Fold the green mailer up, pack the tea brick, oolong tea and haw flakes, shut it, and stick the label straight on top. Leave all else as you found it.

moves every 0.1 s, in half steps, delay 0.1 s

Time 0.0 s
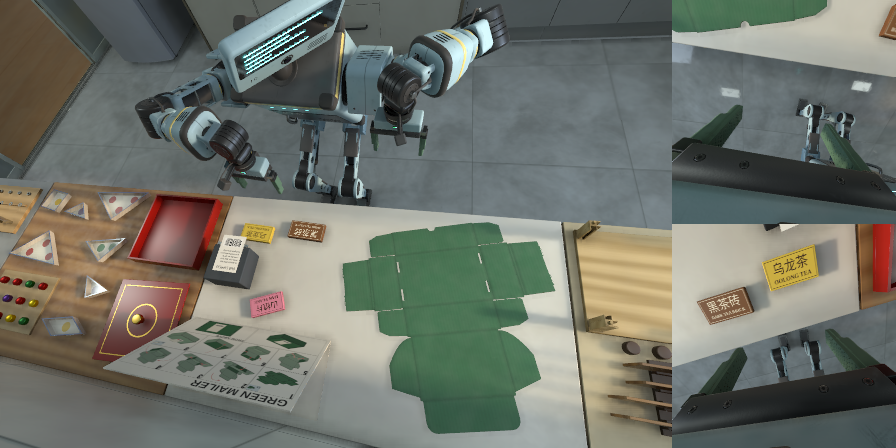C563 R415697381499600500404499527110e351654421 L516682392500600499404500526110e573643443

hold
B500501500
B502504502
B503507504
B505511506
B506514507
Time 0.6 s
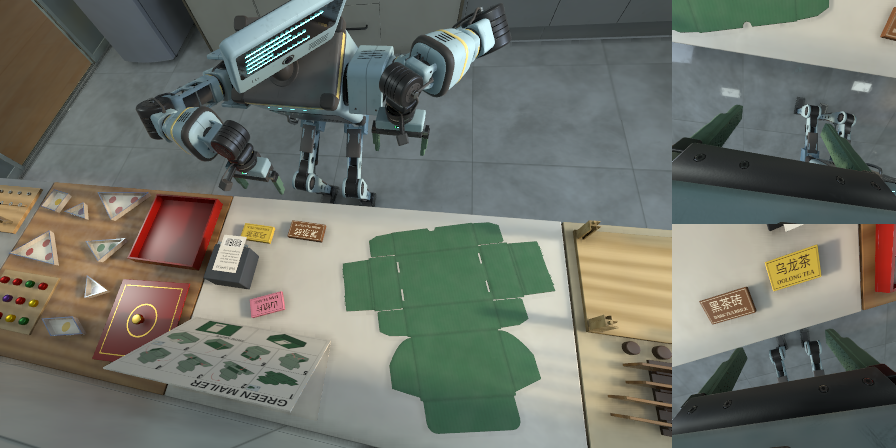C563 R418697379499600500404499526110e354654418 L519682391500600499403500526110e576643443

B508518509
B509521510
B510524512
B511527514
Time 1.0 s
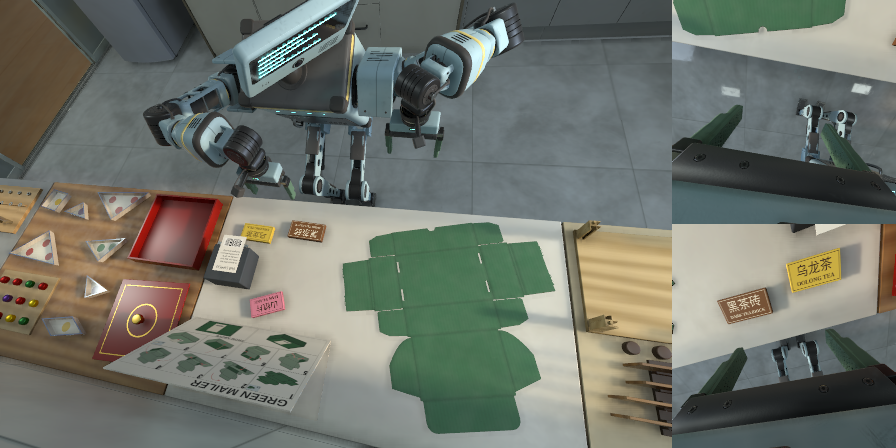C563 R428697373499600500403499524110e364654409 L529682388500600499403500523110e585643441

B512530515
B513531516
B514533517
B515535518
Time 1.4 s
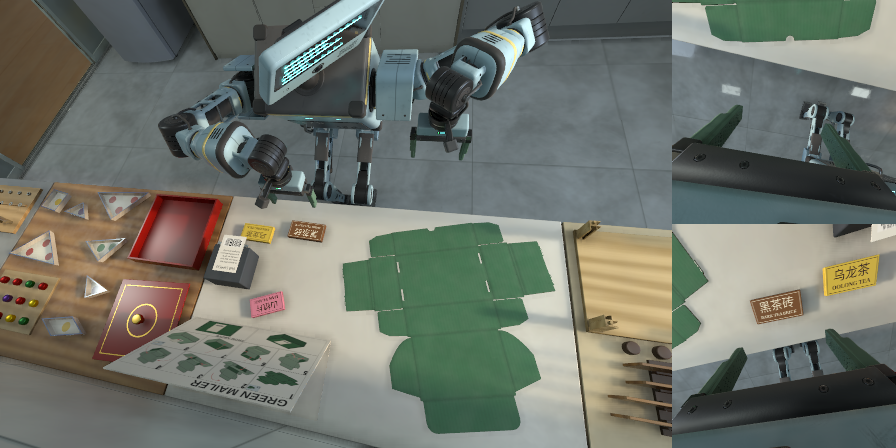C563 R445697364499600500402499519110e380654396 L545682383500600499402500518110e599643438

B515537518
B516538519
B516539519
B516539520
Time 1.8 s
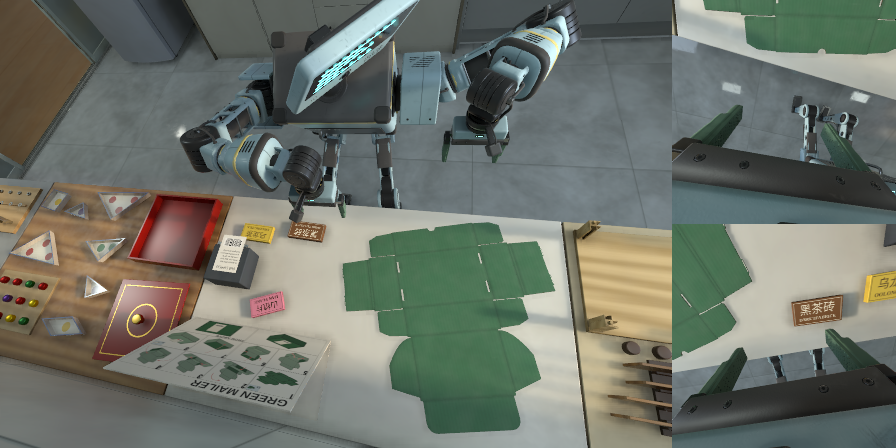C563 R467697353499600500401499513110e400653382 L565682378500600499401500513110e616643436

B516539520
B516539520
B516538519
B515537518
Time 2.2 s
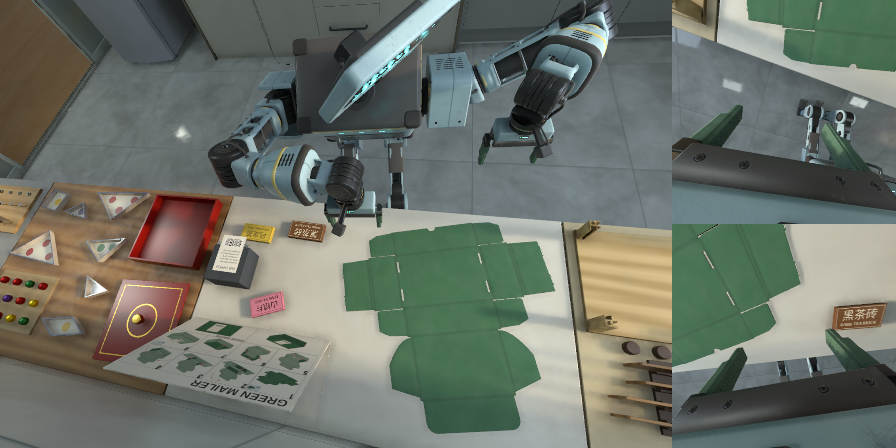C563 R490697343499600500400499507110e421654368 L587682374500600499400500507110e634643435

B515536518
B514534518
B514532517
B513530515
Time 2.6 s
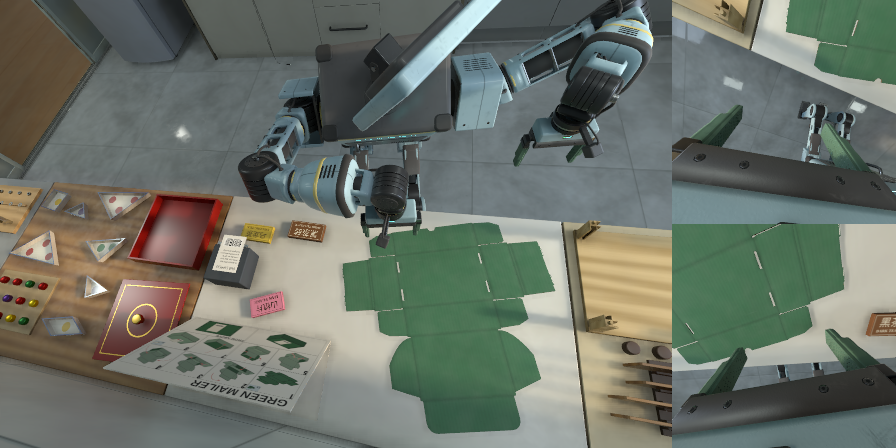C563 R512697336499600500400499502110e441653357 L607682372500600499400500501110e650643436

B512528514
B510525512
B509522511
B508519510
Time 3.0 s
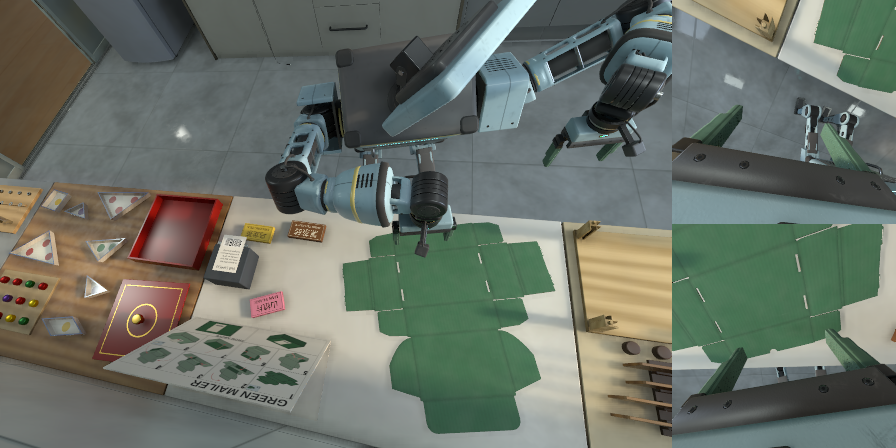C563 R528697331499600500400499498110e456653349 L622683371500600499400500497110e662643436

B507516508
B505512506
B504509504
B502505503
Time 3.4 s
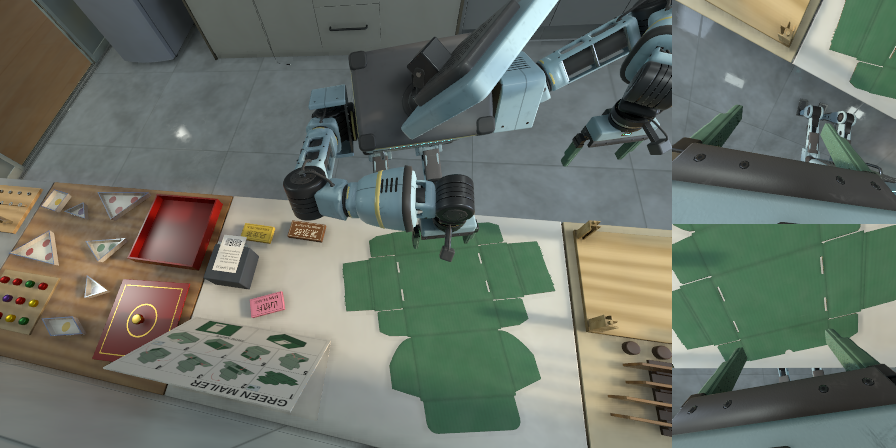C563 R537697328499600500400499496110e464654346 L630683370500600499400500495110e668643436

hold
hold
hold
hold
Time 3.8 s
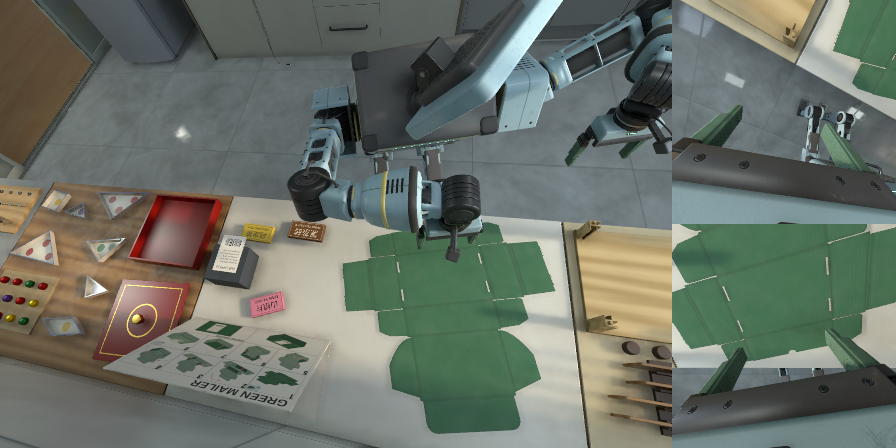C563 R538697328499600500400499495110e465653345 L631682371500600499400500495110e668643437

hold
hold
L501500498
L504500498498498503500
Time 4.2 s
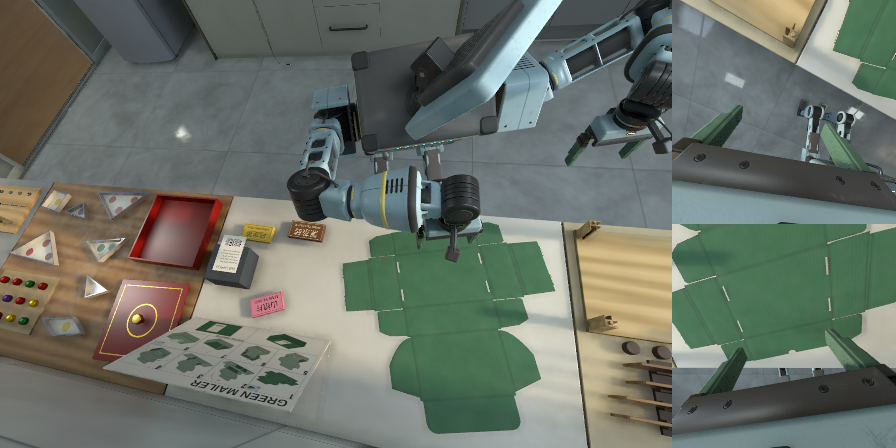C563 R538697328499600500400499495110e465654345 L631682371500600499400500495110e668643437

L509502496496496507500
L514504492497494510500
L518504489496492511500e513526505
L520506486496490516500e515532506
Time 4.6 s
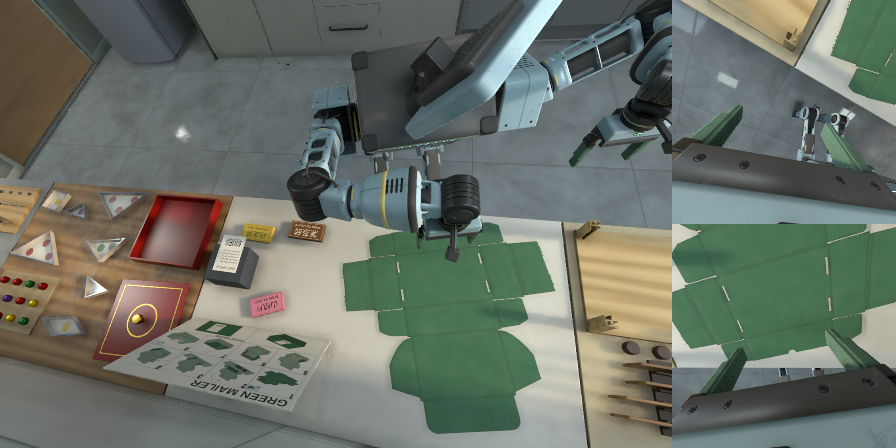C563 R539697328499600500400499495110e465653345 L634683369493600496401493490110e671648438

L522510482495490518500e519542504
L525514480494490519500e521552500
L526518475494490522500e522558499
L523522472495490525500e521562491
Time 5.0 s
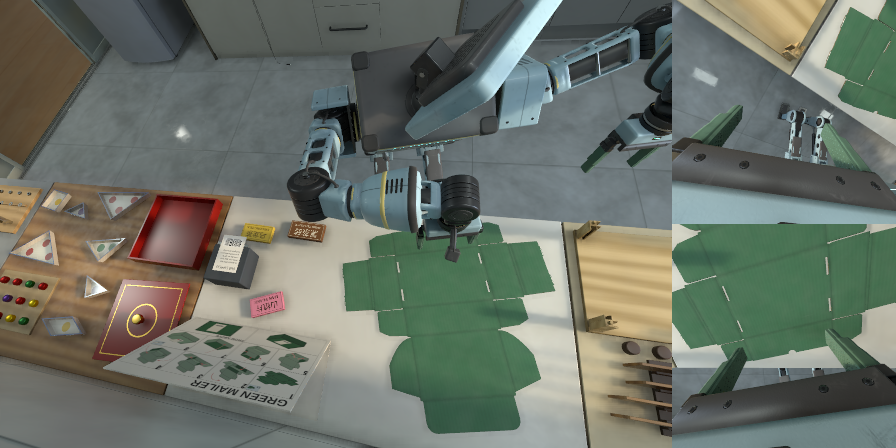C563 R539697328499600500400499495110e465654345 L639686365478597491404477484110e675659438

L520528465495490525500e521568484
L516532461495492525500e518570476
L510536455497494526500e514570467
L502538448499496525500e511568456
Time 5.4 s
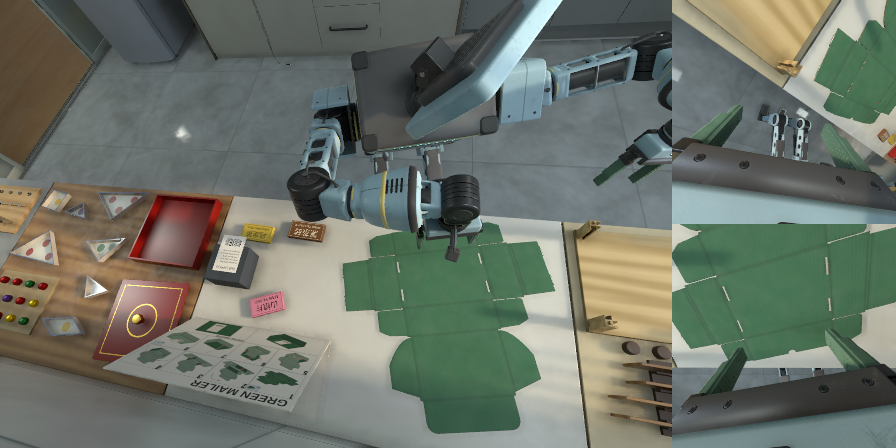C563 R539697328499600500400499495110e465653345 L643693356460591486412458479110e679674433

L493542440500498523500e507570444
Re502498501 L480542433501500522500e501564434
L469542429502504520500e494556425
L455538421503506518500e488546412
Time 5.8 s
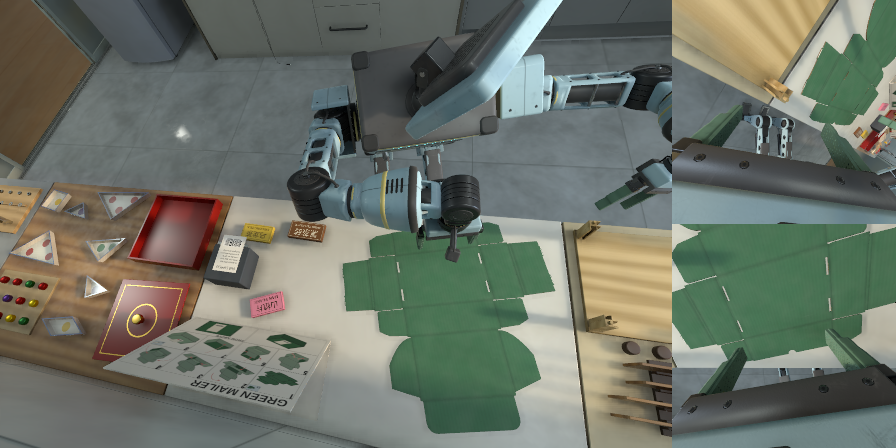C563 R539698328499600500400499495110e465653345 L640700345447584487419446478110e680685423

L444538422505508512500e481536408
L437530425505510507500e474528409
L429526427505512503500e467514405
L422522430505514499500e462496405
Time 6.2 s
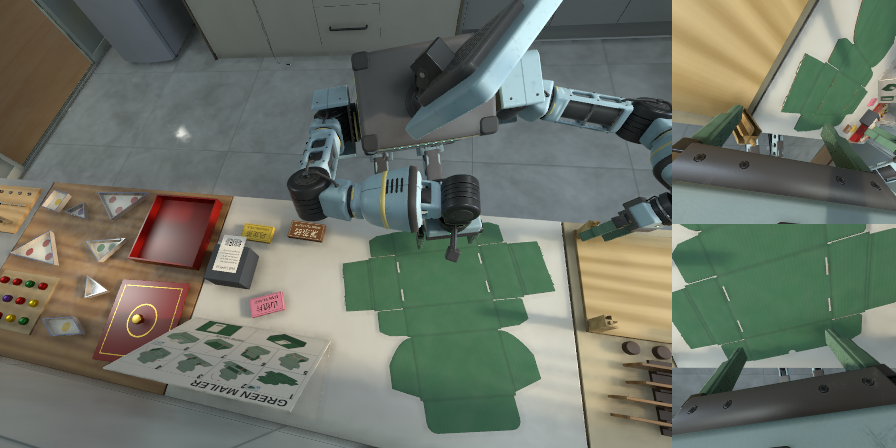C563 R539697328499600500400499495110e465653345 L625708326439579497422440482110e673694398

L420516434506514494500e458486409
L419510440504512489500e453476413
L422504446503510486500e448466417
L428500452503510483500e446458425
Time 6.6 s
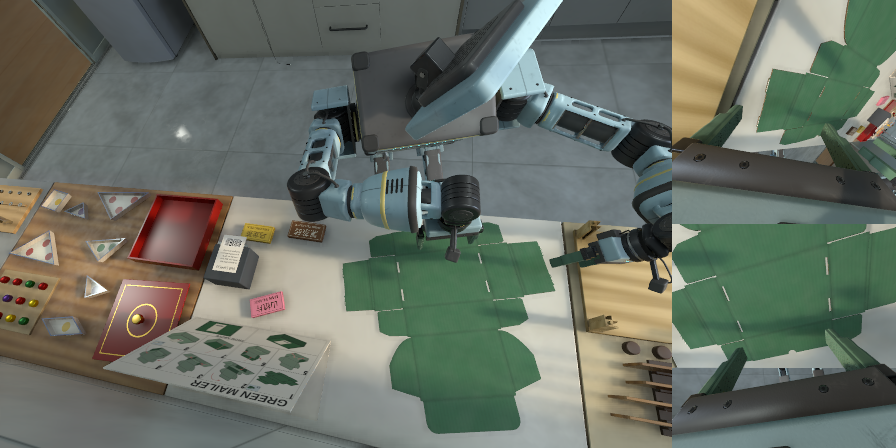C563 R538697328499600500400499495110e465653345 L608711312445584506417446488110e663689378

L435498456502510480500e446452437
L444496461500506477500e447450447
L452492463498504476500e446448453
L457488466498504476500e445446459
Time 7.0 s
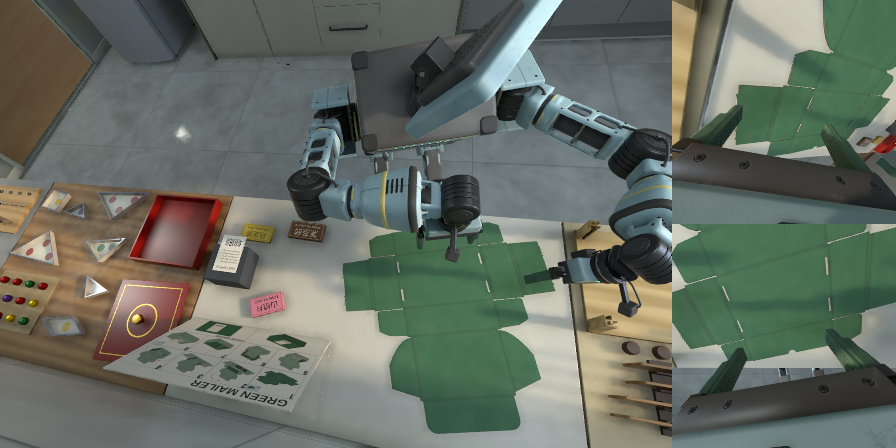C563 R538697328499600500400499495110e465653345 L595710304460591509408461492110e651678366

L467486469495502476500e450444467
L475482472493502475500e450448474
L480480475494500478500e455454481
L485480478493498480500e461458487
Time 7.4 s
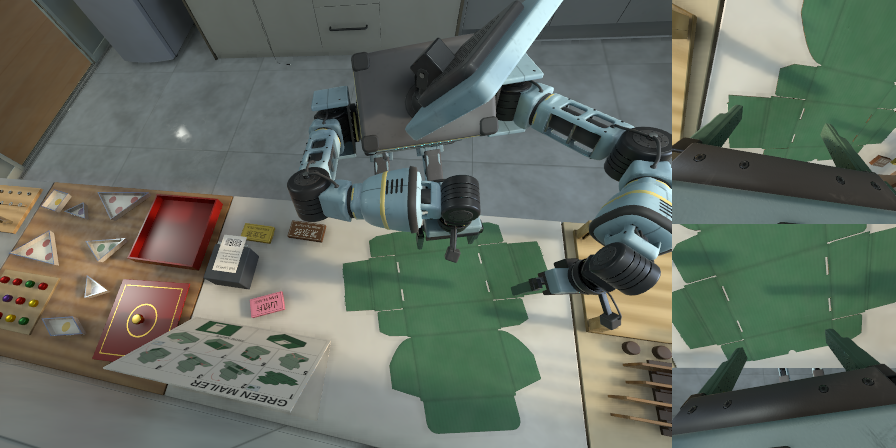C563 R538697328499600500400499495110e465653345 L588706298477597506403477495110e640667360

L490482481492498482500e465460489
L494482483494498483500e467464493
L495484485495500485500e472472496
L497486489494500490500e480476498
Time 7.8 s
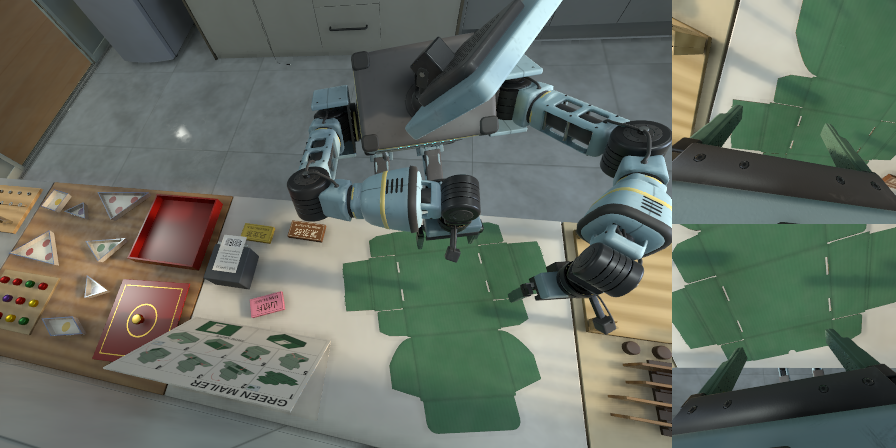C563 R538697328499600500400499495110e465653345 L586702294490599501401490494110e632659358

L500492493497498494500
L500494496
hold
hold
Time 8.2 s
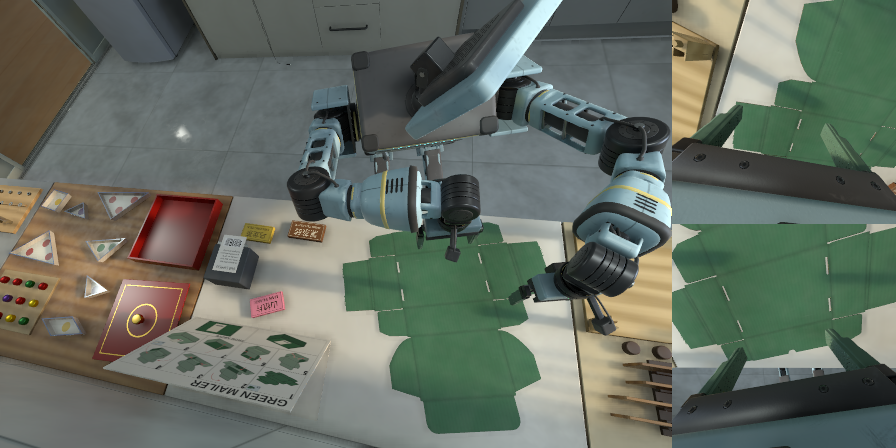C563 R539697328499600500400499495110e465653345 L586701293493600500400493493110e631657358

R496502495500500500490 L499504502500500500480
R474514473 L499526502
R451530449499500497480 L500550500500500500468
R440538436500500496500 L500562500
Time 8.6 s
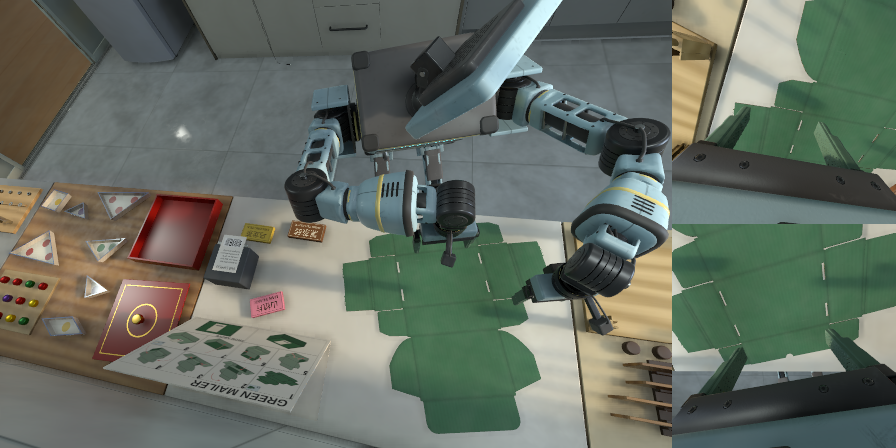C563 R533700323500600500400500495110e460656345 L586706293493600500400493493076e632660357

R438536435500500496470 L500562500500500500474
R439536437 L500560500e506520497
R437536436499498497483 L502556501
R437536436500498496500 L499534502
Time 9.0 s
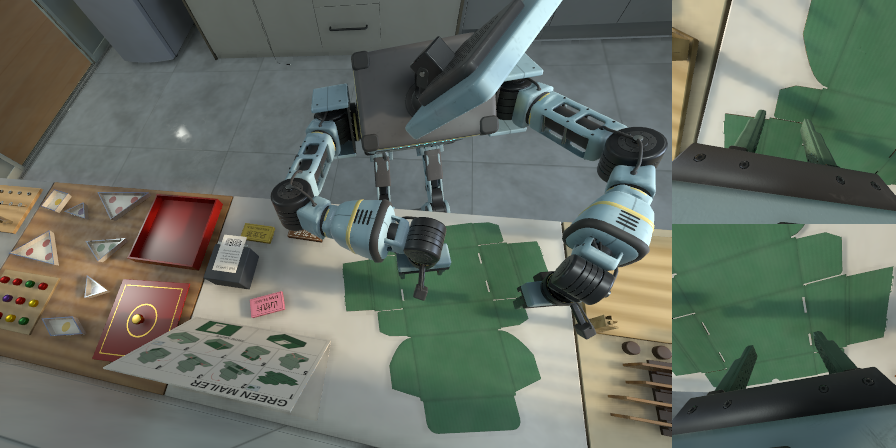C563 R520708309503600500400503495070e450663344 L586719293493600500400493493050e634665357

R437536436500500496490
R439536437
R439536437499500497490
R439536437
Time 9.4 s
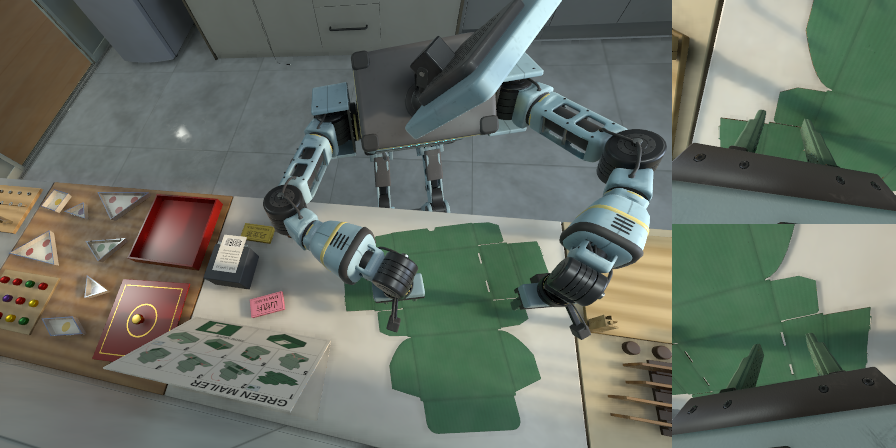C563 R506716295506600501400506494050e445670345 L586721293493600500400493493050e634666357

R442532441499500497500
R465522464
hold
hold
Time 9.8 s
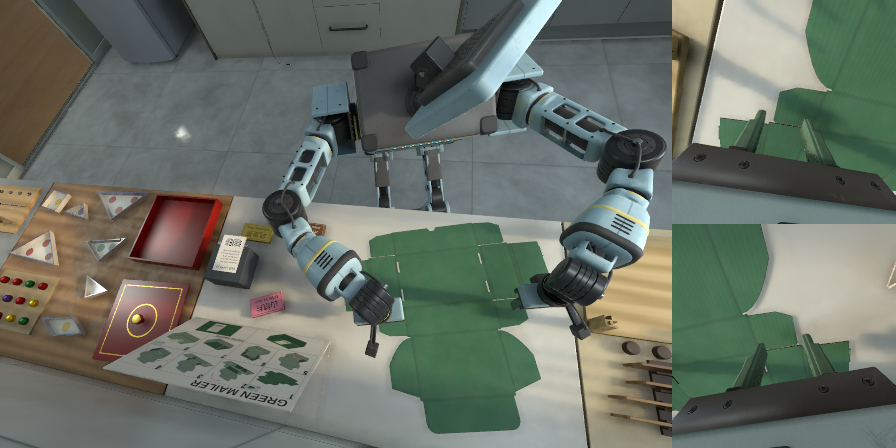C563 R498721287507600501400507494050e443673344 L586721293493600500400493493050e634666357

R502498501
hold
hold
R499536502 L497530498
R499568502e495524497 L493556496500502500500
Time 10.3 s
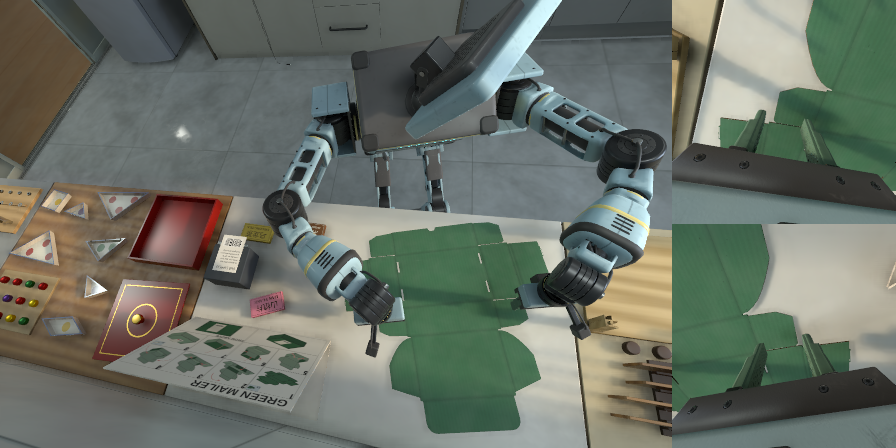C563 R498721287507600500400507494050e443674344 L586721293493600499400493493050e634667356

R500566500 L493556496
R502538501 L494536499
R502516501 L499516502
R502512501 L499516502
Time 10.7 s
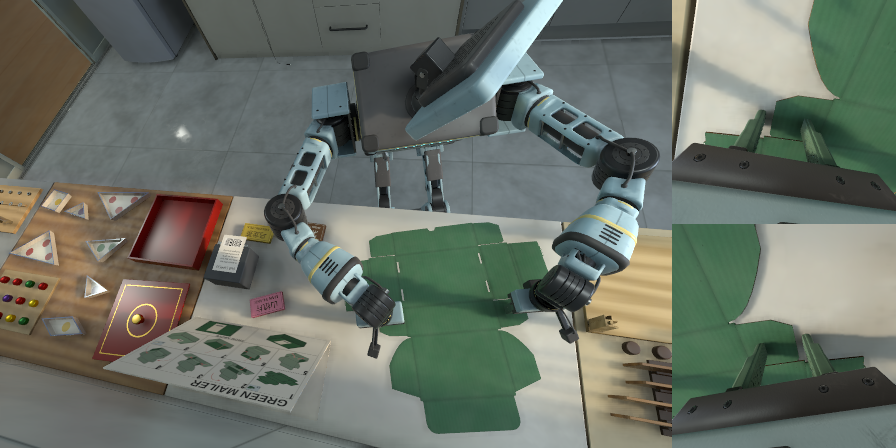C563 R498732287507600500400507494050e443677344 L585730292493600499400493494050e633670355

hold
hold
R508508502 L490510501
R517506503 L482506499
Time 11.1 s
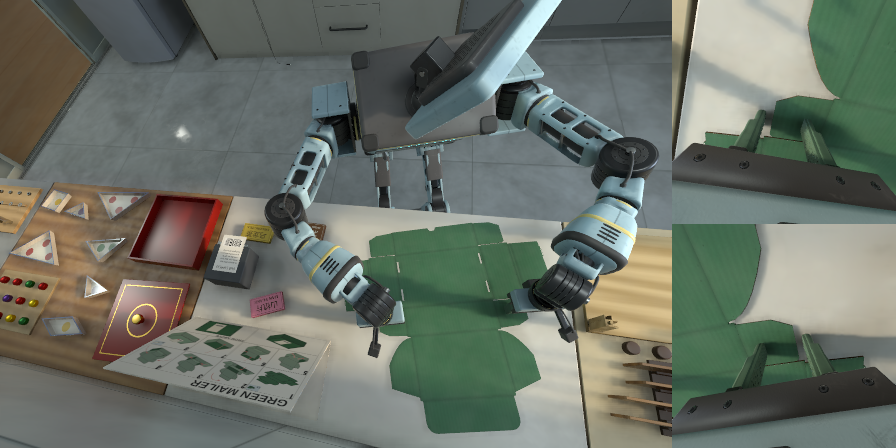C563 R498732287506600500400506494050e443677344 L585730292494600499400494494050e633670355

R521504503 L478504499
R521504503 L479504500
R515504502
R508504502 L488506498
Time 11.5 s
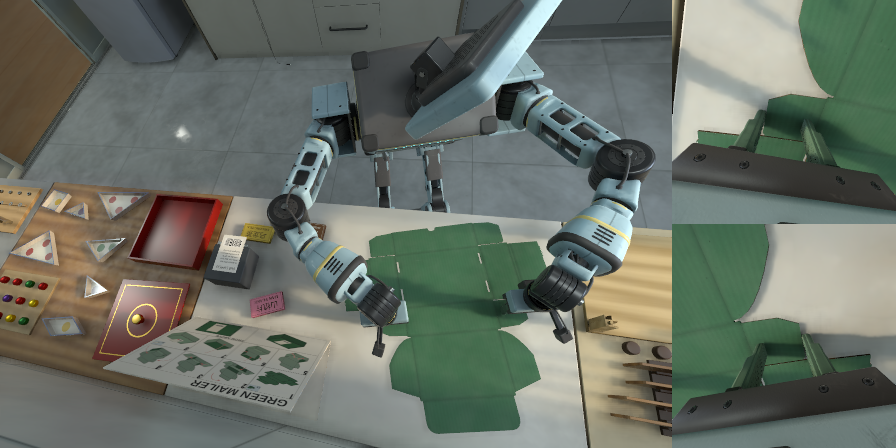C563 R500732288505600500400505494052e445677344 L582730292494600499400494494051e631670354

R496504511500506496500 L476506489501508503500e476500489
R483502518500514496500 L464504479500514504500
R486492513 L465494480500512504500
R500480507502504497500 L476480493500506504500
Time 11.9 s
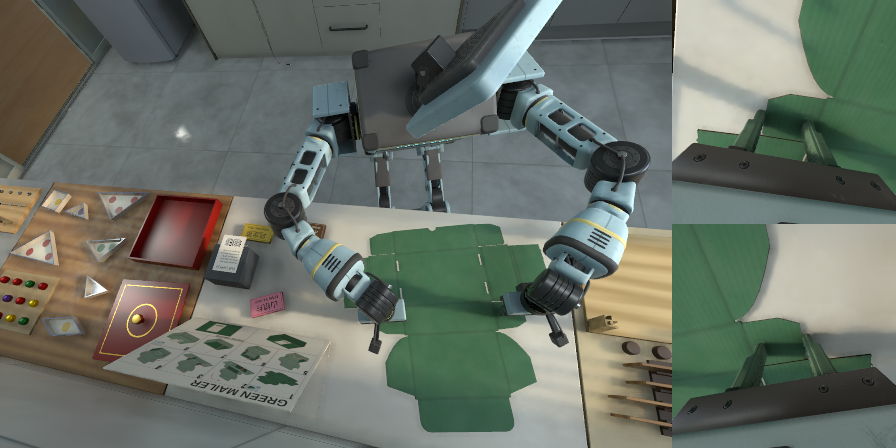C563 R497732290506600499400506500051e440676345 L579730289495600500400495499051e626670352

R512466502 L483468497
R520462502 L481462501
R524464502 L476464502
R525466501501498494500 L474466501499502506500
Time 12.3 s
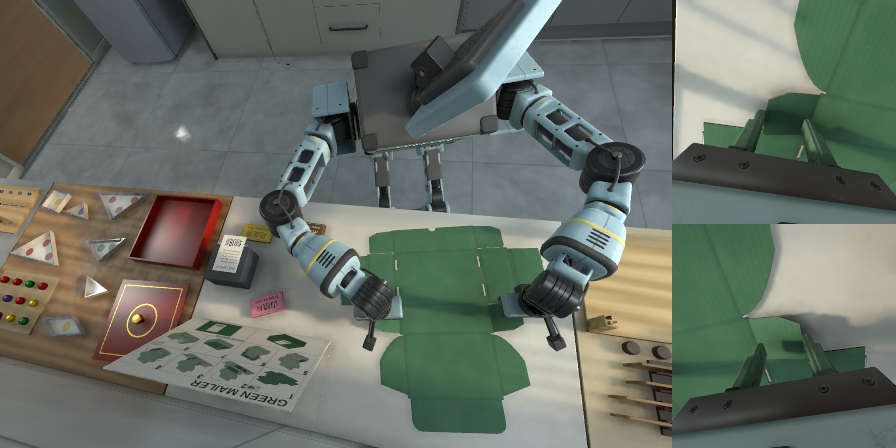C563 R498725290505600500400505501052e441673345 L577723289495600500400495500051e624667352

R513468501500498484500 L488470500500502516500
R495478501499500474500 L506478501501500526500
R470506499500500468500 L528506500500498532500e558522519
R460532498500500463500 L538532501500500537500e568538525
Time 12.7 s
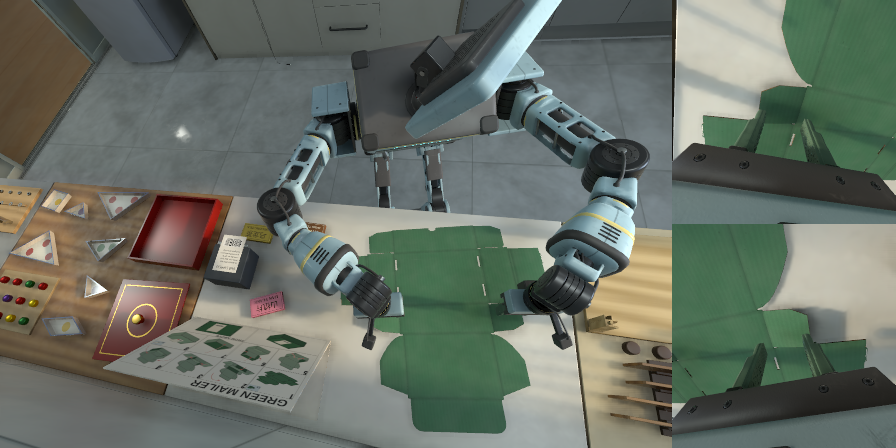C563 R498720290518598499402518501050e435675348 L577718289482598500402482501050e630668354

R473542498500500463500 L525544501500500537500
R498534499500500468500 L501534498500500532500
R519520499499500481500 L479520500500500521500
R528506500 L472506500
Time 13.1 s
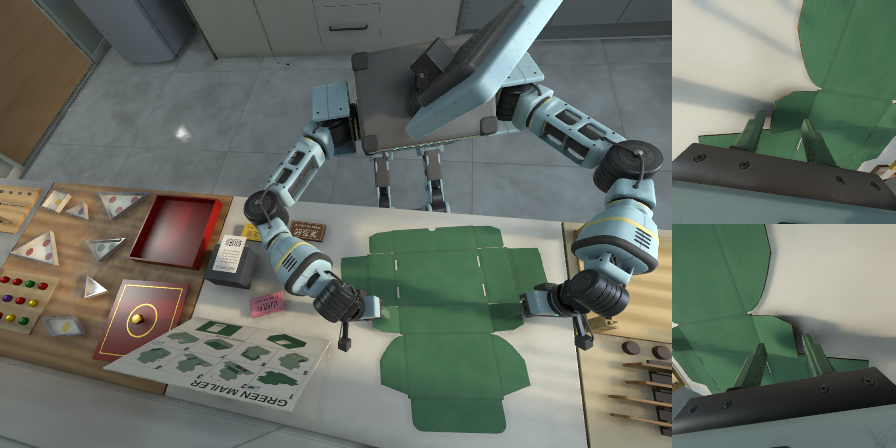C563 R494727290539592500408539501050e426683352 L581725289461592500408461501050e638676357

R525486501501500498500 L476486502
R520470502e514480492 L481468501
R527458502 L472458500
R537456500 L463458500
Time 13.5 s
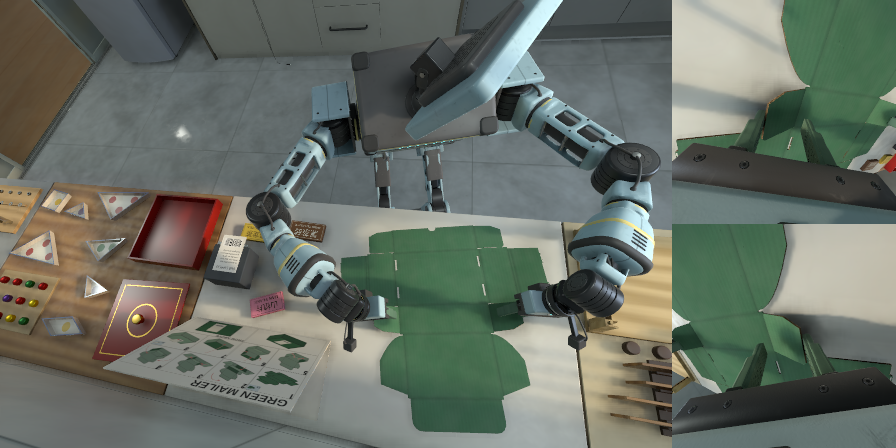C563 R500724290542591500409542501050e429681350 L575722289458591500409458501050e636675356

R548464500 L453464498
R555476501 L445474499e468478488
R560486500 L441488498
R560496500 L441496498
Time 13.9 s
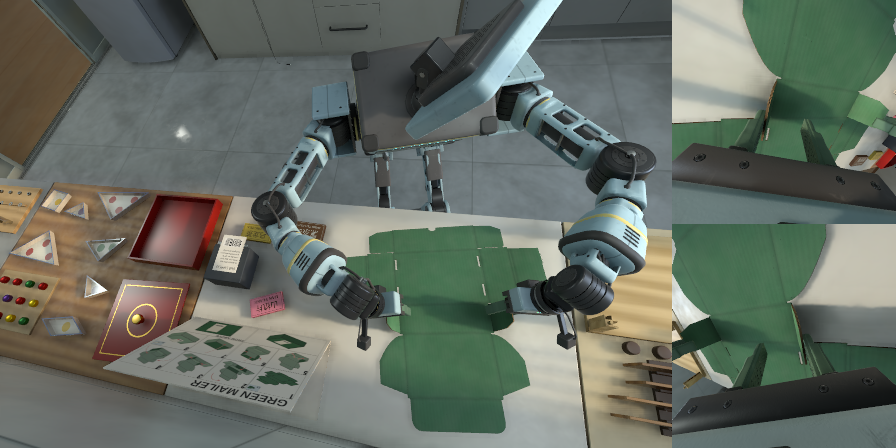C563 R509717290542591500409542501050e435678347 L566715289458591500409458501050e631672354

R558512499 L443512499
R554526499 L446526501
R544540500 L456540500
R534546501 L466546499
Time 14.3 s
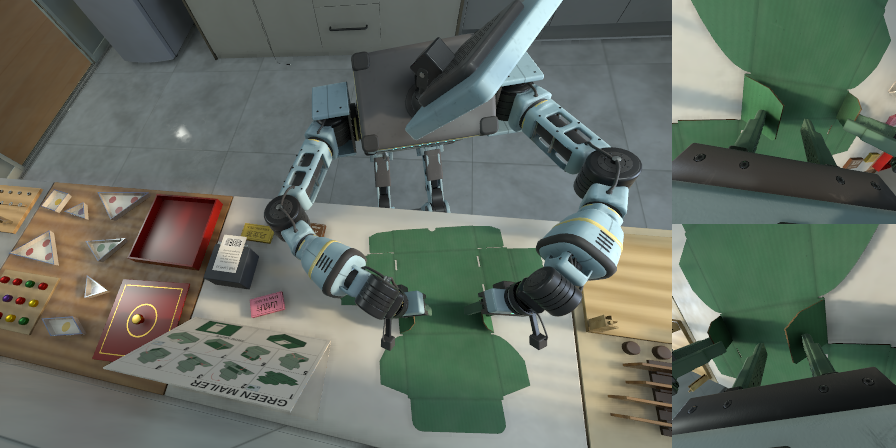C563 R522720290542591500409542501050e445680343 L553718289458591500409458501050e622673350

R519542499 L481540501
R507524500e503504499 L493524500
R497490501 L502492501
R495470501 L506472501
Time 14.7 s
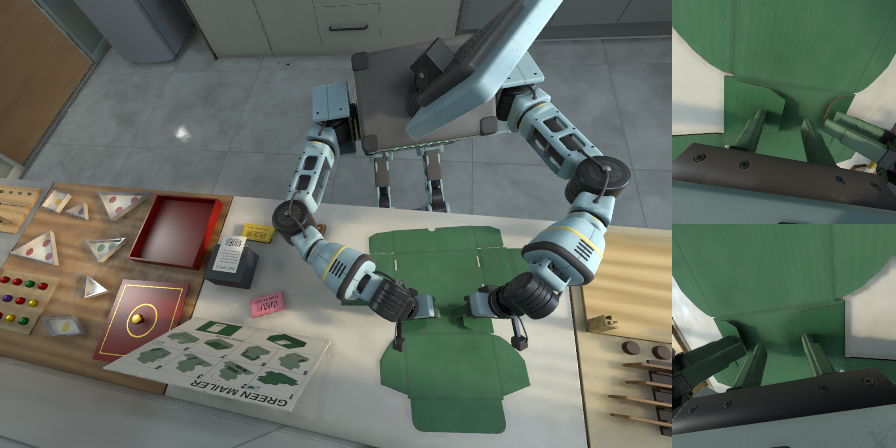C563 R526727290542591500409542501050e446681343 L549725289458591500409458501050e621676349

R500494500 L503492499e498490499
R504528500 L496526500
R504520500 L494520499
R501484498499500502500 L498486499501500498500
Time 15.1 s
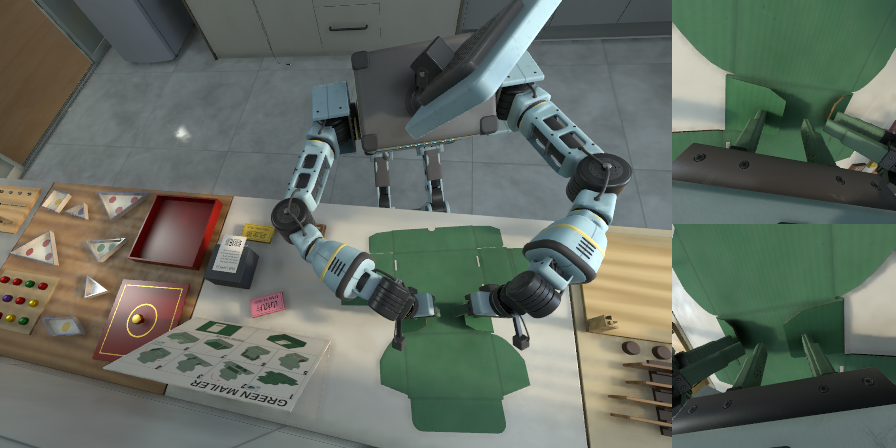C563 R526727290542591500409542501050e446682343 L549725289458591500409458501050e621675349

R500444500499500509500 L501444498501500491500
R496416502502500517500 L506416501498500483500
R471418514500500523500 L529418514500500477500e486436508
R445440528499500525500 L557438526501500475500e513442517
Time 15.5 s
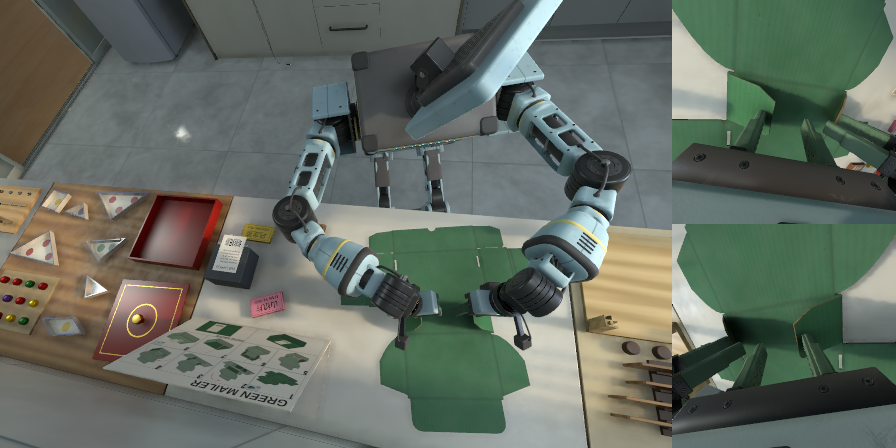C563 R525714291534594500406534501050e450672343 L550712290466594500406466501050e617666350

R423464539500500521500 L577464539500500479500e550460526
R415484548500500516500 L584484550500500484500e572474535
R412496553501500514500 L589498553501500487500e578486538
R410500552500500512500 L588500552502500488500e574492540
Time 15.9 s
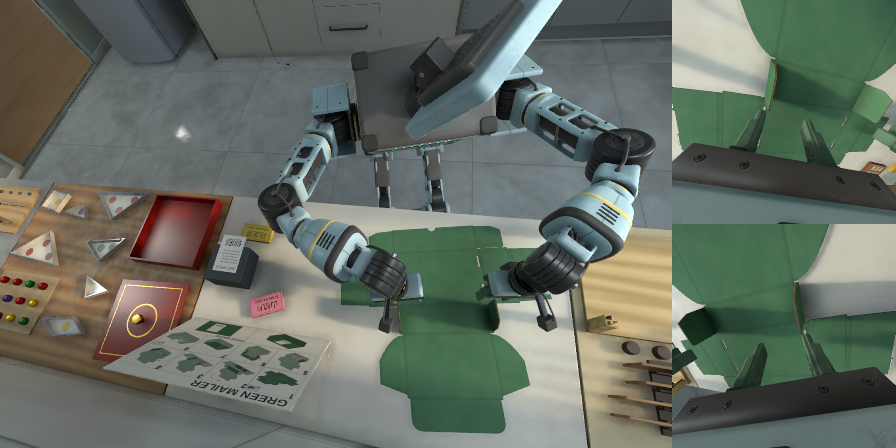C563 R508707300520598499402520501050e436667349 L567705299480598499402480501050e631659357

R410514548501498510500 L587514550501500489500e573502542
R413530543502500508500 L584528546501502491500e571506545
R415542539500500507500 L585542542
R420550535e435522546 L580548537502500497500
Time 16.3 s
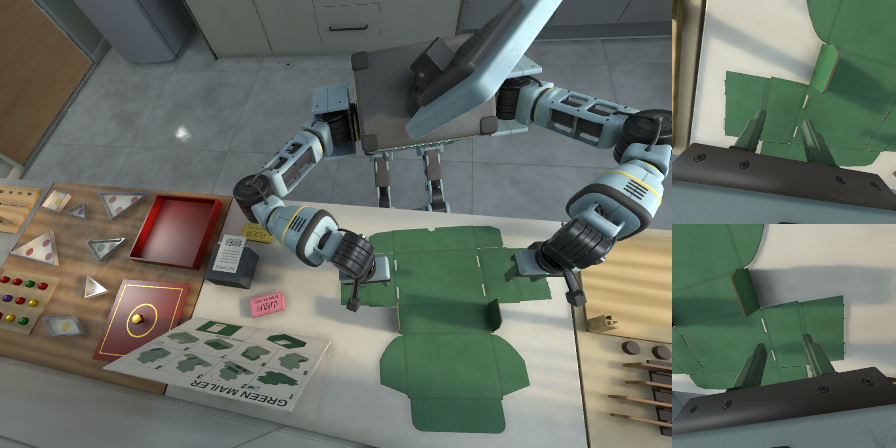C563 R489711310513599500401513501050e420670358 L586709309487599499401487501050e647661367

R419554532500500504500e437522549 L580554534502500497500
R425550531 L572550532
R451530521501500503500 L546530520501500498500
R484510507 L517510507
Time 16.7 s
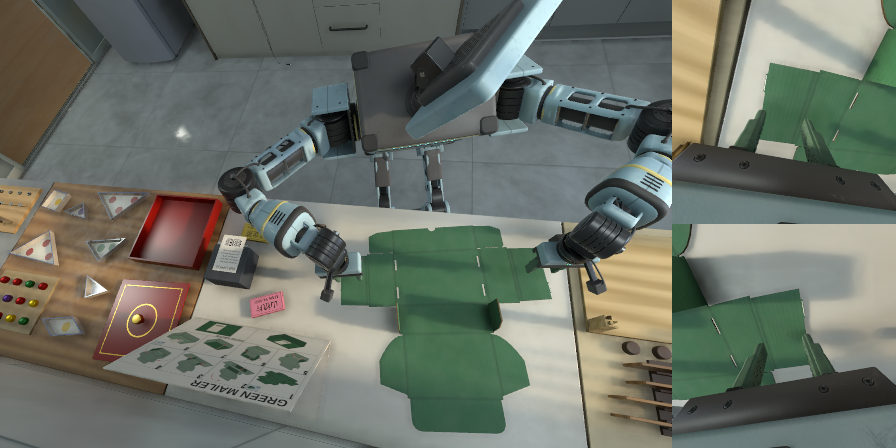C563 R473722317511599499401511501050e408674368 L602720316489599500401489501050e658666375

R498500499502500501500
R501500498
hold
hold
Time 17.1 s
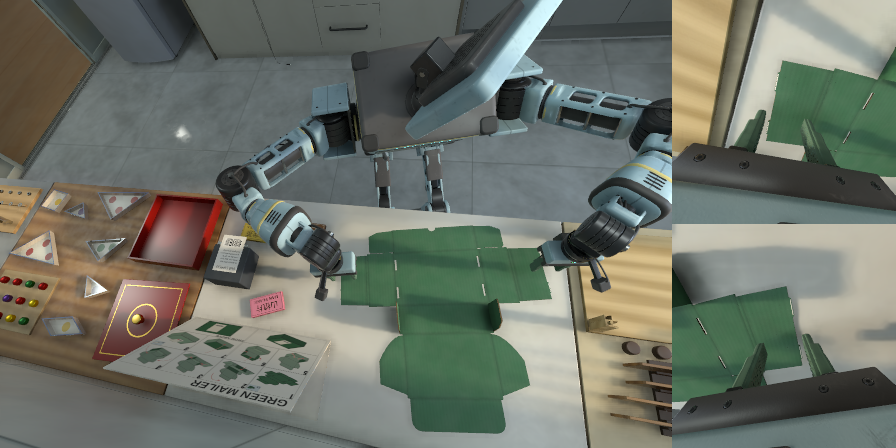C563 R473722317510599500401510501050e409674367 L603720316489599500401489501050e658666375

R502530501 L497528498
R503558502 L496556500
R504552500 L496552500
R504528500 L496528500
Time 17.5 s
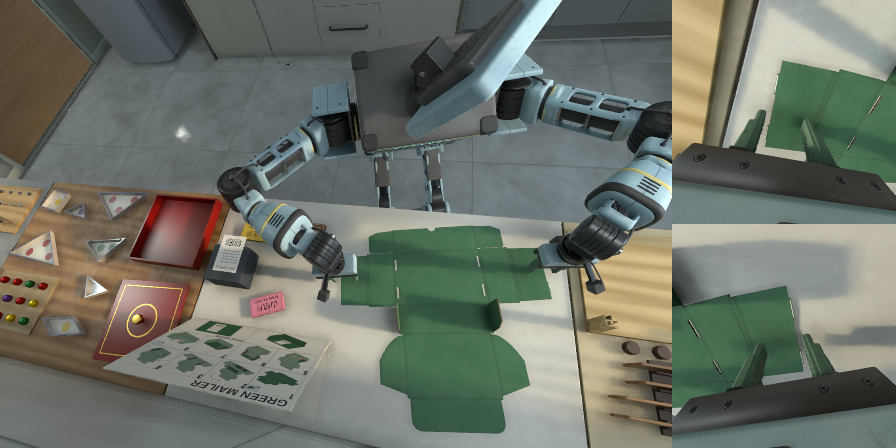C563 R473730318510599500401510501050e409678367 L602728316490599501401490501050e658670374

R509512501 L490510501
R513504501 L486504501
R516502500 L484504500e492494493
R514500499 L487502499
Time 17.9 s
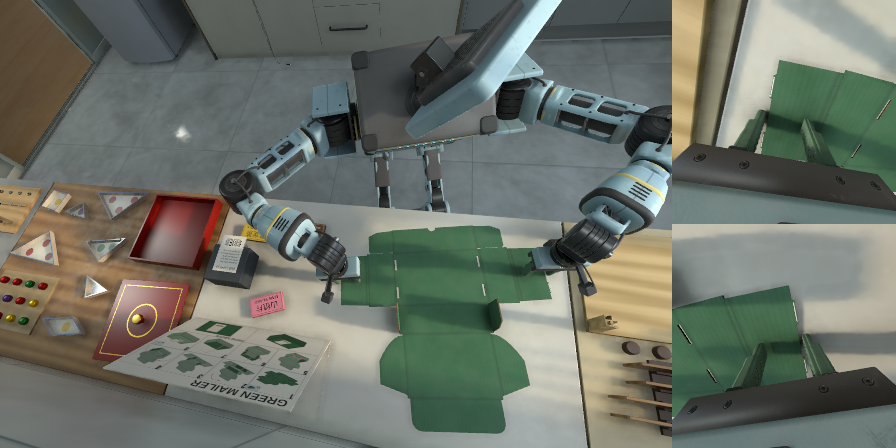C563 R475732318510600500400510501050e410678366 L601730316490600500400490500051e657670373

R510492499 L487492499
R512478500e503482499 L487480499
R518462501e507480495 L479462500
R527450502e513482489 L472450500
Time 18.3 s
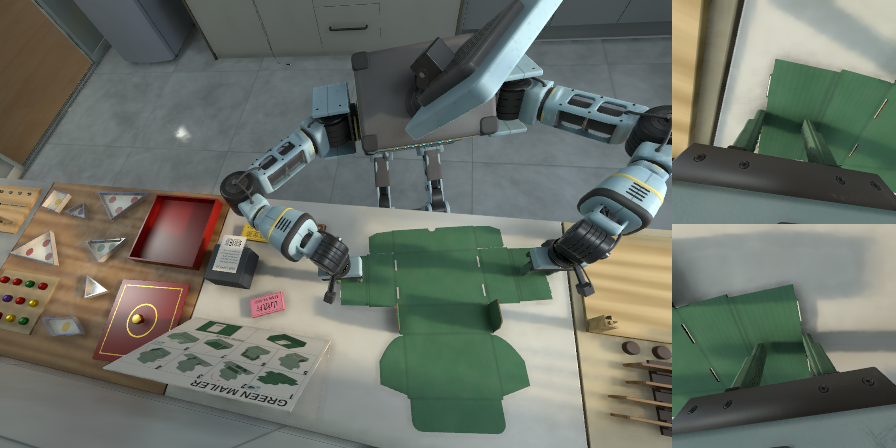C563 R475729318509600500400509501052e411675365 L600727315491600500400491500052e656667373

R538450501e519480483 L461450500
R546456501e523478483 L454456499
R550466501 L450466499
R545476503 L454476499
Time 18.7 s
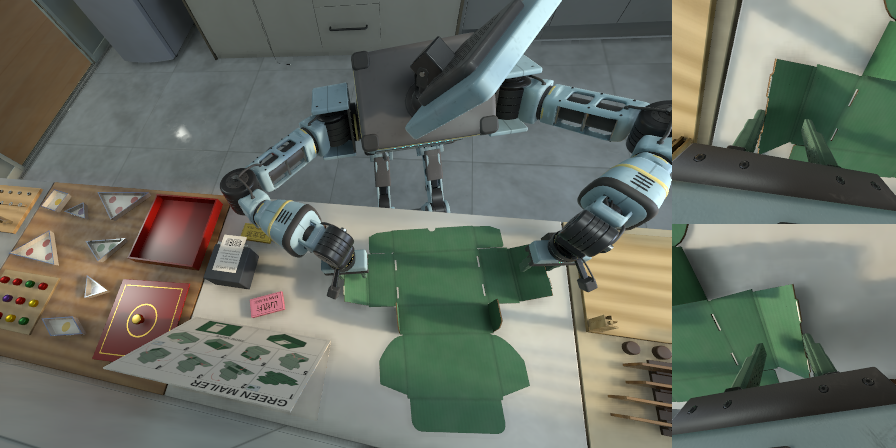C563 R481718318508600500400508501052e415670361 L594716316492600500400492500052e652662370

R513476501 L487476499
R482474508 L518474505
R483482541 L516482541499500502500e531492534
R505500579500500500500 L494498579e532492537
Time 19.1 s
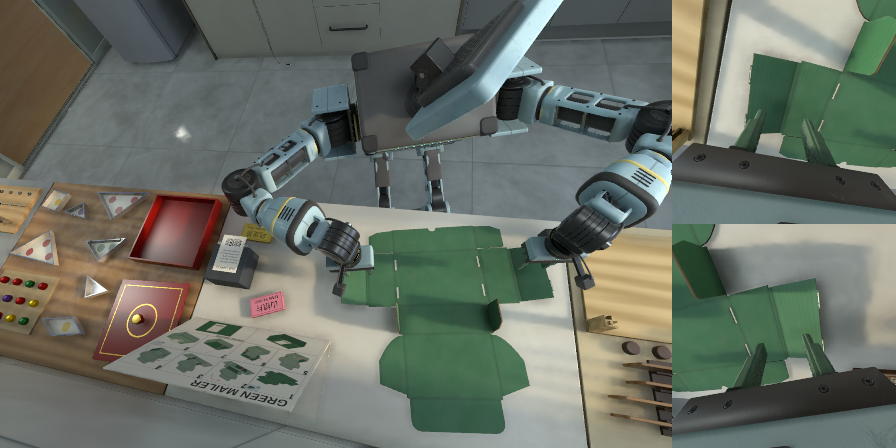C563 R482712319510600500400510501050e414669364 L593710317490599500401490500050e654661373

R521516593499500502500 L479516594501500498500e526496531
R529528586501500503500 L471528587501500498500
R543546566501500503500 L459546568502500497500
R552560546501500503500e529510470 L450558547
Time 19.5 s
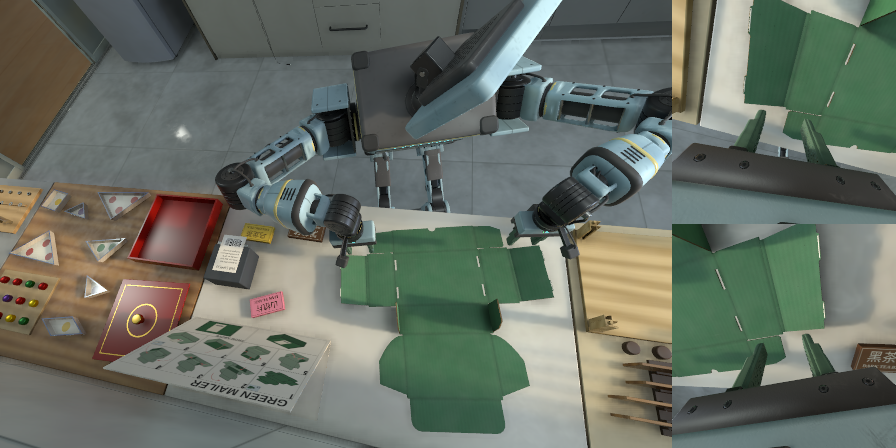C563 R488717338508600499400508501050e412670365 L588715336492600499400492501050e657661377

R535560523e527512474 L464560523501500498500
R517552507502500501500e511514485 L483550509
R504530500e504510493 L494530503
R502510501e503506499
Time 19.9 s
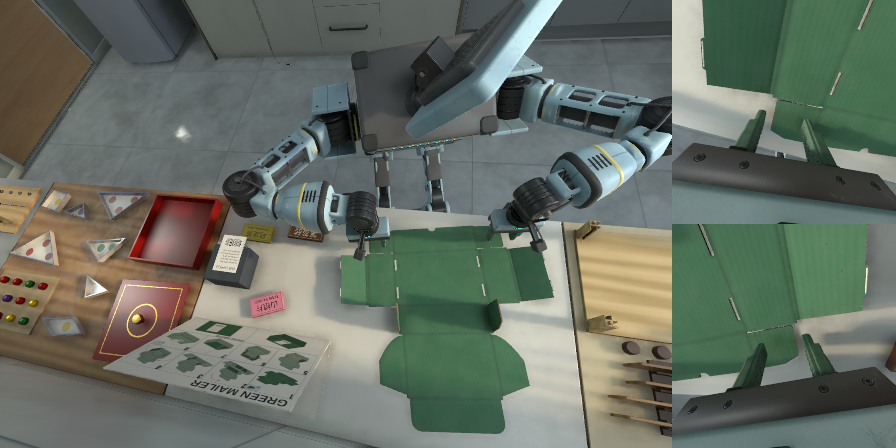C563 R494729342507600500400507501050e416673361 L582727340493600500400493500050e655664373

hold
hold
hold
hold
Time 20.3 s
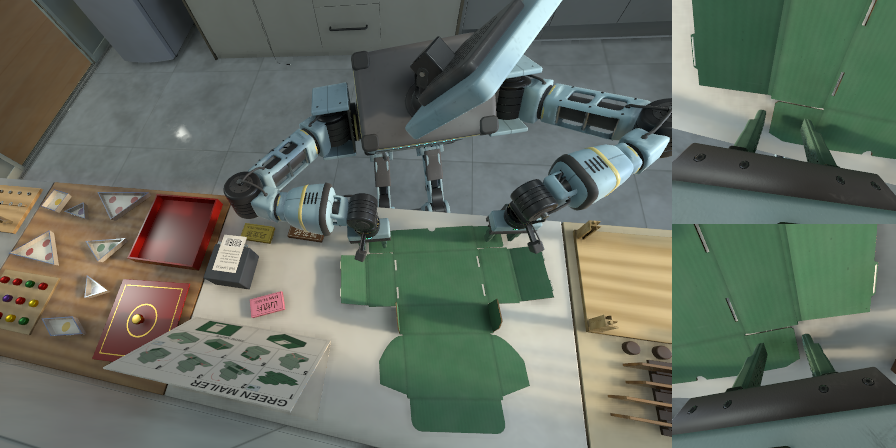C563 R494729342507600500400507501050e416673361 L581727340493600500400493500050e655664373

R501514498 L498514496
R504526500 L493526496
R509522501 L488520498500502500500
R514506499 L487506499
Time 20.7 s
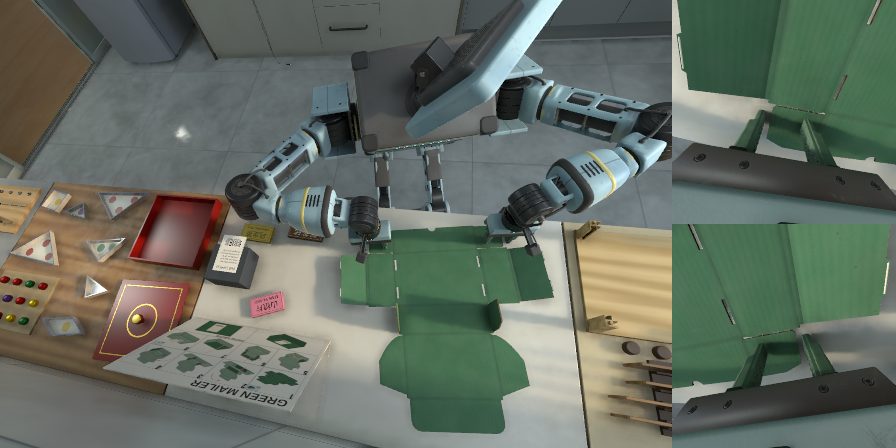C563 R495732342506600500400506501051e416674360 L580730340493600500400493501050e654665371

R519504499 L485504498
R516504500 L485504498
R512504500
R512502500 L488500500
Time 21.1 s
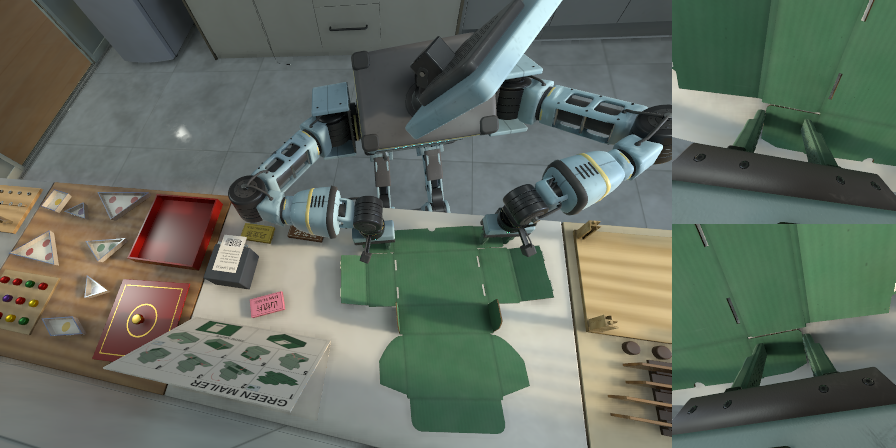C563 R497732342505600500400505501052e419674358 L579730340495600500400495501052e652665370

R512492500 L488492500
R512480500 L487478499
R515468502 L484466500
R520462502 L481464501e495480501
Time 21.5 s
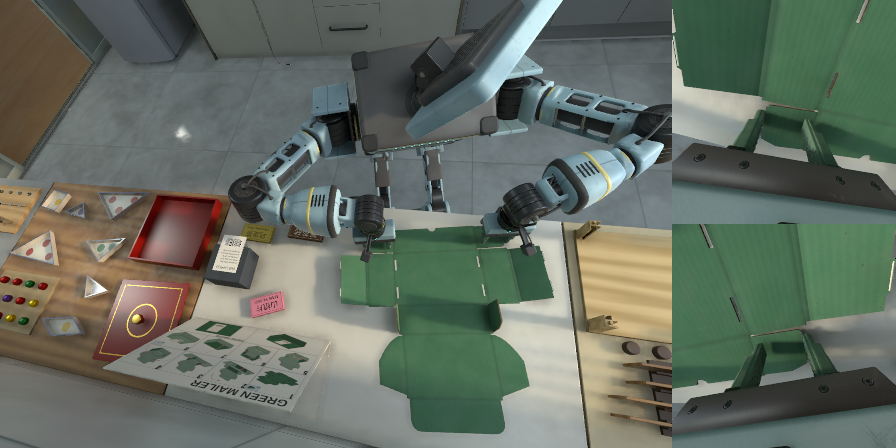C563 R497729342505600500400505501052e419672358 L578726340495600500400495501052e652663370

R525464501 L475464499e488478498
R525468501500500493500 L475468499500500507500e492486498
R512470500498500483500 L487470499500500516500e517502514
R493478500500498472500 L505478499500500528500e544516537
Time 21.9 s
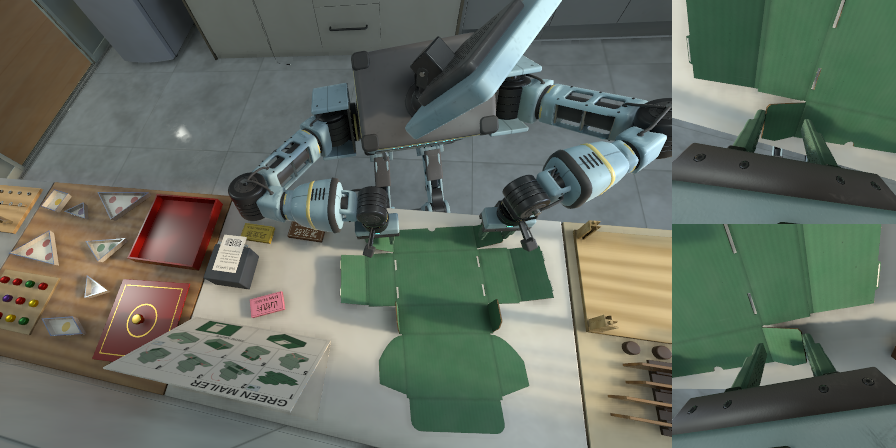C563 R500721342509600500400509501050e420669358 L575719340491600500400491501050e651660371

R470506499501500466500 L528506500501500535500
R462534499500500463500 L538532501500500537500
R475544499499500465500 L522542501500500537500
R498534499499500469500 L500534500500500532500
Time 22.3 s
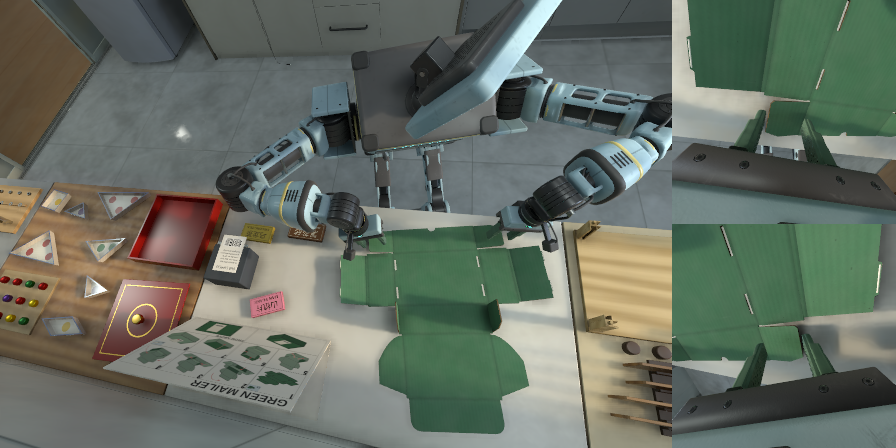C563 R494726342534594500406534501050e405679372 L581724340466594501406466501050e664671382

R517520498500500479500 L481520501500500521500
R528504500 L472504500
R525486501e515484481 L475486499
R521470500 L480470498
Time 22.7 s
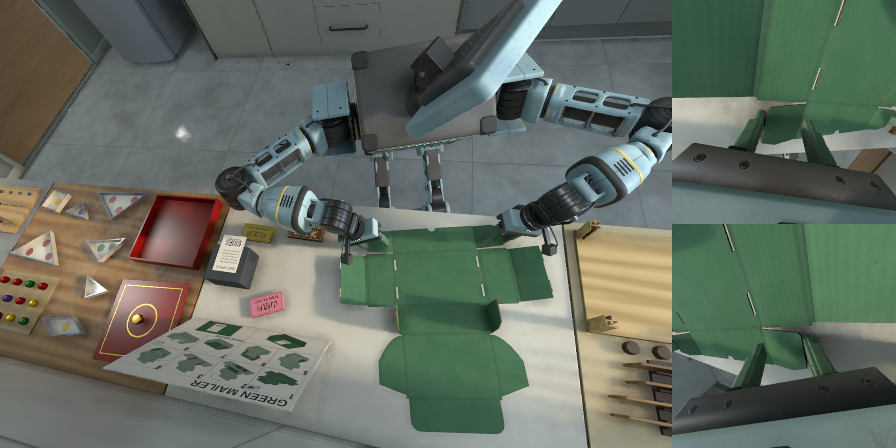C563 R498728342542591500409542501050e404682373 L577726340458591501409458501050e665674383

R525460501 L475460499
R537456500 L465458501
R548462500 L454464499e470468471
R555474501 L447474500
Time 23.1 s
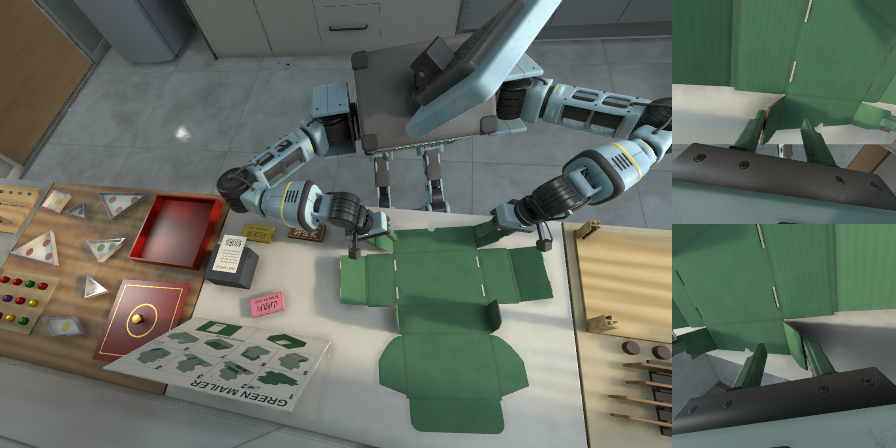C563 R506718342542591500409542501050e410676366 L570716340458591501409458501050e660668378

R557486501 L441486498
R560498500 L441498498
R561512498e544492463 L443512499500500500500
R556524500 L446524501
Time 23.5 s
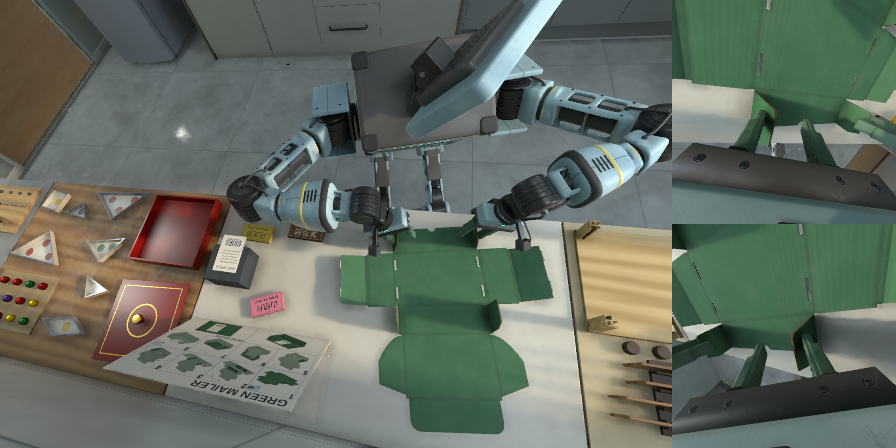C563 R519718342542591500409542501050e420674357 L557716340458591501409458501050e651665369

R544538500 L456538500
R532546500 L468546500
R519540499 L481540501
R507522500 L492524502
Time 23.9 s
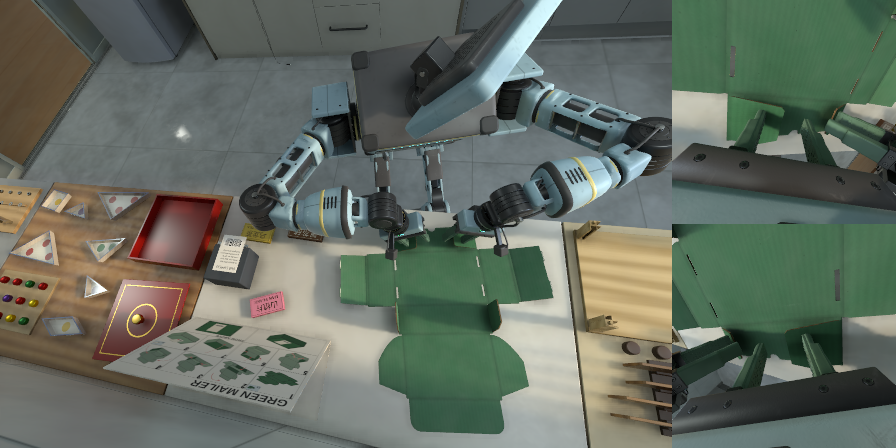C563 R526726342542591500409542501050e427677352 L549724340458591501409458501050e646668364

R499490502 L502490501e502492504
R495470501 L506470501e506478510
R498494499 L503492499e502494504
R504528500 L496528500e497514494
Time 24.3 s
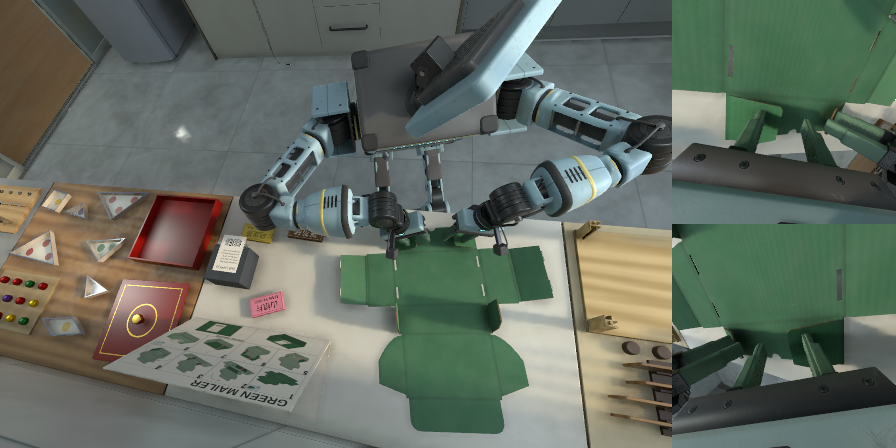C563 R526724342542591499409542501050e426676352 L550722340458591500409458501050e646666364

R505518499 L494518499
R503484499 L498486499
R500444500500500507500e515458497 L499448502500500493500
R499418497500500516507 L502428504500500484506
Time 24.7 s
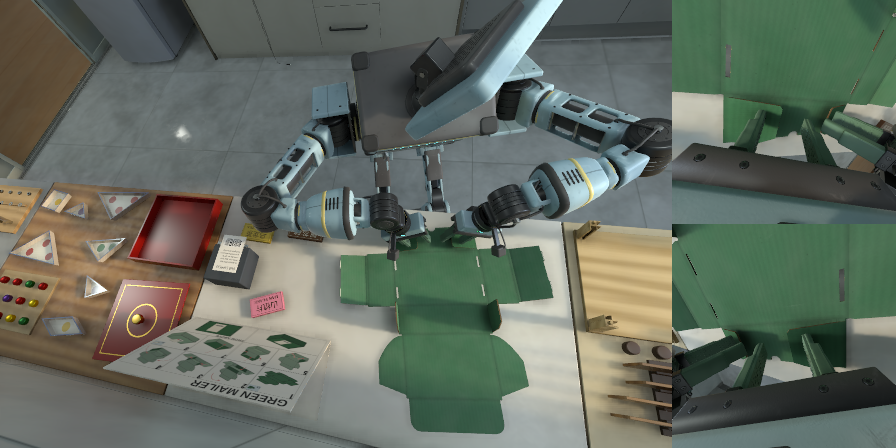C563 R526722342540592500408540501050e428674352 L549720340460591501409460501050e645664364

R499418478503506518500 L519422504498504480500
R499438453505512515513 L537432507498510480514
R509466427506518506500 L554454510494518487500e523474529
R519486419509528496500 L560476516491530495500e540498535
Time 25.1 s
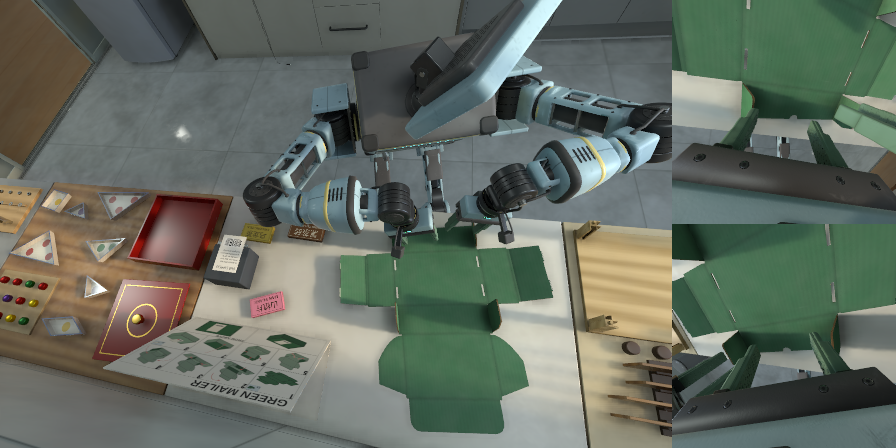C563 R527708332531595500405531510070e435665349 L556705342472596500404472509070e645655367

R515498446519558495500 L540492511482560499500e534514522
R506500481531586499500e506482501 L514498503475590499500e512524500
R499500497535602499500e500474507 L500500500470604499500e501522491
R500500500535604499500 L498502499469606501500
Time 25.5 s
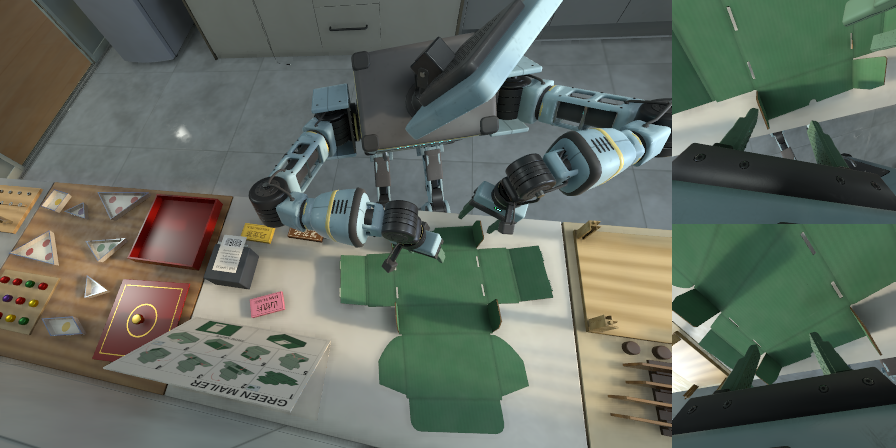C563 R529707325532595500428525565070e438662349 L562704343472596500427479564070e649660369

R500500500535604499500 L498500499469606501500
R506504497535598499517 L503502499472600500512e500518493
R530528480527568497500 L511508497478570501500
R556554463516538496525 L522512494488538505522
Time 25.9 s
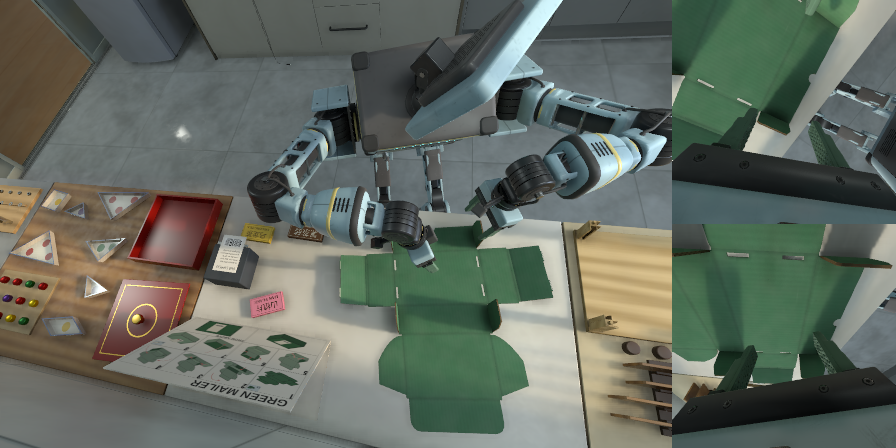C563 R531709323534594500486505599087e440660349 L562705343472596500486496599082e650664368

R570568455513524494500 L530516492493524505500
R567562455511520493500e562534473 L527516493493520505500
R541538473507512495500 L514510496496512502500
R514512492501504498500
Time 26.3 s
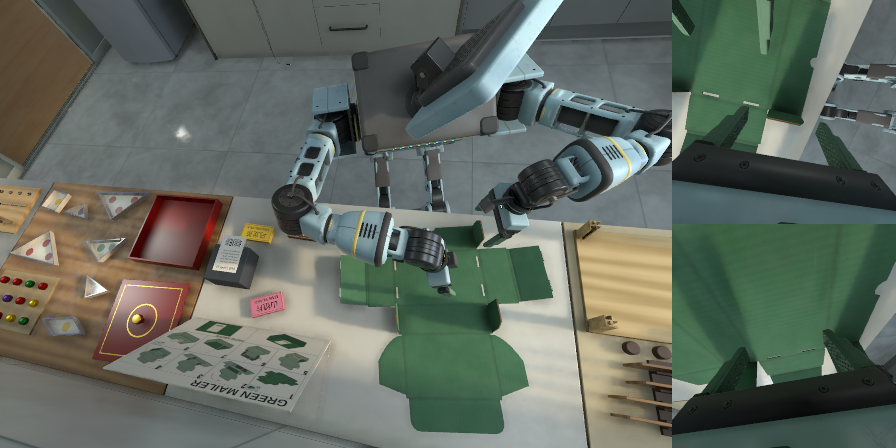C563 R544722315537593503501496600104e452667343 L568708341469595500501500600094e655669371

L500500500
R498498499 L500500500500500500500
hold
hold
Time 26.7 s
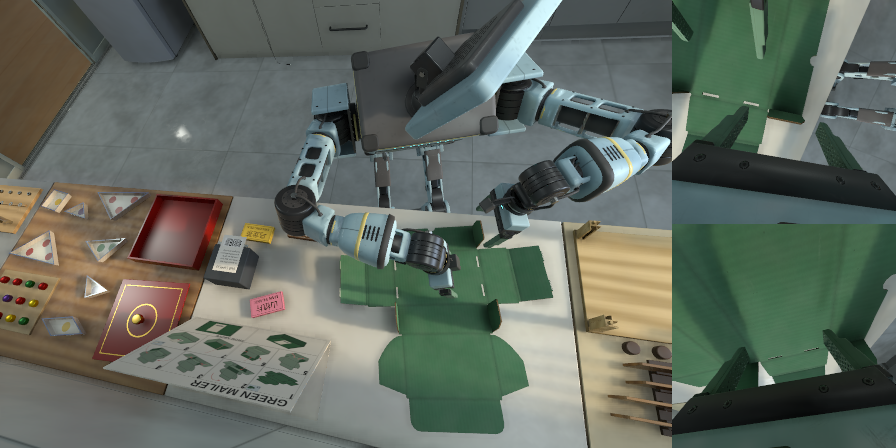C563 R544722315537593502501497600104e452667343 L568708342469595500501500600094e655669371

R498528496 L500530504
R495556493 L502560508
R497560494 L502574508
R499540497 L502566504e508528502
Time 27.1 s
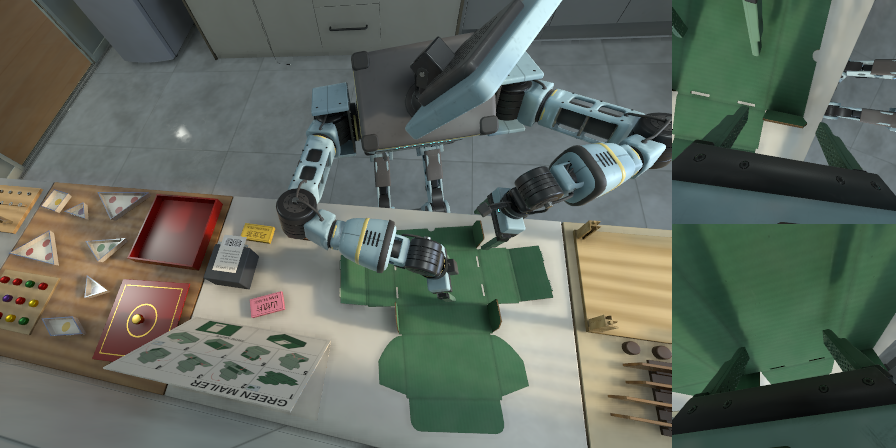C563 R543731314537593503501497600104e452672342 L568718343469595500501500600094e656674371

R499520502 L500538484e498510496
R499518502 L500506463
L501480459
L501468466
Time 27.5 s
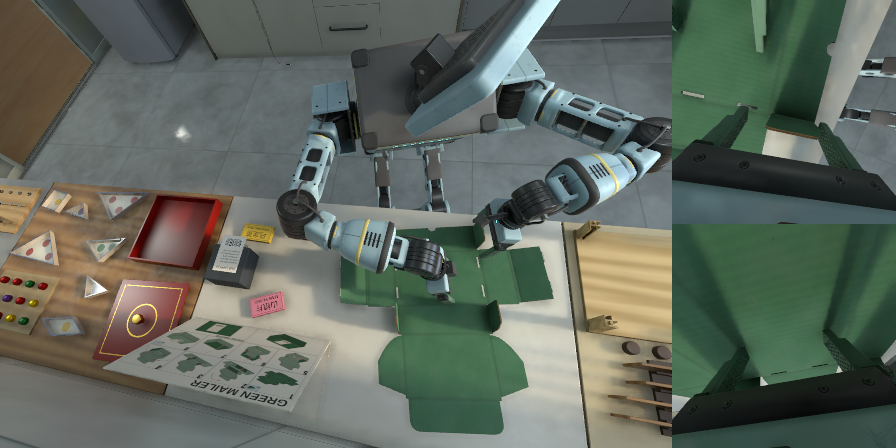C563 R543731313538592500501500600104e452671342 L568721338469595501501499600095e655675370

L500462463
L500466461
L500472456
L500476452497500501494
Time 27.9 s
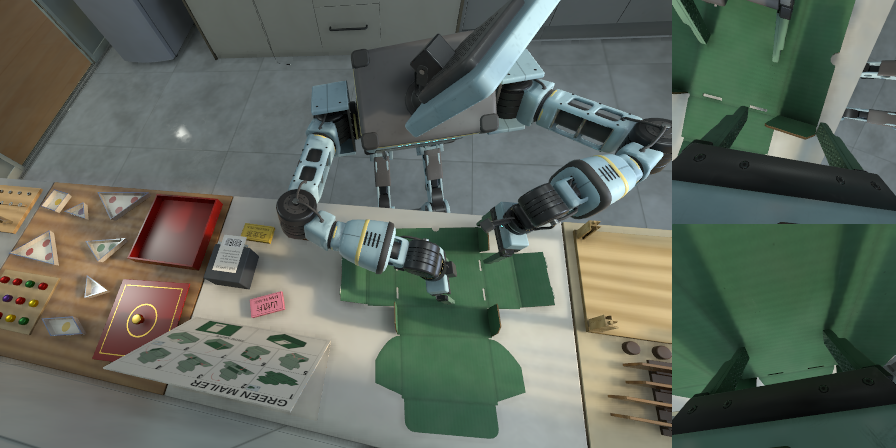C563 R543731313538592500502500600104e452671342 L568714331469595502501498600096e652672367

L500482447
L501492445496498500495
L501500445e481494485
L501508445e479494484
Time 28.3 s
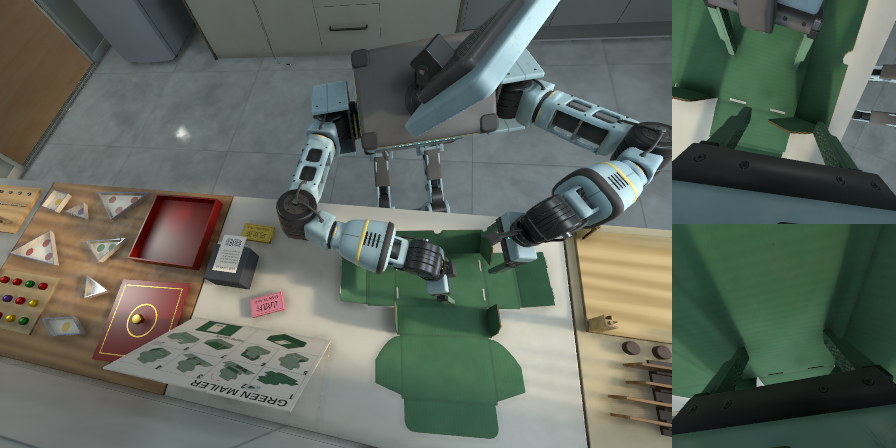C563 R543731313538592500502500600104e451672342 L568710322469595502501498600087e647671364

L500516447
L500522452
L500520468
L499516481
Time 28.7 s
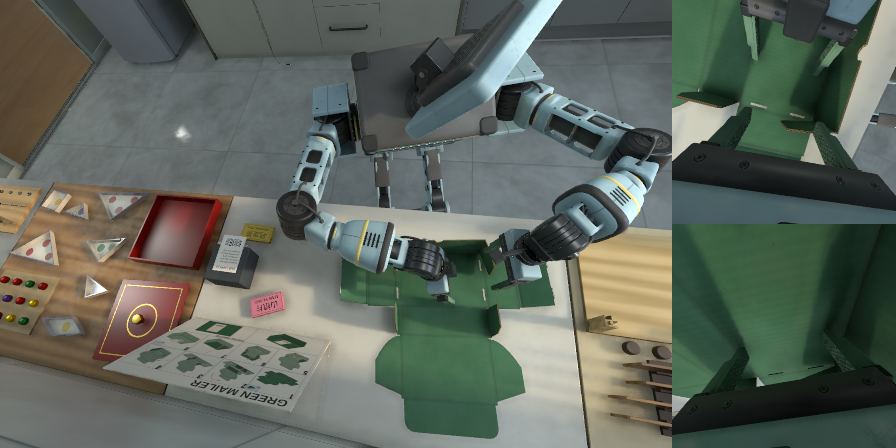C563 R543731313538592500502500600104e451672342 L568711313469595502501498600086e644671361

L501512491
hold
hold
hold
R493478512508500514500
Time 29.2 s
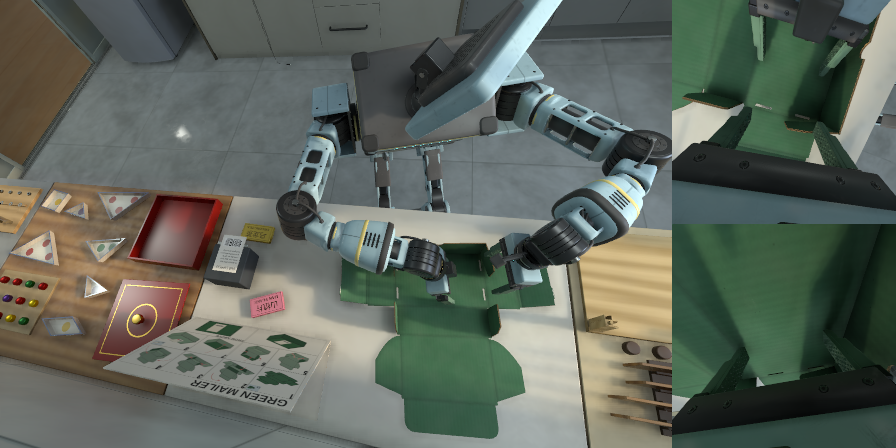C563 R543731313538592500502500600104e451672342 L568712312469595501501499600086e643672361

R485440519510502527500e531440506
R484410516505502531500
R483410518504502530500
R486428536504502525500
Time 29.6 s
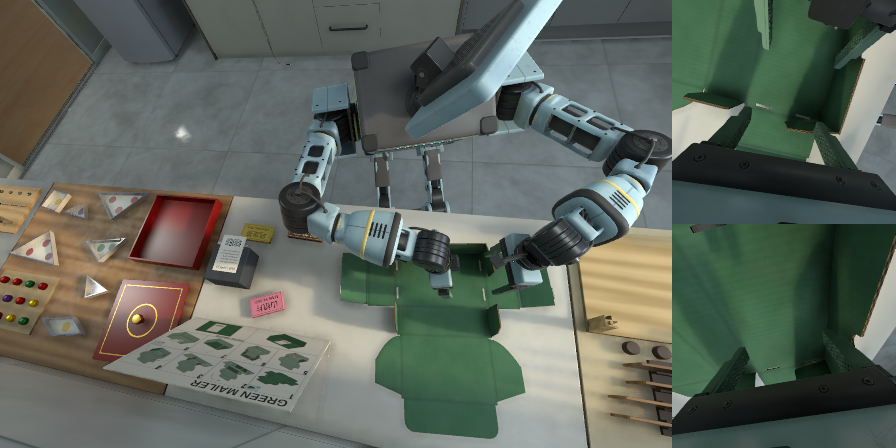C563 R540718316521598503504496600104e458659344 L568712311469595501501499600086e643672361

R493456552503502518500
R499510546
R499562525
R498592499e498536487
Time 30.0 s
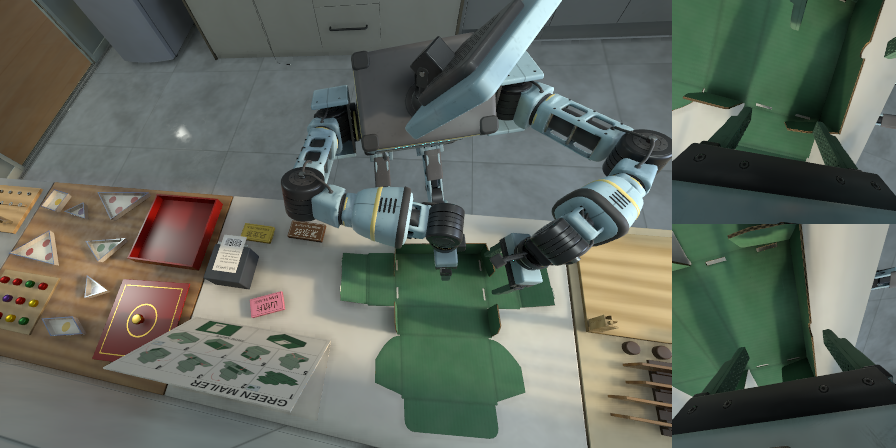C563 R539714325511599504506495600104e459656345 L568712312469595501501499600086e643672361

R500592484
R500574484
R499548490
R500522496
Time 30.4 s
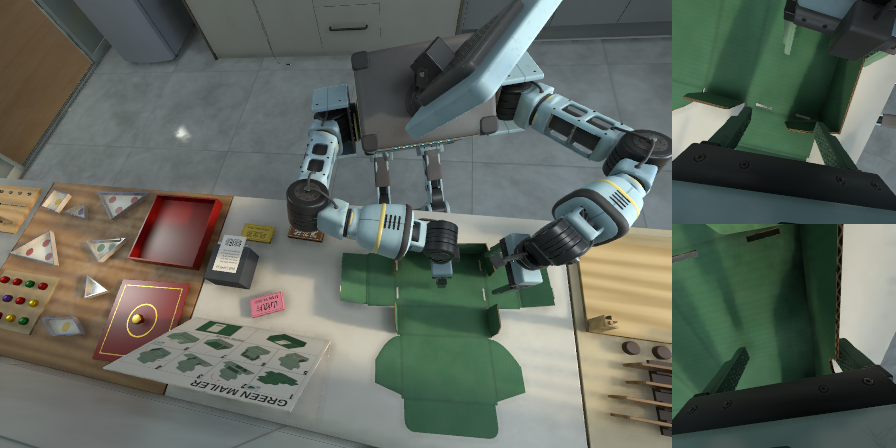C563 R538731323511599505505494600103e460663343 L568712311469595501501499600086e643672361

hold
hold
R499516497 L501488475498506499500
R499518497 L502468448498510499505
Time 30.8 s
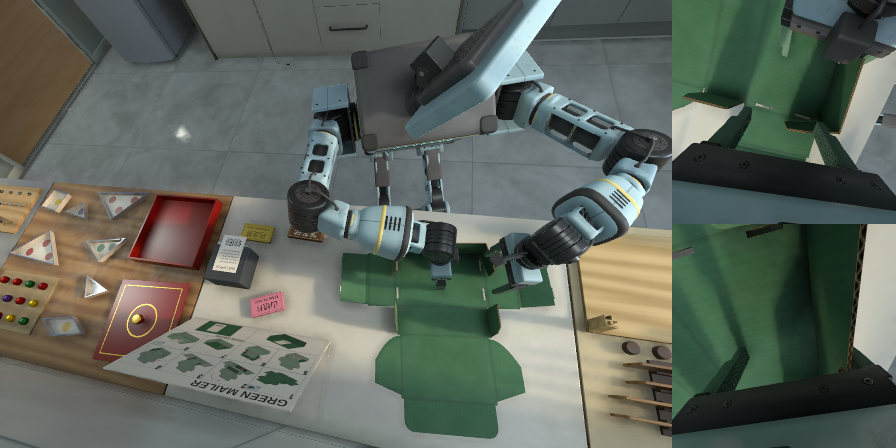C563 R538731323511599503506496600103e460663343 L568712311469595501501499600086e642671360

R499520497 L499470426
R499520497 L498492416498502499505
L497502408
R499520497 L497508413e427496470
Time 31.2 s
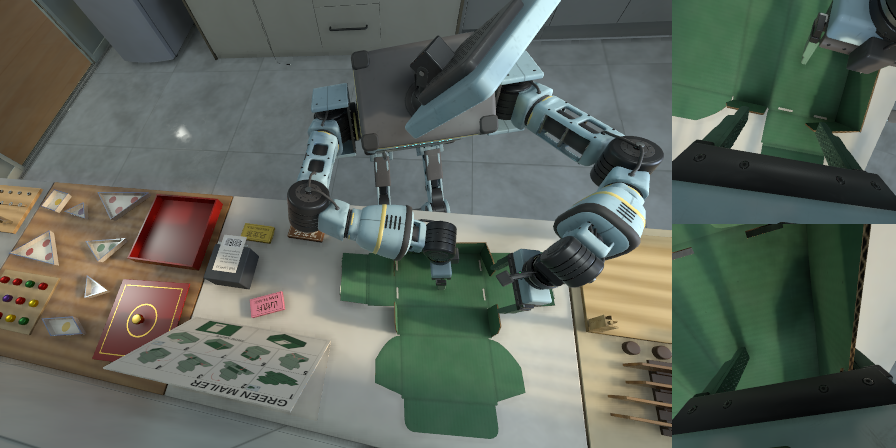C563 R538731323511599502506497600103e460663343 L567707296469595502506500600094e628671353

L496534442
L499560474
L502578488
L501572494
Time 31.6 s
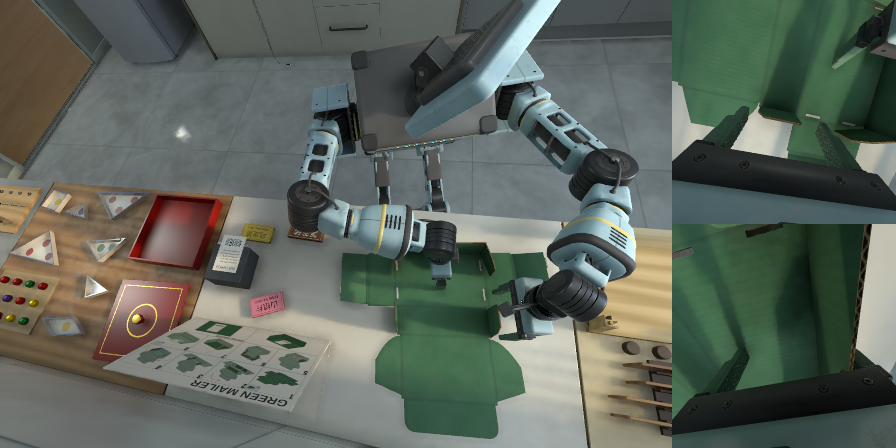C563 R538732323511599502506498600103e460663343 L567716286469595502506500600094e623676350

R499520497507500500500 L499542513
L503508532
L503482532e531484513
L501470531e524476514
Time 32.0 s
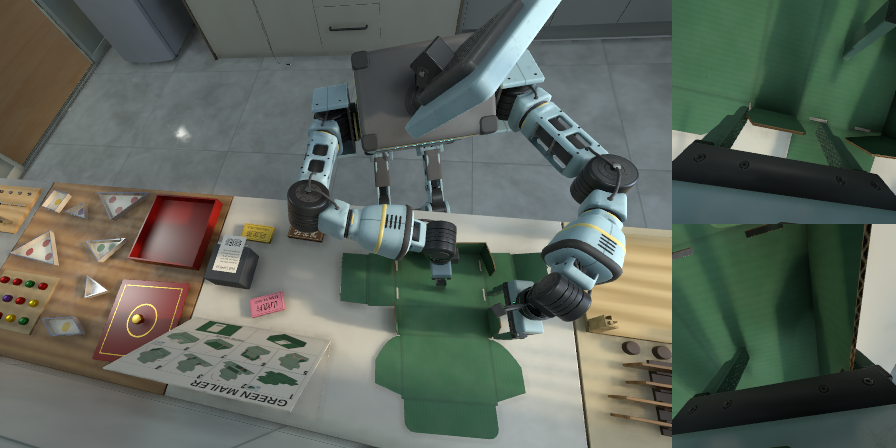C563 R538732323510599501506498600103e460663343 L567722289469595500505501600095e629677352

L500468532
L501472535504502500500
L501476542
L501482547507502500495
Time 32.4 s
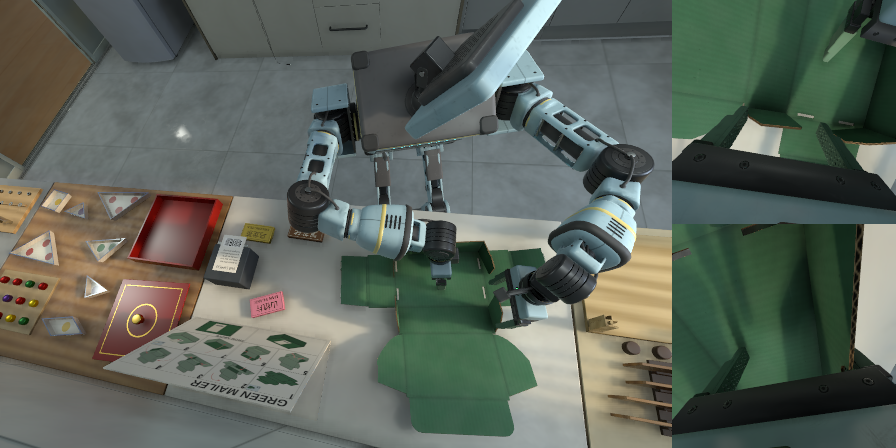C563 R539732323511599501506498600103e460663343 L568714295469595499505502600095e634673355

L502482540509500501500
L502482540512500500493
L503488543514502499500
L502496545514502499500e515492511
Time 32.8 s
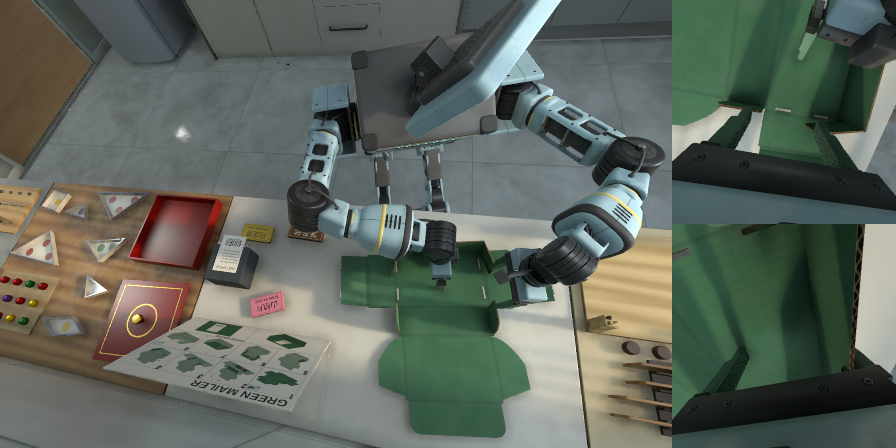C563 R539732323511599501506498600103e460663343 L568710306469595505505496600086e638672357

L503506543512500500500
L501510538509500501476
L502514517499500502500
L500516496488500500483
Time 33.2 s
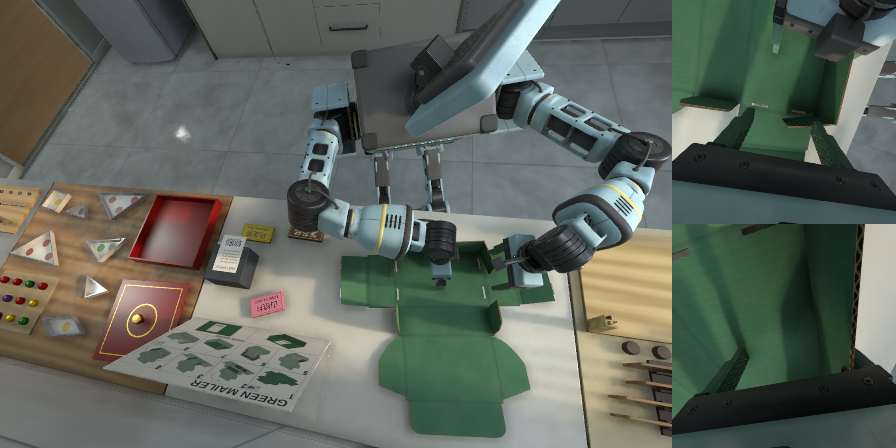C563 R539732323511599501506498600103e460663343 L568711315470595512506489599064e642672360

L500518488486500501500
L500516488486500501500
L500514493
hold
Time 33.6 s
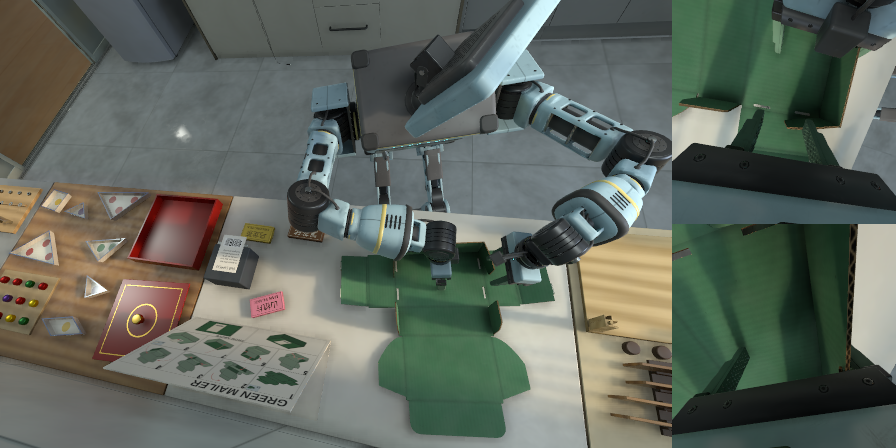C563 R539732323511599501506498600103e460663343 L568713313469595502505500600054e644673361

hold
R501518498507496500500 L501488487500498500526
R503516499507492500500 L504466470498494499535
R503518499 L503464439498494499500e465476480
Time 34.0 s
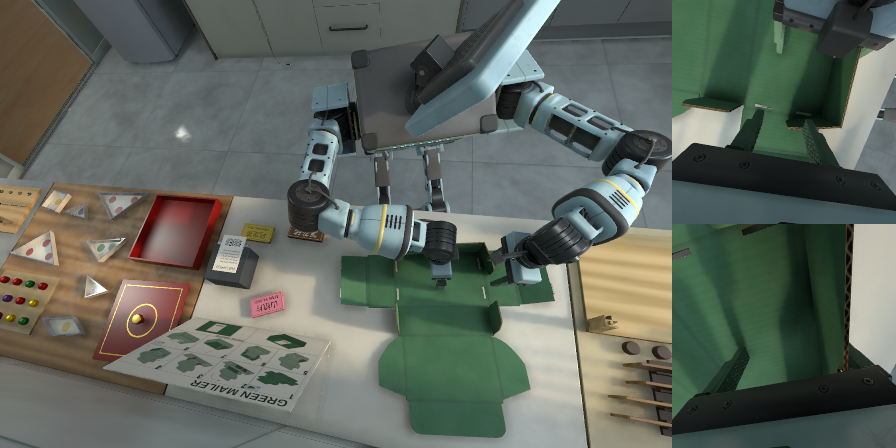C563 R539732322510599501505498600103e460663343 L568711311469595502504500600068e642672360

L500482412500498500519e443482467
R503520499 L499494398
L500504399
L500532431
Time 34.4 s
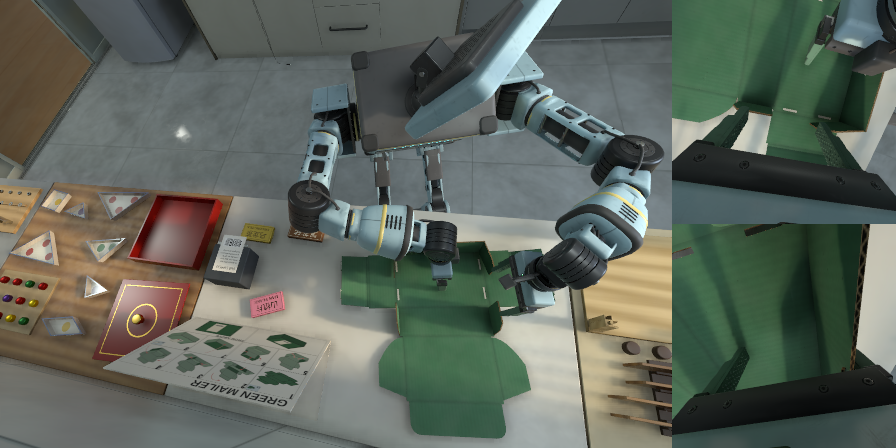C563 R539732322510599501504498600103e460663343 L568706293469595501503499600094e628670353

L501560466
L502572485498498499500
L502566492e507526500
L500540512e519510506
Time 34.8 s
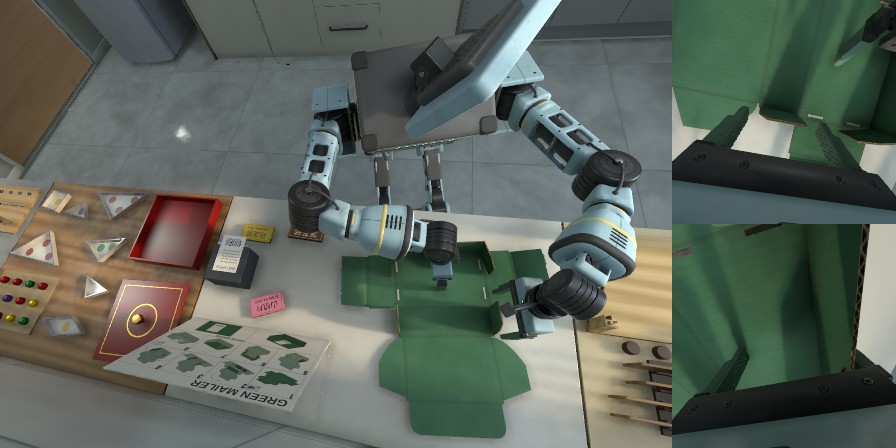C563 R539732322510599501504498600103e460663343 L568718287469595501502500600094e626677351

L501510531
L503486534
L504472530
L503472532
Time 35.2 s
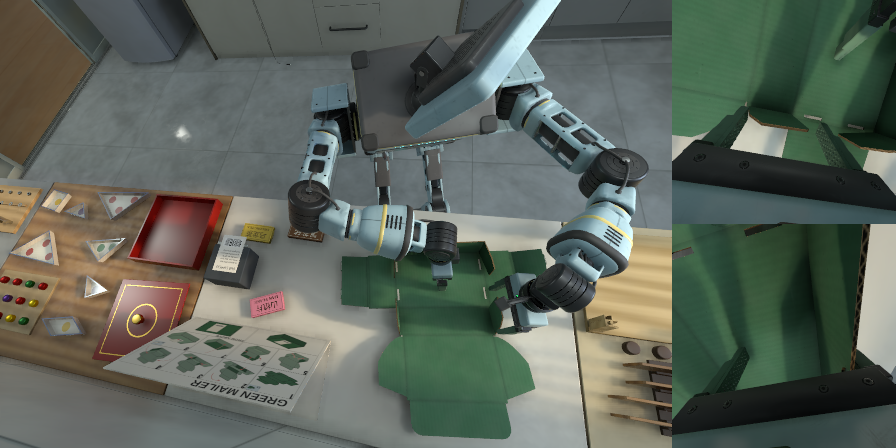C563 R539732322510599501504499600103e460663343 L569719292469595499502501600094e632675354

L502472529
L503478532
L501480535503502499496
L502482536506500501500
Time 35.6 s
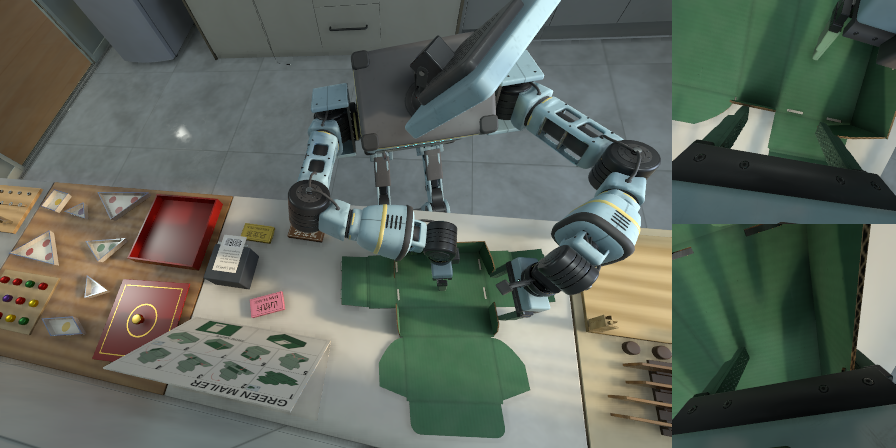C563 R539732322510599501504499600103e460663343 L569713300469595500502501600094e637673357

L501486538511500501496e515488511
L502492540513500501500
L501498542514500499500
L501506542512500500500
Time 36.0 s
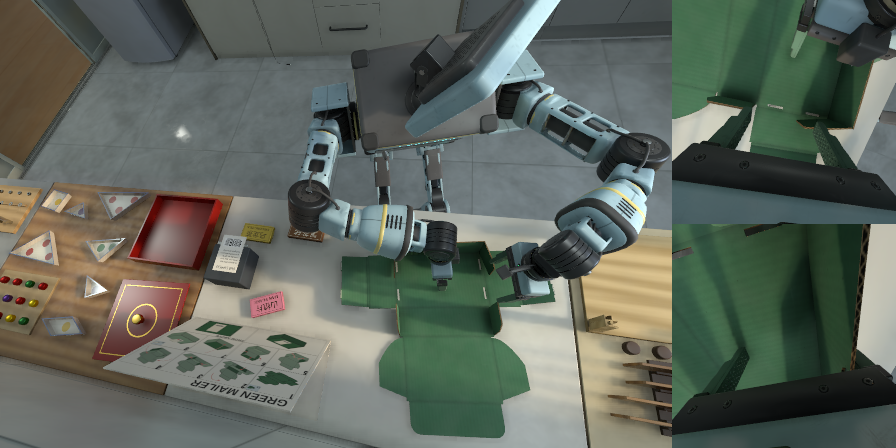C563 R539732322510599501504499600103e461663343 L569710309469595507502493600086e640671359

L502512536507500500476
L502514517497500501500
L501516494488500500483
L501516487486502501500
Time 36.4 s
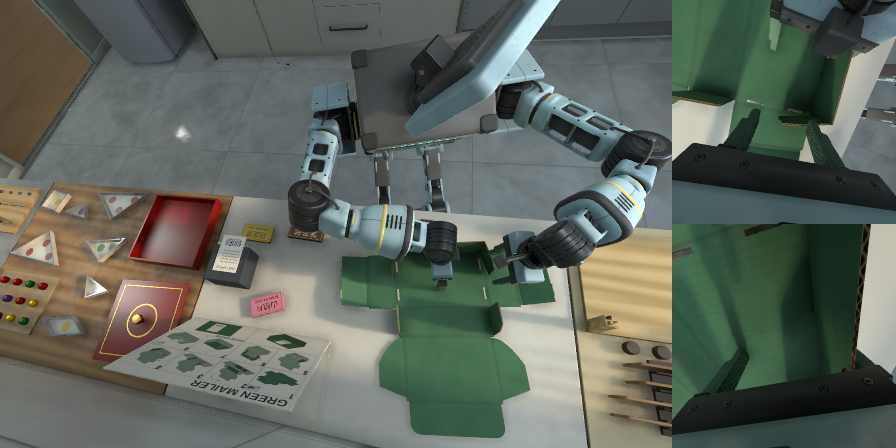C563 R539732322510599501504499600103e460663343 L570712315469595508502492600056e644673361

L501516489488502500500
L501514494493500500500
hold
L501512498
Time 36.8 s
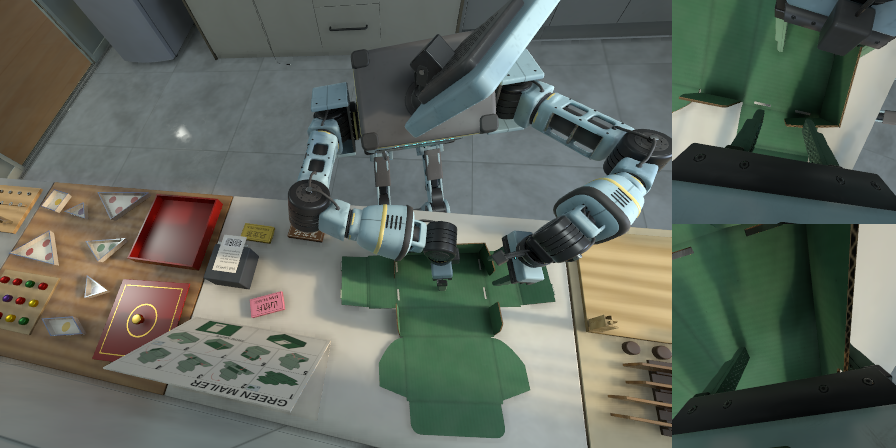C563 R539732322510599501503498600103e461663343 L569713313469595501502500600054e645673362

hold
L499510497500500500522
L498494492
L497478482501500498530e484482491
L495474460e470480483
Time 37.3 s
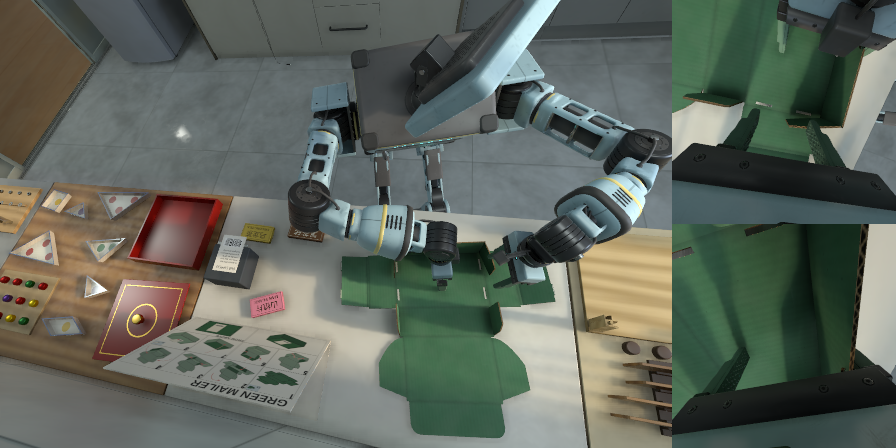C563 R539732322510599501503499600103e460663343 L569711312469595501502500600080e643672361

L497476441498500499504e464482479
L497488425
L499500417500500500503
L500502412
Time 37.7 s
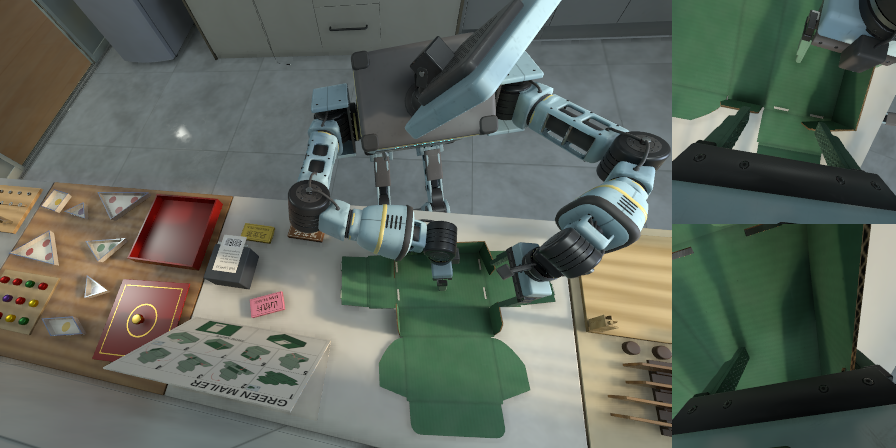C563 R539732322510599501503499600103e460663343 L568707302469595501502500600091e636670357

L498508418
L498534448498498499500
L499564481e495524493
L502580497e515534502
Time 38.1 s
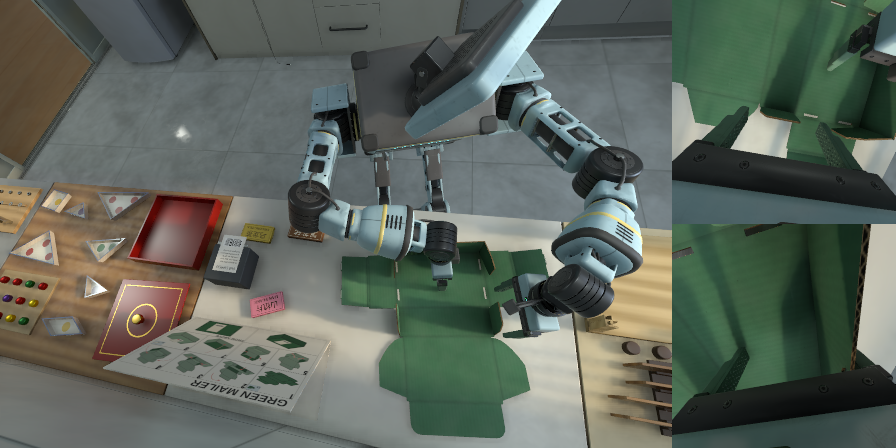C563 R539732322510599501503499600103e461663343 L567711286469595501502500600094e624674351

L501576498e512532500
L501548498
L502516497
hold
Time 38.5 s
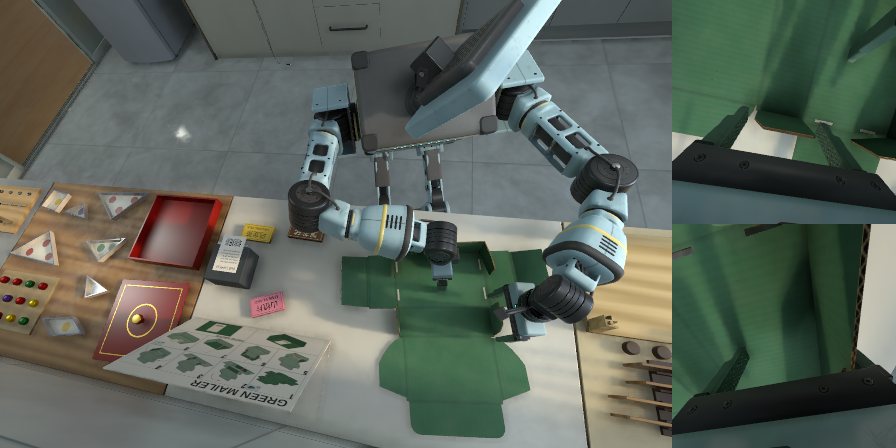C563 R539732322510599501503499600103e460663343 L568724286469595500501500600094e626678351

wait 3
L500504496
hold
hold
L502504497
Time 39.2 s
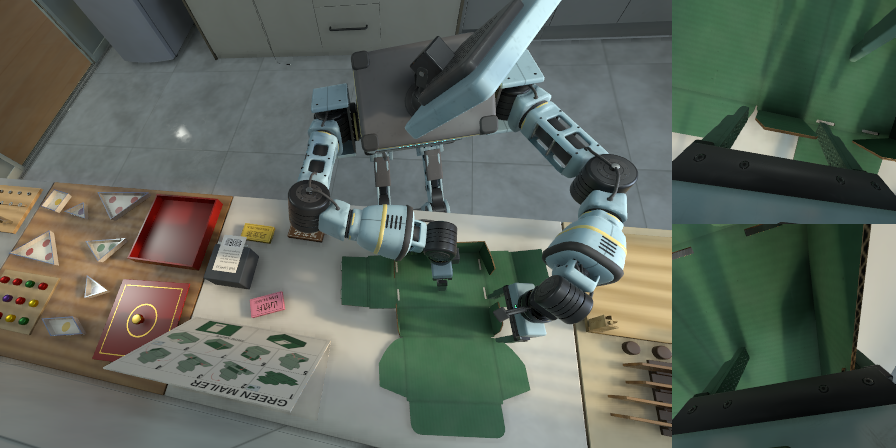C563 R539732322510599501503499600103e460663343 L568724286469595500502500600094e626678351

hold
hold
L499500511
L498496524
L500486523
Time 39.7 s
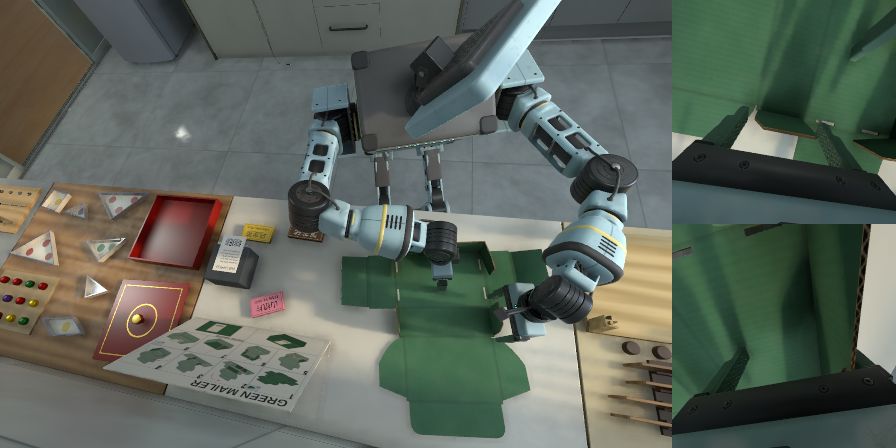C563 R539732322510599501503499600103e460663343 L567724288469595500501500600094e628678352

L500478516
L499476518
L499476522
L501478526
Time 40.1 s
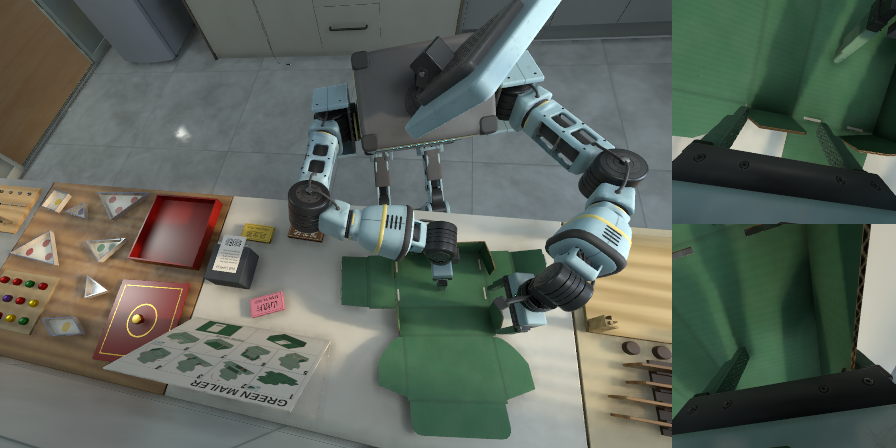C563 R539732322510599501503499600103e460663343 L568718291469595499501502600095e631675353

L501480526
L501480526
L500484523
L499490513
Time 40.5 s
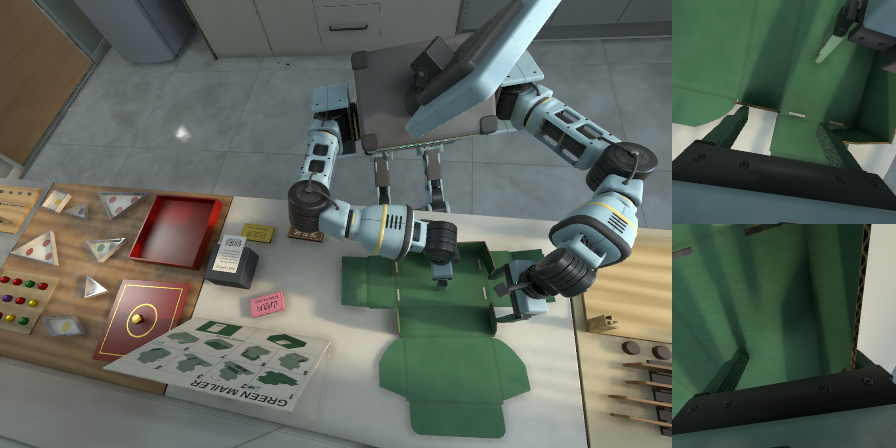C563 R539732322510599501503499600103e460663343 L568714298469595500501501600094e635674356

hold
L501502498
hold
hold
L500482479502500497500e479482493
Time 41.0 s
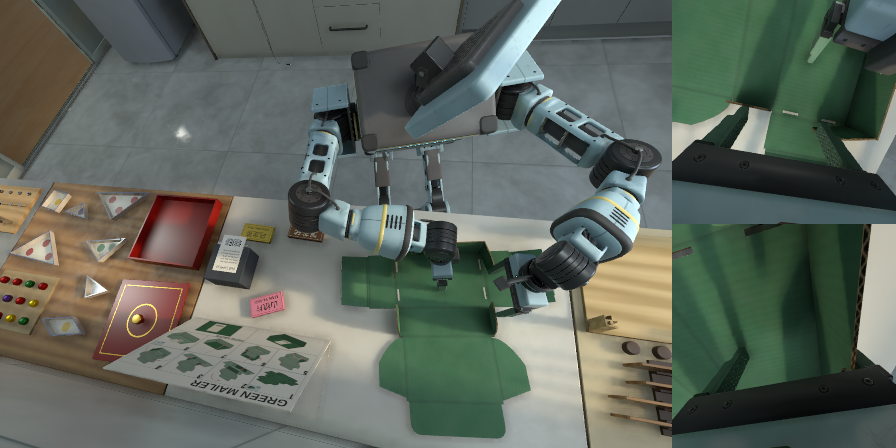C563 R539732322510599501503499600103e460663343 L568713299469595500501501600094e635673356

L499464458502500492500e451468481
L494472439502502488500e421472469
L493498432503500483500
L495532453503500483500
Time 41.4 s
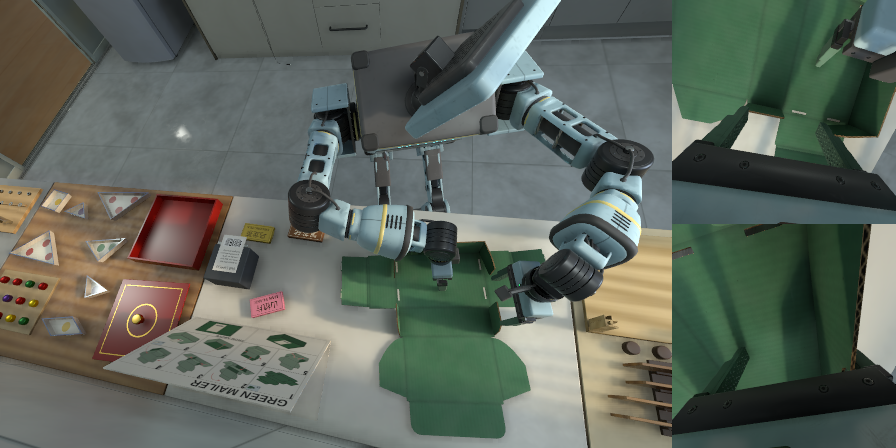C563 R539732322510599501503499600103e461663343 L567707290476597502502498600094e620668351

L499560481502500485500
L503576495501500487500
L501568498501500489500
L500544504
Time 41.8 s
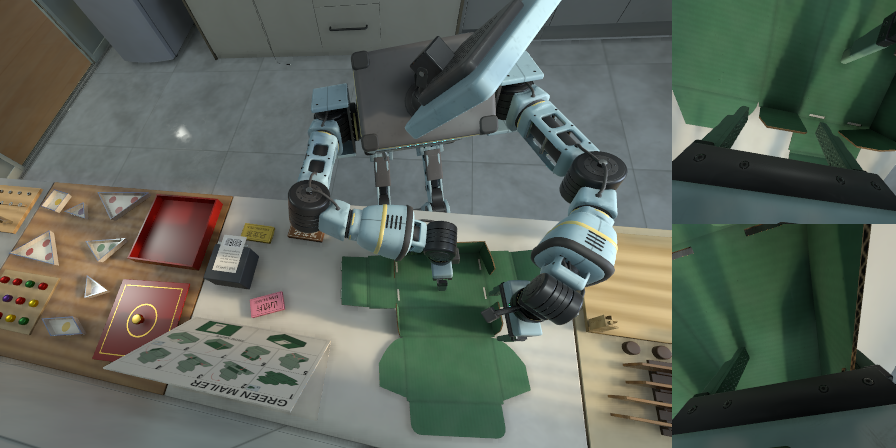C563 R539732322510599501503499600103e460663343 L566719286486599503502497600094e616674348

L502516513e518498505
L502502517
L500494516
L501486514
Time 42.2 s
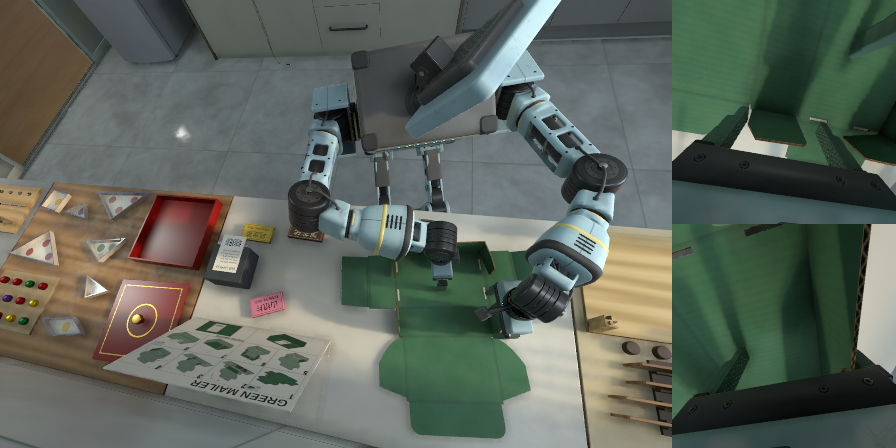C563 R539732322510599501503499600103e460663343 L566722289488599503501497600095e619673349

L502480517502500504500
L500478521502500508500
L500480523504500509500
L499488518505502507500
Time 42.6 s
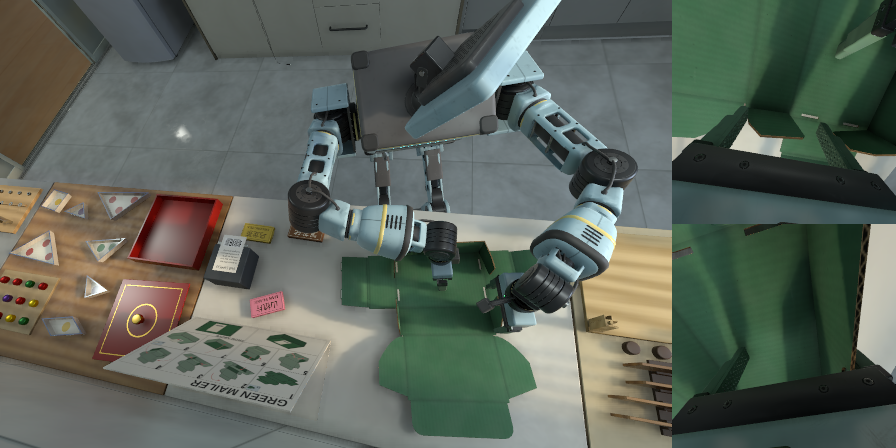C563 R539732322510599501503499600103e460663343 L566717292484599501501499600096e624671351

hold
hold
hold
L502496520506498506500
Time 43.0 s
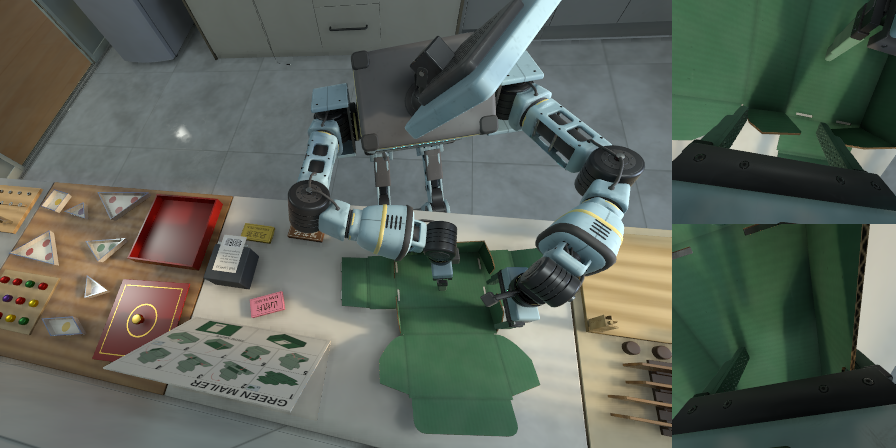C563 R539732322511599501503499600103e460663343 L566715293482598502502499600096e625671352

L503486534505498512500
L503484543505498515500
L499488546507500516494e540500518
L502486540509500512500
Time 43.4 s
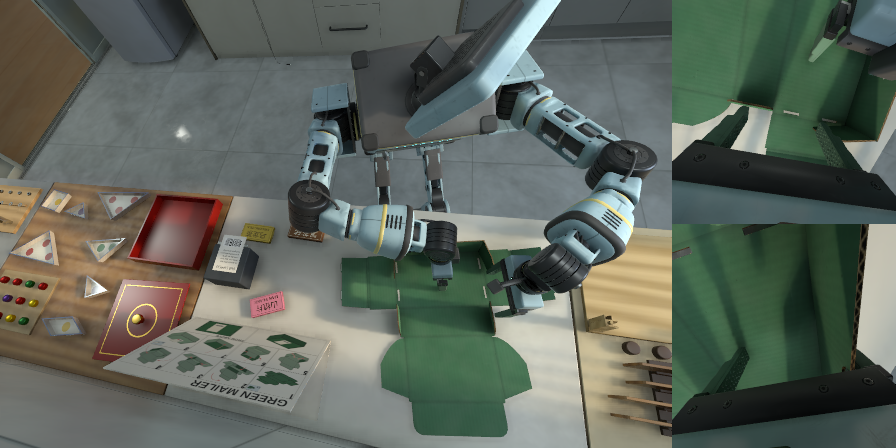C563 R539732322510599501503499600103e460663343 L567712301472596503501497600092e634671355

L503488539509500508494
L502494540510500503500
L503502543511500501500
L504508541509500501500
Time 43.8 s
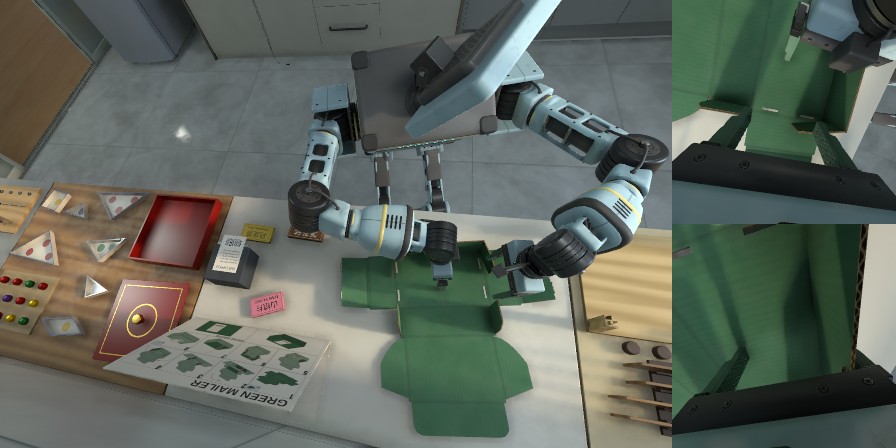C563 R539732322511599501503499600103e460663343 L567710311469595509501491600086e639672358

L502512536504500500476
L503514515496500500500
L505514496488500500484
L502516488486500501500e513496510
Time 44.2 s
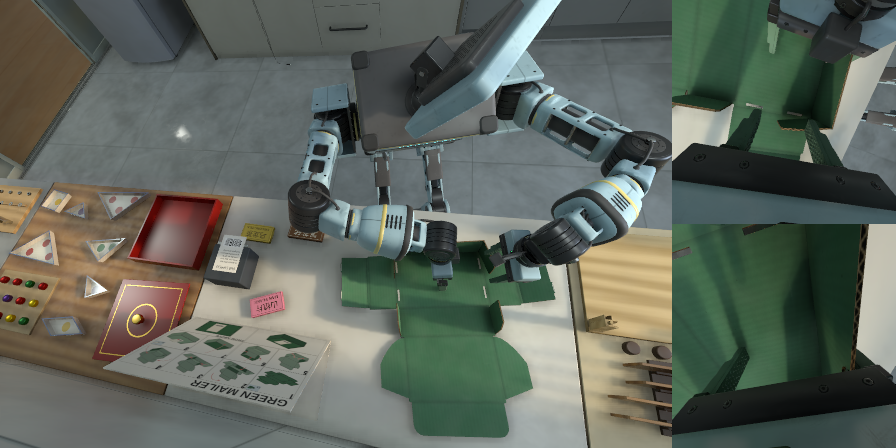C563 R539732322511599501503499600103e460663343 L568712315469595506500494600056e643673361

L501518489487502499500e509496508
L501518494e505504503
L503518495498500499500
hold
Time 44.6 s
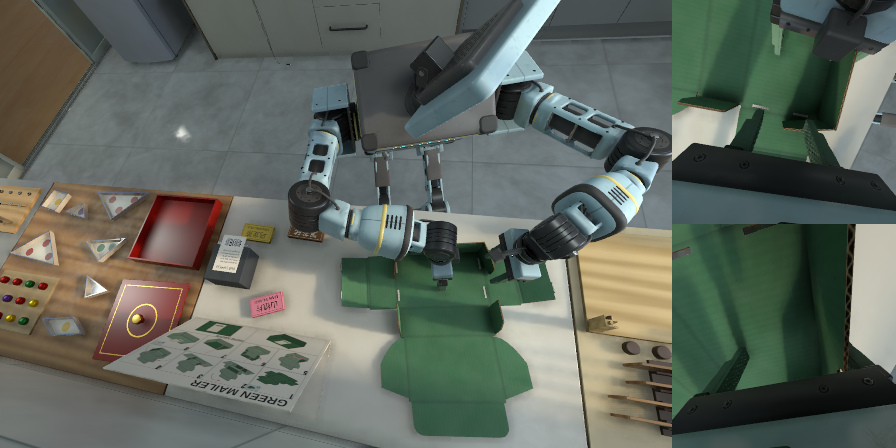C563 R539732322511599501503499600103e460663342 L568712314469595501501499600056e645672362

L503518495498500499500
R500516500509498501500
R495504501509496501500
R486490501507494500500
R468488500
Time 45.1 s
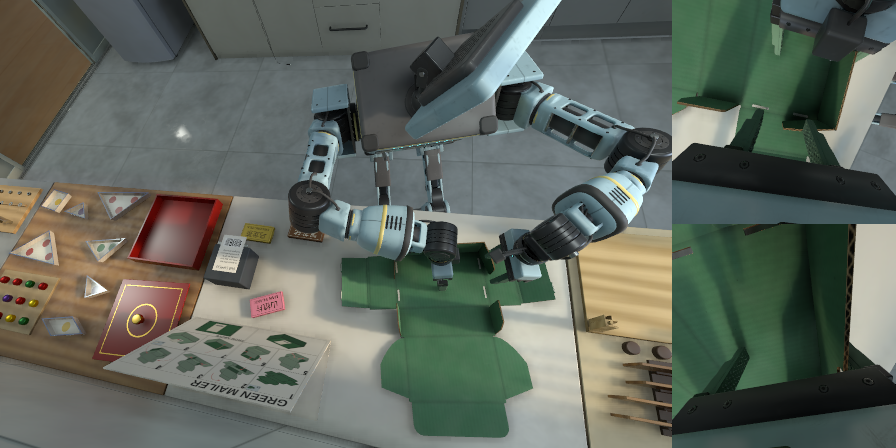C563 R538731322510599503501497600104e459664343 L568713314468595502501499600056e645672362

R457494498
R470512496e475502504
R489522496e493502500 L501514494497500498520
R499522497e501506498 L501500487497500494500
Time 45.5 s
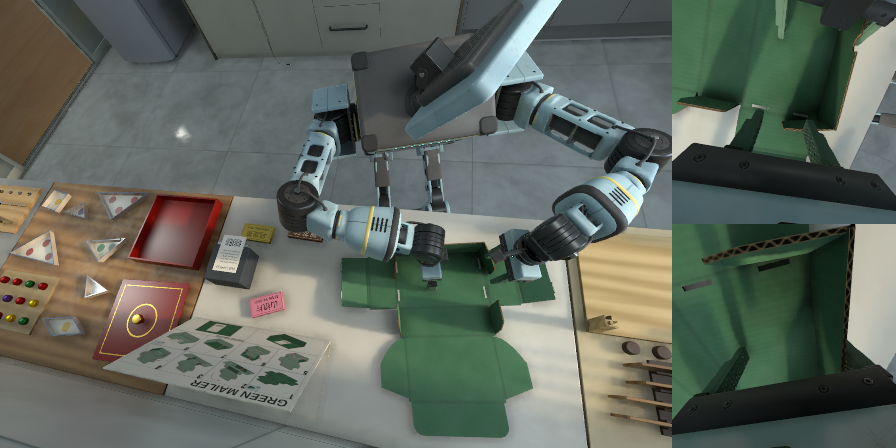C563 R531731322511599504500496600103e454663344 L568713314468595502501499600056e645672362

R499526497 L500482479498500487528
L497476461500500484500
L499476437498498483504
L499490421499500481500
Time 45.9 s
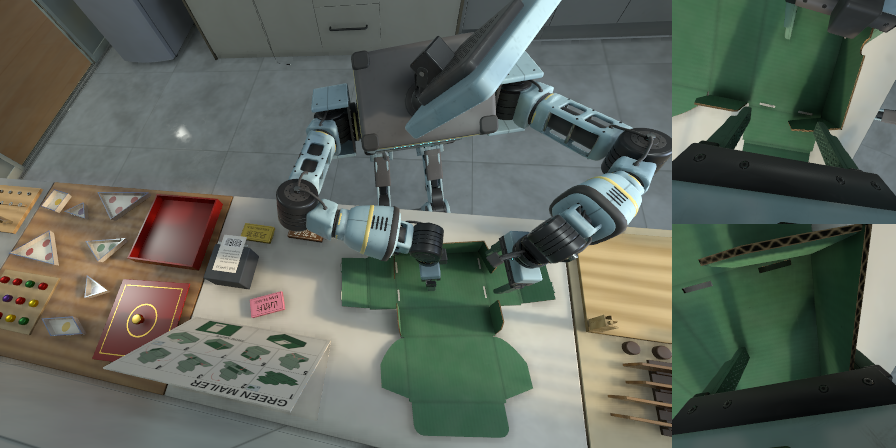C563 R531732322511599502500498600103e453663344 L568708308477597501500499600091e636668357

L499498414501500482503
L498502411501500482500e406484467
L501508418500500484500
L500530447500500488500
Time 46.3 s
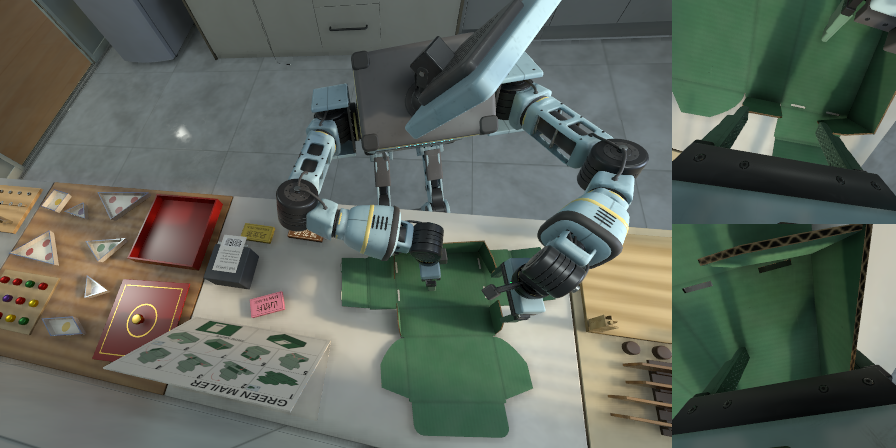C563 R531732322511599501500498600103e454663344 L568707291490599502500498600094e616665350

L500560479502500492500
L501572494501500494500
L501568498500500496500
L500544504501500498500
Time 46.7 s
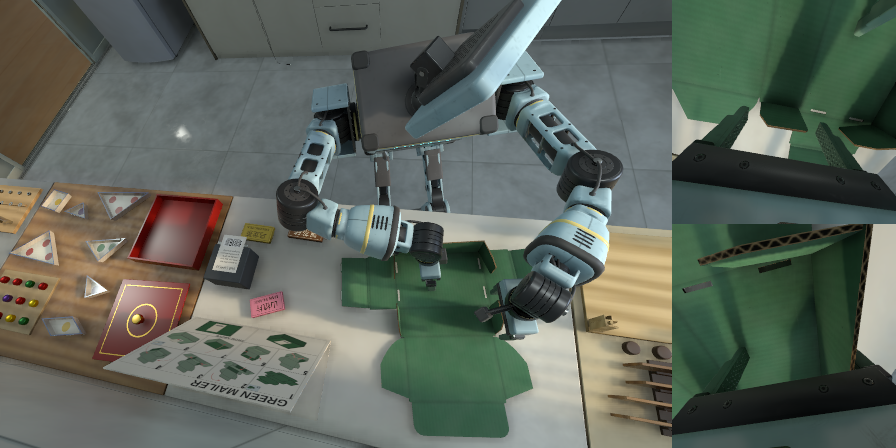C563 R531732322511599501500499600103e453663344 L568719287496600503500497600094e614672348

L500516512
L500502516
L500496516
L501486514e513484505
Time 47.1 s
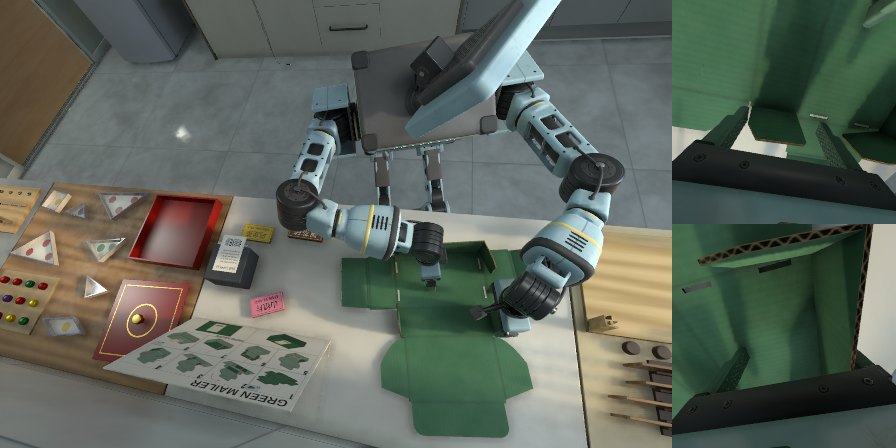C563 R531732322511599501500499600103e453663344 L568722290496600502500497600095e618672349

L499482518e510478506
L499480522e510484503
L499480525
L498480531
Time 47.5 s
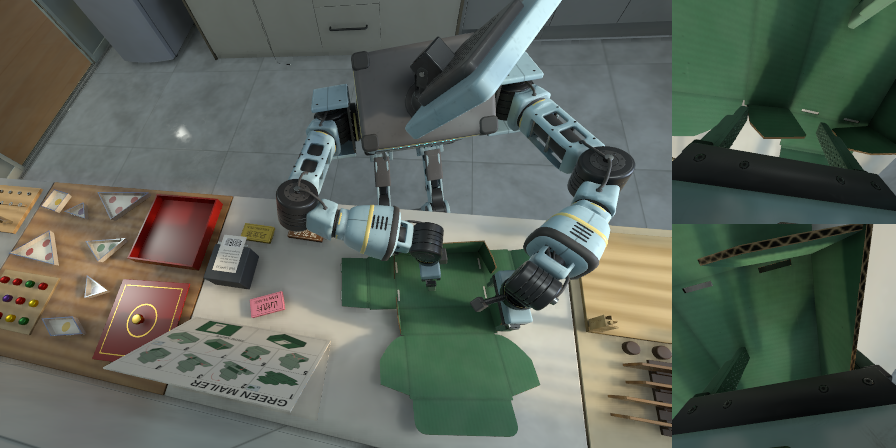C563 R531732322511599501500499600103e453663344 L568717293496600501500499600096e621669351

L499482534504500500497
L500486537507500500500
L499492534
L499500522
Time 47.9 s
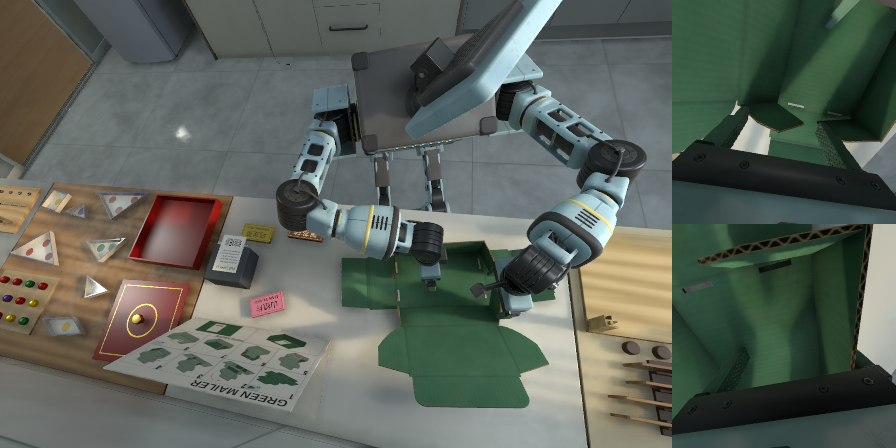C563 R531732322511599501500499600103e453663344 L568712300496600502499498600094e625666353

hold
hold
L501508503
hold
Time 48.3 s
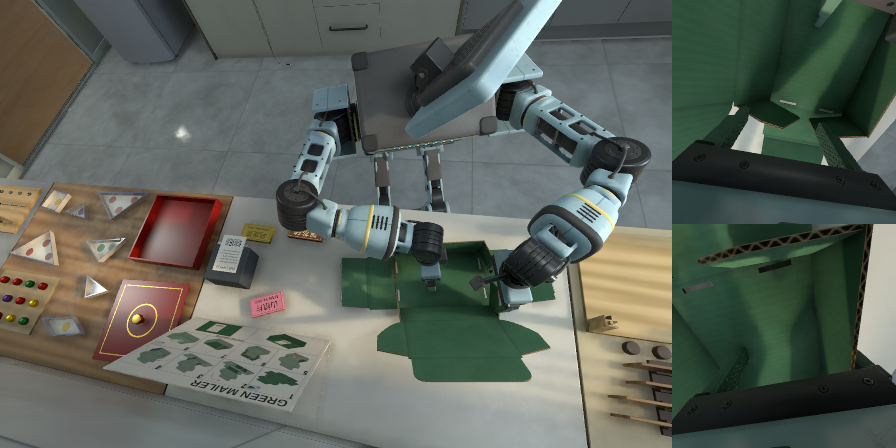C563 R531732322511599501500499600103e453663344 L568712302496600502499498600093e625666353

hold
L500504516507500500497
L501502531512502500493
L502504536513504501500
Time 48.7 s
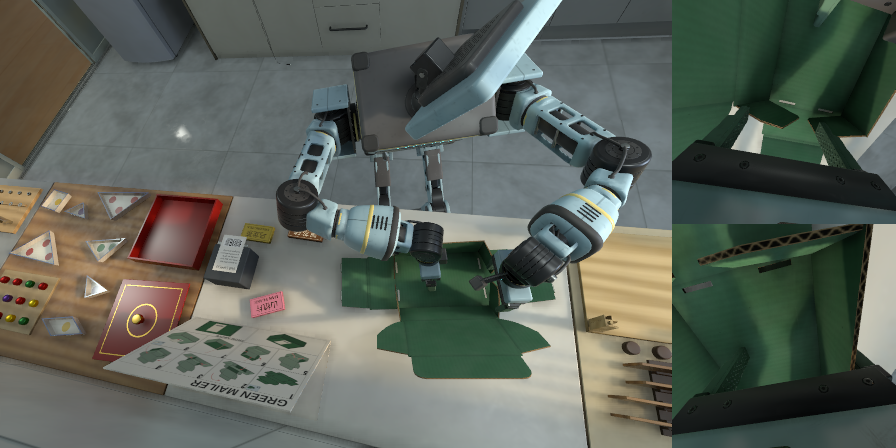C563 R531732322511599501500499600103e453663344 L568711304496600504500496600087e627666353

L503508534513508501493e510500503
L504512533512512500500e511502504
L504514530509512501482e515504506
L502516524499512502500
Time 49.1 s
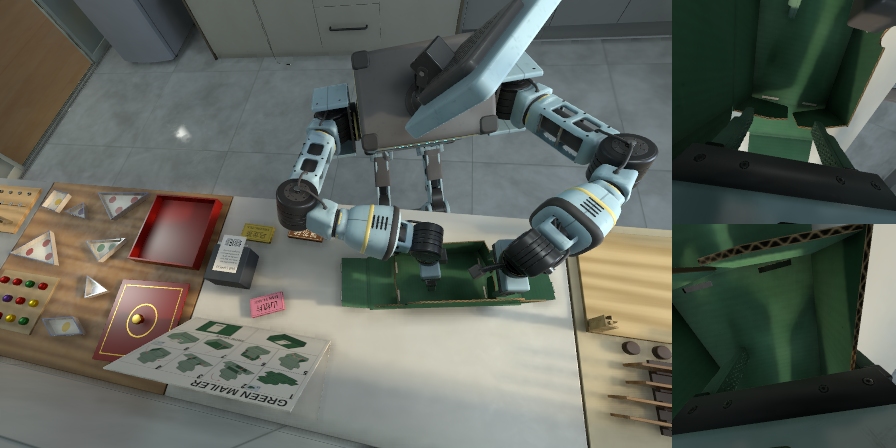C563 R531732322511599501500499600103e453663344 L568711311497600509506491599073e630666355

L503518518490510501488
L501520510488506500500
L500520504491504499500
L499520502
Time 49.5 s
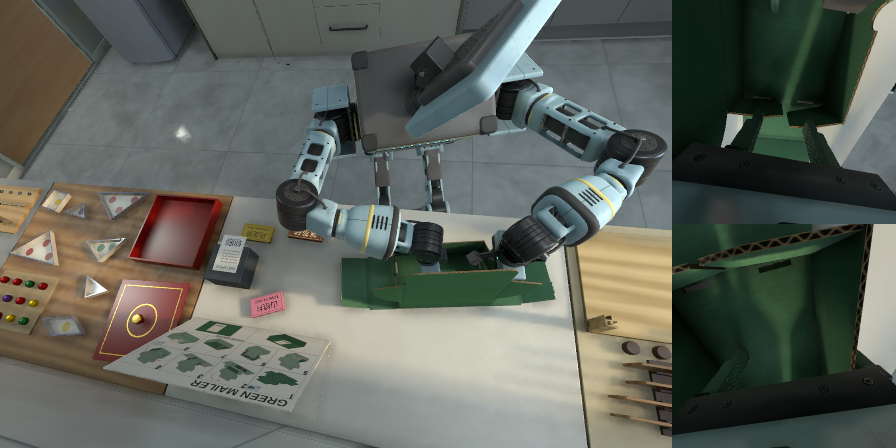C563 R531732322511599501500499600103e453663344 L569713314496600501511499599054e634666357

hold
L501520503503500499500
hold
hold
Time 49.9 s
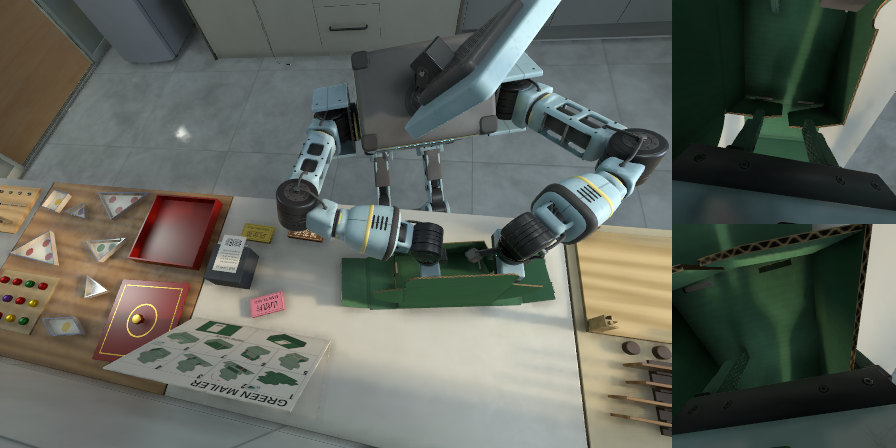C563 R531732322511599501500499600103e453663344 L569713314496600499512501599053e635666357

R501482503
R502442508
R502412508
R495406504504498500486
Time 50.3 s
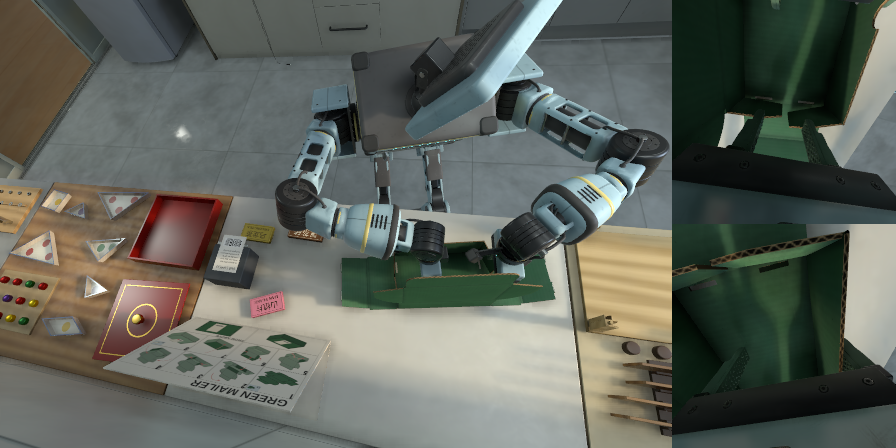C563 R532724323511599504500496600104e453659345 L569713314496600499512501599053e635666357

R471422495501498503500
R443438486495500504467e461466524
R423462481494500503500e444478525
R418480478493492505500e440492524
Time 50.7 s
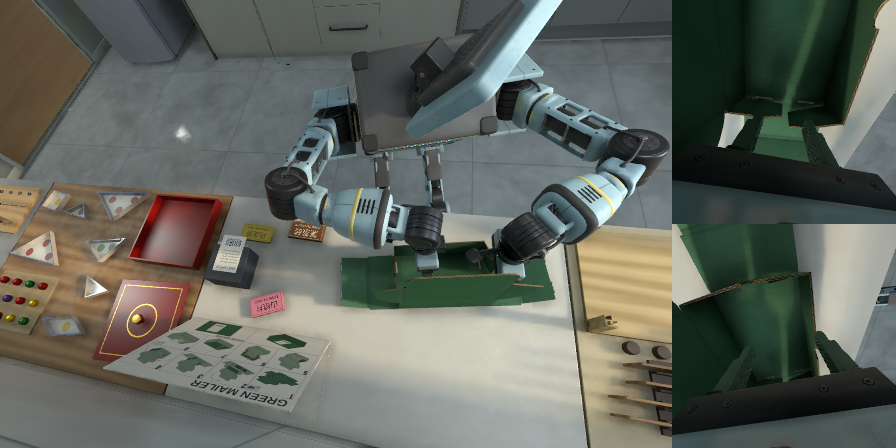C563 R523708322509600502500498600070e445652350 L569713314496600499512501599053e635666357

R447494484494456503500e461506512
R482498495492416502500
R499502497492398502500
R497502498493400500488
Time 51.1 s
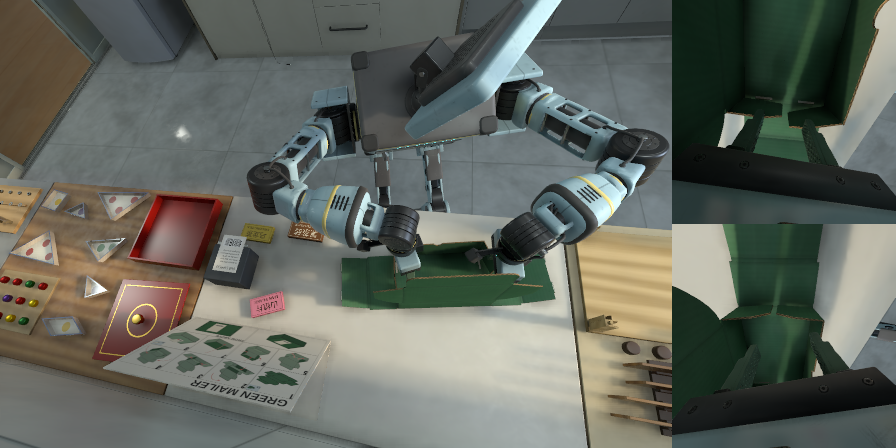C563 R514706320507600500458503591070e440655351 L569713314496600499512501599053e635666357

R473504494490424501500e476514505
R452504491488450500477e456510516
R441504490488462500500e445510524
R440506489488464500487
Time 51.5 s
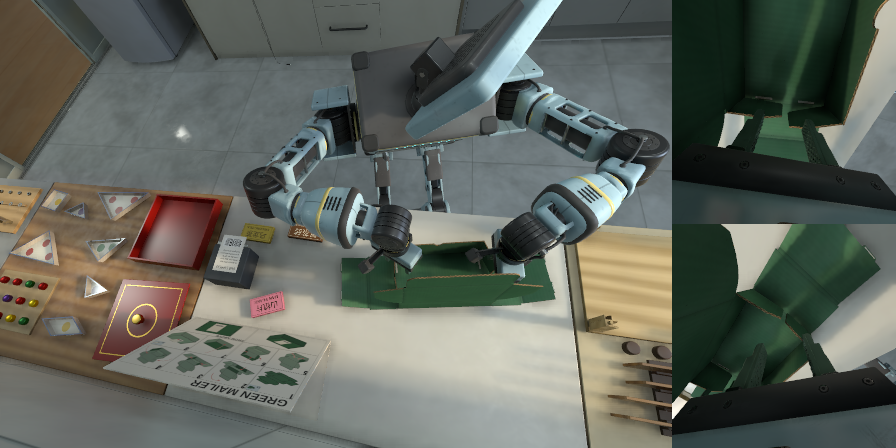C563 R507706319507600496419508558046e432658353 L569713314496600499512501599053e635666357

R440506489487466502500
R440506489486466501488
R437506489486466501500
R431508488486466501490
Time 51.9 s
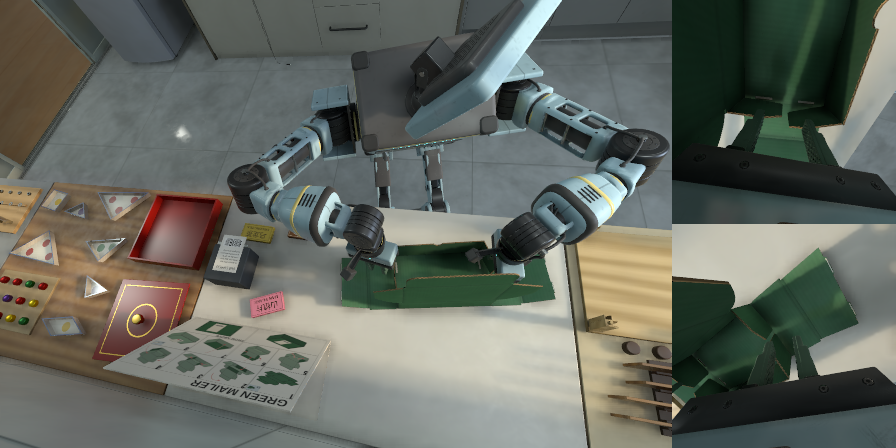C563 R494708317509599488407513533021e420663360 L569713314496600499512501599053e635666357

R424512489481468501500e432522554
R416516489478470499495
R414520490475472499500
R417528487475474499495
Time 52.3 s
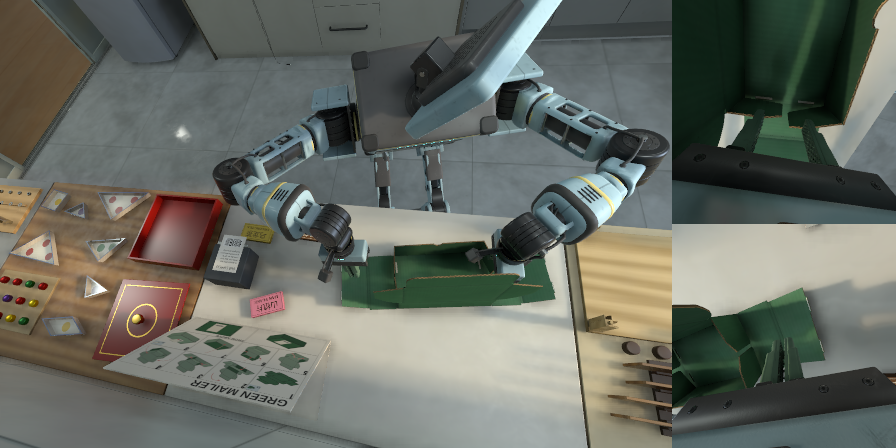C563 R477710315514596476402516508002e405669373 L569713314496600499512501599053e635666357

R436554487472482500500
R460574489471490497500
R482554492480496498500
R495518497
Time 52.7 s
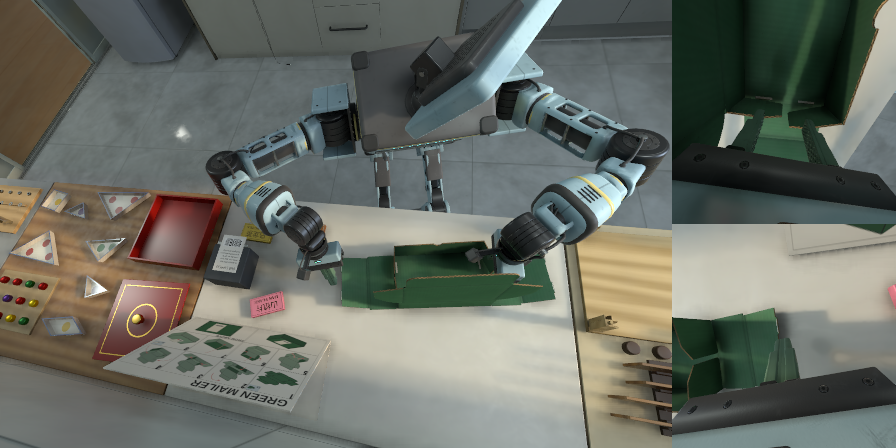C563 R465722313519590460402517492000e396678385 L569713314497600499512501599053e635666357

R501502498500500500500
hold
hold
hold
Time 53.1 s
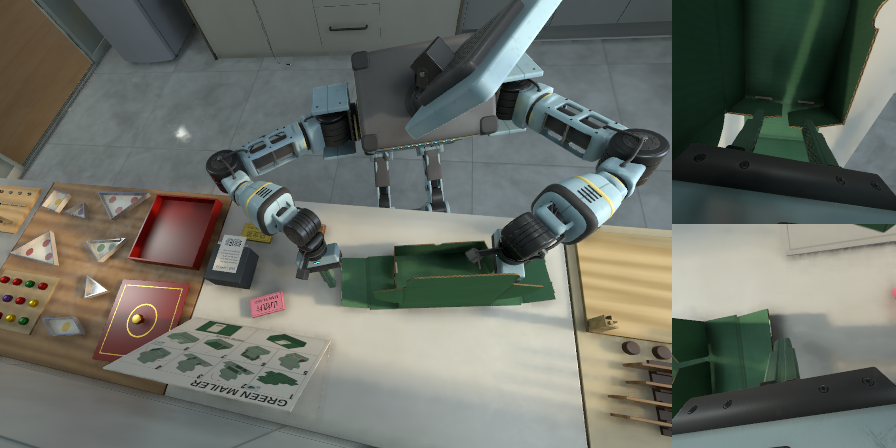C563 R465723312519589458402517492000e396678385 L569713314496600499512501599053e635666357

R511522501500494488500
R519542504501488475500
R521538503502486473500
R521518500501486475500
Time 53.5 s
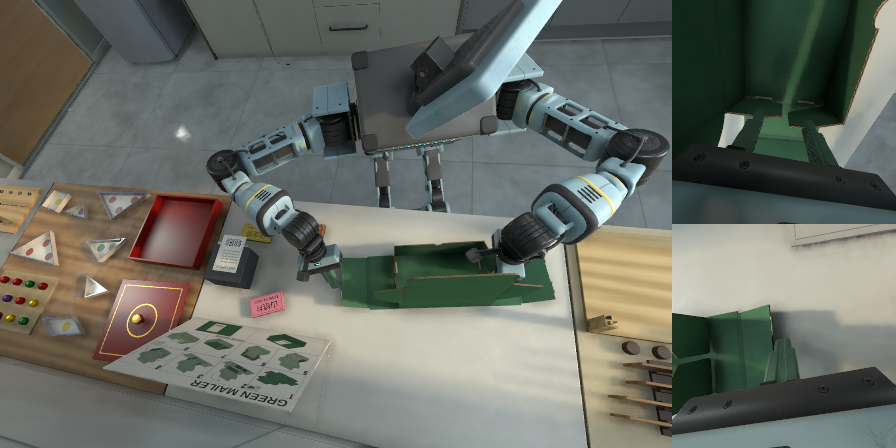C563 R467728313531586460405528487000e394682388 L569713314497600499512501599053e635666357

R523494500500488472500
R528476500501486470510
R537464500501484470509e499496502
R540456498501486470526e502494497
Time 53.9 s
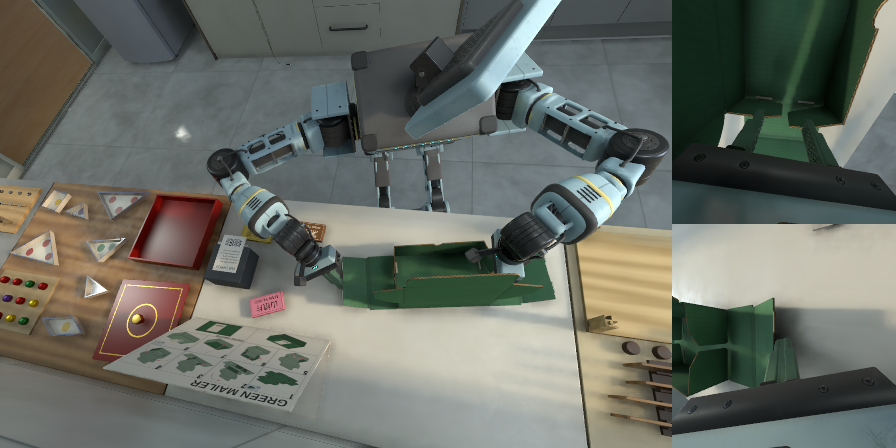C563 R472726313552578464414547478008e393683391 L569713314497600499512501599053e635666357

R546454496500488472500e503494490
R551456495501488475540
R557460493501492482500
R561466494501496491527
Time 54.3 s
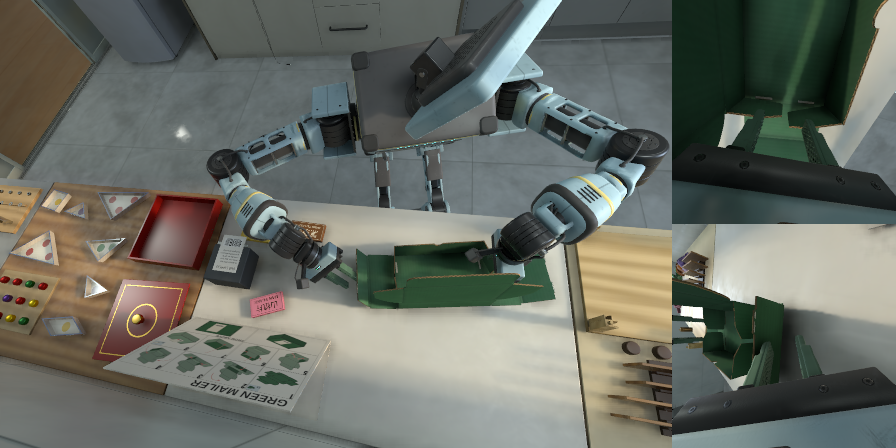C563 R482716312569566470427562471046e395682387 L569713314497600499512501599053e635666357

R566476494499498497500
R567486495498498499506
R566494494499500502500
R565498496500502504495
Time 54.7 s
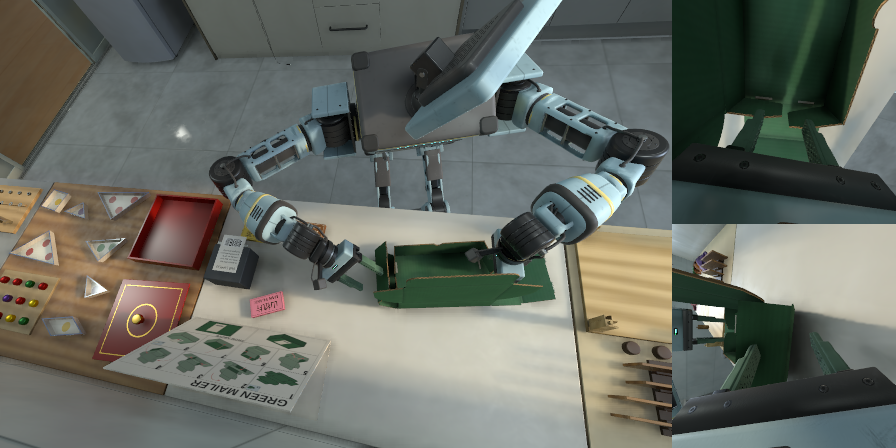C563 R496711311571564470430564470070e401679377 L569713314497600499512501599053e635666357

R561502498501506510500e535472455
R557506501500508516488
R552512502500510521500
R542520503500512523500
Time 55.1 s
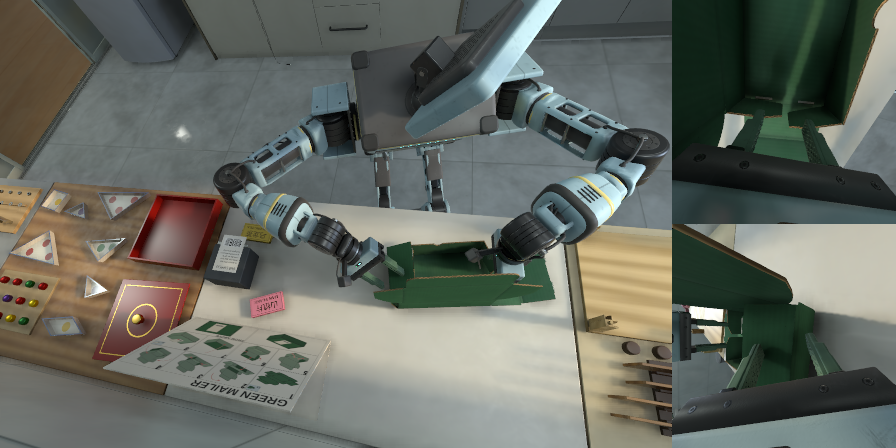C563 R509711311564570467423558473059e409673367 L569713314496600499512501599053e635665357

R530528504499512530500
R523534504500514532500
R514536503501516535500
R509544505501516535490e563468462
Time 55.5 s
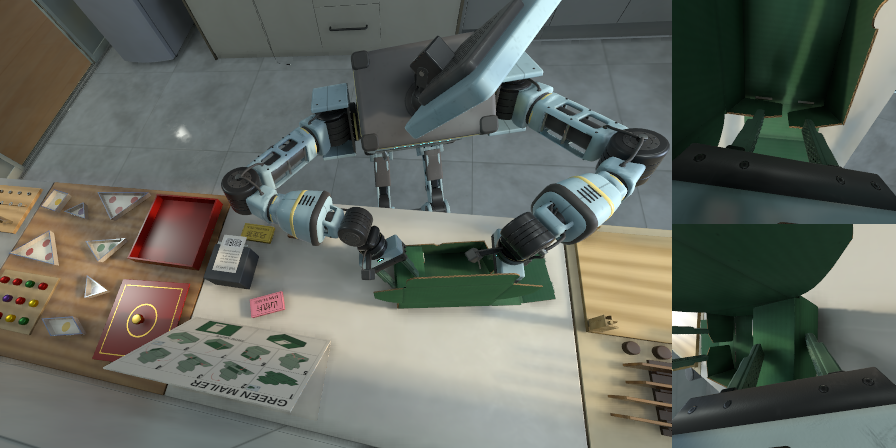C563 R514716312543581461410539482059e420666359 L569713314497600499512501599053e635665357

R502548504502514533500
R495548504503514532490
R489544503501516531485
R483534502499516530473
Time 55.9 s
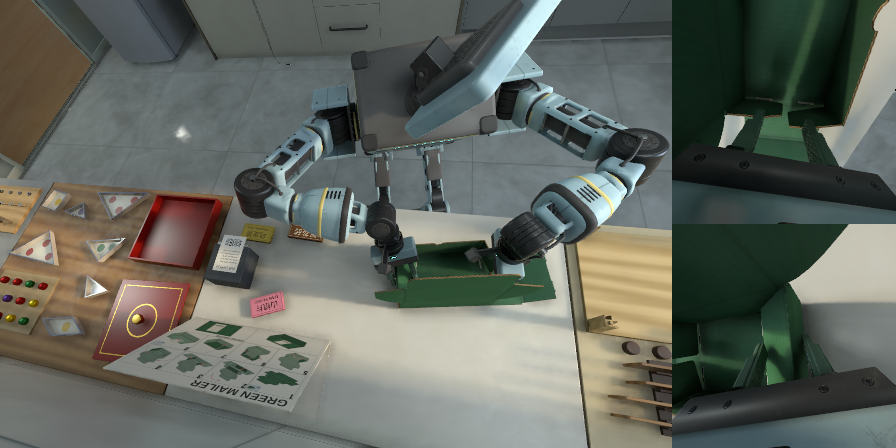C563 R513724312516589457401514493042e432661353 L569713314497600499512501599053e635666357

R487522502495510520500
R493510500494504510490
R490506501497502505490
R493502500502500501491
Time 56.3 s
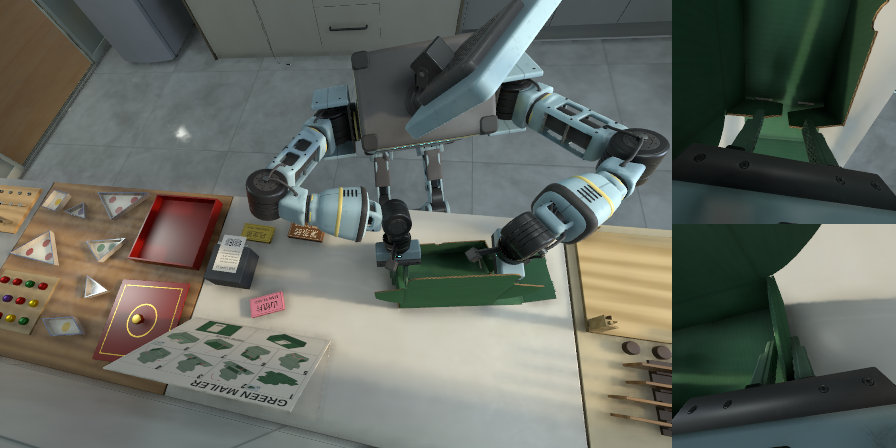C563 R510726313500588452400500500017e436659351 L569713314497600499512501599053e635666357

R497504501503500499492
R502504501503500499493
R502506501502498501494
R504504500502498501495
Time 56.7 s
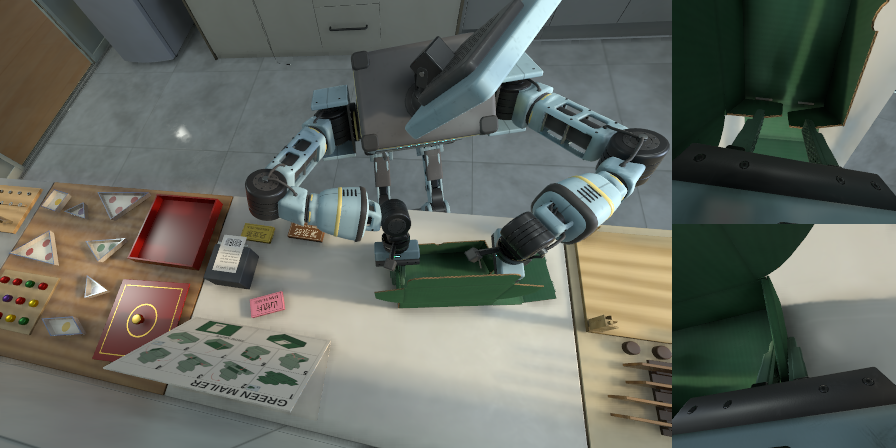C563 R509727313500588453400500500010e435660351 L569713314497600499512501599053e635666357

R504504500502500501495
R504504500503500499495
hold
R506510501503498499507
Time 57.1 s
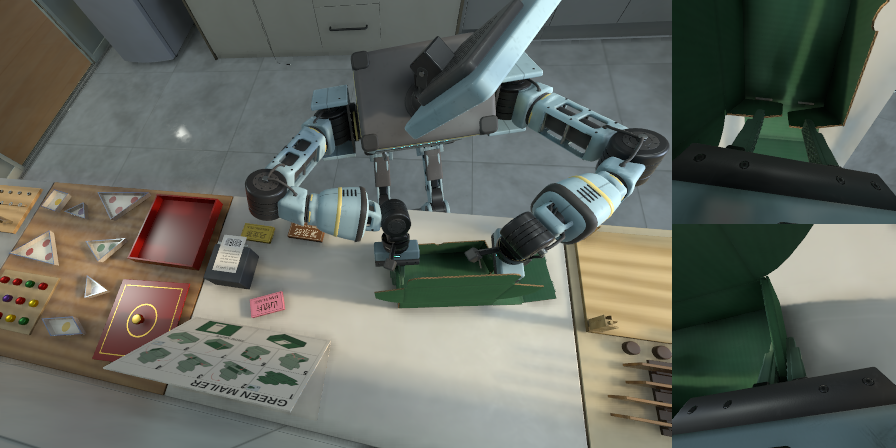C563 R509727313499588453400500500008e436659351 L569713314497600499512501599053e635666357

R506520501
R504530500
R504538500
R506538501e506510494
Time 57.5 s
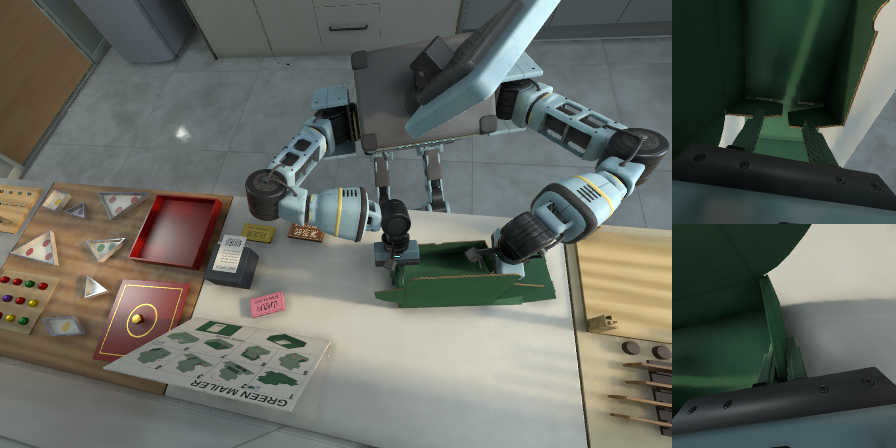C563 R509728313499588452400499500009e436661351 L569713314497600499512501599053e635666357

R506538501e506510494
R505538499501498498500e507518492
R505536499
R505536499498498499510
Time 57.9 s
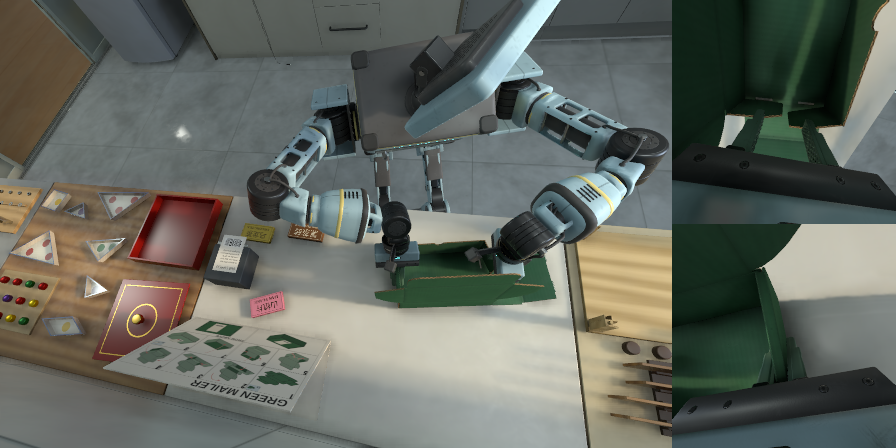C563 R509730313499589454400499500010e436660350 L569713314497600499512501599053e635666357

R506536497497498498504
R505536496
R502538497
hold
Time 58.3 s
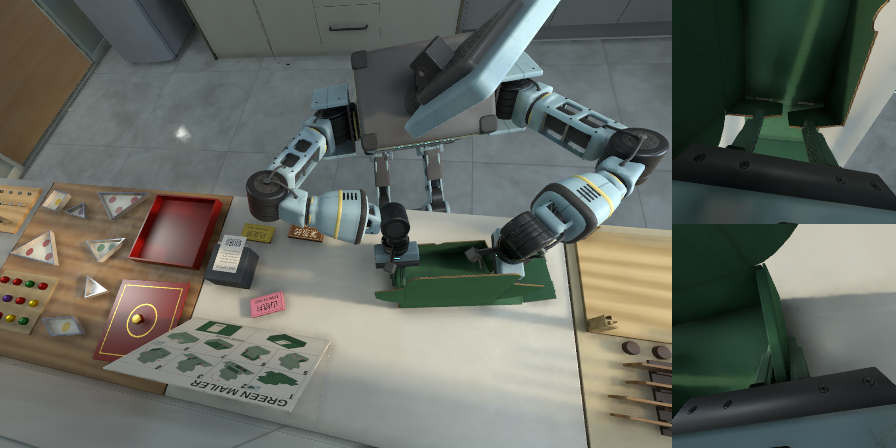C563 R509730313502589455400501499014e435661351 L569713314497600499512501599053e635666357

hold
hold
hold
R501528498 L503500502502490501473
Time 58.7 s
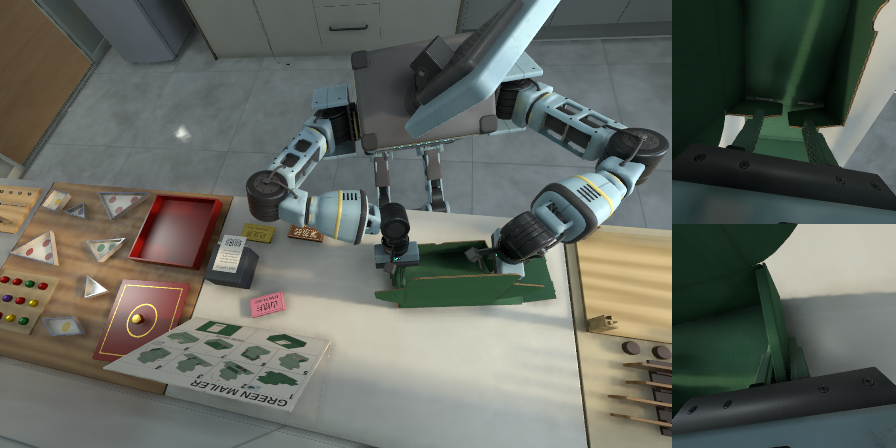C563 R509730313502590456400501499014e435661351 L569713314497600499512501599053e635666357

R501518498 L511482504503478499460
R501516498 L536480518502470501460
L556494532502466501465
L544528528502464501500e544506528
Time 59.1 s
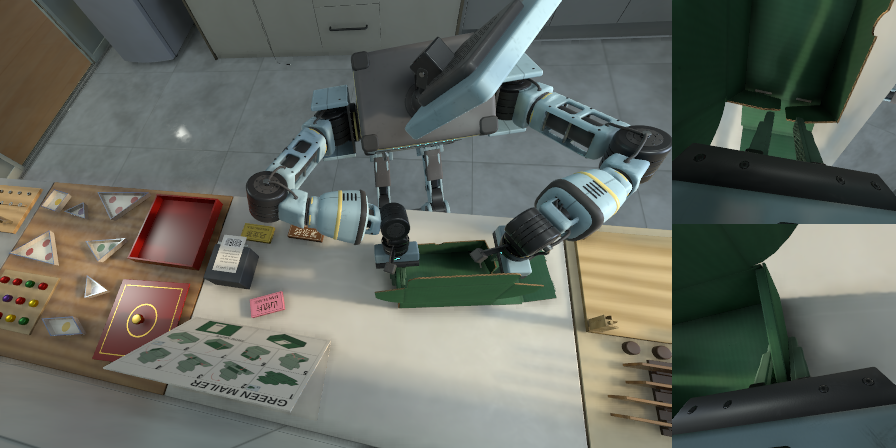C563 R509730313501589455400501499014e435661351 L574710317496600500495500600014e641665361

R500518500 L513552517503462499500
L479542509503462499500
L456518505503464499500
L447504500500464500500
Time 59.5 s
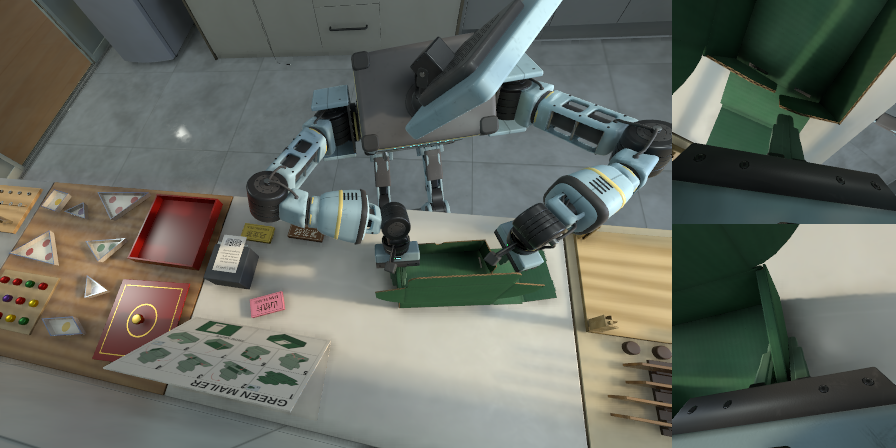C563 R510730313501589455400501499014e436661351 L575717321496600500467499594000e641666361

L446500497500464500500
L445500503502462501500e458482481
L444500517502464501500e461480484
L454502524502468501500e472490489
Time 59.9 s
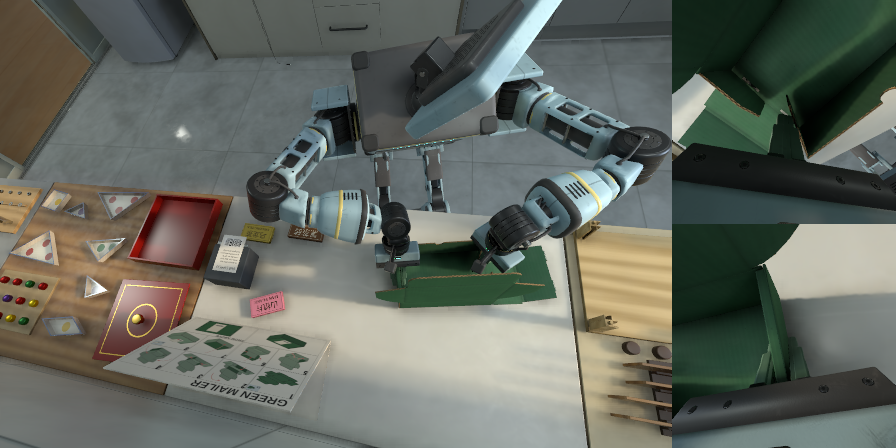C563 R510730313501589455400501499014e436661351 L563717322497600500443498582000e633663357

L464502527502472501500
L473500526500482500500
L484500523500492500500
L503500499
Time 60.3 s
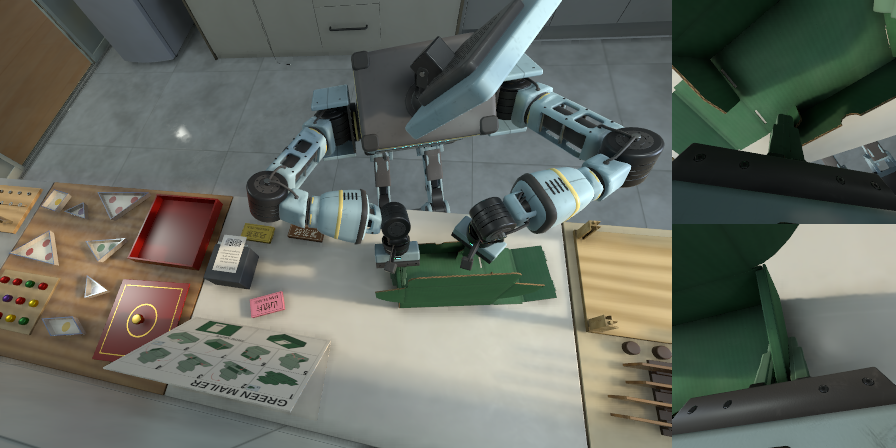C563 R510730313501589455400501499014e436661351 L556717328497600499429498571000e630662356

L515502478
L504502493
L487500518500498500500
L492498509500490500500
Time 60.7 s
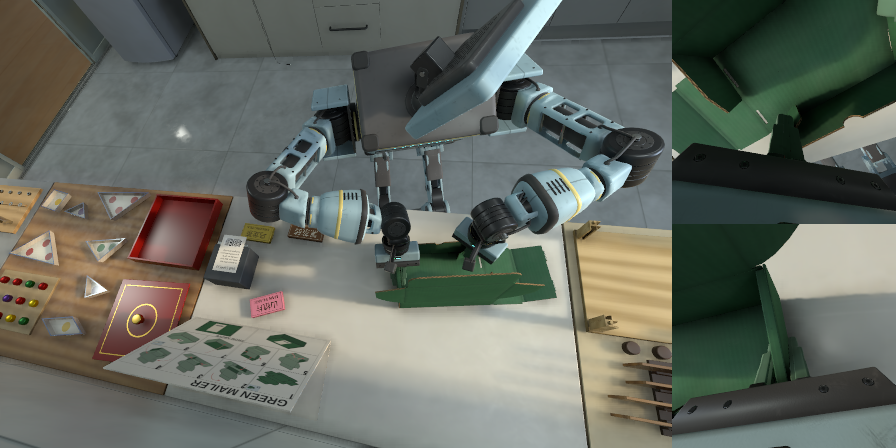C563 R510730313501589455400501499014e436661351 L556718327496600500429498570000e630662356

L510496483503480499500
L534486464503472499500
L551472460502466501500e527486518
L560458468501464503500e535476527
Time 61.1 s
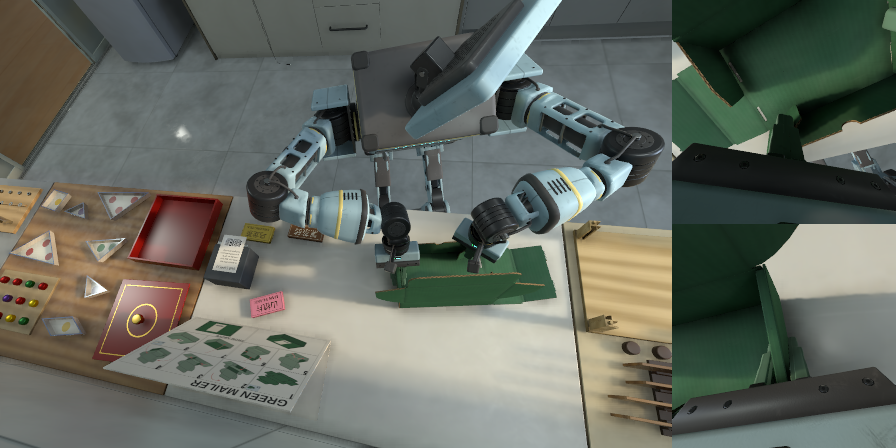C563 R510730313501589455400501499014e436661351 L560715324497600500418497558000e633661357

L566452478498466503500
L575464481493470505500
L583480480486472508500
L589498482485474510500
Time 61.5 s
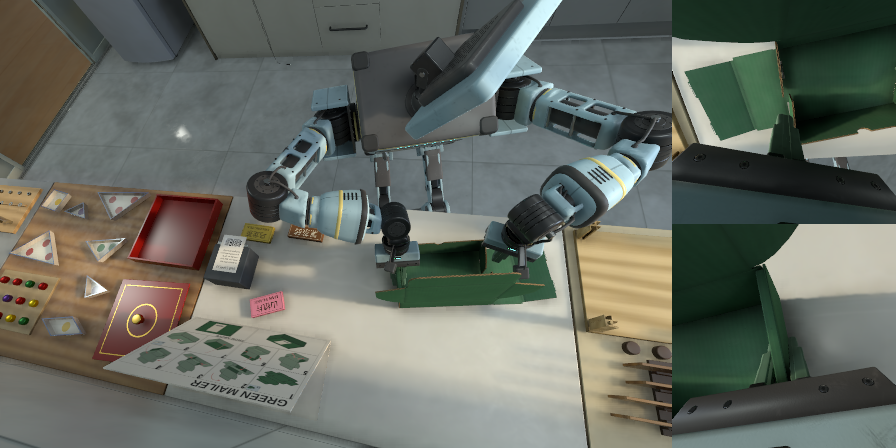C563 R510730313501589455400501499014e436661351 L576706319493600495407495536000e645659366

L591506483482474511500
L590512487481474512500e572522567
L591516490481476512500
L588522491481476512500
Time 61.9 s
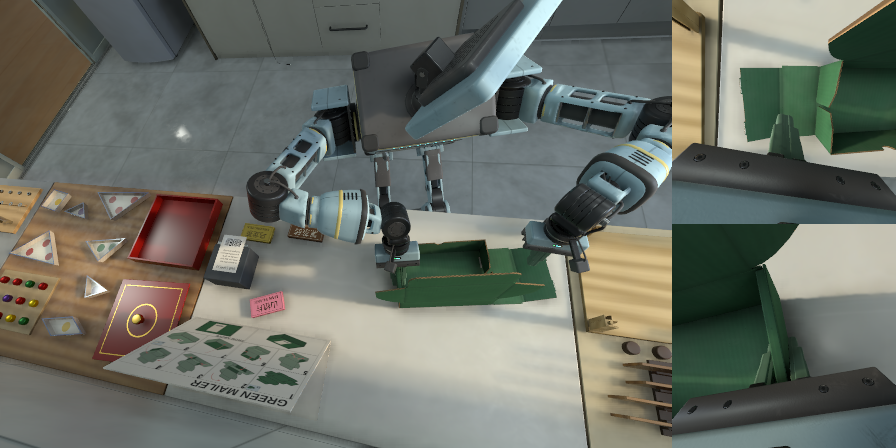C563 R510730313501589455400501499014e436661351 L595707315486597480402490518000e661665380

L581532491481478512500
L558554492478486510500
L534570492475494507500
L515550495484498504500
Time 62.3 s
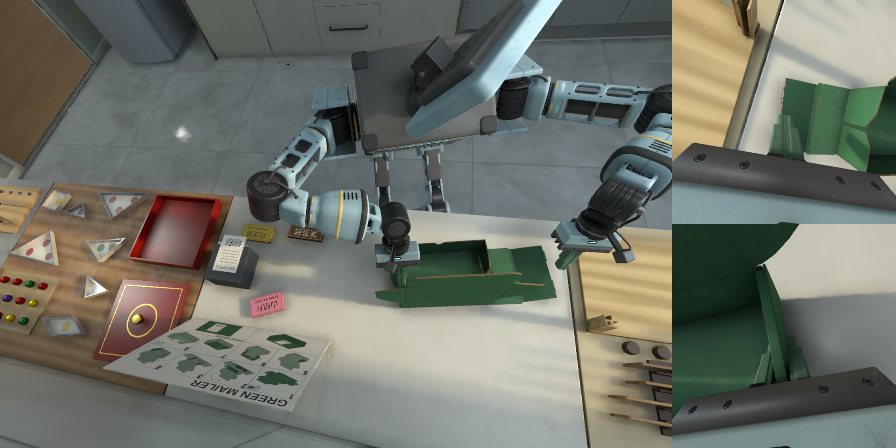C563 R510730313501589455400501499014e436661351 L610717313482591463402483507000e671675393

L504518498
hold
hold
hold
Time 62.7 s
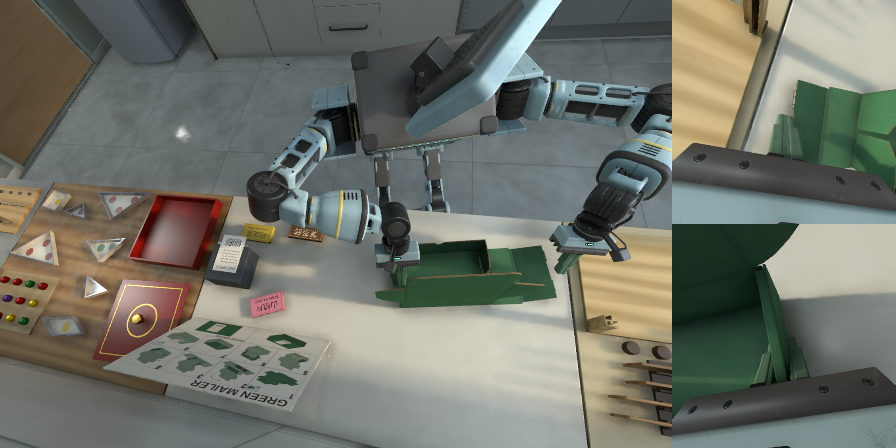C563 R510730313501589455400501499014e436661351 L612721313481589458402483507000e672676395

hold
L498524499500506512500
L493542500500510523500e511518520
L488538500500512528500
L482516499498512527500
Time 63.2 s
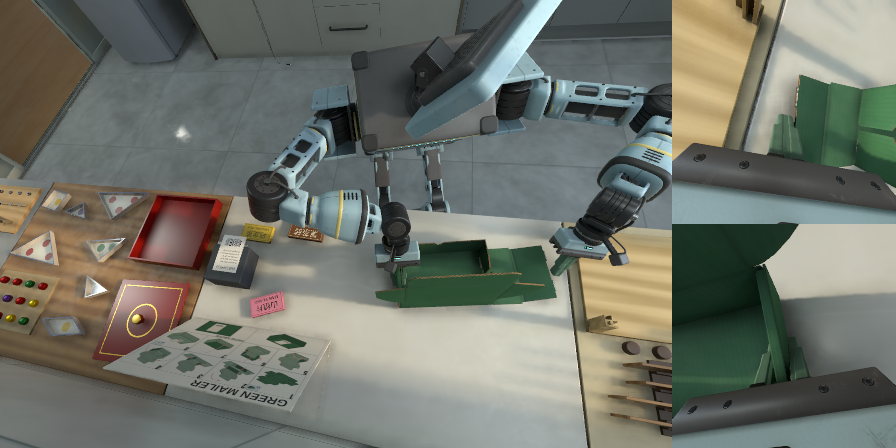C563 R510730313501589455400501499014e436661351 L611726313469586460405472512000e673678397

L480494498500512528500
L476476498499512530510
L467464497499514530509
L463458497499514530525
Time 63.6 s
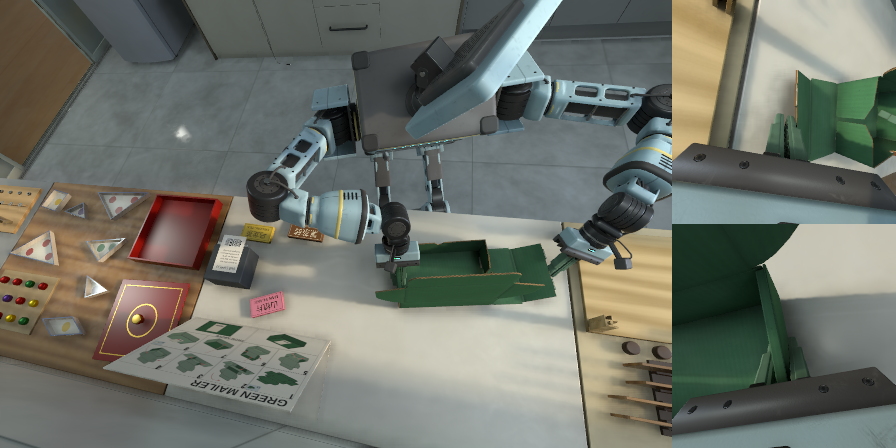C563 R510730313501589455400501499014e436661351 L605723313446576464416451522009e674681399

L456454493500512528500
L449456492500510523537
L443460491500508516500
L440468491499504509524e486486469
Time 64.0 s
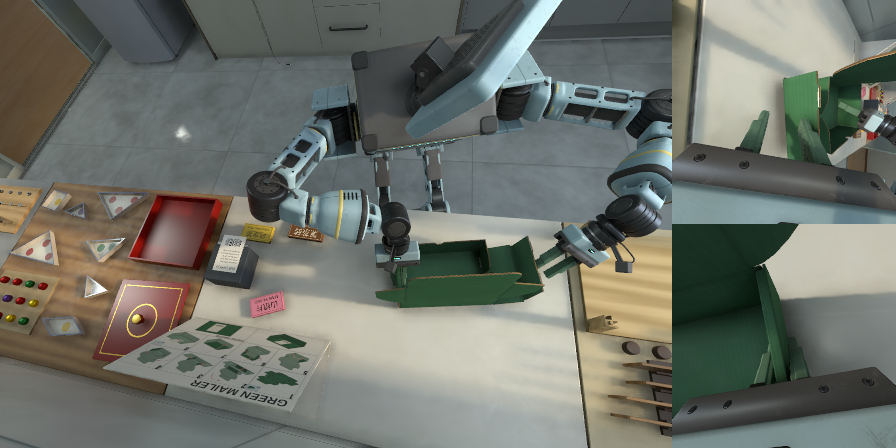C563 R510730313501589455400501499014e436661351 L594713312431565469428437528050e673682395

L439478490e484480468
L435486493500500500506
L433494492
L435498493500498496496
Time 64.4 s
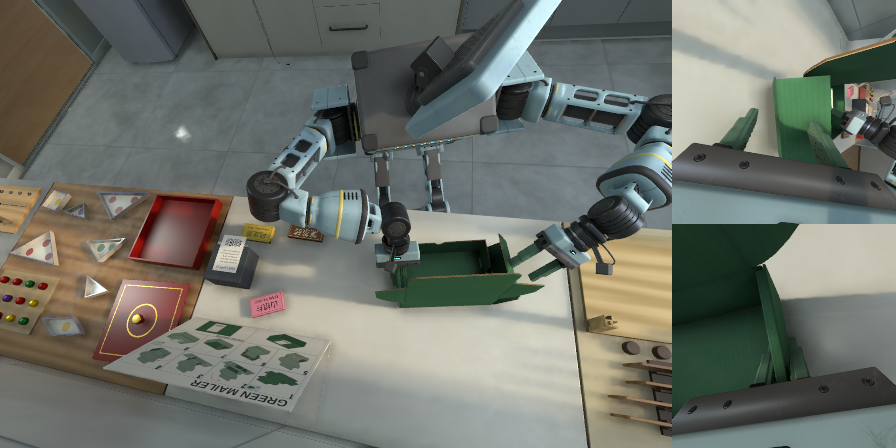C563 R510730313501589455400501499014e436661351 L580709311430564470429436529070e668678387

L440504496500496488500
L444508498500494484488
L452514500500490479500e465460461
L460518502501488475500e460454461
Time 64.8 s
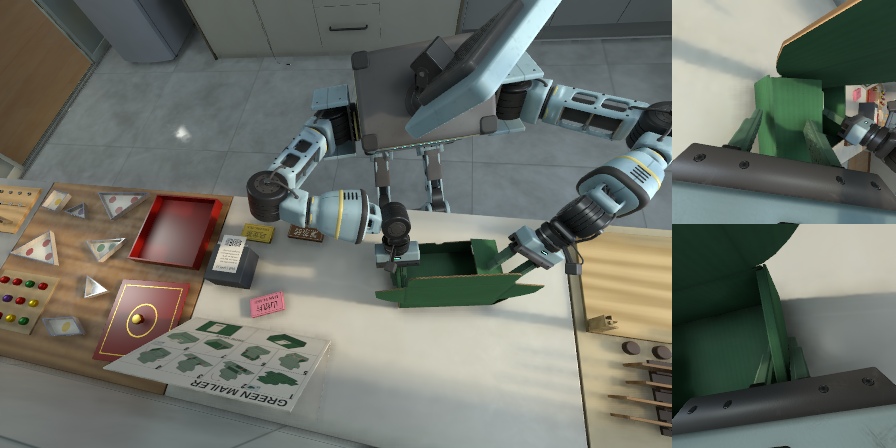C563 R510730313501589455400501500014e436661351 L568710310439571466421444525059e661672378

L470524504501488470500e460452465
L479532504502486469500
R498518499496500502500 L489538503501486466500
L496540502502486464490
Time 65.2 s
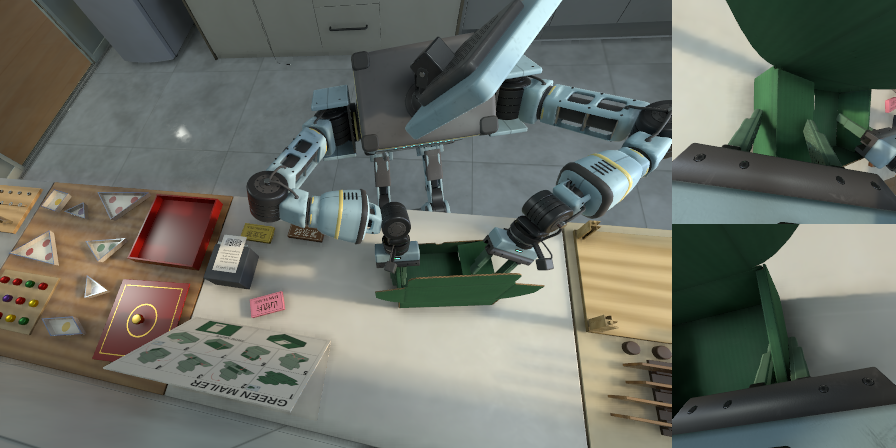C563 R510730314501589455400501499014e436661351 L563716311460583461408464516059e652663370

L505540503501484466500
L509542505501484466490
L517538503499484465486
L520534502499486469490
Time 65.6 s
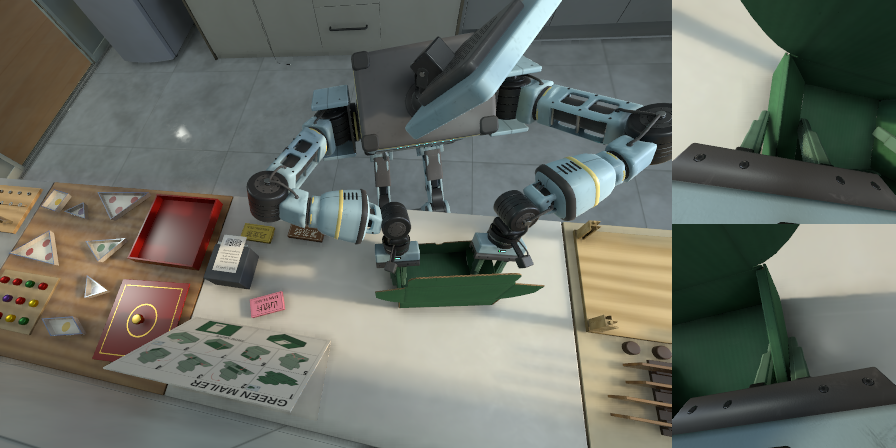C563 R510730314501589455400501499014e436661351 L565723312488589457401489504035e642658364

L518518501496490479487
L519506499494494487480
L517498498
L511496497499498497493
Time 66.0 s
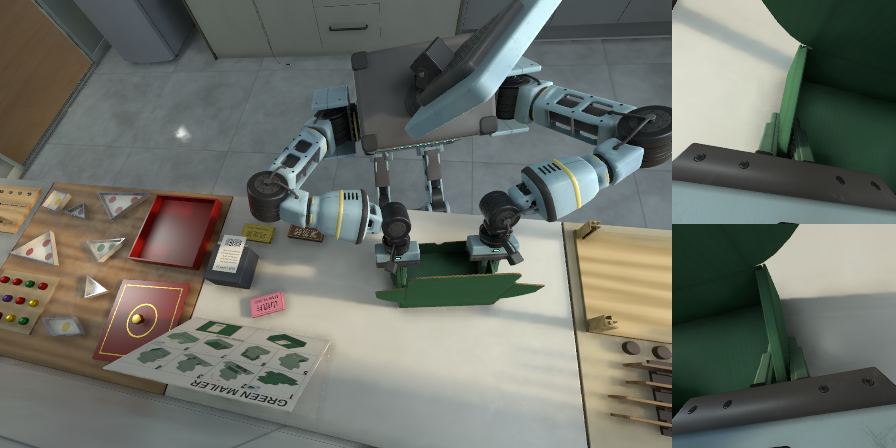C563 R510730314501589455400501499014e436661350 L568725313500588453400499499014e638656363

L508500498501498498493
L504502498500500500495
L502502497500500500495
L501500498
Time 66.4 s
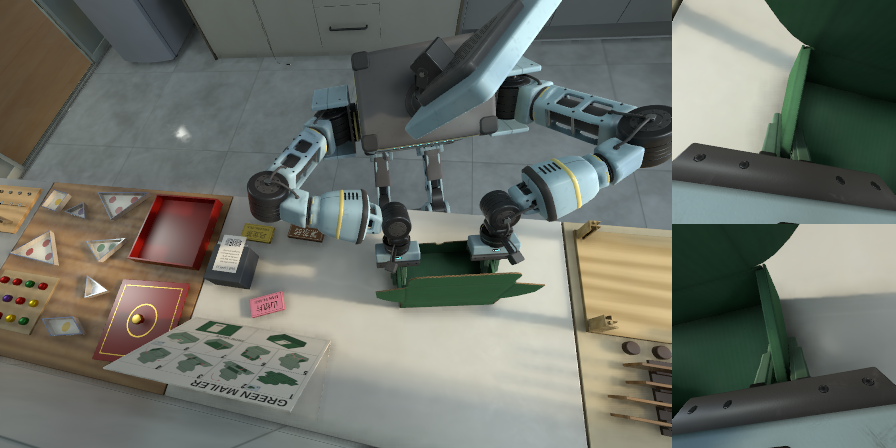C563 R510730314501589455400500499014e436661350 L569725313501588453400500499009e638656363

hold
hold
hold
L501510498500500500507
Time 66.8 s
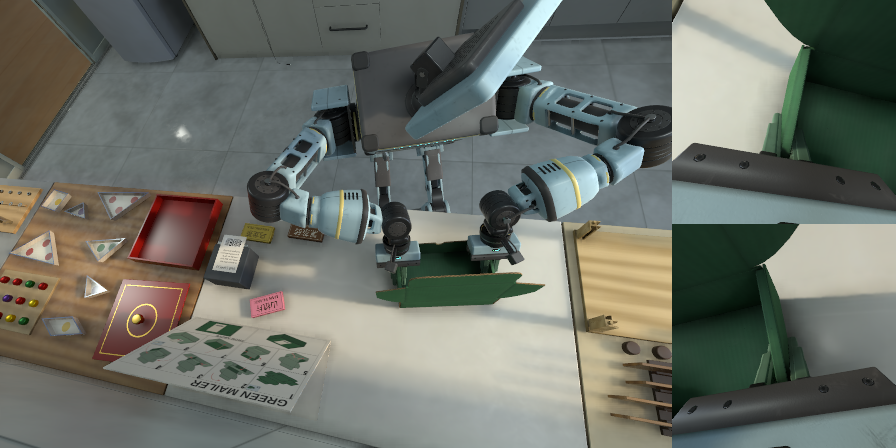C563 R510730314501589455400500499014e436661350 L569725313501588453400500499008e638656363

L501520498
L501530498
L501538498
L501538498
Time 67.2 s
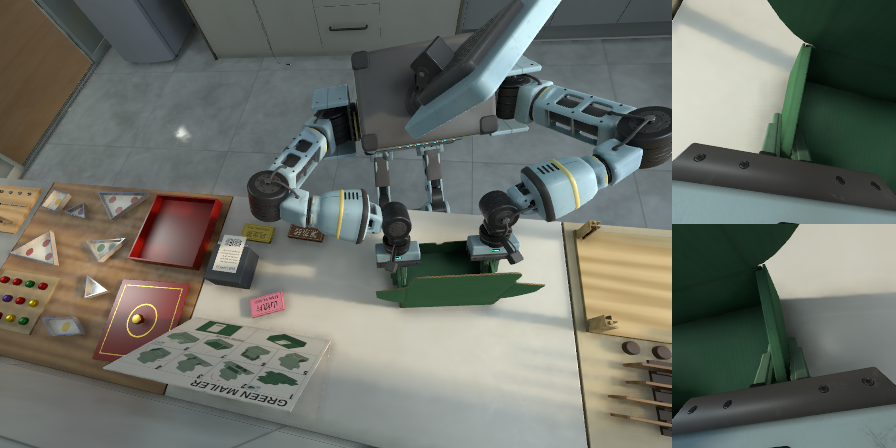C563 R510730314501589455400500499014e436661350 L569726313501588452400500499009e638657362

L501540498
L501540498
L501540498502500501510
L502540497499500502504
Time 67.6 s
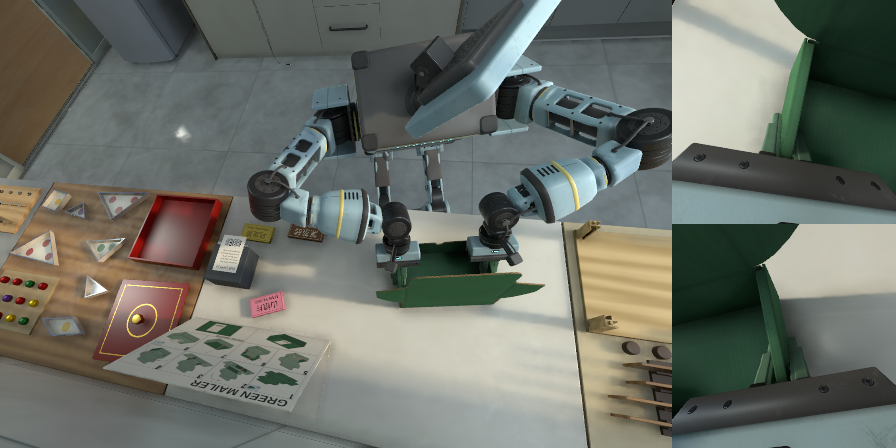C563 R510730314501589455400500500014e436661350 L569728313501589454400500499011e638658362

L502540497
hold
L503540495
hold
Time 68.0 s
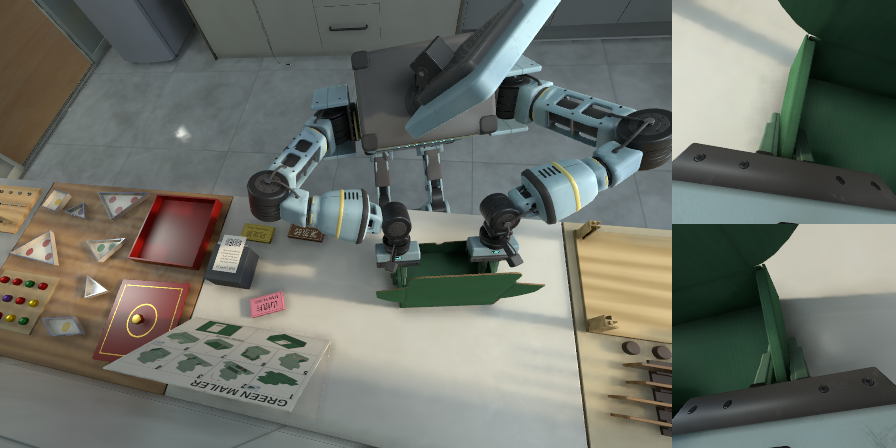C563 R510730314501589455400500500014e436661350 L568728313499589455400499499014e639658362

hold
R498500496495500501516 L504512493493500496516
R499478497495498501522 L504480493493500496522
R499440497 L502440492
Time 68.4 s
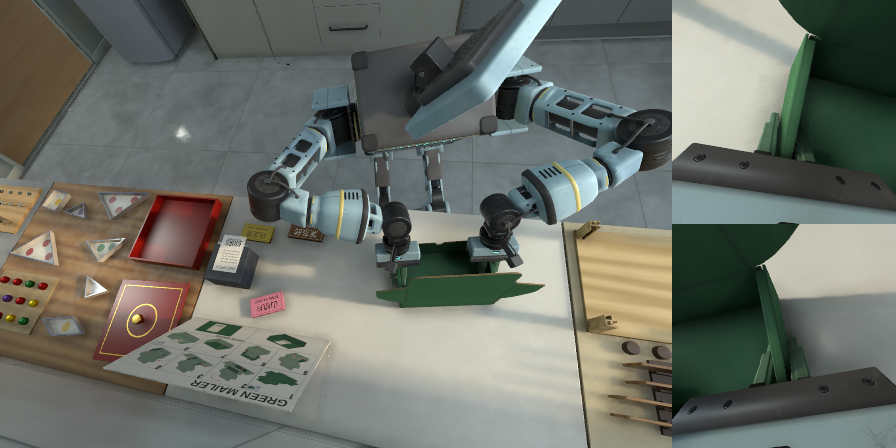C563 R509728313500589455400500499029e436660351 L569727313500590456400500499031e639658362

R500408500498500499515 L499408497496500500514e509474517
R496404507507500500500e490470517 L502404504504498500500e509484512
R494422510518500501508e492486509 L505420507516498500508e506496506
R490452513527500502500 L507450511525500501500e500500500
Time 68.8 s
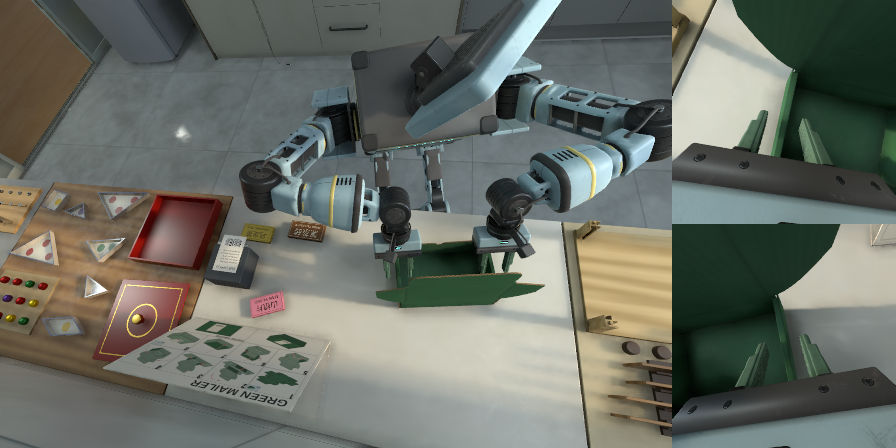C563 R509711314501590457400500499051e434654354 L569709313501590457400500498051e640654365

R490474517534500501508 L509474517532500500507e494504494
R491486520537500500500 L509488521535500499500e491502492
R492492518532500500500 L507492520532500500500e488498493
R494496510521500500500 L503496511521500500500
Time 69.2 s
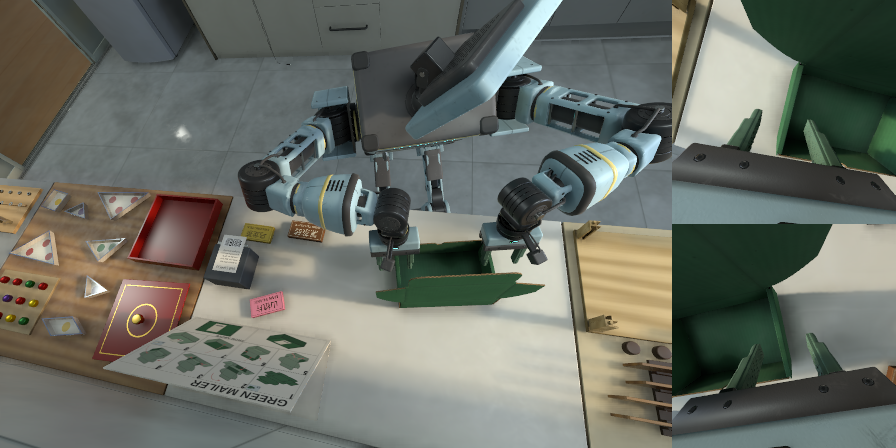C563 R507705318500599483400500499060e435654354 L571703318500598483400500499060e639654364

L501500503
R499502502
hold
R500502500
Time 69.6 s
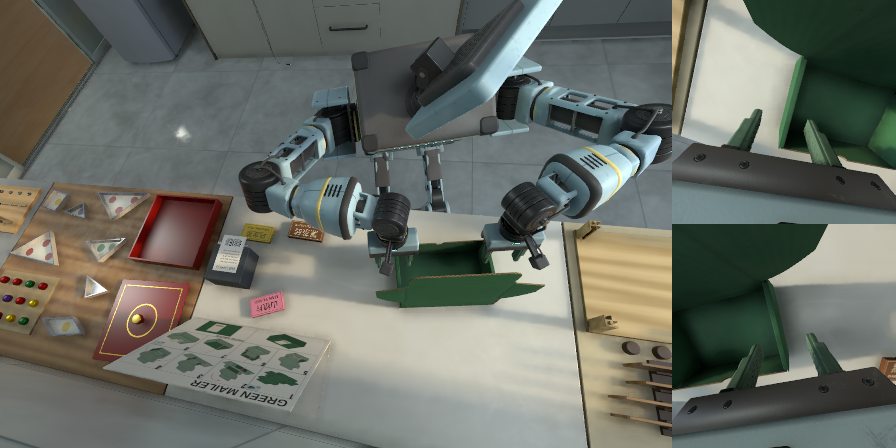C563 R507705319500599486400500499060e435654354 L571703318501599486400500499060e638654363

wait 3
L501500503
L501498503
L499498502
hold
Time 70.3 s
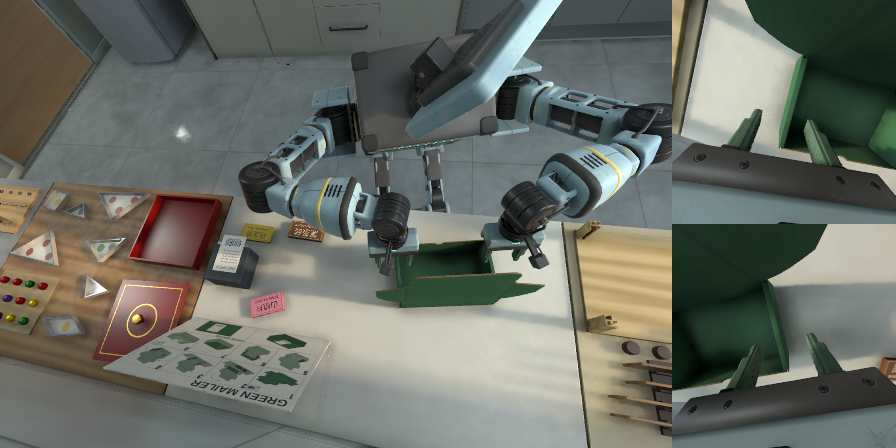C563 R507705319500599486400500499060e435654354 L571703318501599486400500499060e639654364

hold
hold
R500494500e500516493 L500496500e504518493
R500480500e499540481 L499480502e505548480
R498464499e503546479 L500464500e499558474
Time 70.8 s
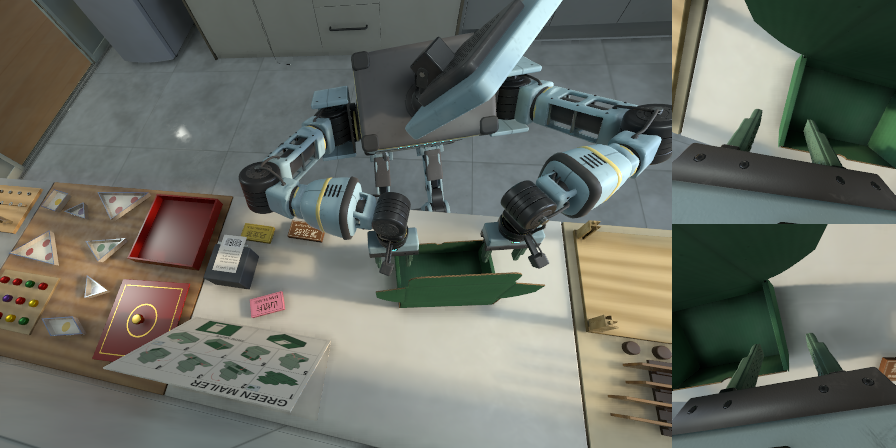C563 R507704319500599486400500499060e435658352 L571702319501599486400500499060e639659361

R498458499e508536482 L501458498e490550478
R497464501e512526486 L500462500500500500500e483544481
R498476499e513526489 L499476497e479544484
R501494498e512530491 Le478544485
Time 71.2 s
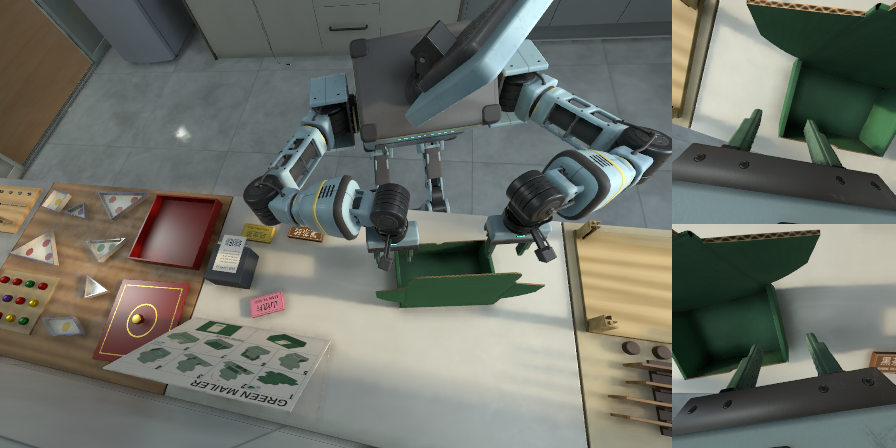C563 R507695319500599486400500499060e437665349 L571693319500599486400500499060e636669357

R501502498e505520496
hold
hold
hold
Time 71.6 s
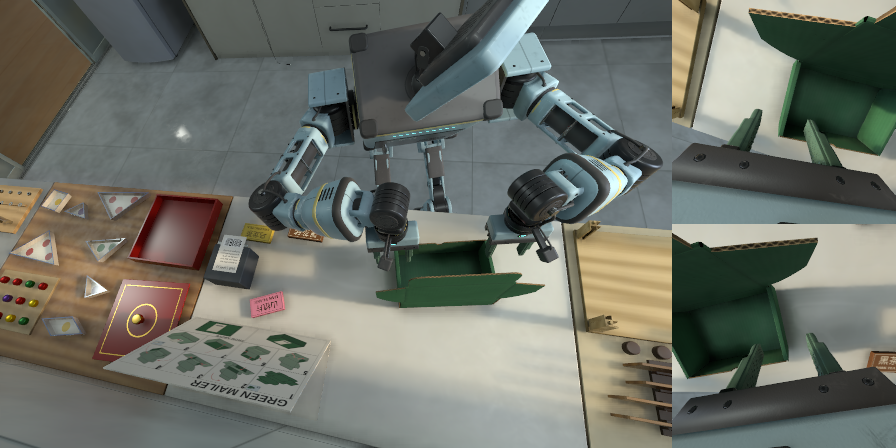C563 R507695319500599486400500499060e437667348 L571693318500599486400500499060e634672356

B498500499
B488503496
B473507492
B461511489
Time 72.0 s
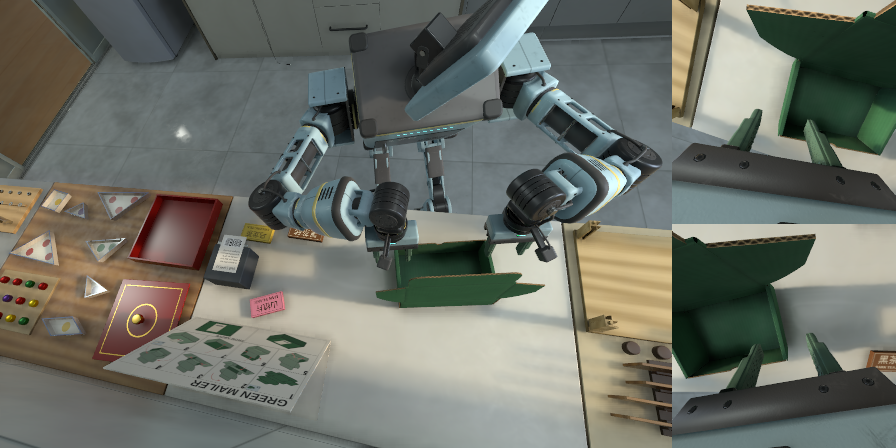C563 R506696320500599486400500499060e437667350 L571694319500599487400500499060e634672358

B456513487
B460512488
B473508492
R499504495 B489503497
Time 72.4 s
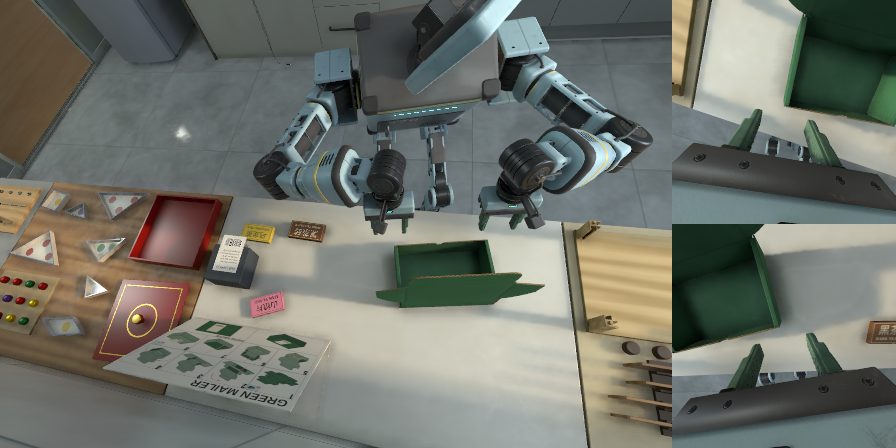C563 R506695342499599486400500503060e438667375 L571693339499599486400500503060e636672374

hold
hold
hold
hold
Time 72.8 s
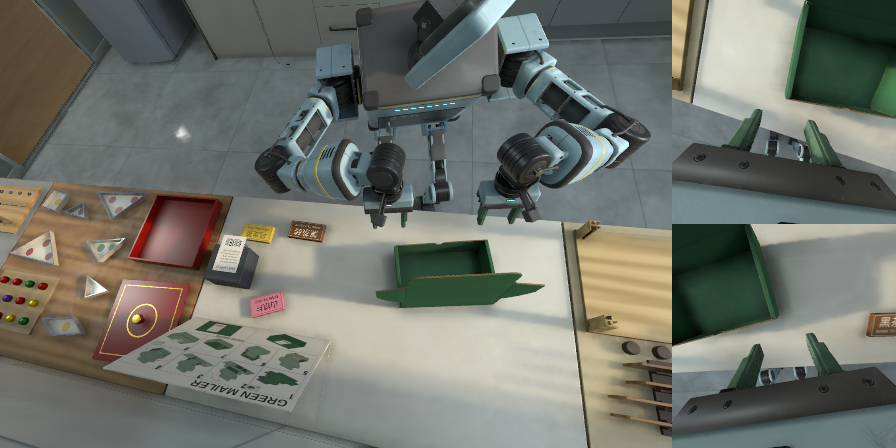C563 R506695342499599486400500503060e438667375 L571693339500599486400500503060e635672374

hold
hold
R497502501500502500500
R482506503500514500500e483492509
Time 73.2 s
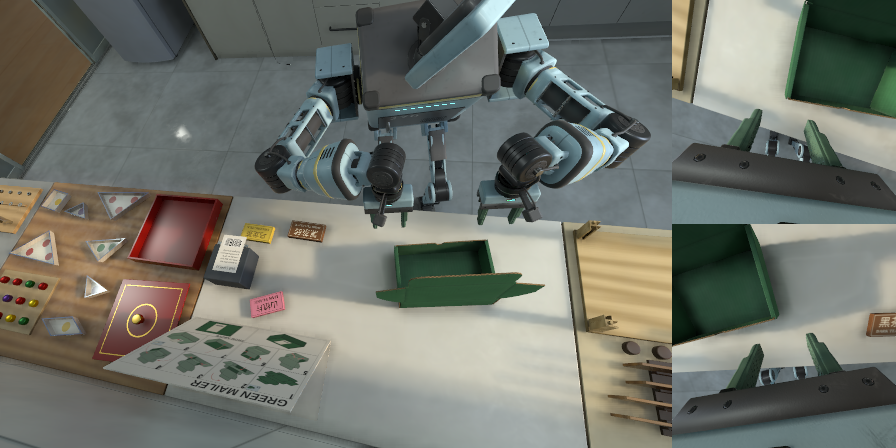C563 R506695342499599486400500503060e438667375 L571693339500599486400500503060e635672374

R464512507500528500504e466482520
R456514509500536500500e461480524
R455514511500536500506e460478526
R456514509500534500500e464478527
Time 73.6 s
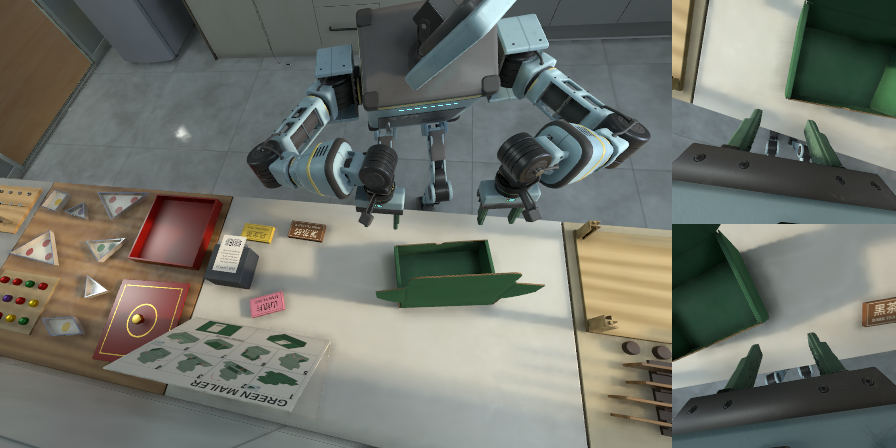C563 R499698344496599486403500525066e430663380 L571693339499599486400500503060e635672374

R456514509500534500500e466480527
R456514509500536500500e464490527
R456516509500536500504e468502523
R456516509500536500500e468508523
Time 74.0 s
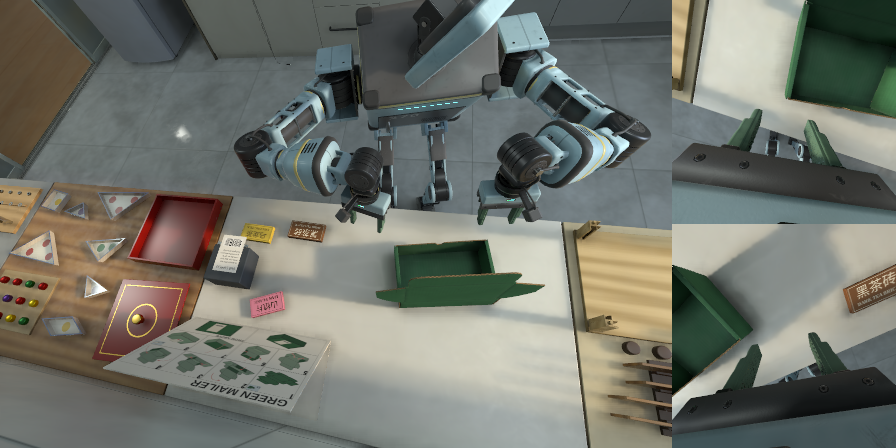C563 R489701346493599487413500549070e423661385 L571693339500599486400500503060e635672374

R456514509500534500500
R456514509500534500500
R456514509500536500504
R455516511502536501500
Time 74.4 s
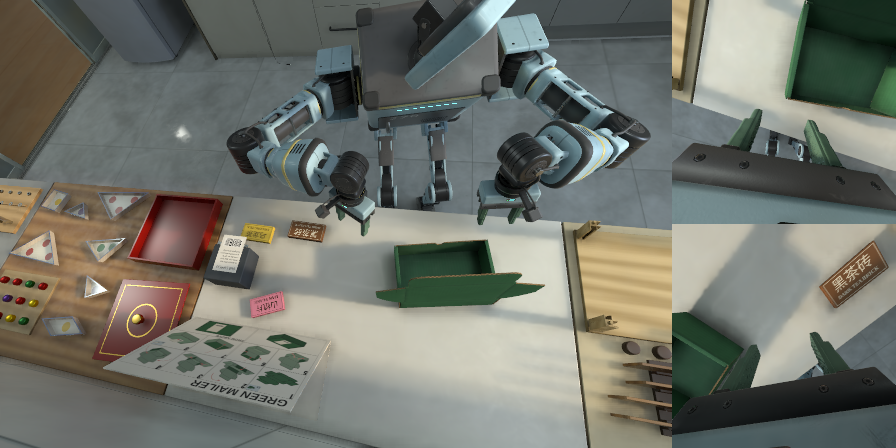C563 R479704348490599490429500570074e417663391 L571693339499599486400500503060e635672374

R457516510503534499500
R457516510500534500500
R456514512500536500504
R455514511500536500500
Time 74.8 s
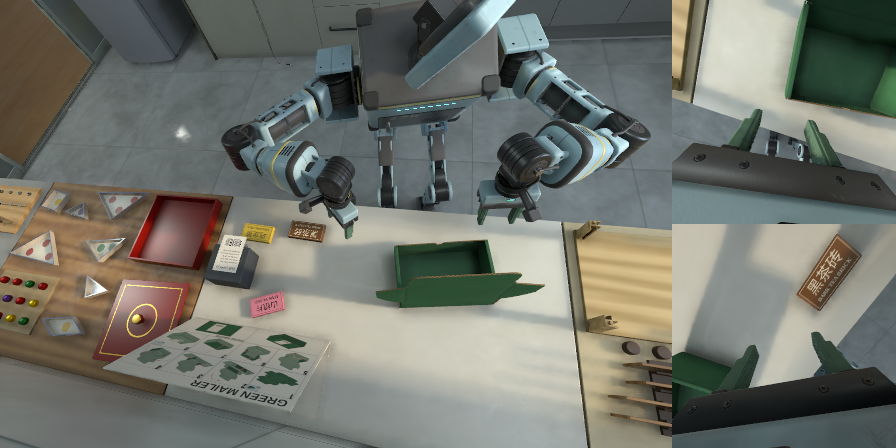C563 R471707350488599493447500585074e413665395 L571693339499599486400500503060e635672374

R456516509500534500500
R456516509500534500500e477504528
R457514510500534500504e479502529
R457514510500536500500
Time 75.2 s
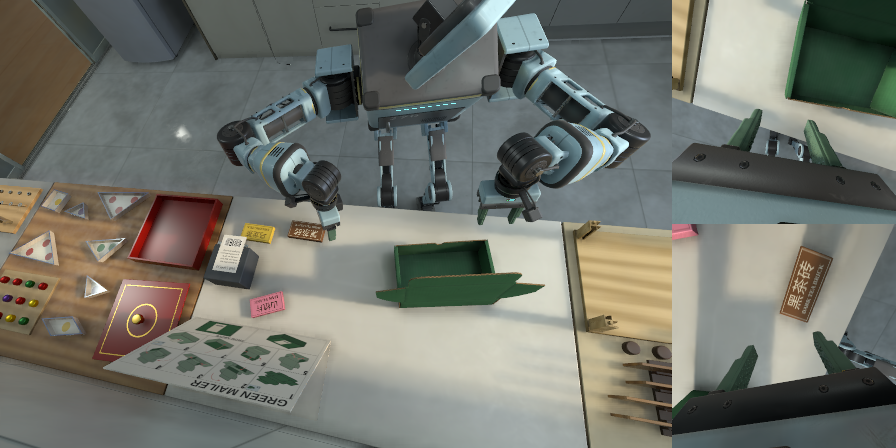C563 R460711353487599496475500597082e406667403 L571693339499599486400500503060e635672374

R455516511500536500500
R456516509500536500500
R457514510500534500504
R457514510502534501500
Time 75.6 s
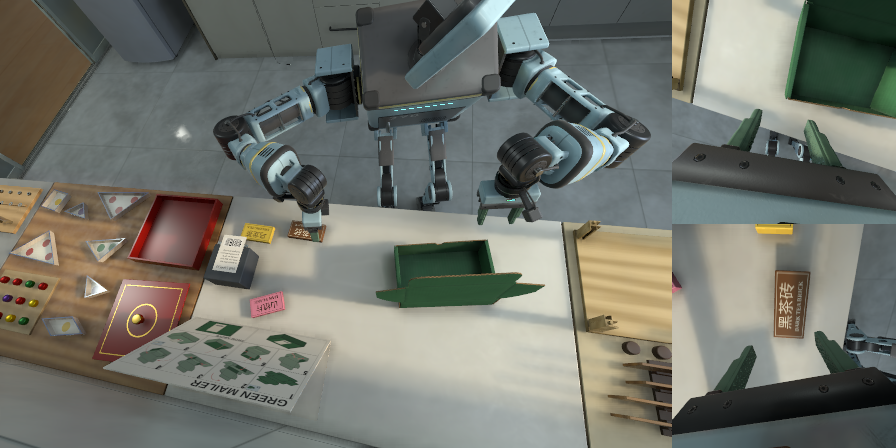C563 R451714356486599500502500600086e402669409 L571693339499599486400500503060e635672374

R460514509502532501500
R475510507500520500500
hold
hold
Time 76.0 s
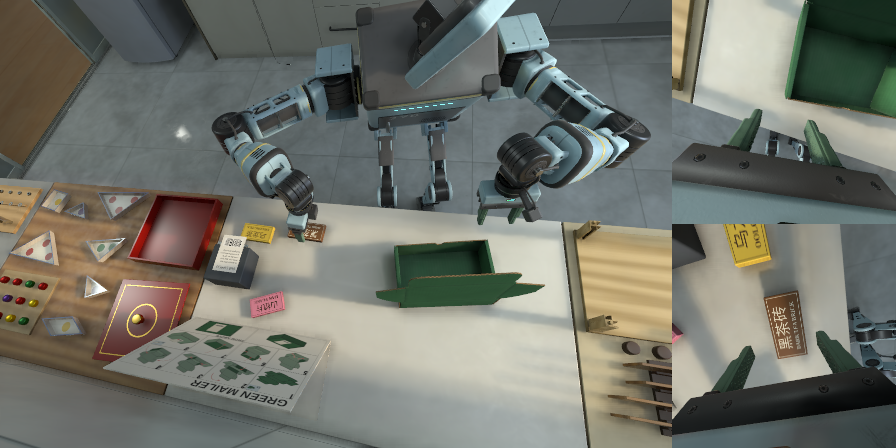C563 R444717357487599503520500598086e400670413 L571693339500599486400500503060e635672374

hold
hold
R492536507500502500496
R484570512500504500488
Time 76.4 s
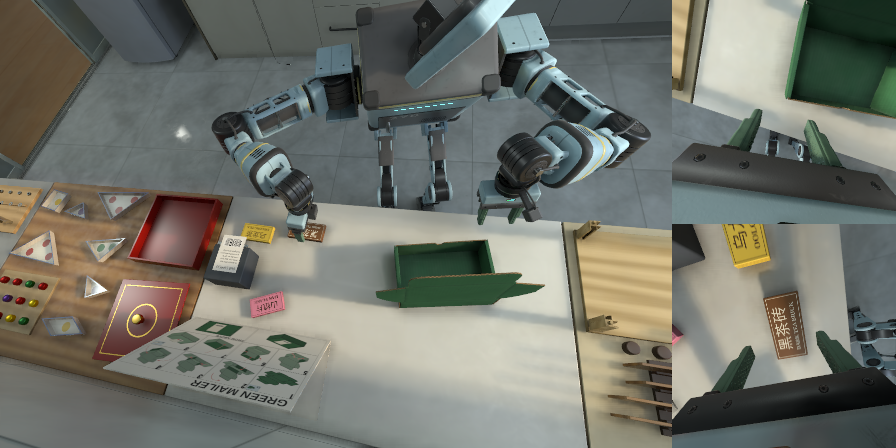C563 R444717357487599503520500598086e400671413 L571693339500599486400500503060e635672374

R488568509500504500500
R496544502500502500492
R500526500
R500514500
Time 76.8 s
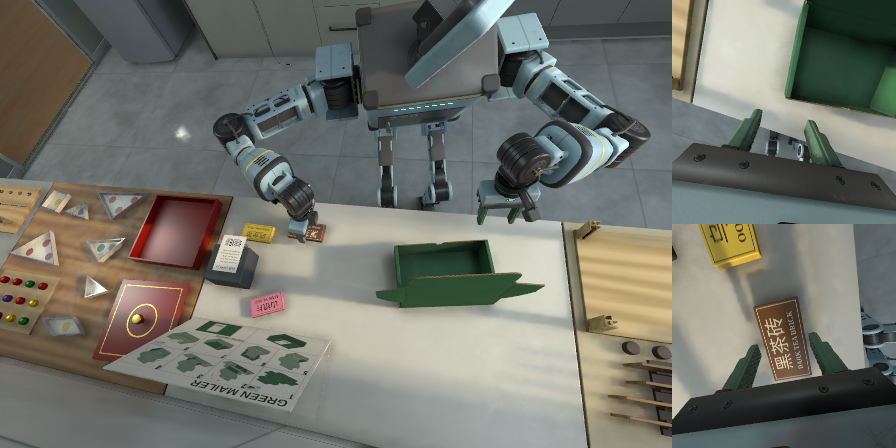C563 R442730359487599504522500597066e399675415 L571693339500599486400500503060e635672374

R500506500
hold
hold
R500500500500500500476
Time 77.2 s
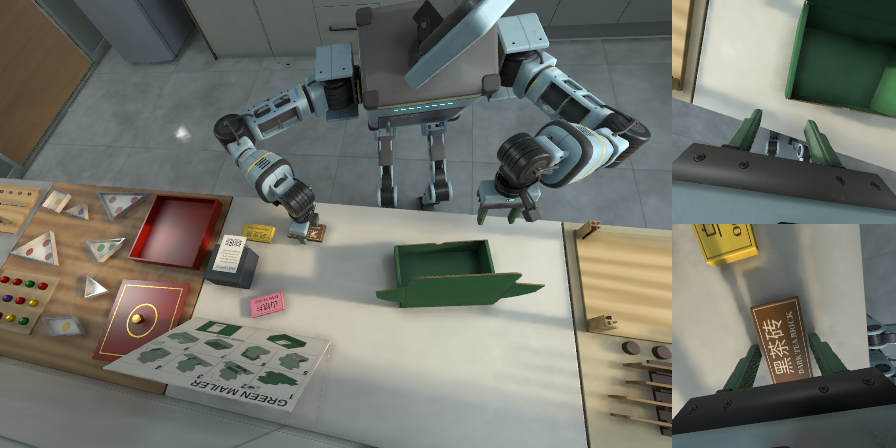C563 R442731359487599504522500597066e399675415 L571693339500599486400500503060e635672374

hold
hold
hold
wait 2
R500454500500498500500e501478498
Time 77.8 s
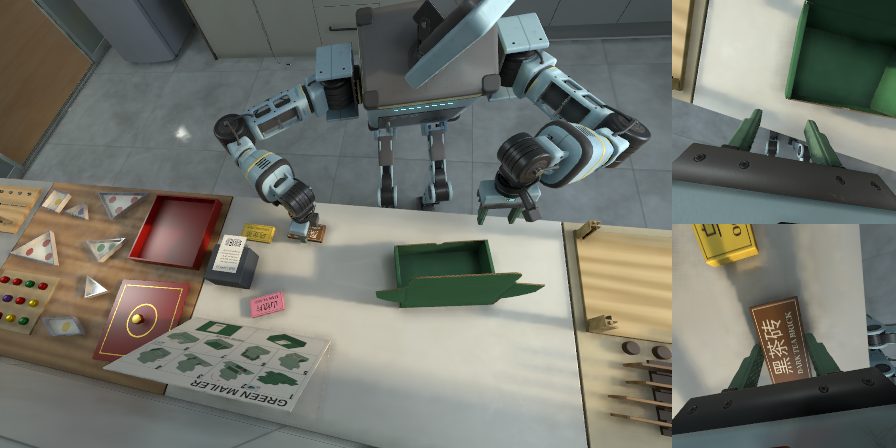C563 R442731359487599504522499597057e399675415 L571693339500599486400500503060e635672374

R504410498500496500500
R516398493500486500500
R527416485500474500500
R533440479500468500500
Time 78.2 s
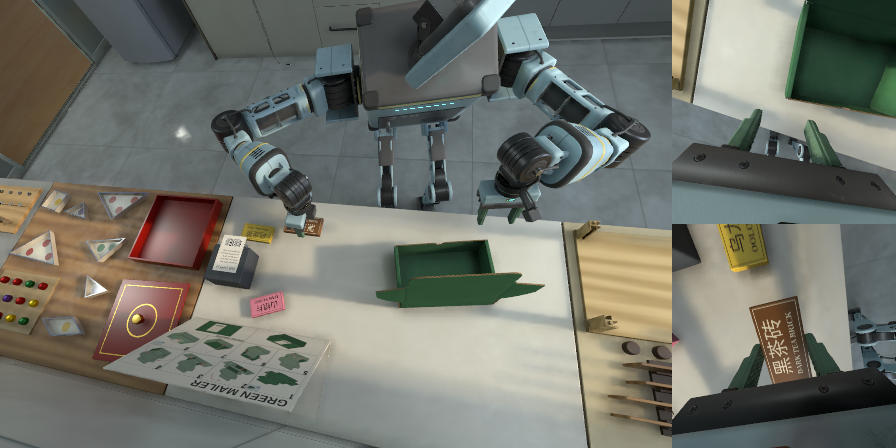C563 R444714358486599502515500599057e400669412 L571693339500599486400500503060e635672374

R535462476500466500500
R535476474500464500500
R535484472500462500500
R535490472500462500500
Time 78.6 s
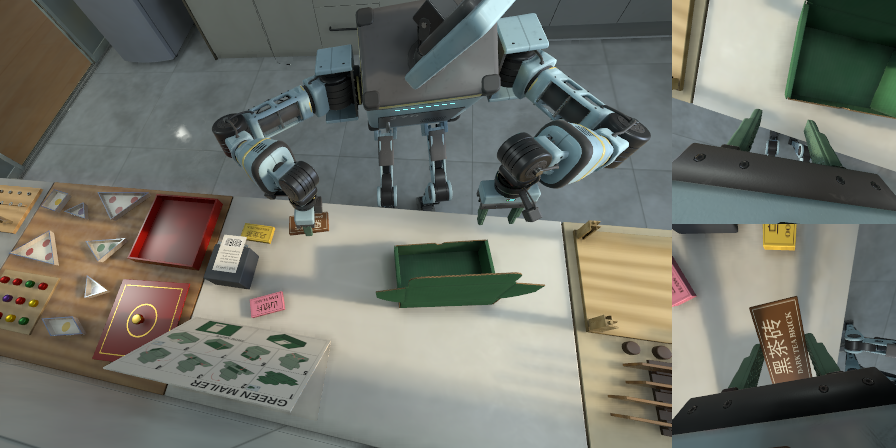C563 R451707352486599499488500599057e405666405 L571693339500599486400500503060e635672374

R535496472500464500500
R535498472498464499500e522490473
R533498471498464499500
R533498471500464500500
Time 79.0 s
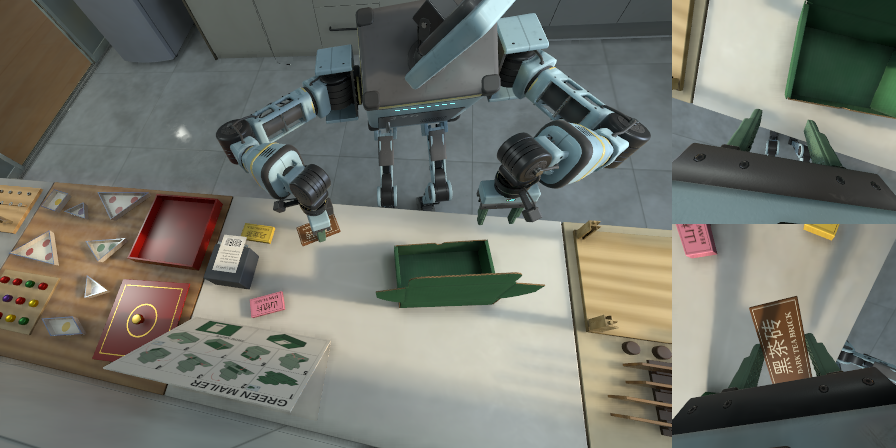C563 R459706346487599495461500592057e410665399 L571693339500599486400500503060e635672374

R535500472500464500500
R535500472497464501500
R533498471497462501500
R533498471500462500500
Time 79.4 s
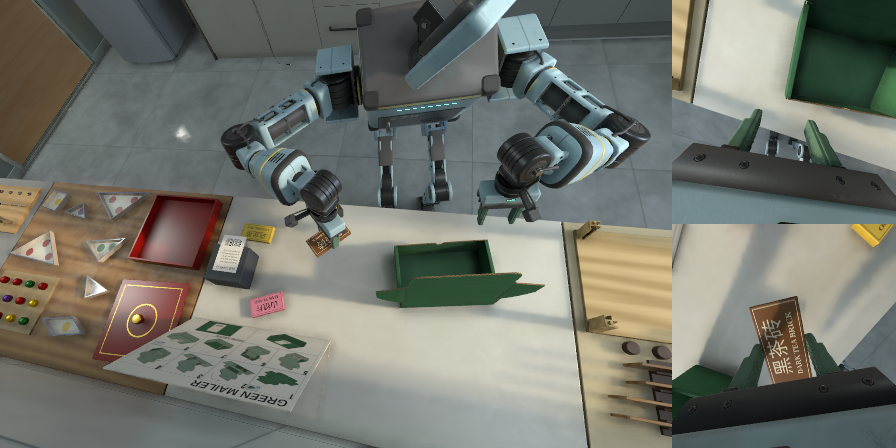C563 R466706340489599491437500578057e415664393 L571693339500599486400500503060e635672374

R535500472500464500500
R535500472500464500500
R533500471500464500500
R535500472500464500500
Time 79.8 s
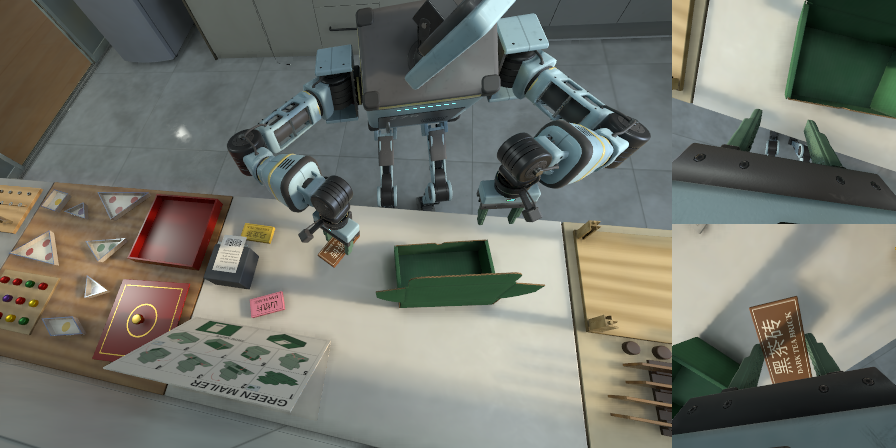C563 R472705334491599489420500560057e419665388 L571693339500599486400500503060e635672374

R535498472498462499500e525494480
R535498472498462499500e524490482
R535498472500464500500e527494481
R535500472500464500500e531502478
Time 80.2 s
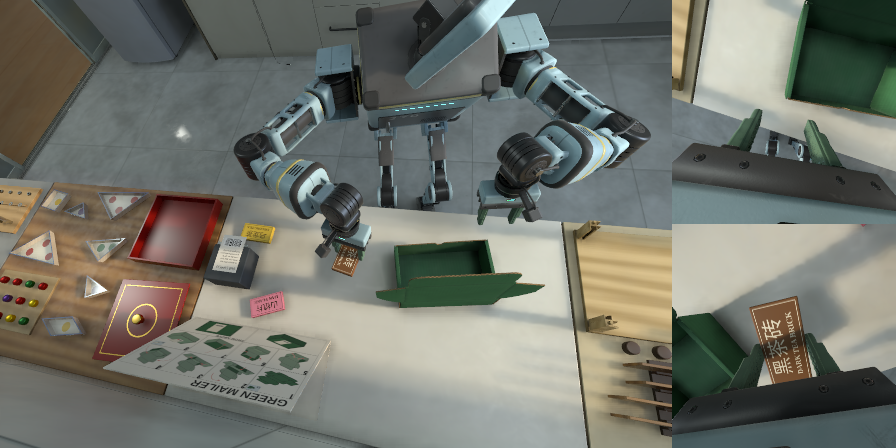C563 R481705327496599487405500532057e426663383 L571693339500599486400500503060e635672374

R535498472500464500500
R534500473498464499500
R533500475498466499500
R518498485500478500500
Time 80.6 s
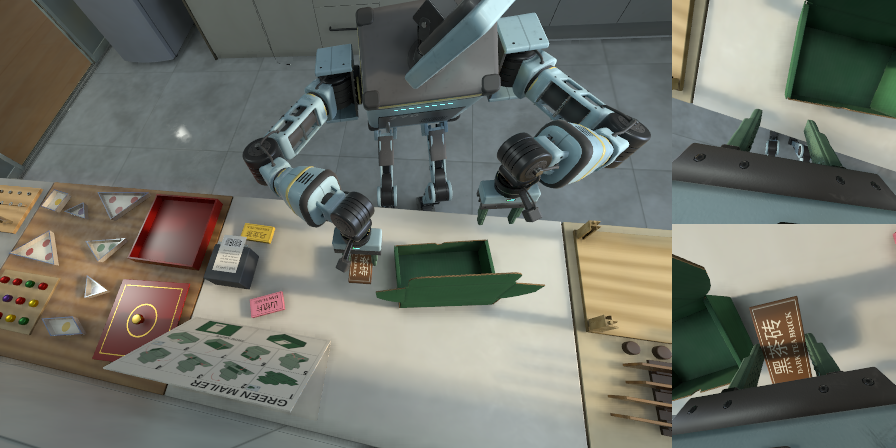C563 R488705320500599486400500506057e433664378 L571693339500599486400500503060e635672374

R506498494
R500500500
hold
hold
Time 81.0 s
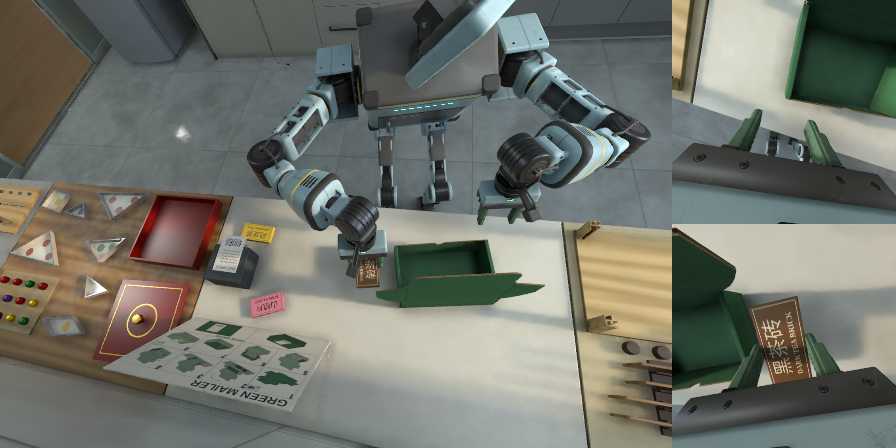C563 R490705319500599486400500499057e434664378 L571693339500599486400500503060e635672374

hold
R543500497
R588502495
R611502495
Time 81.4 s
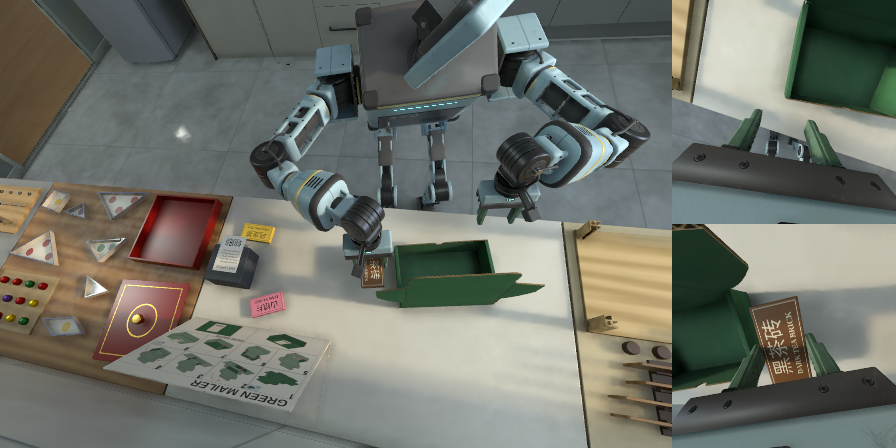C563 R499706318500599486400500499057e440664374 L570693339500599486400500503060e635672374

R610502494
R605504493
R600512495
R575542497
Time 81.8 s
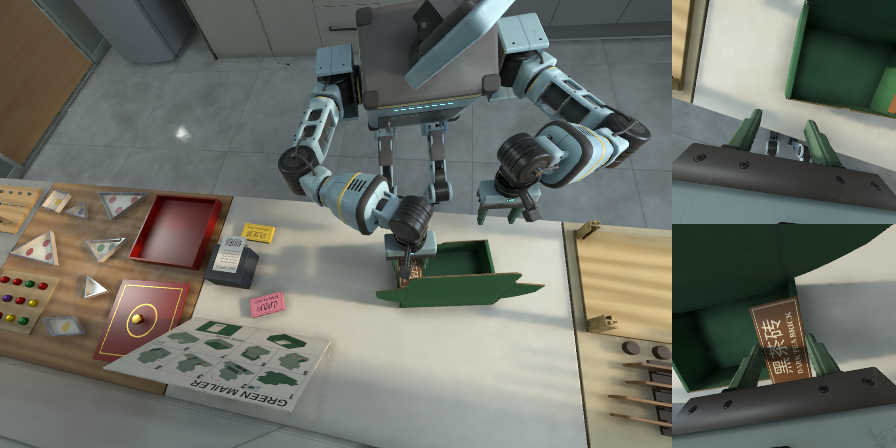C563 R522707317500599486400500499057e459664368 L571693339500599486400500503060e635672374

R548576497
R520596498
R503596499
R499570502
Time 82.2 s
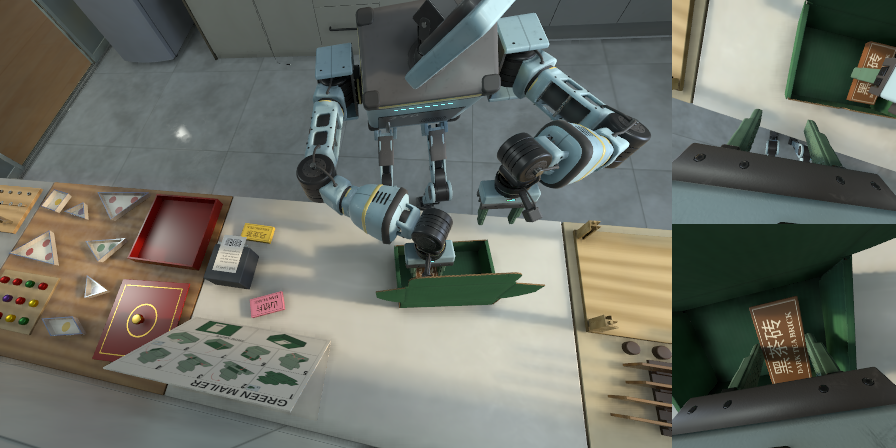C563 R528726316500599486400500499057e464673367 L571693339500599486400500503060e635672374

R500534500500500500515
R500512500
hold
hold
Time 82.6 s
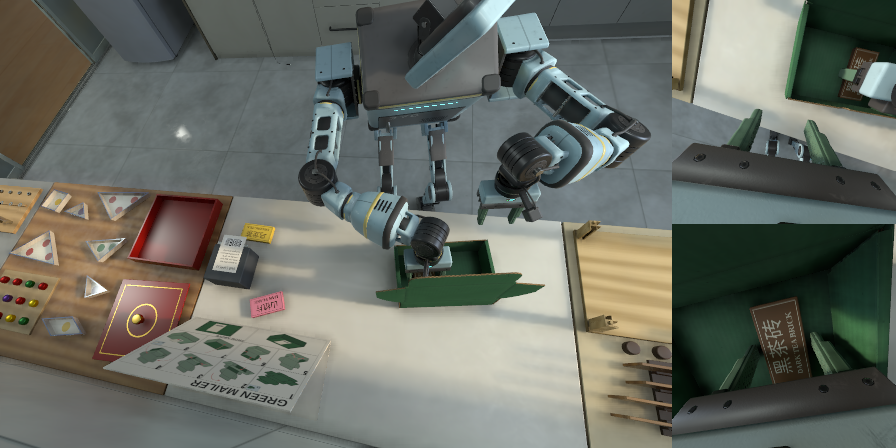C563 R528730316500599486400500499072e464676367 L571693339500599486400500503060e635672374

R500494500
R500458500
R500420500
R497400501e501444503
R490406501e497444505
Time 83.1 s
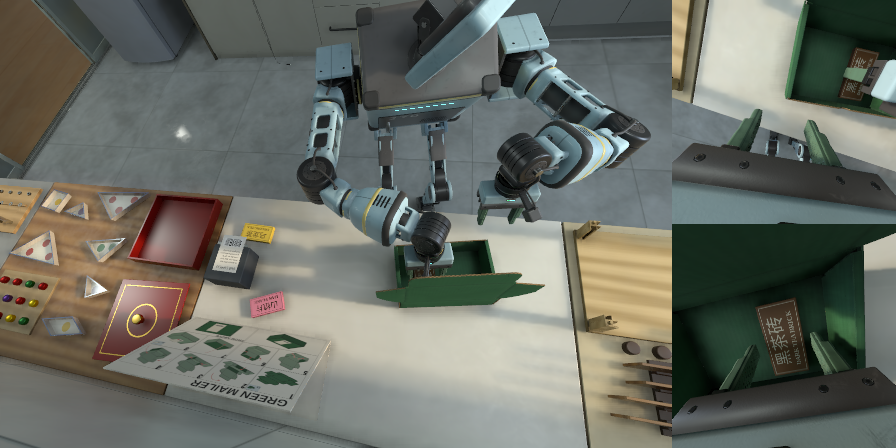C563 R528719316500599486400500499072e464668367 L571693339500599486400500503060e635672374

R460432505
R428460509
R408482512
R403490512500502500500
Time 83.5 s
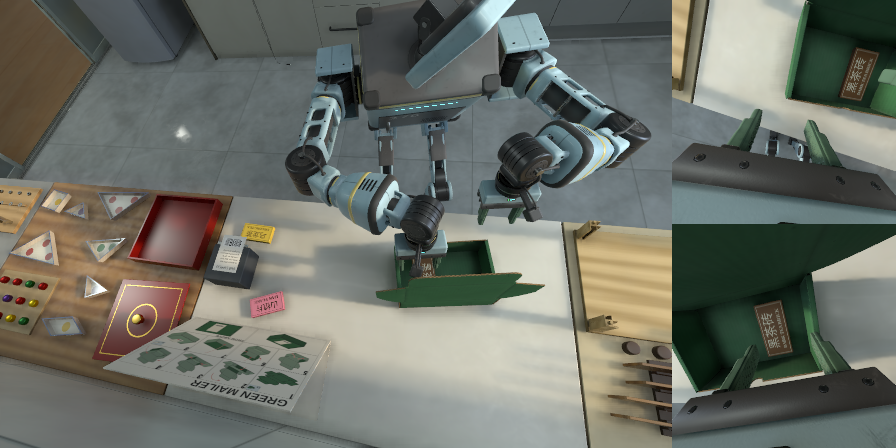C563 R517706318500599486400500499072e452663370 L571693339499599486400500503060e635672374

R409498517500516500500
R417500524500530500500
R421500526502534501500
R422500527502536501500
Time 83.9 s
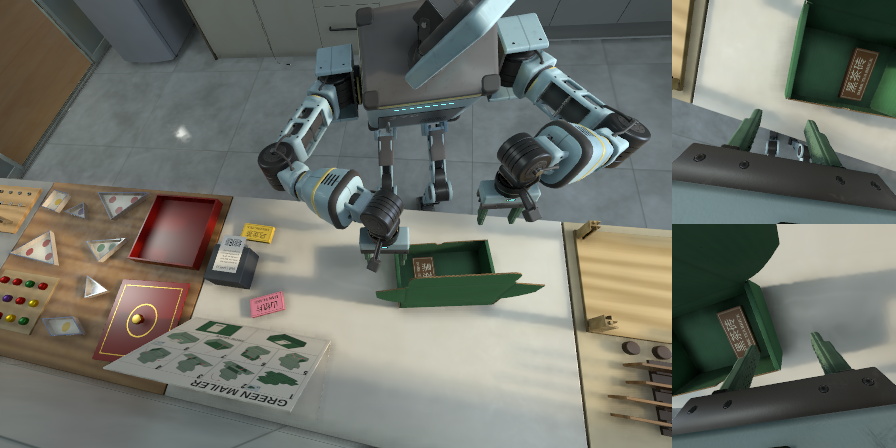C563 R498705322498599486401500514072e436664376 L571693339499599486400500503060e636672374

R422502527500536500500
R420500528500536500500
R421500526502536501500
R422500527502538501500e447498541
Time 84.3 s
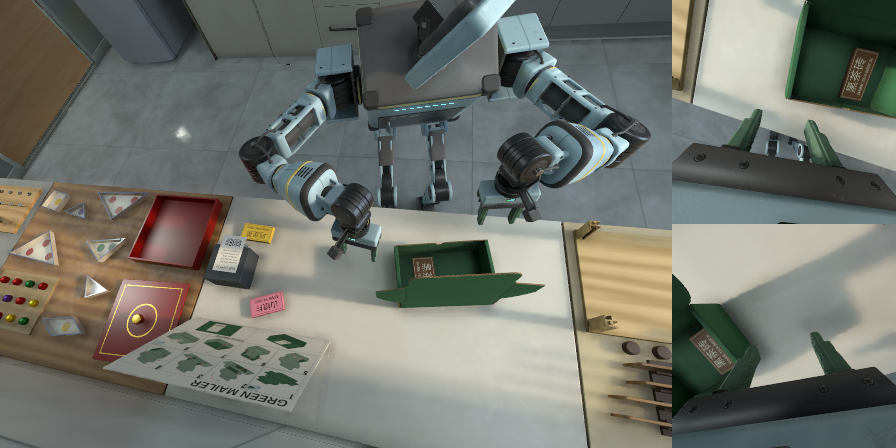C563 R481705329495599487408500540072e423665385 L571693339499599486400500503060e635672374

R421500529500538500500e449496545
R421500529500536500500
R422502527502536501500
R422502527502536501500
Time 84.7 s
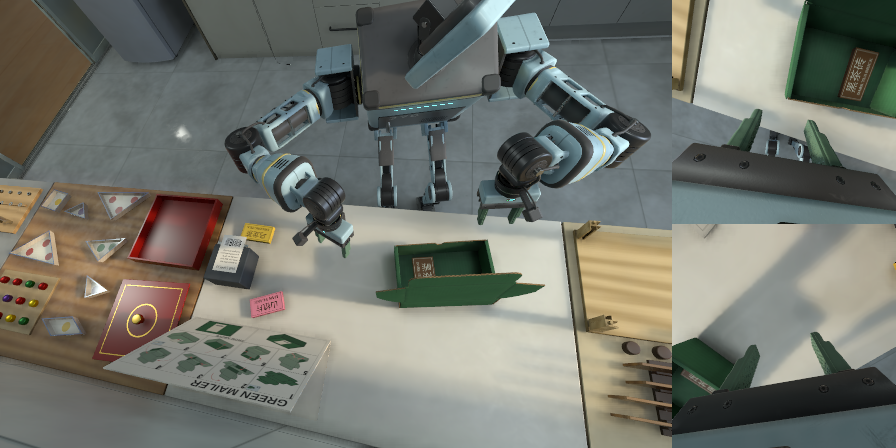C563 R464705335491599489423500564072e413665395 L571693339499599486400500503060e636672374

R420500528500536500500
R421500529500536500500
R422500527500536500500
R421502529502536501500
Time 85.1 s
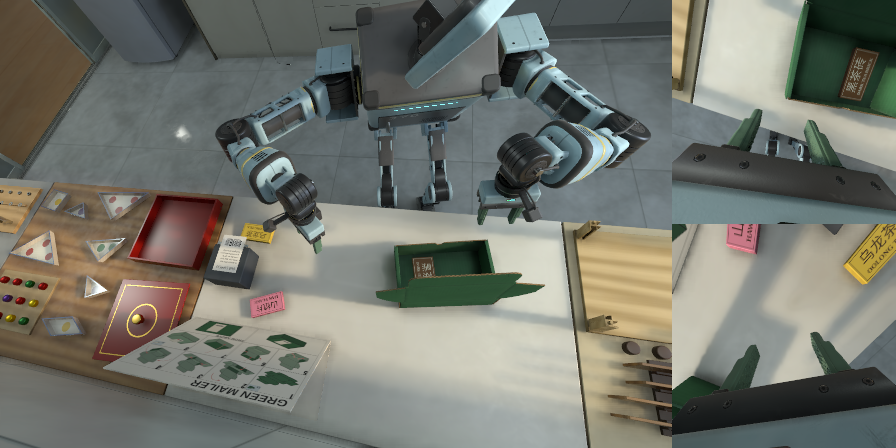C563 R447706341489599492443500582072e404667406 L571693339499599486400500503060e636672374

R421502529502536501500
R422500527500536500500
R422500527500536500500
R421500529500536500500
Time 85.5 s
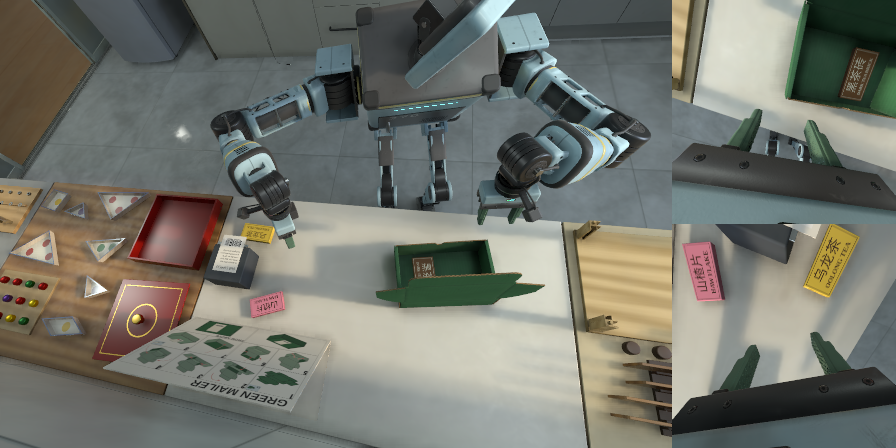C563 R430706347487599495468500595072e399669416 L571693339499599486400500503060e636672374

R424500528500536500500
R426502529500536500500
R435512525502536501500
R447526520502536501500
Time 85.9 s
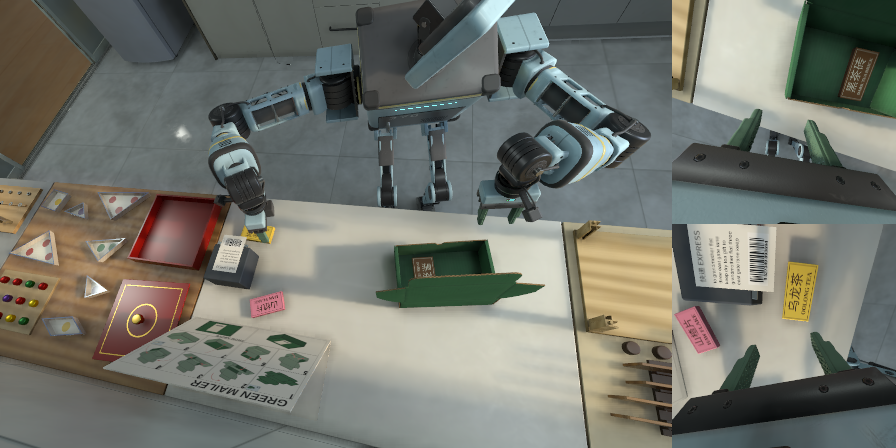C563 R414706354487599499495500600072e395670425 L571693339499599486400500503060e635672374

R470546515500536500500
R491558511500534500500
R499542506500522500500
hold
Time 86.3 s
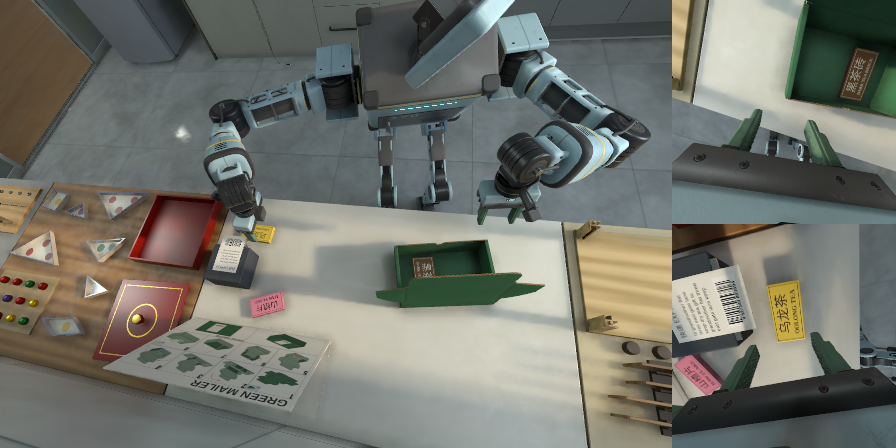C563 R408716357487599503520499598072e394673428 L571693339500599486400500503060e636672374

hold
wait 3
R501500498
hold
hold
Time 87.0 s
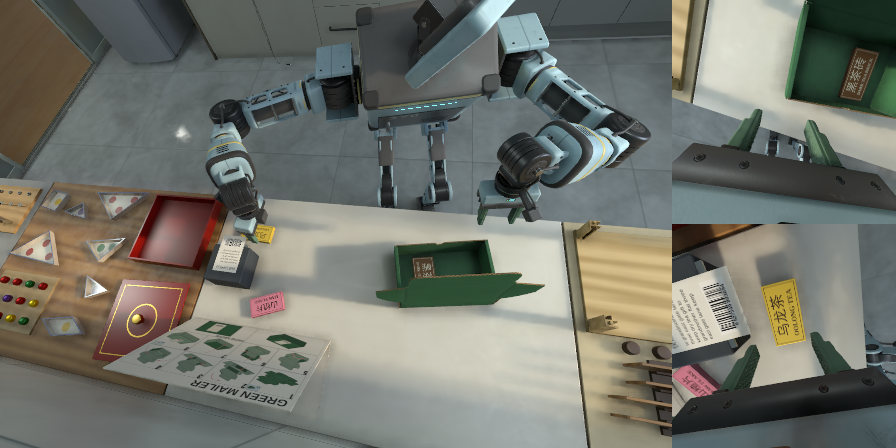C563 R408717357487599503521500598072e394673428 L571693339500599486400500503060e635672374

hold
R497536505
R493568512499500502497
R491568511
R493546505500500500495
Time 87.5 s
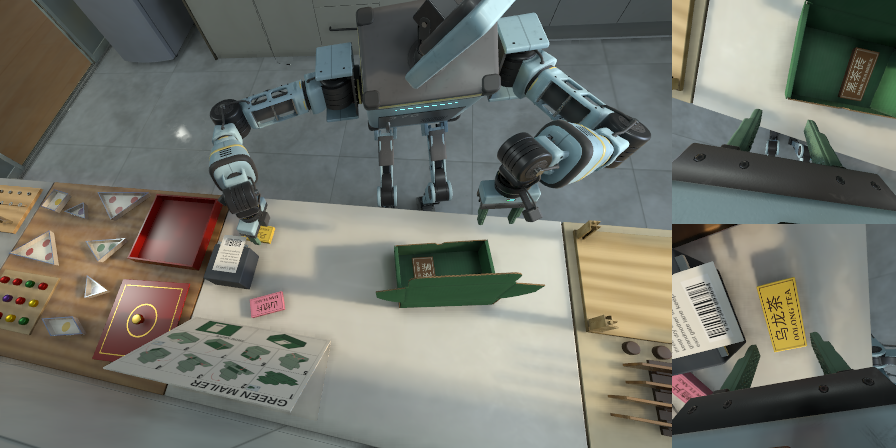C563 R407726358486599503521500598069e393675431 L571693339500599486400500503060e635672374

R495528501
R497516501
hold
hold
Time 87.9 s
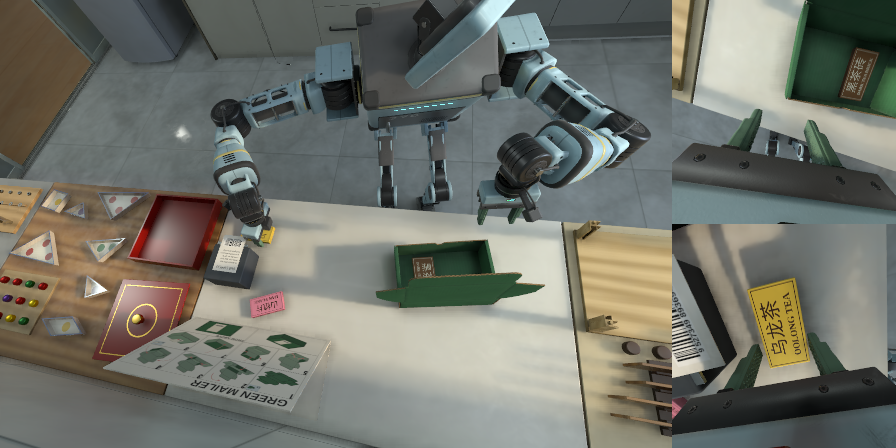C563 R406731359486599503521500598064e393675431 L571693339500599486400500503060e635672374

R500500500500500500476
hold
hold
hold
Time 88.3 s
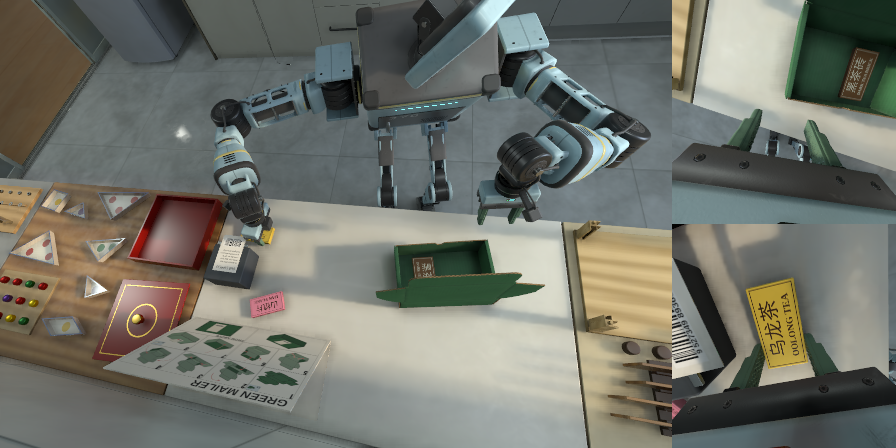C563 R406731359486599503521500598054e393675431 L571693339500599486400500503060e635672374

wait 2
R513458498e501486494 Le498500499
R529420494500498500500
R549410487500496500500
R562426485502492501500
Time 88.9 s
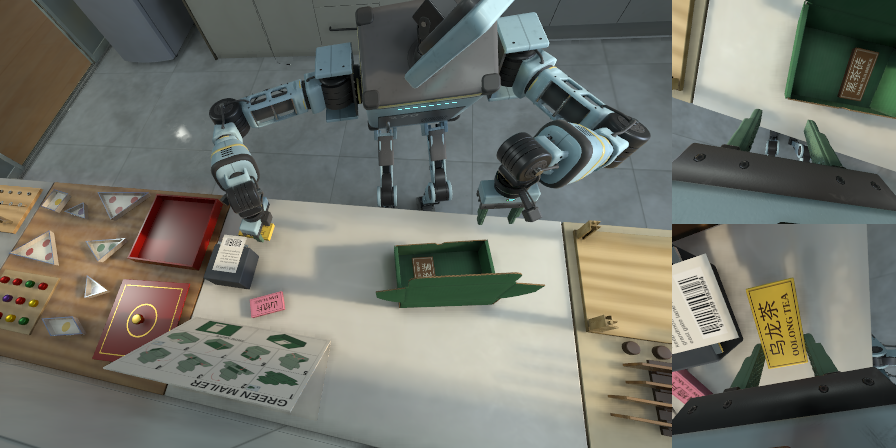C563 R412718357486599502520500598054e394672428 L571693339500599486400500503060e635672374

R566448478500480500500
R563470474501470498500
R557486473500464500500e516486461 Le498500499
R553492473500464500500
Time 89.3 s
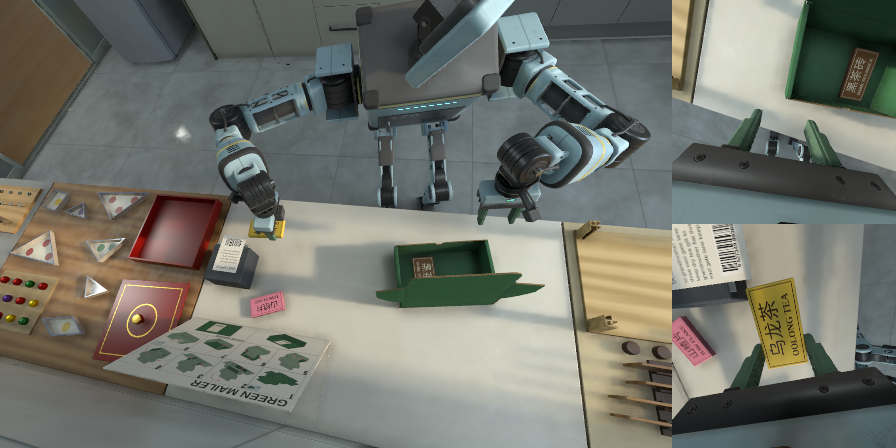C563 R426710352486599500500500600054e397669419 L571693339500599486400500503060e635672374

R552496474500464500500
R550498473500464500500
R549496475500466500500
R549496475498466499500
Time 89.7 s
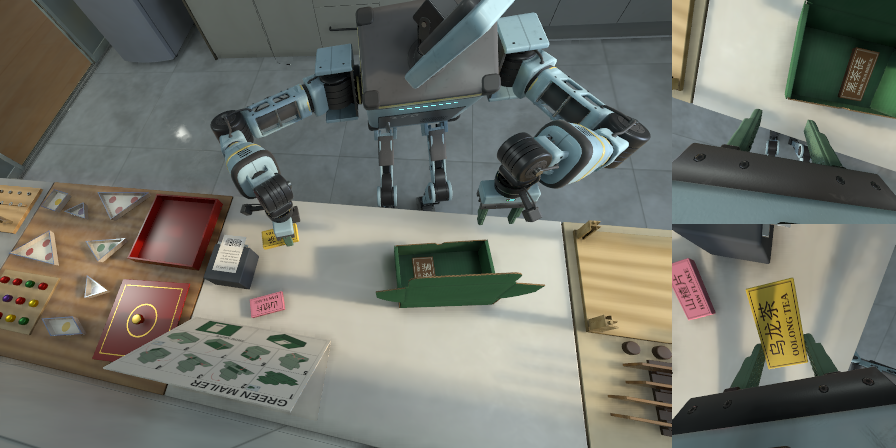C563 R437709346486599497473500596054e401668411 L571693339500599486400500503060e635672374

R550496473498464499500
R552496474500464500500
R551496476500464500500
R549496475500464500500e524490466
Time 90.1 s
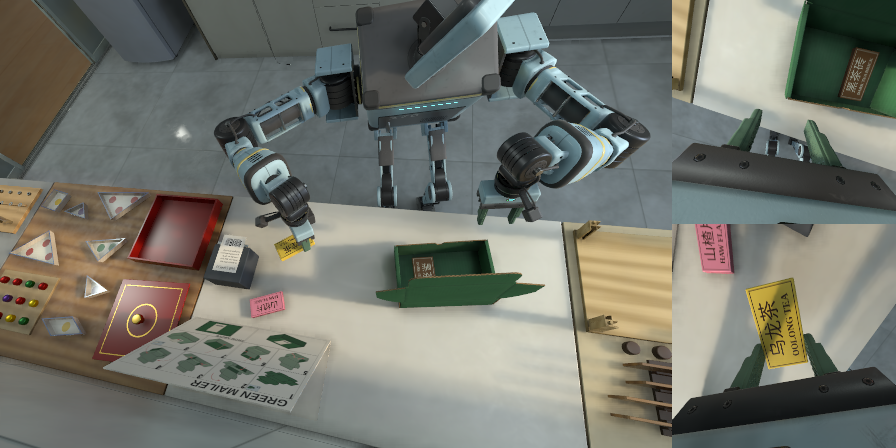C563 R448709340488599493448500586054e406668403 L571693339500599486400500503060e635672374

R550496473500466500500e523488467
R552494474500466500500
R551496476500464500500
R549496475498464499500
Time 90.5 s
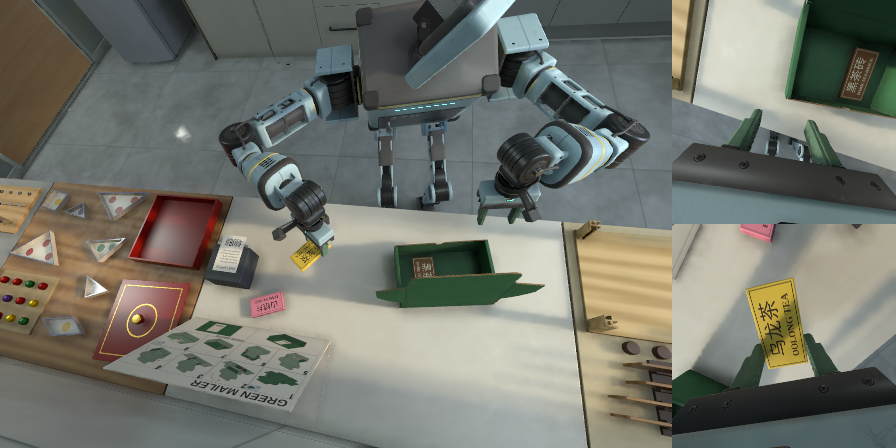C563 R457708335490599491430500571054e410666397 L571693339500599486400500503060e635672374

R550496473498466499500
R552496474500466500500
R552496474500464500500
R551496476498464499500
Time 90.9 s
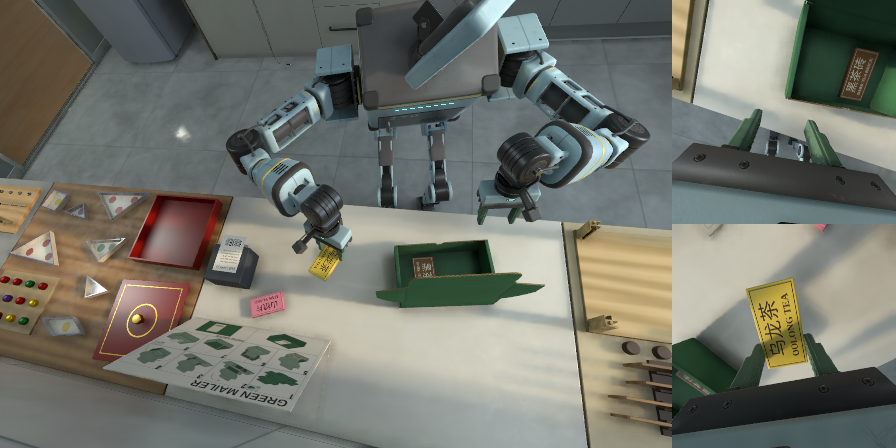C563 R469707329493599488412500547054e419665389 L571693339500599486400500503060e635672374

R551494476498464499500
R551496476500464500500
R551496476500464500500
R552496474500464500500
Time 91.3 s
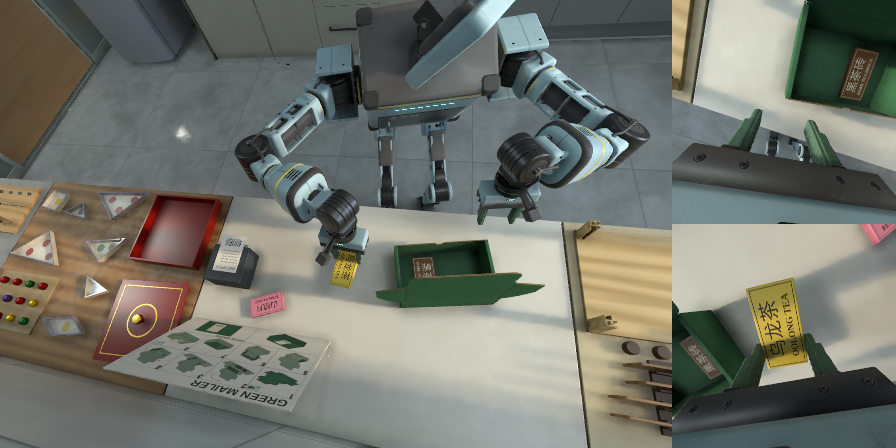C563 R479706324497599487403500525054e424665384 L571693339500599486400500503060e635672374

R552496474500466500500
R548496477498468499500e539490476
R530498487498480499500
hold
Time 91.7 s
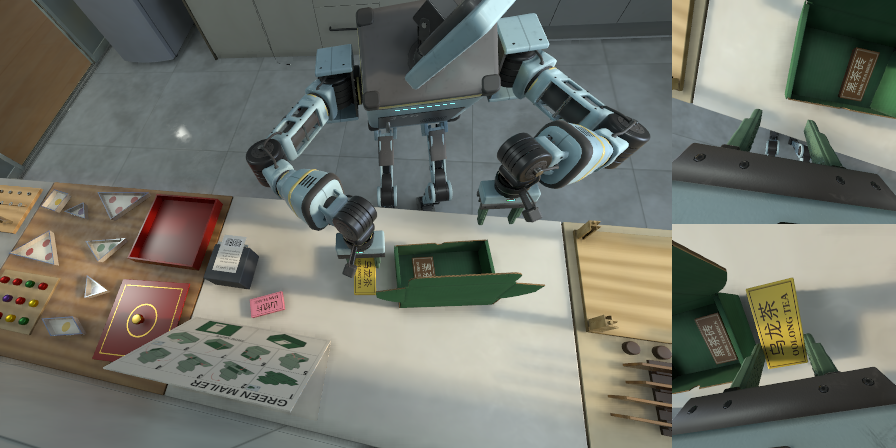C563 R490705319500599486400500500054e433664378 L571693339500599486400500503060e635672374

hold
hold
hold
R543500502
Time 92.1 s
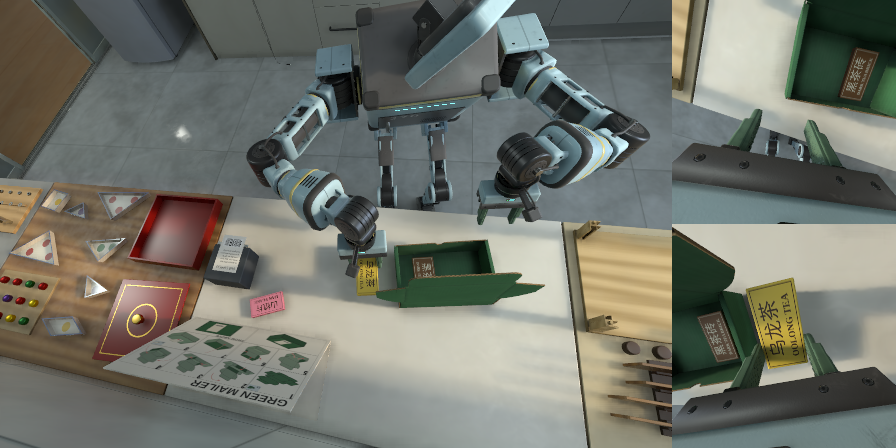C563 R490705319501599486400501499054e433664378 L571693339500599486400500503060e635672374

R583502504
R602502508
R602502508
R599502508
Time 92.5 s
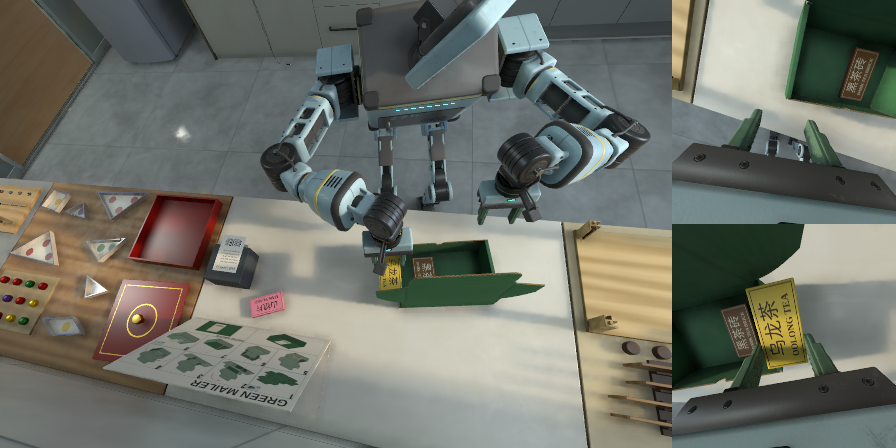C563 R509706320500599486400500500054e447663372 L571693339500599486400500503060e635672374

R596508506
R578532505
R558560503
R530582501
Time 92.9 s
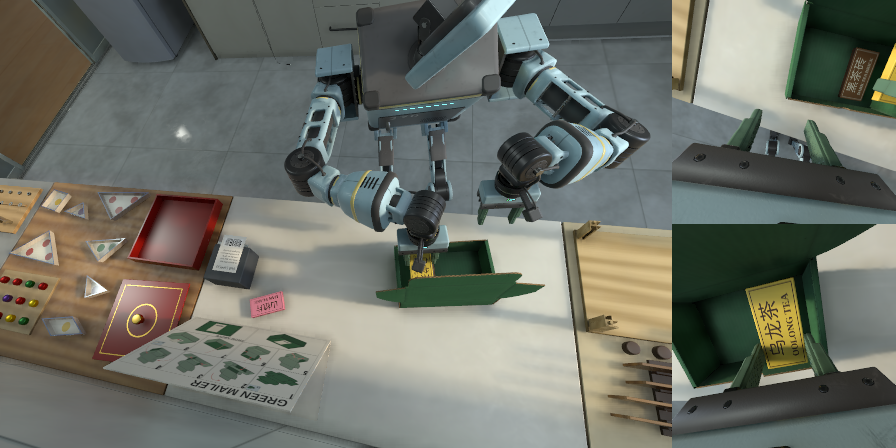C563 R526713321500599486400500500054e460666368 L571693339500599486400500503060e635672374

R509586501
R500566500
R500534500500500500516
R500512500
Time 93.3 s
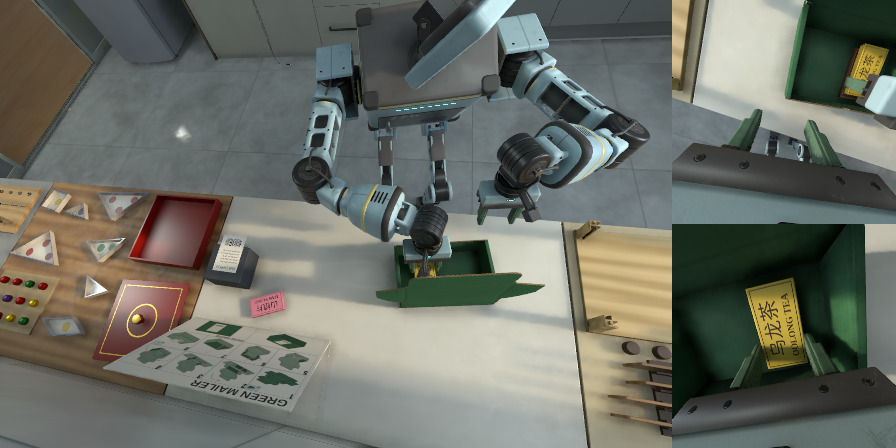C563 R528726321501599486400500499054e461673367 L571693339500599486400500503060e635672374

hold
hold
R500494500
R500462500
R497426501
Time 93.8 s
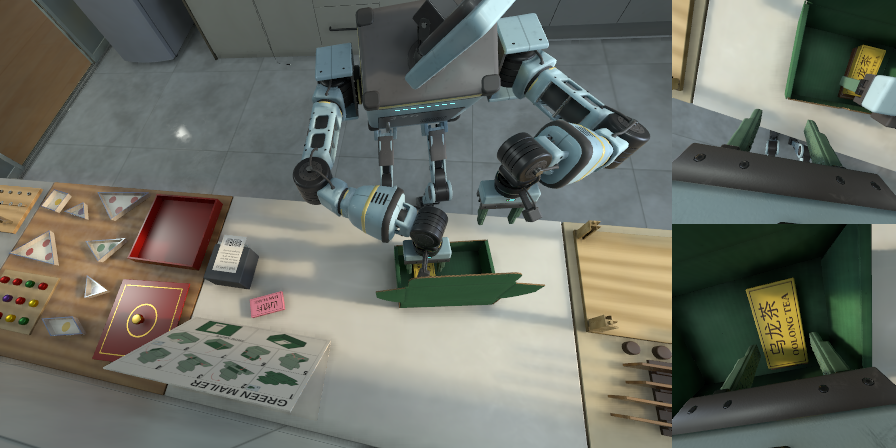C563 R528726321500599486400500500070e461672367 L571693339500599486400500503060e635672374

R493412500
R484416500
R456442496e469468510
R427470491e443480516
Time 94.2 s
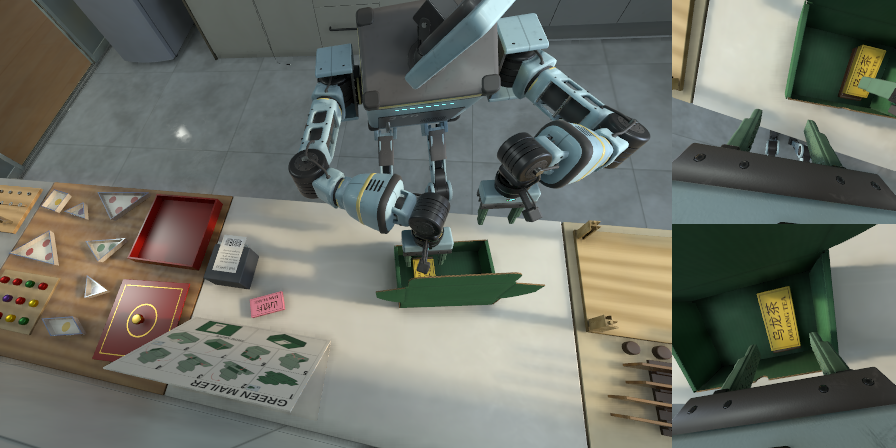C563 R525708321500599486400500500070e458663369 L571693339499599486400500503060e635672374

R411490490
R409496489500502500500
R411496486499514502500
R411500482495528504503
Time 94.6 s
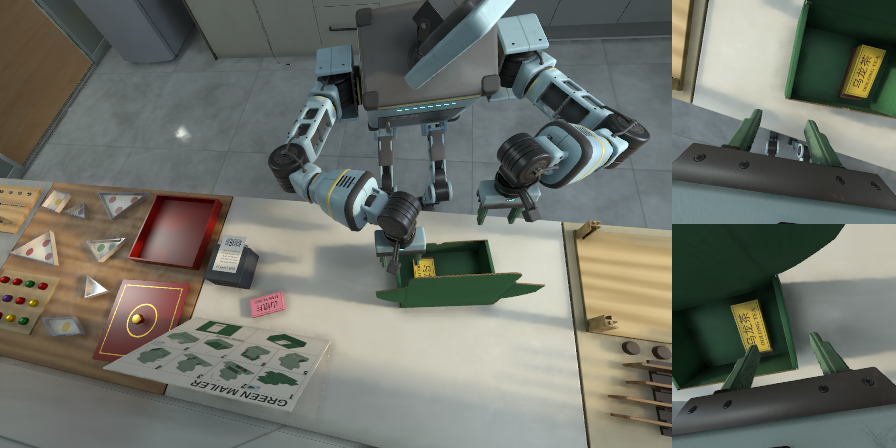C563 R509705319500599486400500500070e447663372 L571693339499599486400500503060e635672374

R411500482495536504500
R410500481495536504503
R411500482495536504500
R411502482495536504500
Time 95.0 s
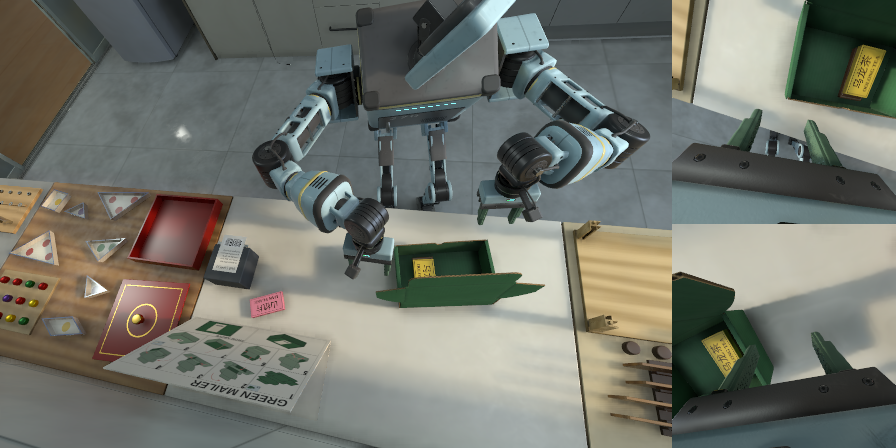C563 R487705315493598483404498527074e434663377 L571693339499599486400500503060e635672374

R411502482495536504500
R411500482494536506503
R413500483493536505500
R413500483494536503500
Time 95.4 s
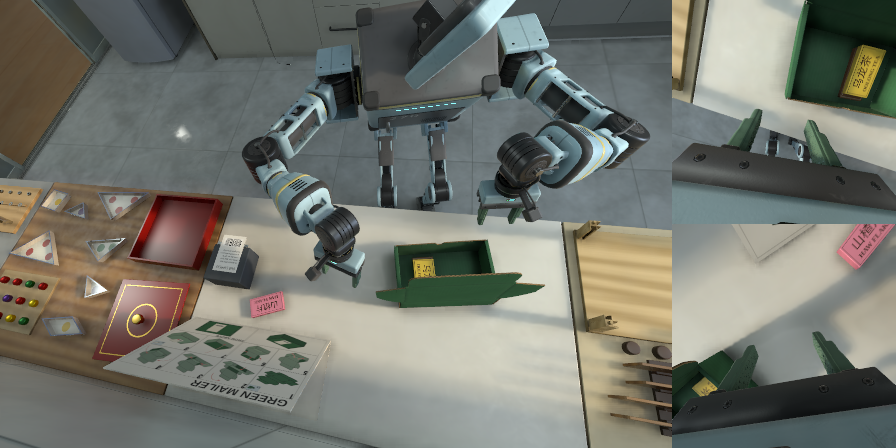C563 R468705311485597482415497552077e428664381 L571693339499599486400500503060e635672374

R412502484495534504500e478496515
R412502484495534504500e483494513
R413500483495536504500
R410500483495536504504
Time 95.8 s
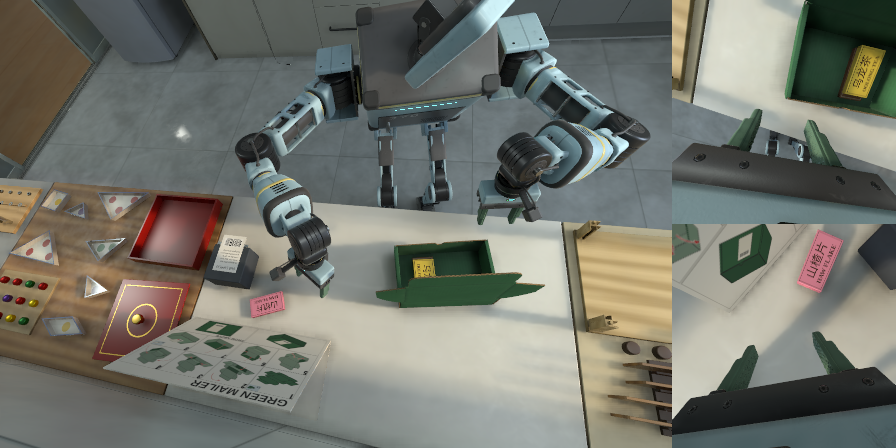C563 R448705308478596483432497573077e424663384 L571693339499599486400500503060e635672374

R412500484494536503500
R412502484494536503500
R418510486495534504500
R424522484495536504500
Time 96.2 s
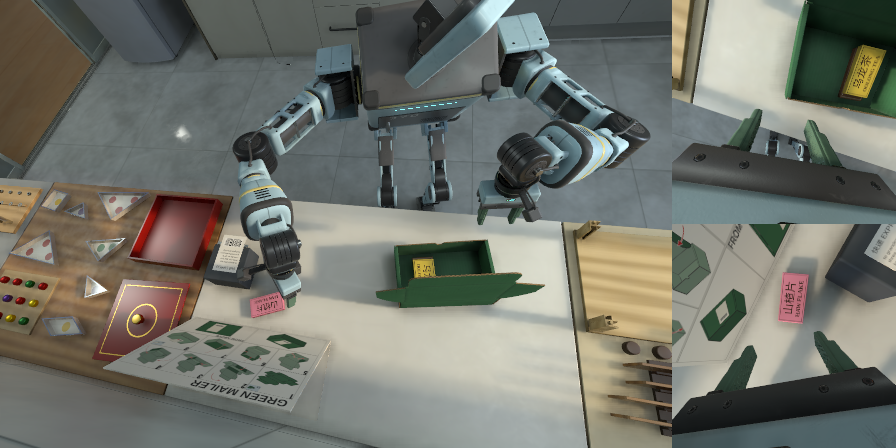C563 R429706304471595486454499589081e423664385 L571693339500599486400500503060e635672374

R438548488498536503500
R454564492499534502500
R475546495499520502500
hold
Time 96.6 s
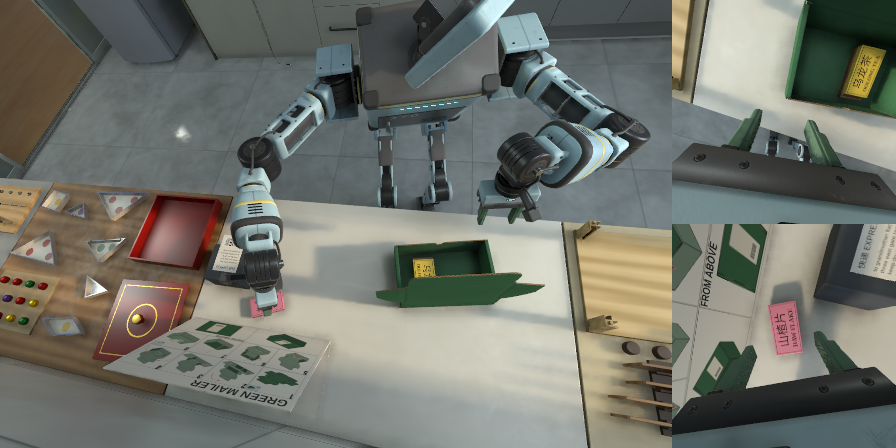C563 R417716302467594493478500598081e425669382 L571693339500599486400500503060e635672374

R502500501500500500500
hold
R500500500
hold
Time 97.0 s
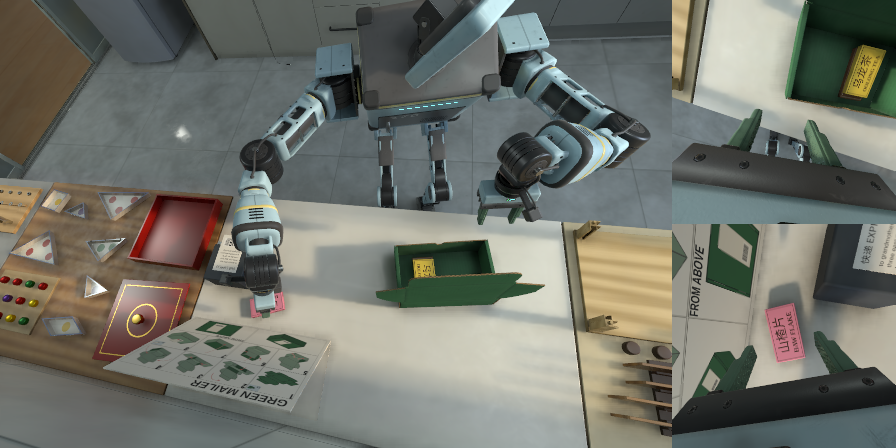C563 R416717302467594493478500598081e426669382 L571693339500599486400500503060e635672374

R498504499500500500497
R488536498
R480568495500500500492
R483568497
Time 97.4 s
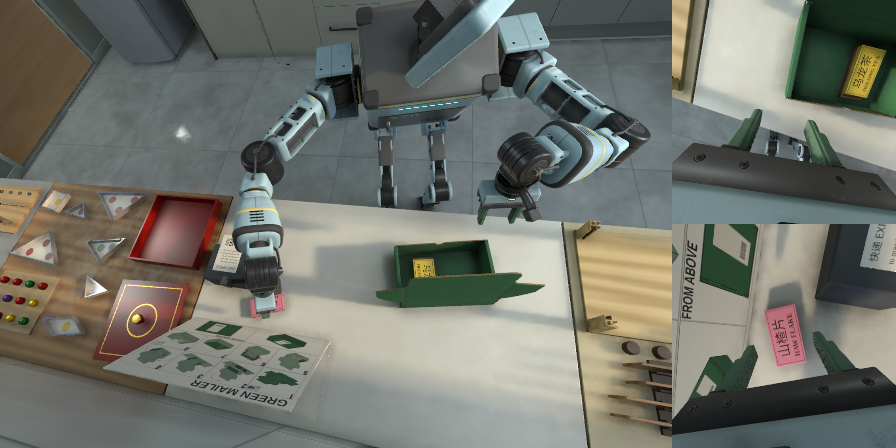C563 R414724302467594493479500598070e426672382 L571693339499599486400500503060e635672374

R496546500500500500492
R500524500
R500512500
R500504500
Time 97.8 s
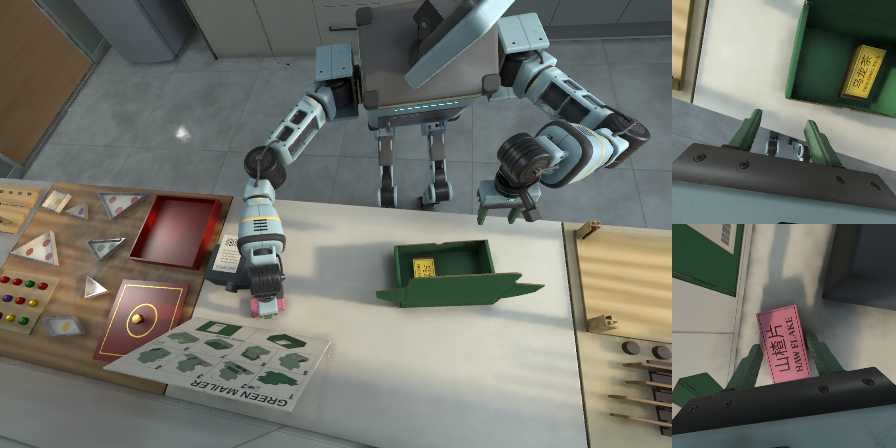C563 R413731302467594493479499598062e426675382 L571693339500599486400500503060e635672374

hold
hold
R500500500500500500476
hold
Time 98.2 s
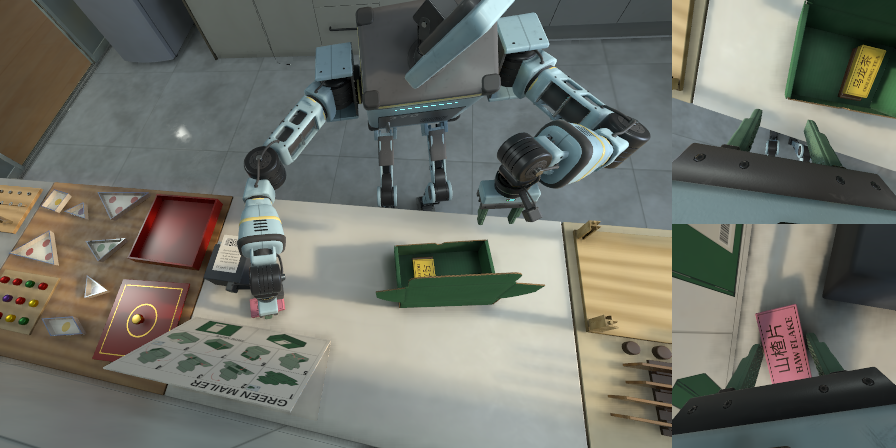C563 R413731302467594493479500598056e426675382 L571693339500599486400500503060e635672374

hold
hold
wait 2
R502456501
R504410500500498500500
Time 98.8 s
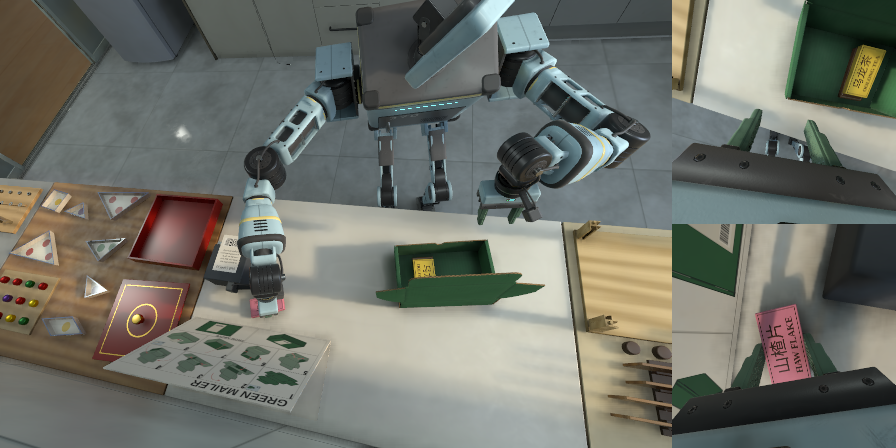C563 R413728302467594493479499598053e425674382 L571693339500599486400500503060e635672374

R520392505498488499500
R539408508500480500500
R553434512500472500500
R566458513500466500500
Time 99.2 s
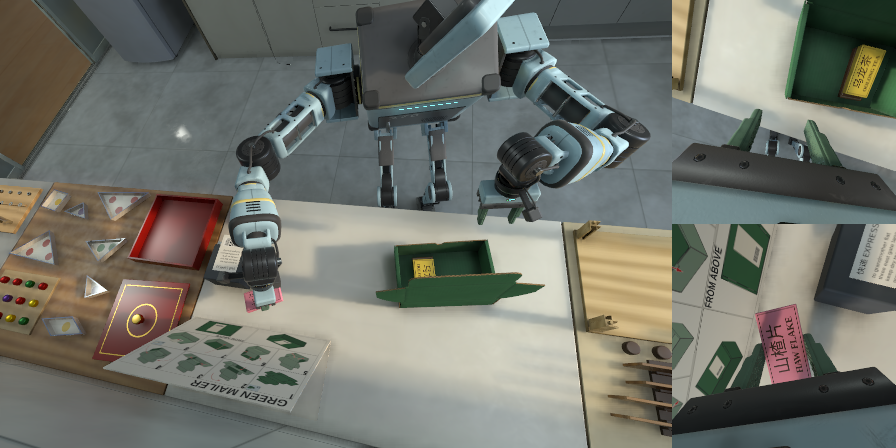C563 R421708303468594488465500594053e423665385 L571693339500599486400500503060e635672374

R570478515500464500500
R571490517500464500500e489490512 Le498500499
R571498517500462500500
R572498516500462500500
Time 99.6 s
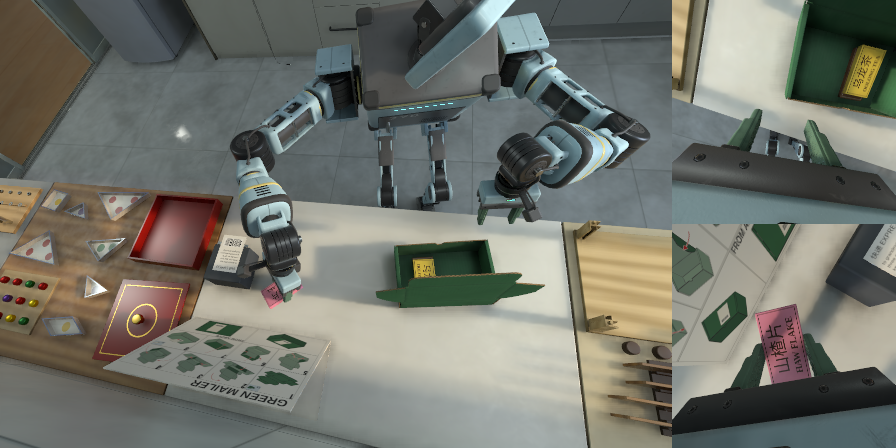C563 R437705307472594479440500580053e420664387 L571693339500599486400500503060e635672374

R570498515500464500500
R572500516500464500500
R572498516500462500500
R571498517500462500500
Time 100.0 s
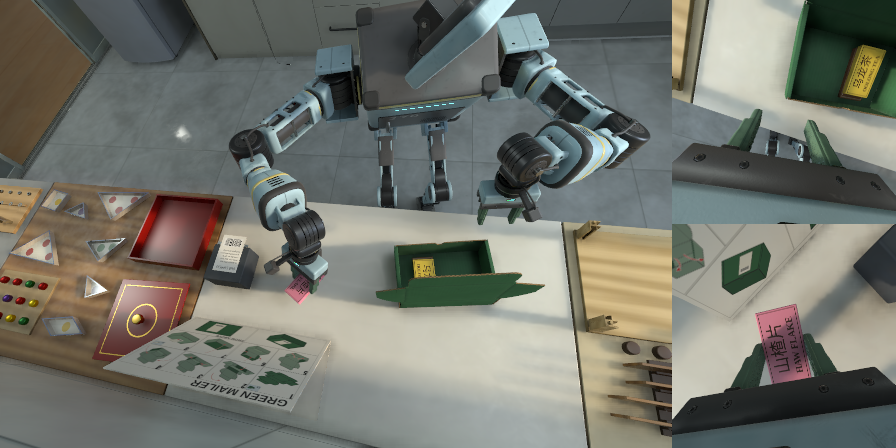C563 R452705310479594472420500561053e420664388 L571693339500599486400500503060e635672374

R573500517501462498500
R573500517501464498500
R572498518500464500500
R572498518500462500500
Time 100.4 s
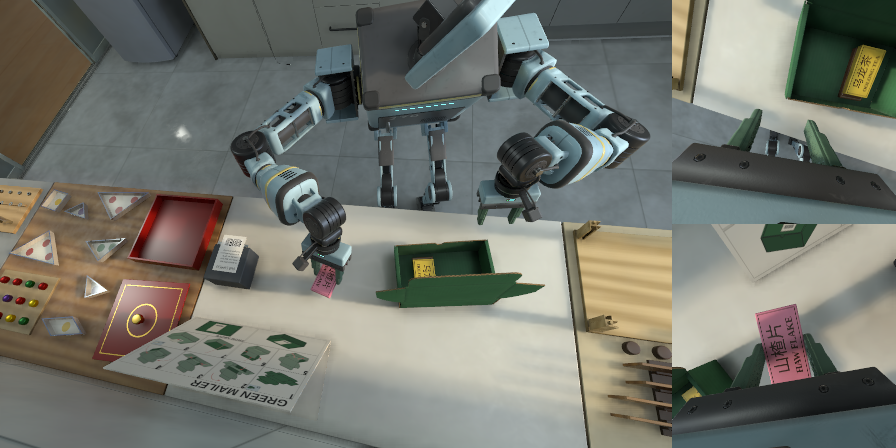C563 R468705314488594468407500536053e422664386 L571693339500599486400500503060e635672374

R572500518500464500500e513494489
R572500518500464500500e518494485
R572498518500464500500e517498487
R566500517500466500500e520500486
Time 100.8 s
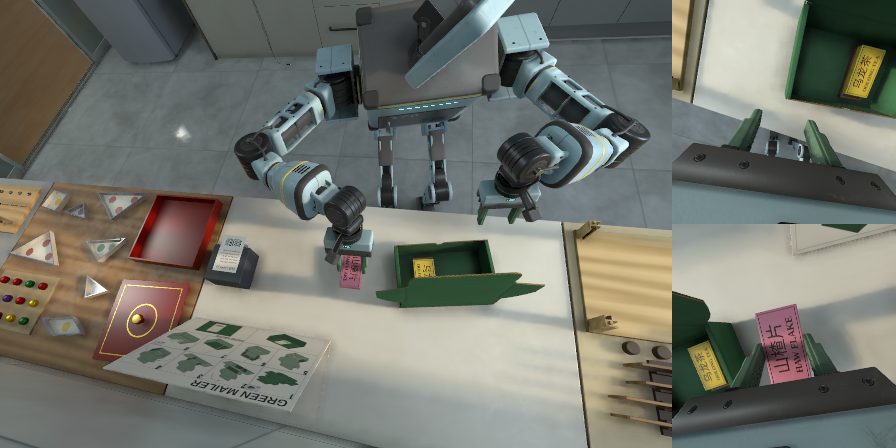C563 R484705318497594466400500509053e425663383 L571693339500599486400500503060e635672374

R541498509500478500500e511498493
R514500503
hold
hold
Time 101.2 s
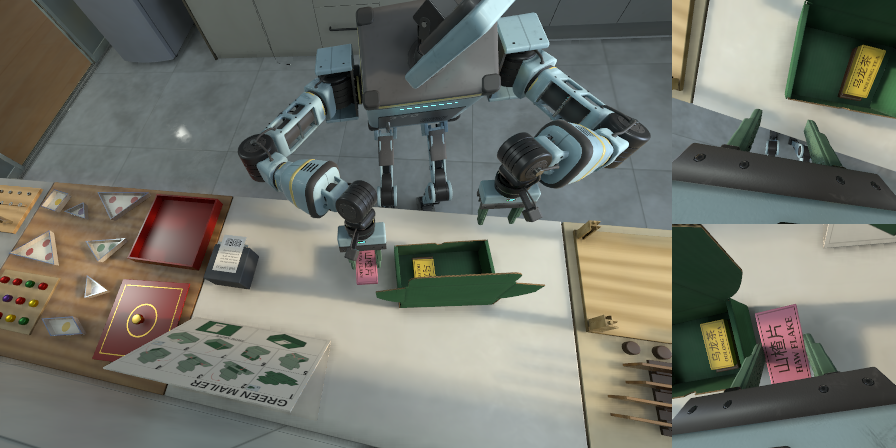C563 R489705319500594466400500499053e427663382 L571693339500599486400500503060e635672374

hold
R540500498
R579502495
R598502494500500500500
R595502495
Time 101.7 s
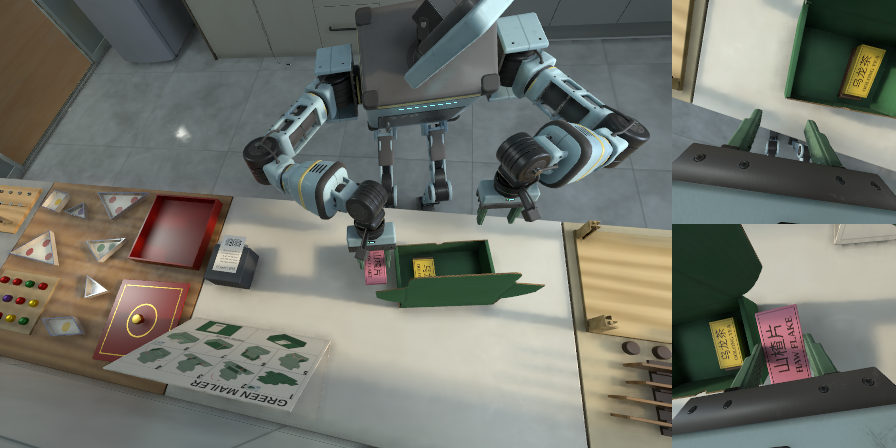C563 R500705318500594466400500499053e437662376 L571693339500599486400500503060e635672374

R593502495
R590504496
R583518497
R571538497
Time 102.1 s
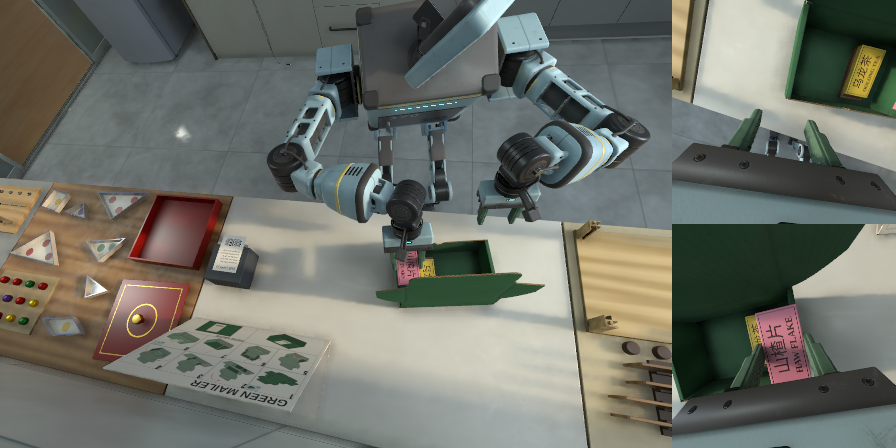C563 R518706317500594466400500500053e450662371 L571693339500599486400500503060e635672374

R543564497
R515578497e510532494
R500562500
R499534502500500500515
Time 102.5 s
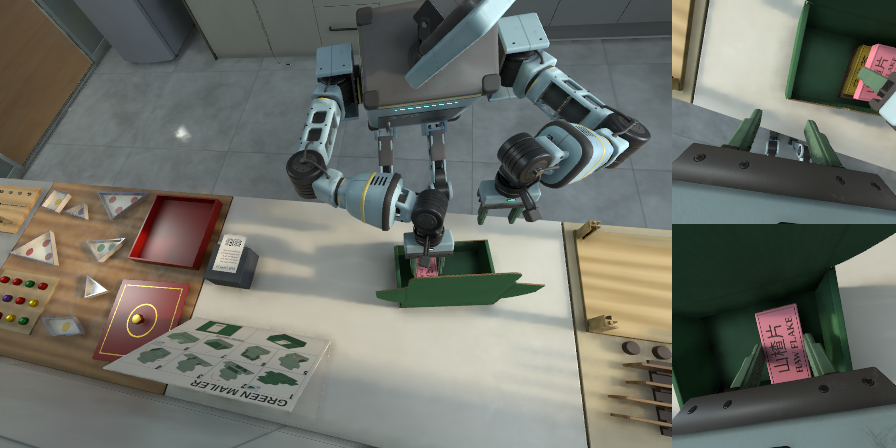C563 R528720316500594466400500499053e458669368 L571693339500599486400500503060e635672374

R500512500
R500504500
hold
R500492500
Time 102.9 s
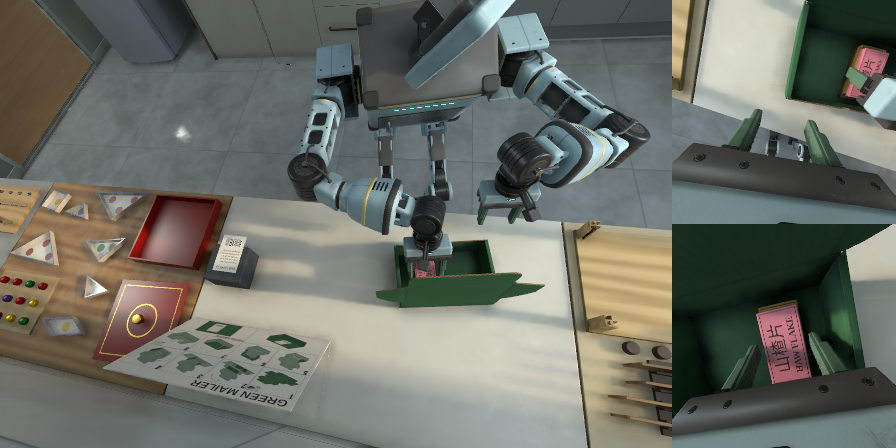C563 R528723316500594466400500499068e458669368 L571693339500599486400500503060e635672374

R500454500
R493416500503500499500
R465416505510498499500
R432442510519500499500
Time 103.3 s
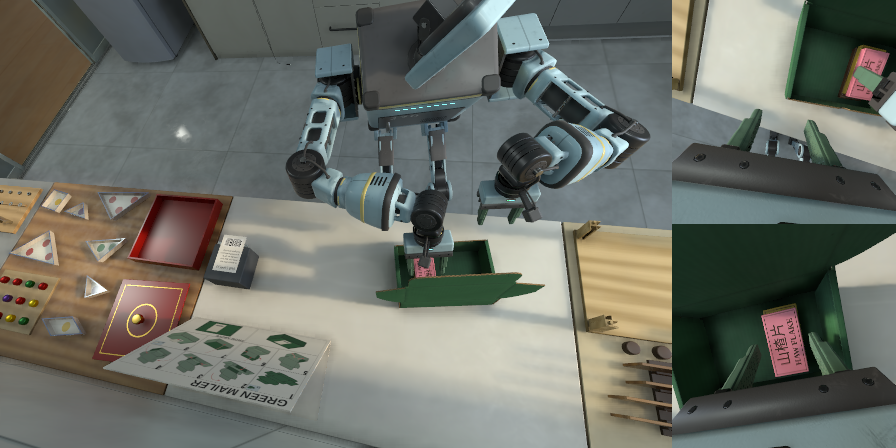C563 R527711316500594467400500499068e456663369 L571693339499599486400500503060e635672374

R406472511527500502500
R403490512530500501500
R438498508519500499500
hold
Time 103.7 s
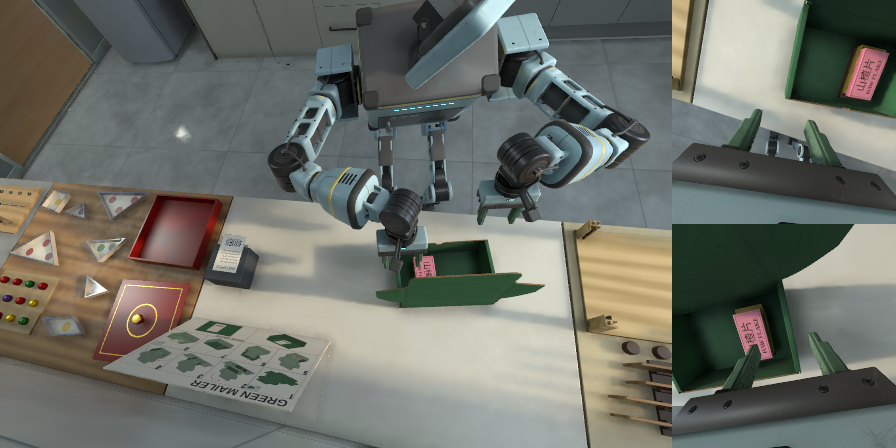C563 R508705319501599485400501500068e446662372 L571693339499599486400500503060e635672374

hold
hold
R490496501495496501503 L514494483493514505500e529486514
R482492503489494503506 L531490467488528509500e549470528
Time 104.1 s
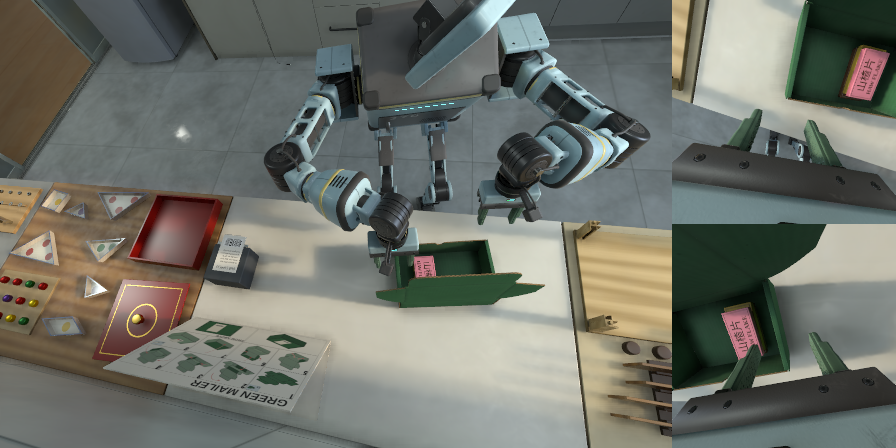C563 R507705319501599486400500499069e445663373 L571693339499599486400500505060e637671375

R480488507486492504500 L538486462486532513500e552486530
R483488506485492503503 L535486463484532512500e542504524
R480494507487492502500e469496517 L535490463485532510500e539512525
R482484503486492501503 L535482460484532512497e536508525
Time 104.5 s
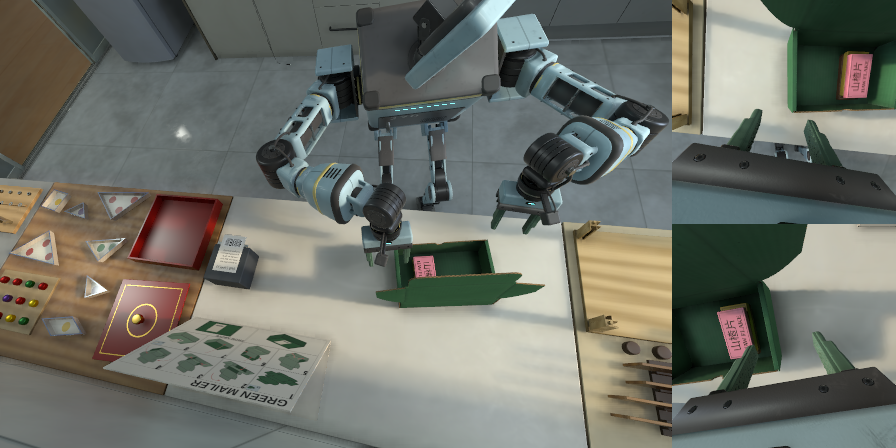C563 R503703320500597476400498493077e438661376 L579691330486596477404493529060e647670381

R483488506486492501500 L535486463486532513497e533514523
R485494505487492502503 L534490464486532513500
R487488499487492502500 L535486463484532512500
R488488498488492500504 L535484463484532512500
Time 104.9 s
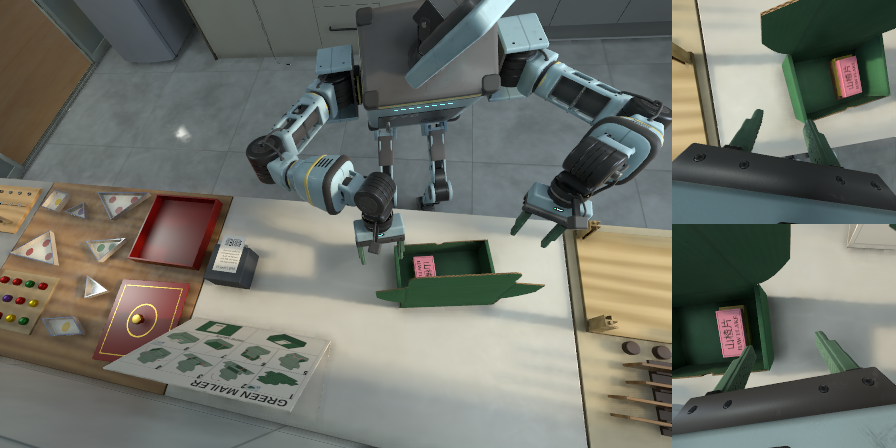C563 R499701321500594466401496487083e433660379 L586687322471591472415489552057e653673385

R491488495488490498500 L534486464484532512500
R495488493488488498503 L530486464484530512500
R500488488489488499500 L523488465485530510500
R502488485490488497503 L515490462485532510500
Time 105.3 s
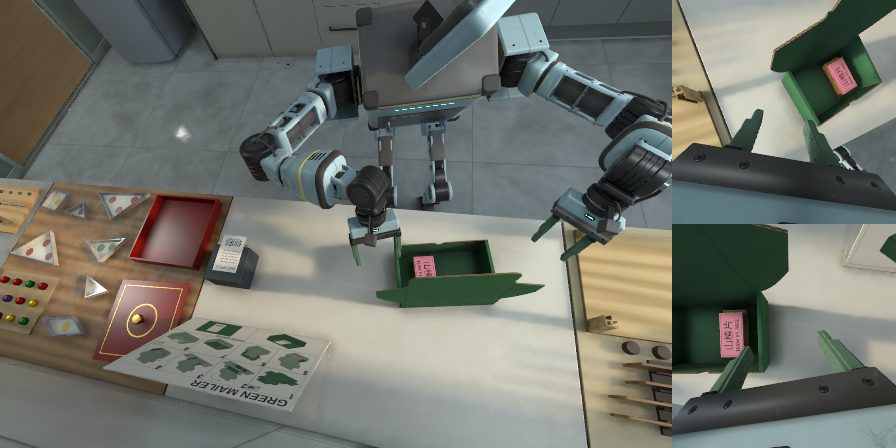C563 R498698320504590457402495480090e429661381 L593684314456585470431490572057e655675387

R506488481491488495500 L503490463484532512500
R509488480494488494504 L496490463484532512500
R513488477494488494500 L489492464484532512500
R514488476492486493503 L485494462484532512500
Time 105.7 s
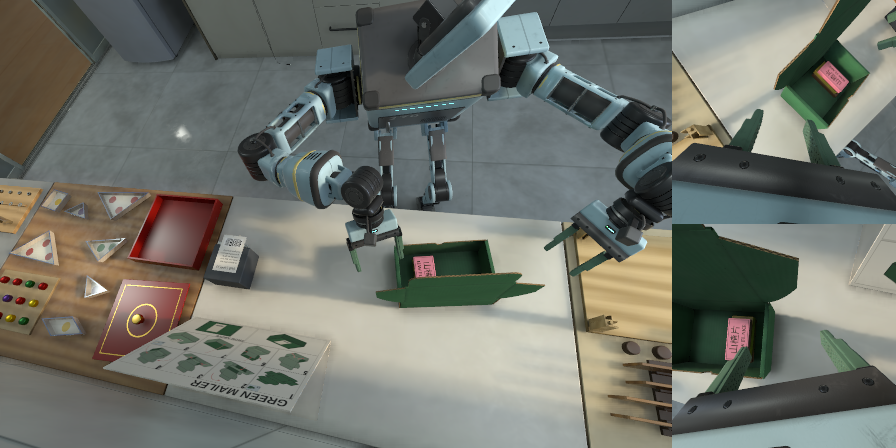C563 R499695316512588453404497471097e428661381 L593682306442577474451493587057e650677383

R514488476492486493500 L481494461485532510500
R513488477494488494500 L481494464485528510500
R508494486 L489496480490518506500
R502498497498498499500
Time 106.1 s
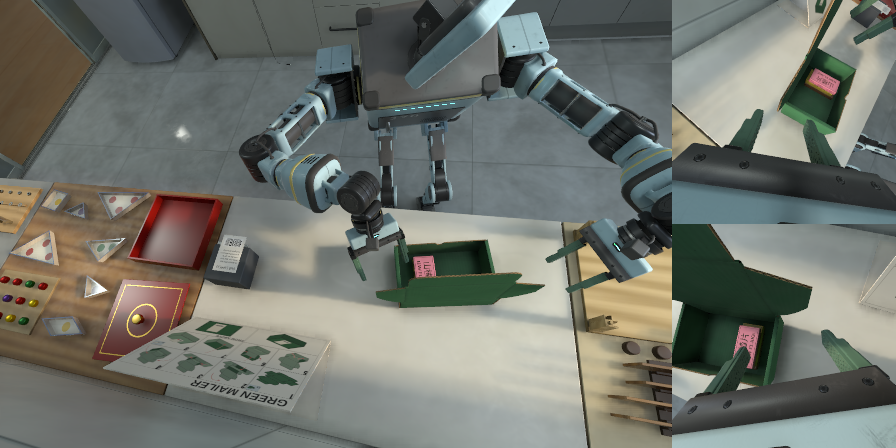C563 R502693311520585451407500462100e429662381 L590681299431570480472500596057e642676378

L500498500
hold
hold
hold
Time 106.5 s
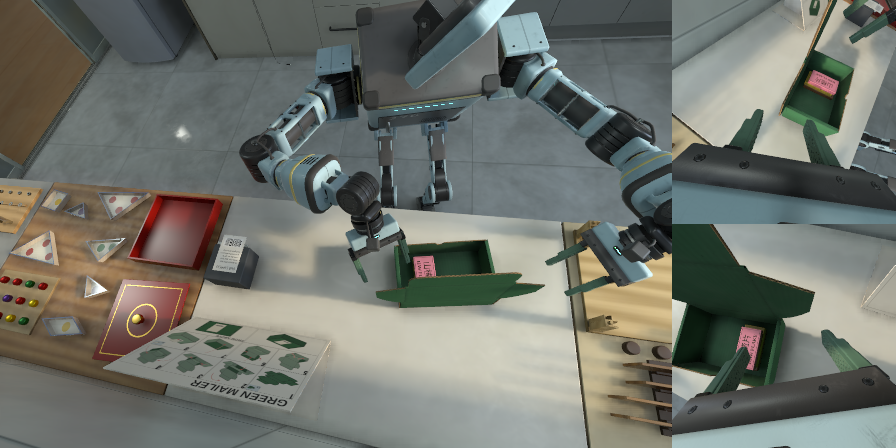C563 R502693311520584450408500462100e429662381 L589681299431570480473501596057e642676377

hold
hold
L501500498
hold
L501498498
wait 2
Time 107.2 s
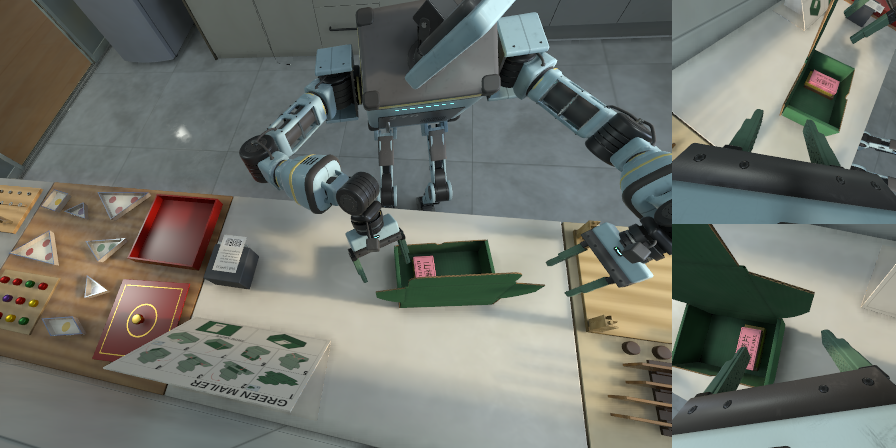C563 R502693311520584450407500462100e429662381 L590681298431570480473501596057e642676377

hold
R505502471500494500500 L476526498500500500493
R510504441500488500500 L453550494500500500479e492526498
R511506428500486500500 L449556489e487526495
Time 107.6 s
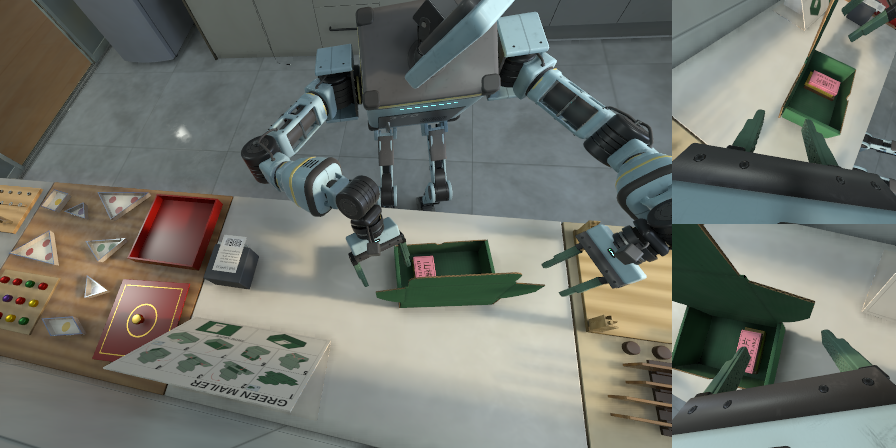C563 R503693305522585451409500458100e432663379 L585686298431570480473501596038e641679377

R513504434500486500500 L456544489500500500480e483520493
R522500462 L472526500
R531498490 L487508511499500502478
R526498510 L495500518
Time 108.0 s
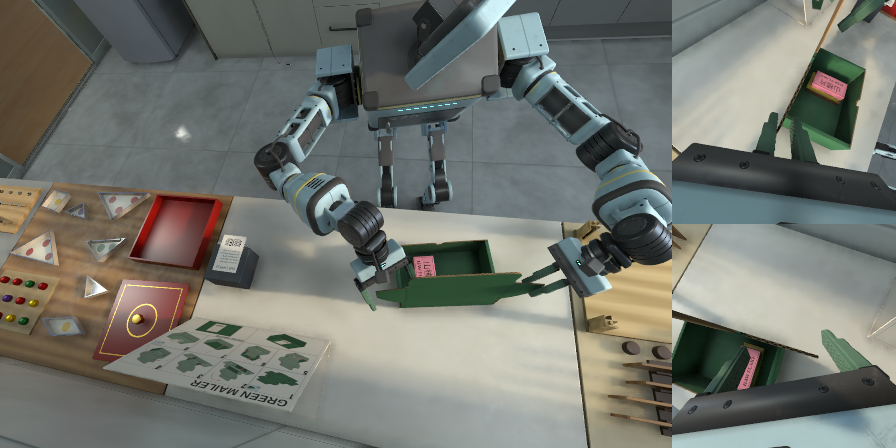C563 R507693296525585453412500452100e440664374 L578692297431569480473501596006e640682376

R514500520 L497500517500498500500
R504500530498504499500 L496500516500484500500
R502500540498508499494 L491500516500470500500
R504500537500508500500 L491500516500464500500
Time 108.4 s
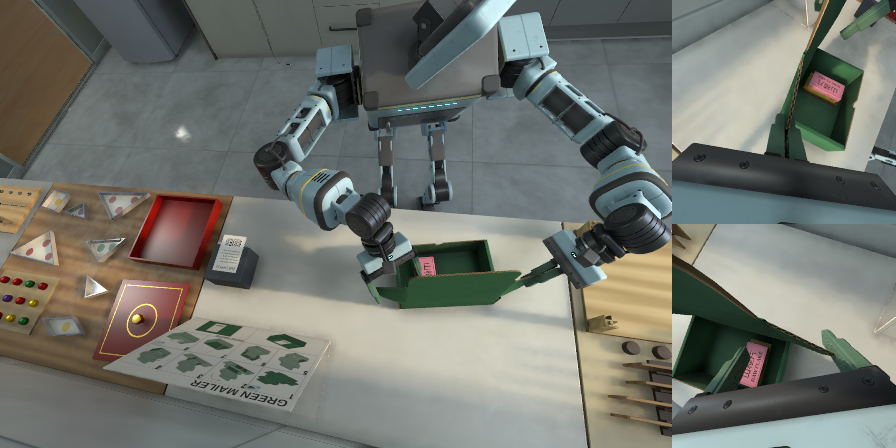C563 R509694302524584451410499455096e437663376 L578692301433569472462501593002e645685380

R506500526500506500485 L491500516502464501500
R506500517501504498500 L490502513502462501500
R505500515501504498486 L486500513500464500500
R505500512500504500500 L484500512500466500500
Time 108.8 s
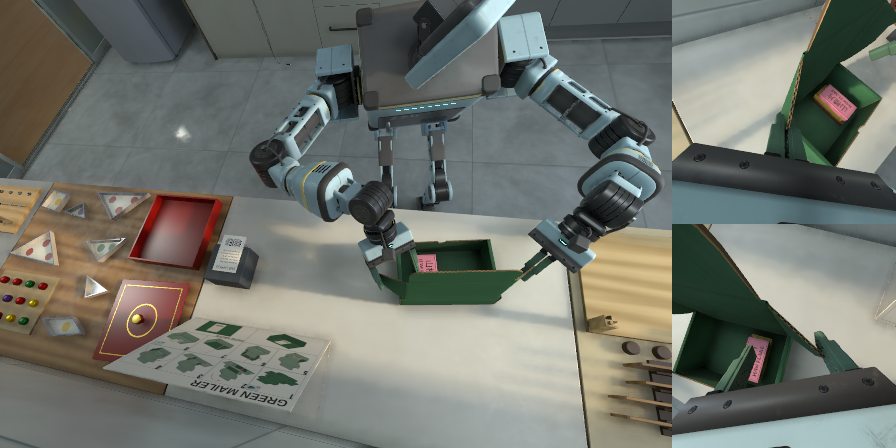C563 R509694306522584451408500460069e435663377 L577692303444569454437501578002e651686384

R506500510500504500486 L484500512502466501500
R505500507500510500500e504488500 L485502510502464501500e502490501
R506500506500516500486 L485502510500464500500
R507500504500520500500 L485502510500464500500
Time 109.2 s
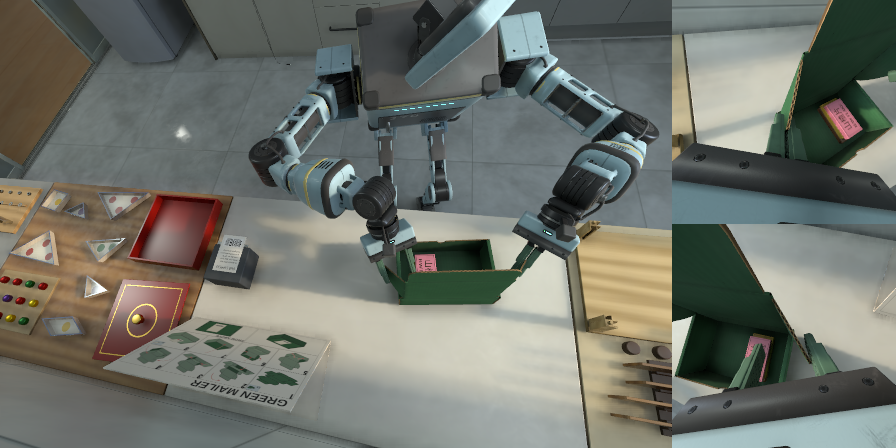C563 R510694308518584449406500467042e436661377 L574692306459569440418501558002e652684384

R508500502500522500486 L484502507502464501500
R508500502500524500500 L484502507503464499500
R506500501501524498487 L485502505503464499500
R506500501501524498500 L485502503502464501500
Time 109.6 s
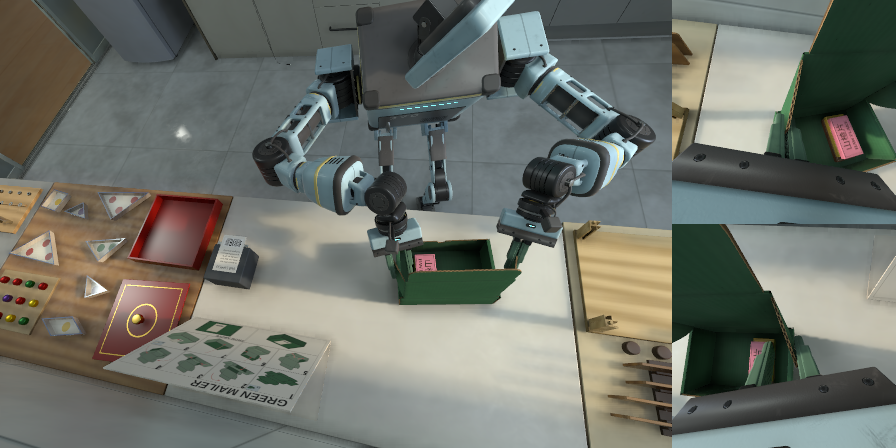C563 R511694309509584447401500483016e440660375 L571692307476568431406500533002e647683381

R507500500500524500490 L485502503502464501500
R508500498502524501500 L483502502502464501500e456486472
R510500499500522500495 L484502500502464501500
R507500500500514500500 L482502499500470500500
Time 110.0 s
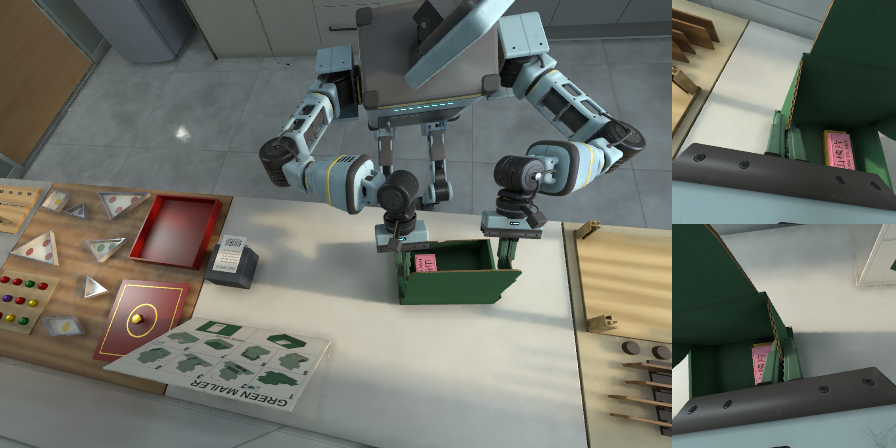C563 R512694309499584446400500502002e445658373 L568692308496568427400500505002e638681375

L482502499501478498500
R504500500501500498500 L487502499502488501500
L491502499
hold
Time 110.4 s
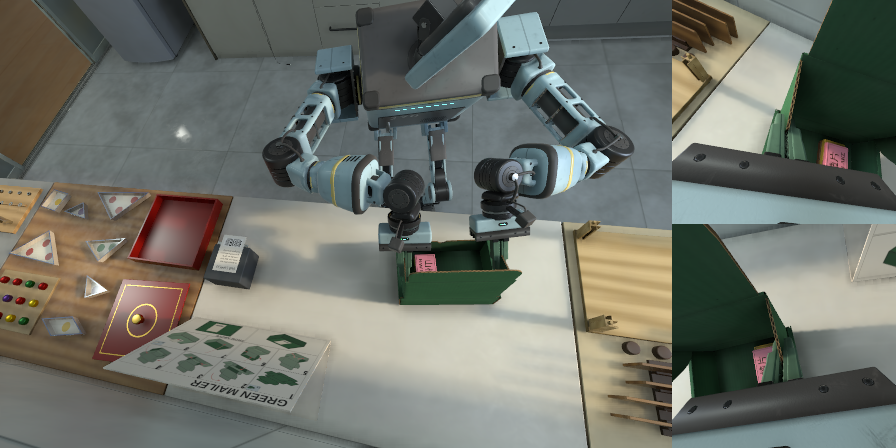C563 R513694309497584447400500505002e446658373 L567692308505568427400500492002e632680373

hold
R503510506485498498500 L494512510487504499500
R503518515469498498500 L493520524470504499500
R503524523463498500500 L495526529466504499500
R502528520464498498500 L494530527466504499500e523532516
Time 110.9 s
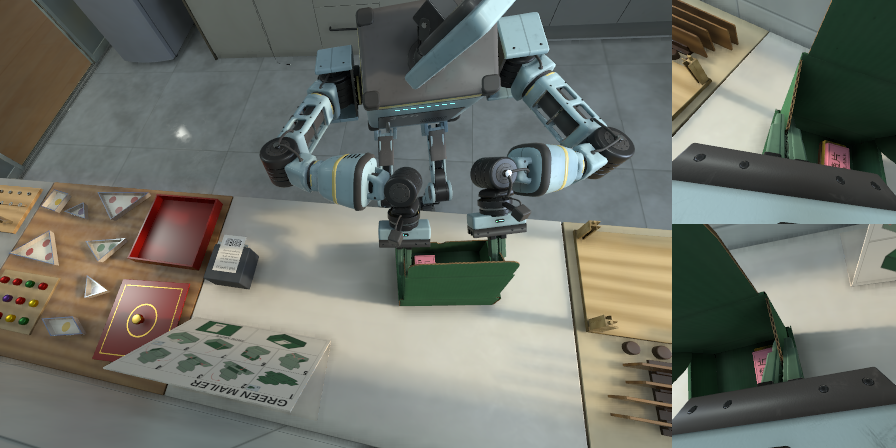C563 R513696311497575434400500505002e442660374 L567694311506556417400499492002e636685375

R502532520464498498500 L493534524466504499500e519532515
R502536520466498499500 L494536522469504498500
R503540518470498499500 L494538519471504497500
R503540515472498500520 L493538517473504498500
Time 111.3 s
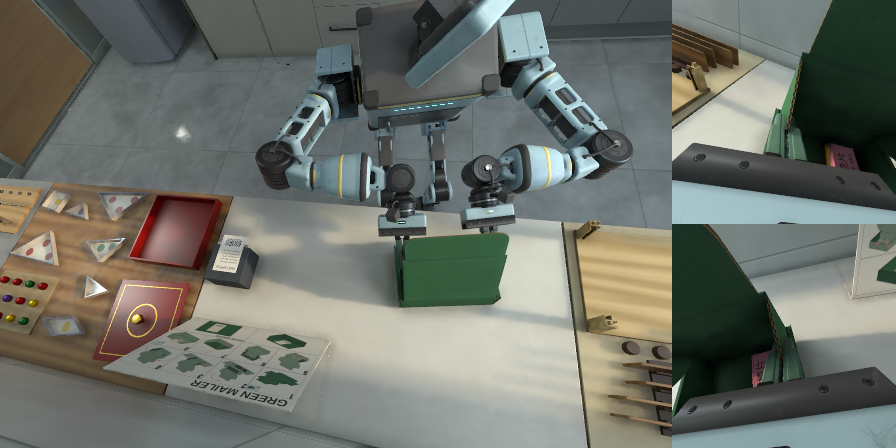C563 R513701315497552414400503505002e438666375 L567699315506530405400497493002e640693378

R503530511486498501500 L494528510487504499500
R503516511500498500527 L494516503
R501486535 L497510501504502500500
R494472559504498500507
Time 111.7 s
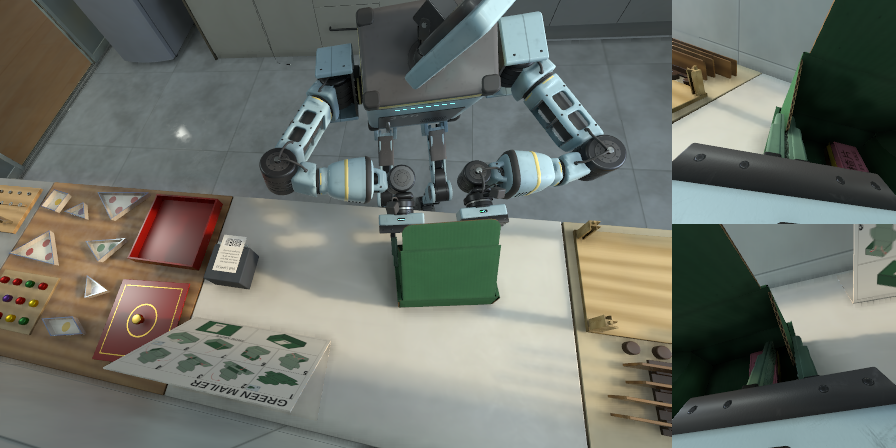C563 R513704319498542409400503504030e438669375 L566702317505518402400497494002e640697380

R469472547514492499500
R441480519525486496508e416472553 Le500500500
R428482505530484496500
R431478504531482495507
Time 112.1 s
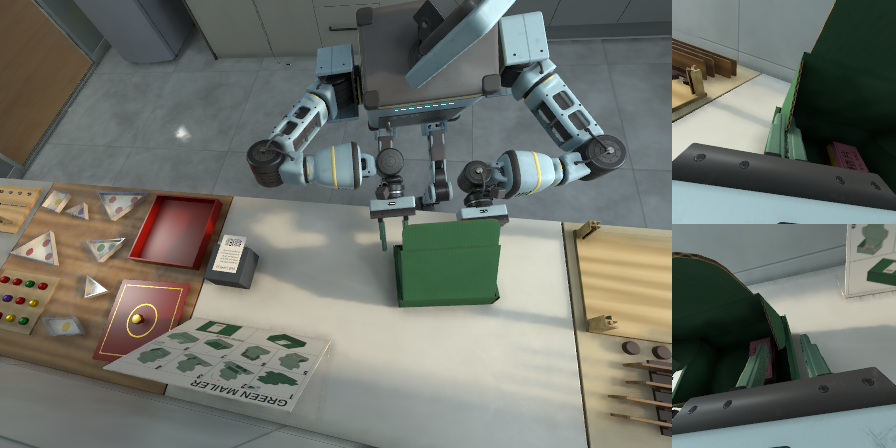C563 R505699327505553416400505497046e424664384 L566702317505518402400496495002e640697380

R438470499529486494500
R445458496529490494503
R473446491531488490500
R490438485531490490505
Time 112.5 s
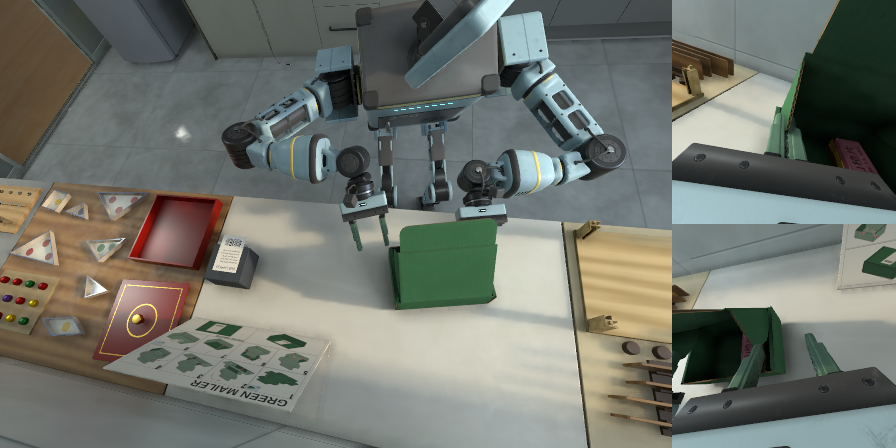C563 R494692327517570430401512488057e414659395 L565702318503518402400497496002e640697380

R500434484531492490500
R503432483533492491505
R503430483534490489500e531462483
R503434486531498486500
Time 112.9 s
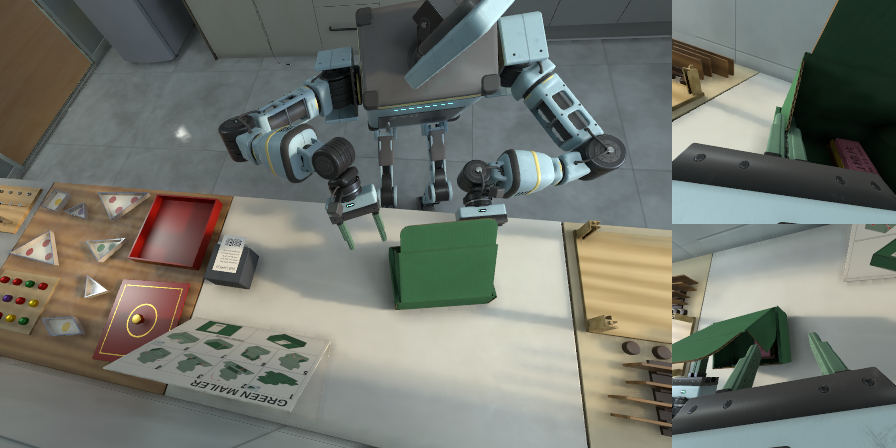C563 R493677323526583450404522486067e419652392 L565702318503518402400497496002e640697380

R502458492531534474500
R501488498533572463500
R499502497536590458500
R499502497535592455500e500490504
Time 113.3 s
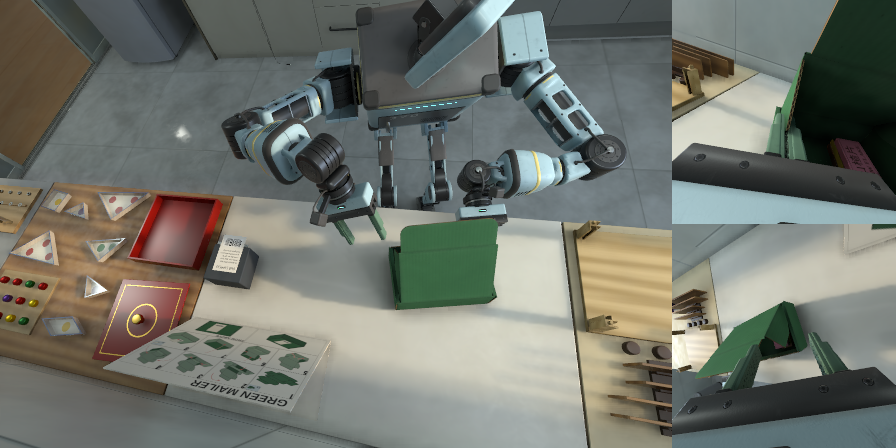C563 R493669322531586460413543525067e421650390 L565702318503518402400497496002e640697380

R501502498534594457500
R505500496535588460500
R525496477533562471500
R544492459530534480500
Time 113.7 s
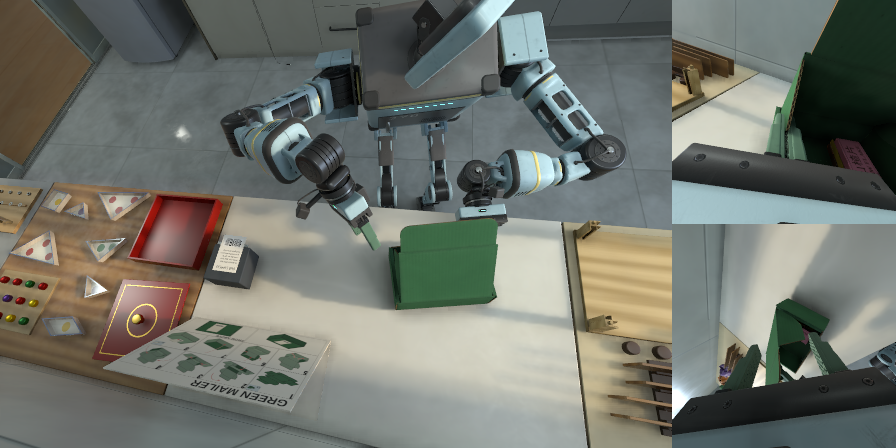C563 R494669321532587461464549580067e424647389 L565702318503518402400497496002e640697380

R559490449528520484500
R564490449527518485500
R577492461520516489500
R593498475517514491500
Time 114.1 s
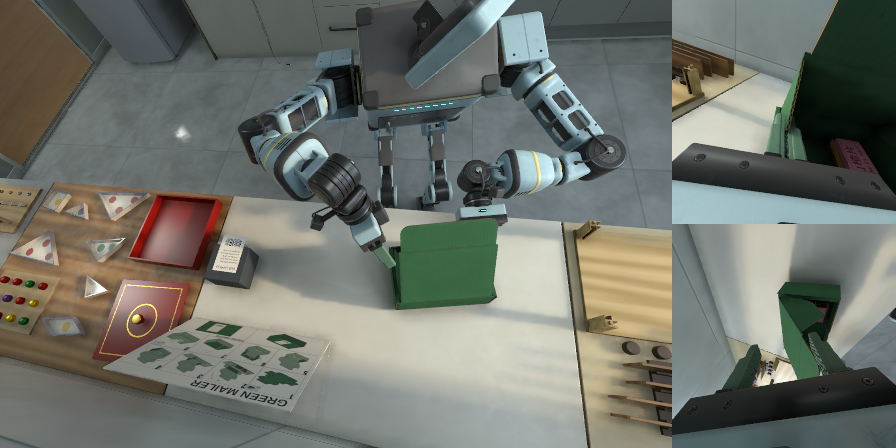C563 R506667311536589474484534593067e442645379 L565702318503518402400497496002e640697380

R602502487510514494500
R602504494506514497500e575486485
R602504499504512498500
R597502500504510498500
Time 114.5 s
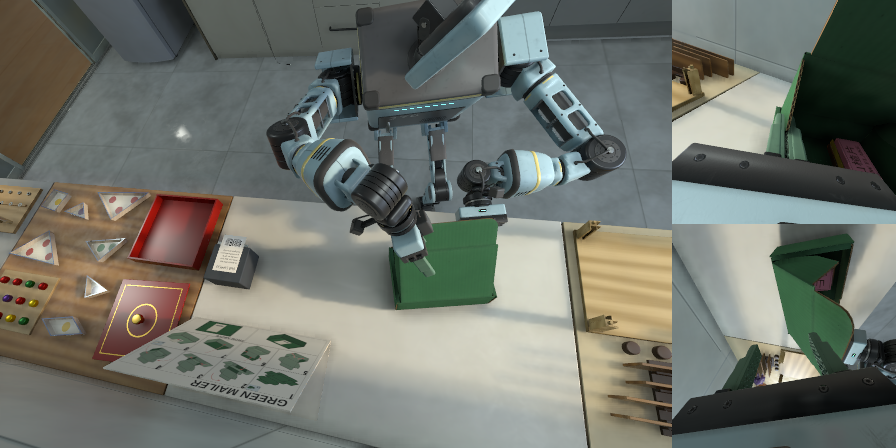C563 R528667308538590477495527596067e461643374 L565702318503518402400497496002e640697380

R561502498502506497500
R522502499
hold
R498500499
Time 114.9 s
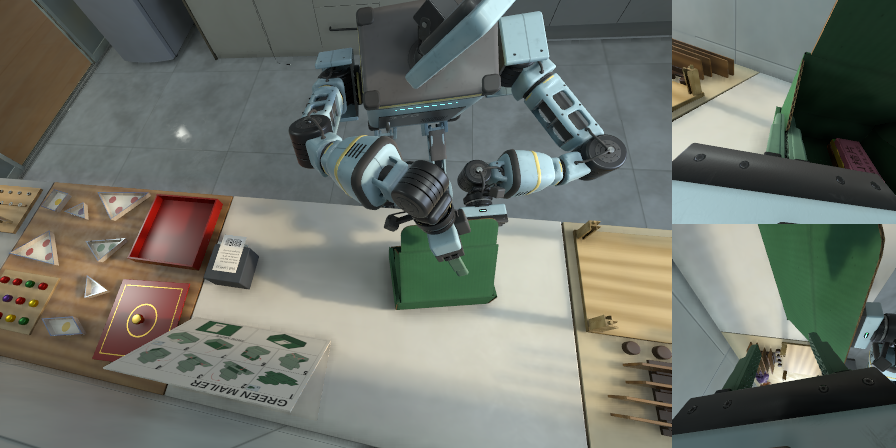C563 R539667308538589477499526597067e467642373 L565702318503518402400497496002e640697380

hold
hold
R491510516499498502500
R481520533499496502500
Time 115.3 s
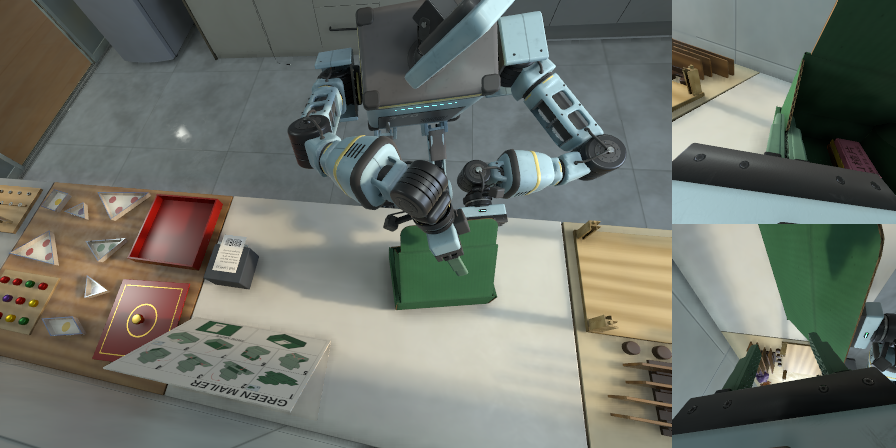C563 R539667308538589476499526597067e465643373 L565702318503518402400497496002e640697380

R480524539500494500500
R484526539
R492534534
R496540530
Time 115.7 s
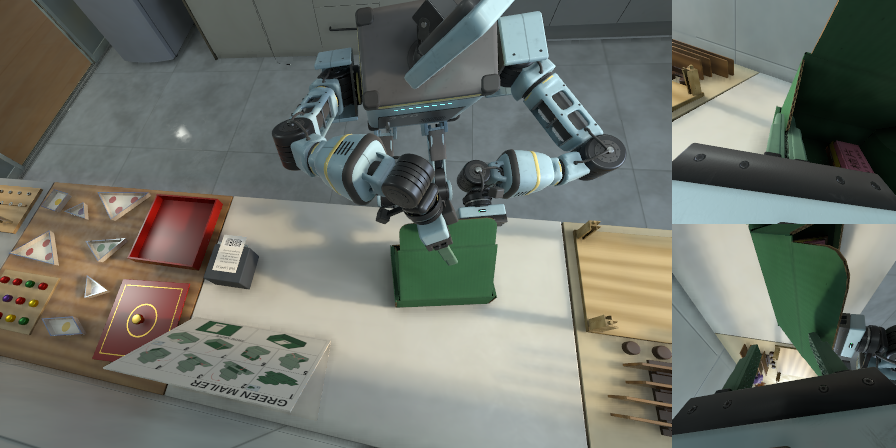C563 R535673317539589477496527596067e454645374 L565703318503518402400497496002e640697380

R497550521 L505504496504496500500
R497558510
R498560496
R498558483e500522493
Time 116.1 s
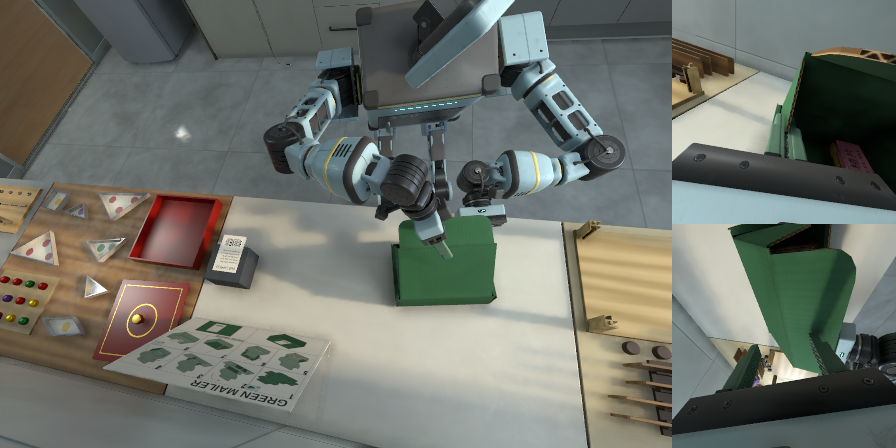C563 R535682321539589478496526597067e450649374 L565704318503519402400497496002e640697380

R499552469e509518492
R500546463501500503473
R501538475503500502500
R501524494503500502500 L501502498502500501520
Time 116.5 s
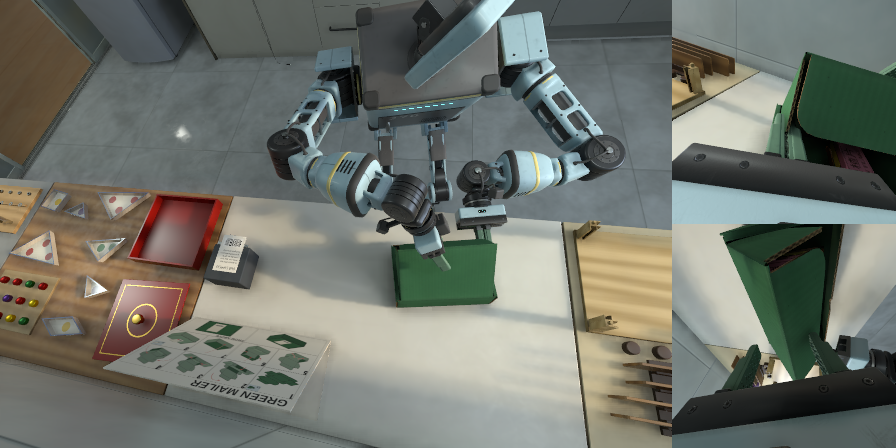C563 R535691316539590479496524597055e452653372 L566703317505519402400498494002e639697379

R500514500502500501500
L499500502
hold
L501500505502500501508
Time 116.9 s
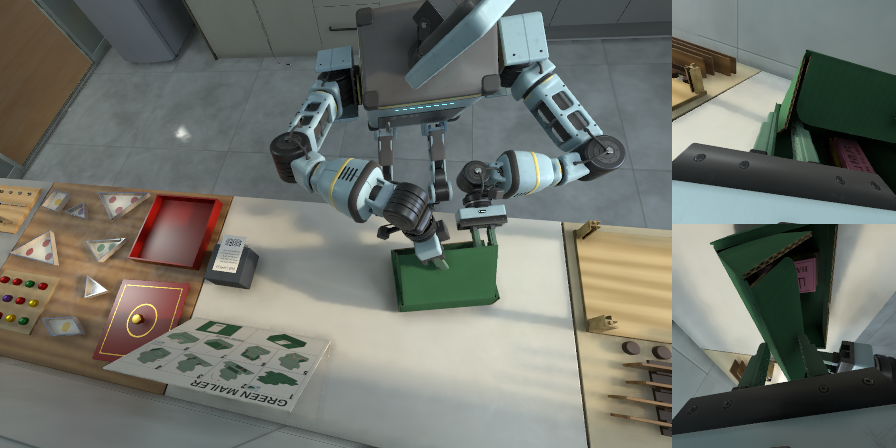C563 R535693316539590481496523597041e452653372 L566703318505520402400498495022e640697380

L500494537e500494500
R501506498497500501500 L503484566e502492501
R500516507488500500500 L533480558512500500500e535482515
R498526515475500499500 L565482531526502499504e564468532
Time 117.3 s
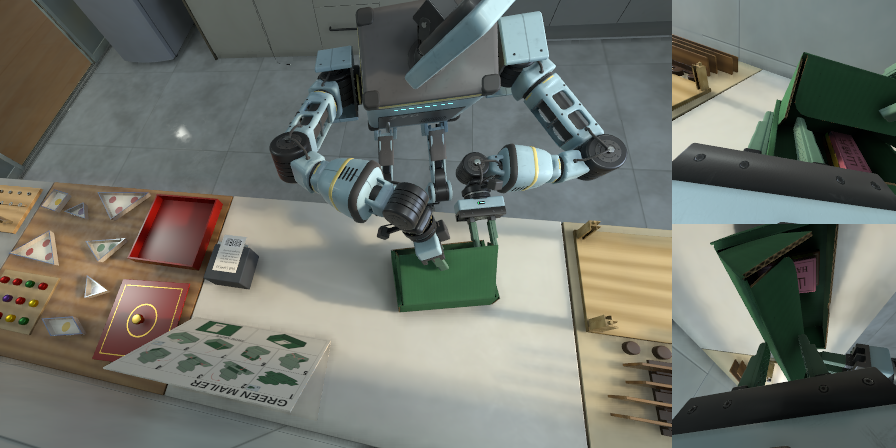C563 R535693317539590479496525597041e451653373 L566701327504522402400497495030e643695381

R499532518468500500500 L568480509532504500500
R499534518466500499500 L550480501535504504504
R498538515464500498500 L533480498535506506500
R499538513464500498500 L525482496534506508504
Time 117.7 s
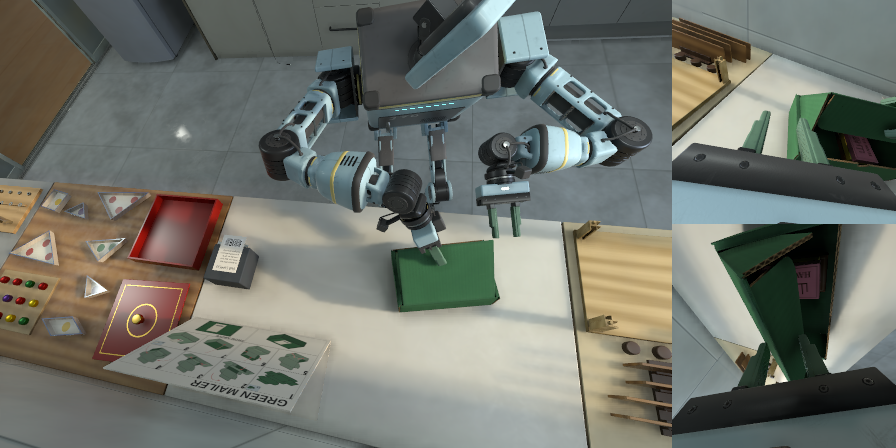C563 R535698320539583461496544590041e444654375 L578698329502541409400497497038e653689386

R499540511463502500500 L519482495534506508500
R499538511469502498505 L517482494534508508505
R498526508494500499500e495504501 L517480494533508510500
R499512506522500501506 L515480495532506509504
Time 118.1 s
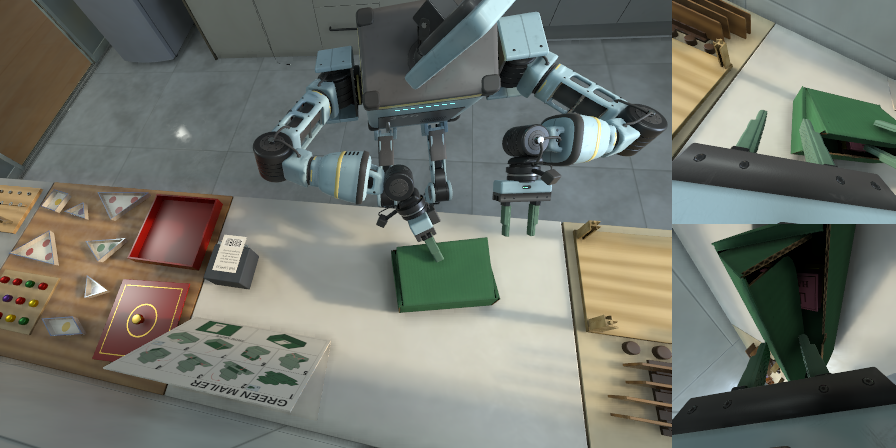C563 R535706324541569440497566575047e439657376 L583693328493565425400491502047e658682390

R500502504536500502500 L514480496532506509500e502470501
R501502505539498504504 L516480496534508508505e499476497
R500502507539498504500 L516478496533508510500e496480495
R500502507540500502503 L515480497533506510504
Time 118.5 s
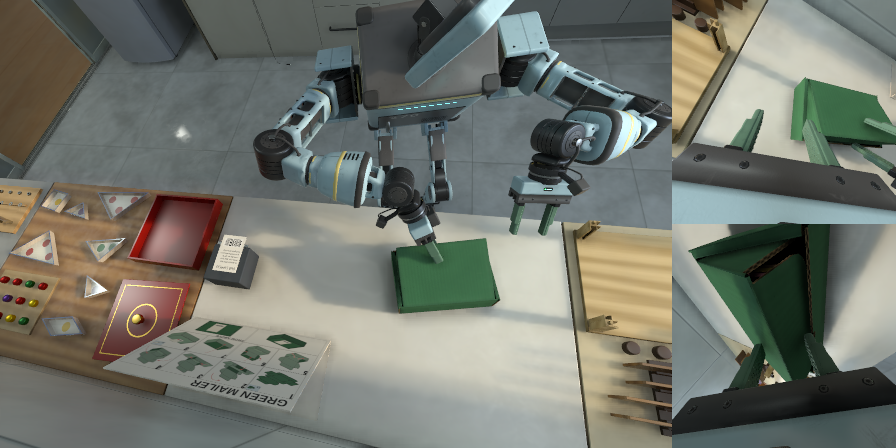C563 R534707326539582459495546589056e442654376 L587688328484581444402483504056e658677389

R500500507538500501500 L515474497532506509500
R499500509537500503505 L513480498529514505500
R499502511537500503500 L508486498510544487500
R499502511537500503505 L504496498486578471500
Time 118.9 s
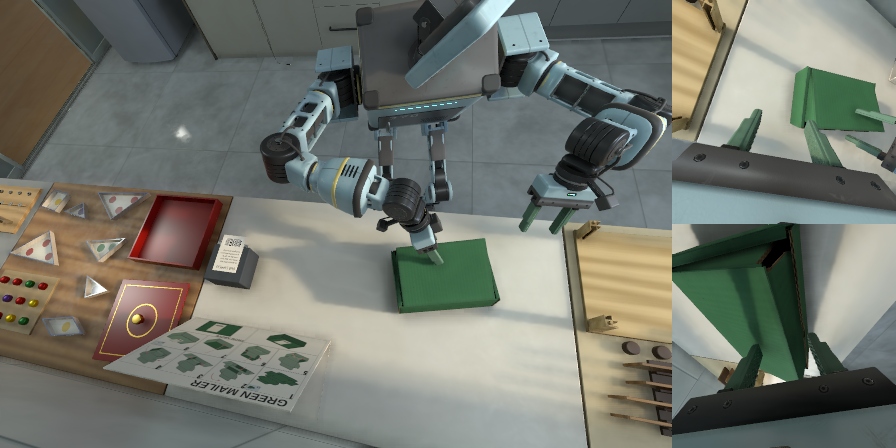C563 R534706327538591484496519598065e447656373 L589683327476590465403478510060e655673387

R500506512538500501500 L500500500474594465500
R500508512538500501507 L500500500476590465500
R499516513537498503500 L500502500485556478500
R499522513536498502500 L500502500493520492500
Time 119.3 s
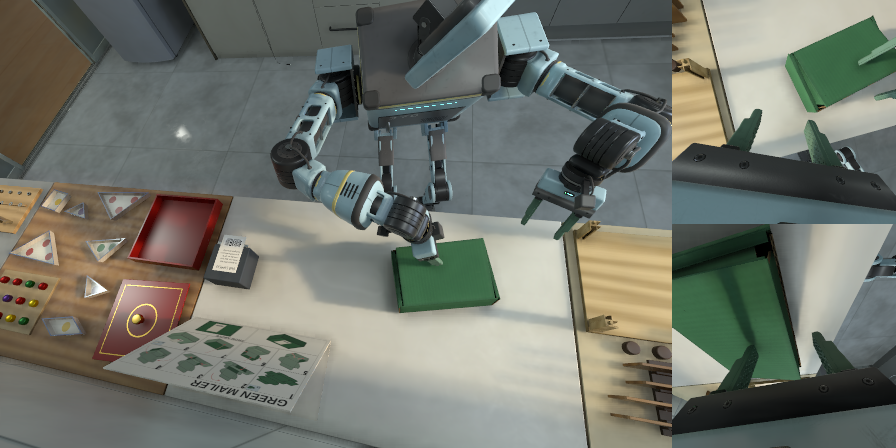C563 R534707329538592510495491600077e453660370 L590683327476591466427506568060e655673387

R500528512524500502500
R500526507511500501500 L500500500500500500500
R499518502
hold
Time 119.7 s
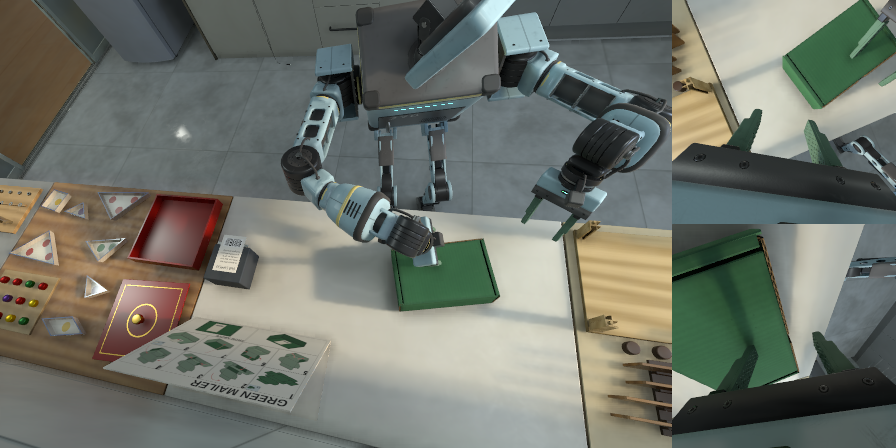C563 R534711331537590523495478597077e456664369 L590683327476591466429508570060e655674387

R498510499502500501503
R498510499502500501503
hold
hold
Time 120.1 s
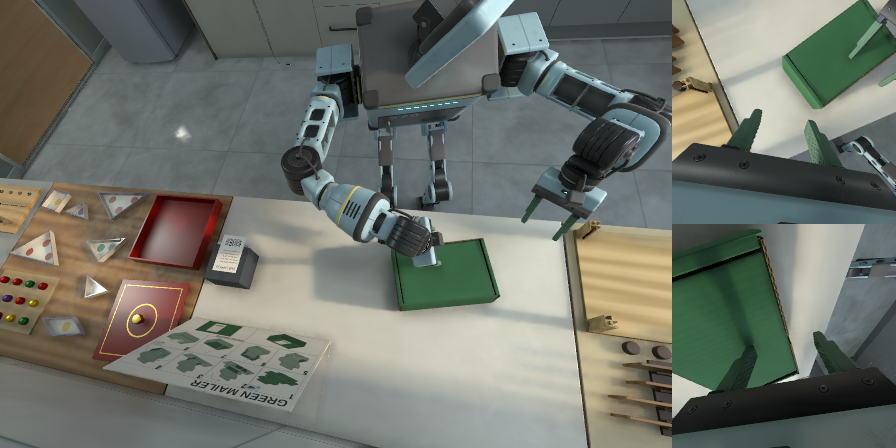C563 R534711331537590523494478597079e456664369 L590683327476591466429508570060e655674387

hold
hold
hold
L499502497
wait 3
R488466500498502503505 L488494489503516499506e491488492
R473426503495504504507 L476488482505532499512e473486478
R444420509488504505500e448444526 L470484480505536499500e467488474
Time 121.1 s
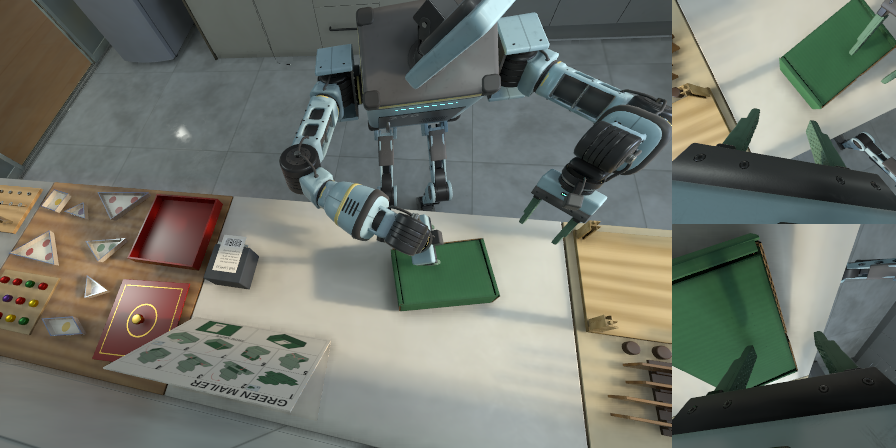C563 R532703331536591521496479598086e454659370 L587682325473592471438507578072e653672384

R418450518482506508500 L469486482505536499506
R401474519476508509500 L470484480504538498500
R394494520475508511500 L471486481504538498506
R392500519475506511500 L471486481505536499500
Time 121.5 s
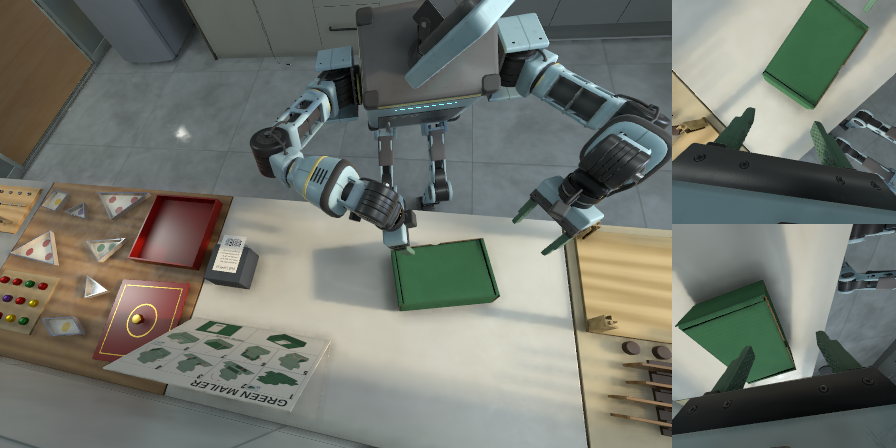C563 R512696336531595504502495600086e434652380 L580679321467593483463504593084e644669379

R392500519476506509500e409494566 L472484480505536499506
R392500519476508509500 L472484480504538498500
R393500522475508511500 L475488483504534498500
R393500522477508512500 L484492491504520498500
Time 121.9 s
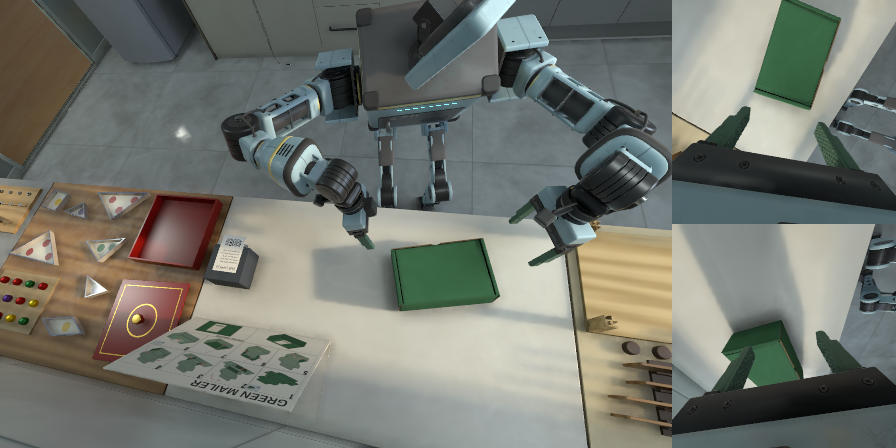C563 R488696341523596484507515599086e415653396 L575676317465594496490500599090e632665373

R391500521477508512500 Le492482498
R394500520476508509500e436522588
R391502521475508511500 L503500499
R391504521475508511500
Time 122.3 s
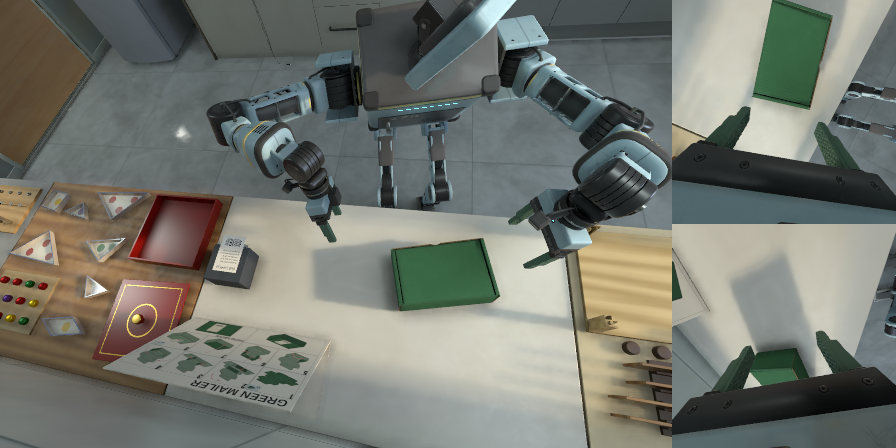C563 R465696346514593465511533594086e400659415 L574675317466594498493500600090e631662373

R391508521476508509500
R393510522476508509500
R392510523477508512500
R390510522477508512500
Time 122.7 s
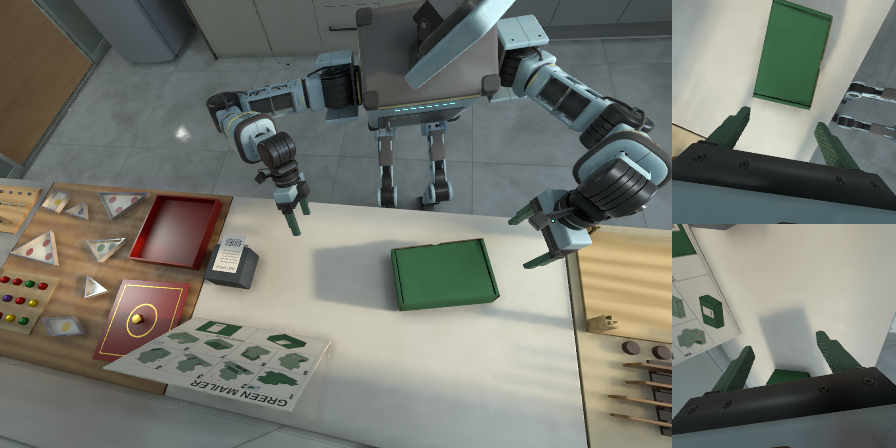C563 R442698351505585448513551585086e392670437 L574676317466594498492500600090e631663373

R390510522475508511500
R392508523476508509500
R394508524476508509500
R392508523475508511500e516542597
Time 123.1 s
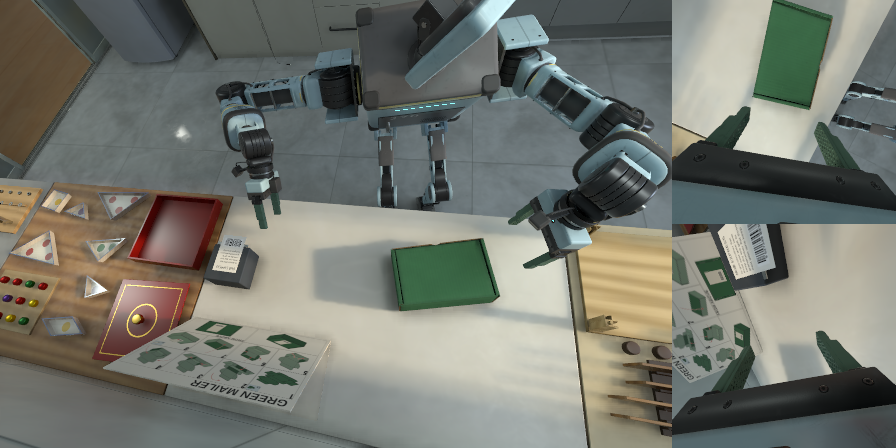C563 R419700356496575433513566574086e392680461 L574676317466594498492500600090e631663373

R391510525475508511500e523544589
R391508525476508509500e526538584
R399506523478508510500e526532568
R438506515487504506500
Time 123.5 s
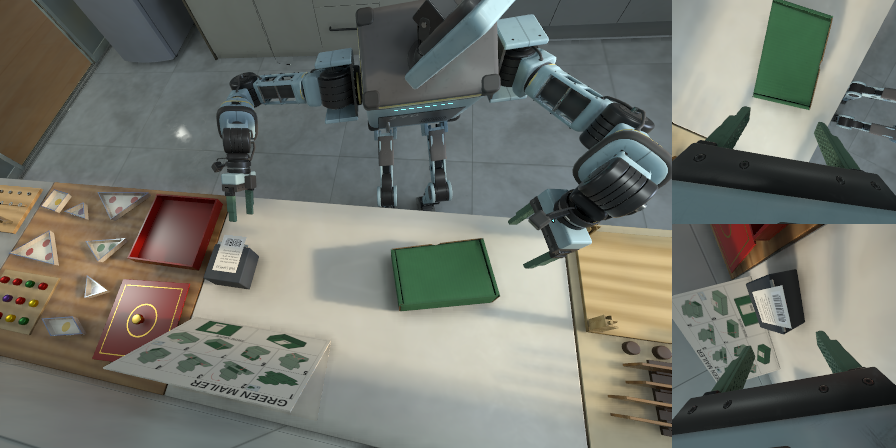C563 R396702361487561422511579560086e398688478 L574676317466594498492500600090e631662373

R481502505495502501500
hold
hold
hold
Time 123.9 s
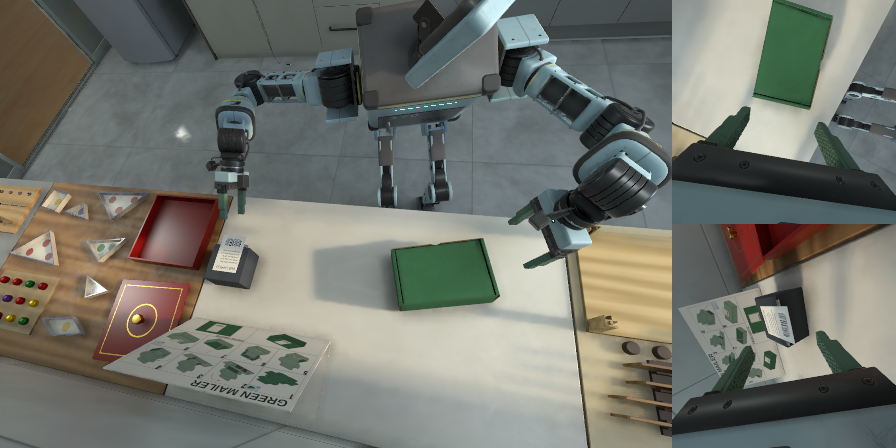C563 R393702362486559420511581558086e399689480 L574676317466594498492500600090e631662373

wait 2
R497512489497500501482
R496526479495498501464
R495532476495498501500
R495532476493500500467
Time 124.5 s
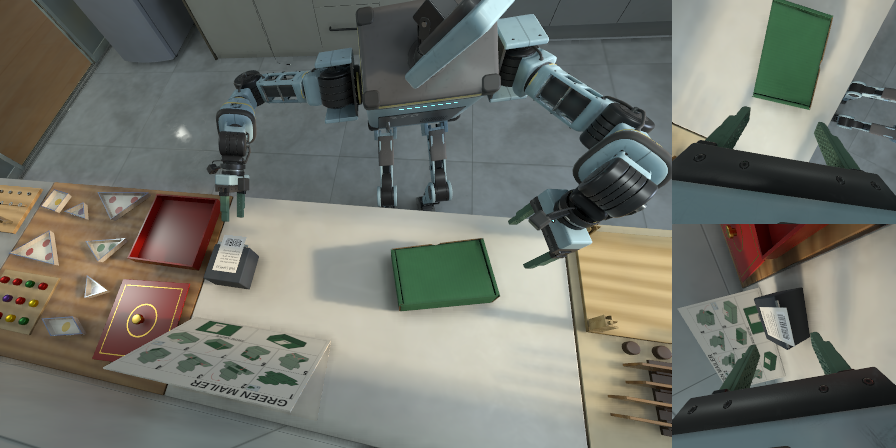C563 R393706359486557419510582556057e398689479 L574676317466594498492500600090e631662373

R495532469
R492534461497500501487
R493526459e488496461
R494516467500500500485e490498469
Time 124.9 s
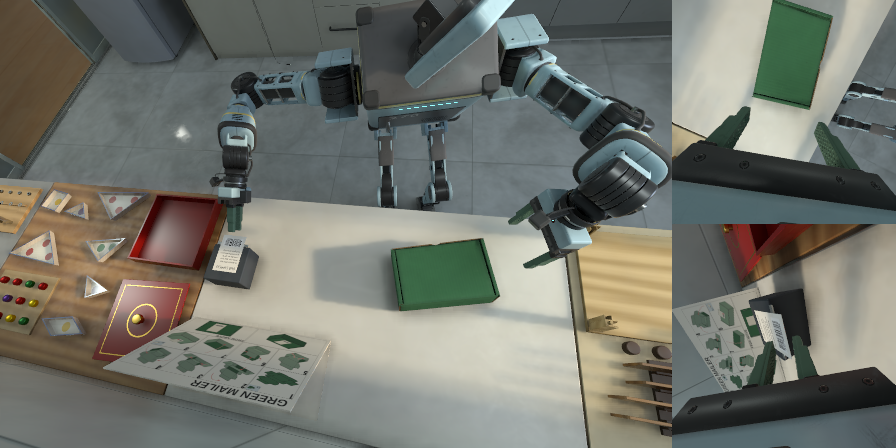C563 R391713352486554417510584554024e396688473 L574676317466594498492500600090e631663373

R497500482
R500490493500500500491
R499484497
R501498503
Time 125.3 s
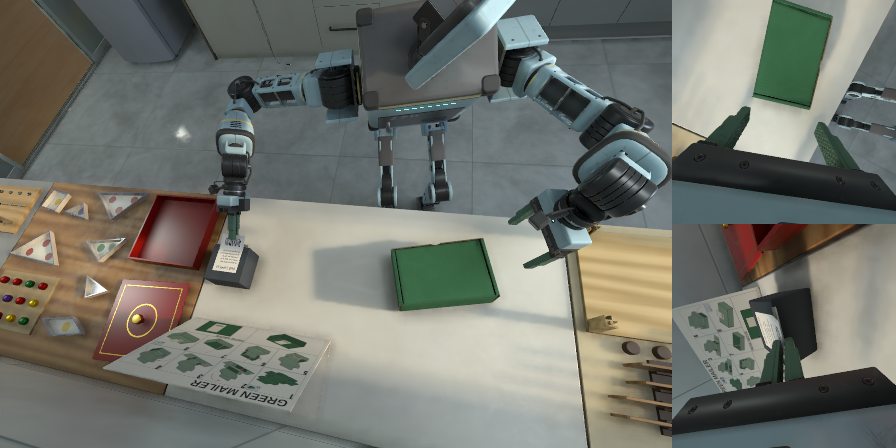C563 R390711348485553416509585552000e395687470 L574675317466594498492500600090e631663373

R501500505
R501498505
R501486505
R502472504
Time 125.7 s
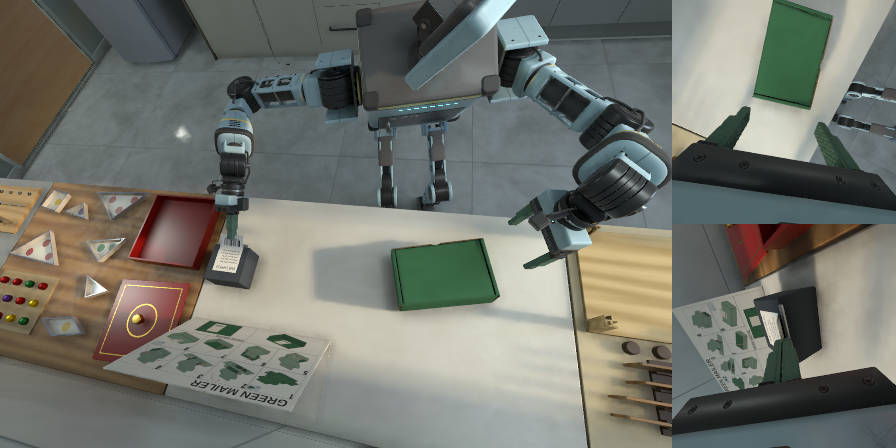C563 R390710348486554417510584553000e395687470 L574676317466594498492500600090e631663373

R500458500
R499446497
R501428498
R502420501
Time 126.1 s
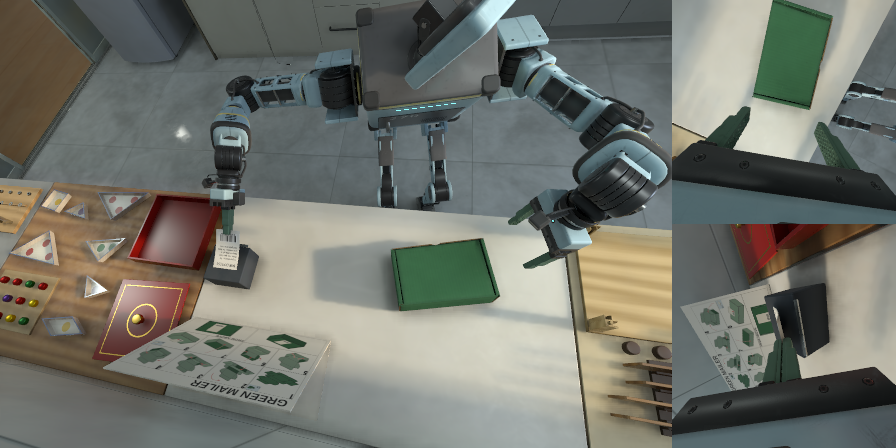C563 R390700348486554417510584554000e394685468 L574676317466594498492500600090e631663373

R502446501
hold
hold
hold
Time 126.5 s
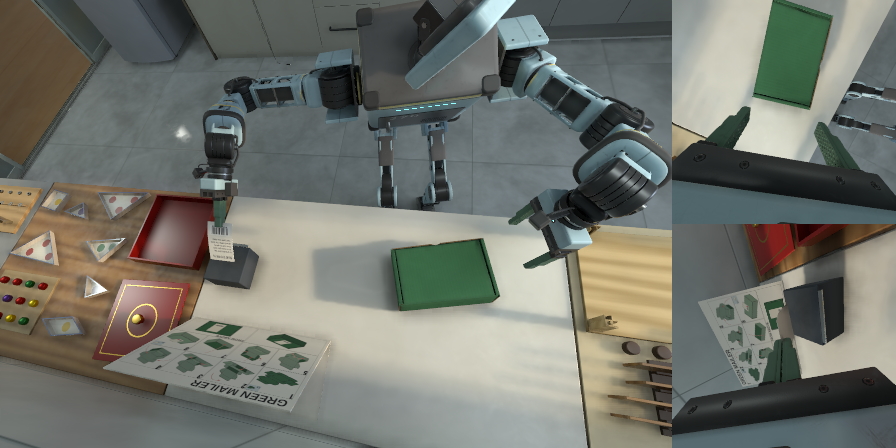C563 R391691348486555417509584554000e394683467 L574676317466594498492500600090e631663373

R500500500
hold
R524498495
R564494488500498500500
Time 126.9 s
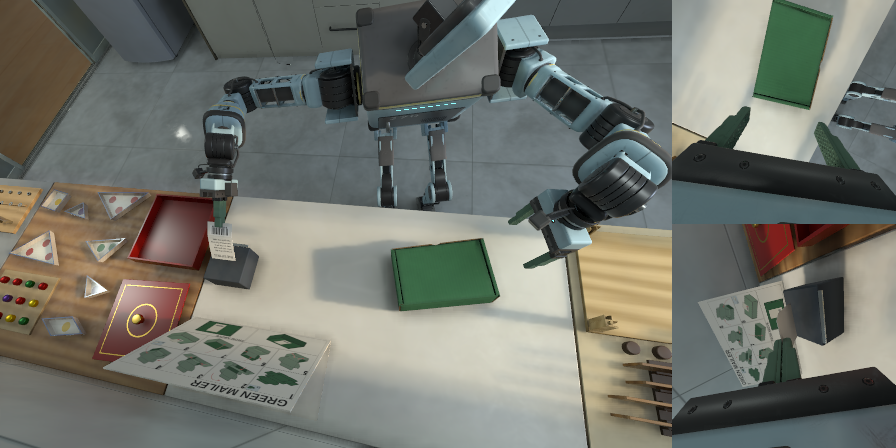C563 R391691348485554417510584554000e393683466 L574676317466594498492500600090e631663373

R595492483500496500500
R604490479500494500500
R606490480500494500500
R605492482500496500500
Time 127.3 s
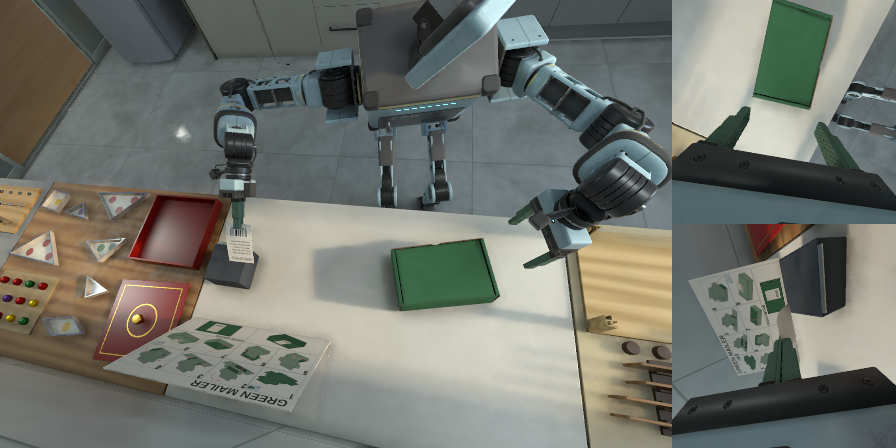C563 R411689344488555417508584554000e392679458 L574676317466594498492500600090e631663373

R606492480500494500500
R602492478500494500500
R603492474500494500500
R601494465500494500500
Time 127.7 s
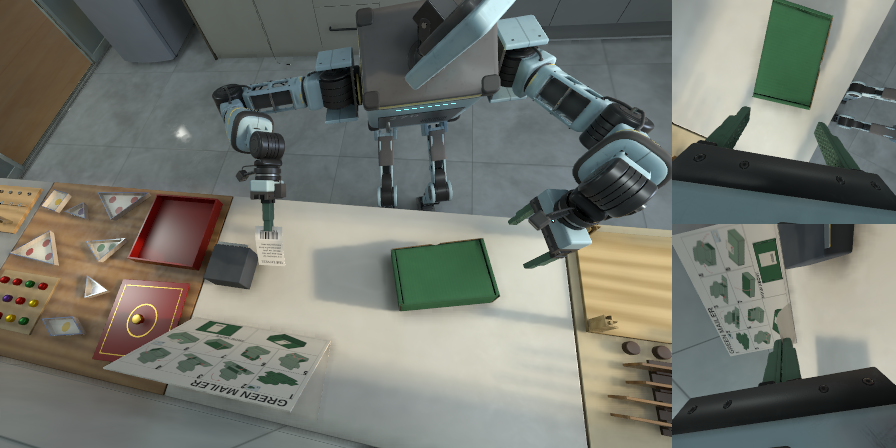C563 R433687339491554417506584554000e392673442 L574676317466594498492500600090e631663373

R601496464e522458402
R605496470500496500500
R607494478498494499500 L500500500
R609500482501494498500
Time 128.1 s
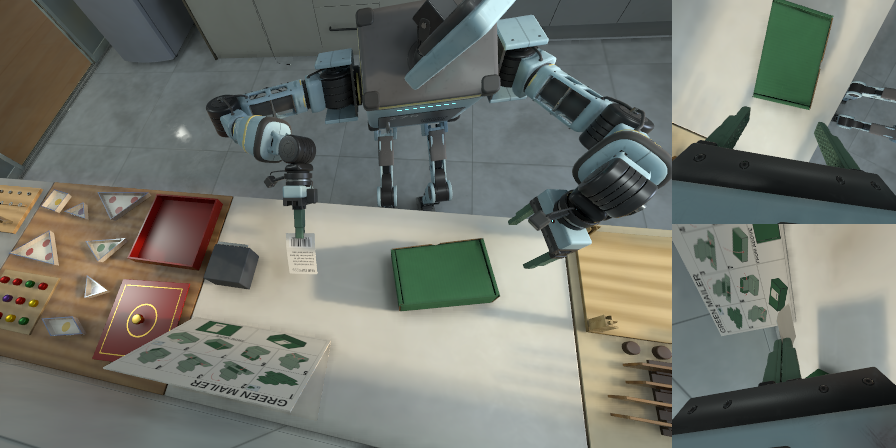C563 R456686332494554416503584554000e398664420 L574676317466594498492500600090e631663373

R608500488501494498500e554466406
R609500498500494500500e560464412
R606502501e564466417
R607504494500494500500e573474417
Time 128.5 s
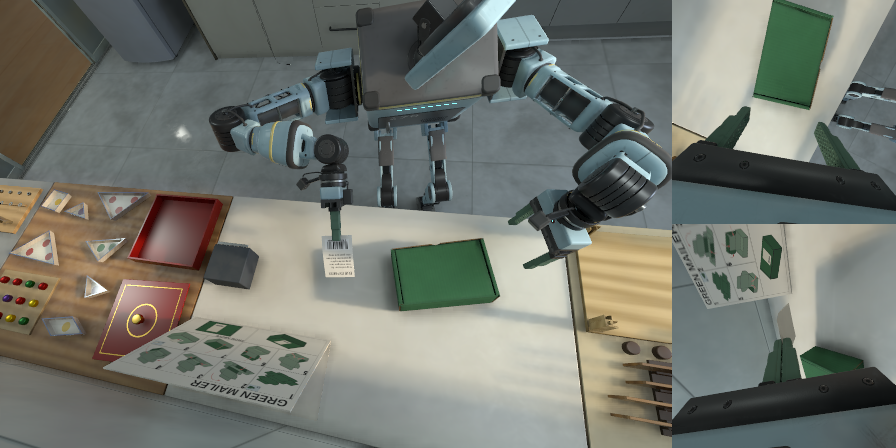C563 R479686331497555416502584555000e410657400 L574676317466594498492500600090e631663373

R605506486e577480422
R606508484500494500500e586482427
R604508483500494500500e588488435
R605508482498494499500e591492442
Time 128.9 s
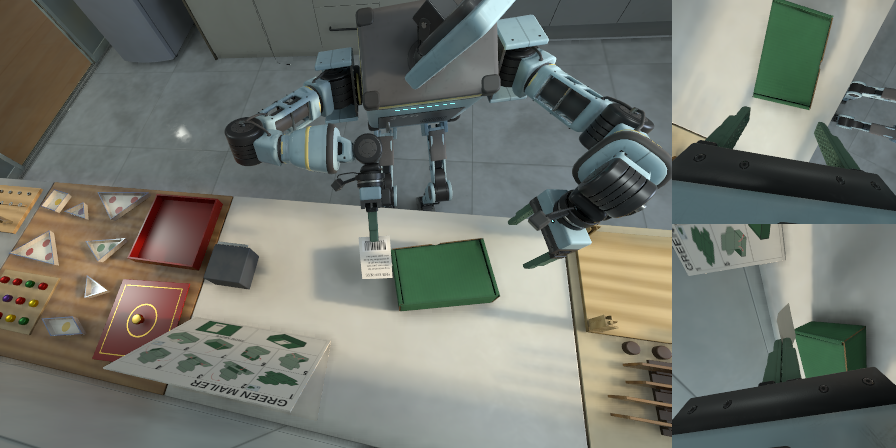C563 R502688327500555416499584555000e428653384 L574676317466594498492500600090e631663373

R604508483499494497500
R604508483501494498500
R604510483
R604508483500496500500
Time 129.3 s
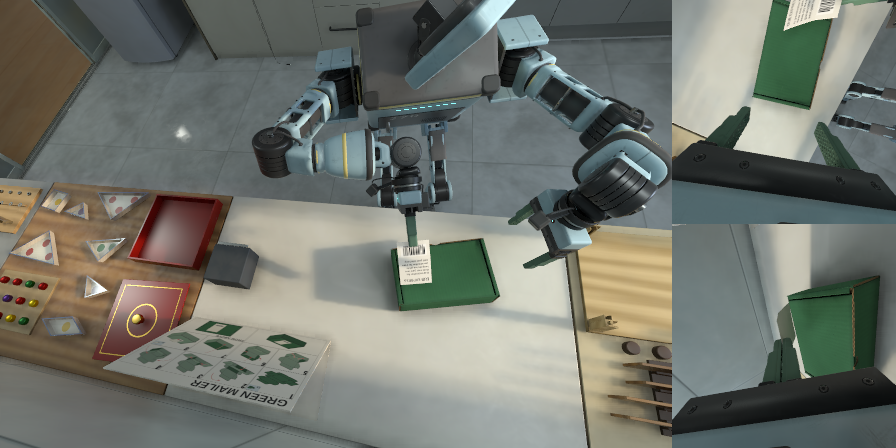C563 R525689323504555416498584555000e449653373 L574676317466594498492500600090e631663373

R580506488500496500500
R538504494e536496493
R507500500498498499500
hold
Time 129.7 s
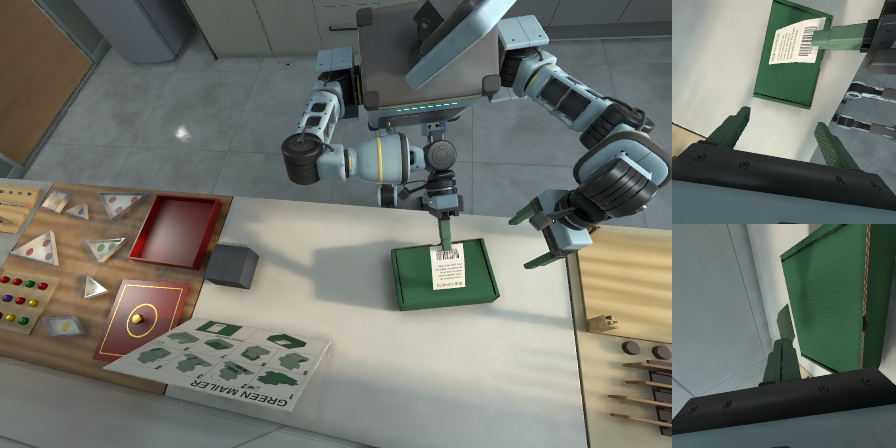C563 R538691321505555416497584555000e459653371 L574676317466594498492500600090e631663373

hold
hold
R499514497
R498528499
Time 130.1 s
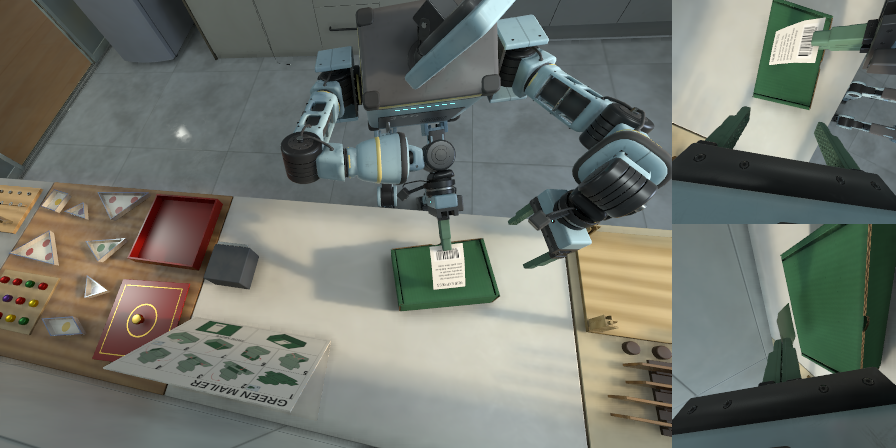C563 R538691321505554416497584554000e459653371 L574676317466594498492500600090e631663373

R499532502
R500530504
R499532511
R499534518
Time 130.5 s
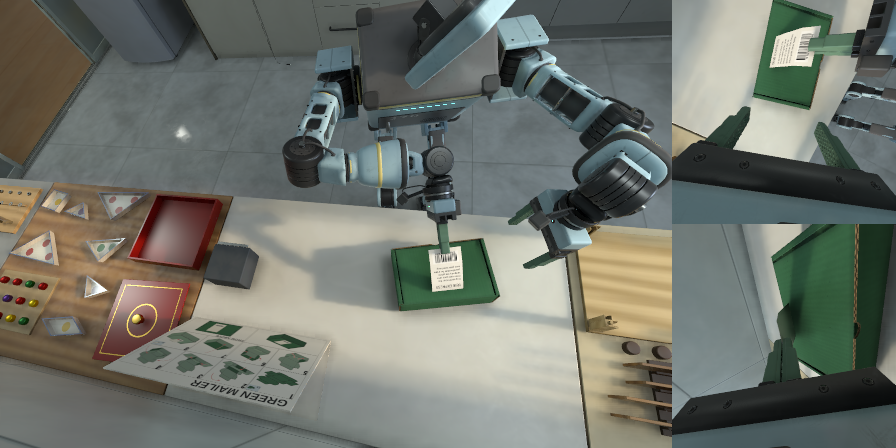C563 R538698322506554416497584554000e459657370 L574676317466594498492500600090e631663373

R499536518
R499538513
R499536509
R500532507500500500513
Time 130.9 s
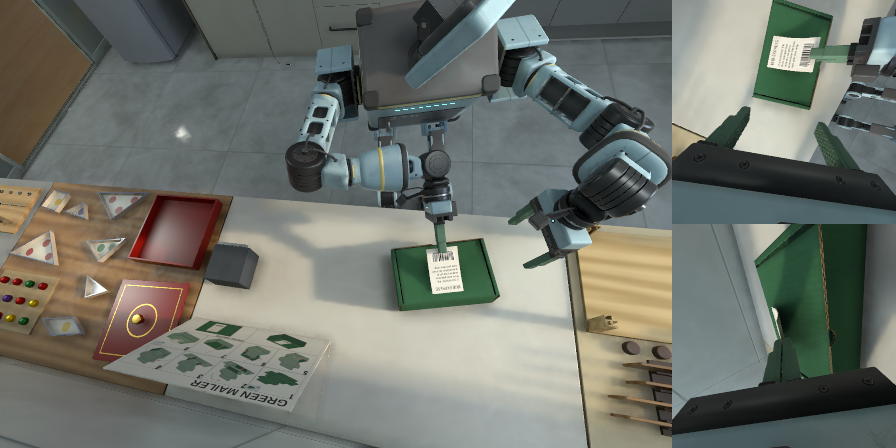C563 R538706325506554416497584554000e459662369 L574676317466594498492500600090e631663373

R500518504
hold
hold
R501498503502500501503
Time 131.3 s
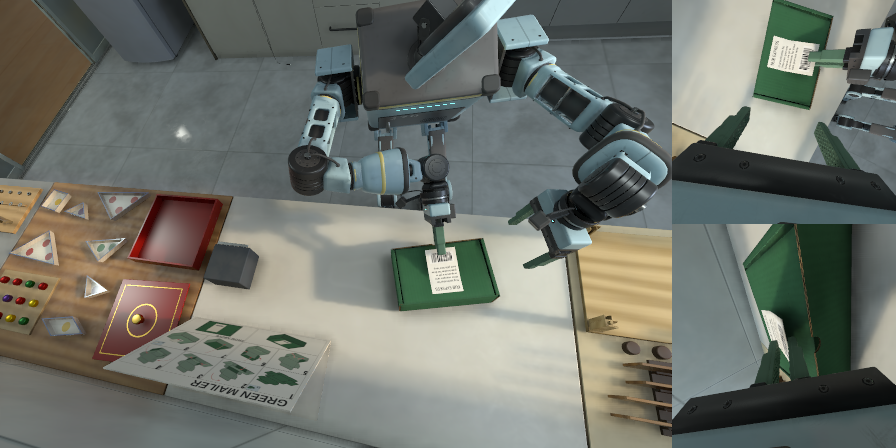C563 R538709326506554416497584554013e459663368 L574676317466594498492500600090e631663373

R499488513
R498480524
R496486519
hold
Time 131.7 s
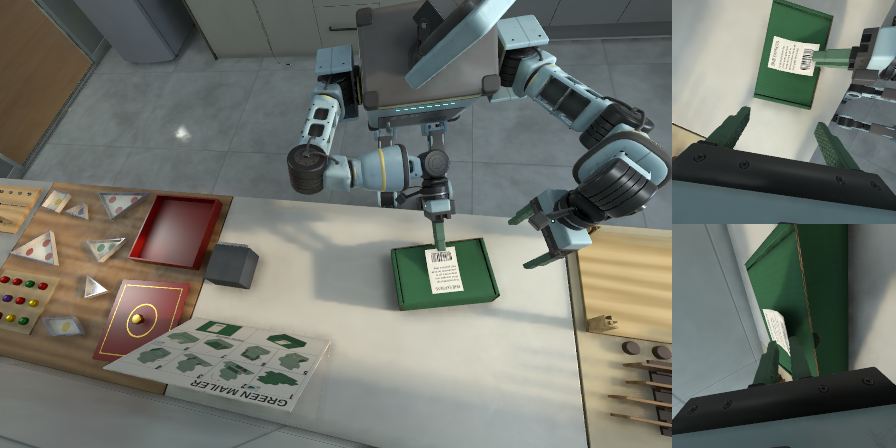C563 R537706329506555417496584555016e459661369 L574676317466594498492500600090e631663373

hold
hold
R489482535500500500516e493482505 L466522499500502496494
R473464567498500499530e478466510 L431544495499502490488
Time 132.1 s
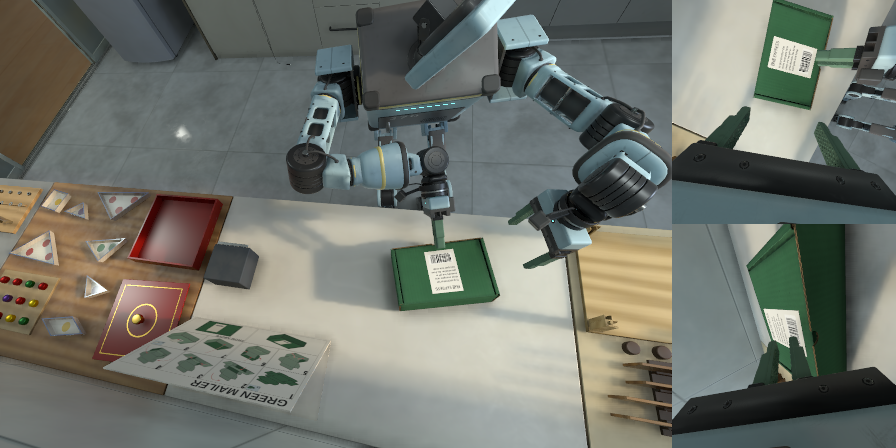C563 R537706330505555417496584555016e458660369 L574676317466594498492500600090e629663373

R449462565e456468516 L415554495499500490500
R430472543500500500520e434482522 L418552494499500490494
R422480508 L419550493500500488500
R418486483502500501508 L418552494500500488495
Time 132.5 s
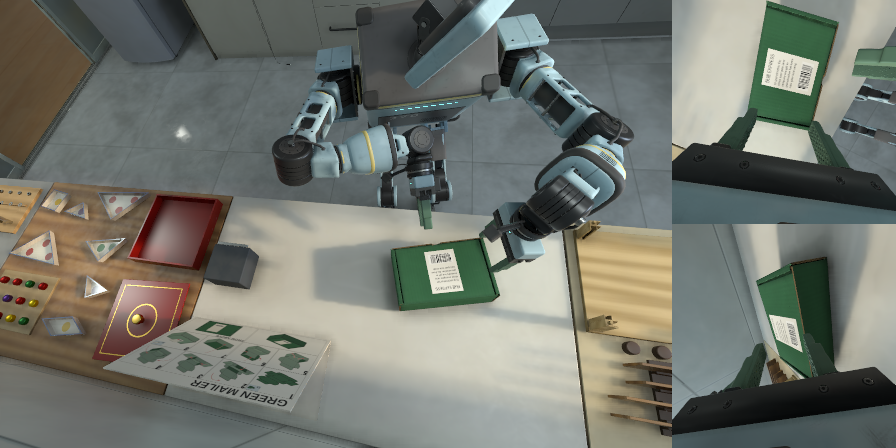C563 R526698342506554416497584554054e445655374 L556687316474597498493501600072e616665369

R414490465 L420556495499500490500
R415490458499500502509 L431560495499500490500
R410490460e409508558 L451574497
R407490465500502500504e415506564 L473582498498500496500
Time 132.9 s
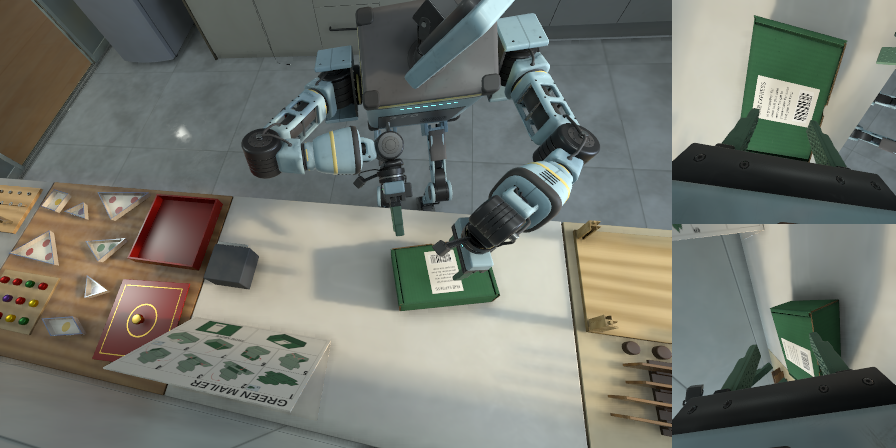C563 R507696335506555416496584554071e425657385 L539700315482598497493502600067e603670367

R418492469e429508559 L491560499
R437494473500500500504 L497528501
R446494474 L500514500
R450496474 L500510500
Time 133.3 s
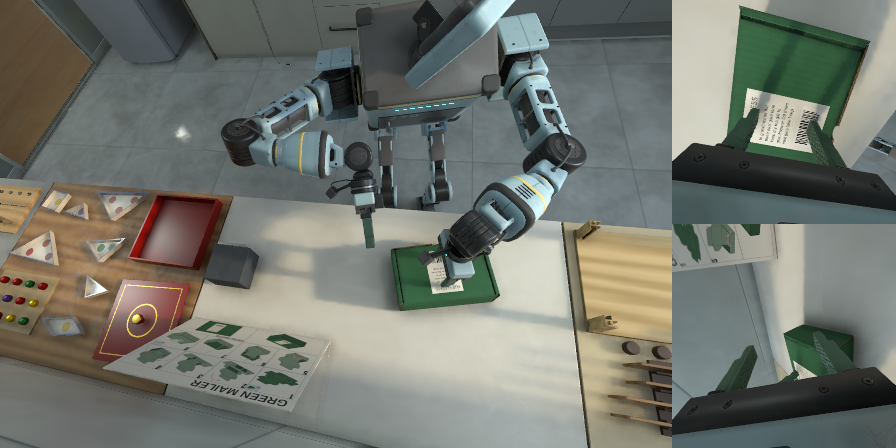C563 R491695328506555416497584555079e413659396 L537711315483598496493503600067e603675367

R470498483 L500490500
R490500494 L500474500502500501463
L500470500
L500484500500500500460
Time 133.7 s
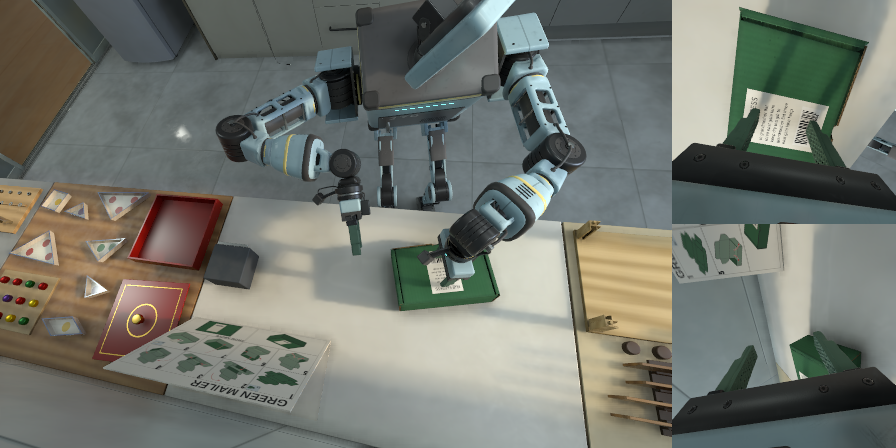C563 R485694325506555416497584555079e410660399 L537708315483598497493502600051e602673367

L500500500500500500469
L500510500
L500514500
L500518500
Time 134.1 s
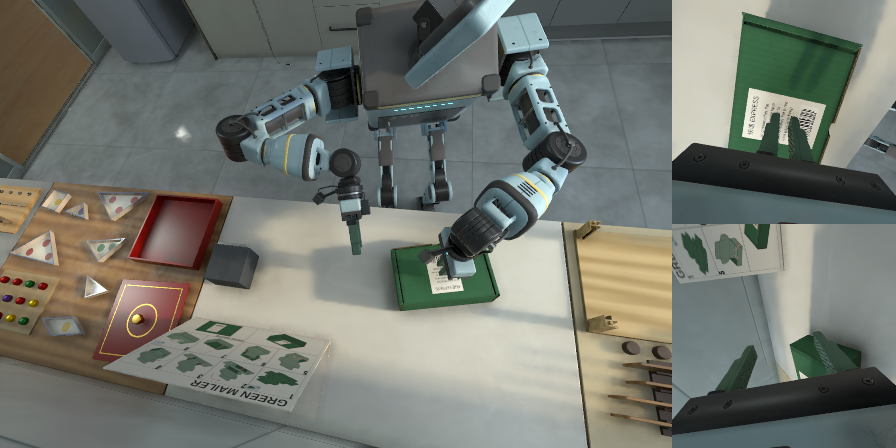C563 R485694326506555416497584555079e410660399 L537708315483598497493502600013e603674367

L500520500
L500520500
L500512500
L500510500
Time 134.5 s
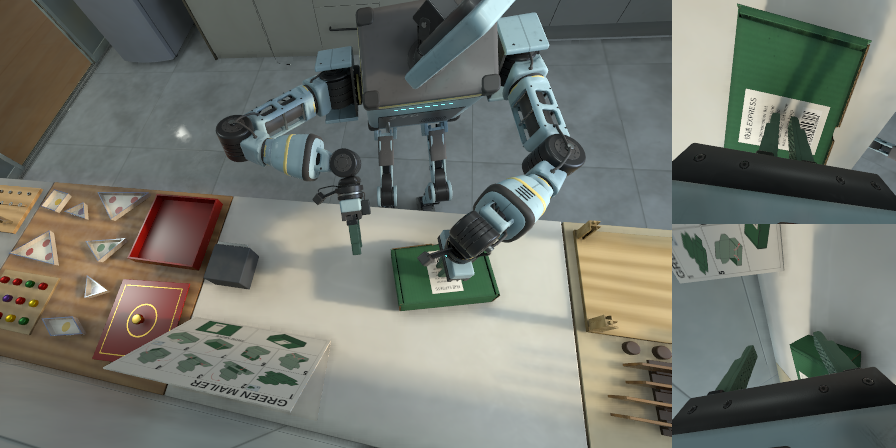C563 R486694326506555416497584554079e410660398 L537711315482598496493503600013e603675367

hold
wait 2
L504466500501500498514e499476502
L512426500502500501531e502452501
L533408503500500504500
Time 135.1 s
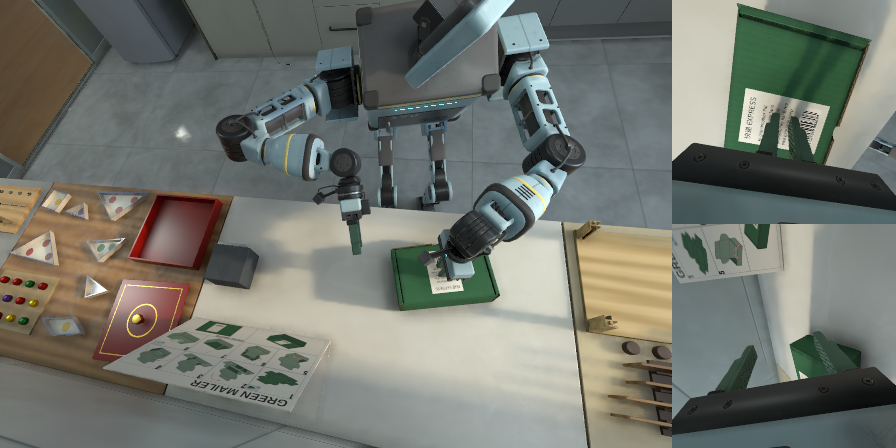C563 R486694325506555416497584555079e410660398 L538706315483598496493502600028e603670367

L561424507500500507525
L578434505500500512500
L585442505502500513516
L586446508502500513500
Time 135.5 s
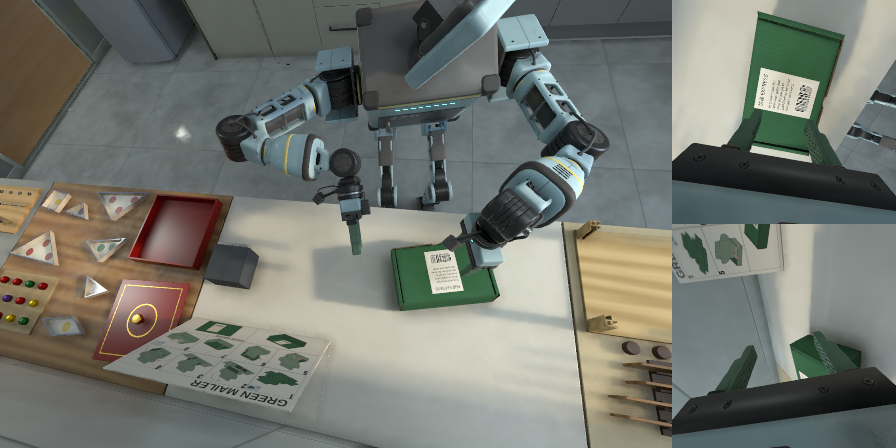C563 R486694326506555416497584555079e410660399 L551690316476597496493502600067e617666369

L586446508500500512516
L586446508501500510500
L579450506503500511500e553482521
L548470505
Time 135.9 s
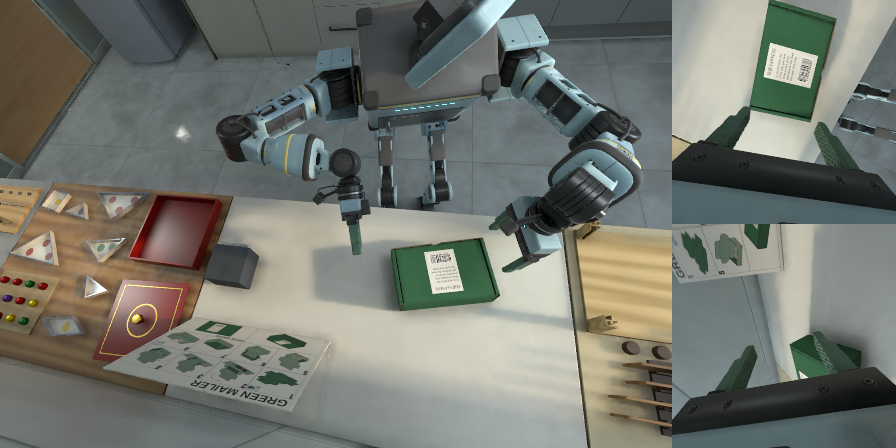C563 R486694326506555416497584555079e410660399 L570678317468595497493501600090e630664373

L515490502
hold
L498500499500500500500
hold
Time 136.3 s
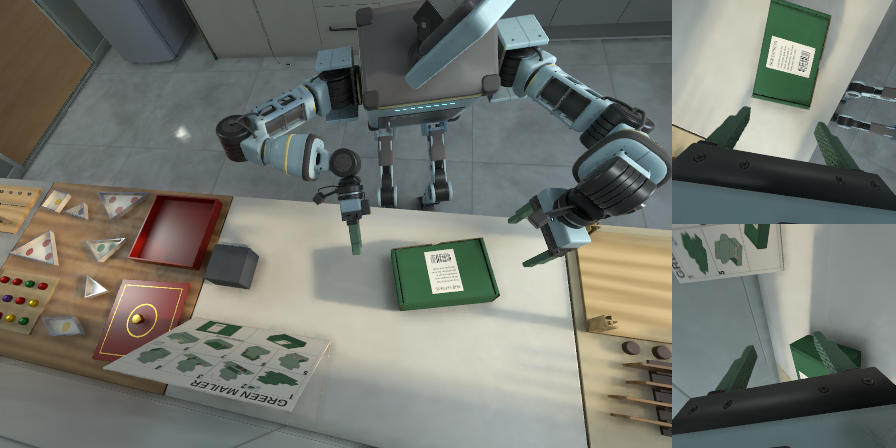C563 R485694326506555416497584555079e410660399 L574676318466594498493500600090e631663373

hold
hold
hold
hold
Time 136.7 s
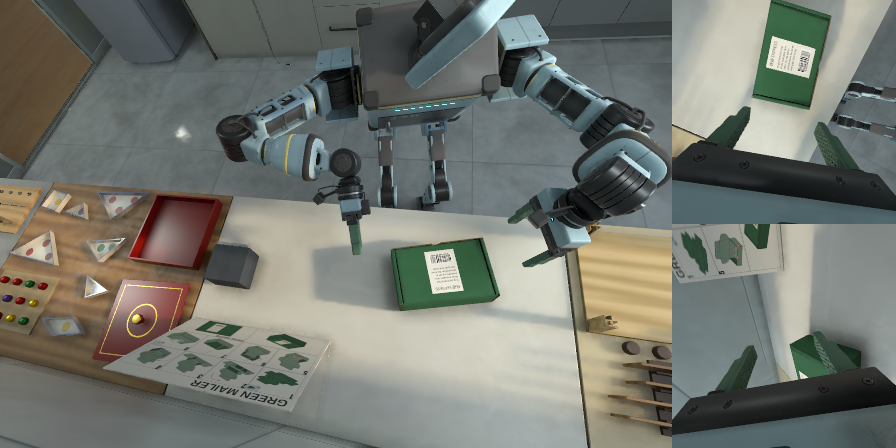C563 R486694326506555416497584555079e410660398 L574676318466594498493500600090e632663373

hold
hold
hold
hold
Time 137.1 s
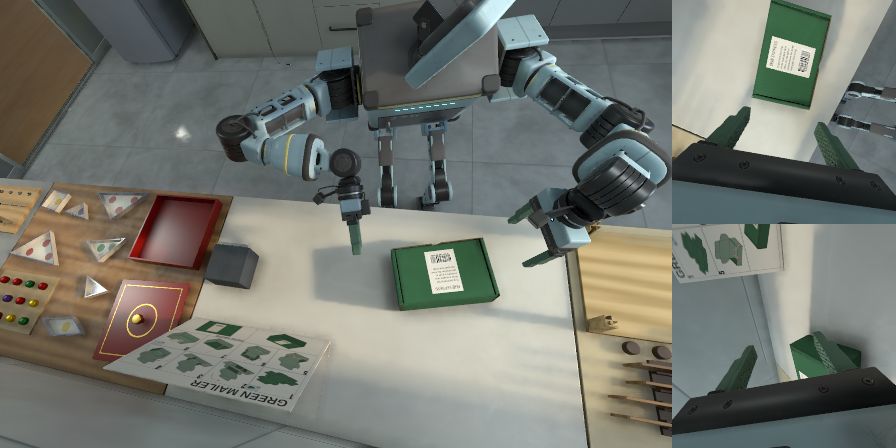C563 R486694326506555416497584555079e410660398 L574676318466594498493500600090e632663373

hold
hold
hold
hold
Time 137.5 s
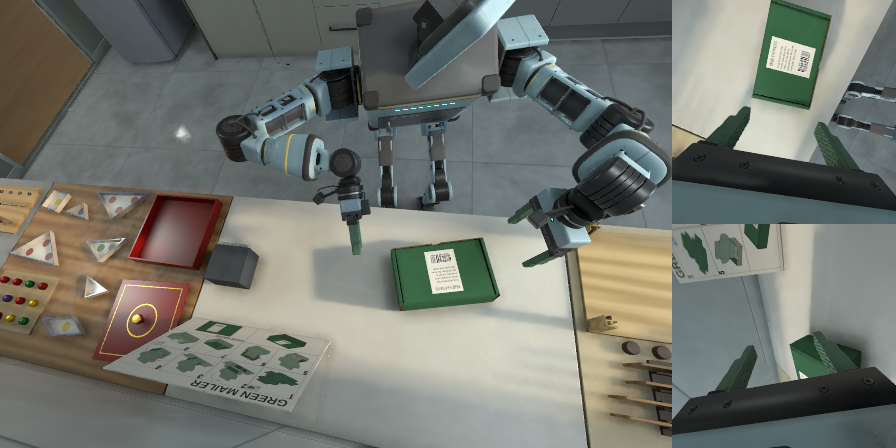C563 R486694326506555416497584555079e410660398 L574676318466594498493500600090e632663373

done
